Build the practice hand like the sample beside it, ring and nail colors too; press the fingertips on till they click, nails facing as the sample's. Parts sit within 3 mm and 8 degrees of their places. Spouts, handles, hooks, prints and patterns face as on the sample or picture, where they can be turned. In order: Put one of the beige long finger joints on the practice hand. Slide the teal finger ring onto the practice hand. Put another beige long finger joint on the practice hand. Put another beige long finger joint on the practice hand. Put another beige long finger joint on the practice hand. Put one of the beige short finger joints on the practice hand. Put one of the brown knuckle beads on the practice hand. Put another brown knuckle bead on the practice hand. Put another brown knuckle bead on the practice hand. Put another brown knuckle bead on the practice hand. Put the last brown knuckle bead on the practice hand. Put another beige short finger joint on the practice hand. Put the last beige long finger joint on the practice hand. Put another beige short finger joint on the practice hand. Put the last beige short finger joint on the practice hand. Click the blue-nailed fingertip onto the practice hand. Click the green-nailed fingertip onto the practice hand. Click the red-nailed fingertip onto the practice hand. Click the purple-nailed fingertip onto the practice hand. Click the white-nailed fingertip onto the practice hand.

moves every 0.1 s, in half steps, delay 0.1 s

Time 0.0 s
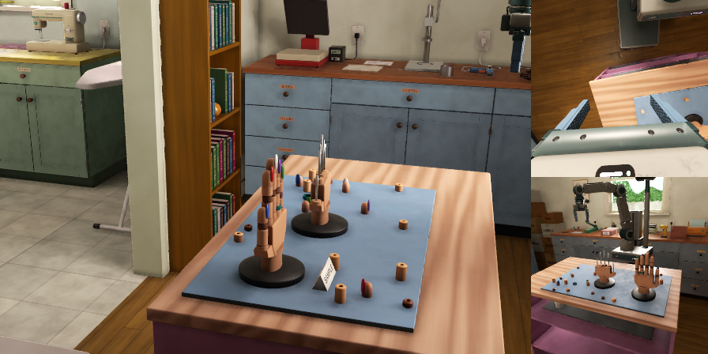C519 R651563648499600500462500407110e698506574

hold
B505500502
B517500508
B533500516
B548501523
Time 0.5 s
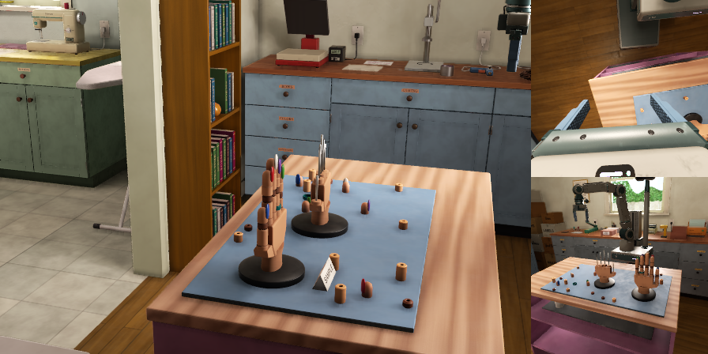C519 R647562649499600500463500407110e696506575

B556501527
B558502527
B552501523
B541501518
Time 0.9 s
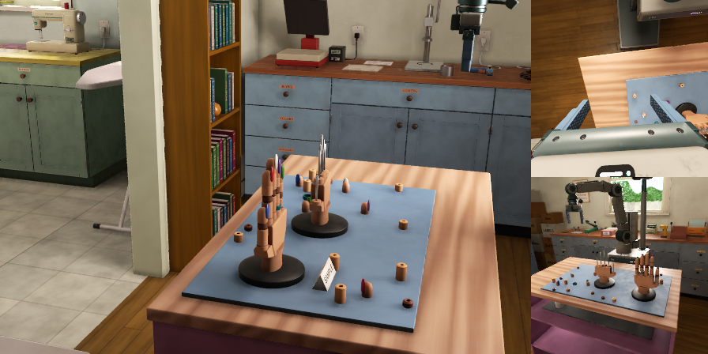C519 R618563651499600500470500404110e675506581

B525500510
hold
hold
hold
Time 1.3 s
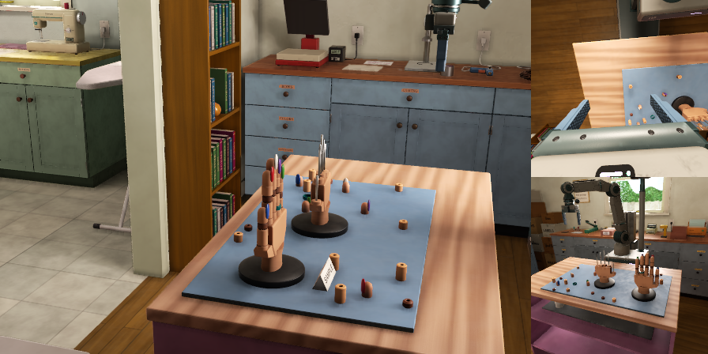C519 R607563651500600500473500404110e662506583

hold
hold
hold
R490508499500500500460
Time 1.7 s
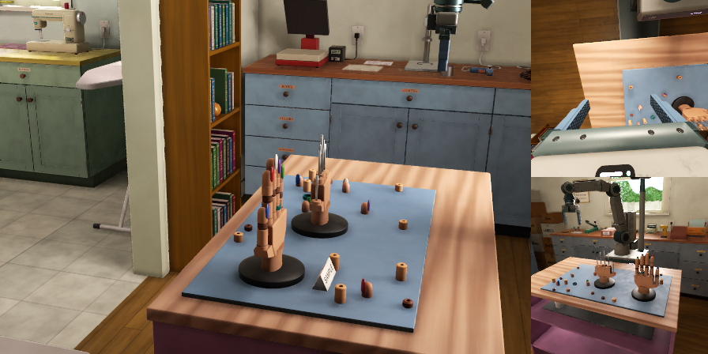C519 R608563651499600500473500404110e663506583

R476518498500502500460
R452536495500508500460
R432550493500514500462
R416564492500520500500
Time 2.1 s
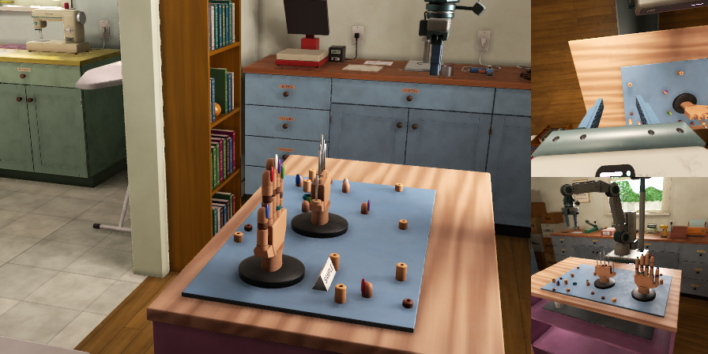C519 R601568651499600500469500405044e661506585

R410568492500524500500
R408570492500526500500
R408570492502526500500
R408570492502526500500
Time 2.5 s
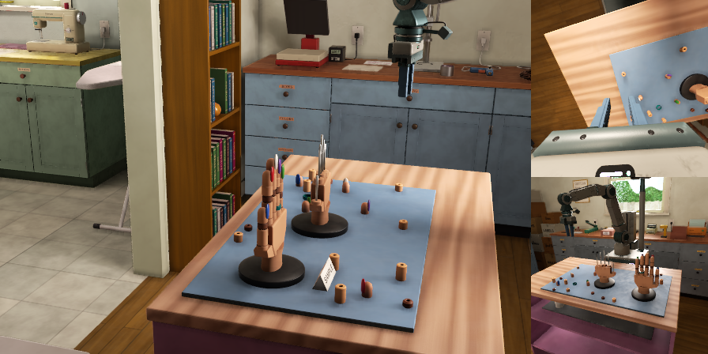C519 R583582649500600500454500411032e650510591

R408568490500526502500
R408570490500528502500
R408570492500528502500
R408570492502526500500
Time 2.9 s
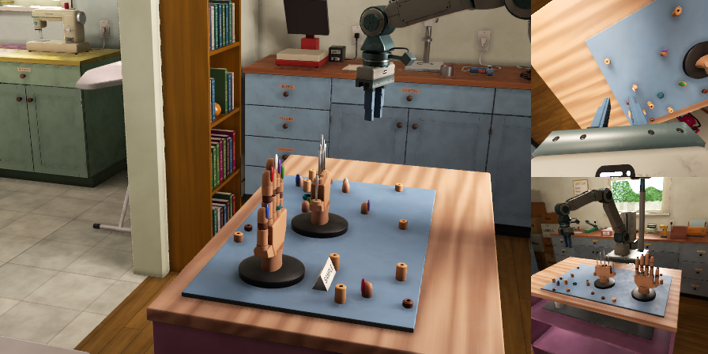C519 R564596647500600500437500422032e635516596

R408570492502526500500
R408570490500526500500
R408570490500526502500
R410568492500524502500
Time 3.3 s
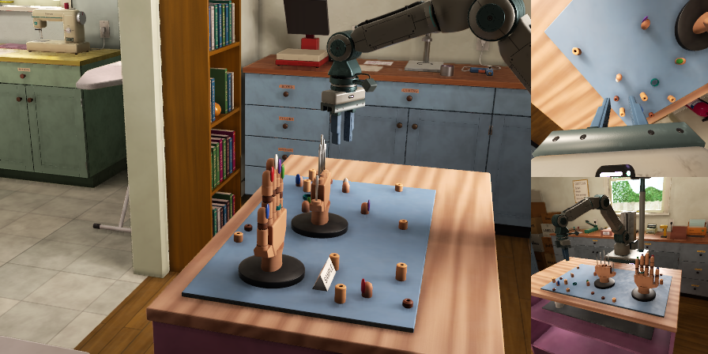C519 R546610644500600500424500435032e619527599

R416564492502520502500
R430558493500514500500
R444550494500508500500
R466538498500504502500
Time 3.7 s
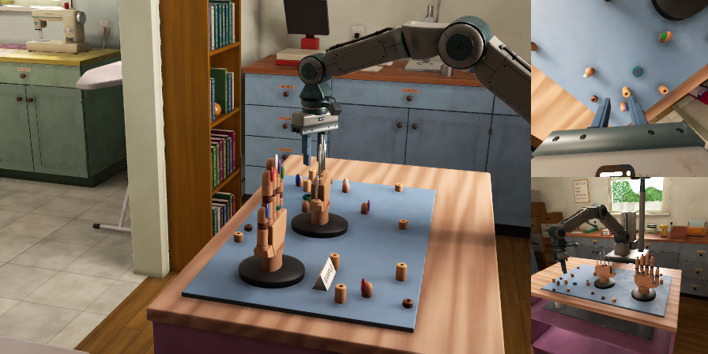C519 R530623643501600500416500446032e605542601

R484526499
R498512500
R500506500
hold
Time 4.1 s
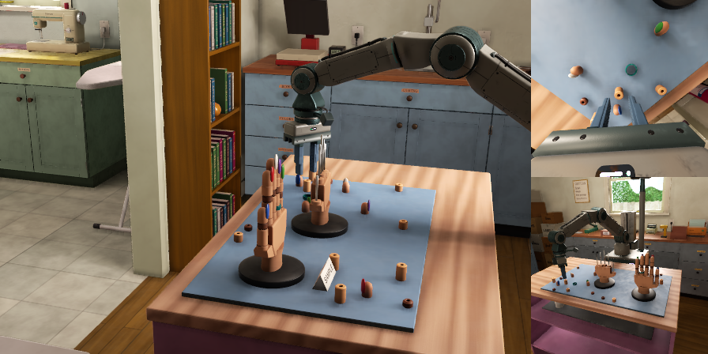C519 R526628642499600500416499446032e601547602

hold
hold
R502506498
R504516498
R504528498
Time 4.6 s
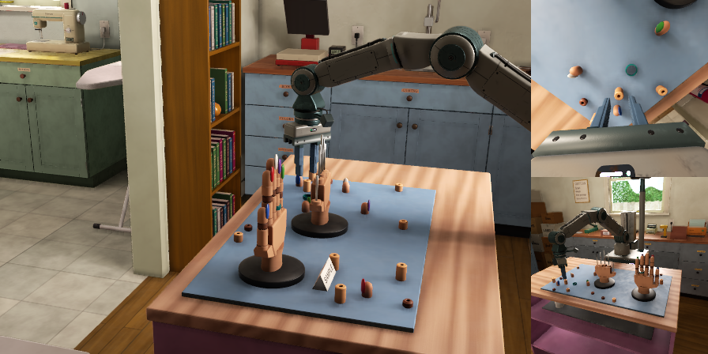C519 R526629642499600500416499446032e601547602

R502534498
R502534498
R500526498
R500514500
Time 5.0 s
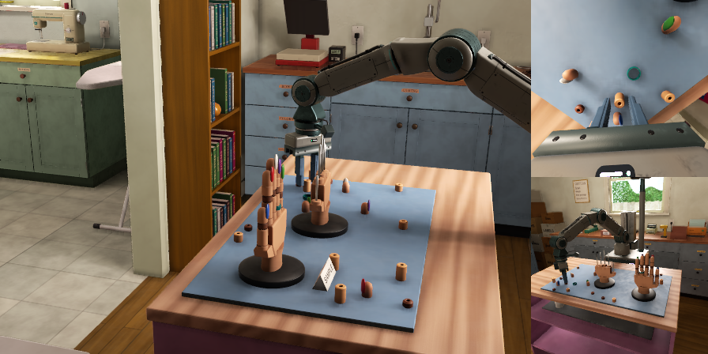C519 R527636642500600500416499446032e601549602

R500506500
hold
R500500500500500500484
R500500500
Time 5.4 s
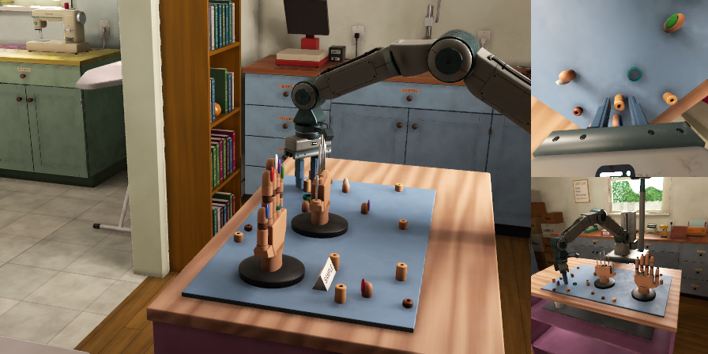C519 R527637642499600500416499446031e600549602

hold
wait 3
R500488500
R500470498500502500500
R501442484500504500500
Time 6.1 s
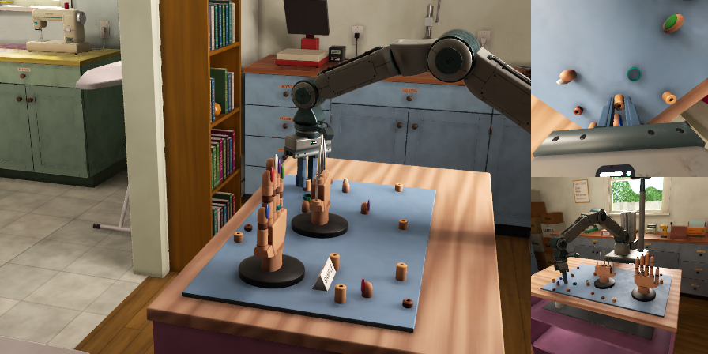C519 R527636642499600500416499447017e600549602

R502422464500510500500
R504412442500520500500
R505412428500532500500
R504414420500538500500
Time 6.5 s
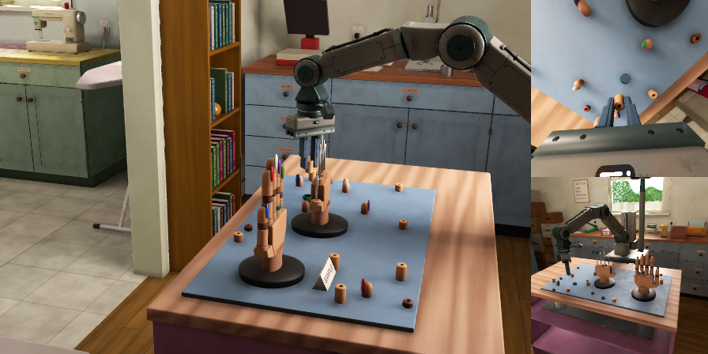C519 R528620633499600500410499455017e604542597

R506414418500540500500
R504416418500542500500
R506416418500542500500
R504418418498540500500
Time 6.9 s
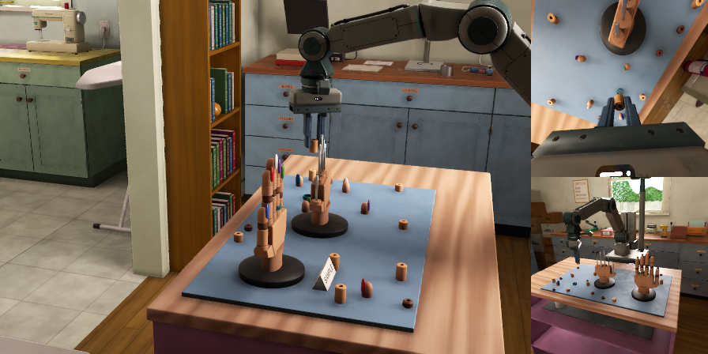C519 R529603617499600500401499483017e609532586

R506418418498540500500
R506426416500540500500
R504436412500536500500
R504462416500526500500
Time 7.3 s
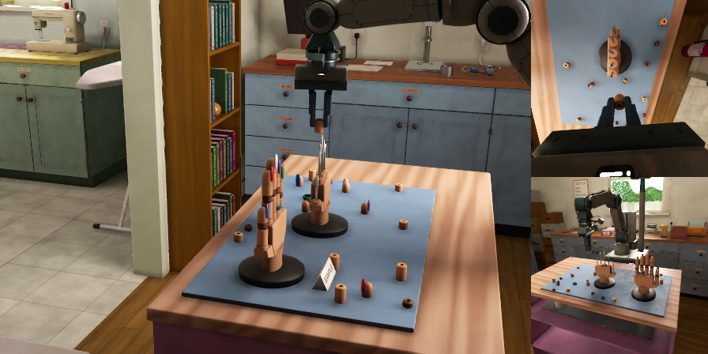C519 R530587600499600500401499511017e614526577

R505488430500518498500
R503508454
R502516474
R501514492498500500500
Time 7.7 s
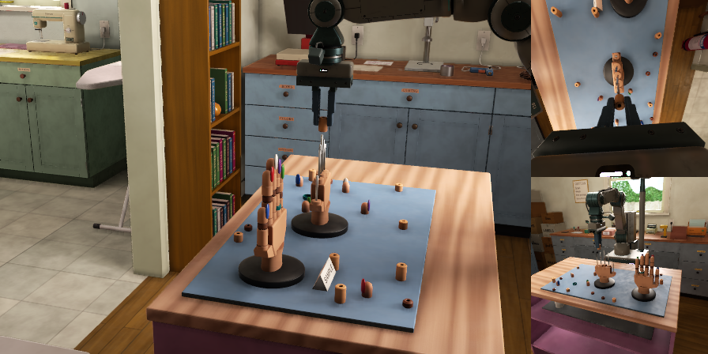C519 R531584587500600500402500522017e617523570

R500506498
hold
hold
hold
R502504500500500502495
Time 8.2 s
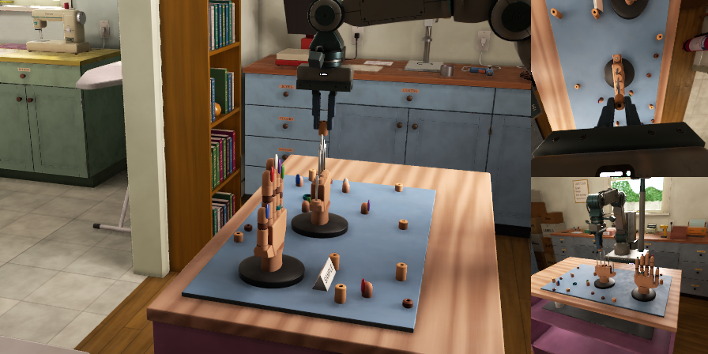C519 R531586586500600499402500522017e617523570

R502508500
R502510500498500500495
R500510500
R500510500
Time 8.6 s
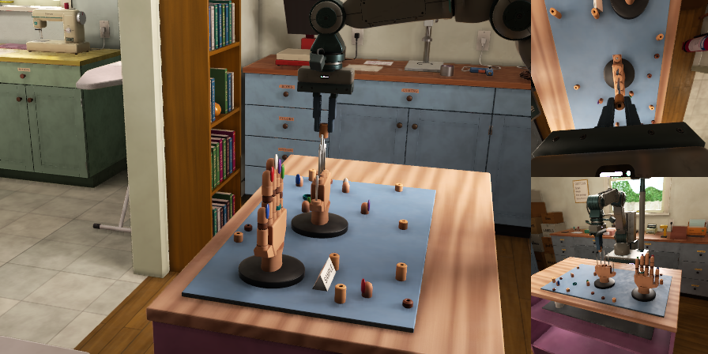C519 R531587586499600498402500522017e618523570

R502512500
R500520500
R500530500
R500544500
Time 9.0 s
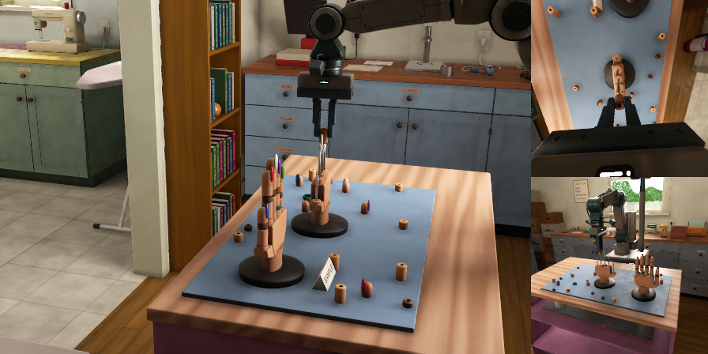C519 R531591586500600498402500522017e617523570

R500552500
R500556500
R500552500
R500538500
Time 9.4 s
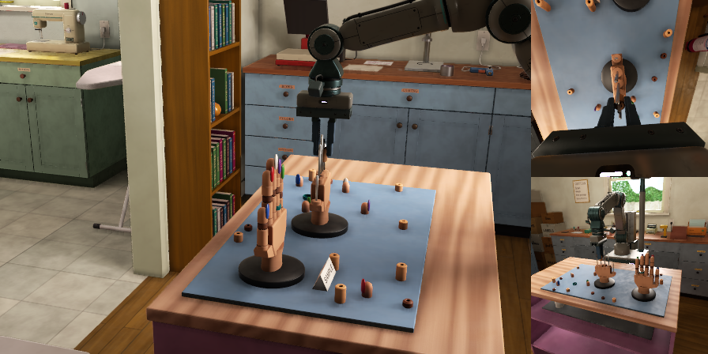C519 R531601586500600498402500522017e616524570

R500526500
R500512500
hold
hold
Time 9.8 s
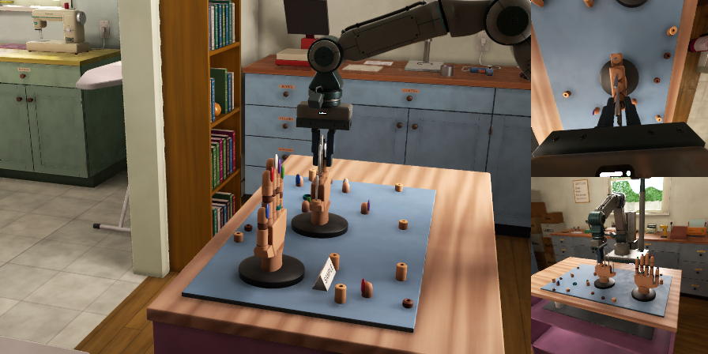C519 R531606586499600498402500522017e615525570

R500502500500502500515
hold
hold
hold
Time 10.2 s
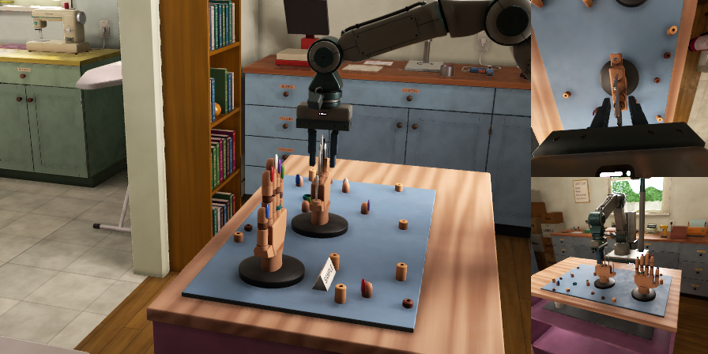C519 R531606586500600498403500523032e615525569

R500492502
R500480500
R500458504
R499434508
R498432522
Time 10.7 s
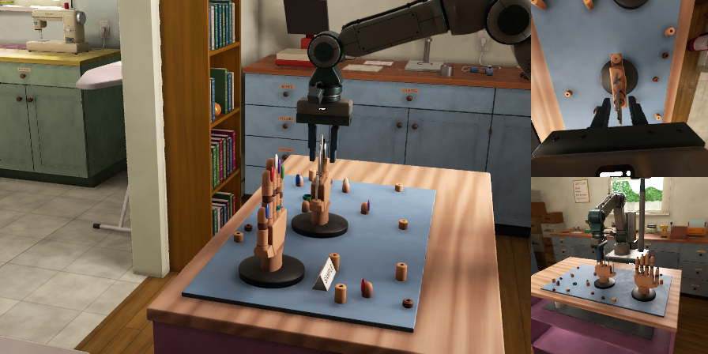C519 R531602586499600498403500523032e615525570

R497450538498500500500
R494488560
R493528576496500502500
R492560580496500502500
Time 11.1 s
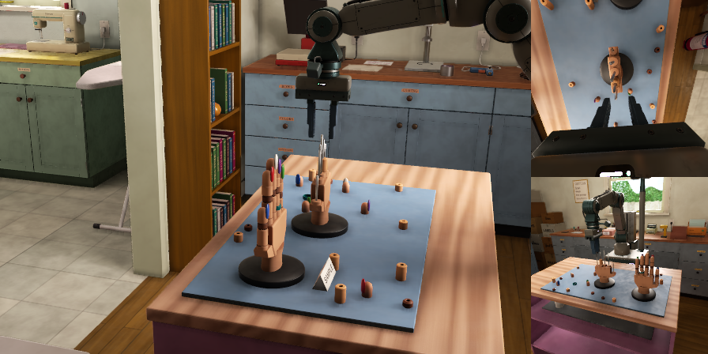C519 R530592594499600498403500523032e615525573

R493578578496500502500
R493588574496500502505
R493590572494500502500
R495590570
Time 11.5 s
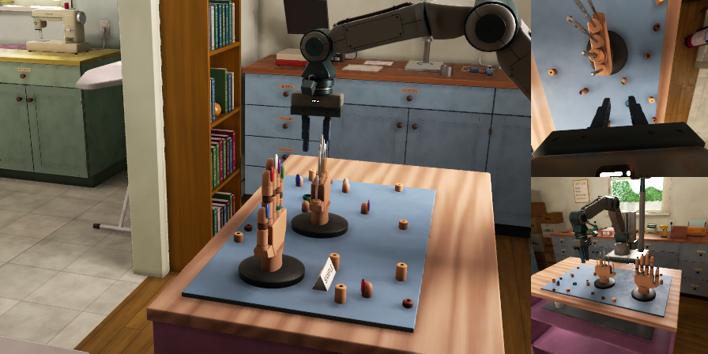C519 R529607610498600495403500523032e610530581

R493588568496500502500
R494580560
R497568550498500502500
R498552532
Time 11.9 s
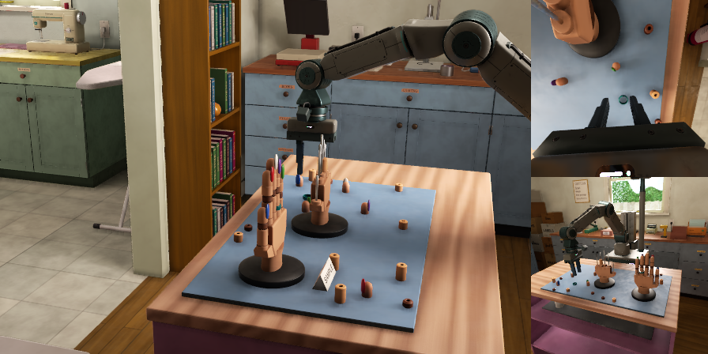C519 R527625623498600491403500523037e603540590

R499536518
R499522508
R500510504
hold
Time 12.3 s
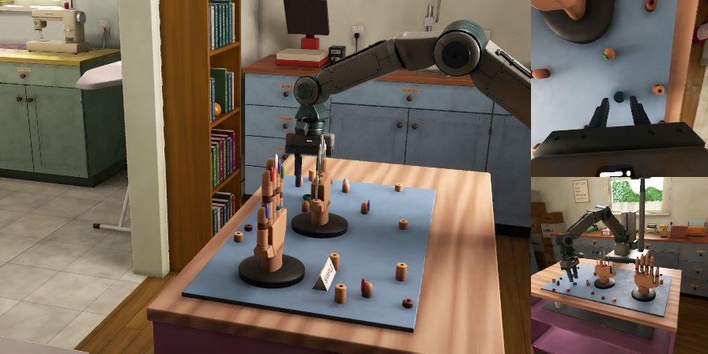C519 R527633628497600491403499523037e601544594

hold
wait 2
R500510500
R500522500
R500532500
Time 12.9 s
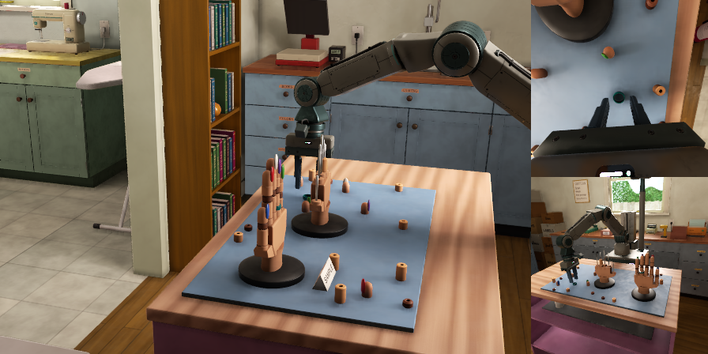C519 R527634628497600491403499523037e600544594

R500532500
R500522500
hold
hold
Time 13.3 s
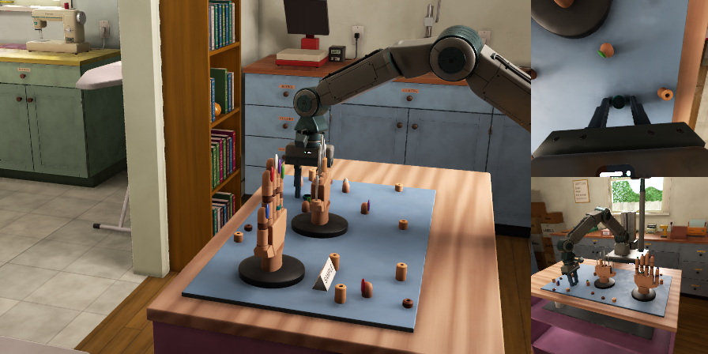C519 R527640628497600491403499523037e599547595

R500502500500500500486
hold
hold
R500502500500500500497
hold
R500502500500500500508
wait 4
R500490500
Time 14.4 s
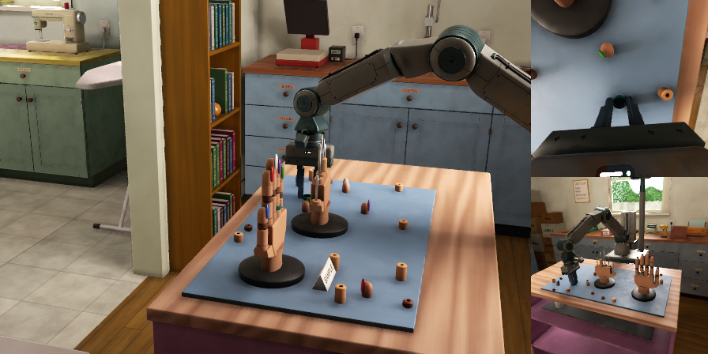C519 R527640628497600491403499523024e599547595

R500476498
R501448490
R502426478
R505412462
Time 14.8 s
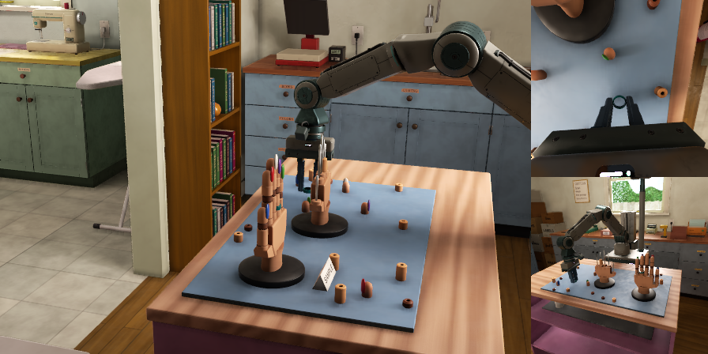C519 R527633627497600491403499523024e600544594

R505408450
R506408442
R506408440
R506410440
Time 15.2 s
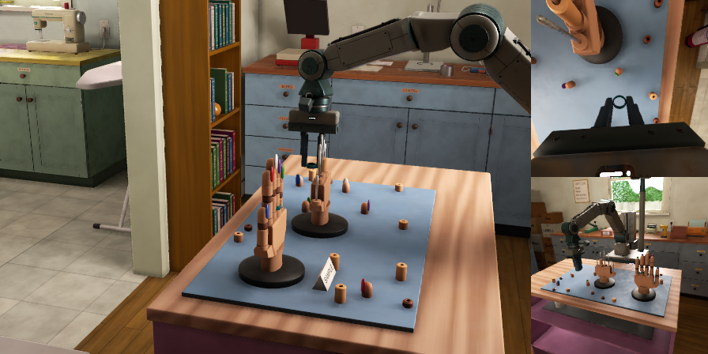C519 R528614617497600491403499523024e606535587

R506410438
R506412438
R504414436
R505426432
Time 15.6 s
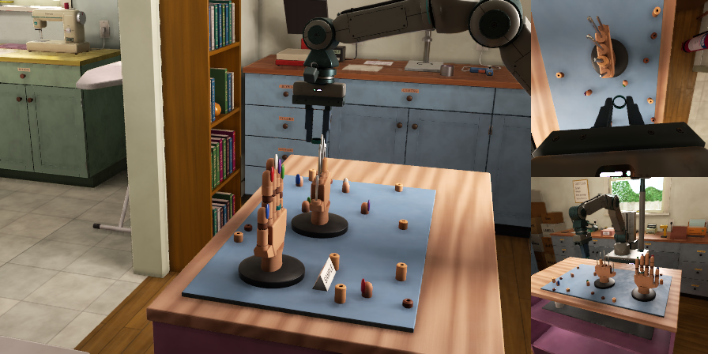C519 R529596604497600491403499523024e612528581

R507442430
R507468432
R506494440
R503512460
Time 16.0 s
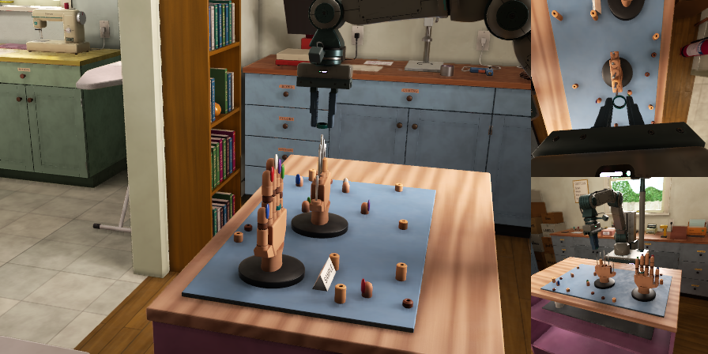C519 R531586590497600491403499523024e617523575

R501516480
R500512494
hold
hold
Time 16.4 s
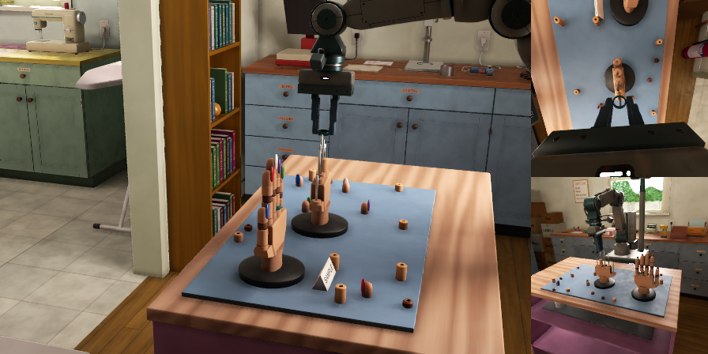C519 R531589586497600491403500523024e618523572

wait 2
R500512502496500502504
R500524502492500501500
R502540504486500503500
R502548502480500505500
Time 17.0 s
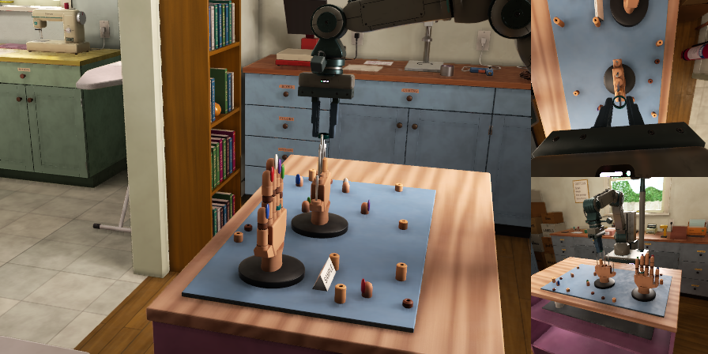C519 R531591586497599488403500523024e618523573

R502546502482500505500
R500536502486500503500
R500524500
R500514500
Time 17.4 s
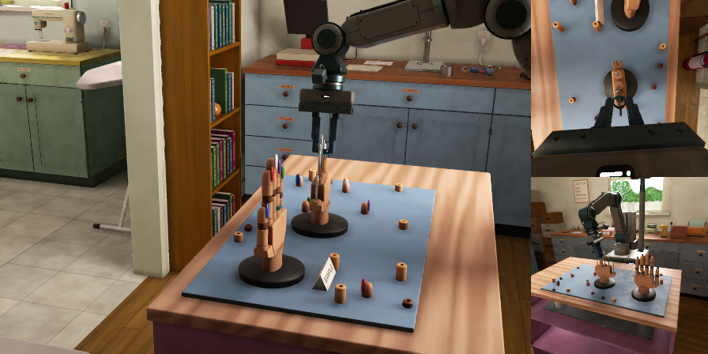C519 R531600587494597477403500523024e617524577

R500506496504498500500
R498502494508498499500
R498504496516500497500
R498504498520502495500
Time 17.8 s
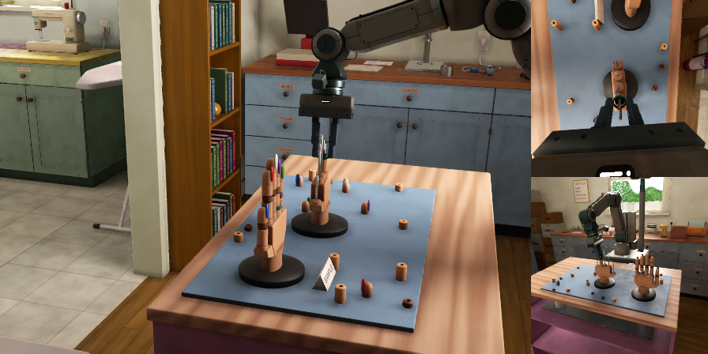C519 R531601586495597478402500522024e617524577

R500504500518500495500
R500506502512500497500
R500506502506500498500
hold
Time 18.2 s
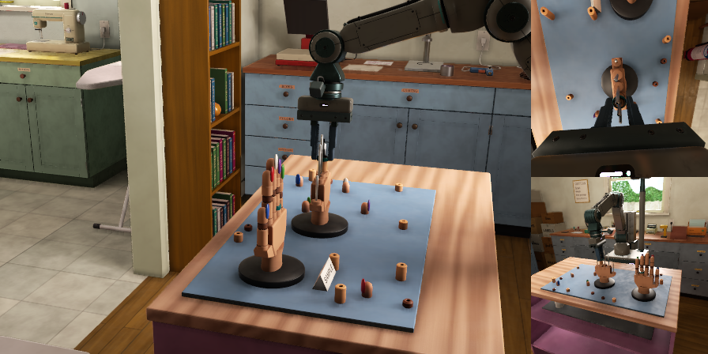C519 R531603586497599490403500522024e616524573

R502500500
hold
hold
R500508500
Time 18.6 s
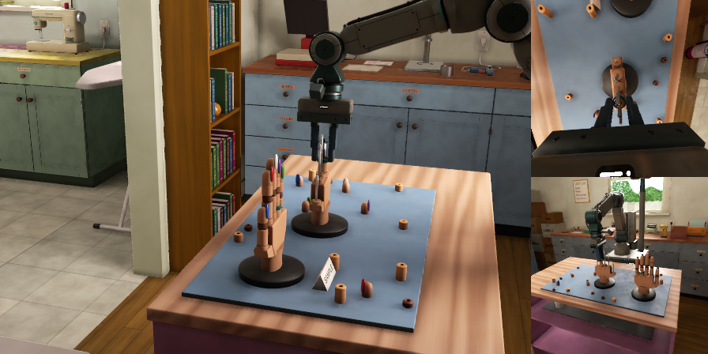C519 R531603586497600491403500523024e616524572

R500516502
R500522502
R500522500
R500520500
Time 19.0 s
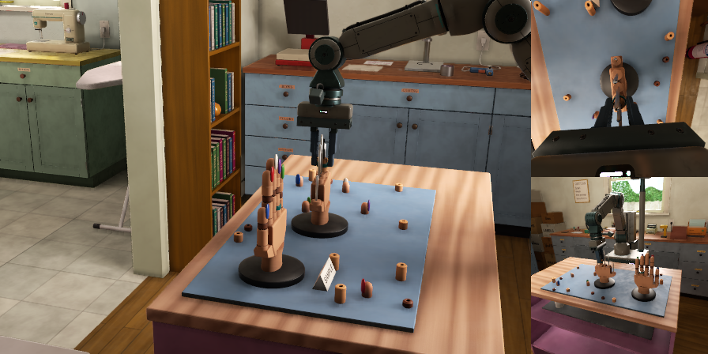C519 R531606586497600491403500523024e615525572

R500514500
hold
hold
hold
R500500500500500500513
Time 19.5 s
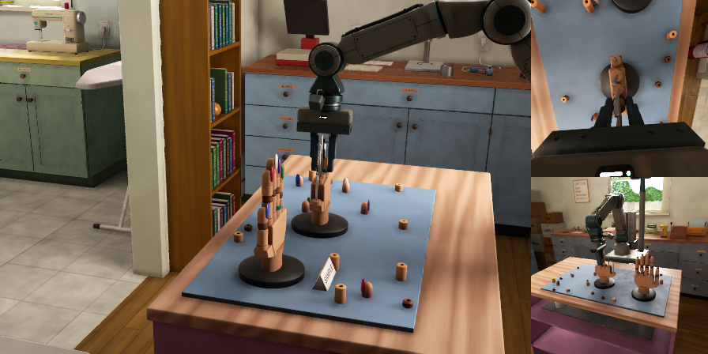C519 R531609586497600491403500523024e615525572

hold
hold
hold
R500492500
R500480500
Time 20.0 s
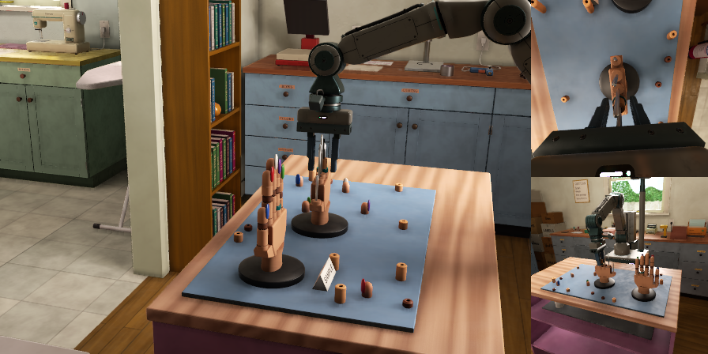C519 R531609586497600491403500523037e615525572

R500454500
R502428500502500498500
R504408496506500498500
R509404487508500499500
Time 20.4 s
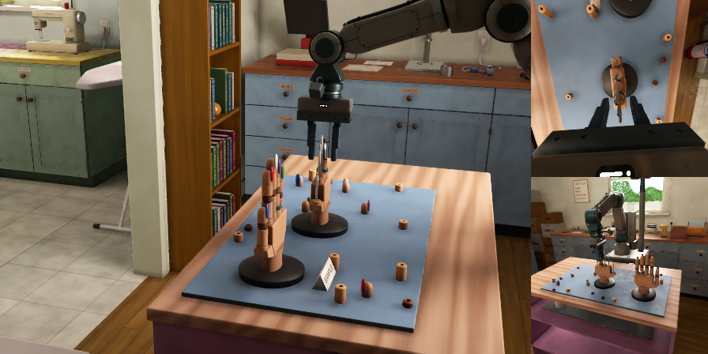C519 R531600586498600491403500523037e616524572

R516418469508500499500
R523442452510500497500
R533472432510500497500
R540498417510500497500
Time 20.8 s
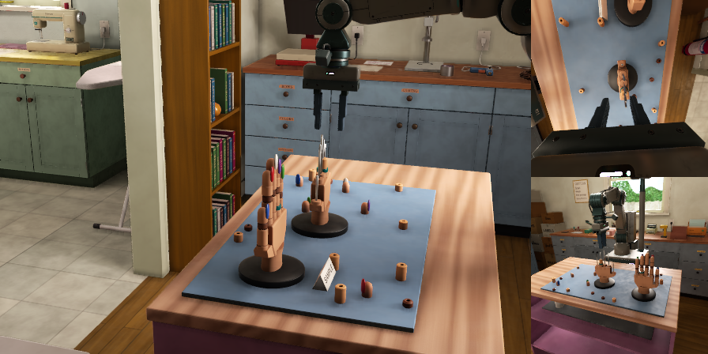C519 R534584581499600497403500523037e622520568

R546522409512500497500
R544542409512500497500
R542558413512500497500
R540568419512500497500
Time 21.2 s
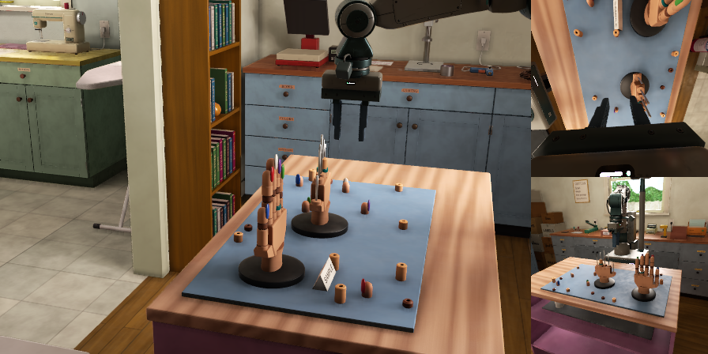C519 R543587563501600506403500523037e630516561

R539572423512500497495
R537574422512500497500
R537574422512500497500
R537574422512500497500
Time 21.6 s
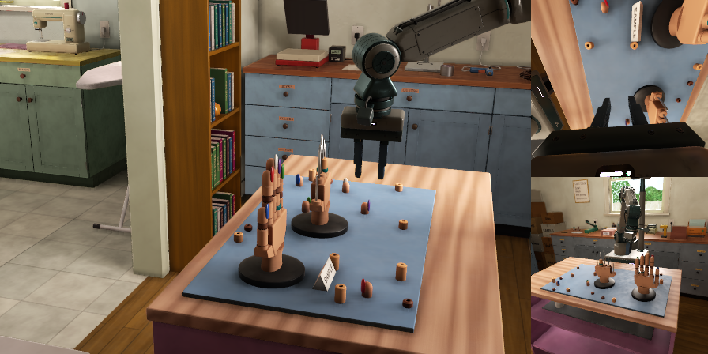C519 R552602547503599514403500523032e632516553

R537572424512500497500
R537572426512500497500
R533566432508500497500
R526558444504500498500
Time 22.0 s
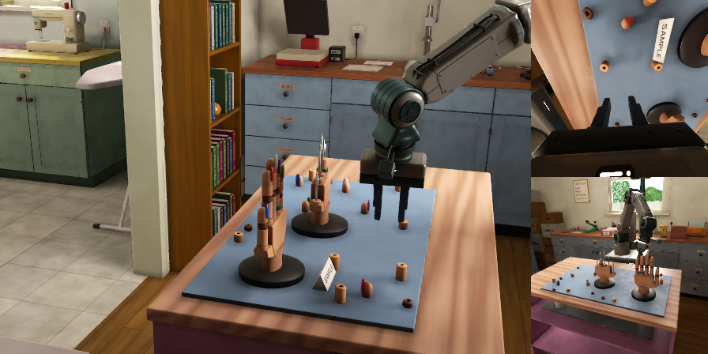C519 R560617531505597523403500523032e630520543

R519546463502500500500
R512534479
R505520490
R500510498
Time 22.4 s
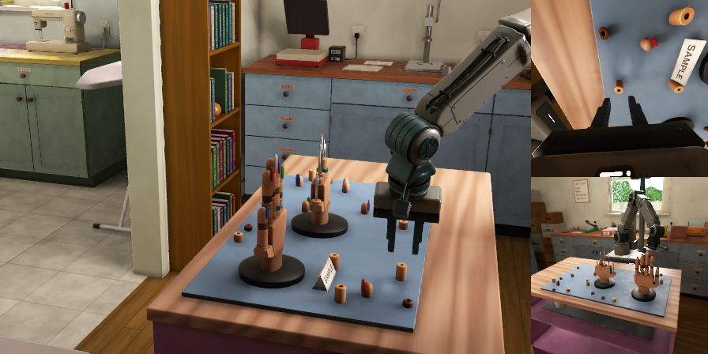C519 R564627523506596526403500523032e629523537

hold
hold
hold
hold
R500506500
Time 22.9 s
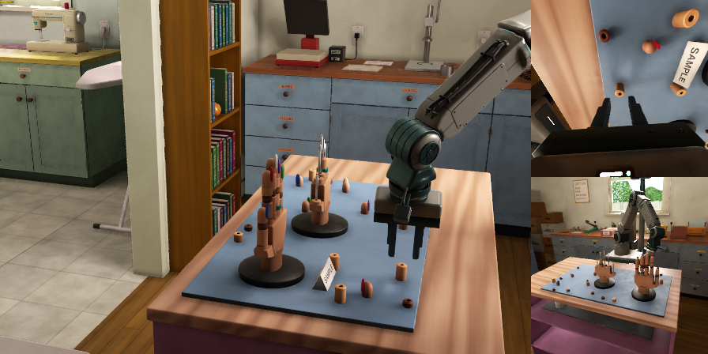C519 R564628522506596526403500523032e628523536

R500514500
R498528500
R498536500
R500534502
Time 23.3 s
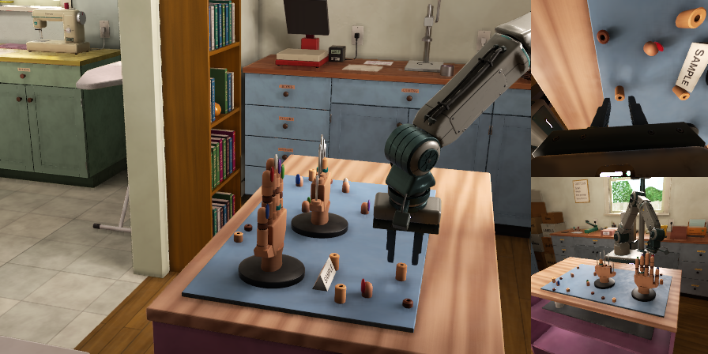C519 R564632522506596526403500523032e627525536

R500526500
R500514500
R500506500
hold
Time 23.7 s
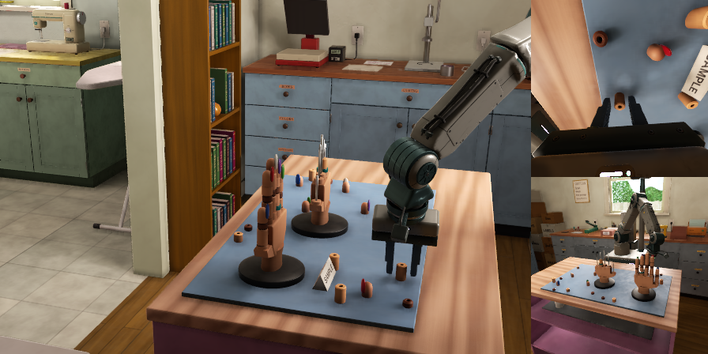C519 R564637522506596526403500523032e625527534

R500500500500500500484
R500500500
hold
hold
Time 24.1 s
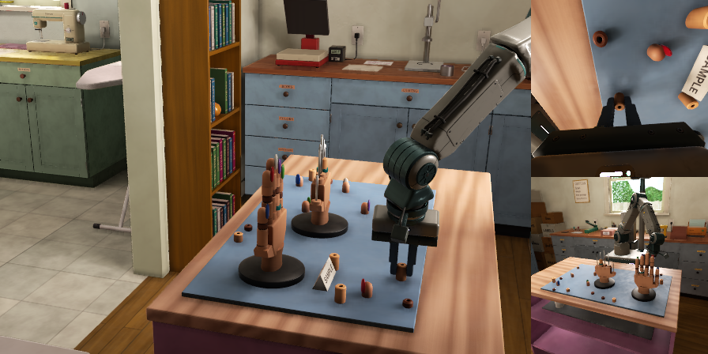C519 R564637522506596526403500523018e625527534

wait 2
R500490500
R500476502
R491456511
R480442527
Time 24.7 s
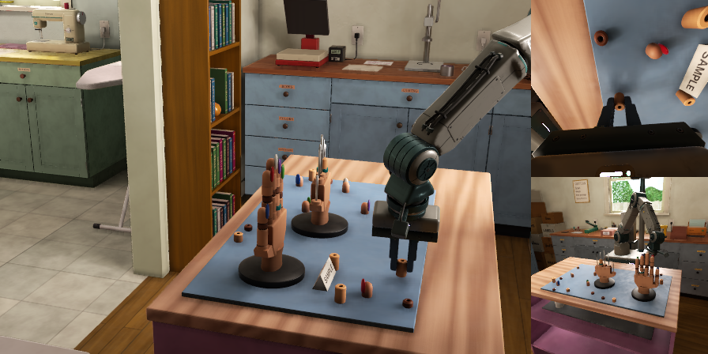C519 R564634522506596526403500523018e626526534

R465438548
R454440563
R445444572
R443448576
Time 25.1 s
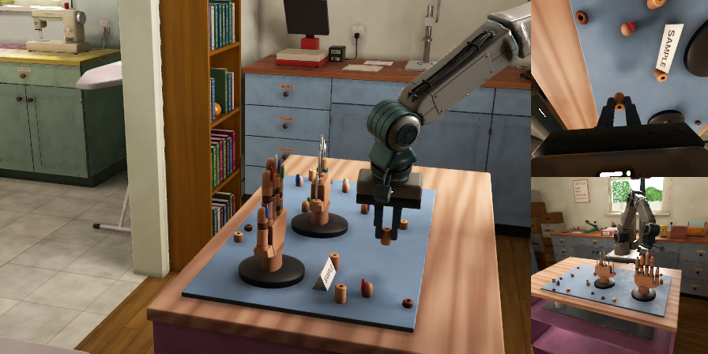C519 R556621532506597526403500523018e626523540

R442450578
R442450578
R443450576
R443452574
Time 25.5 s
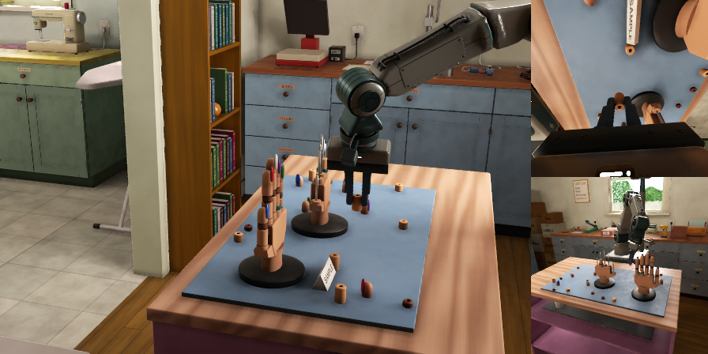C519 R544611548506597525403500523018e622524546

R445454572
R447456569500500500500
R454466559
R462476550
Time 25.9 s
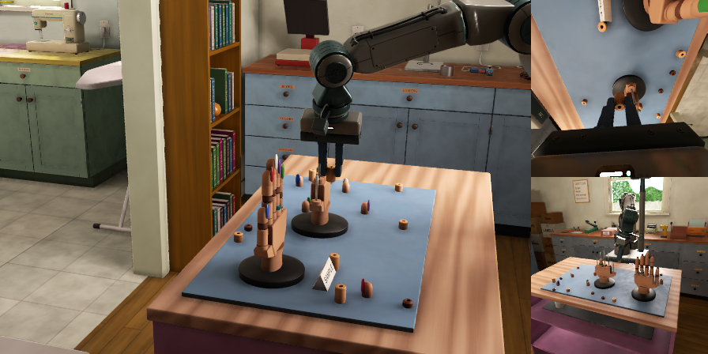C519 R532601562506597525403500523018e615527552

R476490534
R487500519
R493506508
hold
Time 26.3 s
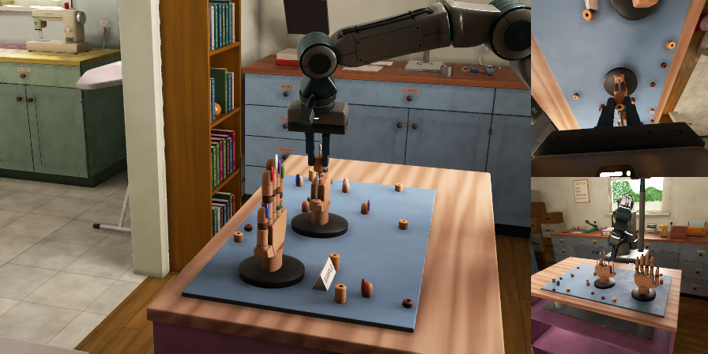C519 R528600568506597525403500523018e611530555

hold
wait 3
R500502500500500500494
R500506500
R500510500
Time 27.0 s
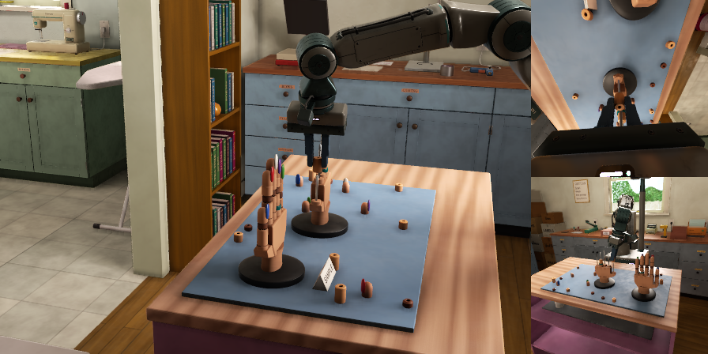C519 R527600569506597525403500523018e611530555

R500510500
R502512500
R502514502
R500524502
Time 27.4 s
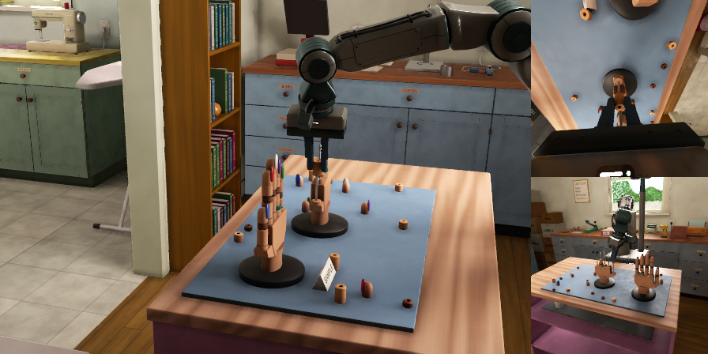C519 R527602569506597525403500523017e610531555

R498534500
R500546500
R500550500
R500542500
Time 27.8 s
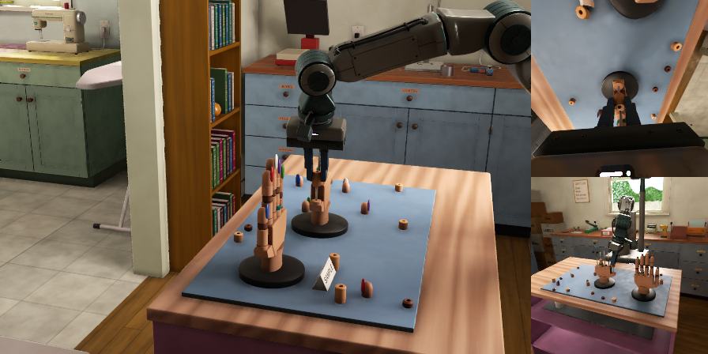C519 R527609569506597525403500523017e609532555

R500530500
R500514500
hold
R500500500
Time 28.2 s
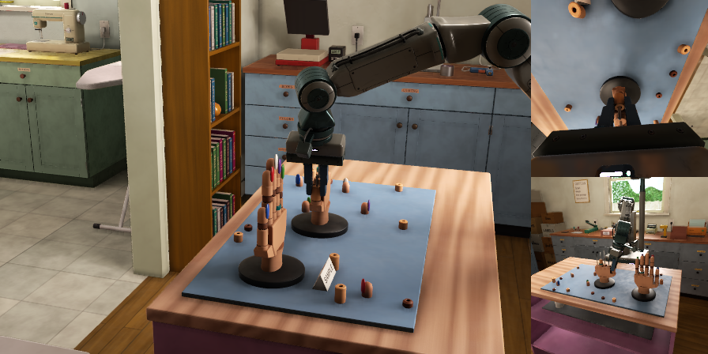C519 R527616569506597525403500523017e608533554

hold
R500500500500500500515
hold
hold
hold
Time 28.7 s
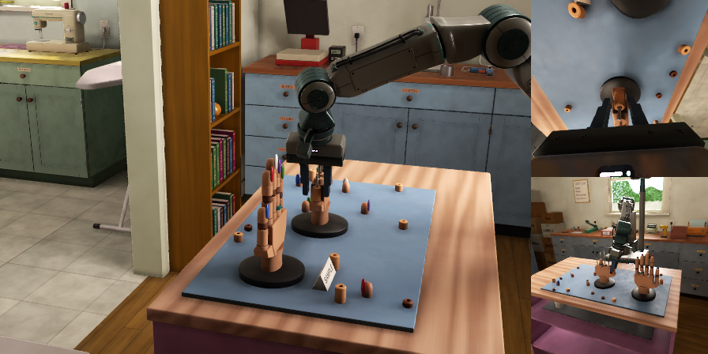C519 R527616569506597525403500523032e608533554

R502498500
R502486500
R500472498
R503464480498504500500
R507464458496508502500
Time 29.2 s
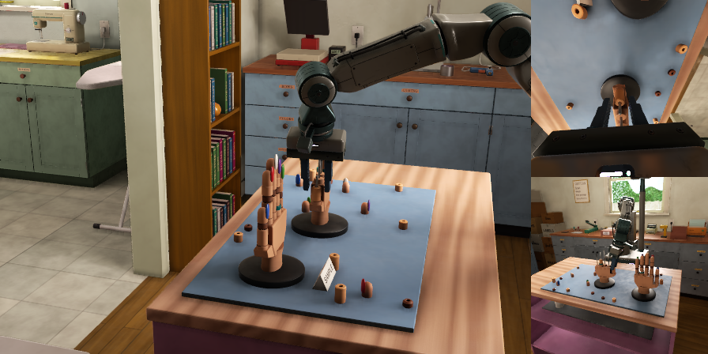C519 R527612568506597525403500523032e608533554

R513476429490518503500
R516492409483528507500
R517514401481532507500
R517532405481534509500
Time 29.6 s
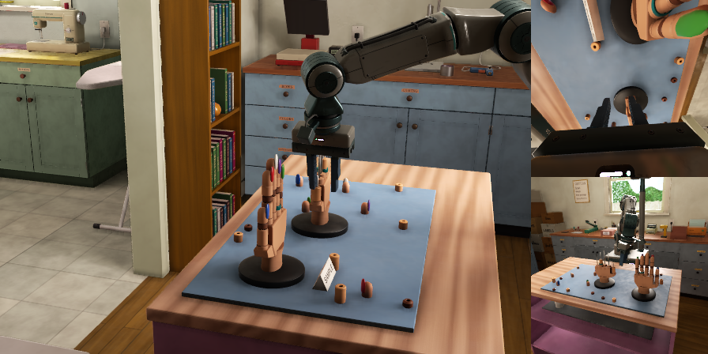C519 R530608553506598516407500537032e611531551

R514550415481534509500
R511560427481532511500
R506562444485526509500
R505558458489520507500
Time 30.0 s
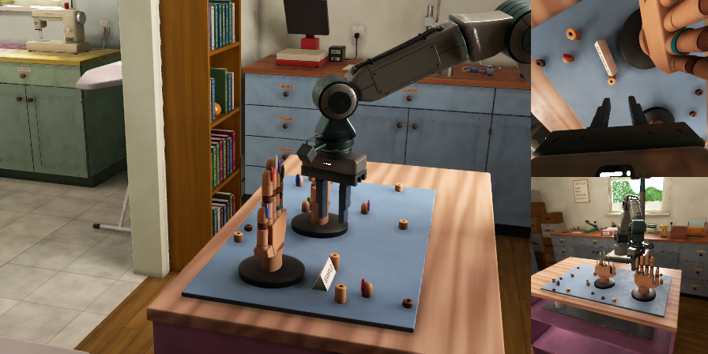C519 R533619536502600503418500557032e613530547

R504544474494512504500
R503530486
R500516494
hold
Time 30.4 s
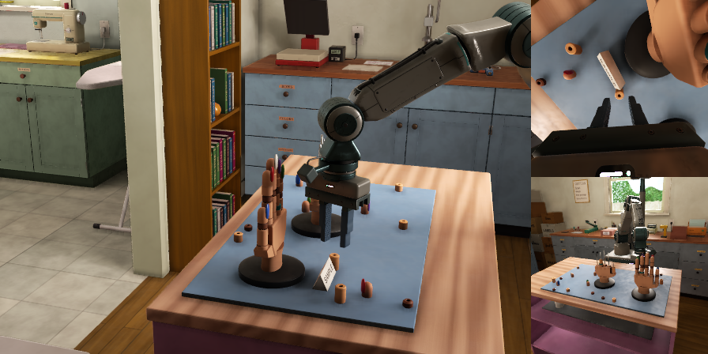C519 R534627531500600499423501563032e613532545

hold
hold
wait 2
R502506500
R502516500
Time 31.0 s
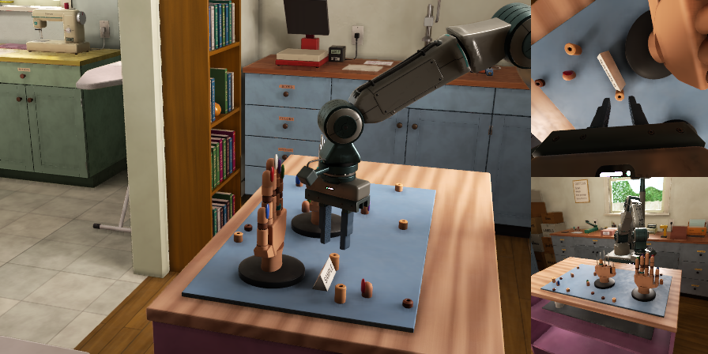C519 R534628531500600499422501563032e612532544

R500528500
R500536502
R500534502
R500526500
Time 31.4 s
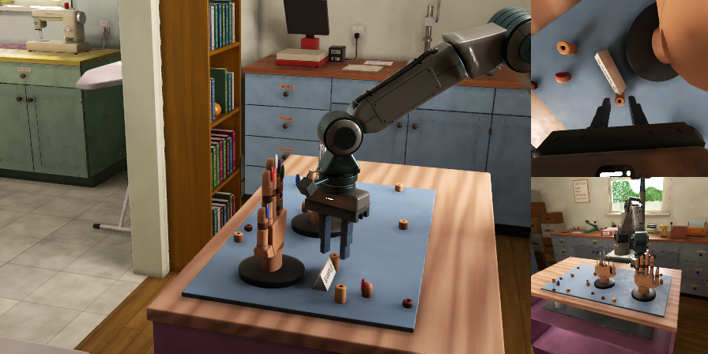C519 R534634532500600499422501563032e611534544

R500514500
hold
R500502500
R500500500500500500484
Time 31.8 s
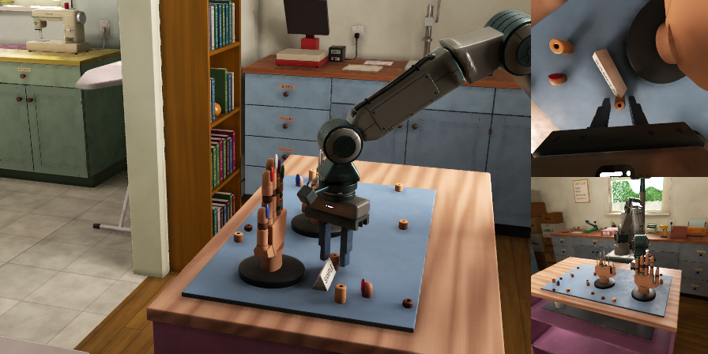C519 R534636531500600499422501563032e610535543

hold
hold
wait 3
R500488500
R500470504
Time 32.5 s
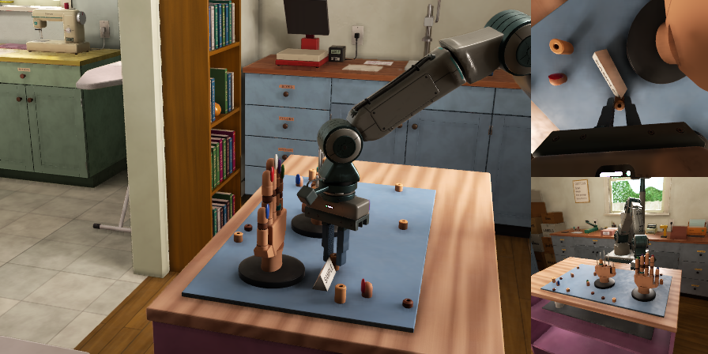C519 R534636531500600499422501563018e610535543

R499442518500498502500
R496422536500492502500
R494412556500484500500
R493412570500476498500
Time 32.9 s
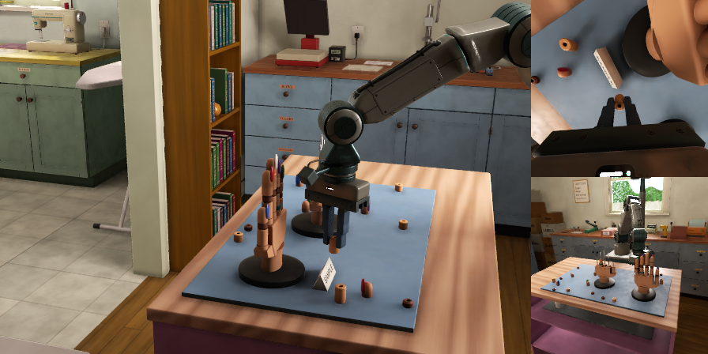C519 R534626535499600499421500561018e613531546

R493414578500472498500
R492416580500472500500
R492416582500472500500
R492416582500472500500
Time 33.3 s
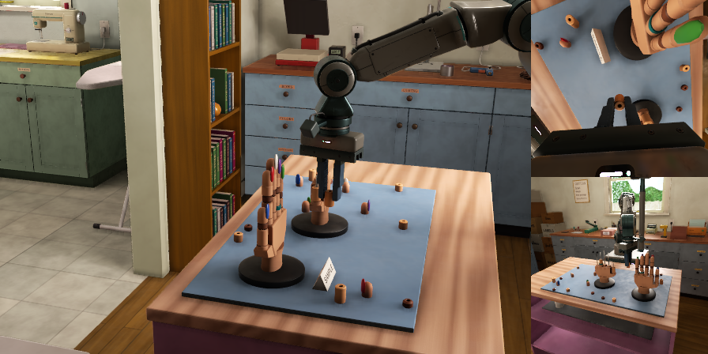C519 R532608550500600499411500546018e616526555

R492418580500474500500
R493424574500476500500
R496436564500480500500
R496452554500488500500
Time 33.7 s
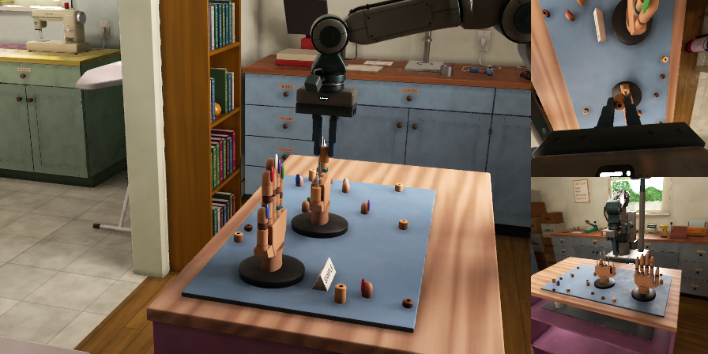C519 R530591566499600499404500528018e617523563

R495474538500494500500
R496492524
hold
hold
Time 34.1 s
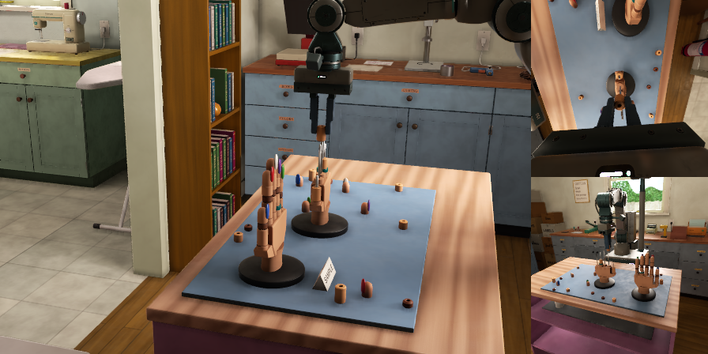C519 R529585574499600499403500522018e617524567

R502500500
hold
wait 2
R498504500500500500494
R498506500
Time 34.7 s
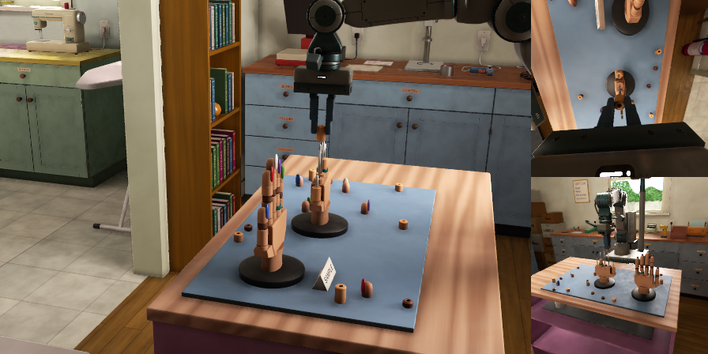C519 R529585575499600499403500522018e617524567

R500510500
R500510500
R500510500
R500512500
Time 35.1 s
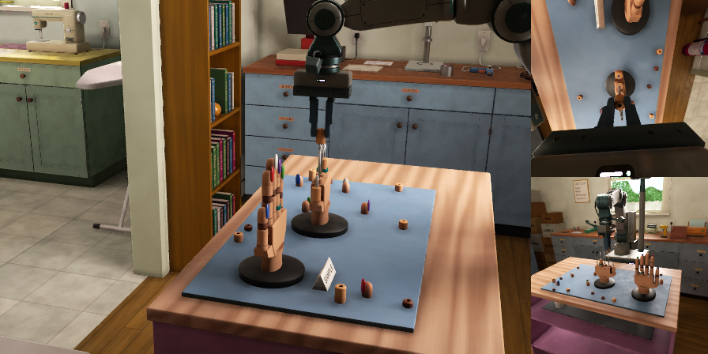C519 R529587575499600499403500522017e616524567

R500520500
R500530500
R500542500
R500552500
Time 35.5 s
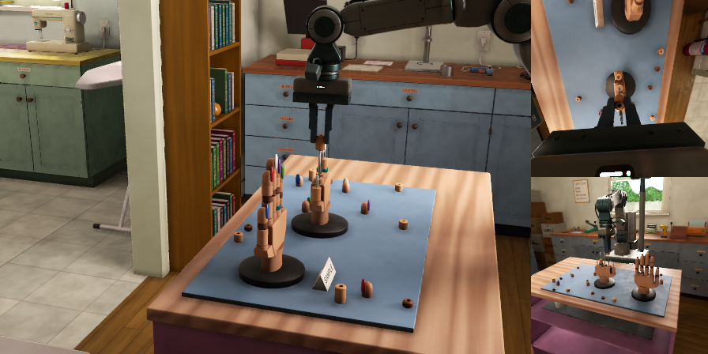C519 R529591575499600499403500522017e616524567

R502556500
R500552500
R500540502
R500526502
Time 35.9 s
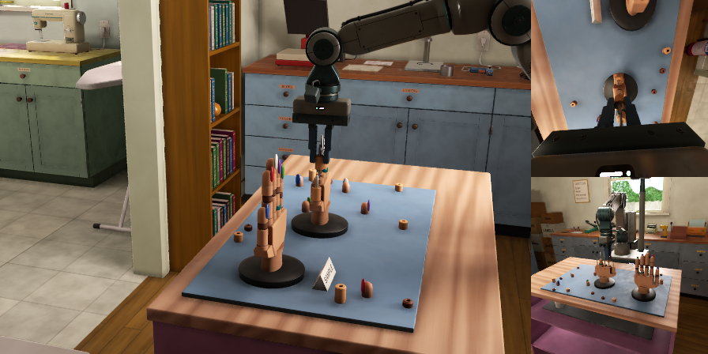C519 R529602575499600499403500523017e615525566

R500512502
hold
R500500500
hold
R502500500500500500515
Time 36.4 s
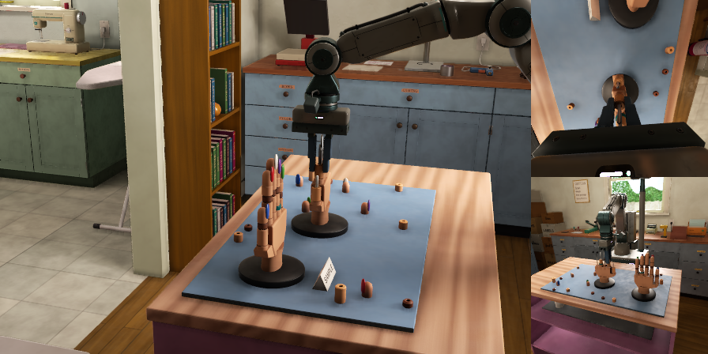C519 R529605575499600499403500523017e614526566

hold
hold
hold
R500496500
R500486500
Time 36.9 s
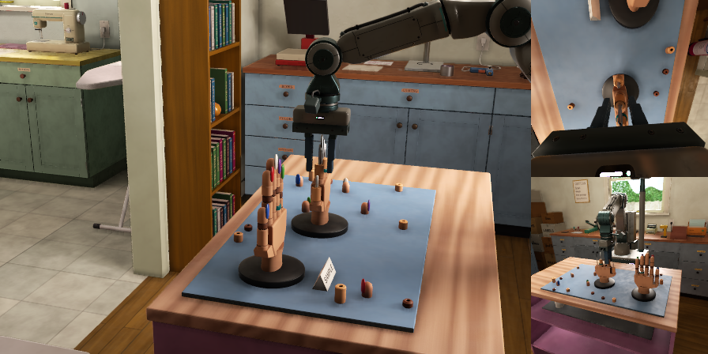C519 R529605575499600499403500523032e614526566

R500476498
R501472486
R502478468
R502496440
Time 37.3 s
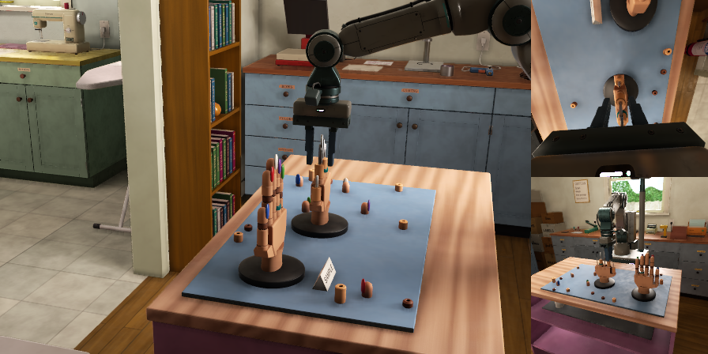C519 R529601573499600499403500523032e615525566

R502516414
R505530400
R505536394
R505538394
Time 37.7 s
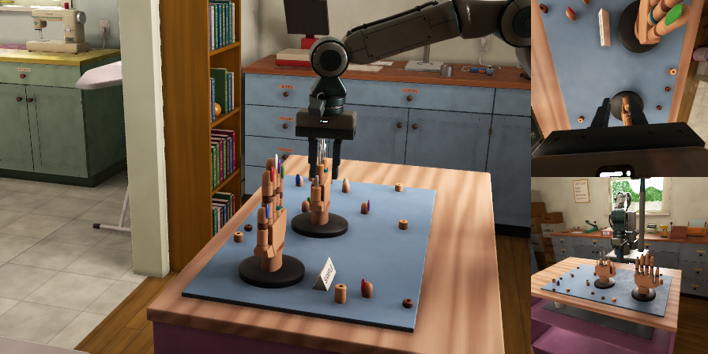C519 R530604556499600499403500523032e616525560

R505538394
R505538394500500500500
R507538394
R505538394
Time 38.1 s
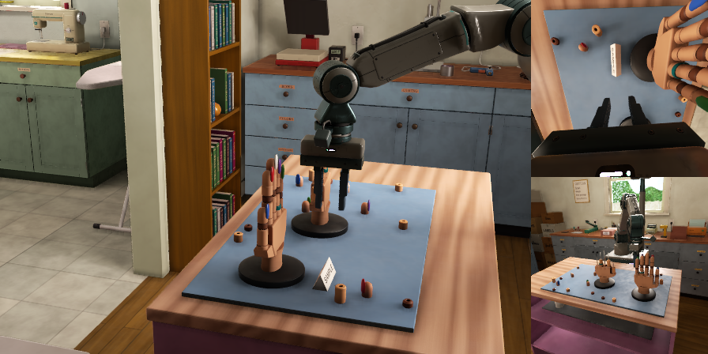C519 R532612534500600499403500523032e615528551

R505538394
R505538398
R505538404
R504534420
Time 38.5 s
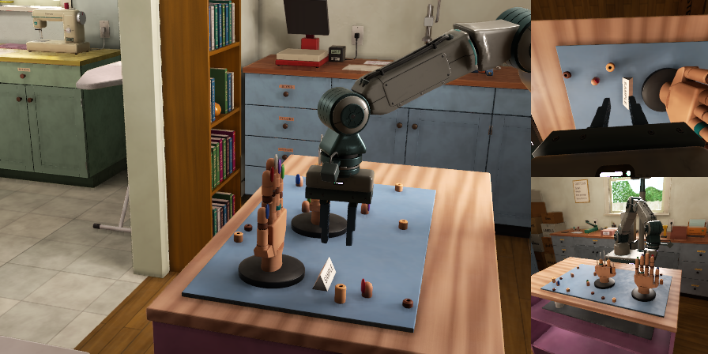C519 R533620513500600499403500523032e612533541

R502532436
R503526460
R502522478
hold
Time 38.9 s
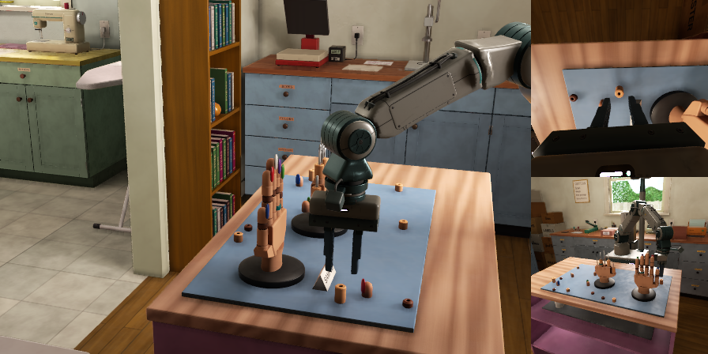C519 R534626501500600499403500523032e611539534

R500504500
hold
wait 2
R500508500
R500516500
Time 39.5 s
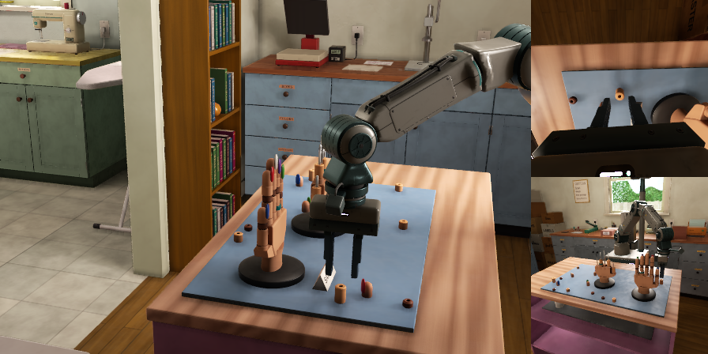C519 R534627501500600499403500523032e610540533

R500528500
R500536502
R500534502
R500526500
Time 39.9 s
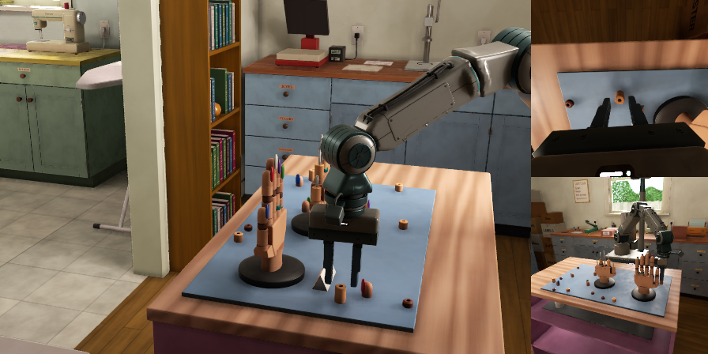C519 R534632501500600499403500523032e609541532

R500514500
R500508500
hold
R500500500500500500484
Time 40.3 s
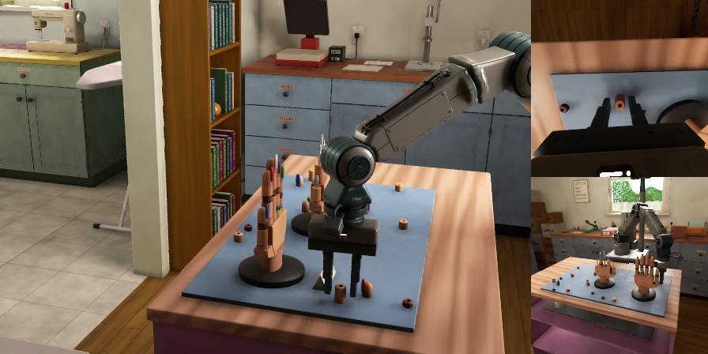C519 R534636501500600499403500523032e608543532

hold
hold
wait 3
R500486502
R502470504
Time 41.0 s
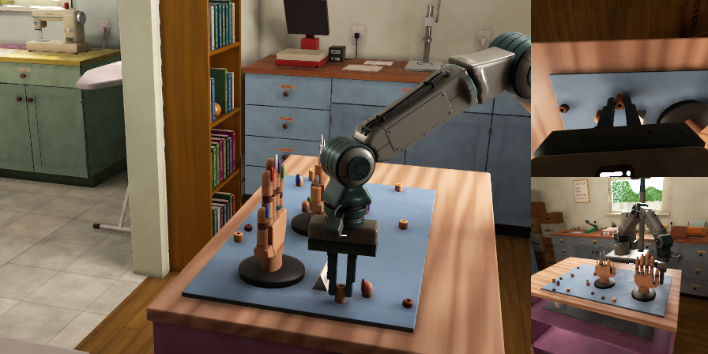C519 R534636500500600499403500523018e608543532

R501448518
R499434538
R498426564
R498426580
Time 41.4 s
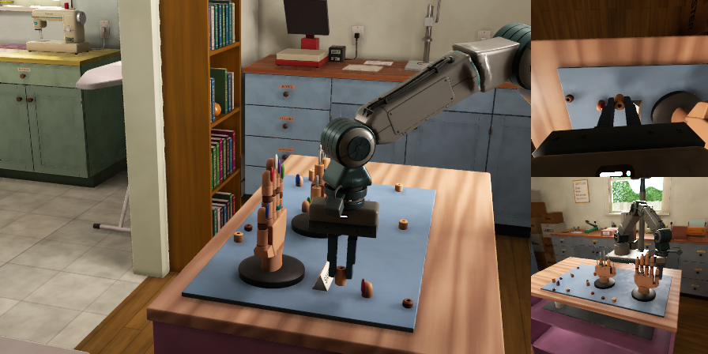C519 R533627504500600499403500523018e611538535

R498430590
R497432594
R497434596
R497432594
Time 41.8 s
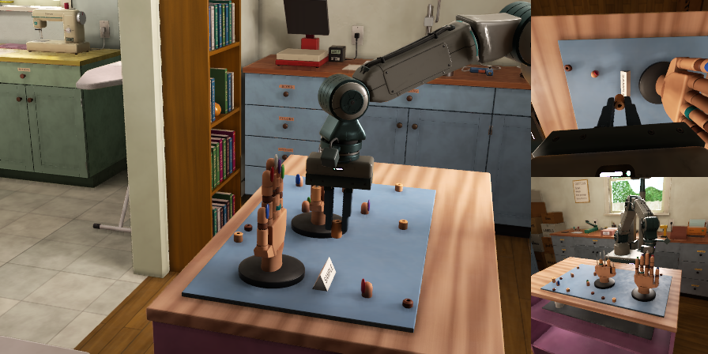C519 R533613521500600499403500523018e615530544

R497432594
R497434594
R497434594
R498434592
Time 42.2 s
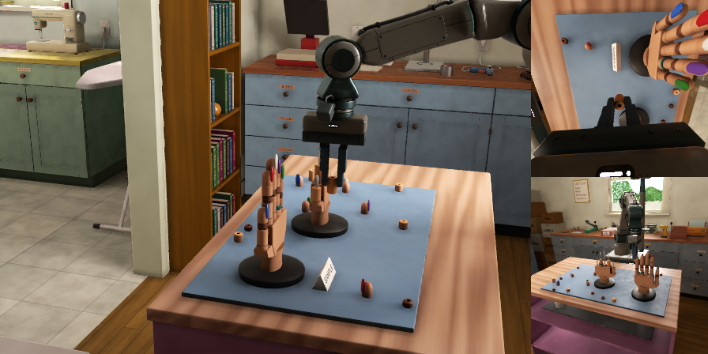C519 R532599541499600499403500523018e618525553

R497434594
R497436594
R497442596
R497452594
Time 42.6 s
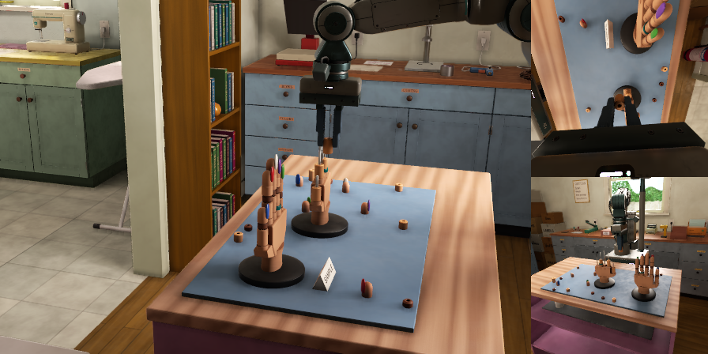C519 R531585560499600499403500522018e619523561

R498474584
R499494570
R499512546
R500516524
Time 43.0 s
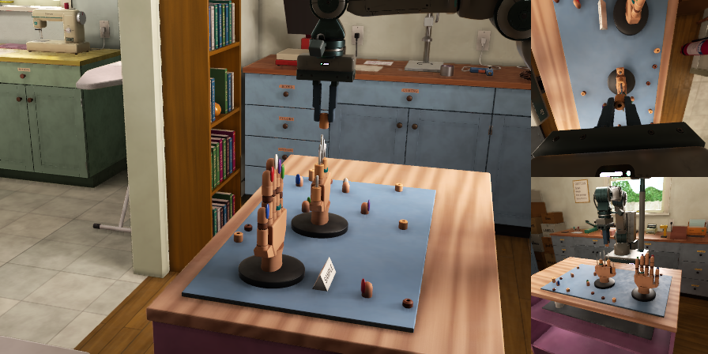C519 R530579577499600499403500522018e618523568

R499514508
hold
hold
hold
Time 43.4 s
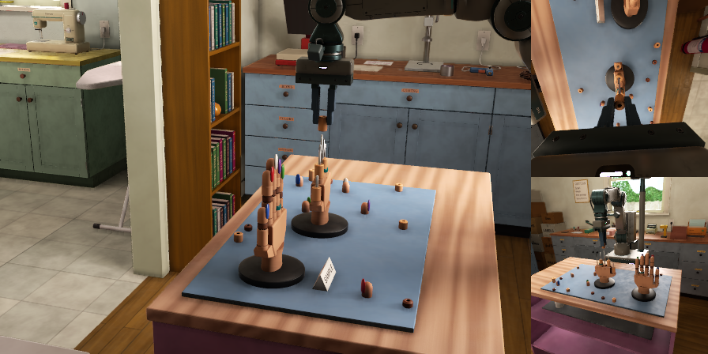C519 R530582581499600499403500522018e617523569

hold
R500504500500500500494
R500506500
R500508500
R500510500
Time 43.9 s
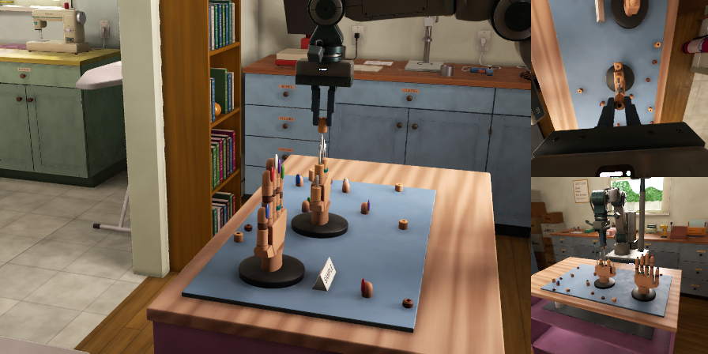C519 R530582581500600499403500522017e617523569

R500512500
R500514500
R500522500
R500534502
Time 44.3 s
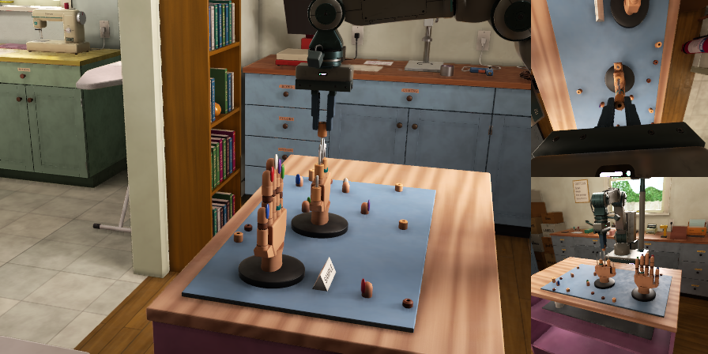C519 R530585580499600499403500522017e617523569

R500550502
R500562500
R500564500
R500560500
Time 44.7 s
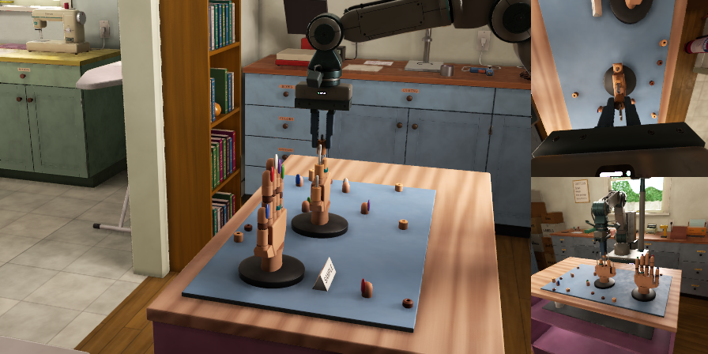C519 R530596581500600499403500522017e616524568

R500546500
R500530500
R500514500
hold
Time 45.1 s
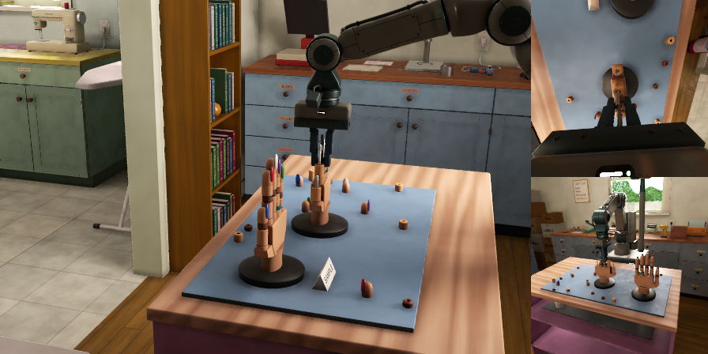C519 R530604581500600499403500523017e615525568

R502500500
hold
hold
R500500500498500500515
hold
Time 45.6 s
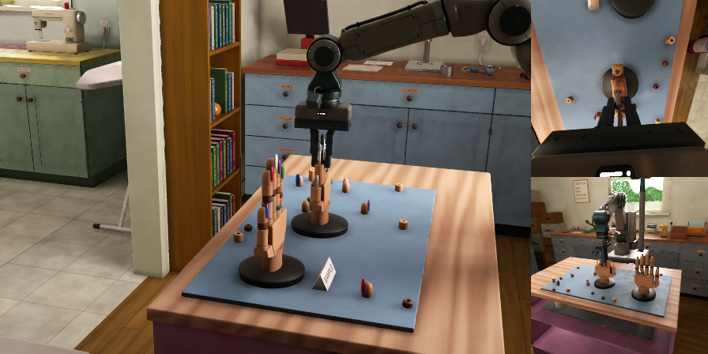C519 R530605581499600499403500523017e615525568

R500500500500500500500
hold
R500500500
hold
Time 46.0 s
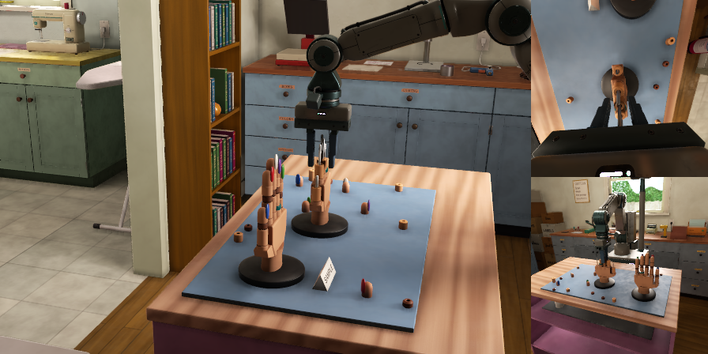C519 R530605580499600499403500523032e615525568

R500498502
R500486500
R500470500
R506446506
R513430513
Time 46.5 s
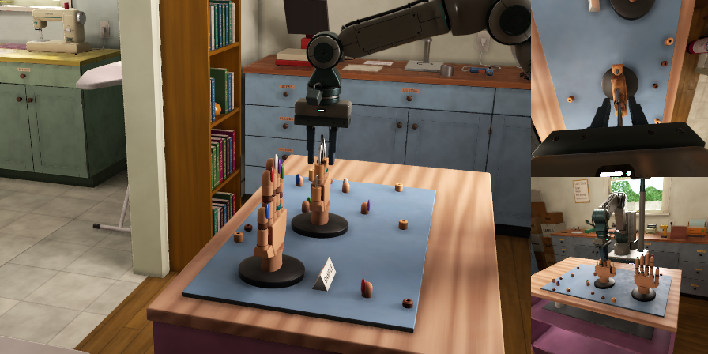C519 R530602581499600499403500522032e615525568

R528432530
R543450545
R558478554
R569504553
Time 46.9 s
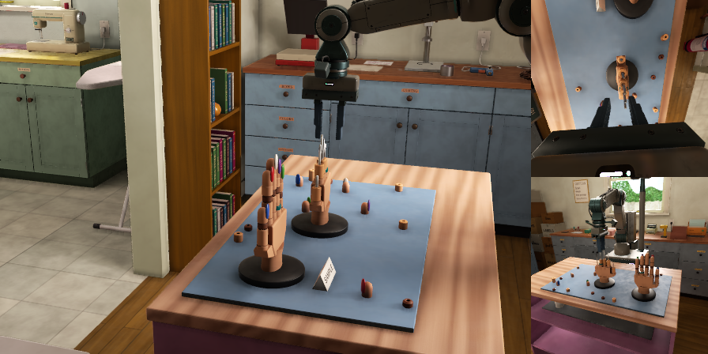C519 R535589586499600499403499522032e621520570

R572530535
R573550515
R571570493
R572580477
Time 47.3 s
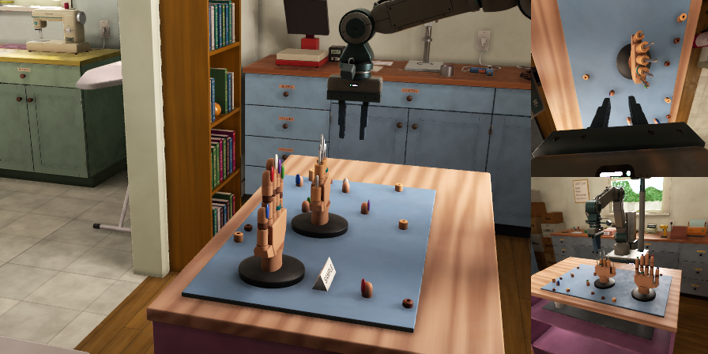C519 R549594594499600499403499523032e632514572

R568586469
R568586467
R566586469
R562582468
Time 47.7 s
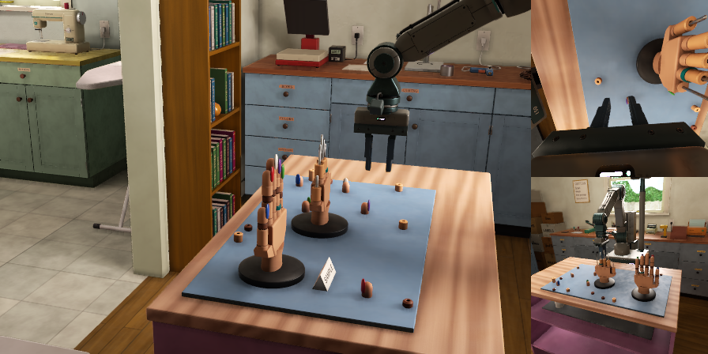C519 R564611589499600499403499523032e639511571

R552572474
R539560481
R525544488
R513530493
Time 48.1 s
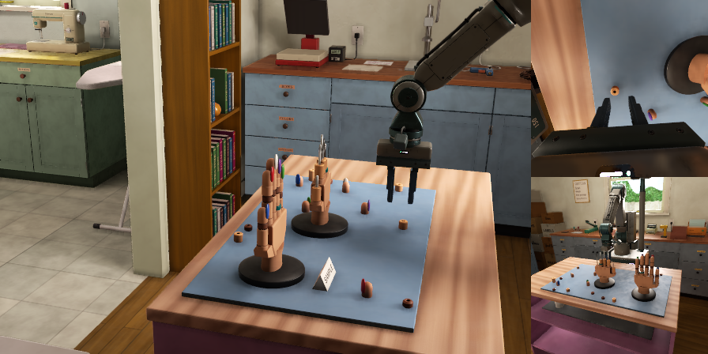C519 R575627583499600499403500523032e640511570

R504516496
hold
hold
hold
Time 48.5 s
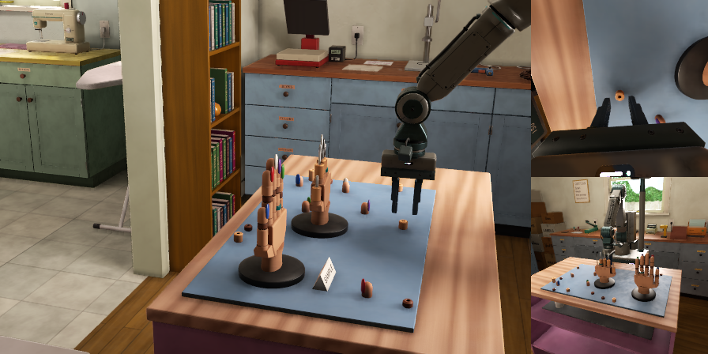C519 R576631582499600499403500523032e638511570

hold
R500506502
R500514500
R500526500
R500534500
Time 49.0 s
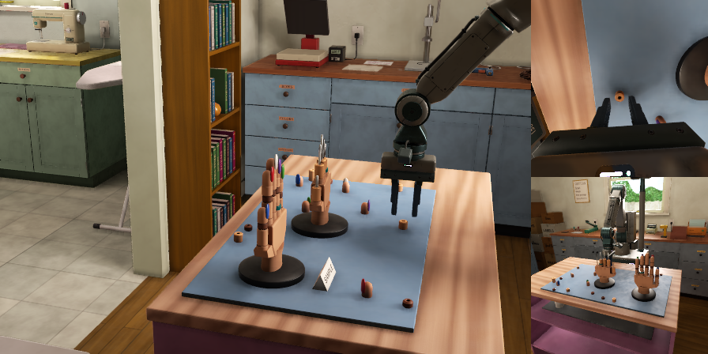C519 R576633582499600499403500523032e638512570

R500532500
R502526500
R500514500
R500506500
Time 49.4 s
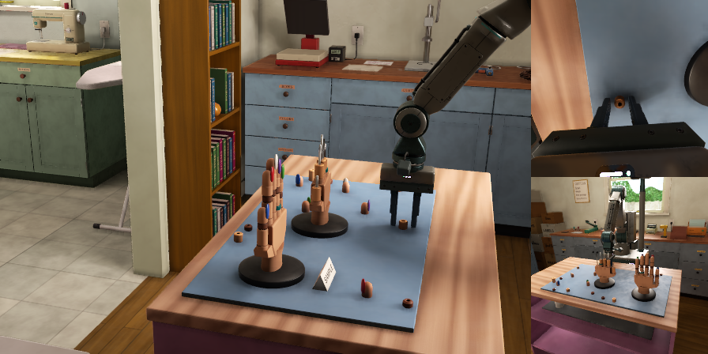C519 R576639582500600499403500523032e633514570

hold
R500500500500500500484
hold
hold
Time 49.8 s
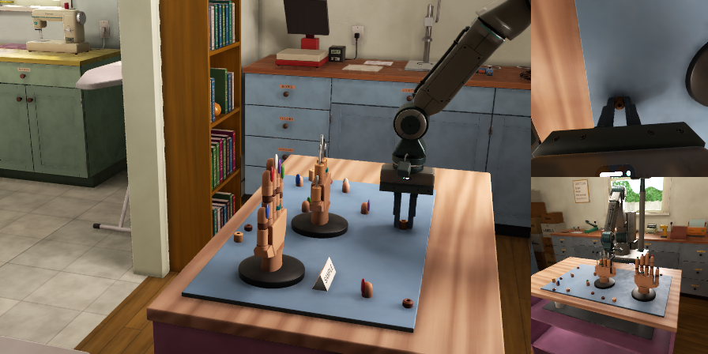C519 R576639582500600499403500523018e632514570

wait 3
R500486500
R498468500
R486440503
R469420508
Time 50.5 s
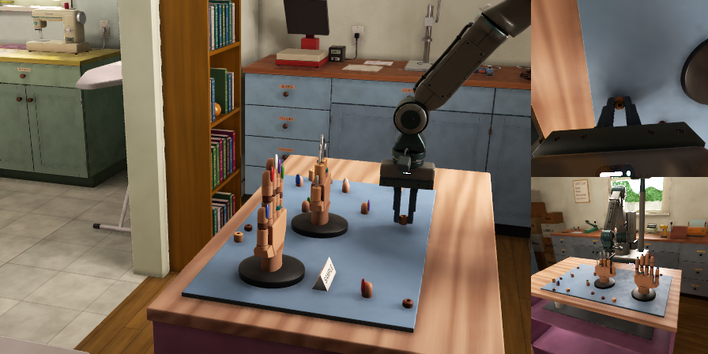C519 R576635582499600499403500523018e634513570

R449408514
R435406518
R429406517
R427408517
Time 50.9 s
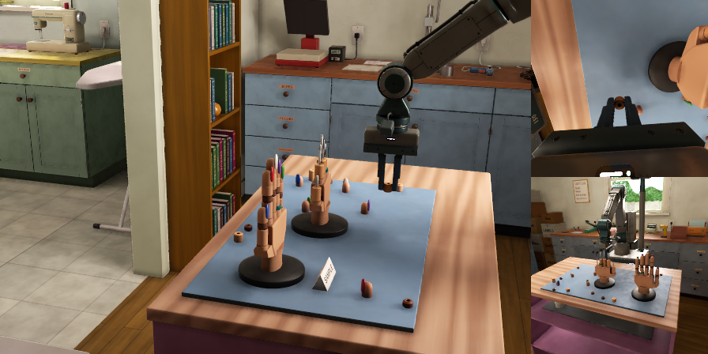C519 R565616585499600499403500523018e639511570

R427408517
R425410519
R423418519
R419430518
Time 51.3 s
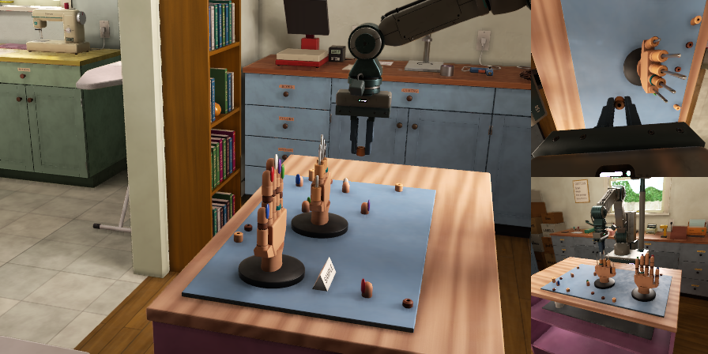C519 R550597588500600499403500523018e633513570

R421458519
R431488517
R453510511
R476518506
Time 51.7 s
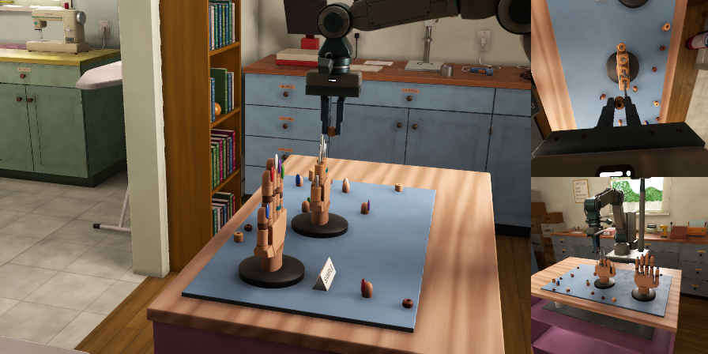C519 R535590592500600499403500522018e621520572

R490512503
hold
R500502500
hold
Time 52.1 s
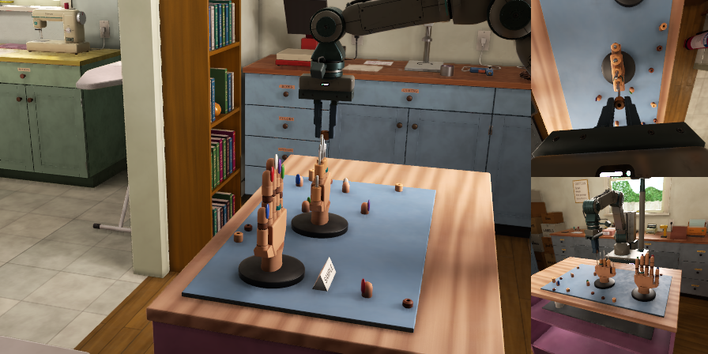C519 R533592592499600499403500522018e618523573

hold
hold
R500502500500500500494
R500506500
R500508500
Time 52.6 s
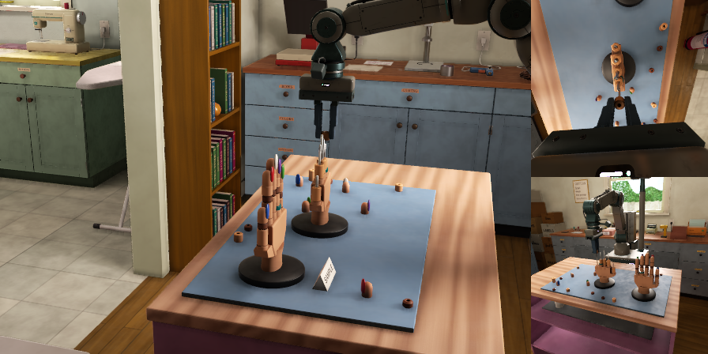C519 R533592592499600499403500522018e618523573

R500510500
R500512500
R500514500
R500518500
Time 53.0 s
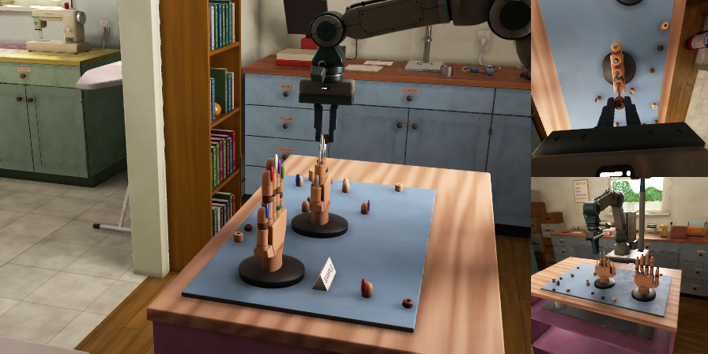C519 R533594592499600499403500522017e617523573

R500524500
R500534500
R500542500
R500546500
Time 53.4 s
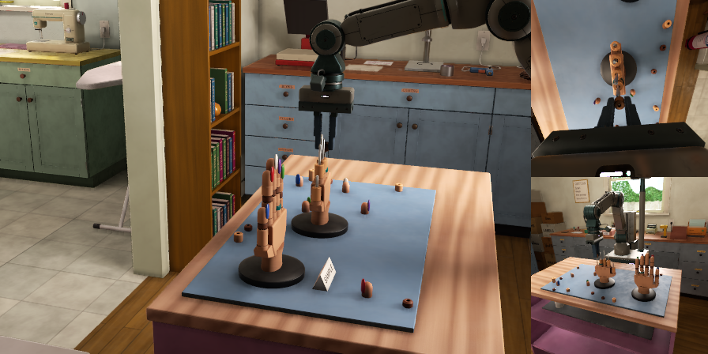C519 R533599592499600499403500522017e617524573

R500542500
R500534500
R500522500
hold
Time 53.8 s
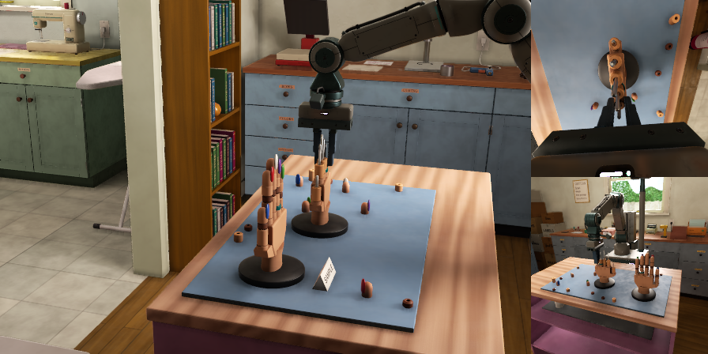C519 R533608592499600499403500522017e615525573

hold
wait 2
R500500500
R500500500500500500515
hold
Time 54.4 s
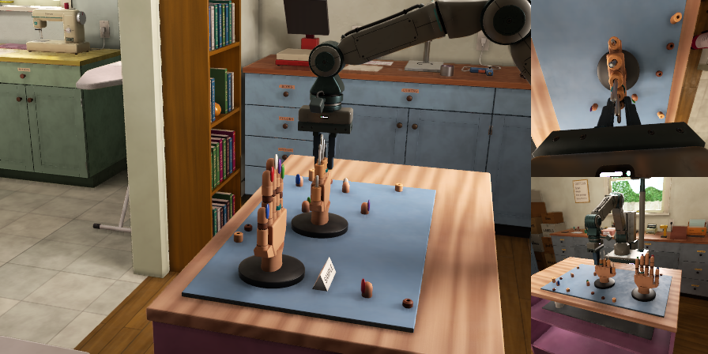C519 R533609592499600499403500523017e615525572

hold
hold
R500494500
R500482500
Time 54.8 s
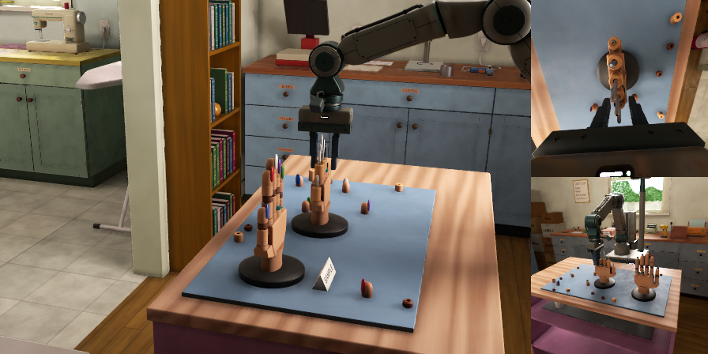C519 R533609592500600499403500523032e615525572

R500460502
R498438506500496500500
R491430513500492500500
R482440523500486500500
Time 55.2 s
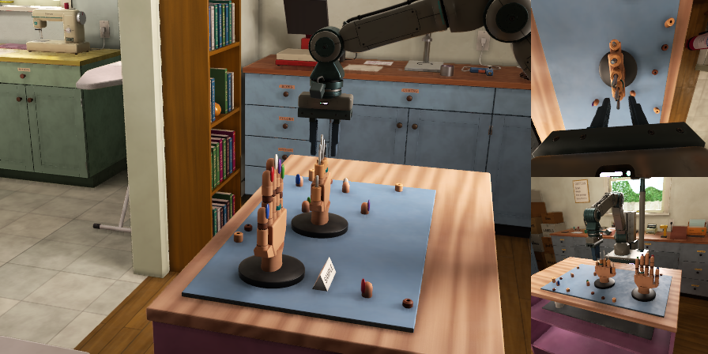C519 R532600593499600499402500521032e616524573

R470468528500482500500
R456504531500480500500
R446540522500476500500
R439570508500472500500
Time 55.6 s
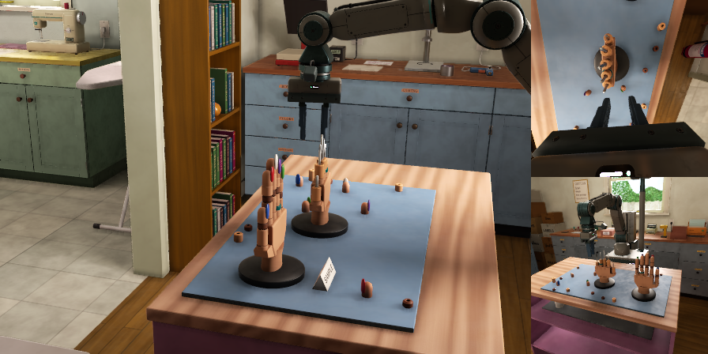C519 R525595598499600499400499508032e611528576

R438586494500470500500
R439592488500470500500
R441590486500470500500
R445588486500470502500
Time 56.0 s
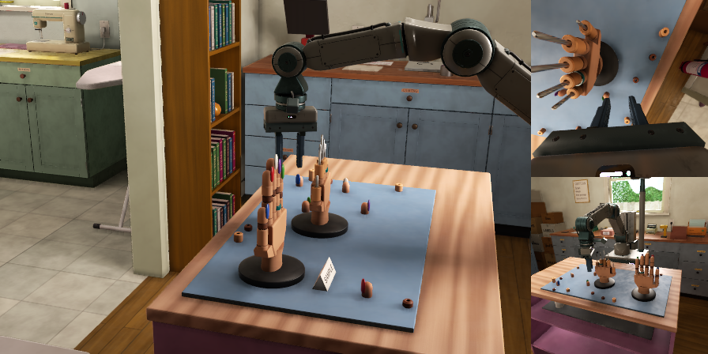C519 R513613597500600498401500487032e599542579

R453580487500476502500
R463566489500484502500
R474550492500490502500
R486536495
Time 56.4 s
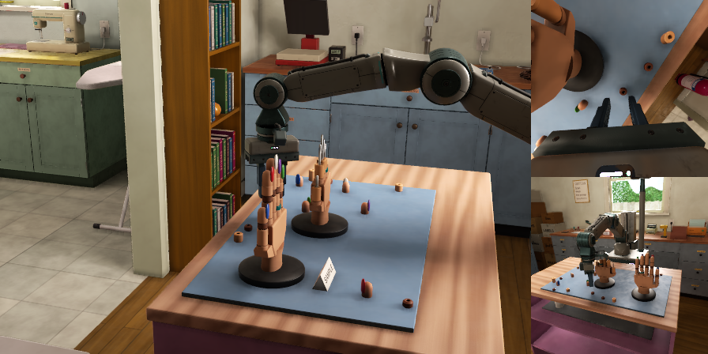C519 R504628595500600498404499472032e590556580

R494520498
R498508498
hold
R500500500
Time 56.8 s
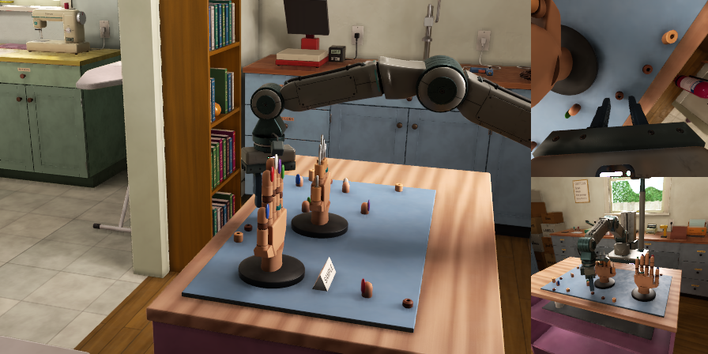C519 R502632594499600498404499471032e588560580

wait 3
R500514500
R500528500
R500538500
R500534500
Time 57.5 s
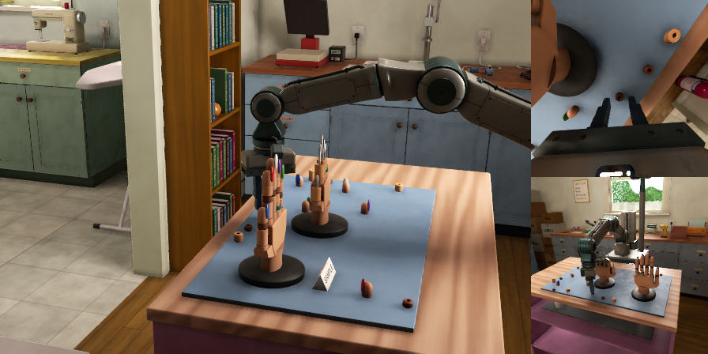C519 R502634594499600498404499471032e588561580

R500522500
R500510500
hold
hold
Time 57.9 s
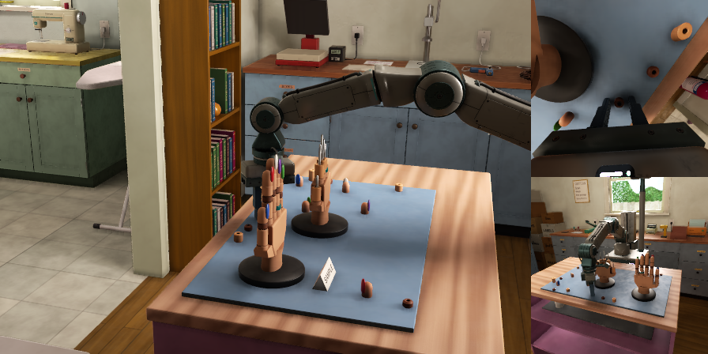C519 R502639594499600498404499471032e587562580

R500498500500500500482
hold
R500500500
hold
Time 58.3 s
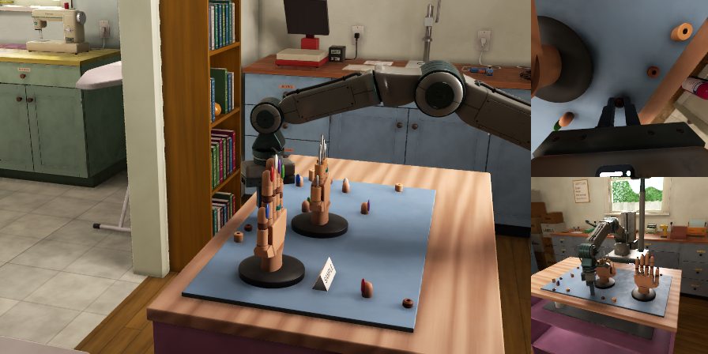C519 R502639594499600498404499471016e587562580

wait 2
R502488500
R502472500
R502446496500502500500
R505426490500508500500
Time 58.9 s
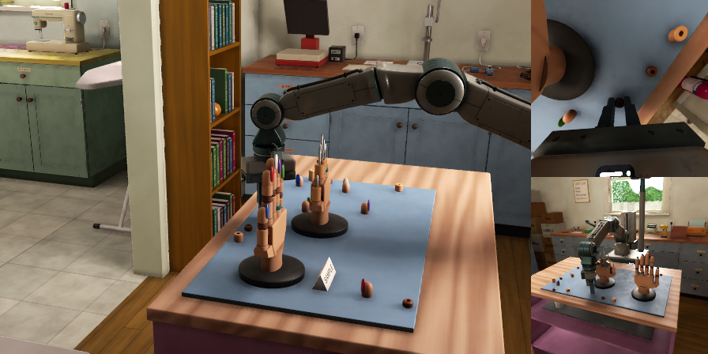C519 R502636594499600498404499471016e588561580

R514412475500518498500
R521408461500526498500
R530414444500532500500
R535422434500534500500
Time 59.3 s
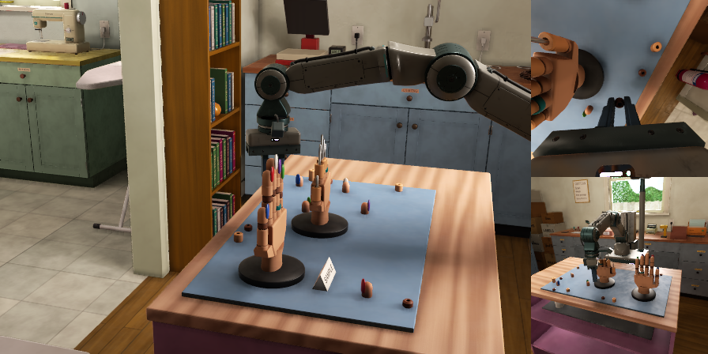C519 R505618588500600498401499485016e591553577

R541428427500536500500
R545436427500534500500
R552446437500532500500
R558458450500528498500
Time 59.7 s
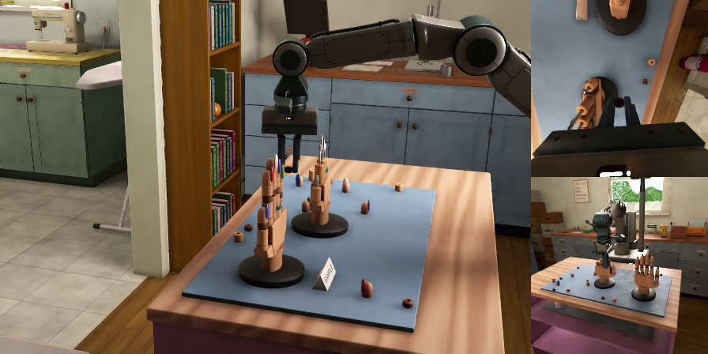C519 R514604573499600499400499509016e601539568

R558478472500520498500
R555498488498512500500
R540512499498506500500
R520514501
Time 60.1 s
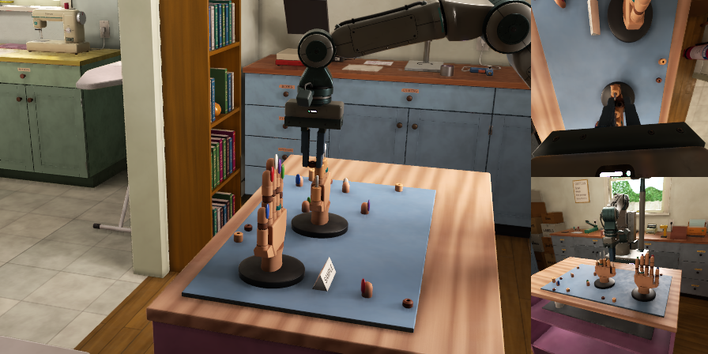C519 R526601568499600498403500522016e612528563

R506512500
R500506500
hold
hold
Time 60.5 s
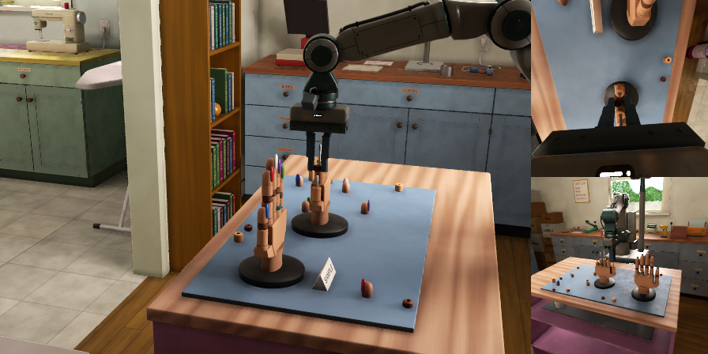C519 R527603568499600498403500523016e613527563

hold
R500504500
R500506500
R500510500
R502510500
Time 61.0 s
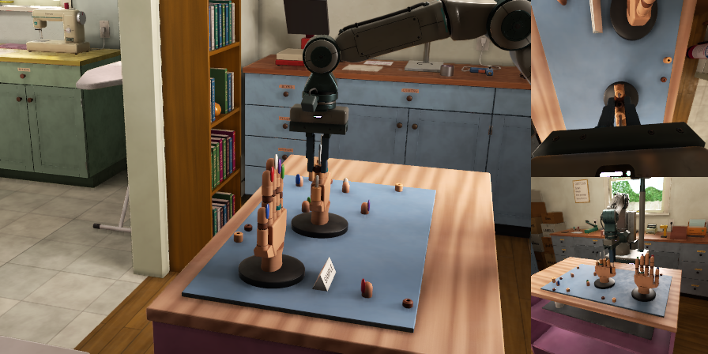C519 R527604568499600498403500522016e613527563

R502512500
R500512500
R500518500
R500524500
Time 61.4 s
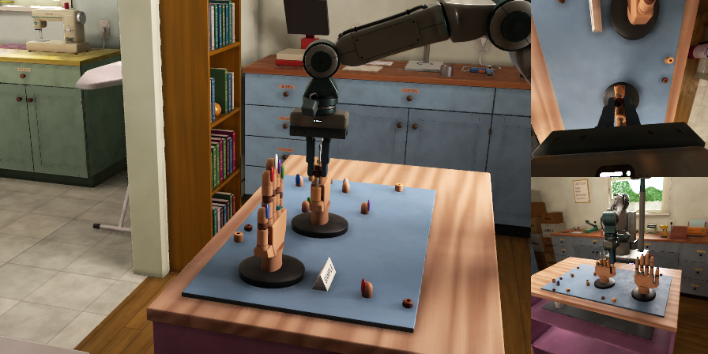C519 R527606568500600498403500522016e613527563

R500524500
R500520500
R500510500
hold
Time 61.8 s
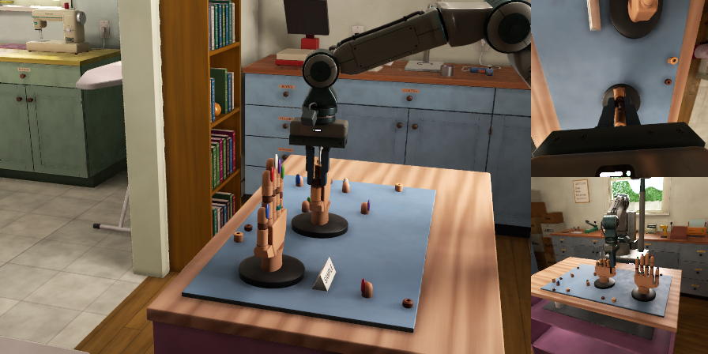C519 R527611568500600498403500522016e612528563

R500500500
R500500500
R500500500500500500516
hold
hold
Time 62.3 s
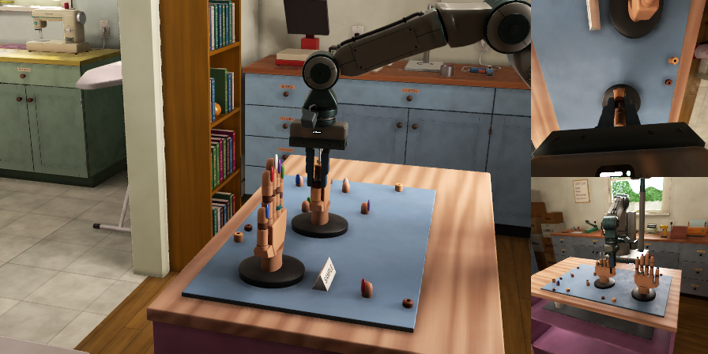C519 R527611568500600498403500522021e612528563

hold
R500498500
R500488500
R502476496
R512468479
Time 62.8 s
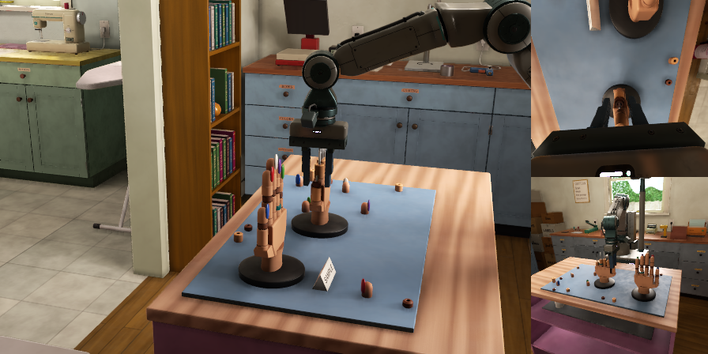C519 R527610568500600498403500522032e612528563

R521468455
R535480426498500500500
R543494407494502502500
R547512397492502501500
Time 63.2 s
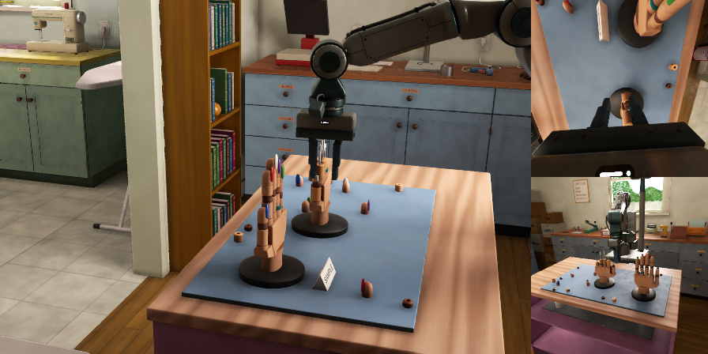C519 R531605560499600498403500522032e617524560

R547522397492500501500
R547534401494500502500e527486482
R545540403492500501500e521490481
R545542405492500501500e518494477
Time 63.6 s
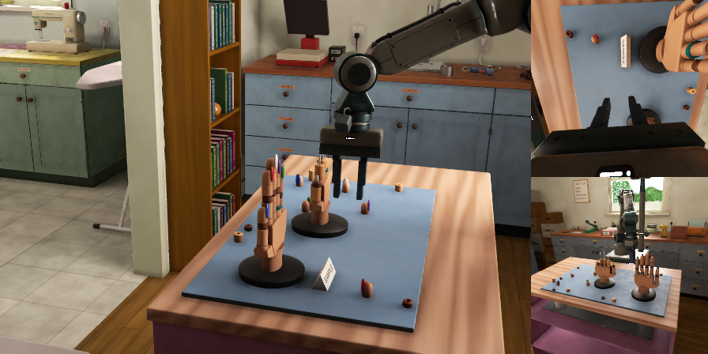C519 R541609539498600493403500523032e624520555

R545544403492500501500
R545546403492500501500
R545546405492500501500
R543546407492500501500
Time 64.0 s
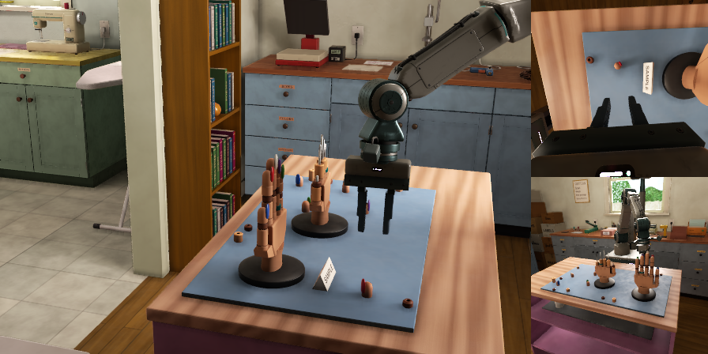C519 R551618519497599487403500523032e627519550

R540544413494500502500
R535540426496500502500
R528536444
R517528463
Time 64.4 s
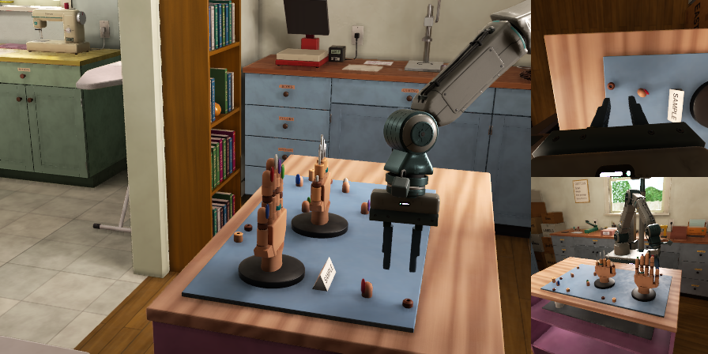C519 R559627502496599483403500523032e628521543

R509522481498500500500
R502512494
R500504500
hold
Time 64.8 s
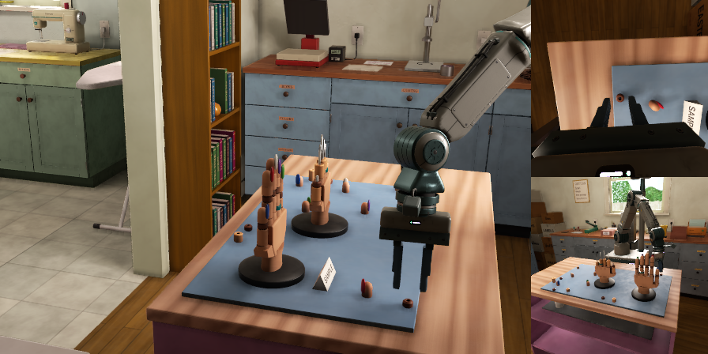C519 R562632497496598482403500523032e627523540

R500500500
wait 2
R500512500
R500526500
R500536500
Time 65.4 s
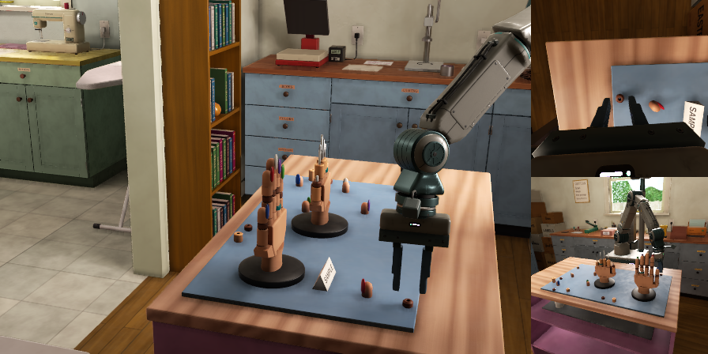C519 R562633497496598482403500523032e627523540

R500534500
R500522500
R500510500
hold
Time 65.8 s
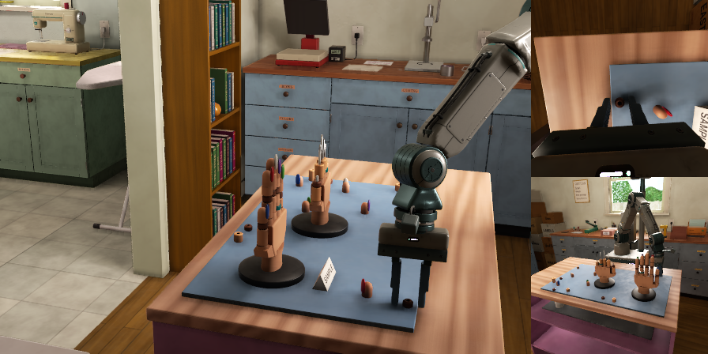C519 R562639496496598482403500523032e624525539

hold
R500500500500498500483
hold
R500500500500500500500
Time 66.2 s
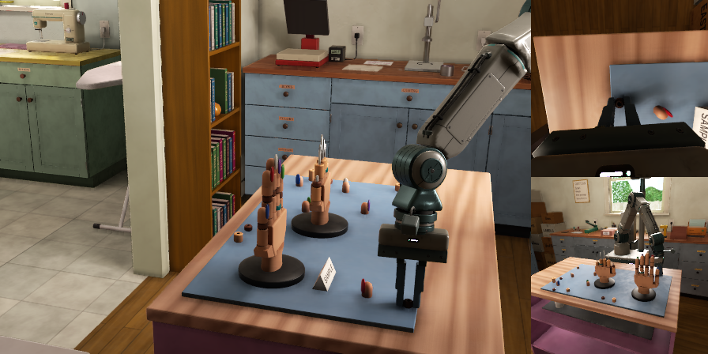C519 R562639496496598482403500523016e624525539

R500500500500500500497
hold
R500500502500500500496
R500500502500500500508
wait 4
R500488500
R500472502
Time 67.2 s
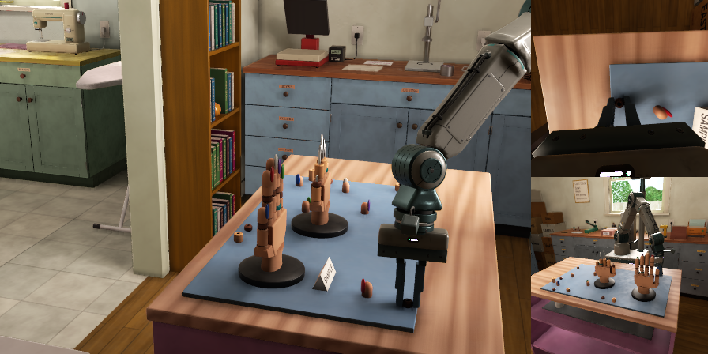C519 R562639497496598482403501523017e623525539

R495450518
R485438537
R474434562
R466438580
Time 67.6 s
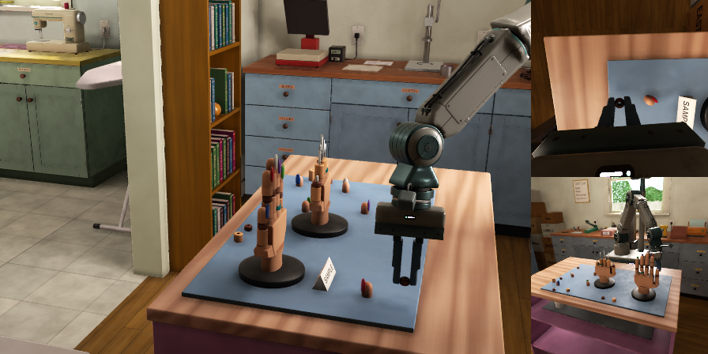C519 R560629501496598482403500522017e627522542

R464442592
R463444594
R463444594
R463446594
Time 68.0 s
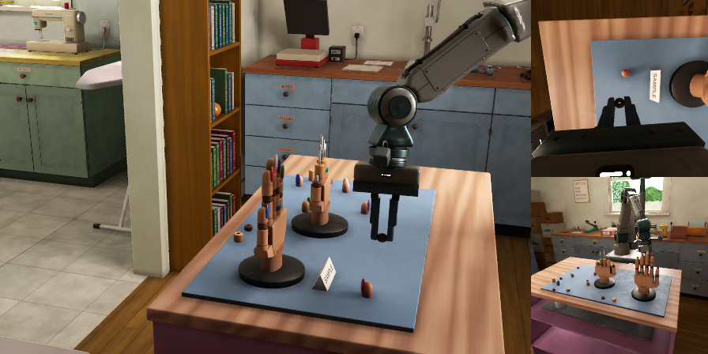C519 R552617520496598482403500522017e628518551

R461446594
R461446594
R461446594
R463448594
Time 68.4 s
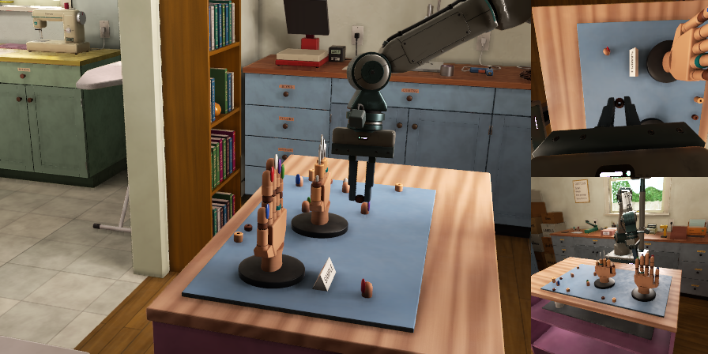C519 R544606539496598482403500522017e628517558

R463448594
R461448594
R464448592
R464452588
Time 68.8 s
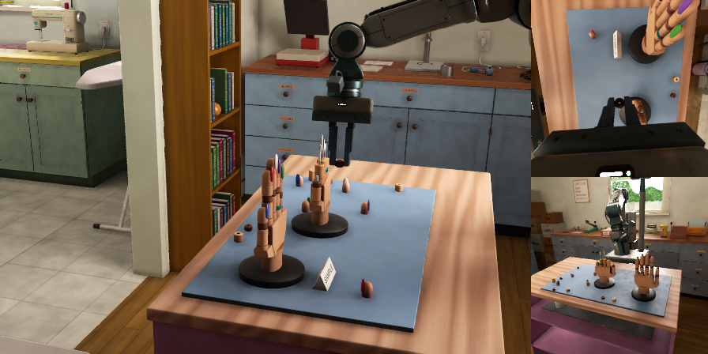C519 R536595558496598482403500522017e625519565

R471460576
R476472562
R483488543
R488500525
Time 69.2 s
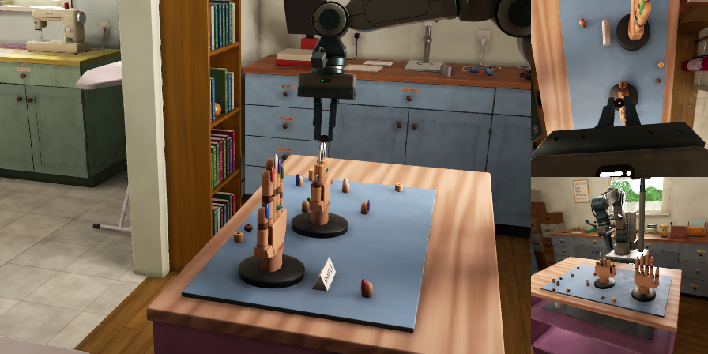C519 R530587572496598482403500522017e619522570

R495504510
hold
hold
hold
R500502500
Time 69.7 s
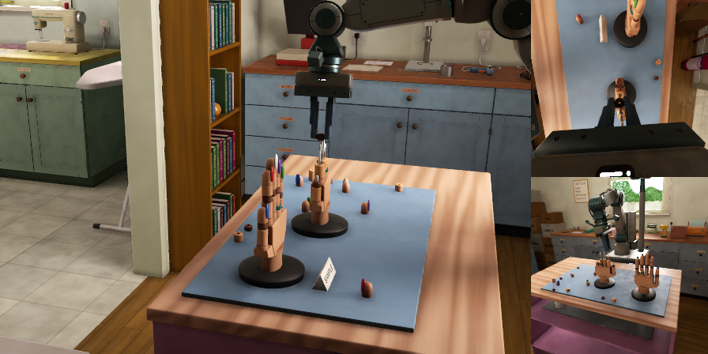C519 R529588575496598482403500522017e618523572

hold
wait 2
R500502500
R500506500
R500510500
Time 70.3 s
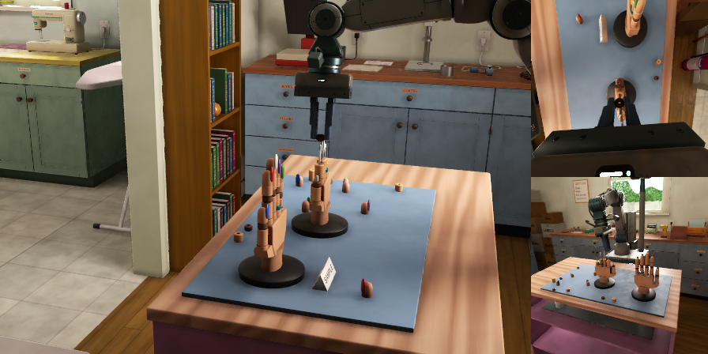C519 R529588574496598482403500522017e618523572

R500510500
R500510500
R500512500
R500520500
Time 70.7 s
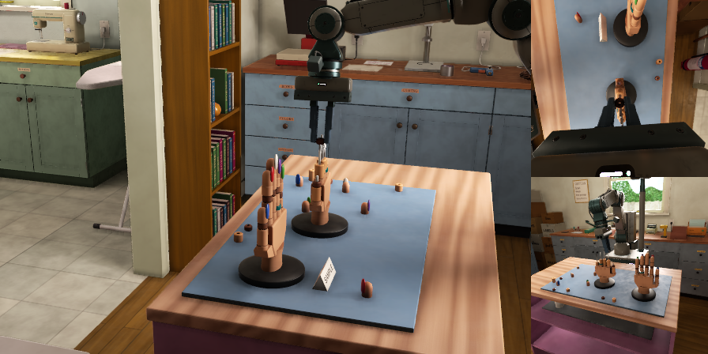C519 R529590574496598482403500522017e617523572

R500526500
R500534500
R500538500
R500534500
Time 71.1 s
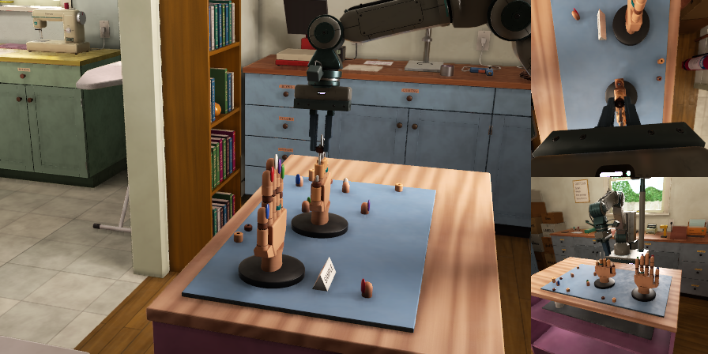C519 R529595574496598482403500522017e617524571

R500522500
R500510500
hold
hold
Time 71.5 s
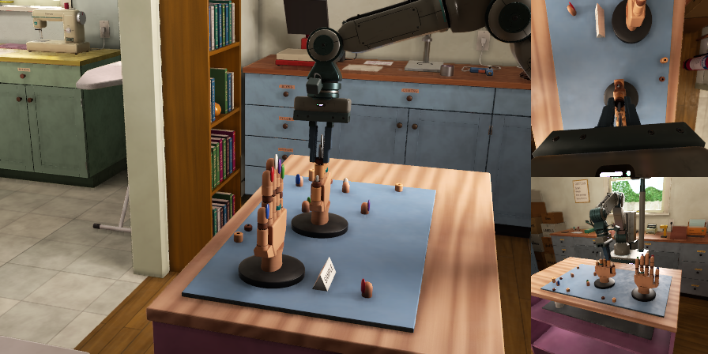C519 R529600574496598482403500522017e616524571

hold
R500500500500502500515
hold
hold
hold
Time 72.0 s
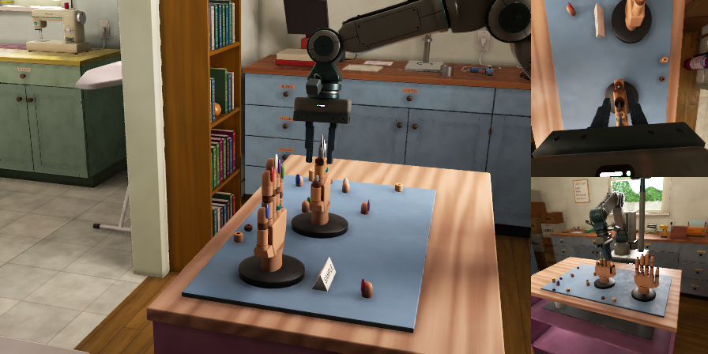C519 R529601574496598482403500523032e616524571

R500492502
R500480502
R502462506
R503442512
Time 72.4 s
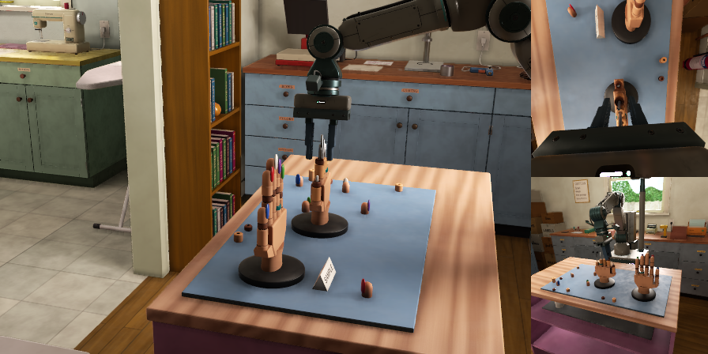C519 R529598574496598482403500523032e616524571

R506434528502500500500
R509444549504500498500
R513468571508500499500
R516492589510500497500
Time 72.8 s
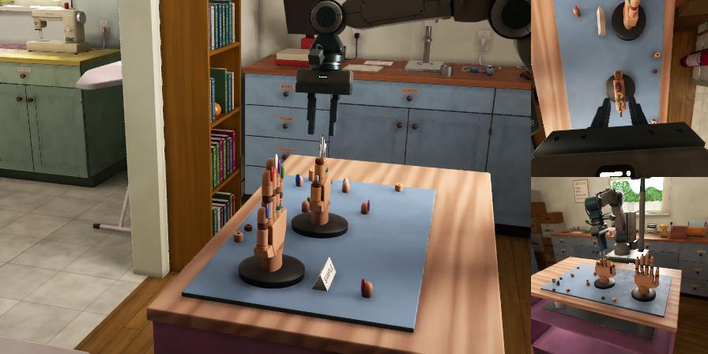C519 R530586582496599484403500523032e618523573

R519514602512500497500
R519534606512500497500
R519548602512500497500
R519558598512500497500
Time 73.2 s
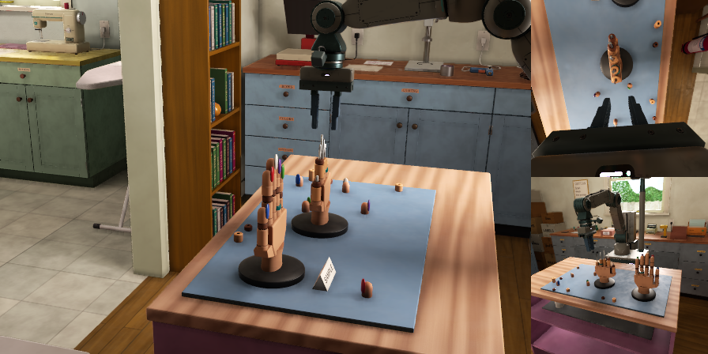C519 R533590602498600492403500523032e618523578

R517564595512500497500
R516566591514500497500
R518566591514500497500
R518566589514500497500
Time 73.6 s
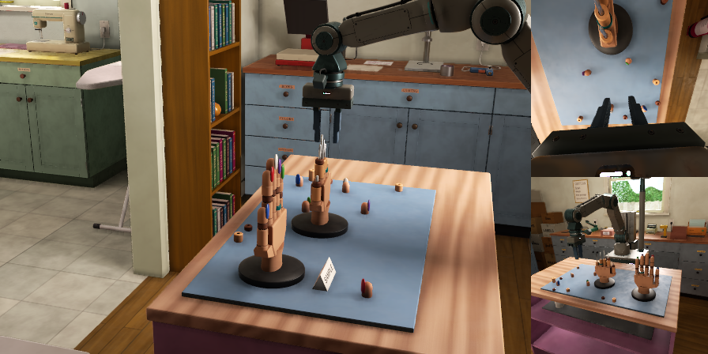C519 R536603622500600501403500523032e615527583

R518566593512500497500
R516566591512500497500
R516564589512500497500
R516564585512500497500
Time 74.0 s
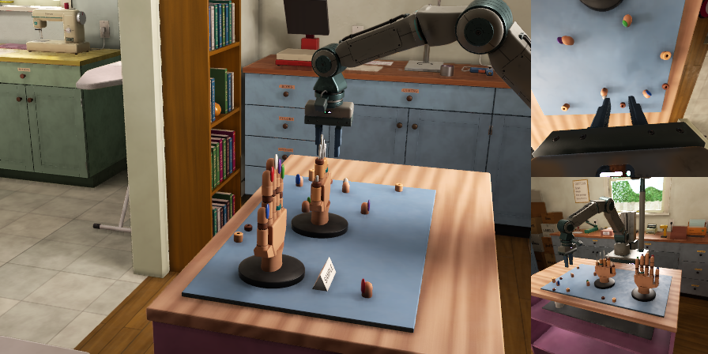C519 R540617640502599510403500523032e610532589

R513558575510500499500
R512552561
R509540541
R504530524
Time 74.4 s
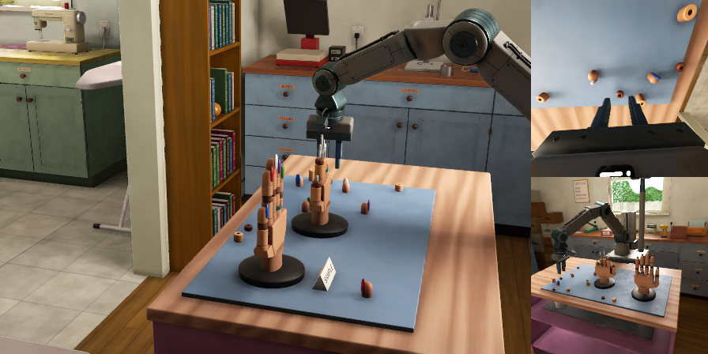C519 R542629655503599515403500523032e606538596

R501518510
R500510502
hold
hold
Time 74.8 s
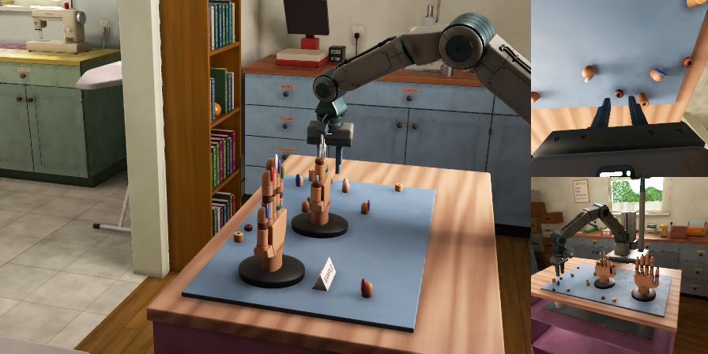C519 R542632657503599515403499523032e605541598

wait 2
R500512500
R500526500
R502536500
R500536500
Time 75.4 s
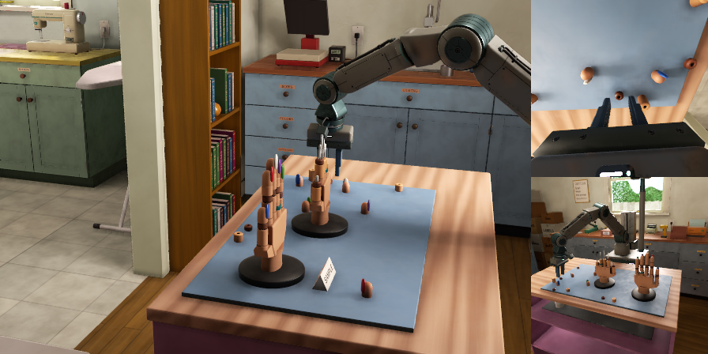C519 R542635657503599516403499523032e604542598

R500524500
R500510500
hold
R500500500502500500483
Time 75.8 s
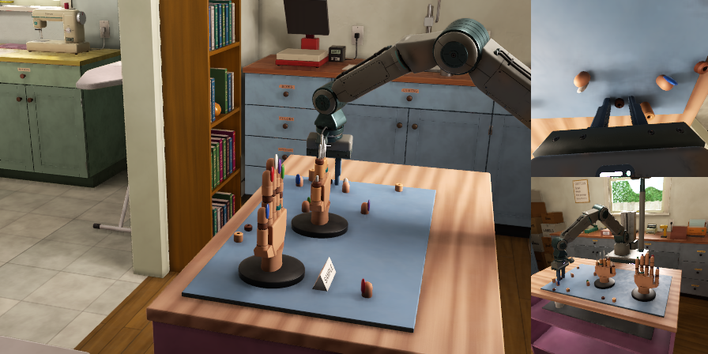C519 R542640657503599515403499523032e603544599

hold
hold
hold
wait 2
R500488500
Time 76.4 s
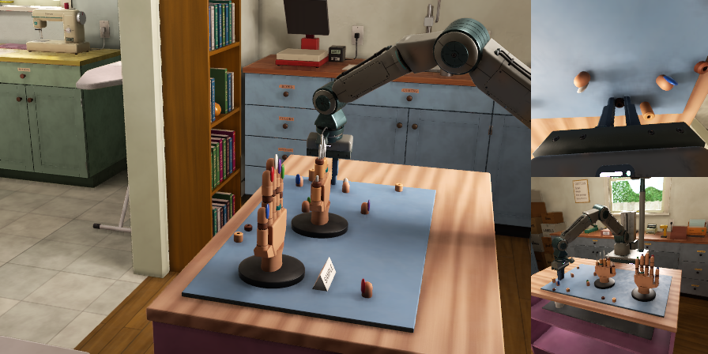C519 R542640657503599516403499523016e603544598

R500472498
R497448484
R494432466
R490426441
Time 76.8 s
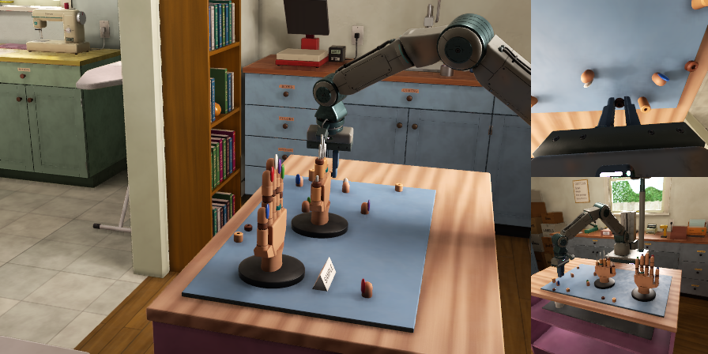C519 R542633655503599516403499523016e604541597

R487426425
R486430413
R484430411
R484432411
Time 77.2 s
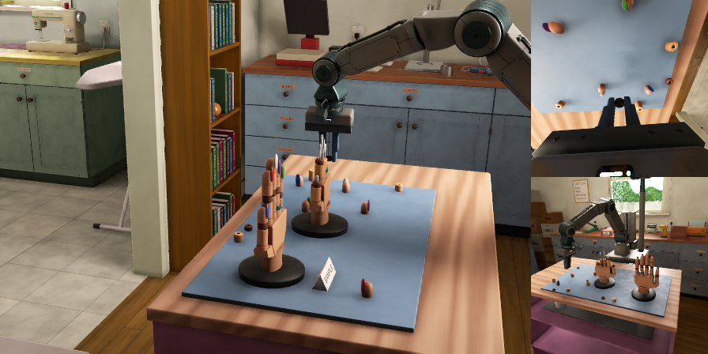C519 R540618639503599516403499523016e609533588

R484432411
R484434411
R484432411
R484432411
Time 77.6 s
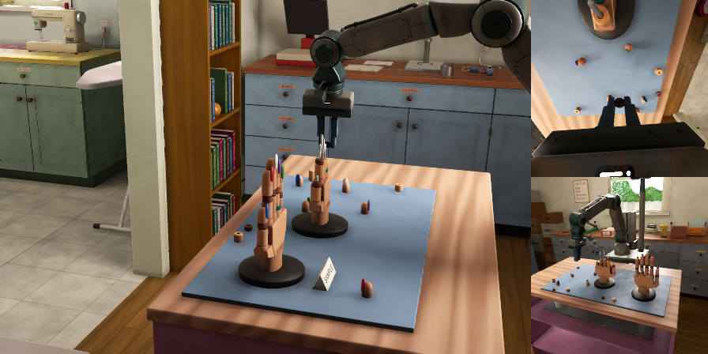C519 R537604621503599516403499523016e613527578

R486434411
R484434411
R484436411
R482442409
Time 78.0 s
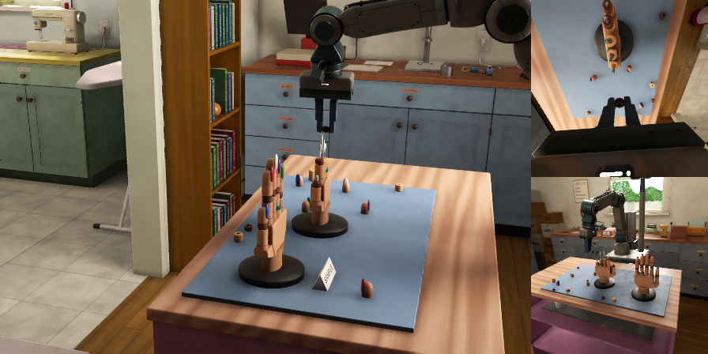C519 R534590603503599516403499523016e616524571

R484454409
R486476419
R489496433
R493510457
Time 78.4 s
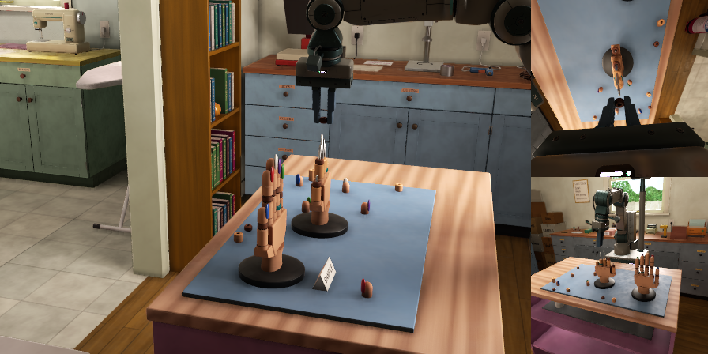C519 R531582585503599516403499523016e616524565

R495516480
R498512494
R500506498
hold
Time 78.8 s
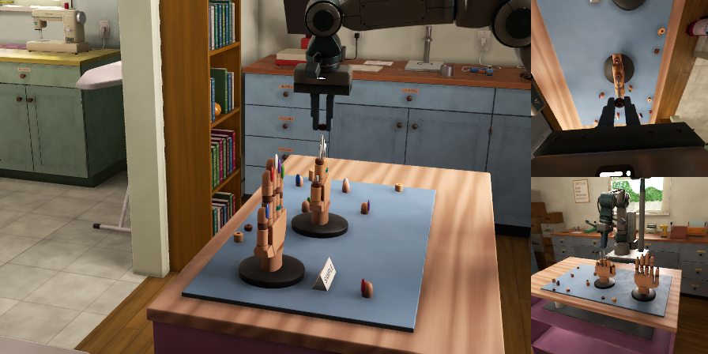C519 R530585581503599516403500523016e615525562

hold
R500500502
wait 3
R500504500
R500506500
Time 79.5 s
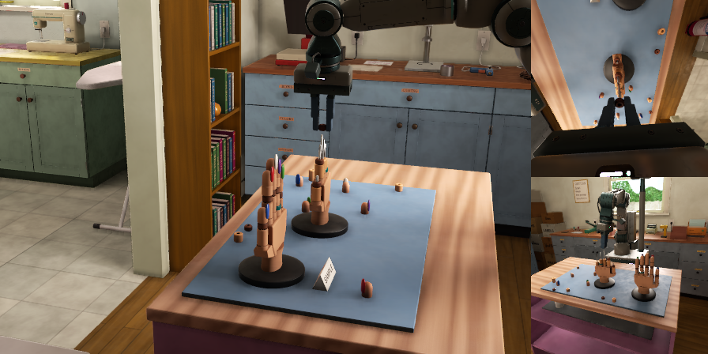C519 R530585581503599516403500523016e615525562

R500510500
R500510500
R500510500
R500514500
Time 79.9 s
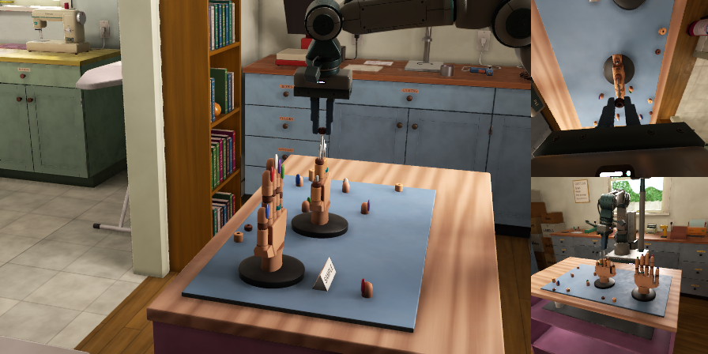C519 R530587581503599516403500523016e615525562

R500524500
R500534500
R500544500
R502550500
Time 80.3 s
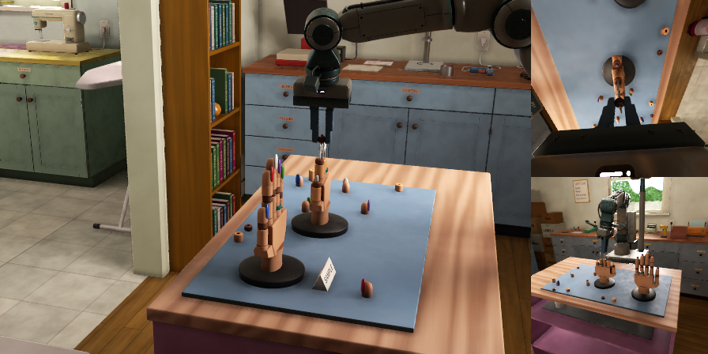C519 R530592580503599516403500523016e615526562

R500542500
R500530500
R500516500
hold
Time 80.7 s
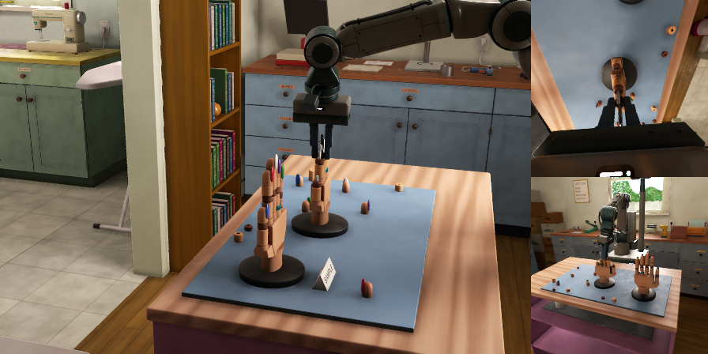C519 R530600580503599516403500523016e614526561

hold
hold
R500498500500500500516
hold
hold
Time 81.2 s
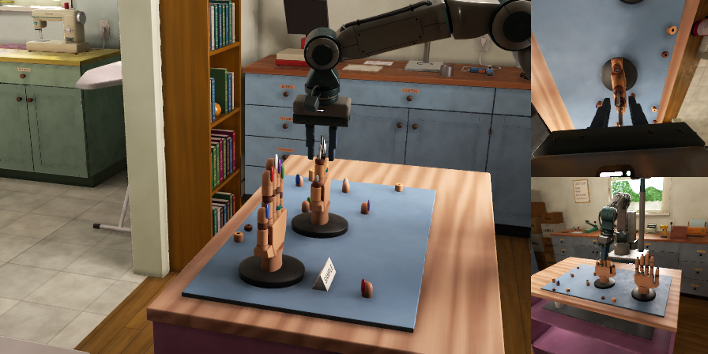C519 R530600580503599516403500523032e614527561

hold
R500494502
R500482502
R498462502500498500500
R494440500500494500500
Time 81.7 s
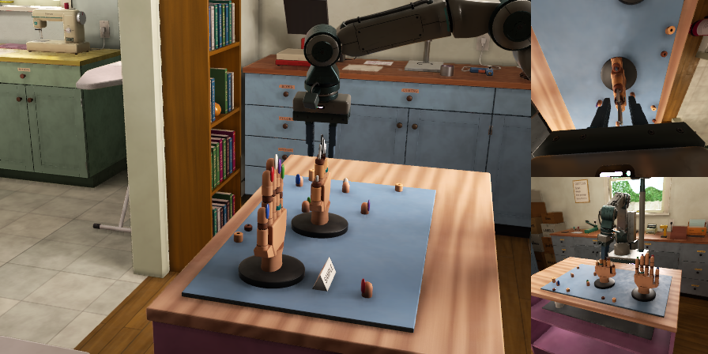C519 R530598581503599516403500523032e614526561

R484434499500488500500
R468444498500482500500
R450474497500476500500
R434512497500472500500
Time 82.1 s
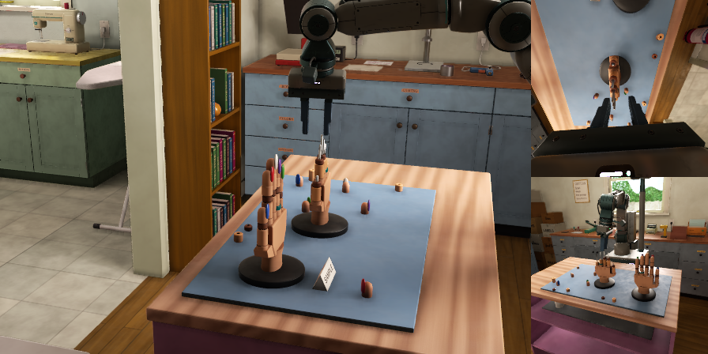C519 R525586580501599516401499513032e613527563

R426544497500468500500
R426566497500464500500
R432576497500462500500
R436580496500462500500
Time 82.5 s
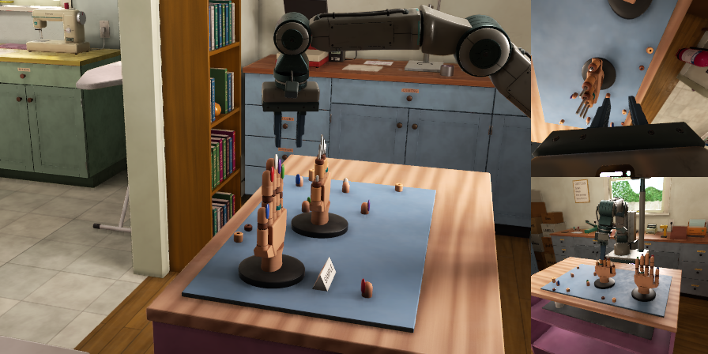C519 R511595579498599516401500490032e601539565

R438582498500462500500
R440584496500462502500
R446584496500464502500
R454584497500466502500
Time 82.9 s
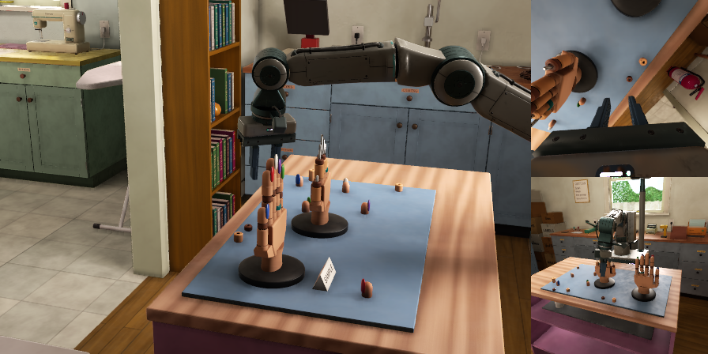C519 R498612579493599515407499464032e591554567

R466580498500472500500
R478570498500480500500
R488554499
R496538500500496500500
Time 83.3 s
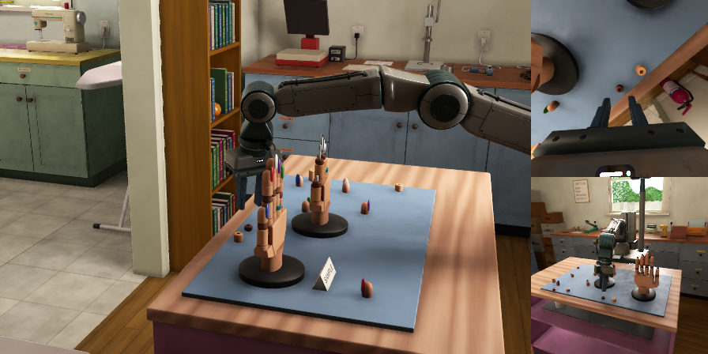C519 R492627578491599514415499448032e586566568

R500522500
hold
R500500500
hold
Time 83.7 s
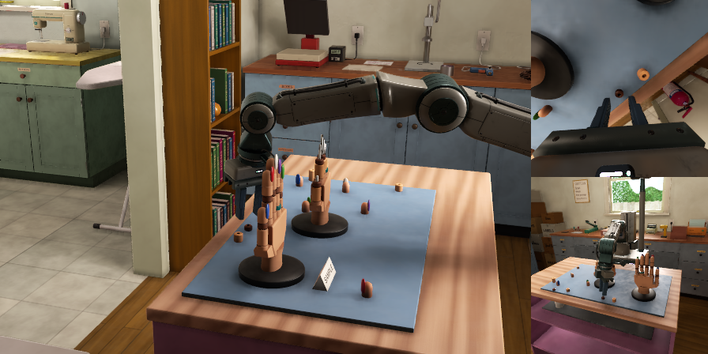C519 R492632578491599514415499447032e585567568

hold
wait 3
R500512502
R500526502
R500538500
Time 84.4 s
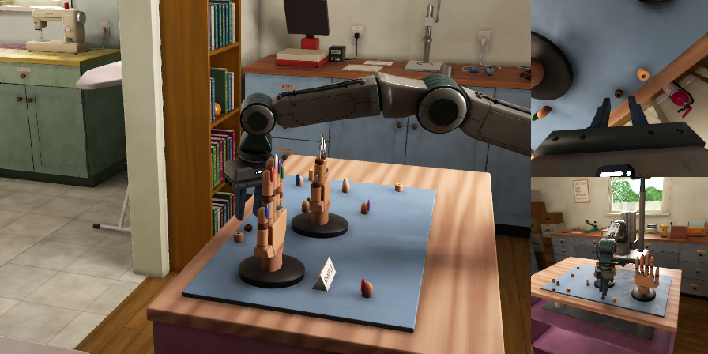C519 R492633578491599514415499447032e585568568

R500536500
R500524500
R502510500
hold
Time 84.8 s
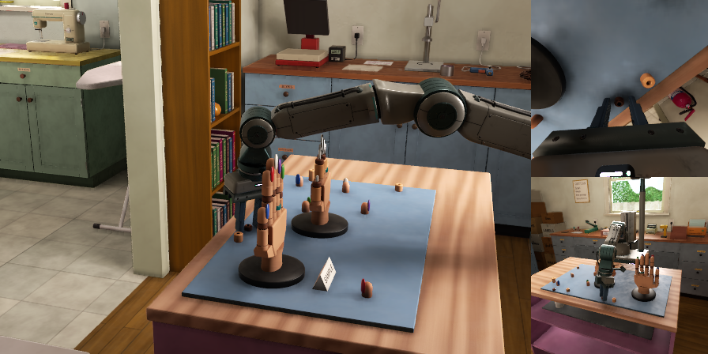C519 R492639578491599514415499447032e584569568

hold
hold
R500500500500500502483
R500500500
hold
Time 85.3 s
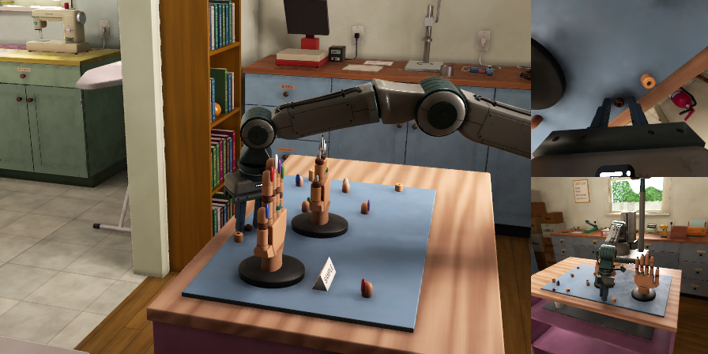C519 R492639578490599514415499447032e584569567

hold
hold
hold
hold
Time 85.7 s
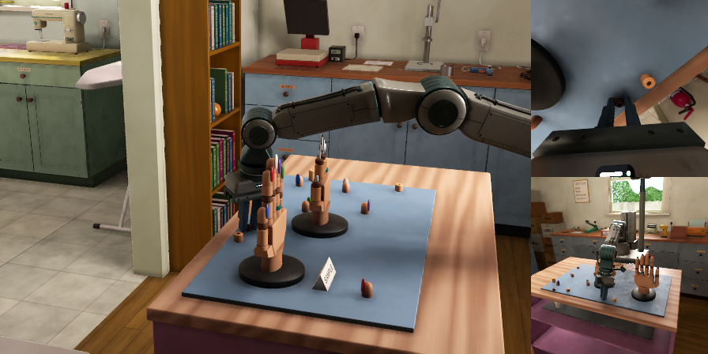C519 R492639578490599514415499447017e585568567

hold
R500486500
R500470500
R500440500500504500500
R502416502500510500500
R508398503500522500500
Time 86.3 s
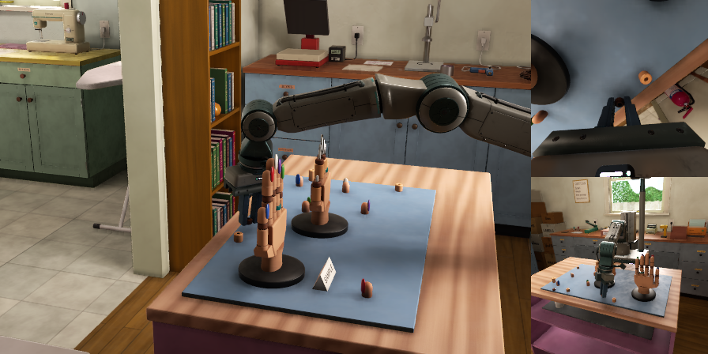C519 R492633578490599514415499448017e585567567

R518396503500534498500
R530400506500540498500
R543408509500540500500
R561412514500540500500
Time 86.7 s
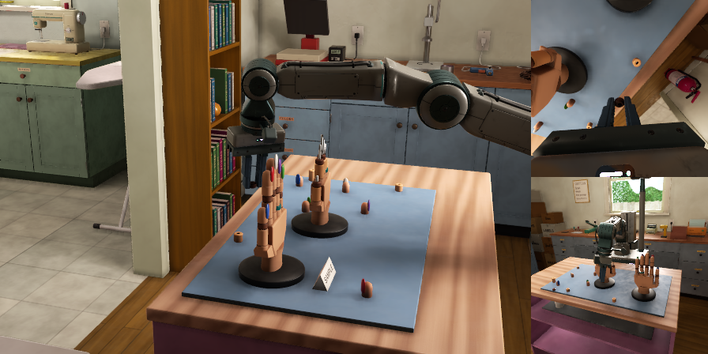C519 R495613579494599515406499467017e586564568

R571418515500540500500
R575428515500540500500
R579432516500540500500
R585438518500538498500
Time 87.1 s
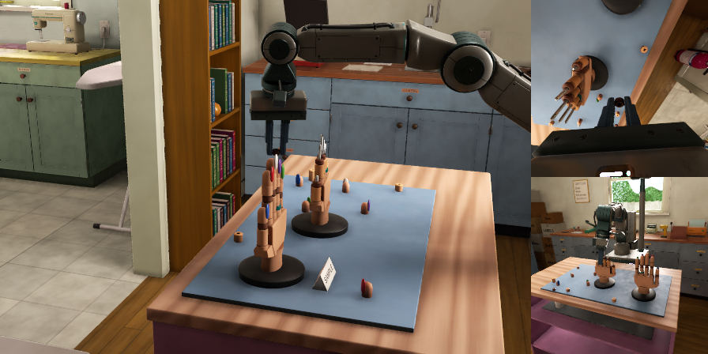C519 R508596582498599516400499494017e597545566

R585448516500536498500
R579472516500528498500
R567492513500518500500
R545508511500508500500
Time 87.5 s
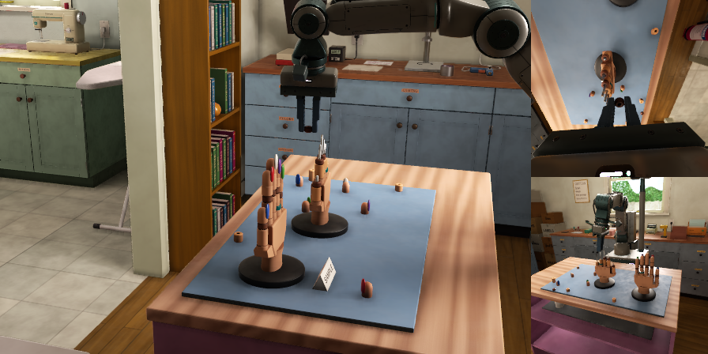C519 R525586585503599516402500519017e611529565

R524514506
R508512501
R502506500
hold
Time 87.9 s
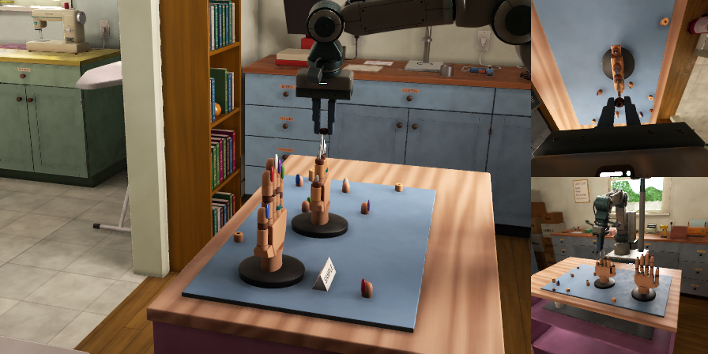C519 R531588586503599516403499523017e616524565

R500500500
hold
hold
hold
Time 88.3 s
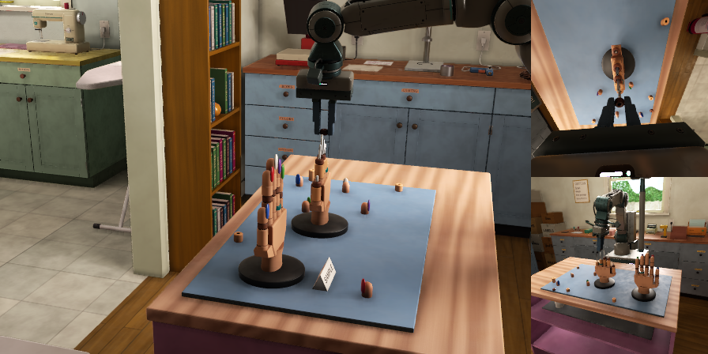C519 R532588586503599516403500522017e616524565

R500504500
R500506500
R500508500
R500510500
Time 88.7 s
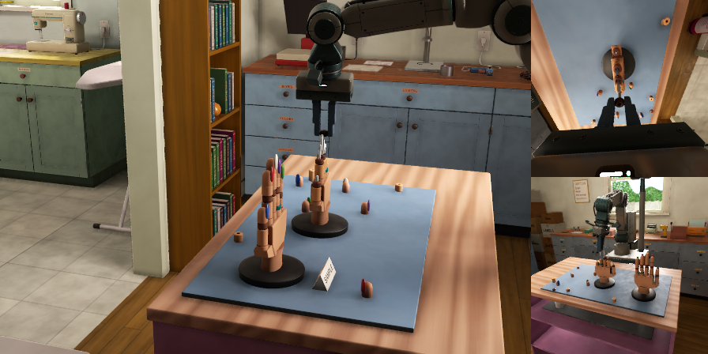C519 R532589586503599516403500522017e616524565

R500512500
R500514500
R500518500
R500526500
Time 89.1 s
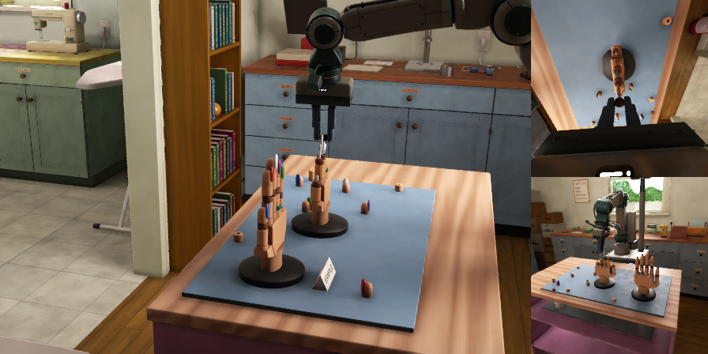C519 R532592586503599516403500522017e616524565

R500534500
R500538500
R500534500
R500524500
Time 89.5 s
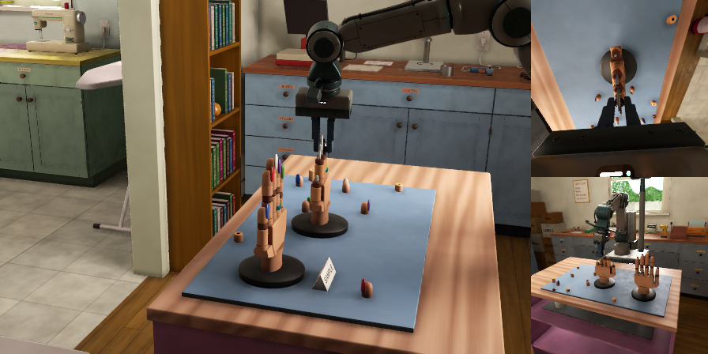C519 R531599586503599516403500522017e615525564

hold
R500502500
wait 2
R500500500500500500515
hold
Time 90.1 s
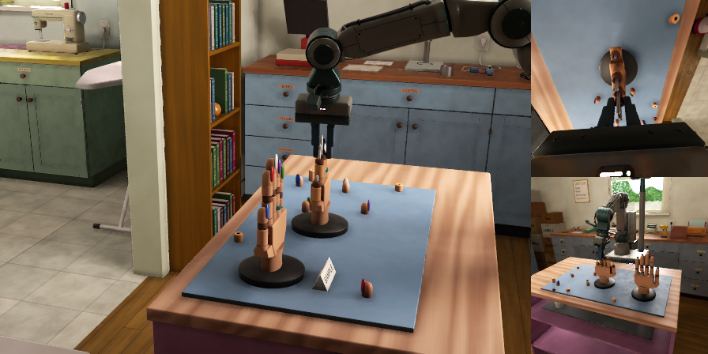C519 R531601586503599516403500522017e615526564

hold
hold
R500492502
R500480502
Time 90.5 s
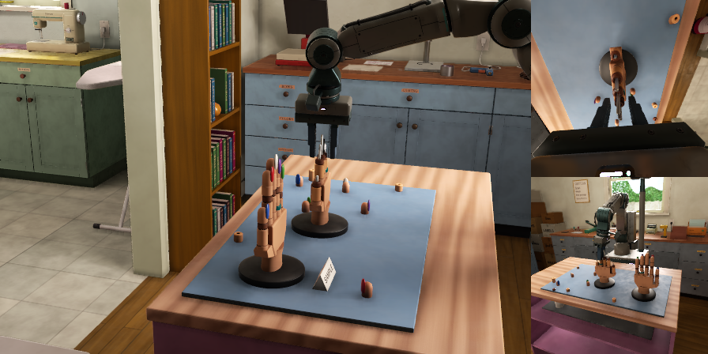C519 R531601586503599516403500522032e614526564

R497464510
R492452526500496500500
R484456553500490500500
R474474580500480500500
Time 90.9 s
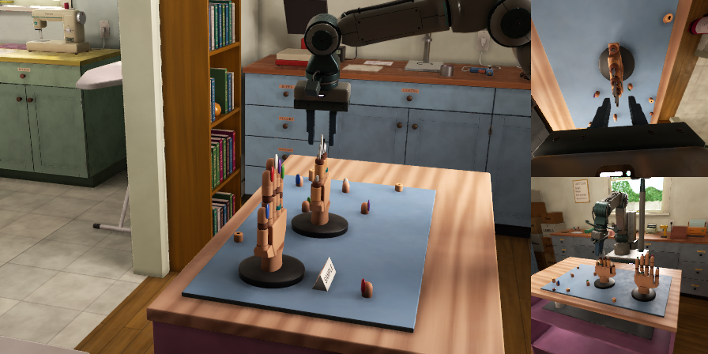C519 R530593590503599516402499521032e615525565

R467498598500470500500
R465522604500466500500
R467542602500466500500
R469558594500464500500
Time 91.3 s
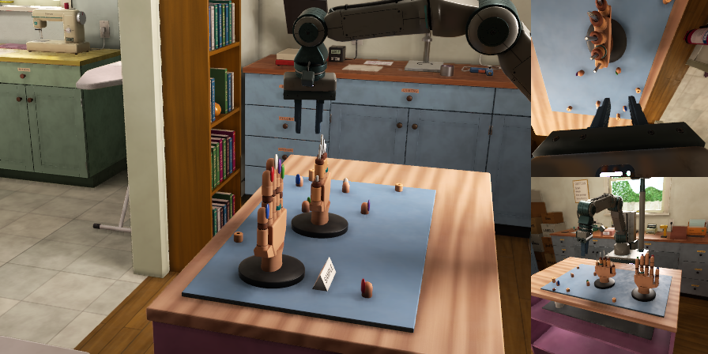C519 R523594609499599516400499500032e609530575

R470568590500464500500
R472572586500464500500
R472574584500464502500
R472574582500464502500
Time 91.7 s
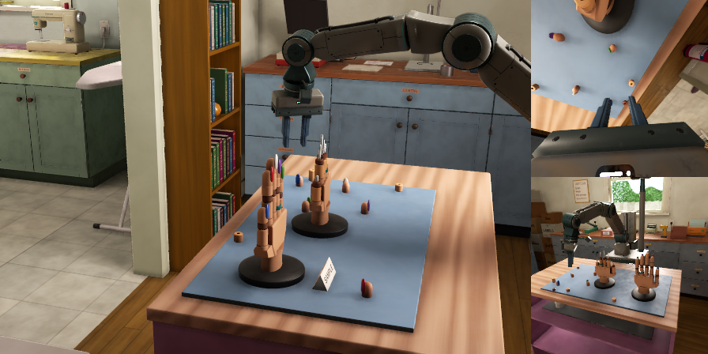C519 R517608627496599516403500475032e602540586

R472572582500466502500
R472572580500468500500
R477566571500474500500
R482558557502482500500
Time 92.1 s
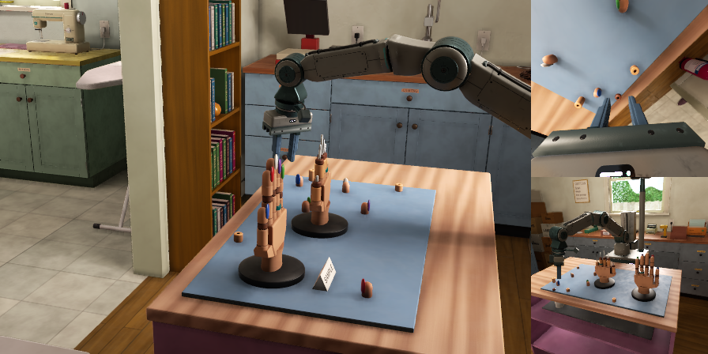C519 R511622644492599514412499453032e596553598

R485544539502490502500
R492532522
R495520510
R498510504500500500500
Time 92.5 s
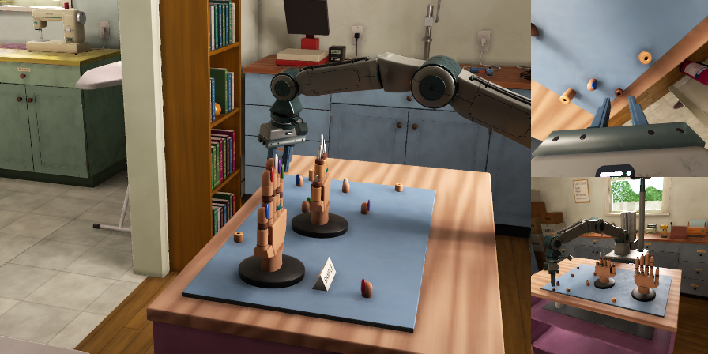C519 R509631651490599514415499448032e593563605

hold
hold
hold
hold
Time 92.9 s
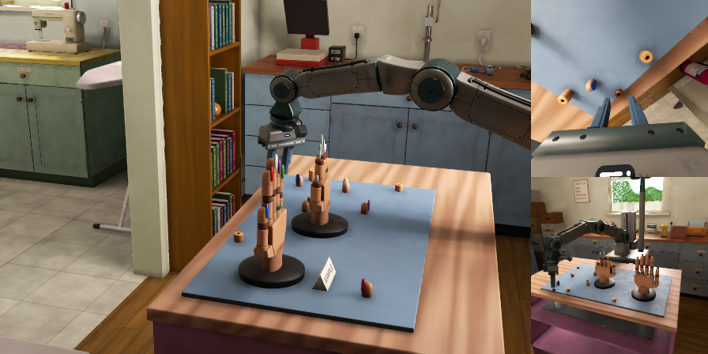C519 R508632652490599514415499447032e593565605

hold
R502512498
R502526498
R500536500
R500534500
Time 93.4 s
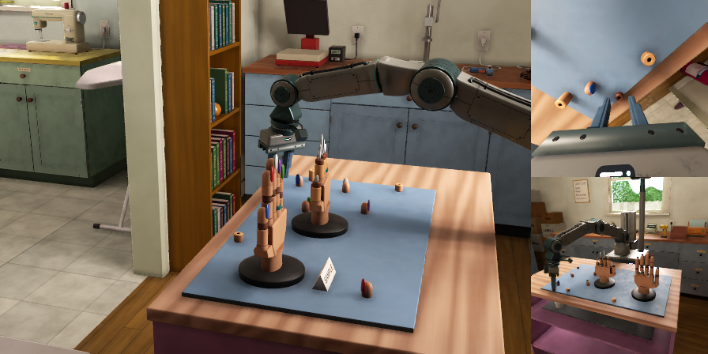C519 R509635651490599514415499448032e593565605

R500524500
hold
R500502500
R500500500500500500483
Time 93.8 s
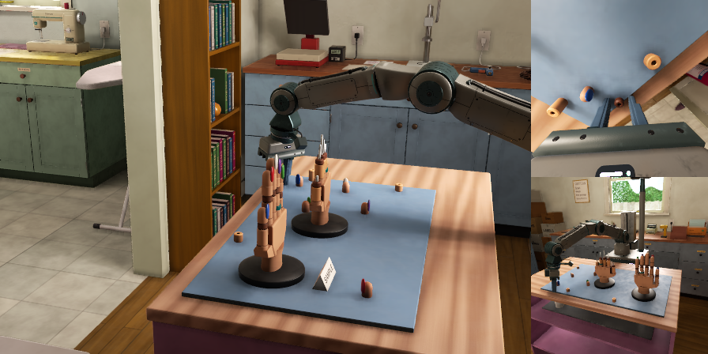C519 R509639651490599514415499448032e592567605

hold
hold
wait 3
R500486500
R502470498
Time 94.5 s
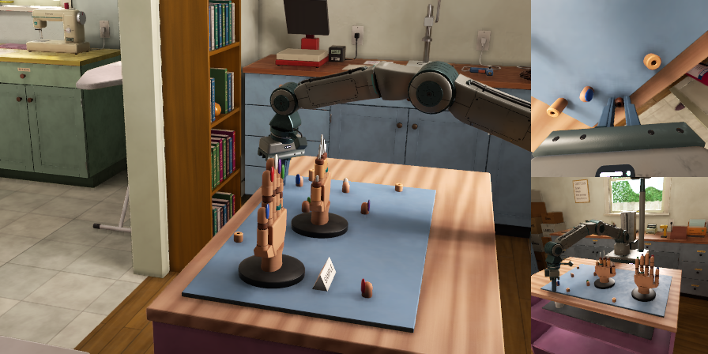C519 R509639651490599514415499448016e592567605

R507446482500504500500
R517432461500508500500
R525424436500520500500
R532428420500532500500
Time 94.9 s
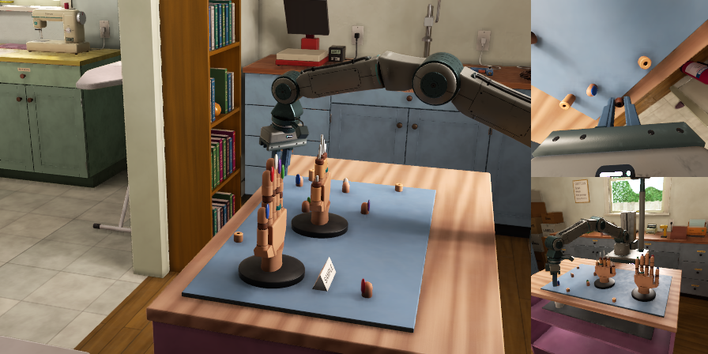C519 R510630648490599514414499450016e594559602

R534434410500538500500
R536436408500540500500
R538436408498542498500
R536436408498542498500
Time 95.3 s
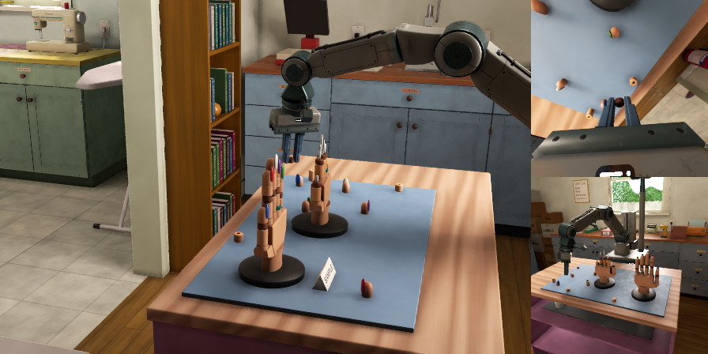C519 R517616631494599516404498472016e601542589

R536436408500540498500
R536436408500540500500
R536436410500540500500
R534442414498538500500
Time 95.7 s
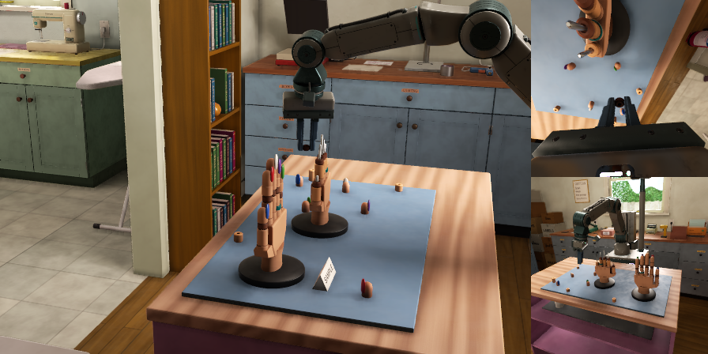C519 R525603612499599516400499501016e608531576

R529452424500528498500
R525462436500518498500
R517480455
R510496473
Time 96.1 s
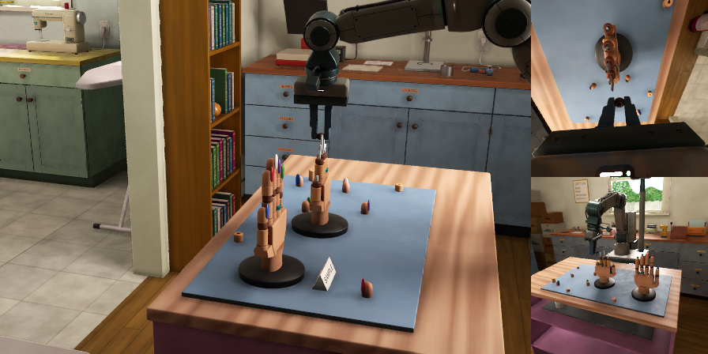C519 R531593596503599516402500522016e615525568

R505504488
hold
R500500500
hold
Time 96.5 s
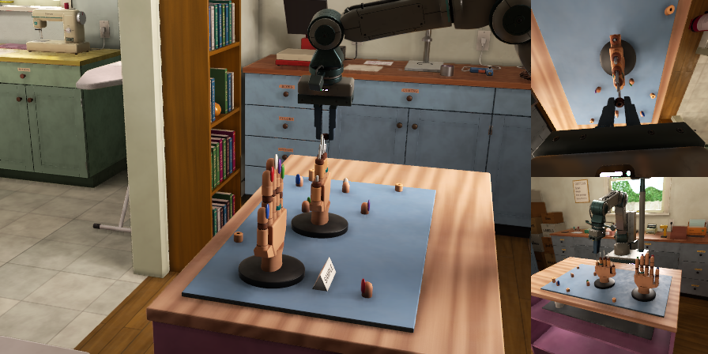C519 R533592592504599516403500522016e616524566

hold
hold
R500504500
R500508500
R500510500
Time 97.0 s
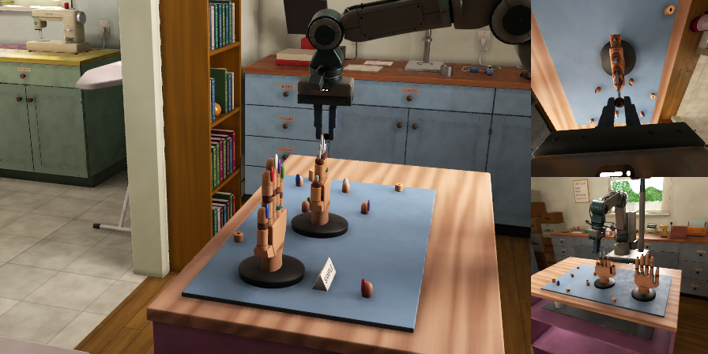C519 R533593592504599516403500522016e616524566

R500510500
R500510500
R500512500
R500518500
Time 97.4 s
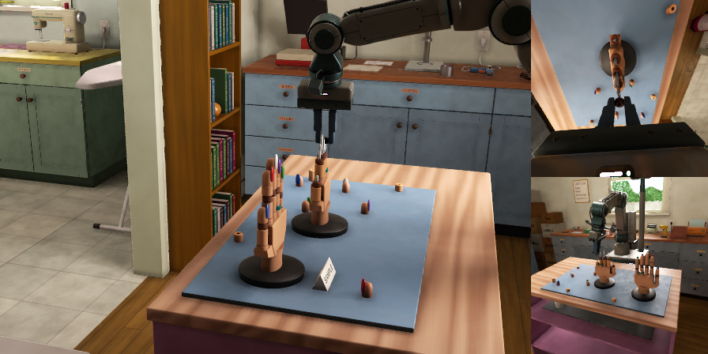C519 R533595592504599516403500522016e616525566

R500526500
R500536500
R500540500
R502532500
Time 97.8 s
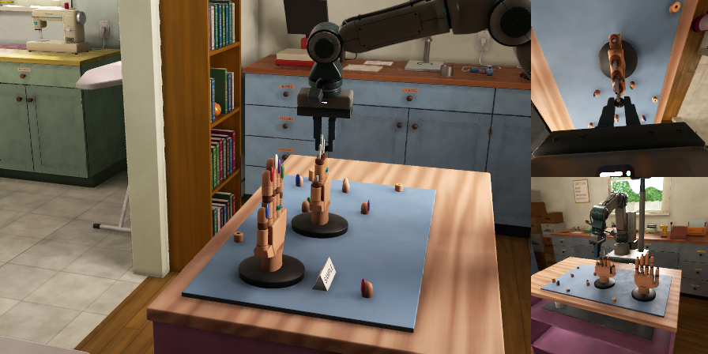C519 R533600592504599516403500522016e615525566

R500522500
R500510500
hold
hold
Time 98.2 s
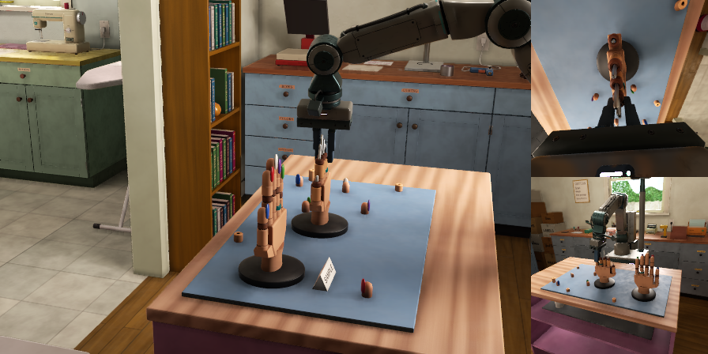C519 R533605592504599516403500522016e614526566

hold
hold
R500500500500500500516
hold
hold
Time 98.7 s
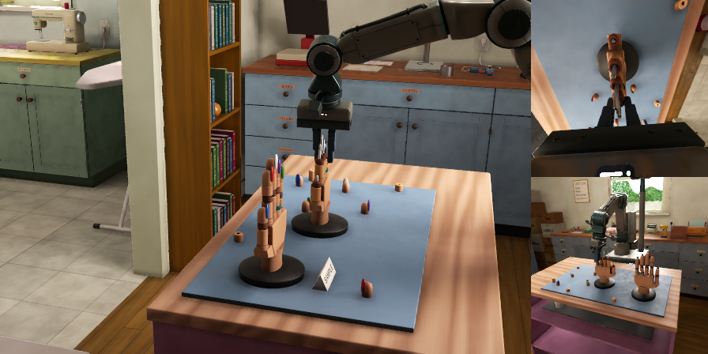C519 R533605592504599516403500522031e614526566

hold
R500498500
R500486502
R502474506
R506468523500498500500
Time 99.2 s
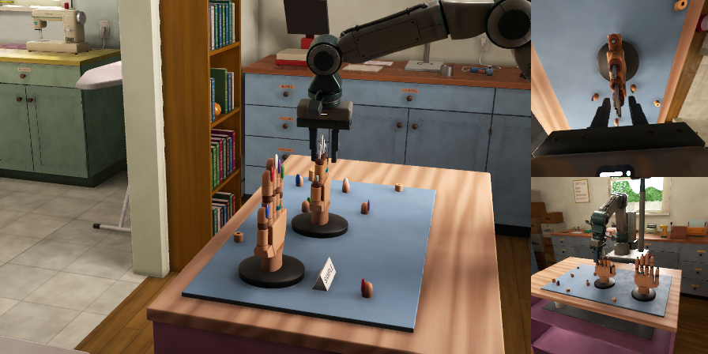C519 R533604592504599516403500522032e614526566

R507472543500494500500
R498494562500486500500
R483522573500478500500
R461548575500470500500
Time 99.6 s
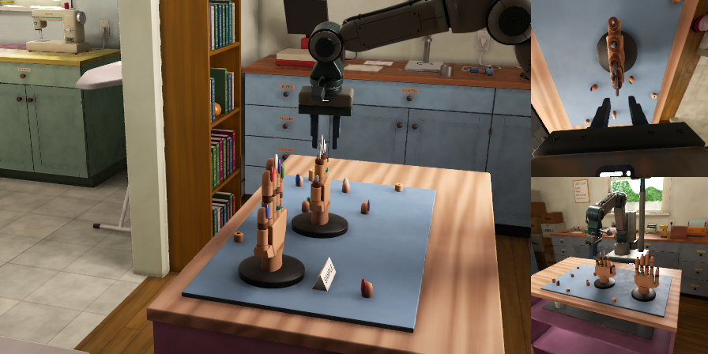C519 R533599600503599516402500518032e615525569

R445560574500468500500
R437568570500466500500
R435570568500466502500
R435570564500466502500
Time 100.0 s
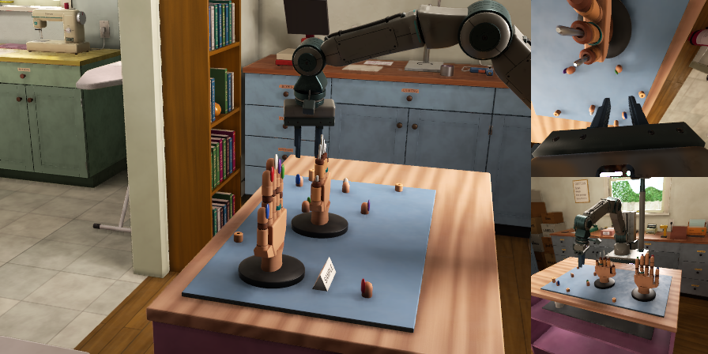C519 R523610615499599516400500496032e605535578

R438566560500468502500
R448560551500476500500
R459550537500484500500
R474538524500492502500
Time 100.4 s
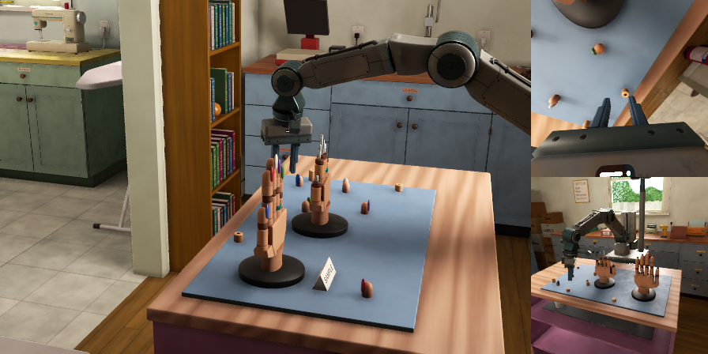C519 R511624627496599515403499475032e595551588

R487526513
R496514504
hold
hold
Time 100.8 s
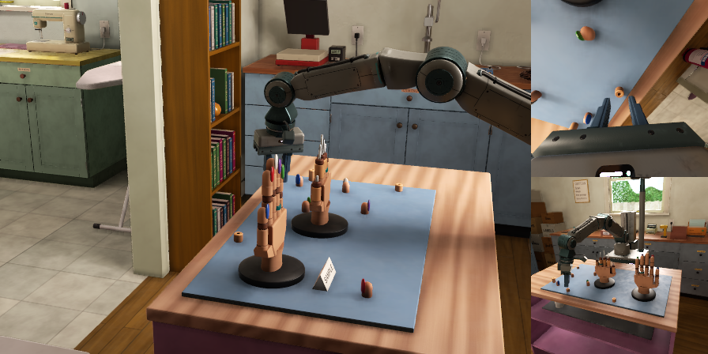C519 R507630630494599515404499471032e592557591

hold
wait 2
R500506500
R500516502
R500528500
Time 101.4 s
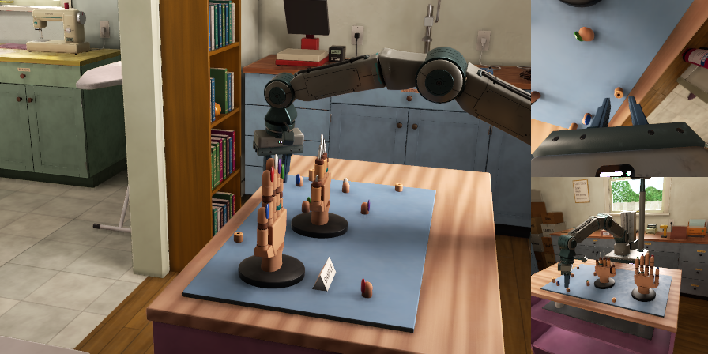C519 R507630630494599515404499471032e592557591

R500534500
R500532500
R502524500
R500514500
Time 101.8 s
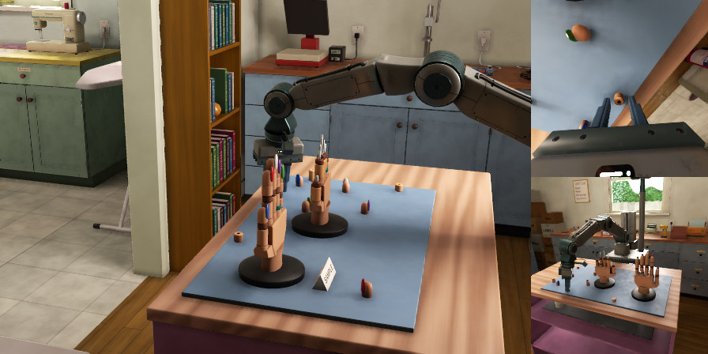C519 R507637630494599515404499472032e591560591

R500506500
hold
hold
R502500500500500500484
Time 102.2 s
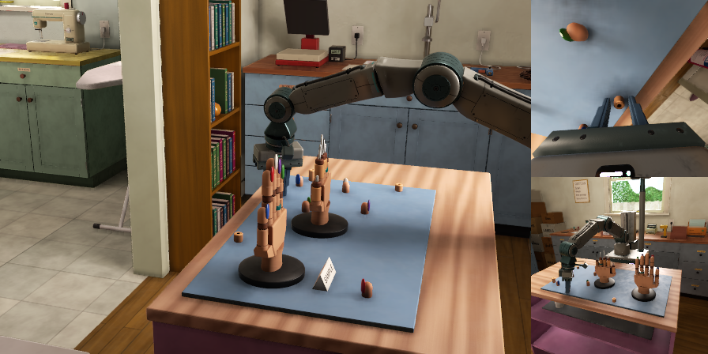C519 R507639630494599515404499472032e590560591

hold
R500500500
hold
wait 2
R500488500
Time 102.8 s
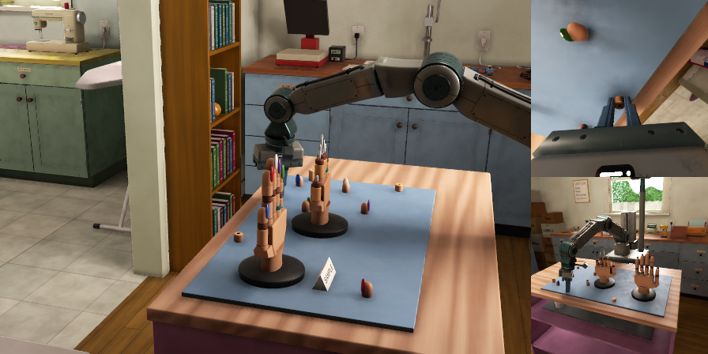C519 R507639630494599515404499472017e590560591

R500472498
R503448486
R506430468500504500500
R512420447500510500500
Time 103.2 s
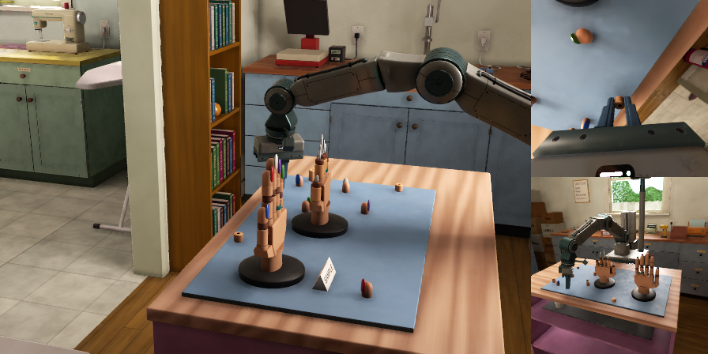C519 R507632629494599515404498472017e591558591

R515422431500518498500
R518424421500522498500
R518426419500524500500
R518424419500524500500
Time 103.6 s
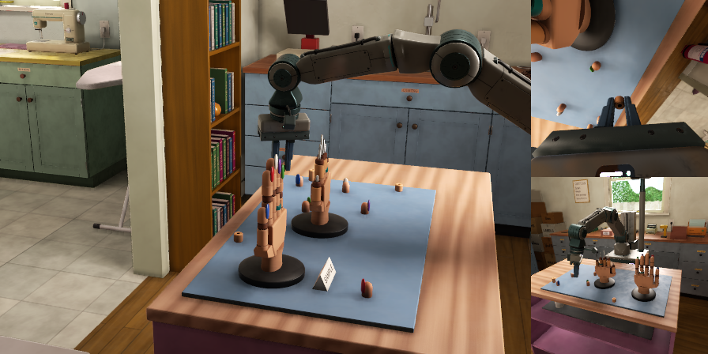C519 R510616614497599516401499484017e595548582

R518426419500524500500
R518426419500524500500
R518426417500524500500
R520426417500526498500
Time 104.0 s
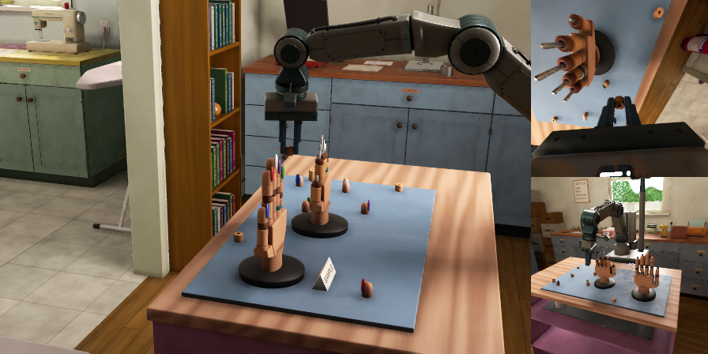C519 R514601598499599516400499501017e601539573

R522430419498524498500
R529440426498522500500
R539450435500518500500
R548474449500514500500
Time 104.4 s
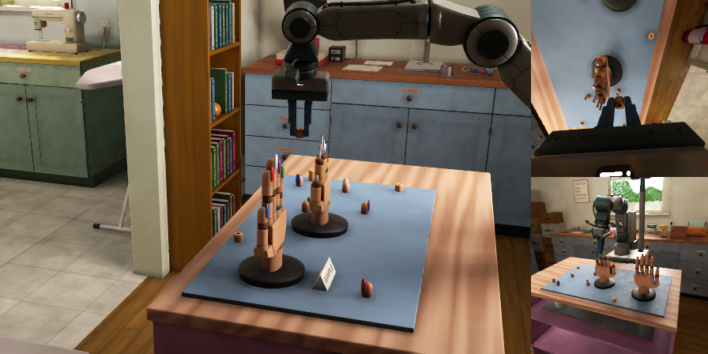C519 R520587582502599515402499518017e605535565

R549496465500508498500
R537512483
R521516491
R506512496
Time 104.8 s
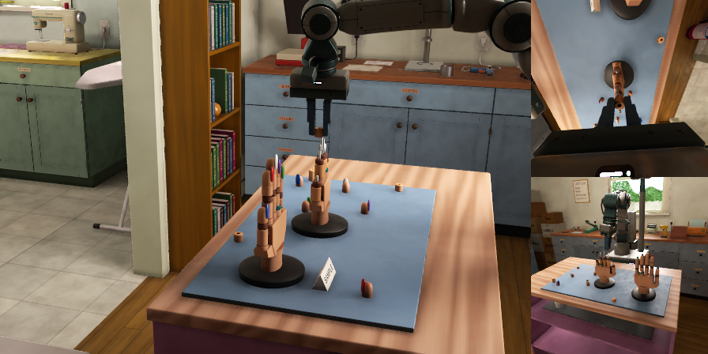C519 R528586575504599515403500522017e613527560

hold
hold
hold
R500502500
hold
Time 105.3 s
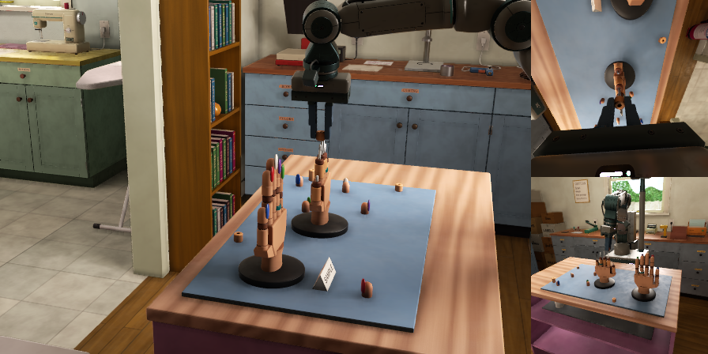C519 R529587575504599515403500522017e614526560

hold
hold
R500502502500500502494
R500506502
R500508500
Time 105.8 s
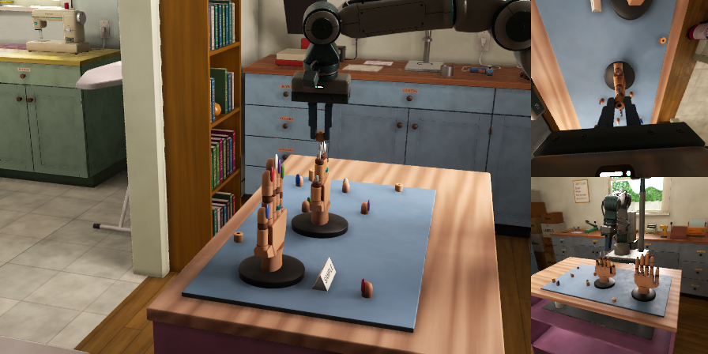C519 R529588575503599515403500522017e614526560

R500510500
R500512500
R500514500
R500522500
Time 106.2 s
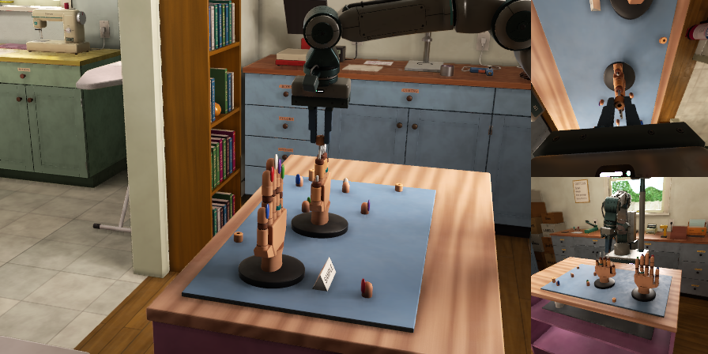C519 R529590575503599515403499522017e614526560

R500530500
R500532500
R502526500
R502514500
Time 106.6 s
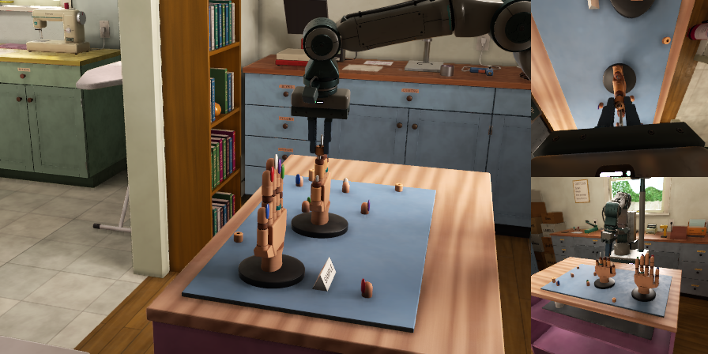C519 R529596575503599515403500522017e614527560

hold
R500500500
hold
R500500500500500500515
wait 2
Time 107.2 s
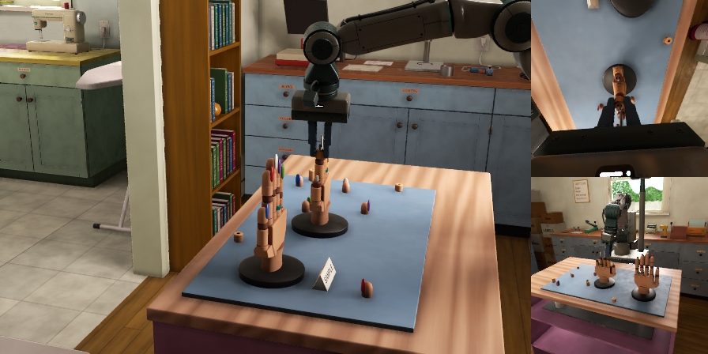C519 R529597575503599515403499522019e614527559

hold
R500498502
R500486502
R500470502
R501448508
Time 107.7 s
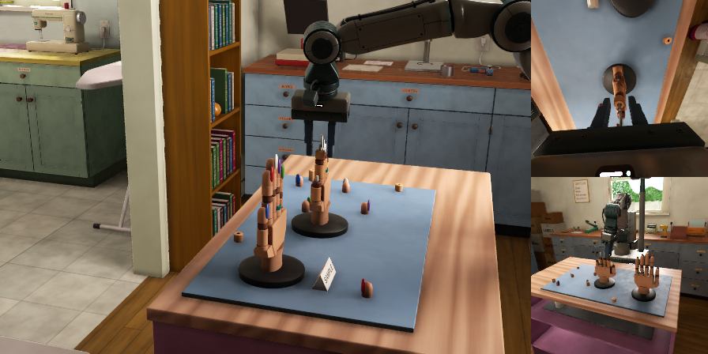C519 R529596575503599515403499522032e614527560

R501432520498502500500
R501436544
R503456566496500500500
R506484589496500500500
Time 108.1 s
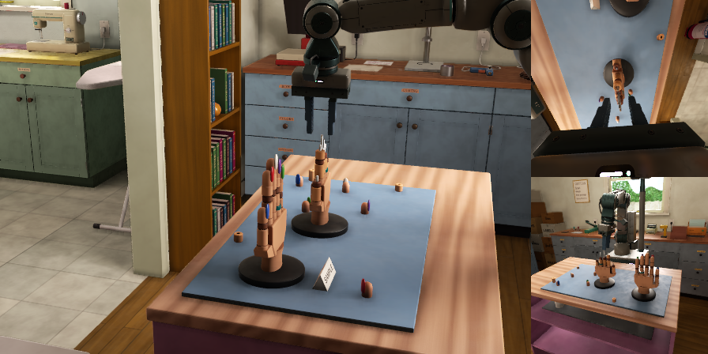C519 R529584579503599514403500523032e614526562

R505506605494500502500
R504528609494500502500
R505542607494500502500
R505554603496500502500
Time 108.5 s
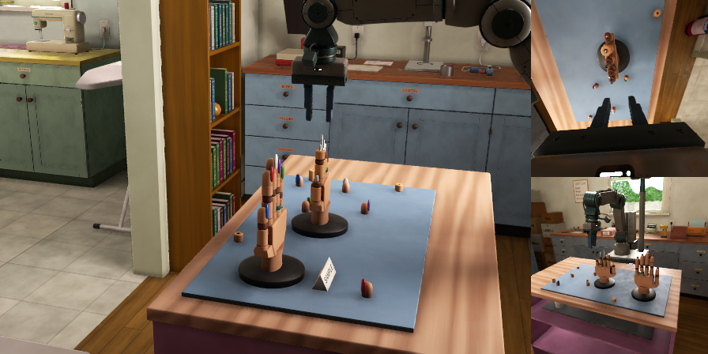C519 R529584599502599510403500523032e613527571

R505560601496500502500
R505562599494500502500
R505562597494500502500
R505564597494500502500
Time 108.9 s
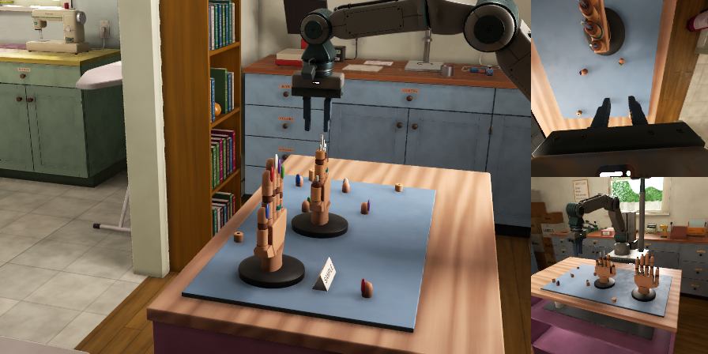C519 R530596620501600507403500523032e610530582

R503564596496500502500
R503564596494500502500
R503562596494500502500
R505562595496500502500
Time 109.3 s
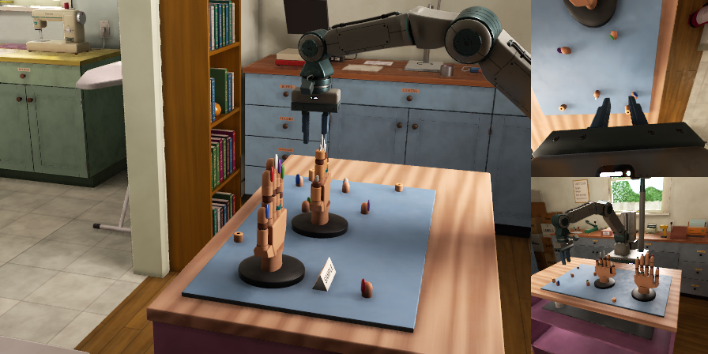C519 R531609640501600503403500523032e605538594

R506560589496500502500
R503554574
R502548560498500502500
R501536538
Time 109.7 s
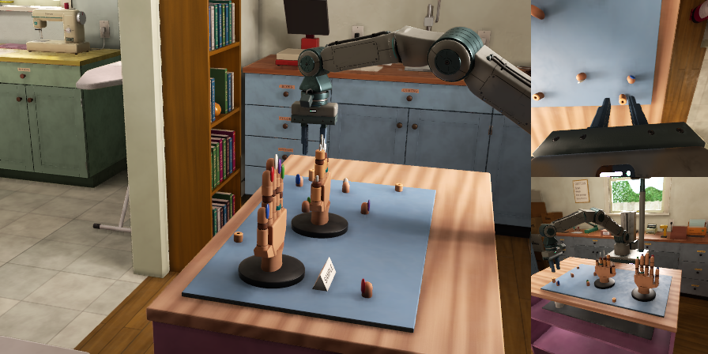C519 R532621658500600499403500523032e602550607

R503526520
R499514508
hold
hold
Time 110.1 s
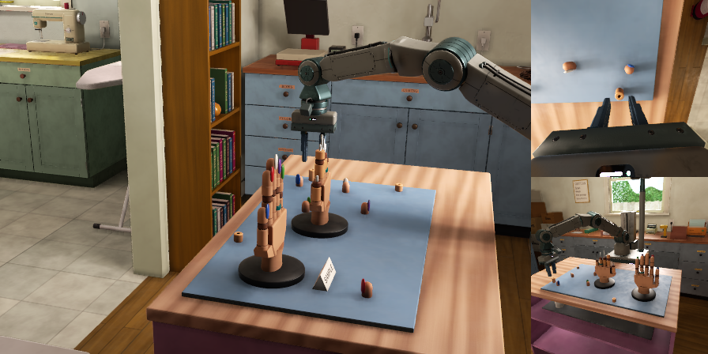C519 R532627663499600499403499523032e601555611

hold
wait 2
R502506498
R502516498
R500528500
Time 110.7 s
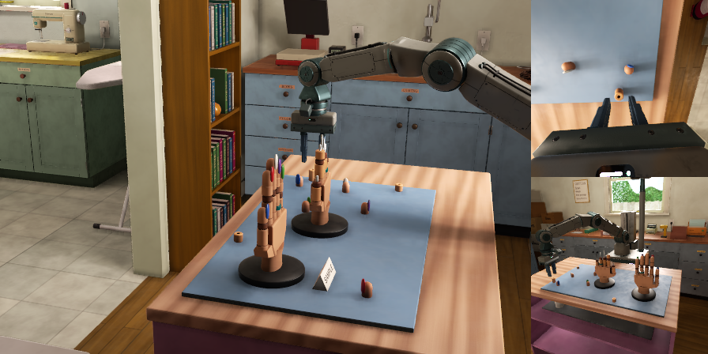C519 R532628663499600499403499523032e601555611

R500536500
R500534500
R500526500
R500516500
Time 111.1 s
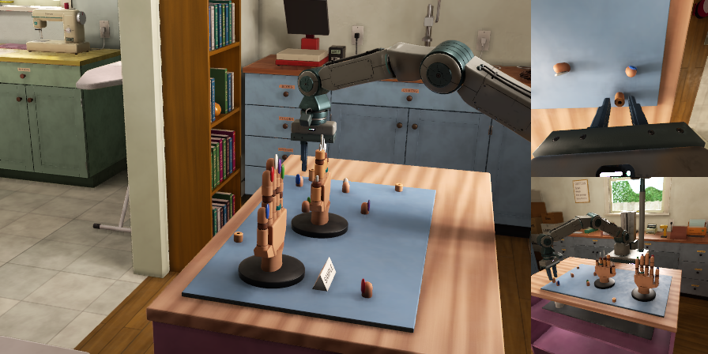C519 R532634663499600499403500523032e600557611

hold
hold
R500500500500500500484
hold
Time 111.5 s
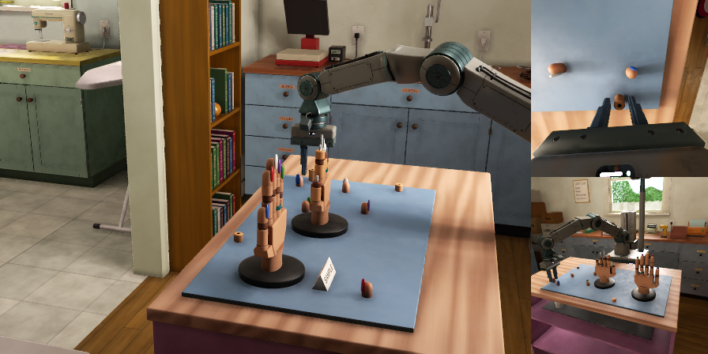C519 R532636663499600499403499523032e599557611

hold
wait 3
R500488500
R500470496
R499446482
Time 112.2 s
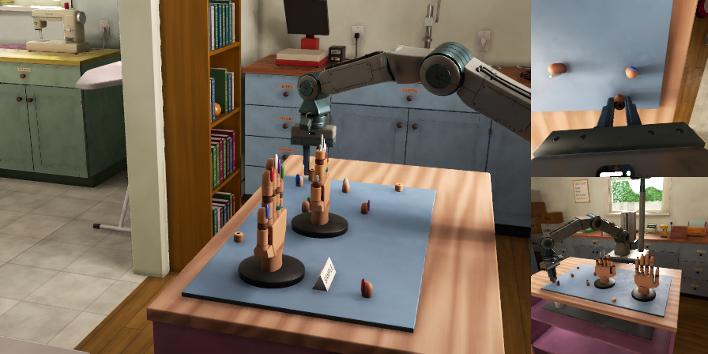C519 R532636663499600499403500523018e600557611

R499430460
R498424436
R498426416
R499430406
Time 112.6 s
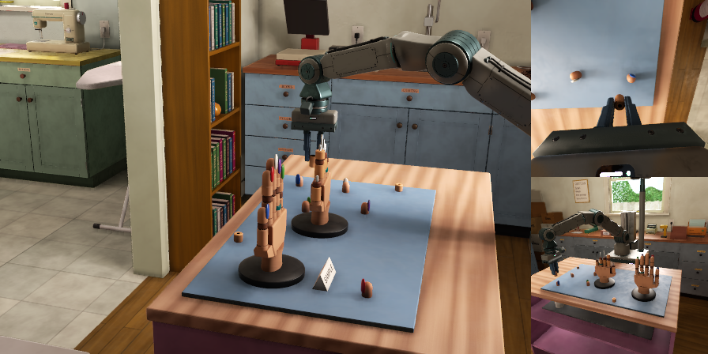C519 R531623656499600499403499523018e602549606

R497432404
R497432406
R497434406
R497434404
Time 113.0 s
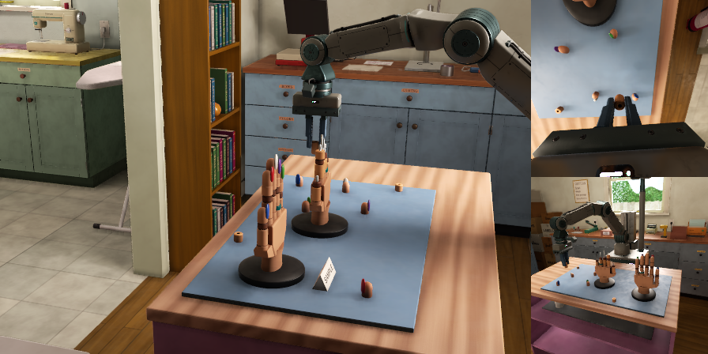C519 R531609636499600499403499523018e607537593

R497434404
R497432404
R499434404
R497434404
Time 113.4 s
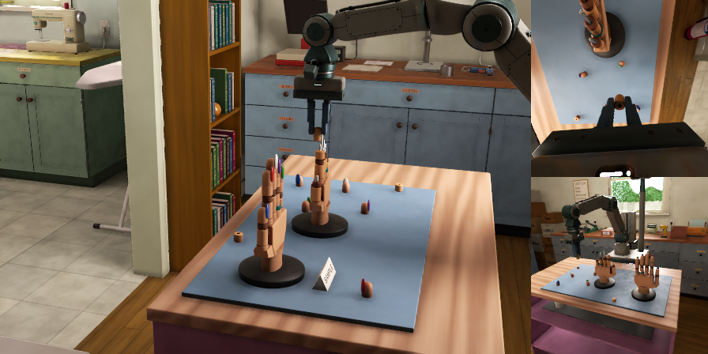C519 R531595617499600499403500523018e612529583

R497436404
R497442402
R497450404
R496472412
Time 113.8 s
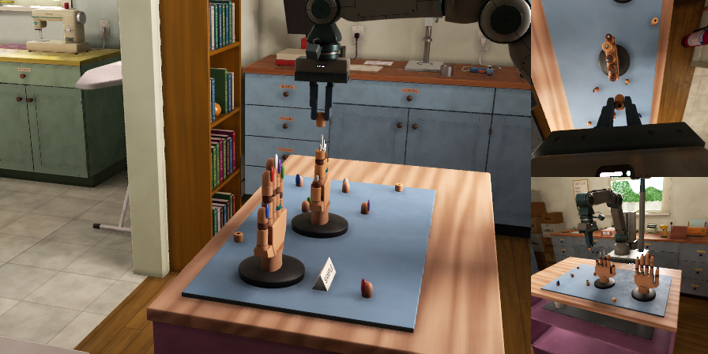C519 R531582597499600499403500523018e616525574

R497494428
R499510452
R500516476498500500500
hold
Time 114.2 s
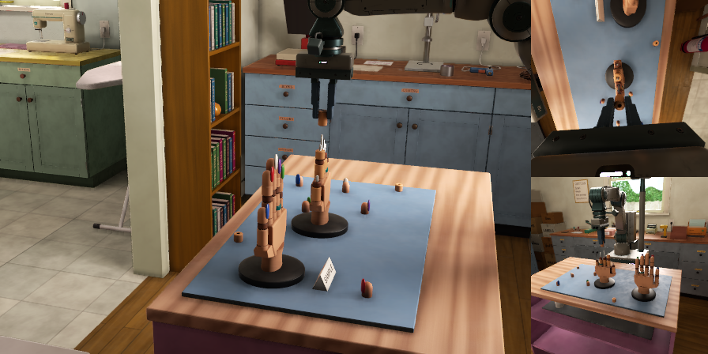C519 R530579581500600499403500523018e617523569

R498506500
hold
hold
hold
R500504500500500500493
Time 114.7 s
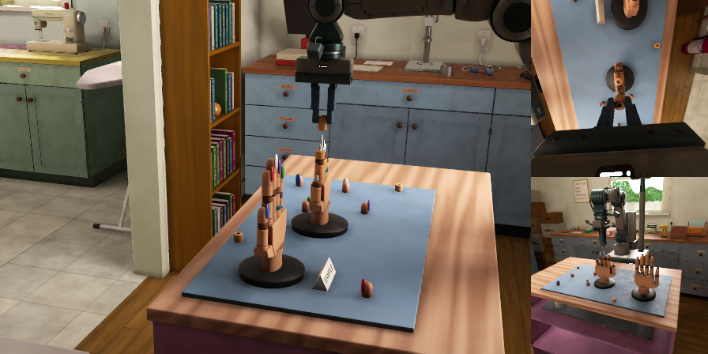C519 R530581581500600498403500523018e617524568

R500508500
R500510500
R502510500
R502510500
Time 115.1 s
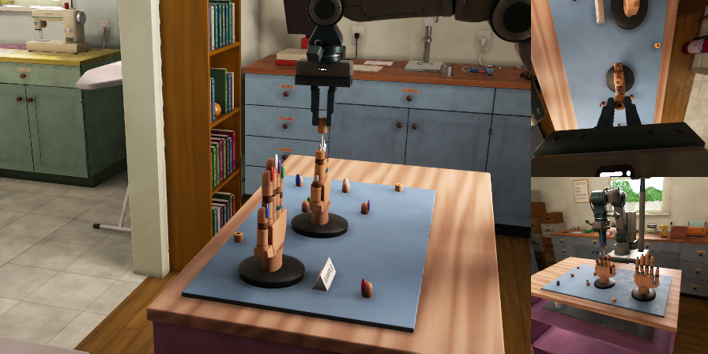C519 R530583581500600498403500523018e617524568

R500512500
R500518500
R500528500
R500534500
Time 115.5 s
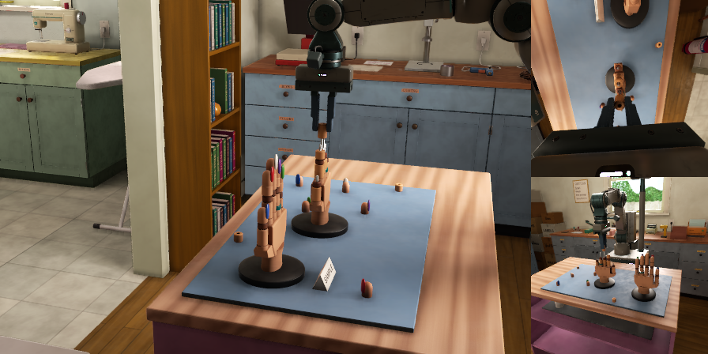C519 R530586580500600498403500523018e617524568

R500538500
R500532500
R500522500
R500510500
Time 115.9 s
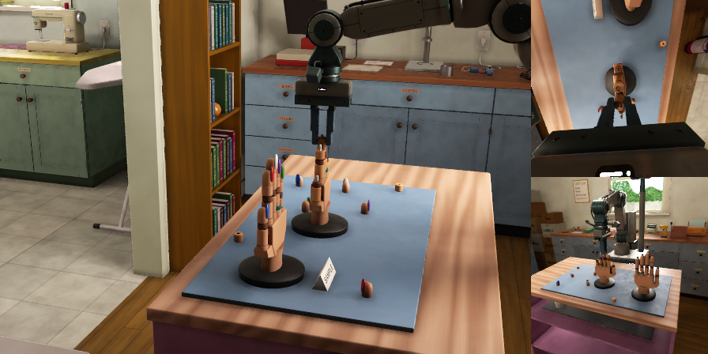C519 R530593580500600498403500523018e616524568

hold
hold
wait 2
R500500500500500500514
hold
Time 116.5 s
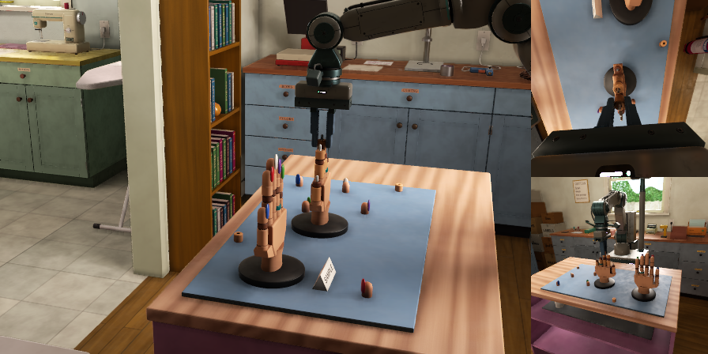C519 R530594580500600498403500523018e616524568

hold
hold
R500498500
R500486500
R502474504
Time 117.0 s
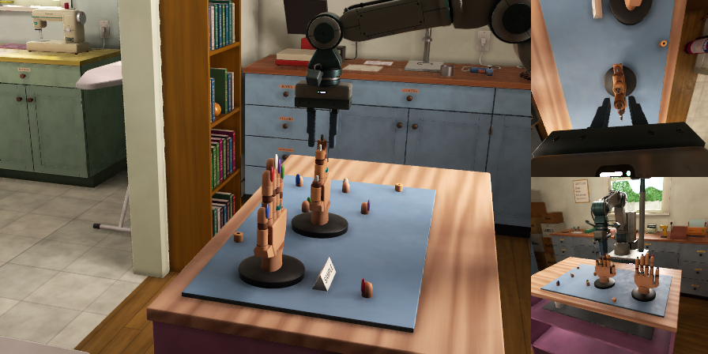C519 R530594580500600498403500523032e616524568

R513464517
R530464532
R552476556
R567492575
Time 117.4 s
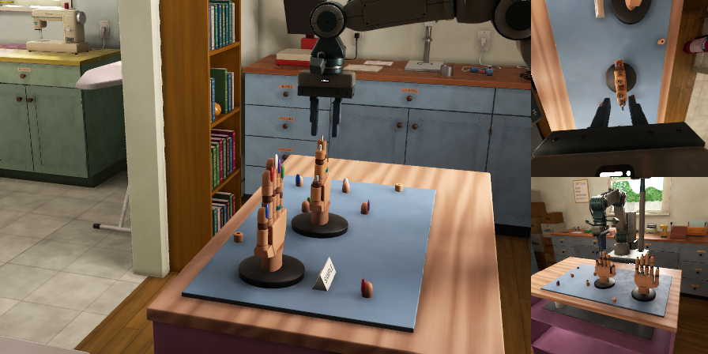C519 R533588583500600498403500523032e619522569

R574514585
R574530585
R571546579
R569556577
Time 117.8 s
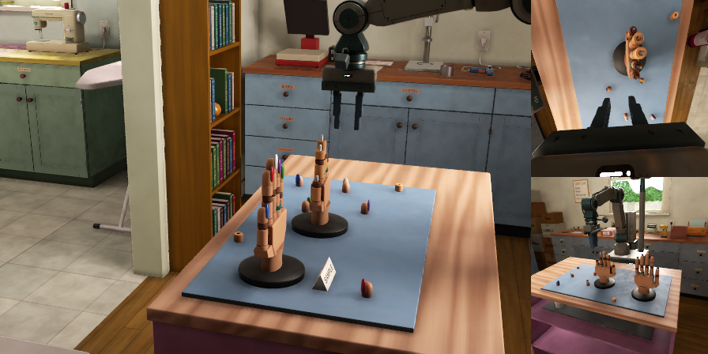C519 R547589600499600498403500523032e629516574

R567564575
R565564573
R563564573
R565564573502500500500
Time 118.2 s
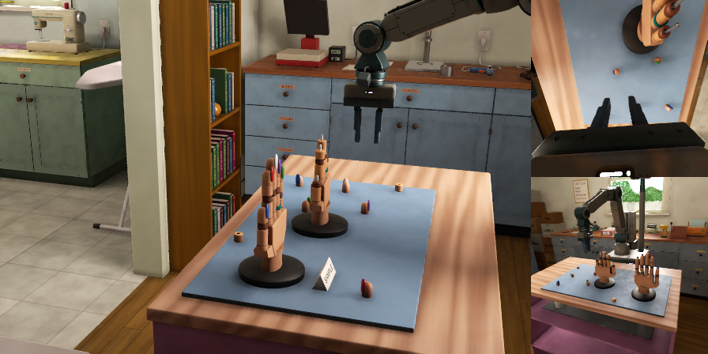C519 R560602615499600498403500523032e634514578

R565566573
R565564571
R563564571
R559562568
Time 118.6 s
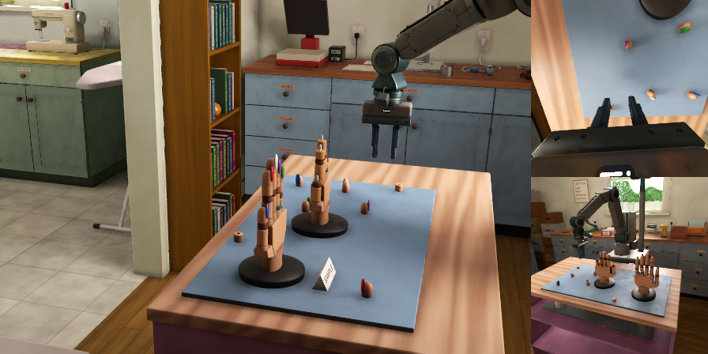C519 R573615630499600499403499523032e635514584

R550556558
R539548543
R526536526
R515526515
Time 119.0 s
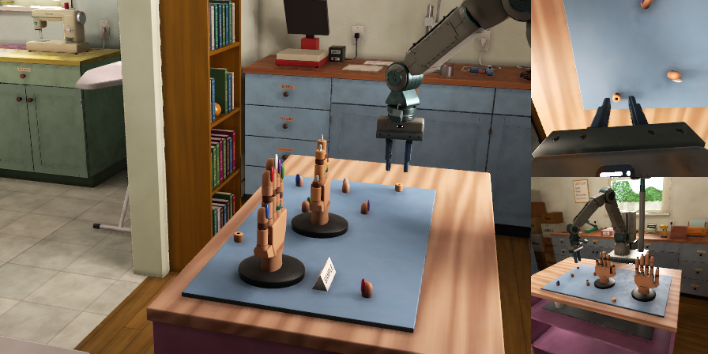C519 R583627642499600499403499523032e632516591

R504516506
R500506502
hold
hold
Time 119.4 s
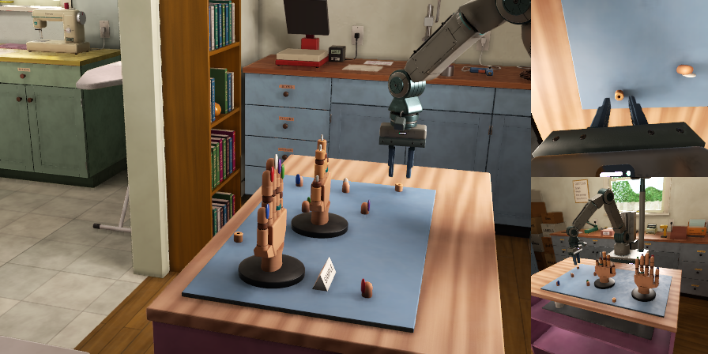C519 R585631644499600499403499523032e631518593

hold
R500506500
R500514500
R500528500
R500534500
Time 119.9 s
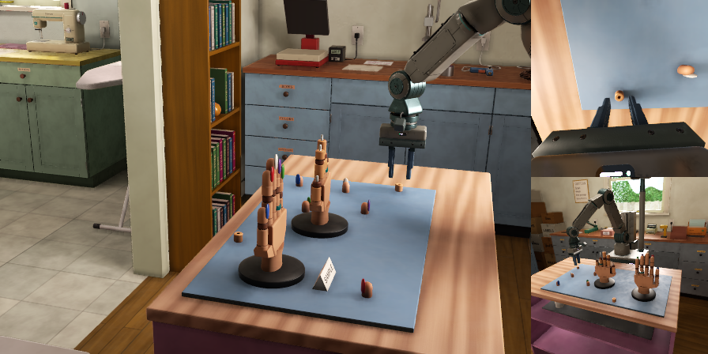C519 R585632644499600499403499523032e630518593

R500532500
R500524500
R500516498
hold
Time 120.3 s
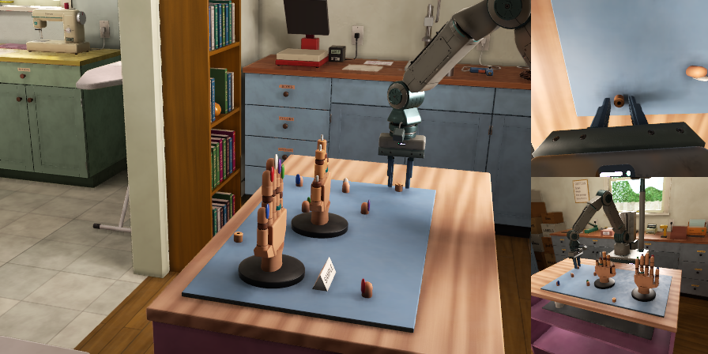C519 R585638644499600499403499523032e627520595

hold
R500500500500500500484
hold
hold
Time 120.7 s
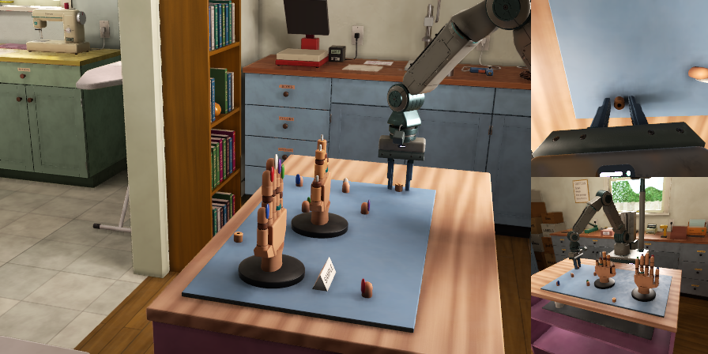C519 R585639644499600499403499523020e627521595

hold
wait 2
R502488500
R500474498
R489454489
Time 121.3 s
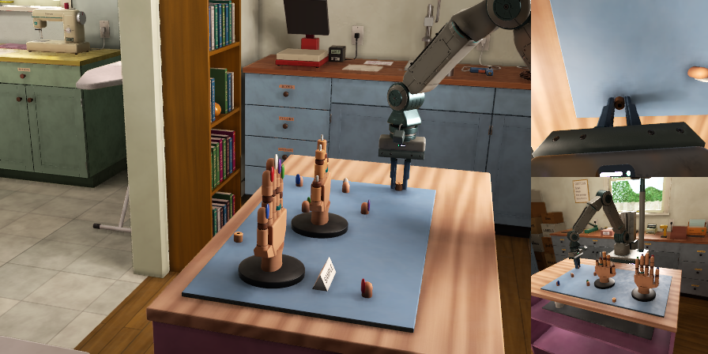C519 R585637644499600499403500523018e627520595

R476440476
R459434457
R446436442
R436442433
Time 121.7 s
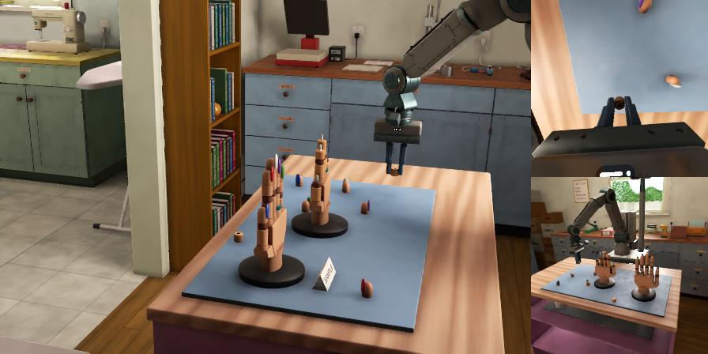C519 R579626638499600499403499523018e631517590

R432444433
R433444431
R435446431
R435446431
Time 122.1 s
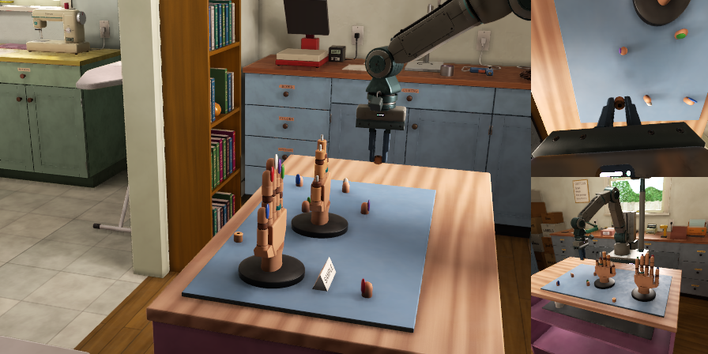C519 R566614624499600499403500523018e632515582

R435446431
R433446429
R435446431
R435446431
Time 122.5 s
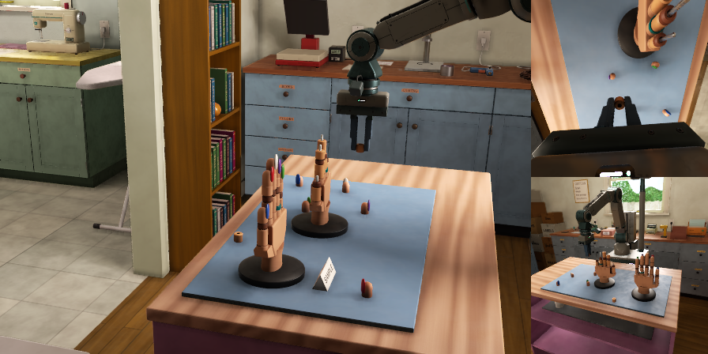C519 R553603609500600499403500523018e630516577

R435446431
R435448431
R438452438
R448462446
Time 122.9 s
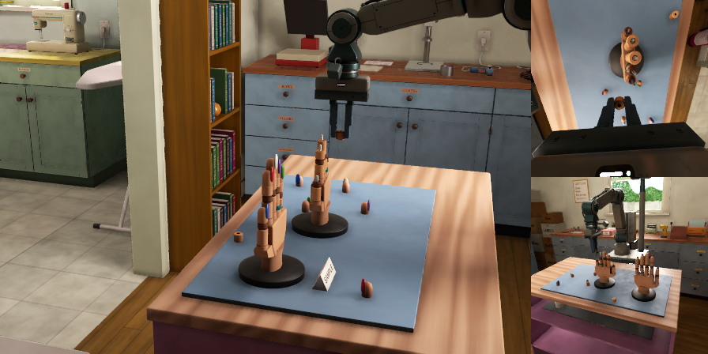C519 R540592595500600499403500523018e624519573

R457472455
R470488470
R483500483
R493504491
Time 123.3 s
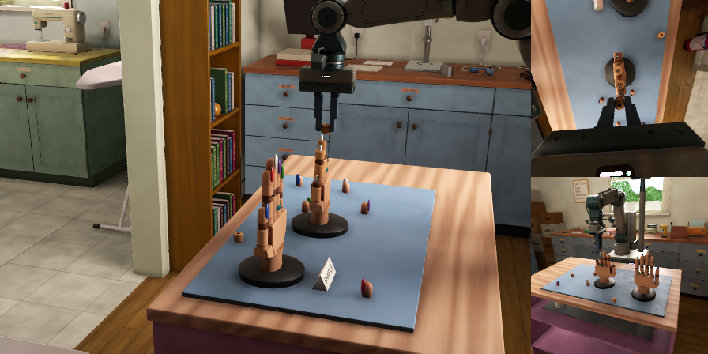C519 R532587587500600499403500523018e618523570

R498502496
hold
hold
hold
R500504500498500500494
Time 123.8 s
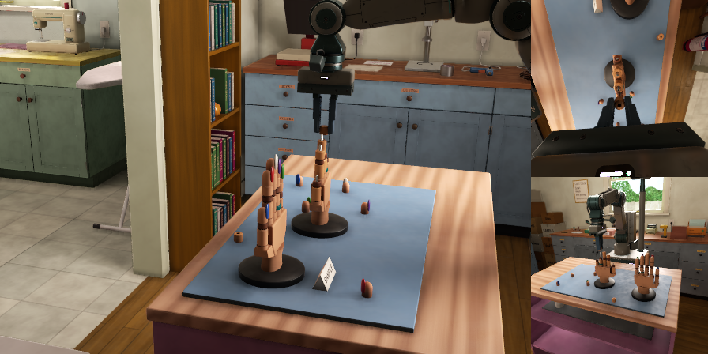C519 R531587586499600499403500523018e618523570

R500508500
R500510500
R500510500
R500510500
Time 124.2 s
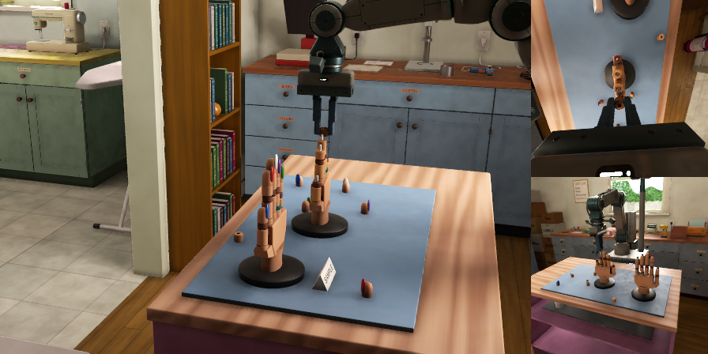C519 R531589586500600498403500523017e617523570

R500514502
R500522500
R500530500
R500532500
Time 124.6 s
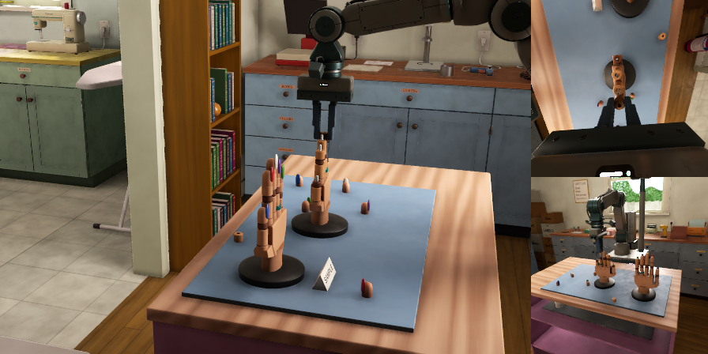C519 R531592586500600498403500523017e617523570

R502526500
R500514500
hold
hold
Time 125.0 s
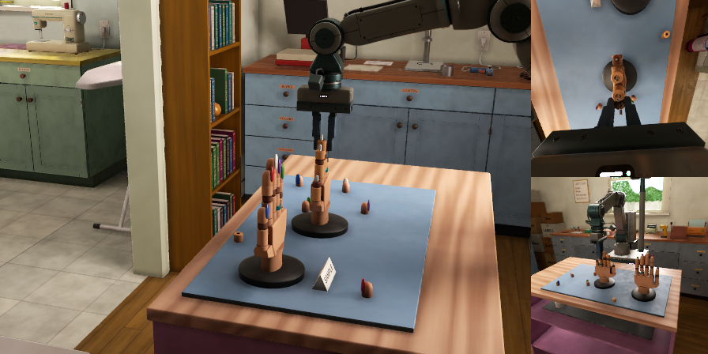C519 R531597586500600498403500523017e616524570

hold
R500500500500500500515
hold
hold
hold
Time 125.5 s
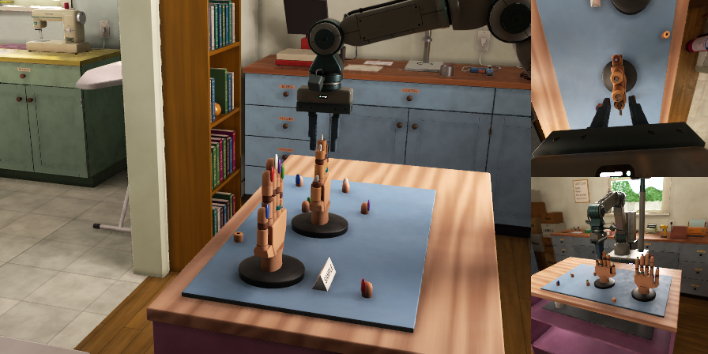C519 R531597586500600498403500523032e616524570

R502492500
R500480500
R496462502
R488448505500504500500
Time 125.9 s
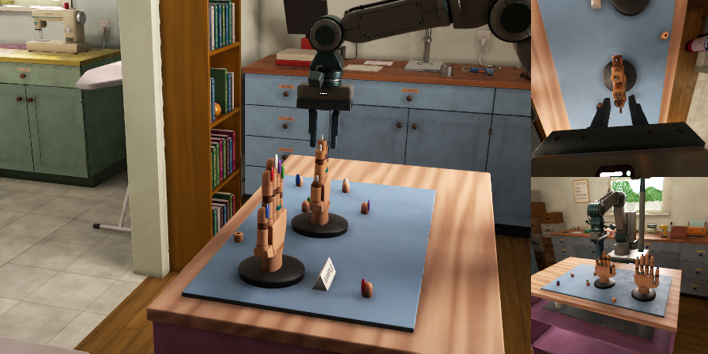C519 R531595586500600498403500523032e617524570

R473450508498510502500
R455472511498516502500
R438506504496522502500
R429538487494530502500
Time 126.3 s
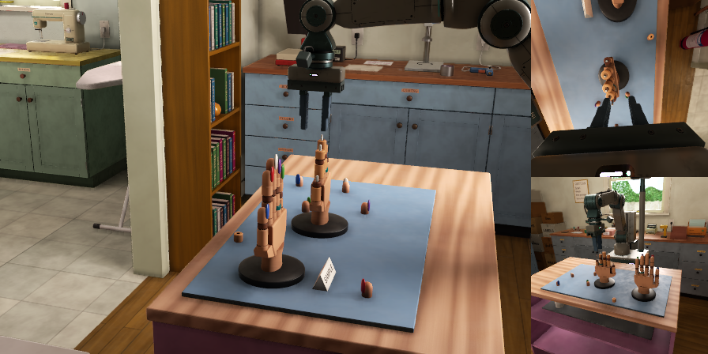C519 R525586588498600497405499531032e613527571

R430558469492534501500
R435568459494536504500
R437572456494536506500
R439572454494538506500
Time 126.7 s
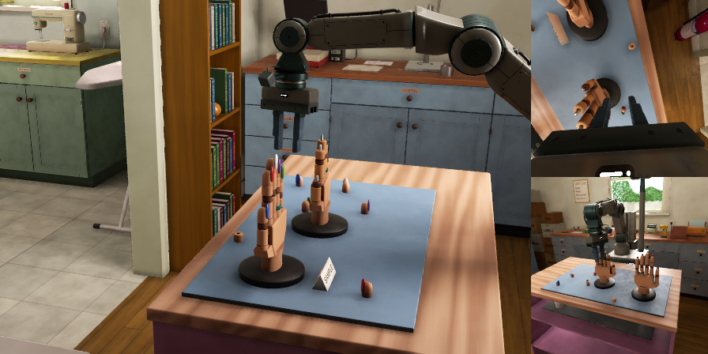C519 R511598581496600493415501553032e601539571

R439572456494538506500
R439572456493538508500
R441572454493536508500
R443570456495534508500
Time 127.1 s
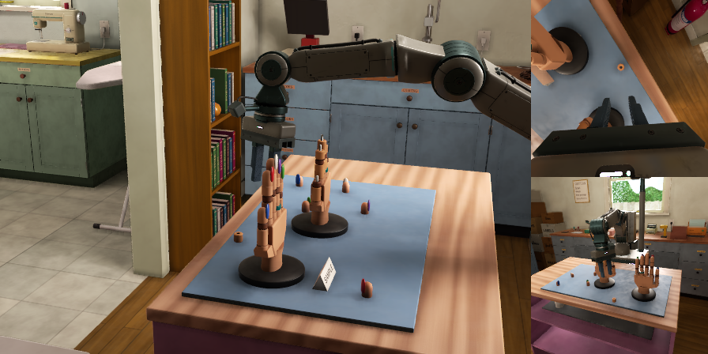C519 R498613572490599490432501573032e592552568

R448566462496528506500
R458558469498520504500
R471546478498512502500
R483532487
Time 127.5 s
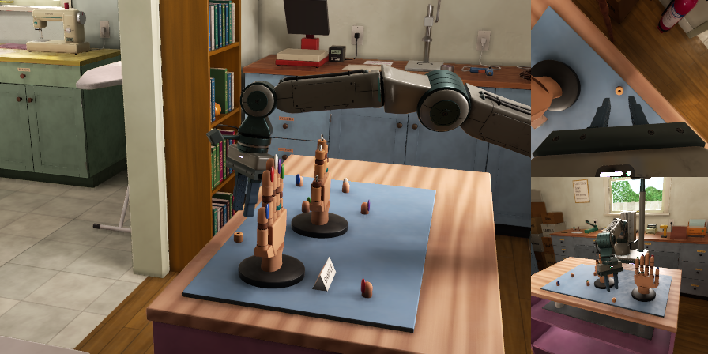C519 R489626564485598489447501585032e586566566

R492520495
hold
R500502500
hold
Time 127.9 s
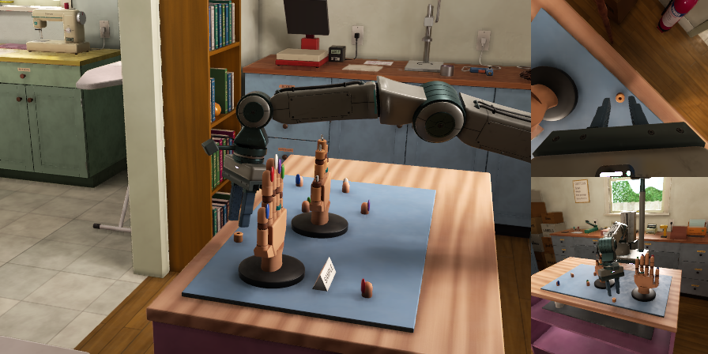C519 R487630563485598489448501585032e584571566

R500500500
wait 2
R500506500
R500514500
R500528500
R500534500
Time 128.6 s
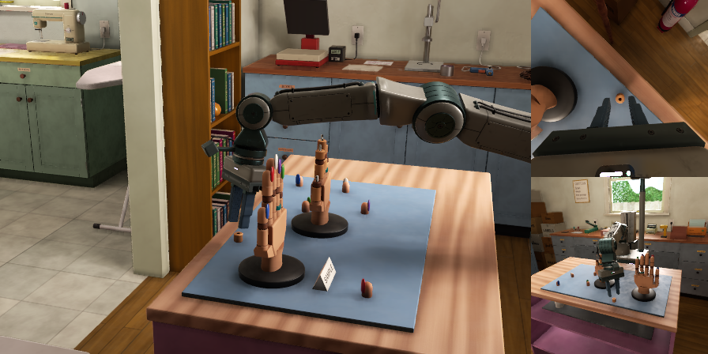C519 R487631563485598489447501585032e584572566

R500532500
R500524500
R500514500
R500506500
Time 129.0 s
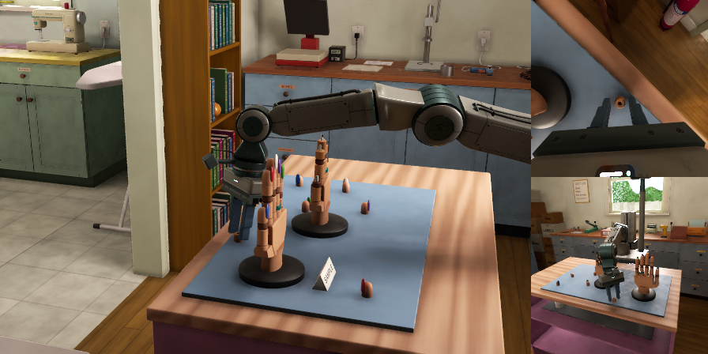C519 R487637563485598489447502585032e583573565

hold
hold
R500500500500500500484
hold
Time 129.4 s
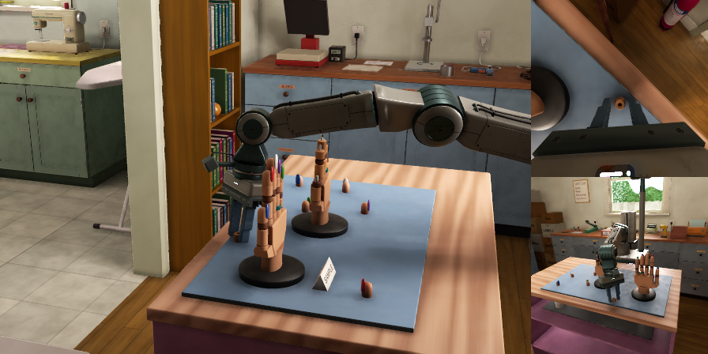C519 R487638563485598489447501585032e583573565

hold
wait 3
R500486500
R502468502
R515442513500496502500
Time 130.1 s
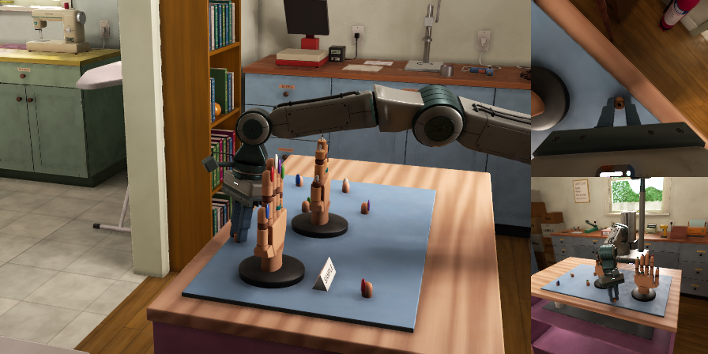C519 R487638563485598489447502585017e583573565

R530424526500490502500
R547416541500478500500
R557418552500468498500
R562422556500460500500
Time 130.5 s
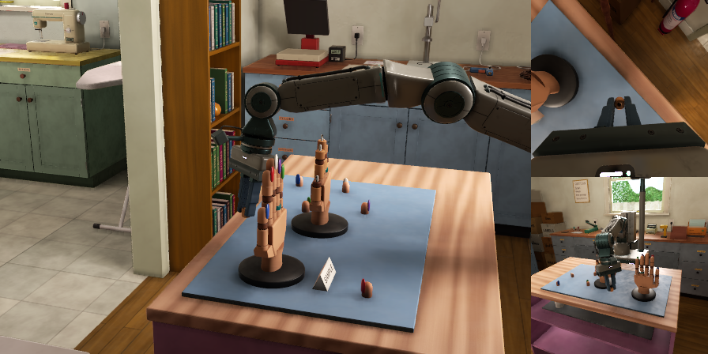C519 R492624568485598488441501581017e588560566

R564422557500458500500
R566424555500458500500
R564426557500460498500
R566424557500460500500
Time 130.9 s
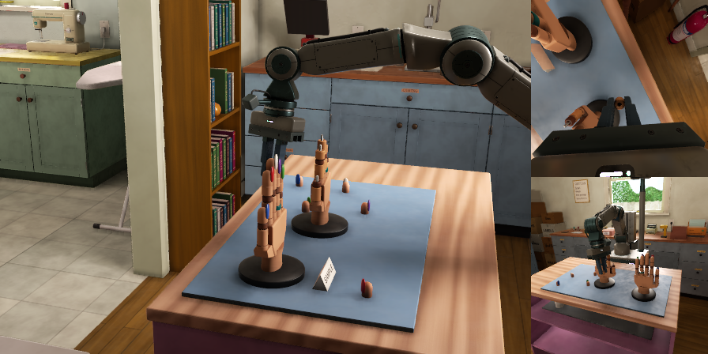C519 R505608579488598485421500561017e598543572

R566426555500460500500
R571434547500462500500
R574446535500466498500
R573466517500474498500
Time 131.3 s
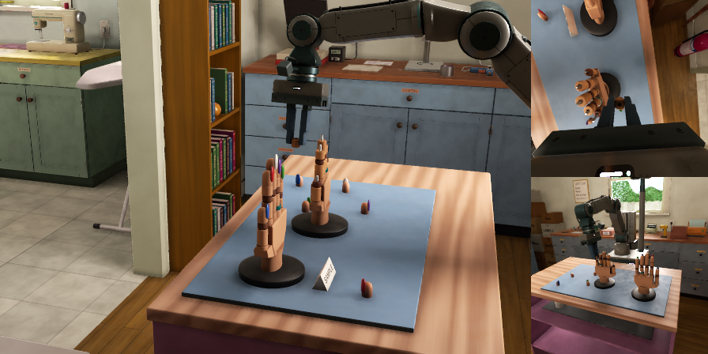C519 R519593590492598482407499536017e608532578

R566488501500482500500
R545508493
R524516494
R508514499500500498500
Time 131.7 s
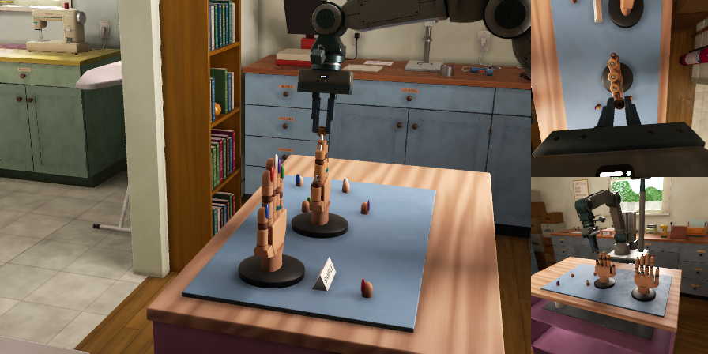C519 R532590592494598481403499523017e618523578

hold
hold
R500500500
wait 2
R500504500500500500494
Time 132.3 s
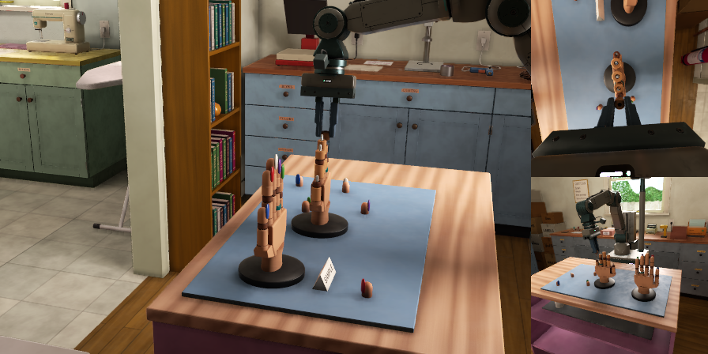C519 R533591592495598482403500523017e619522578

R500508500
R500510500
R500510500
R500510500
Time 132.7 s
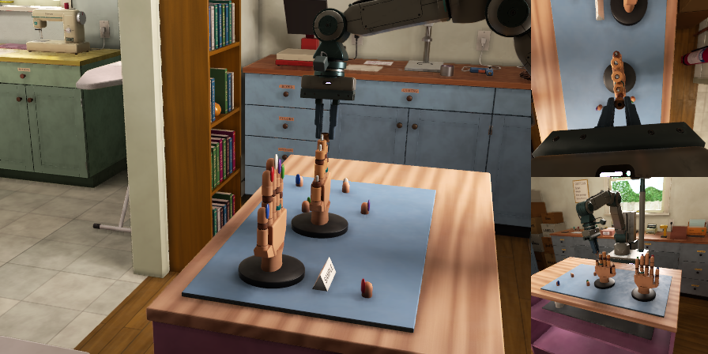C519 R533593592495598482403500523017e619523578

R500514500
R500522500
R500530500
R500532500
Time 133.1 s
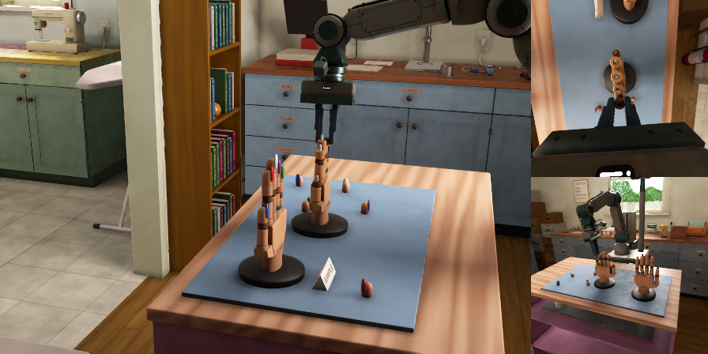C519 R533596592495598482403500523017e618523578

R500526500
R500514500
hold
hold
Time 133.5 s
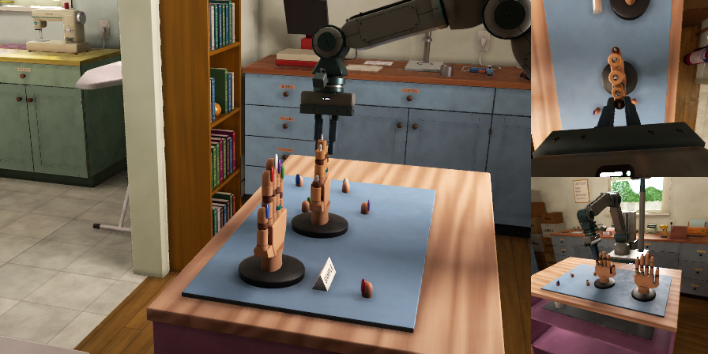C519 R533601592495598482403500523017e617524578

hold
R500500500500500500515
hold
hold
hold
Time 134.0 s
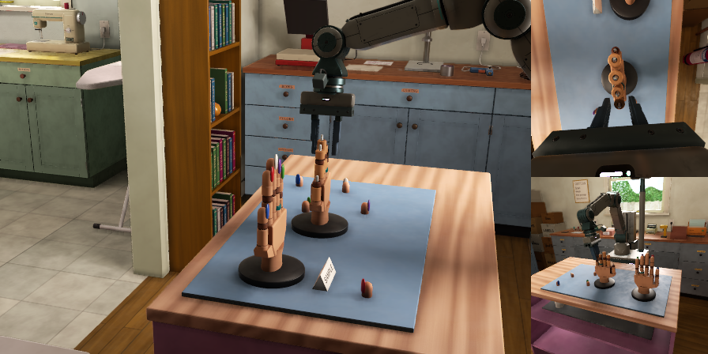C519 R533601591495598482403500523032e617524578

R500494500
R500482500
R499470510500498500500
R498464528500496500500
R495470548502488500500
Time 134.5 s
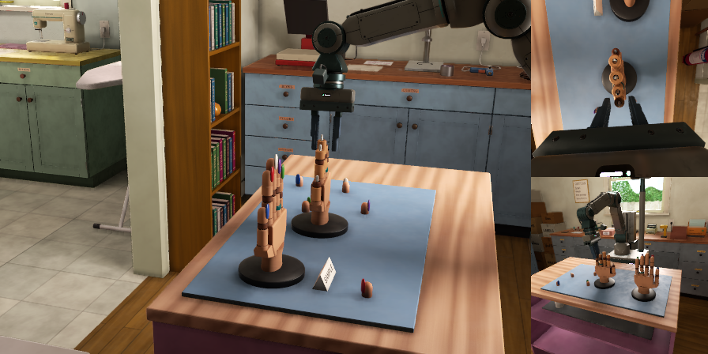C519 R532598592495598482403500522032e618523578

R492484562504476500500
R489496565504468498500
R491504566504464498500
R491510566506462500500
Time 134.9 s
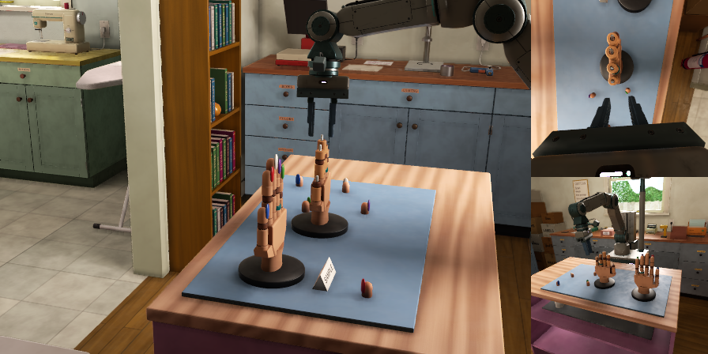C519 R531594603498599483400499508032e614527584

R494516562506462502500
R492522558506462500500
R492528558506462500500
R492530556506462502500
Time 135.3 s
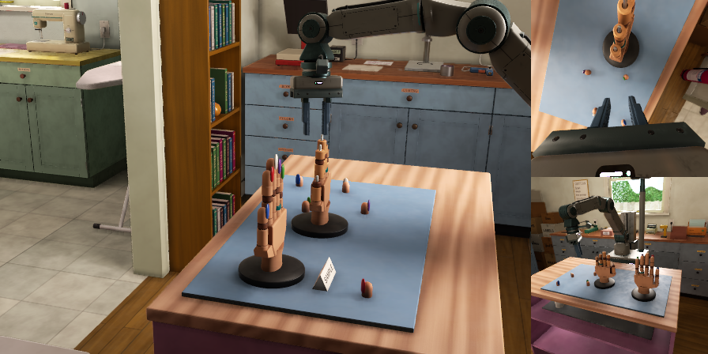C519 R529597616501599487402499481032e609533590

R492534552506464502500
R493536550506464502500
R491538549504462502500
R492538552504462502500
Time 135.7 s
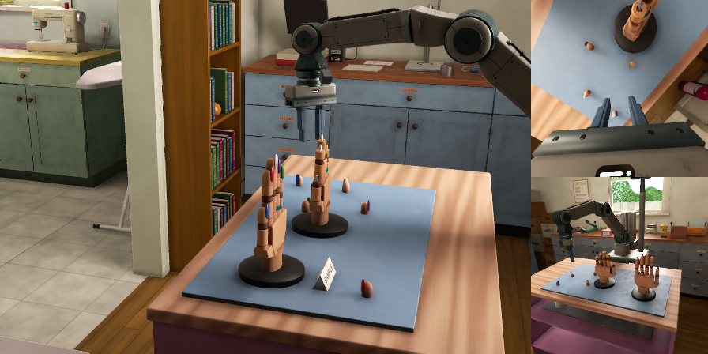C519 R527604627503600492410499456032e605539596

R492538552504462504500
R493538550506464504500
R493538550506464504500
R493538548504464504500
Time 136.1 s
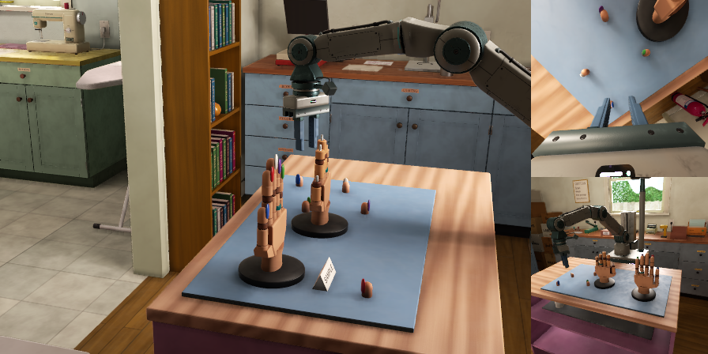C519 R525611637502600495425498434032e603545602

R491540547504464504500
R493540546504470504500
R493542544502476502500
R494538536502486502500
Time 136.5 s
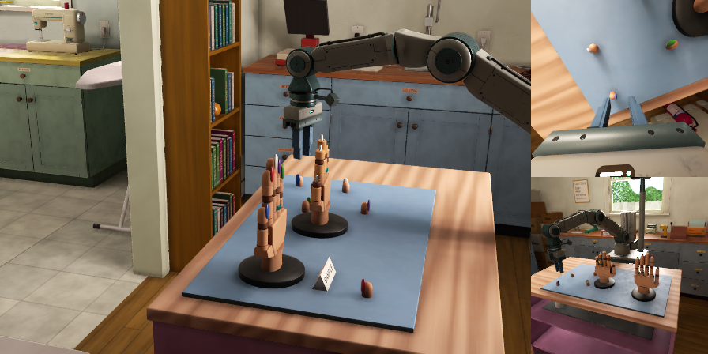C519 R524620647500600498444499417032e601551607

R496532522
R497516508500498500500
R500508502
R500502502500500500500
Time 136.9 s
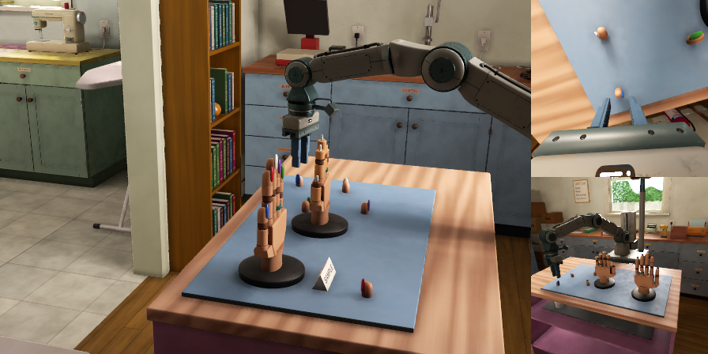C519 R523626652499600499449499414032e600557611

hold
hold
hold
R500510500
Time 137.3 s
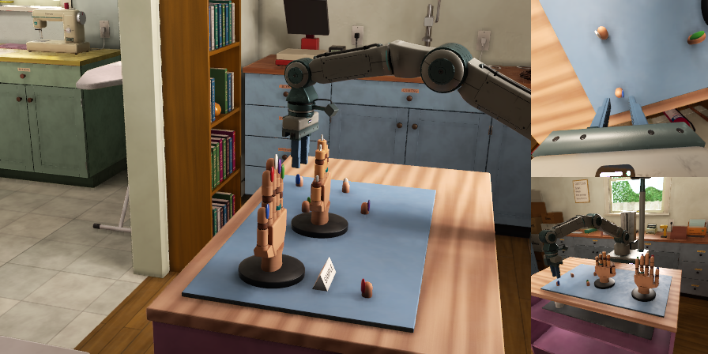C519 R523626652499600499449499414032e600557611

R500522500
R500540500
R498550500
R500546500
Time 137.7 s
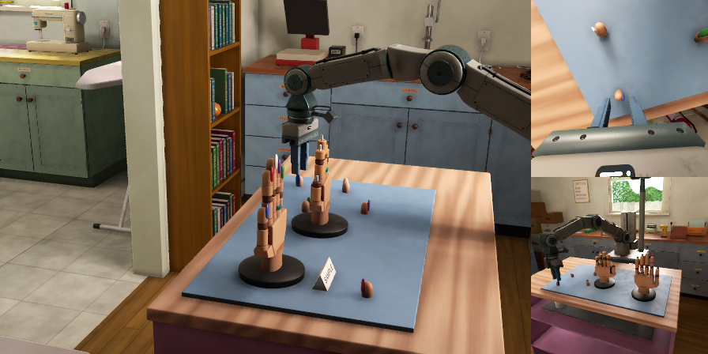C519 R523632652499600499449499414032e599558611

R500534500
R500518500
R500510500
hold
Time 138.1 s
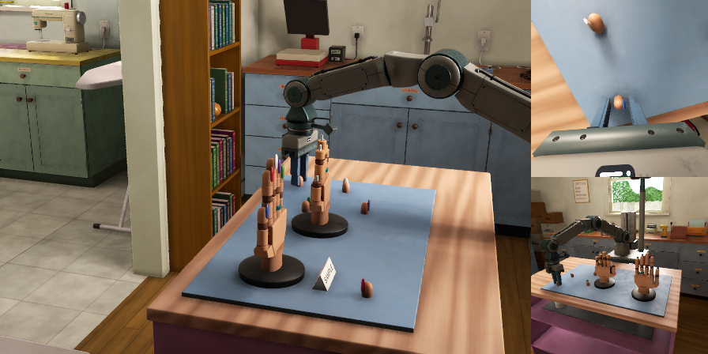C519 R523638652499600499449499414032e598560611

hold
R502498500500500500486
hold
R500500500
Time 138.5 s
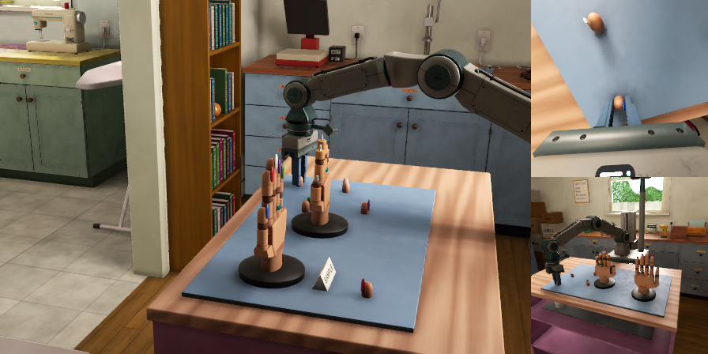C519 R523638652499600499449499414020e598560612

R500500500500500500497
hold
R500500500
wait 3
R500486500
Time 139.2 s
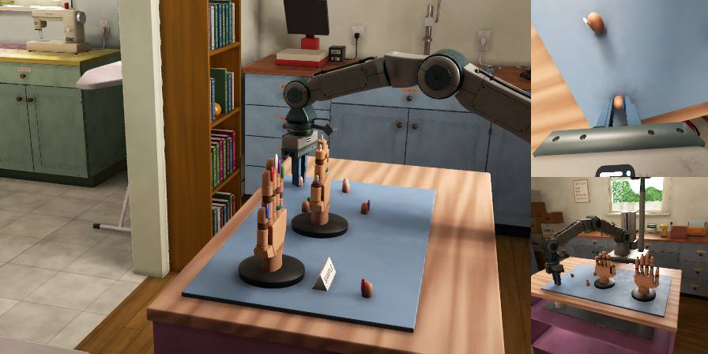C519 R523638652499600499449499414019e598560612

R500468496
R501444480500496500500
R503428460500490500500
R504422436500476500500
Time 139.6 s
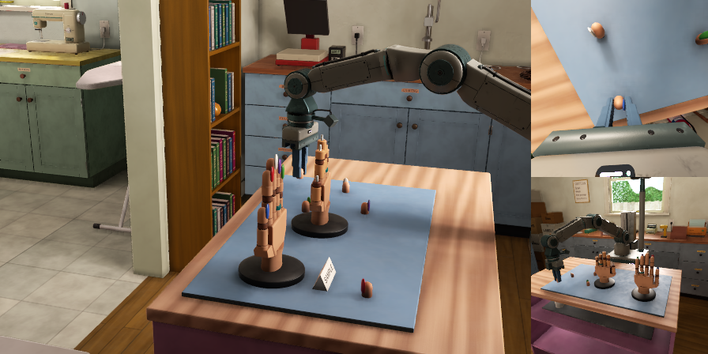C519 R523631650499600499451499413019e599557610

R503424422500462500500
R504432420500452500500
R503438424500448500500
R503440426500448500500
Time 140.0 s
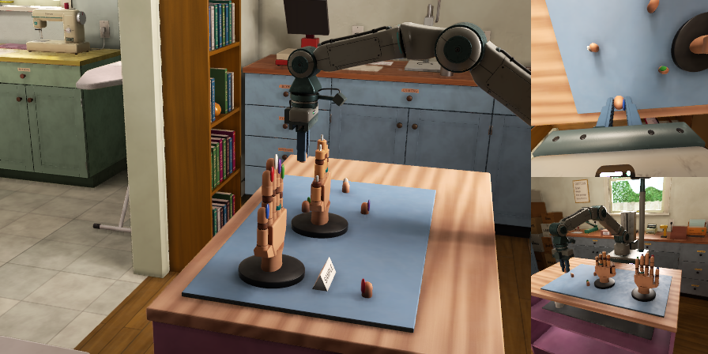C519 R524616634499600499477499403019e604545603

R503440424500448500500
R503440422500448500500
R503440424502448500500
R503440426500448500500
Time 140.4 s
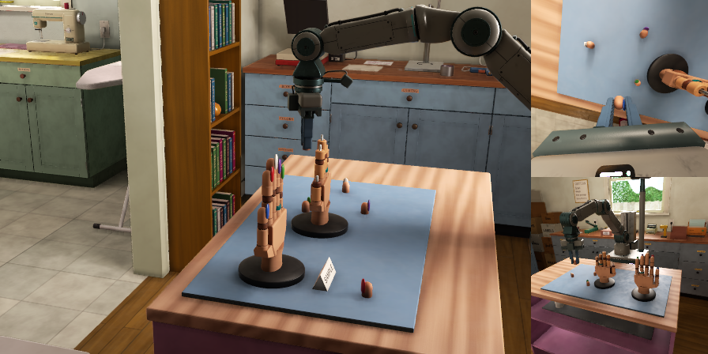C519 R525603619499600500514500401019e609536596

R503442424500446500500
R503442426500448500500
R503442422500448500500
R504446420500448500500
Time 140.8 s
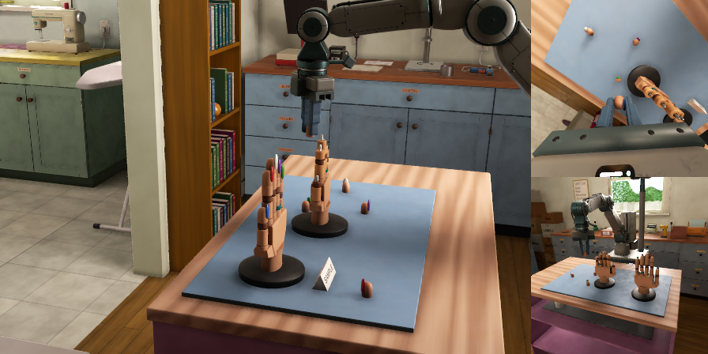C519 R526591603499600500549501413019e613530590

R504454418500448500500
R504462414500448500500
R502474410500448500500
R502494410500450500500
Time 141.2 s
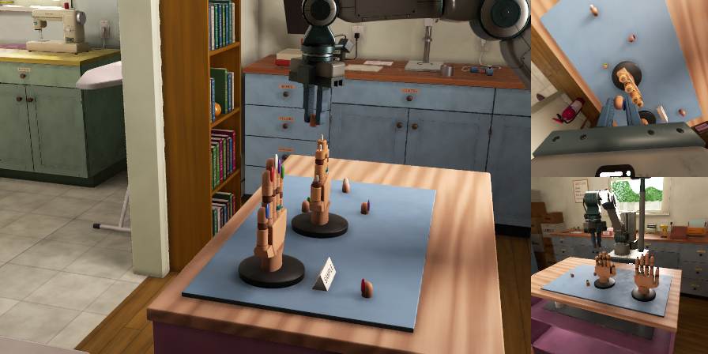C519 R527582586498600500578501437019e615526585

R504514418500452500500
R503540434500456500500
R501562452500462500500
R502574474500472500500
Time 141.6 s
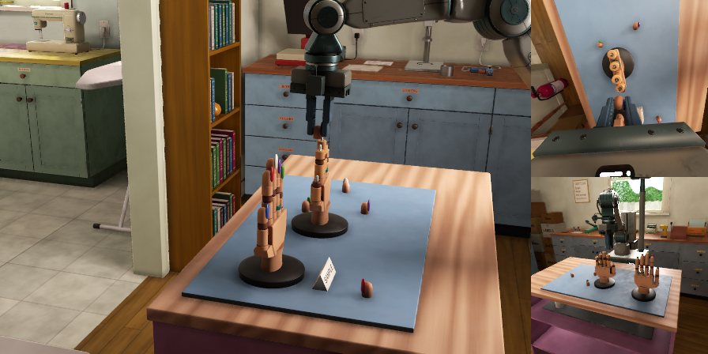C519 R527587571498600500594502466019e616525580

R501572488500482502500
R502554498500492502500
R500536500
R500516500500500500500
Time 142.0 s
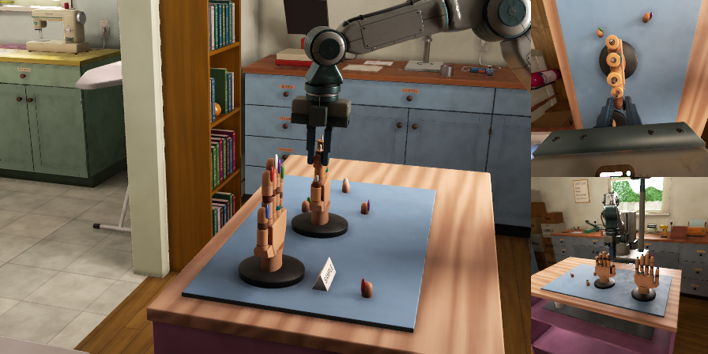C519 R528600568498600500597502477019e615526580

R500506500
hold
hold
hold
R500504500500500500490
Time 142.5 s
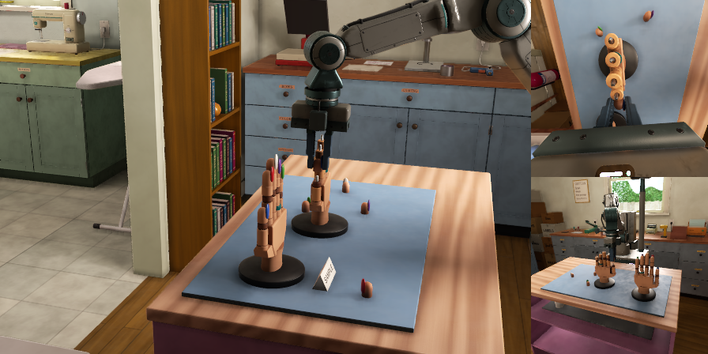C519 R528601568498600500597502477019e614526580

R500506500
R500510500
R500510500
R500510500
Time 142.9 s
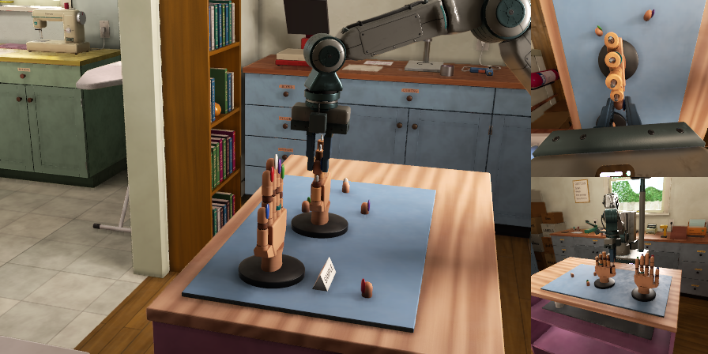C519 R528603568498600500597502477019e614526580

R500512500
R500512500
R502514500
R502516500
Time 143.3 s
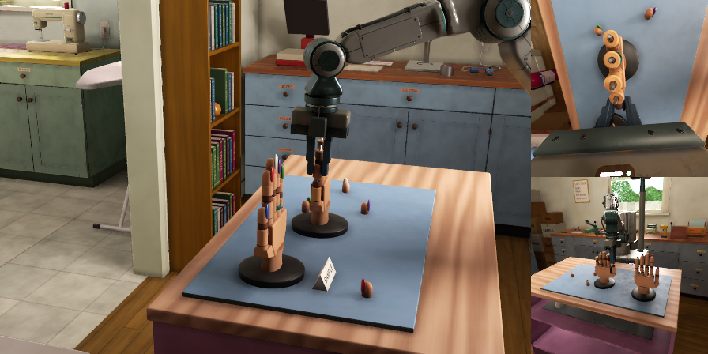C519 R527605568497600500597503477019e614527581

R500520500
R500522500
R500526500
hold
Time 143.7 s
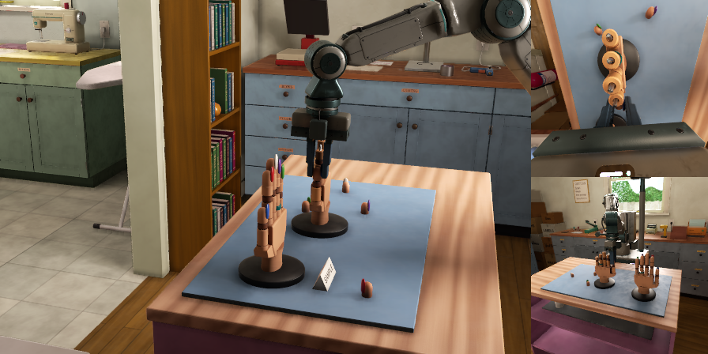C519 R527606568497600500597503477019e614527581

R502518500
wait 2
R502512500
R502506500
R502502500
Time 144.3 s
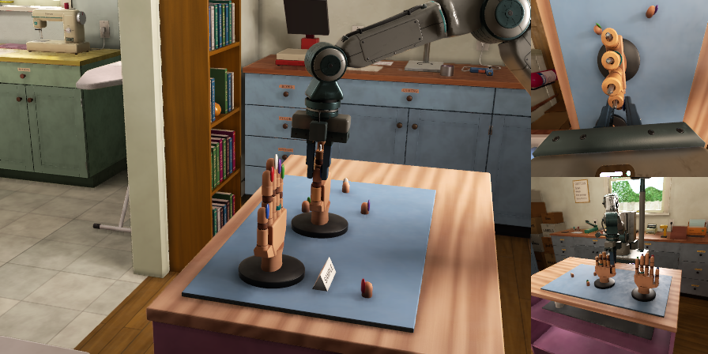C519 R527607568497600500597503477019e614527581

R502498500
R502496500
hold
hold
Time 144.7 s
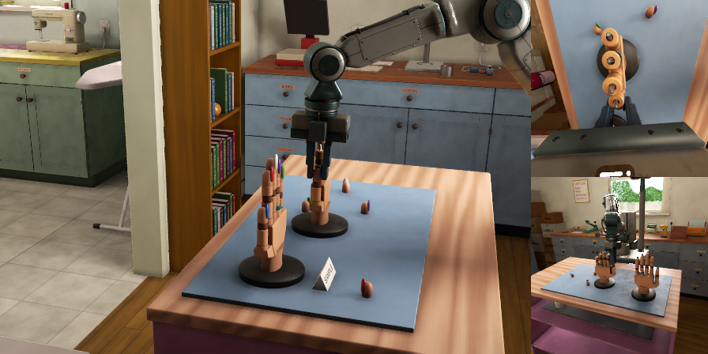C519 R527607568497600500597502477019e614527581

R502500500
hold
hold
hold
R500500500
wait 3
R500500500500500500513
R502498500
hold
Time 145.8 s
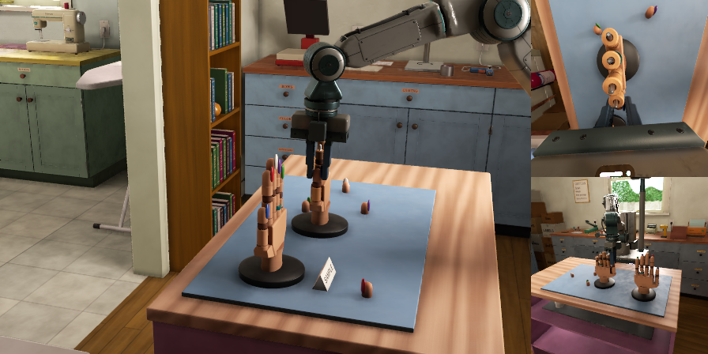C519 R527607568498600500597502477032e613527581

hold
R500498500
R500486500
R500468500
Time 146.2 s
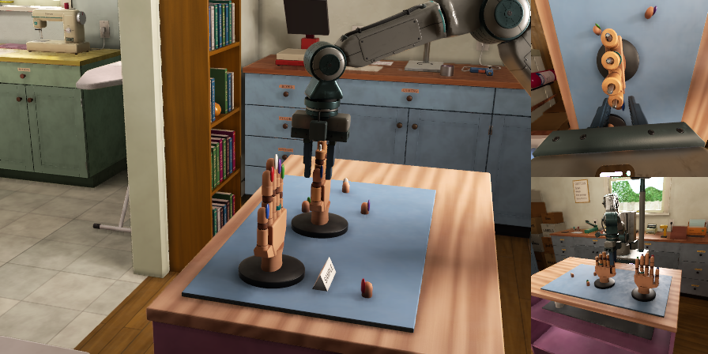C519 R528606568498600500597502477032e614527581

R498440502500498500500
R491424507500494500500
R477422518498486500500
R464438534496478500500
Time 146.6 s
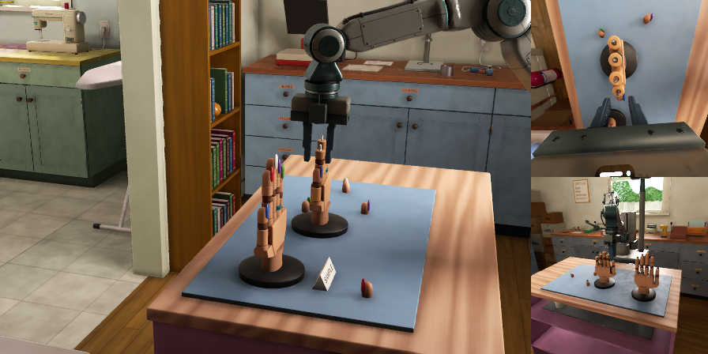C519 R527596568497600500598502479032e615526580

R449466549496472500500
R442494558496468500500
R454522563498468500500
R473544566498466498500
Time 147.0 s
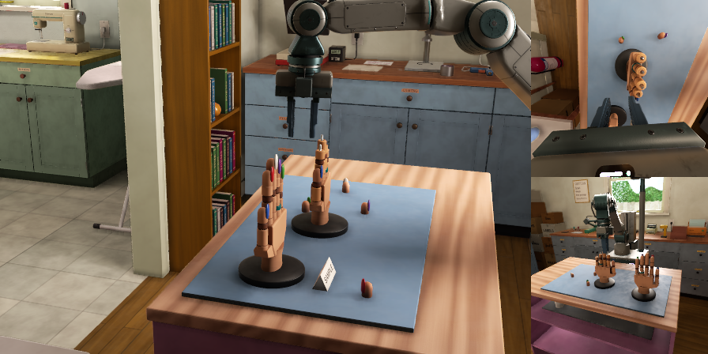C519 R517587577498600497600502497032e606534584

R500560564496464500500
R516576563496462500500
R528582560496462500500
R532582556496460498500
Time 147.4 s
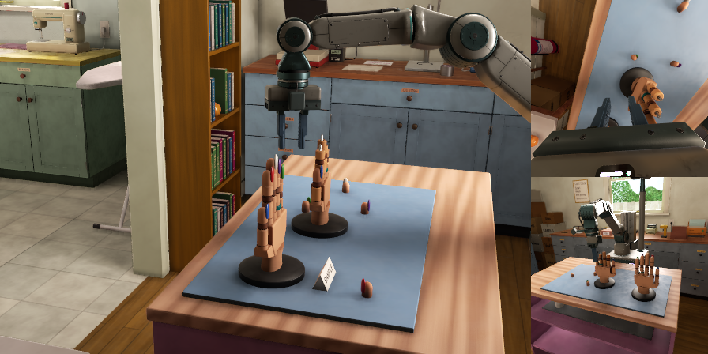C519 R515599590499600494598502522032e604540592

R532582552496462498500
R531580550496464498500
R527570542498474498500
R522558534498484498500
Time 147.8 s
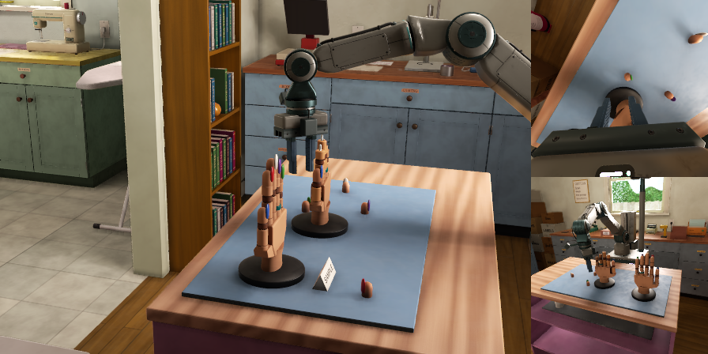C519 R522616601503600492588501547032e606541602

R513544521500492500500
R507530511
R502512504
R500504500
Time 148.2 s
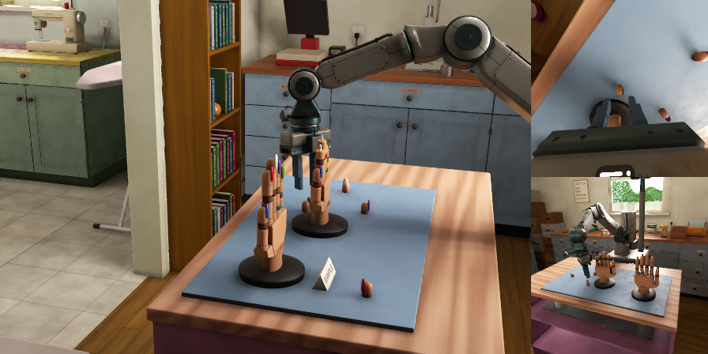C519 R525625606504600492584501554032e607543606

hold
hold
hold
R500510500
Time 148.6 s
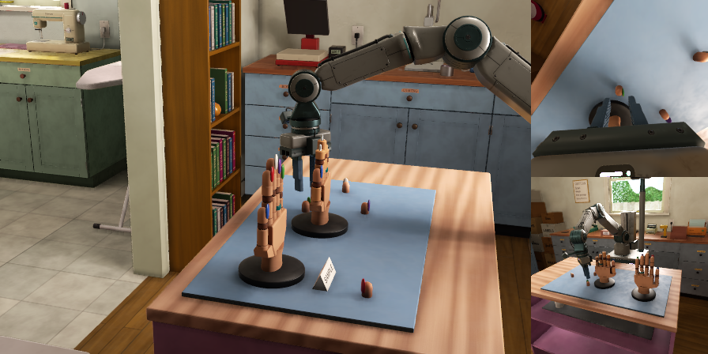C519 R525626606504600492584501554032e607543606

R500522500
R500538500
R500548500
R500546500
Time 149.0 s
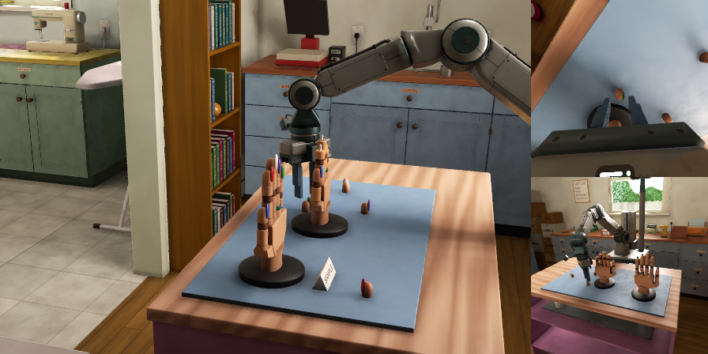C519 R524631606504600492584501554032e606544606

R500536500
R500518500
R500508500
R500502500
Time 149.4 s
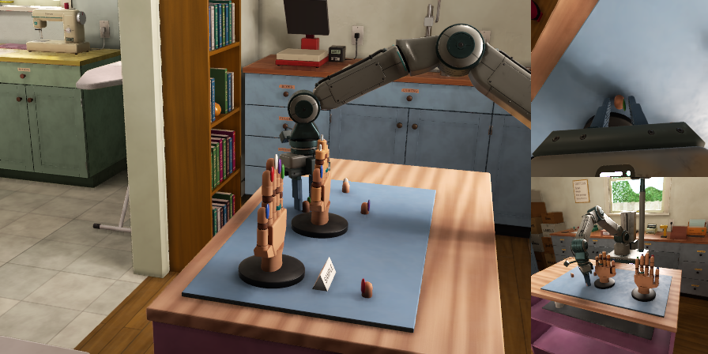C519 R524638606504600492584501554032e604547607

R500500500500500500486
R500500500
hold
hold
hold
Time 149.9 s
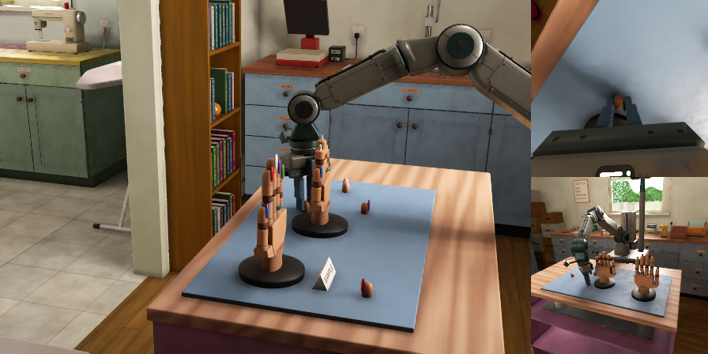C519 R524638606504600492584501554020e604547607

hold
R500488500
R500470500
R500444500500506500500
R502428500500512500500
R500420500500522500500
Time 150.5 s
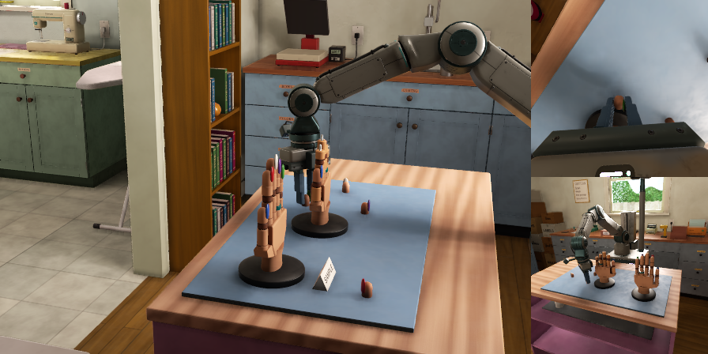C519 R524632606504600492585501553020e605545606

R500422500498530500500
R498424500498536500500
R500424500500538500500
R500422498500540500500
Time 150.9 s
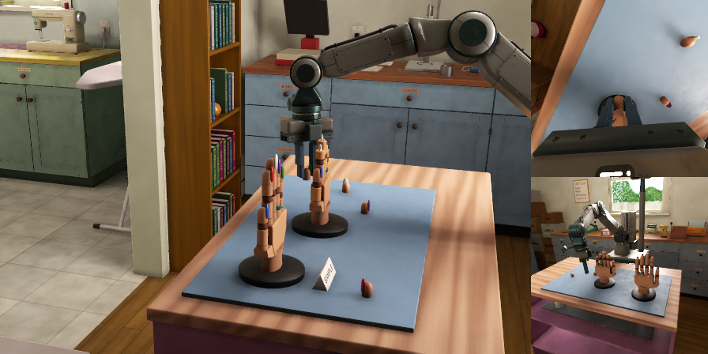C519 R524616606502600490594502535020e609539604

R502422494500540502500
R507426488500540502500
R512430479500538500500
R518440467500538500500
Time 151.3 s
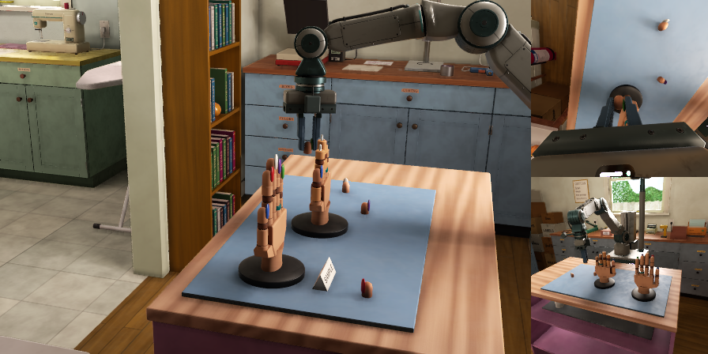C519 R525601605498600490600502508020e613533600

R525454458500536500500
R530468450500528500500
R529482452500520500500
R520498465500512500500
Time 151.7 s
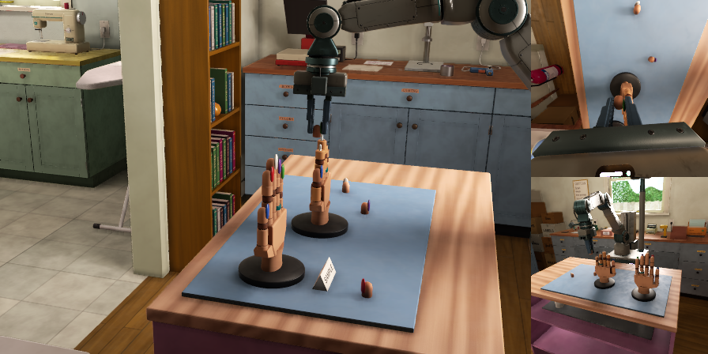C519 R530590597496599491599502483020e619526594

R513508479
R507508490
R502504496
hold
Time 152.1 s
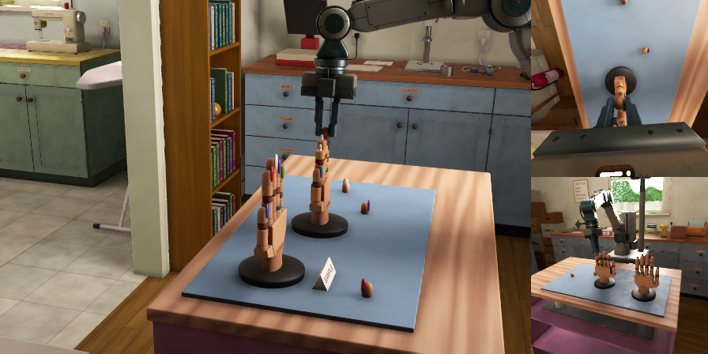C519 R533591592496600491597502478020e623522591

hold
hold
R500504500500502500490
R502506500
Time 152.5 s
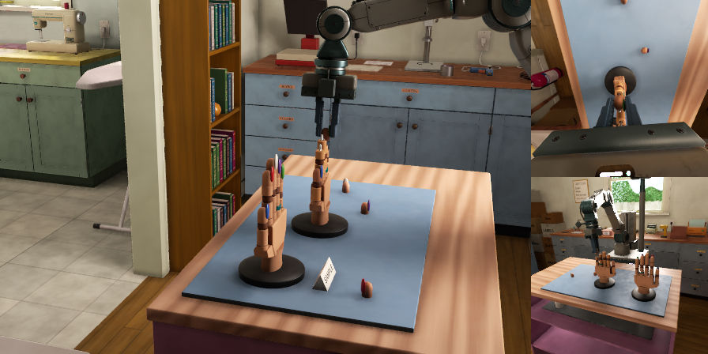C519 R533591592496599491597502478020e623522591

R500510500500502500500
R500508500
R500510500
R500512500
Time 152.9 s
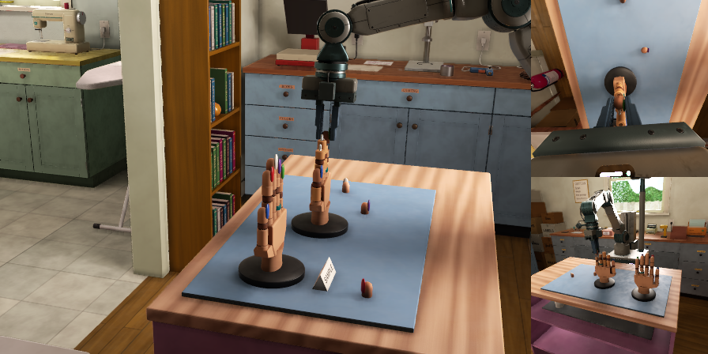C519 R533593592495599491597502476019e623522591

R500514500
R500514500
R500516500
R502520500
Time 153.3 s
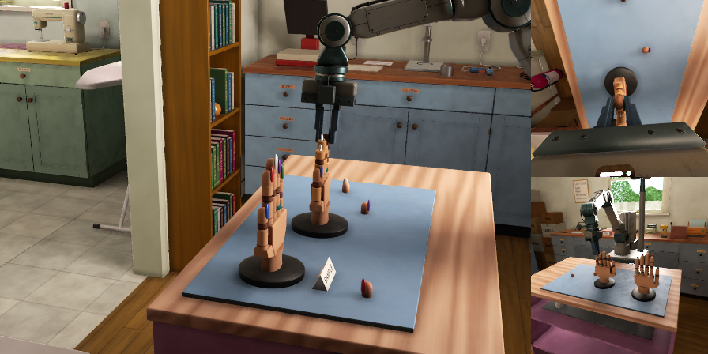C519 R533595592495599491597503476019e622522592

R502522498
R502526498
hold
R502520498
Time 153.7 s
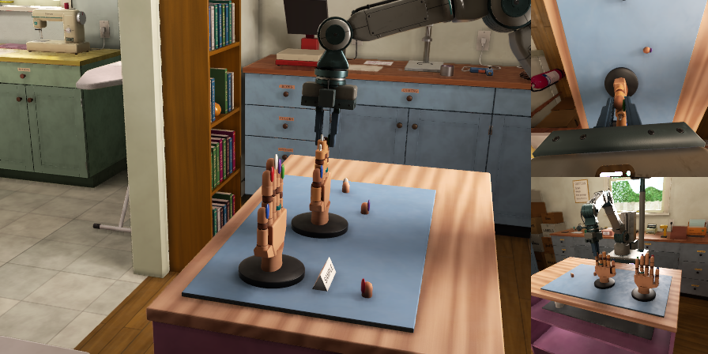C519 R533596592494599491597504476019e622523592

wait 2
R502512498
R502506500
R502502500
R502498500
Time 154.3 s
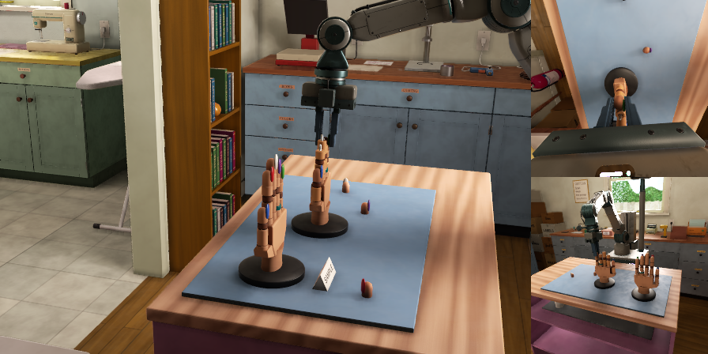C519 R533596592495599491597503476019e622523592

hold
hold
R502496498500500500513
R502498498
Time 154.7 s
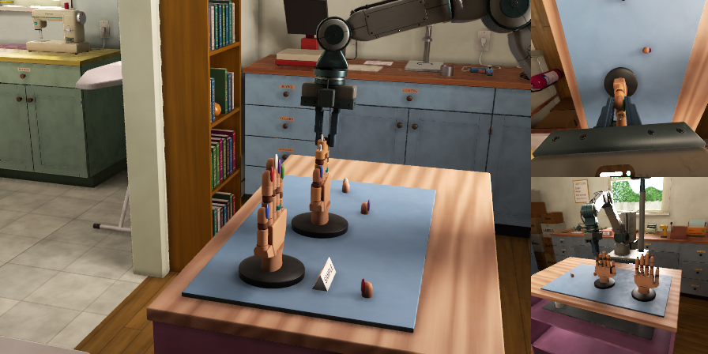C519 R533596592495599491597503476019e622523592

hold
hold
R500498502
R500488502
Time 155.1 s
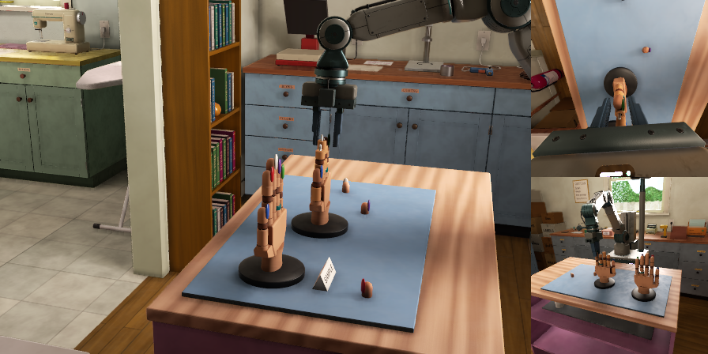C519 R533596591495599491597503476032e622523592

R500472500
R500450494
R503436484
R507440458500496500500
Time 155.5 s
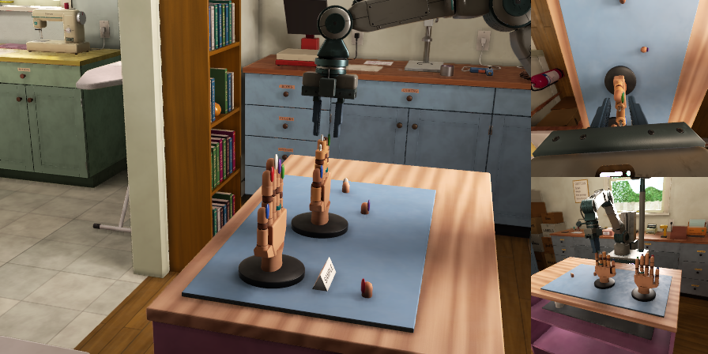C519 R533589591495599491597503476032e623522591

R511458431502492498500
R513484407502486498500
R513506395502482498500
R513528393502482498500
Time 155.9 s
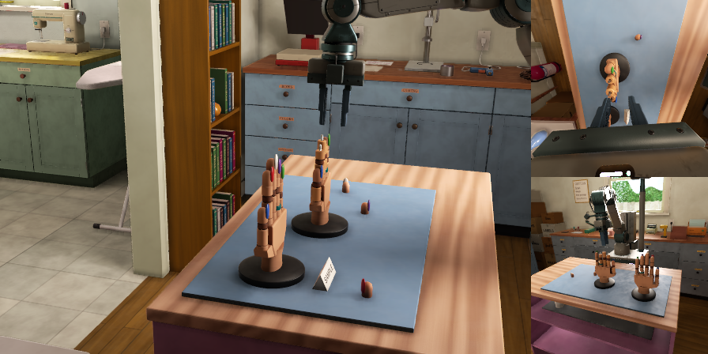C519 R536582576496600492599502484032e625519586

R513542397504480498500
R513552401504480500500
R513556403502480500500
R515560405502480500500
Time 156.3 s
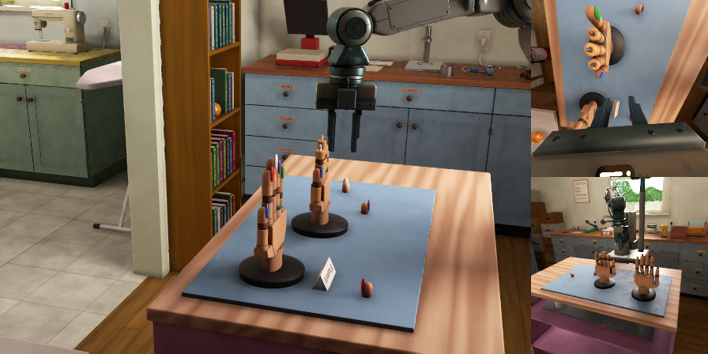C519 R539591555498600494600502497032e625519579

R513562407502480498500
R513562407502480498500
R513562407504480500500
R513562405504480500500
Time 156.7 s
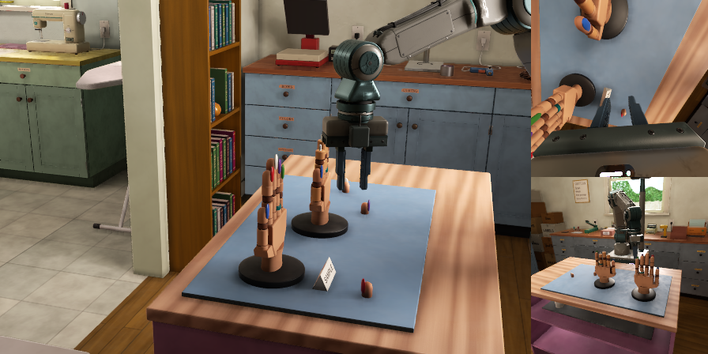C519 R542603536500600496599501512032e620521573

R513560405504482500500
R510560408502482500500
R512558415502484500500
R511552429502488500500
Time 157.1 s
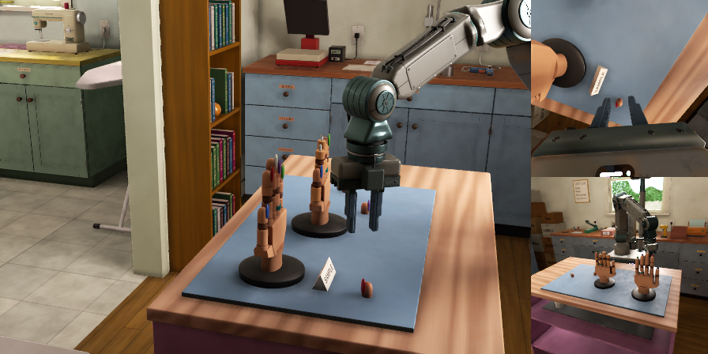C519 R544616517500600498597500525032e614526564

R508546444
R504534466
R503524482
R500512494
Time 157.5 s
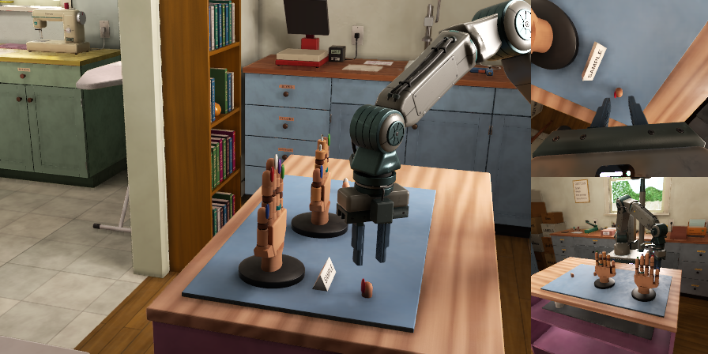C519 R546624506500600499596500528032e609531558

R500506498
hold
hold
hold
R500510502500498500500
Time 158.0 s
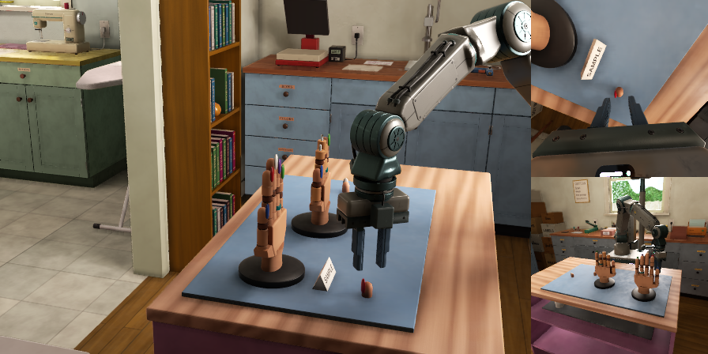C519 R546626506500600499596500528032e608532557

R500522502
R500538502
R500548500
R500546500
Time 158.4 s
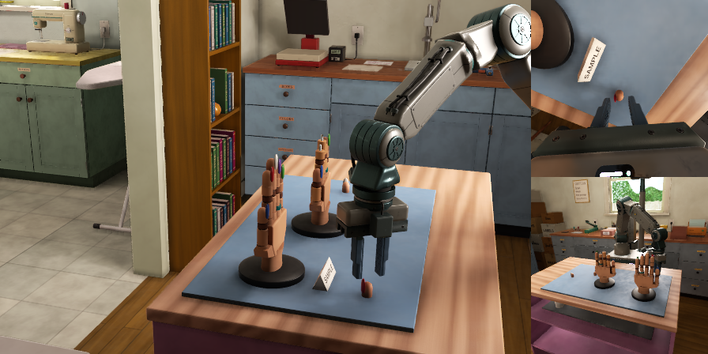C519 R546631506500600499596500529032e607533557

R500534500
R500520500
hold
R500502500
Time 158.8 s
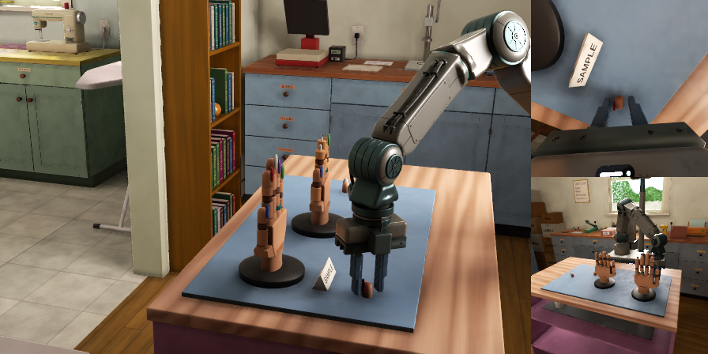C519 R546638506500600499596500529032e605536556

R500500500500500500486
hold
hold
hold
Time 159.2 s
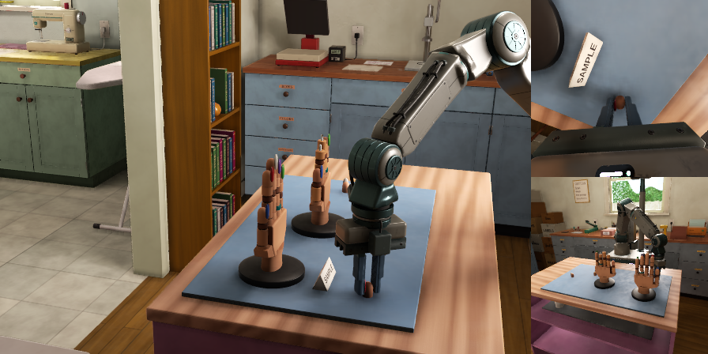C519 R546638506500600499596500529020e604537556

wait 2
R500486500
R500472502500502500500
R497452516500508502500
R494440532500518500500
R491442543500538500500
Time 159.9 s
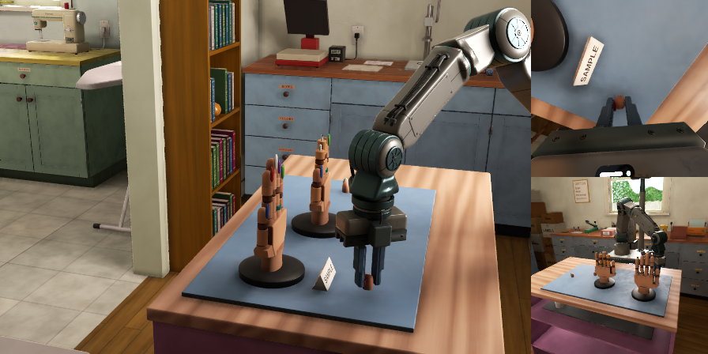C519 R546633507500600499596500527020e606534557

R491454545498556500500
R491466543500566500500
R491472541500568498500
R491474537500570498500
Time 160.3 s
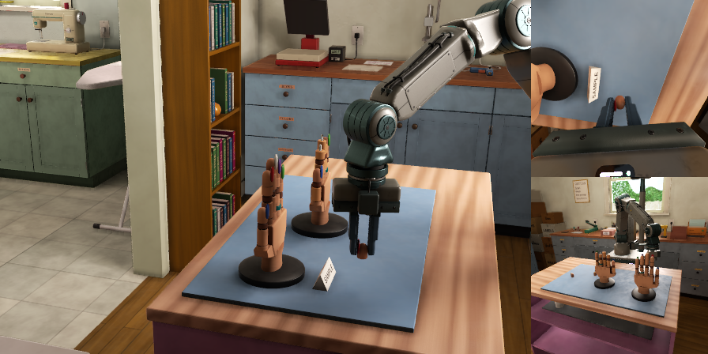C519 R544623516500600499600500492020e611529560

R491474539500570500500
R491472539500570500500
R491474539500570500500
R489474539500570500500
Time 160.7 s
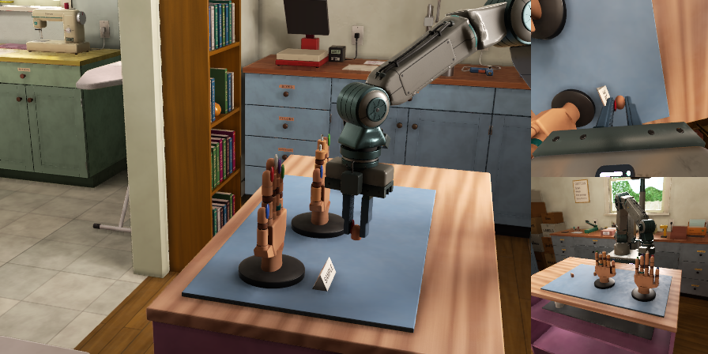C519 R542617524500600499584499446020e615526561

R491474539500568500500
R493474538500568498500
R491474537500570498500
R491474539500570500500
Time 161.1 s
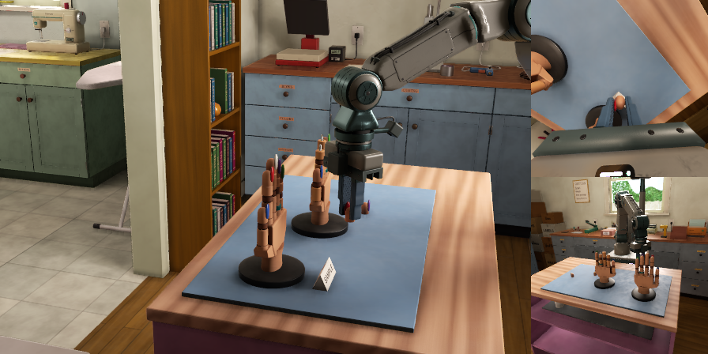C519 R540612531500600498548499412020e617524561

R491474539500570500500
R491474539500570500500
R491474539500570500500
R491474539500570500500
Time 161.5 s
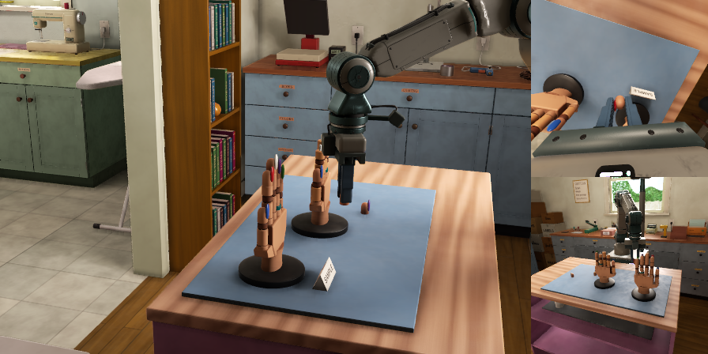C519 R538607539500600498500498400020e619523561

R491474539498570500500
R491476539500568500500
R491476539500568500500
R491474537500570500500
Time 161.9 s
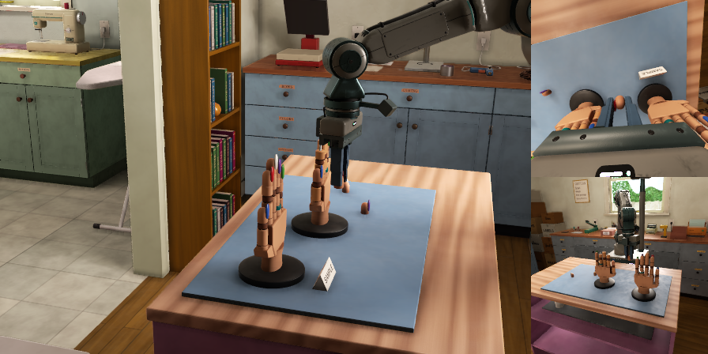C519 R536602548499600498452498412020e620522562

R491474539500570500500
R491474541500570500500
R491474539500570500500
R491474539500570500500
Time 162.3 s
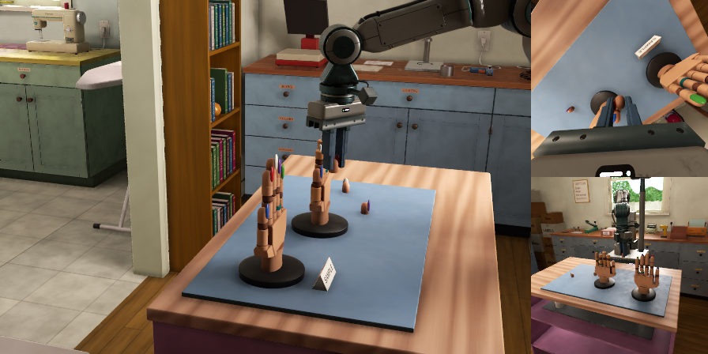C519 R534596556499600498416498445020e621521562

R491474539500568500500
R491474541500568502500
R491474543500564500500
R491474547500554500500
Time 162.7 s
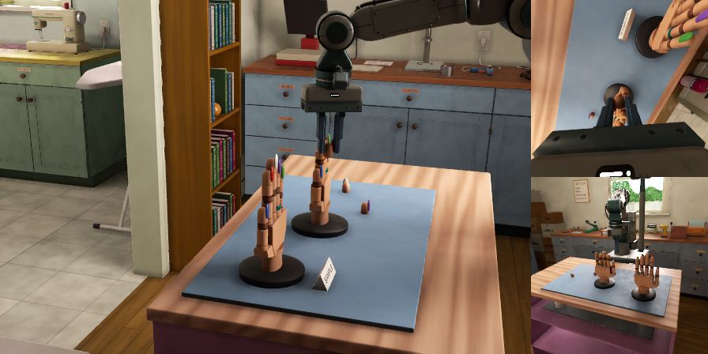C519 R532591564498600499400498491020e620522562

R489476549502540500500
R491484541502524500500
R496496528500510500500
R497504512
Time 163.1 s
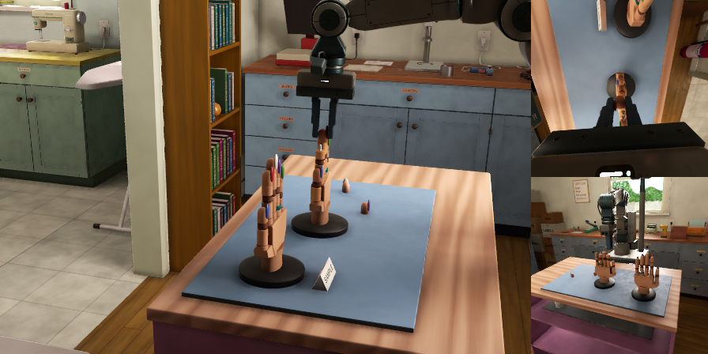C519 R530586573498600500402498522020e618523564

hold
hold
R500500500
hold
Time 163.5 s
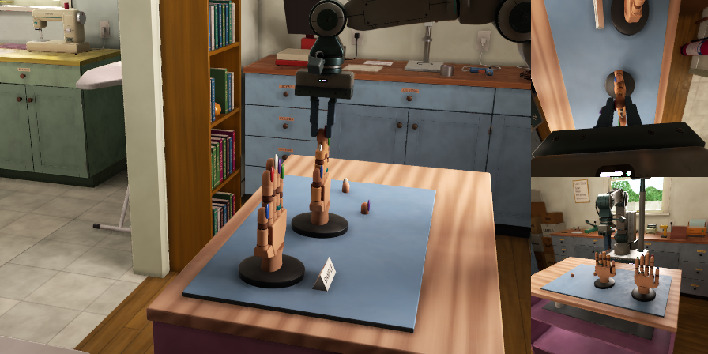C519 R529587575498600499403498522020e618523565

hold
R500504500500500500490
R500506502
R500508502
R500510500
R500512500
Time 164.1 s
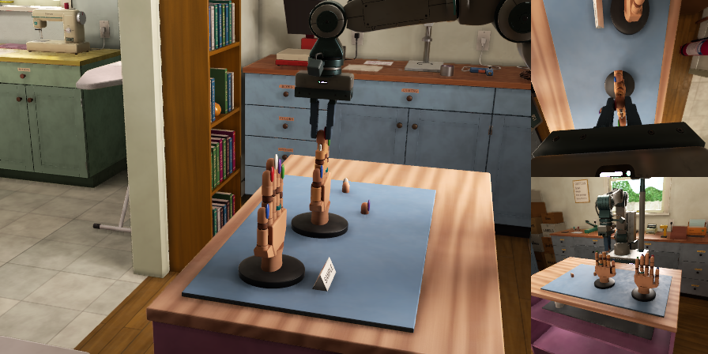C519 R529588575498600499403498522019e618523565

R500512500
R500512500
R500514500
R500518500
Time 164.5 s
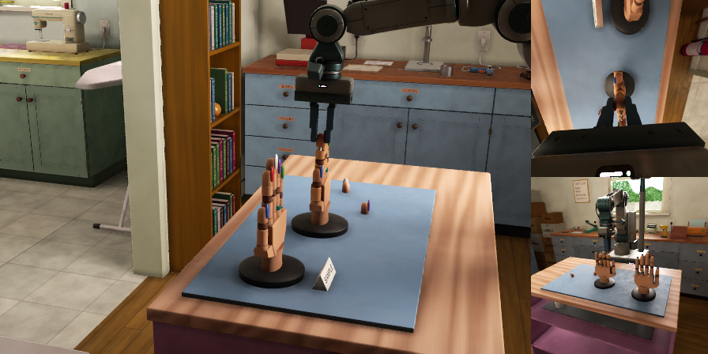C519 R529590575497600499403497522019e617523565

R500522500
R502524500
R502528500
R500530500
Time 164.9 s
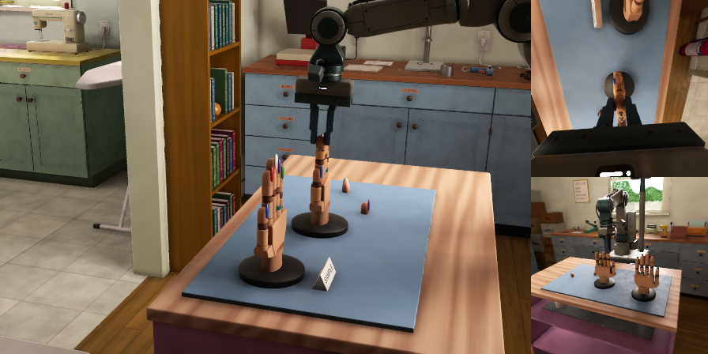C519 R529591575496600499403497522019e617523565

hold
hold
R502514500
R502508500
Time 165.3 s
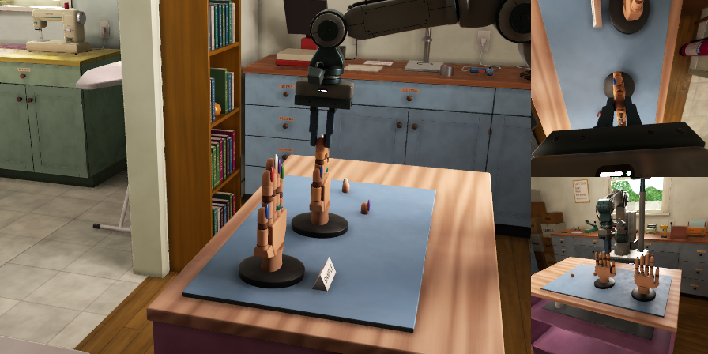C519 R529592575496600499403497522019e617524565

R502502500
R502498500
hold
hold
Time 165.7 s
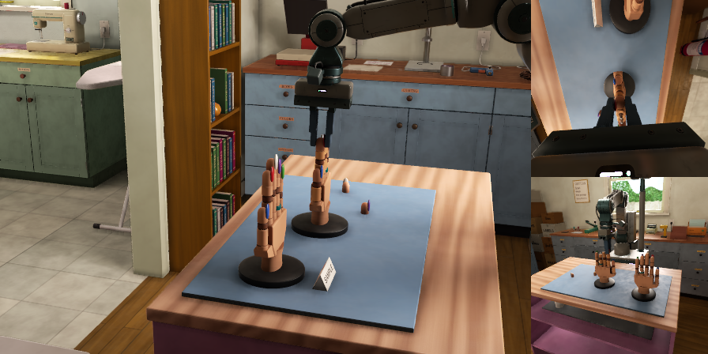C519 R529592575497600499403498522019e617524565

R502496500
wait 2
R502498500500500500513
R502496500
R502486500
R500472500
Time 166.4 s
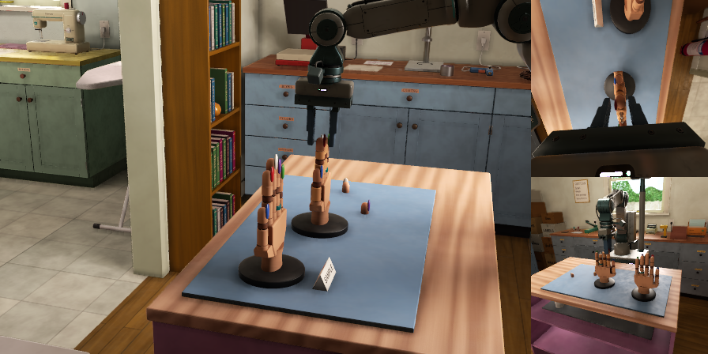C519 R529591575497600499403498522032e617524565

R506456500
R516448501
R538462505500502500500
R558490508
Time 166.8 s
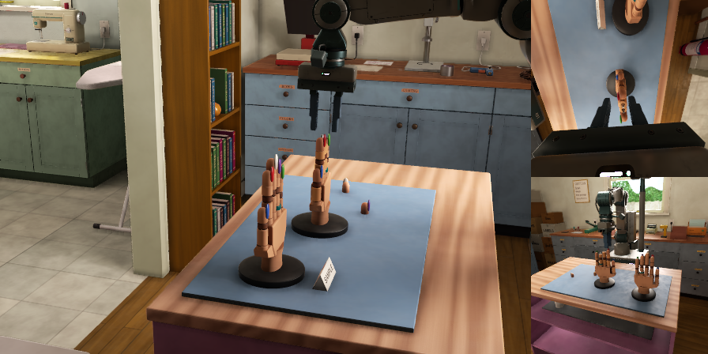C519 R531582575497600499403498522032e619522565

R566528525500504498500
R561560544500504498500
R552582560500506498500
R546588563
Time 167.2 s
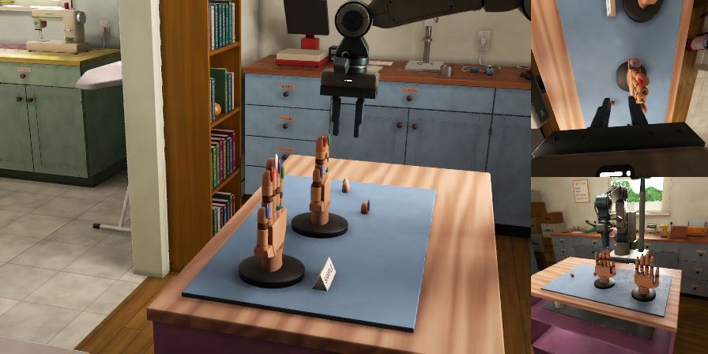C519 R544590581498600500403498525032e629516566

R542590563498504500500
R540592563498506500500
R540590563500506498500
R538586559500504498500
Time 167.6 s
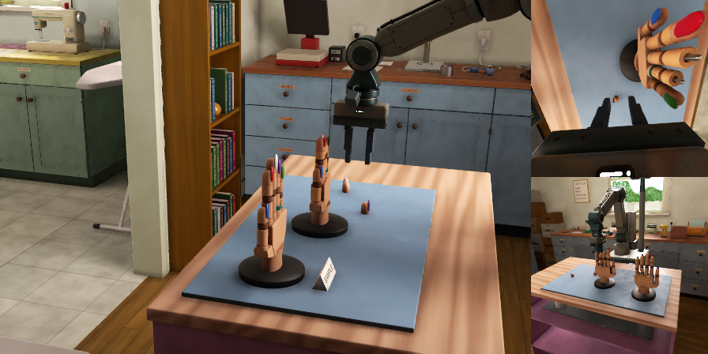C519 R552608594499600499404499529032e630515570

R531576550
R523564540500502500500
R516546523
R507532513
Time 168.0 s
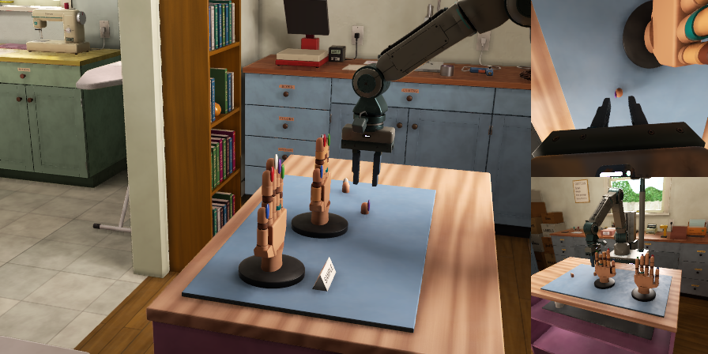C519 R558623604499600499405500531032e626517574

R504516504
R500506502
hold
hold
hold
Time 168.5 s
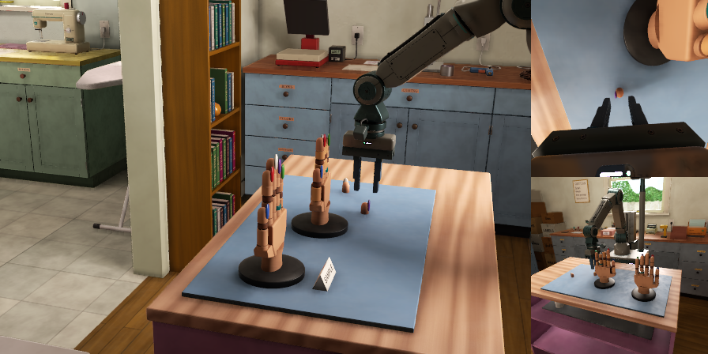C519 R558626605499600499405500531032e625518575

R500510500
R500522500
R500540500
R500548500
R502546498
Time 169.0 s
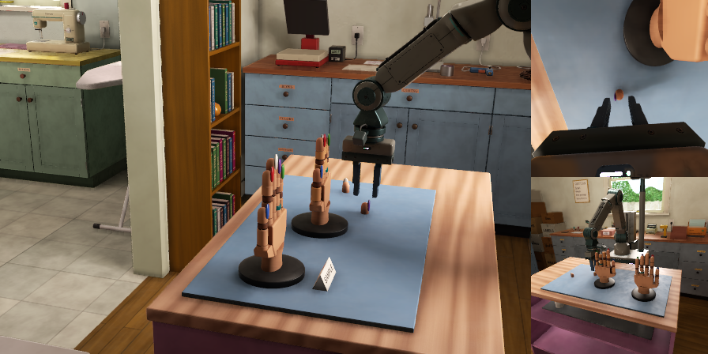C519 R558630605499600499405500531032e623520575

R500534498
R500520500
hold
hold
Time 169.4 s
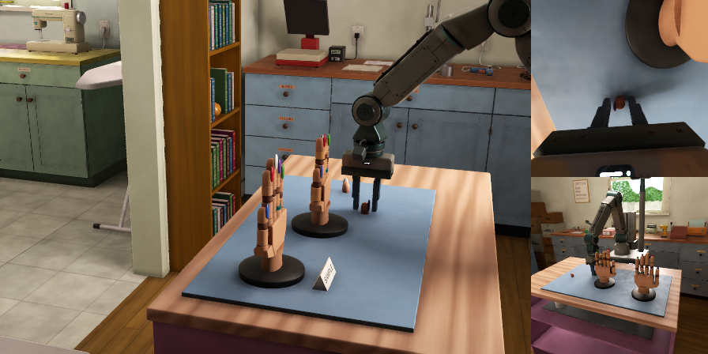C519 R558638604499600499405500531032e619522576

R500500500
R500500500500500500486
hold
hold
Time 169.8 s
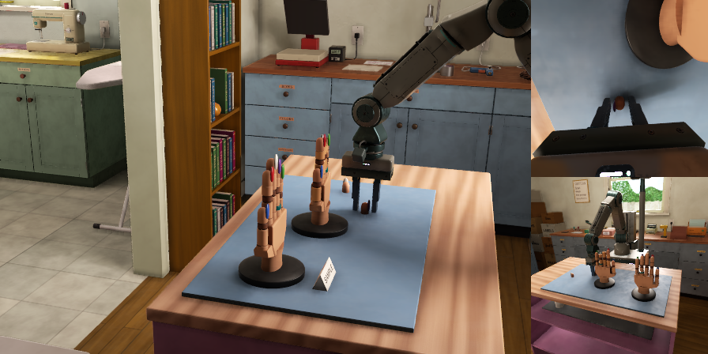C519 R558638605499600499405500531020e619522576

R500500500
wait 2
R500488500
R500474500
R498448498
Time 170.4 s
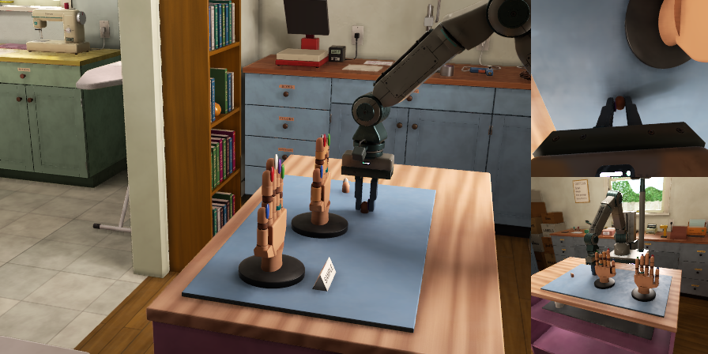C519 R558637605499600499405500531020e619522576

R496426494
R489408485500498500500
R484402477500496500500
R474402468
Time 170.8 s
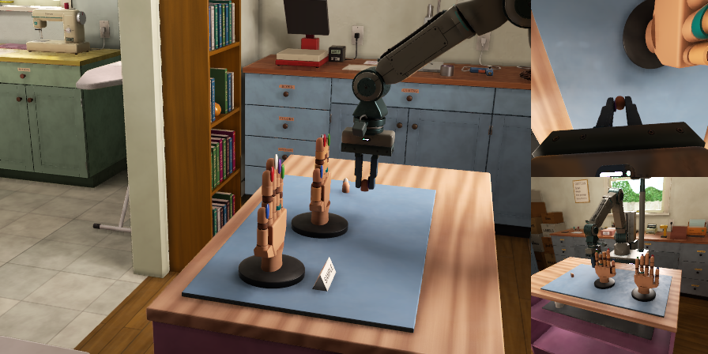C519 R557621603499600499405499530020e626518574

R469406460500496502500
R463410455500494502500
R461412453
R459414453500496500500
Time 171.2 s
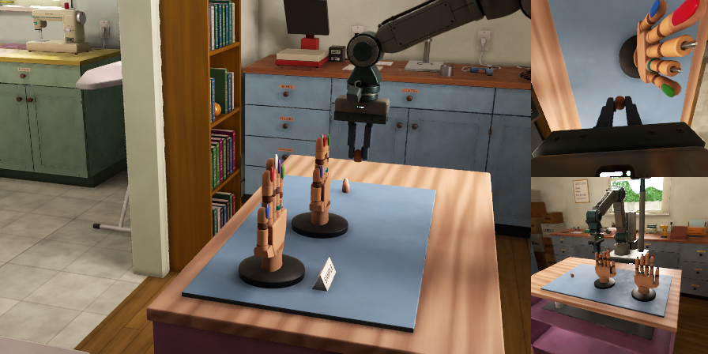C519 R551602594498600499404498526020e631515571

R457418455500496500500
R450432464500496500500
R446450476500496500500
R442476492
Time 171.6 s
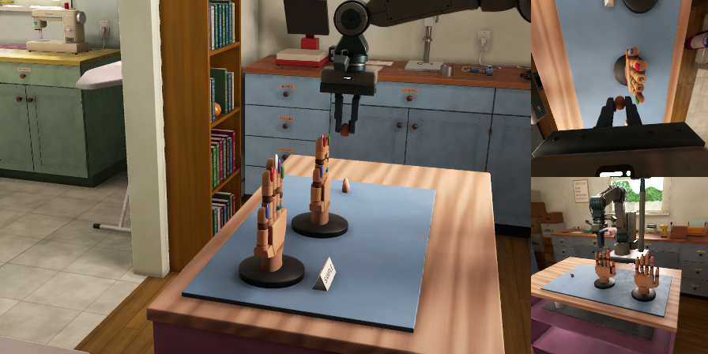C519 R541586586498600499403498524020e629516569

R448498504500498502500
R463514507
R482516503
R494510502
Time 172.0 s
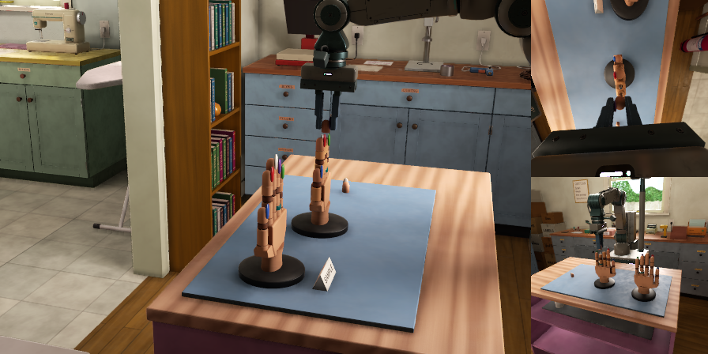C519 R532586586497600499403498523020e620521569

hold
hold
R500500500
hold
hold
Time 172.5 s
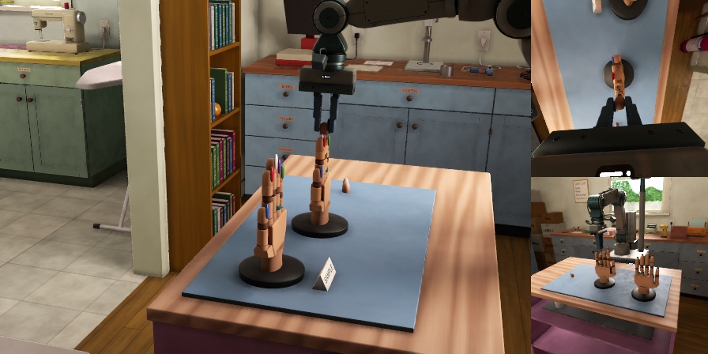C519 R532587586497600499403497523020e619522569

R500504500500500500490
R500506500
R500510500
R500510500
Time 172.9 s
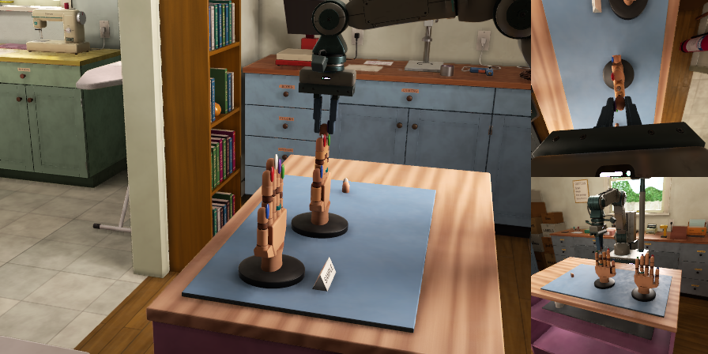C519 R532588586497600499403498523019e619522569

R502510500
R502510500
R500512500
R500514500
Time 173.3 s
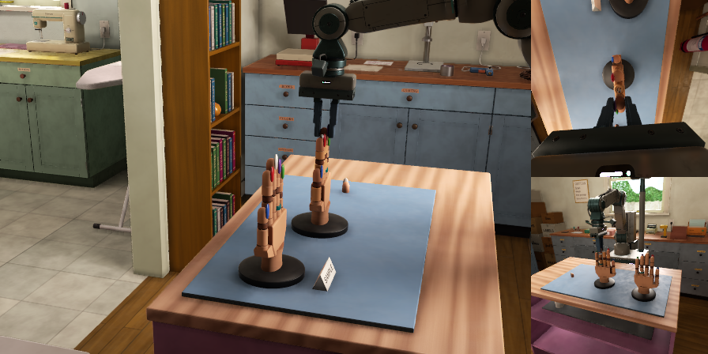C519 R532590586497600499403497523019e619522569

R500516500
R500520500
R500522500
R500526500
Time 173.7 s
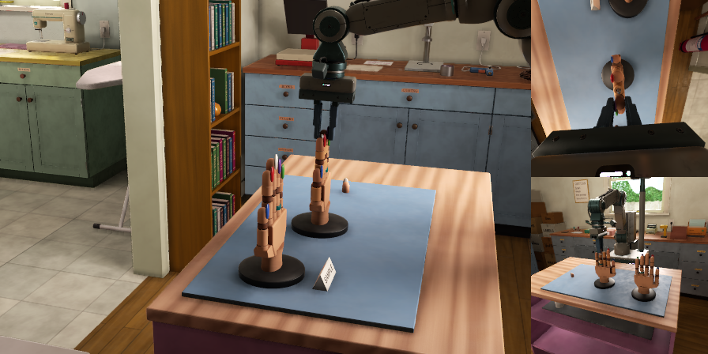C519 R532591586496600499403496523019e619522569

R500526500
R500526500
hold
hold
R500512500
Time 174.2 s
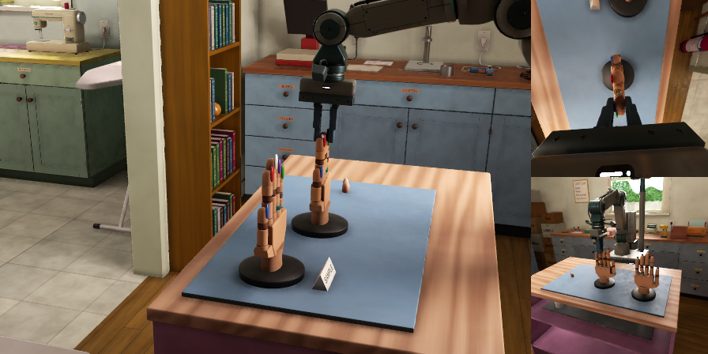C519 R532592586496600499403496523019e619522569

R500506500
R500502500
R500498500
hold
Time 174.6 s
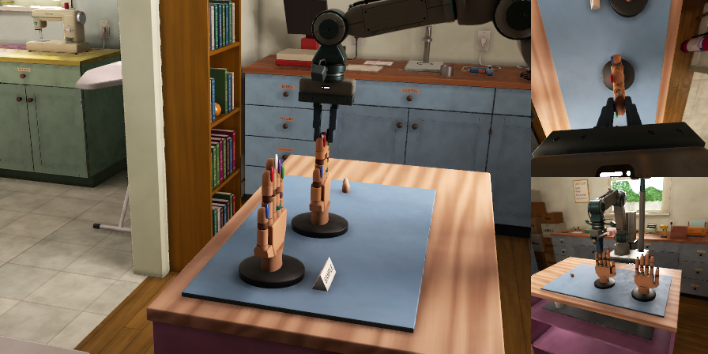C519 R532592586497600499403497523019e618523569

hold
R500498500500500500513
hold
hold
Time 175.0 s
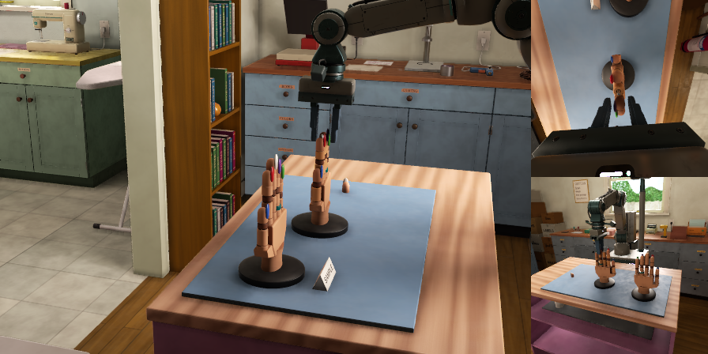C519 R531592586497600499403498523032e618523569

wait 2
R502488500
R502472500
R502452506
R505446516500496500500
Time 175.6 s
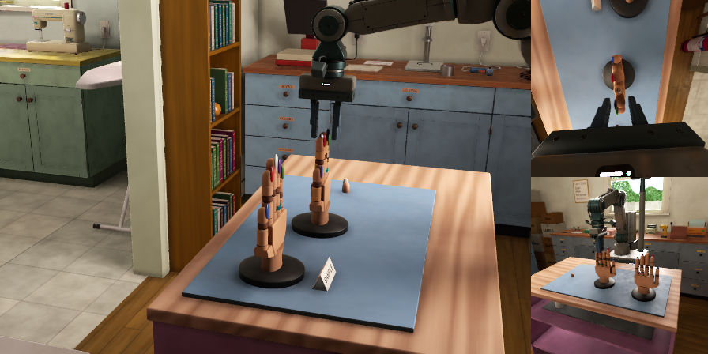C519 R532590586497600499403498523032e619522569

R513462537500486500500
R520486554500474500500
R522510558500464500500
R520524554500456498500
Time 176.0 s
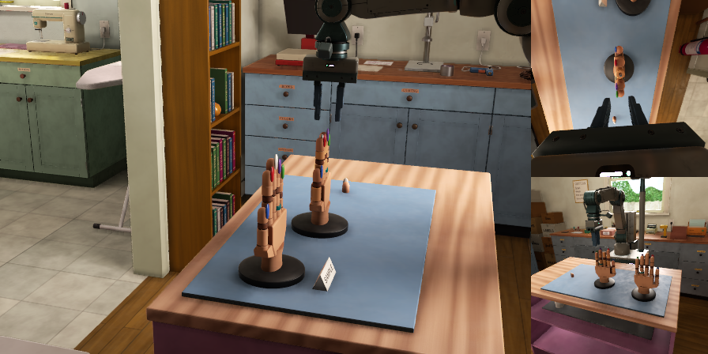C519 R534582593497600499401497513032e621521572

R519532549500452498500
R517536549500452500500
R519538547500452500500
R519540545500450500500
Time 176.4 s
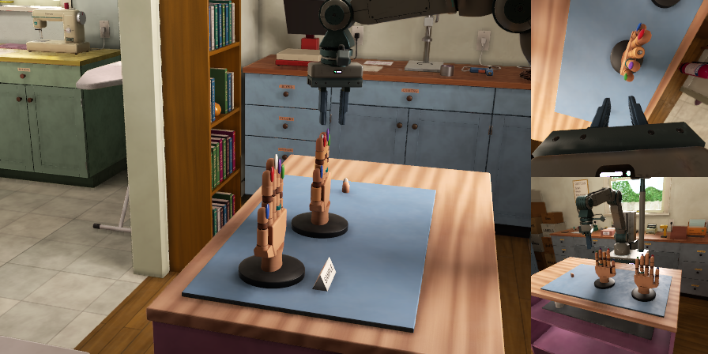C519 R538588603498600498402498481032e622520577

R517542543500450500500
R515542543500452500500
R515542543500452500500
R517540545502452500500
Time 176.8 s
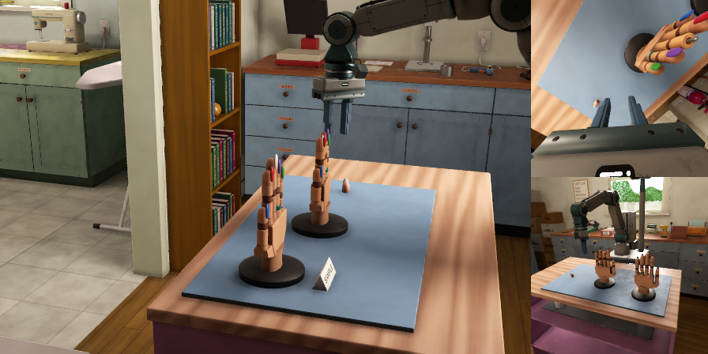C519 R541596612498600498414497449032e622521582

R517542545502450500500
R517540543502450500500
R517542543500452500500
R517542543500452500500
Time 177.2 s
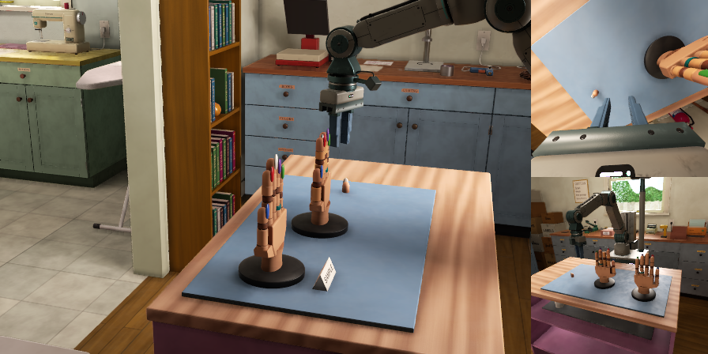C519 R544605621499600498437498422032e622522588

R517542545500452500500
R515540543502452500500
R515542543502452500500
R517542543502454500500
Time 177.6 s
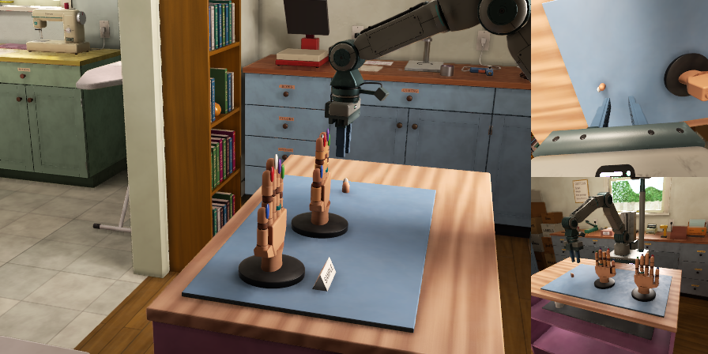C519 R547613630499600498467498406032e621524594

R517546543500462500500
R515546539500472500500
R510538527500484500500
R505526514
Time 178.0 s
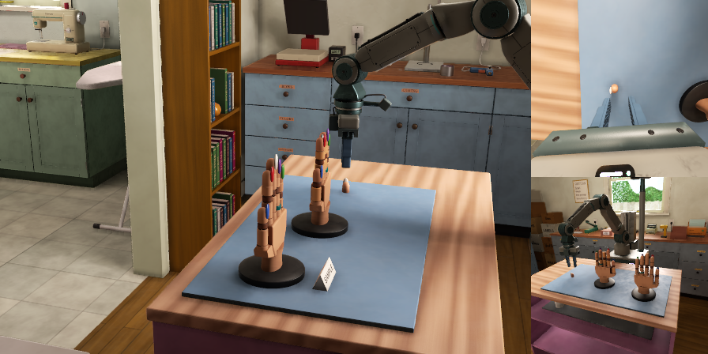C519 R550623639499600499494499400032e620527601

R502514506
R502506504
hold
R500500500
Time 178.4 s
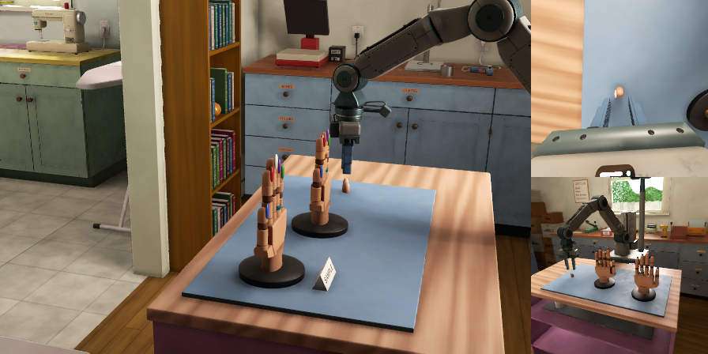C519 R551626641499600499496499400032e620529603

hold
hold
hold
R502510500
R502522500
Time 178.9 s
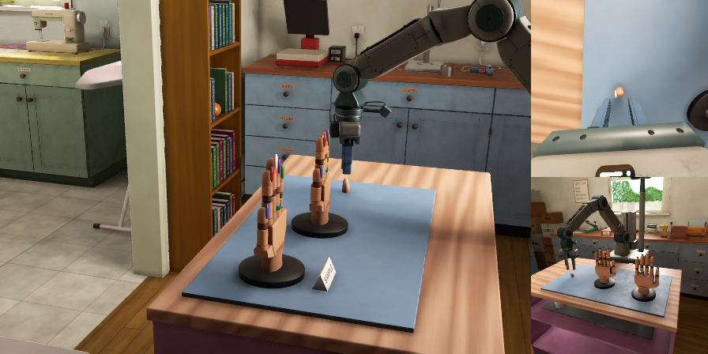C519 R551626641499600499496499400032e620529603

R500538500
R500548500
R500546500
R500534500
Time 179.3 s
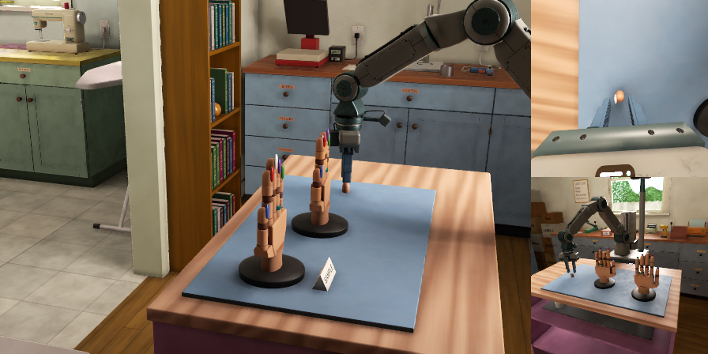C519 R551633641499600499496499400032e617531604

R500520500
hold
R500502500
R500500500500500500486
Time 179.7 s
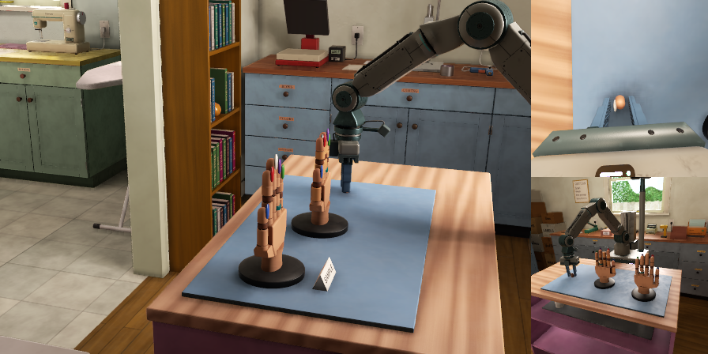C519 R551638641499600499496499400032e616533605

hold
R500500500
hold
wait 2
R500488500
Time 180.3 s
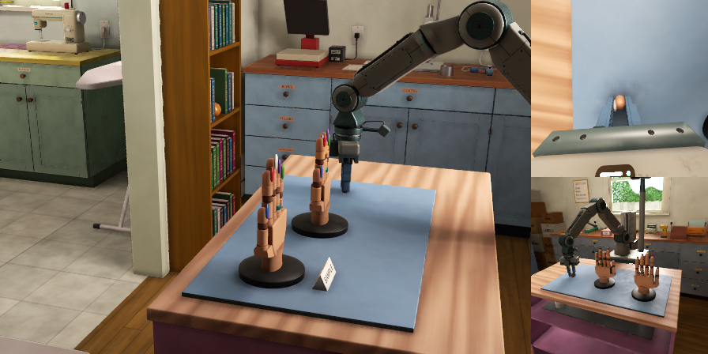C519 R551638641499600499496499400020e616533605

R500472498
R497444488500506500500
R492426475500512500500
R487424463500524500500
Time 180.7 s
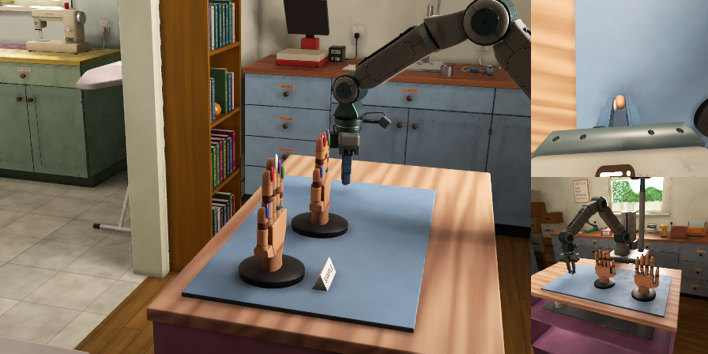C519 R551631640499600499493499400020e618530603

R485432457500536500500
R483440455500544500500
R485444457498548500500
R485448459498548500500
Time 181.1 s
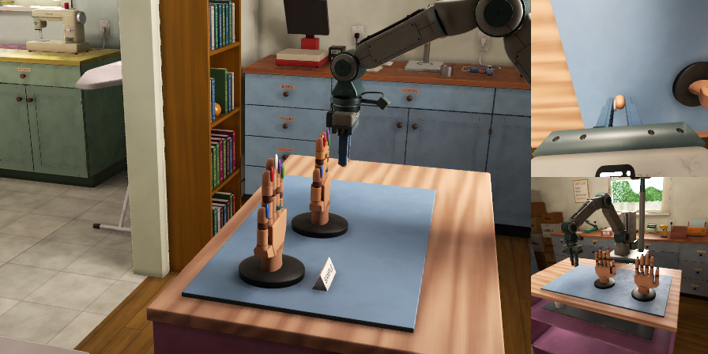C519 R548617631499600499468499405020e621525596

R485448459500546500500
R485448457500546500500
R485446457500546500500
R485446459498546500500
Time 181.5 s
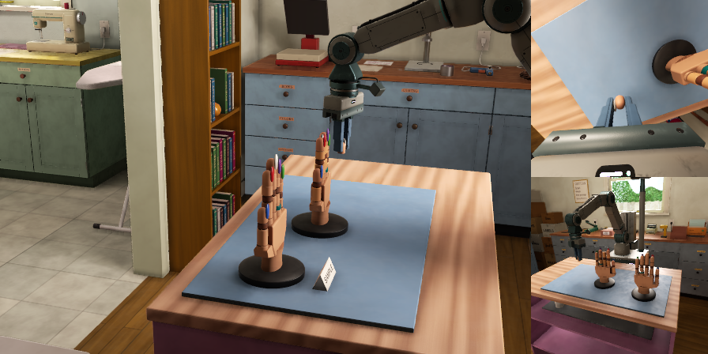C519 R545606622499600499439498421020e622522589

R485448459498546500500
R485448459500548500500
R485448457500548500500
R485448455500546500500
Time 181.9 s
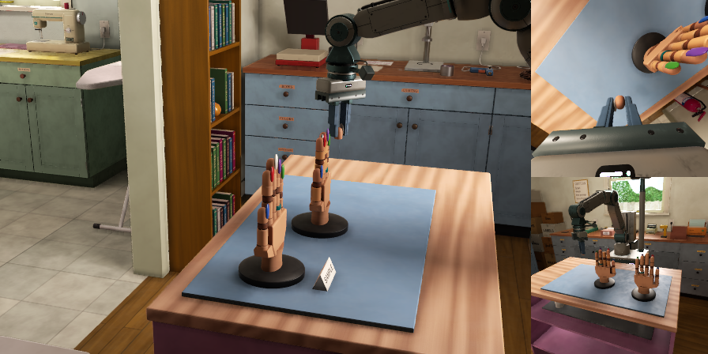C519 R542595614498600499416498445020e623520583

R483450457500546500500
R483454453500546500500
R481460451500546500500
R480466444498546500500
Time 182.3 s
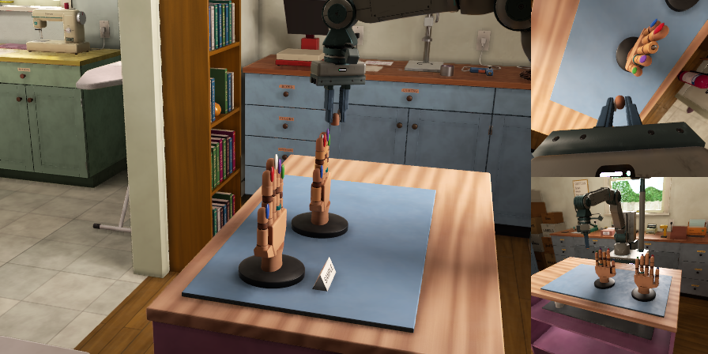C519 R539585604498600499403498475020e623520578

R478474440498548500500
R476484436500546500500
R477492434502542502500
R476502436500532502500
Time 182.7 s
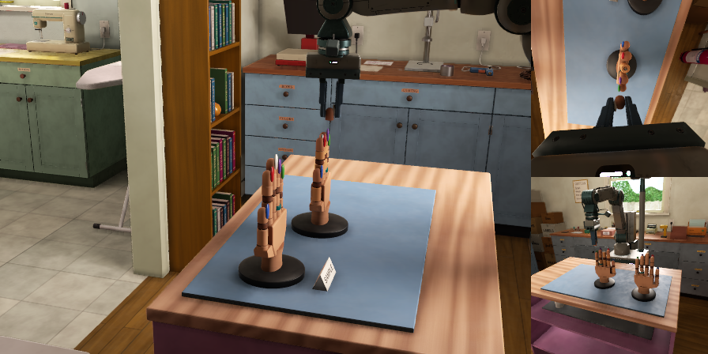C519 R534581592498600499400498508020e621521573

R480508440500522500500
R485514457500512500500
R492514475
R497510492
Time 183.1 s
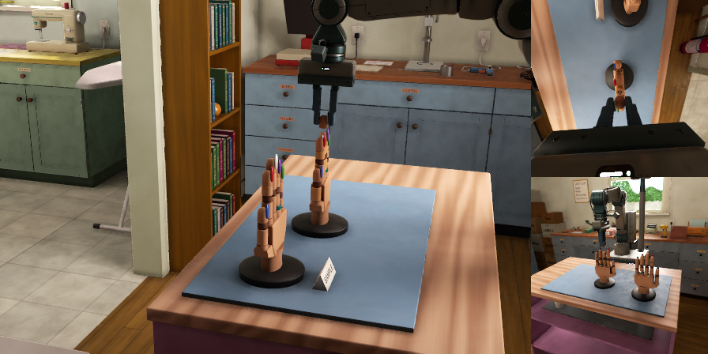C519 R531583581498600500402498522020e619522568

hold
hold
hold
hold
hold
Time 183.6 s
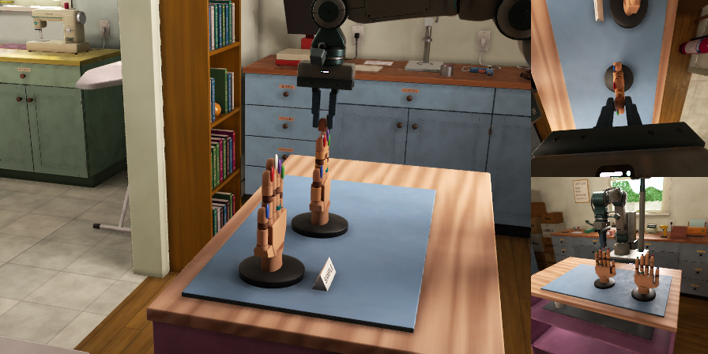C519 R530583581497600500402497522020e619522567

R500502500500500500490
R502506500500502500500
R502510500
R500510500
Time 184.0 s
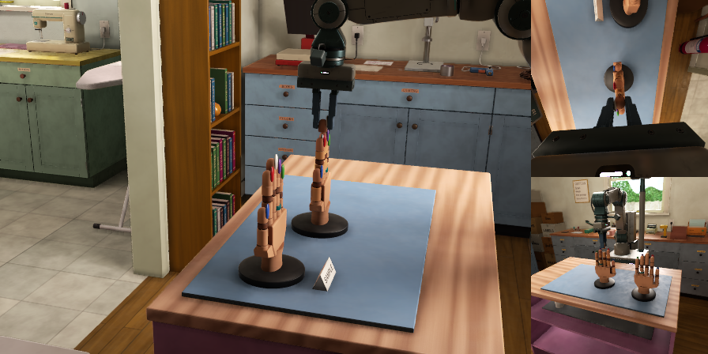C519 R531584581497600500403498522019e619522567

R500510500
R500510500
R500512500
R500514500
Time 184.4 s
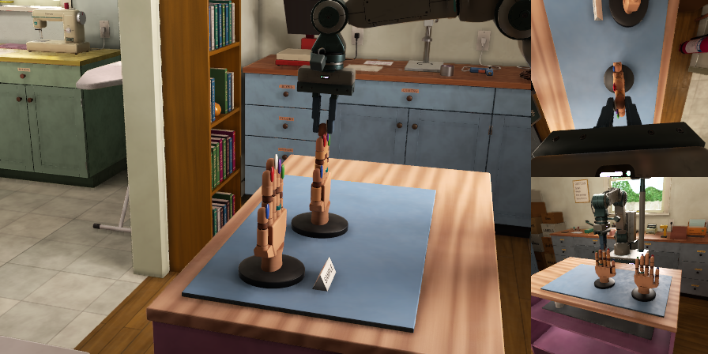C519 R531586581497600500403497523019e619522567

R500516500
R500520500
R502524500
R502526500
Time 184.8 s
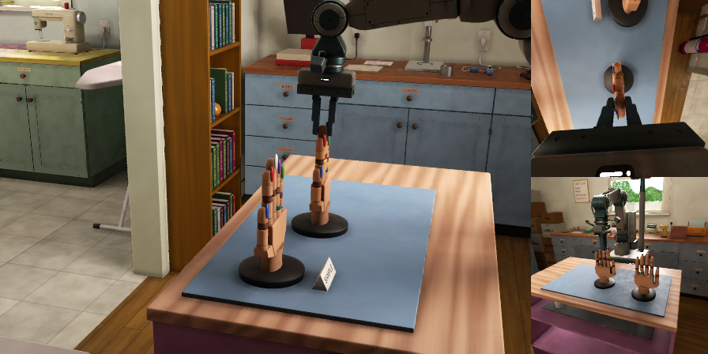C519 R530587581496600500403496523019e619522567

R502526500
R502526500
hold
R502518500
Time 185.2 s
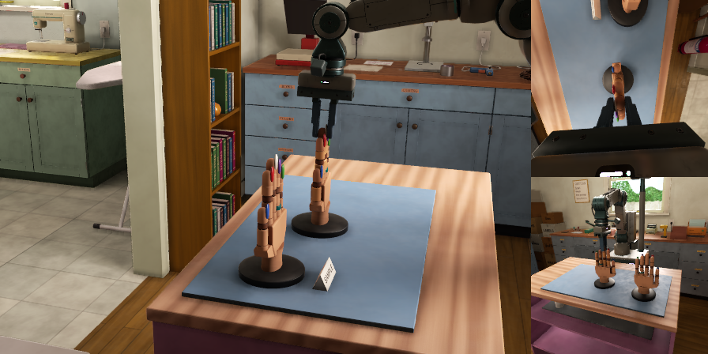C519 R530589581496600500403496523019e619522567

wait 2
R502512500
R502506500
R502502500
R502498500
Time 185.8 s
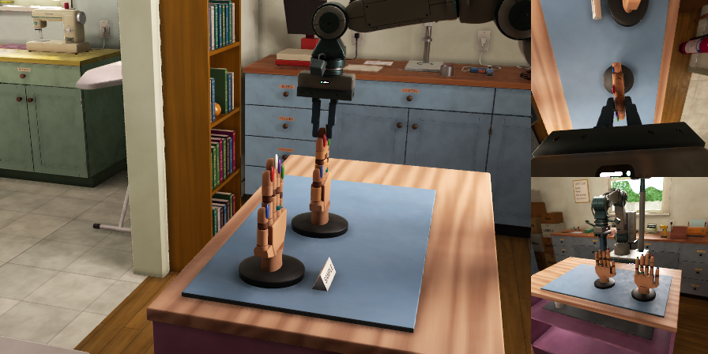C519 R530589581497600500403497523019e619522567

hold
hold
R502496500
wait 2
R502498500500500500513
hold
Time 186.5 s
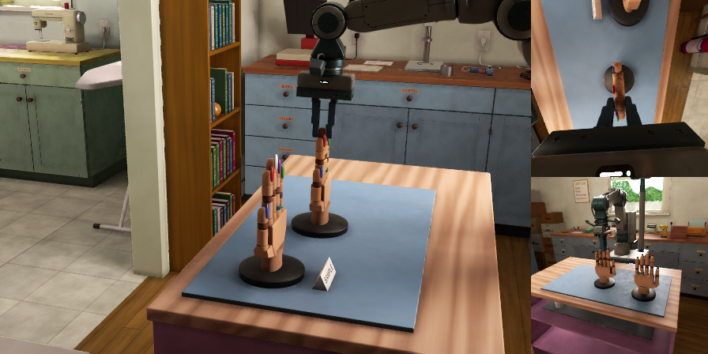C519 R530589581497600500403497523019e618523567

R502488500
R500478500
R504462500
R514452499
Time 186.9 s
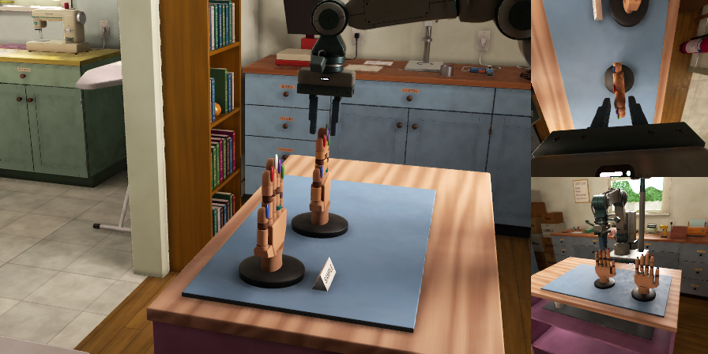C519 R530586581497600500403497522032e619522567

R540454497
R569466495
R593476492
R601484493
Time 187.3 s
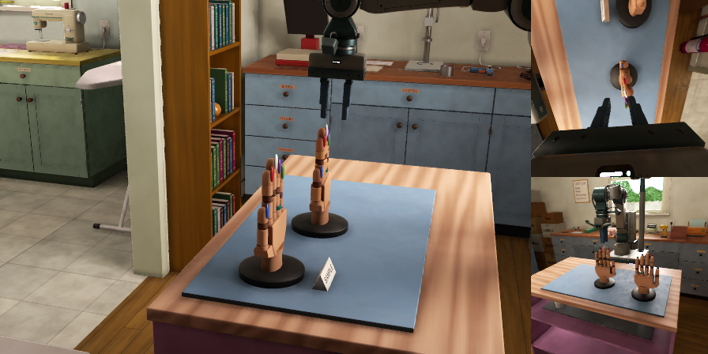C519 R538578580497600500403497523032e627517567

R601492493
R593494492
R577496493
R561498494
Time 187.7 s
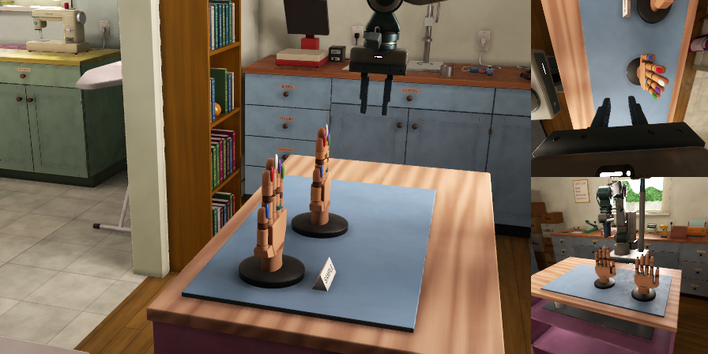C519 R558576579497600500403497522032e647508568

R540500497
R524500498
R510500499
hold
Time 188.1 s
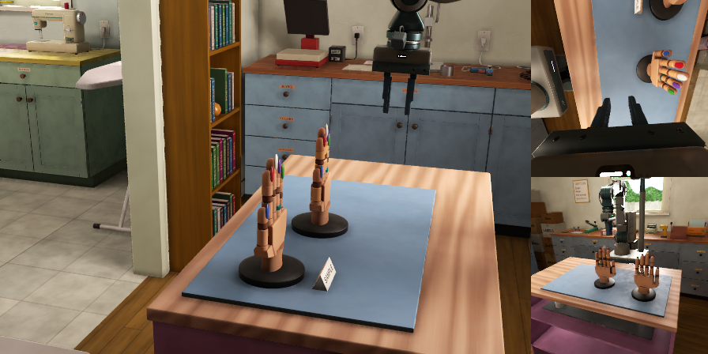C519 R568575578497600500403497522032e656506569

hold
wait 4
R502500500
hold
hold
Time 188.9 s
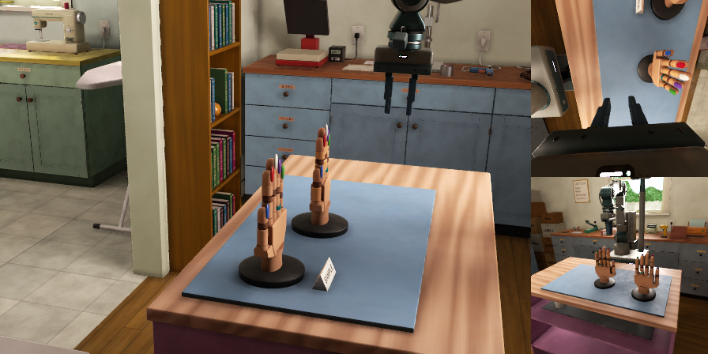C519 R568575578497600500403497522032e656506569

hold
hold
hold
hold
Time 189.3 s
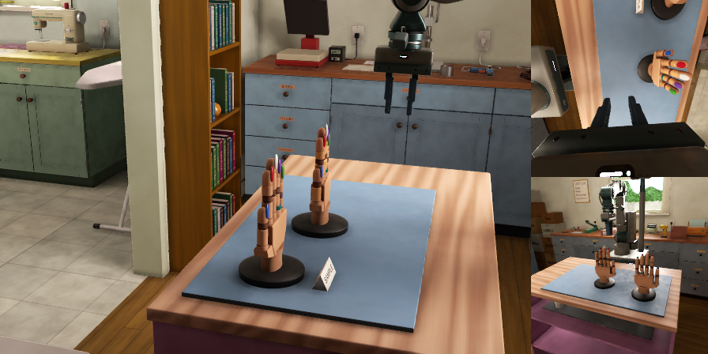C519 R568575578497600500403497522032e656506569

hold
hold
hold
hold
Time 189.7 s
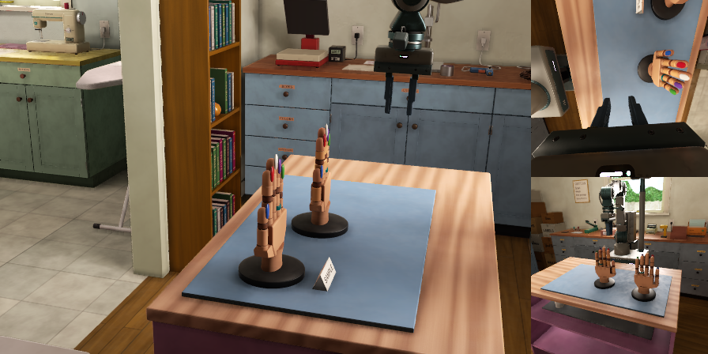C519 R568575578497600500403497522032e656506569

done
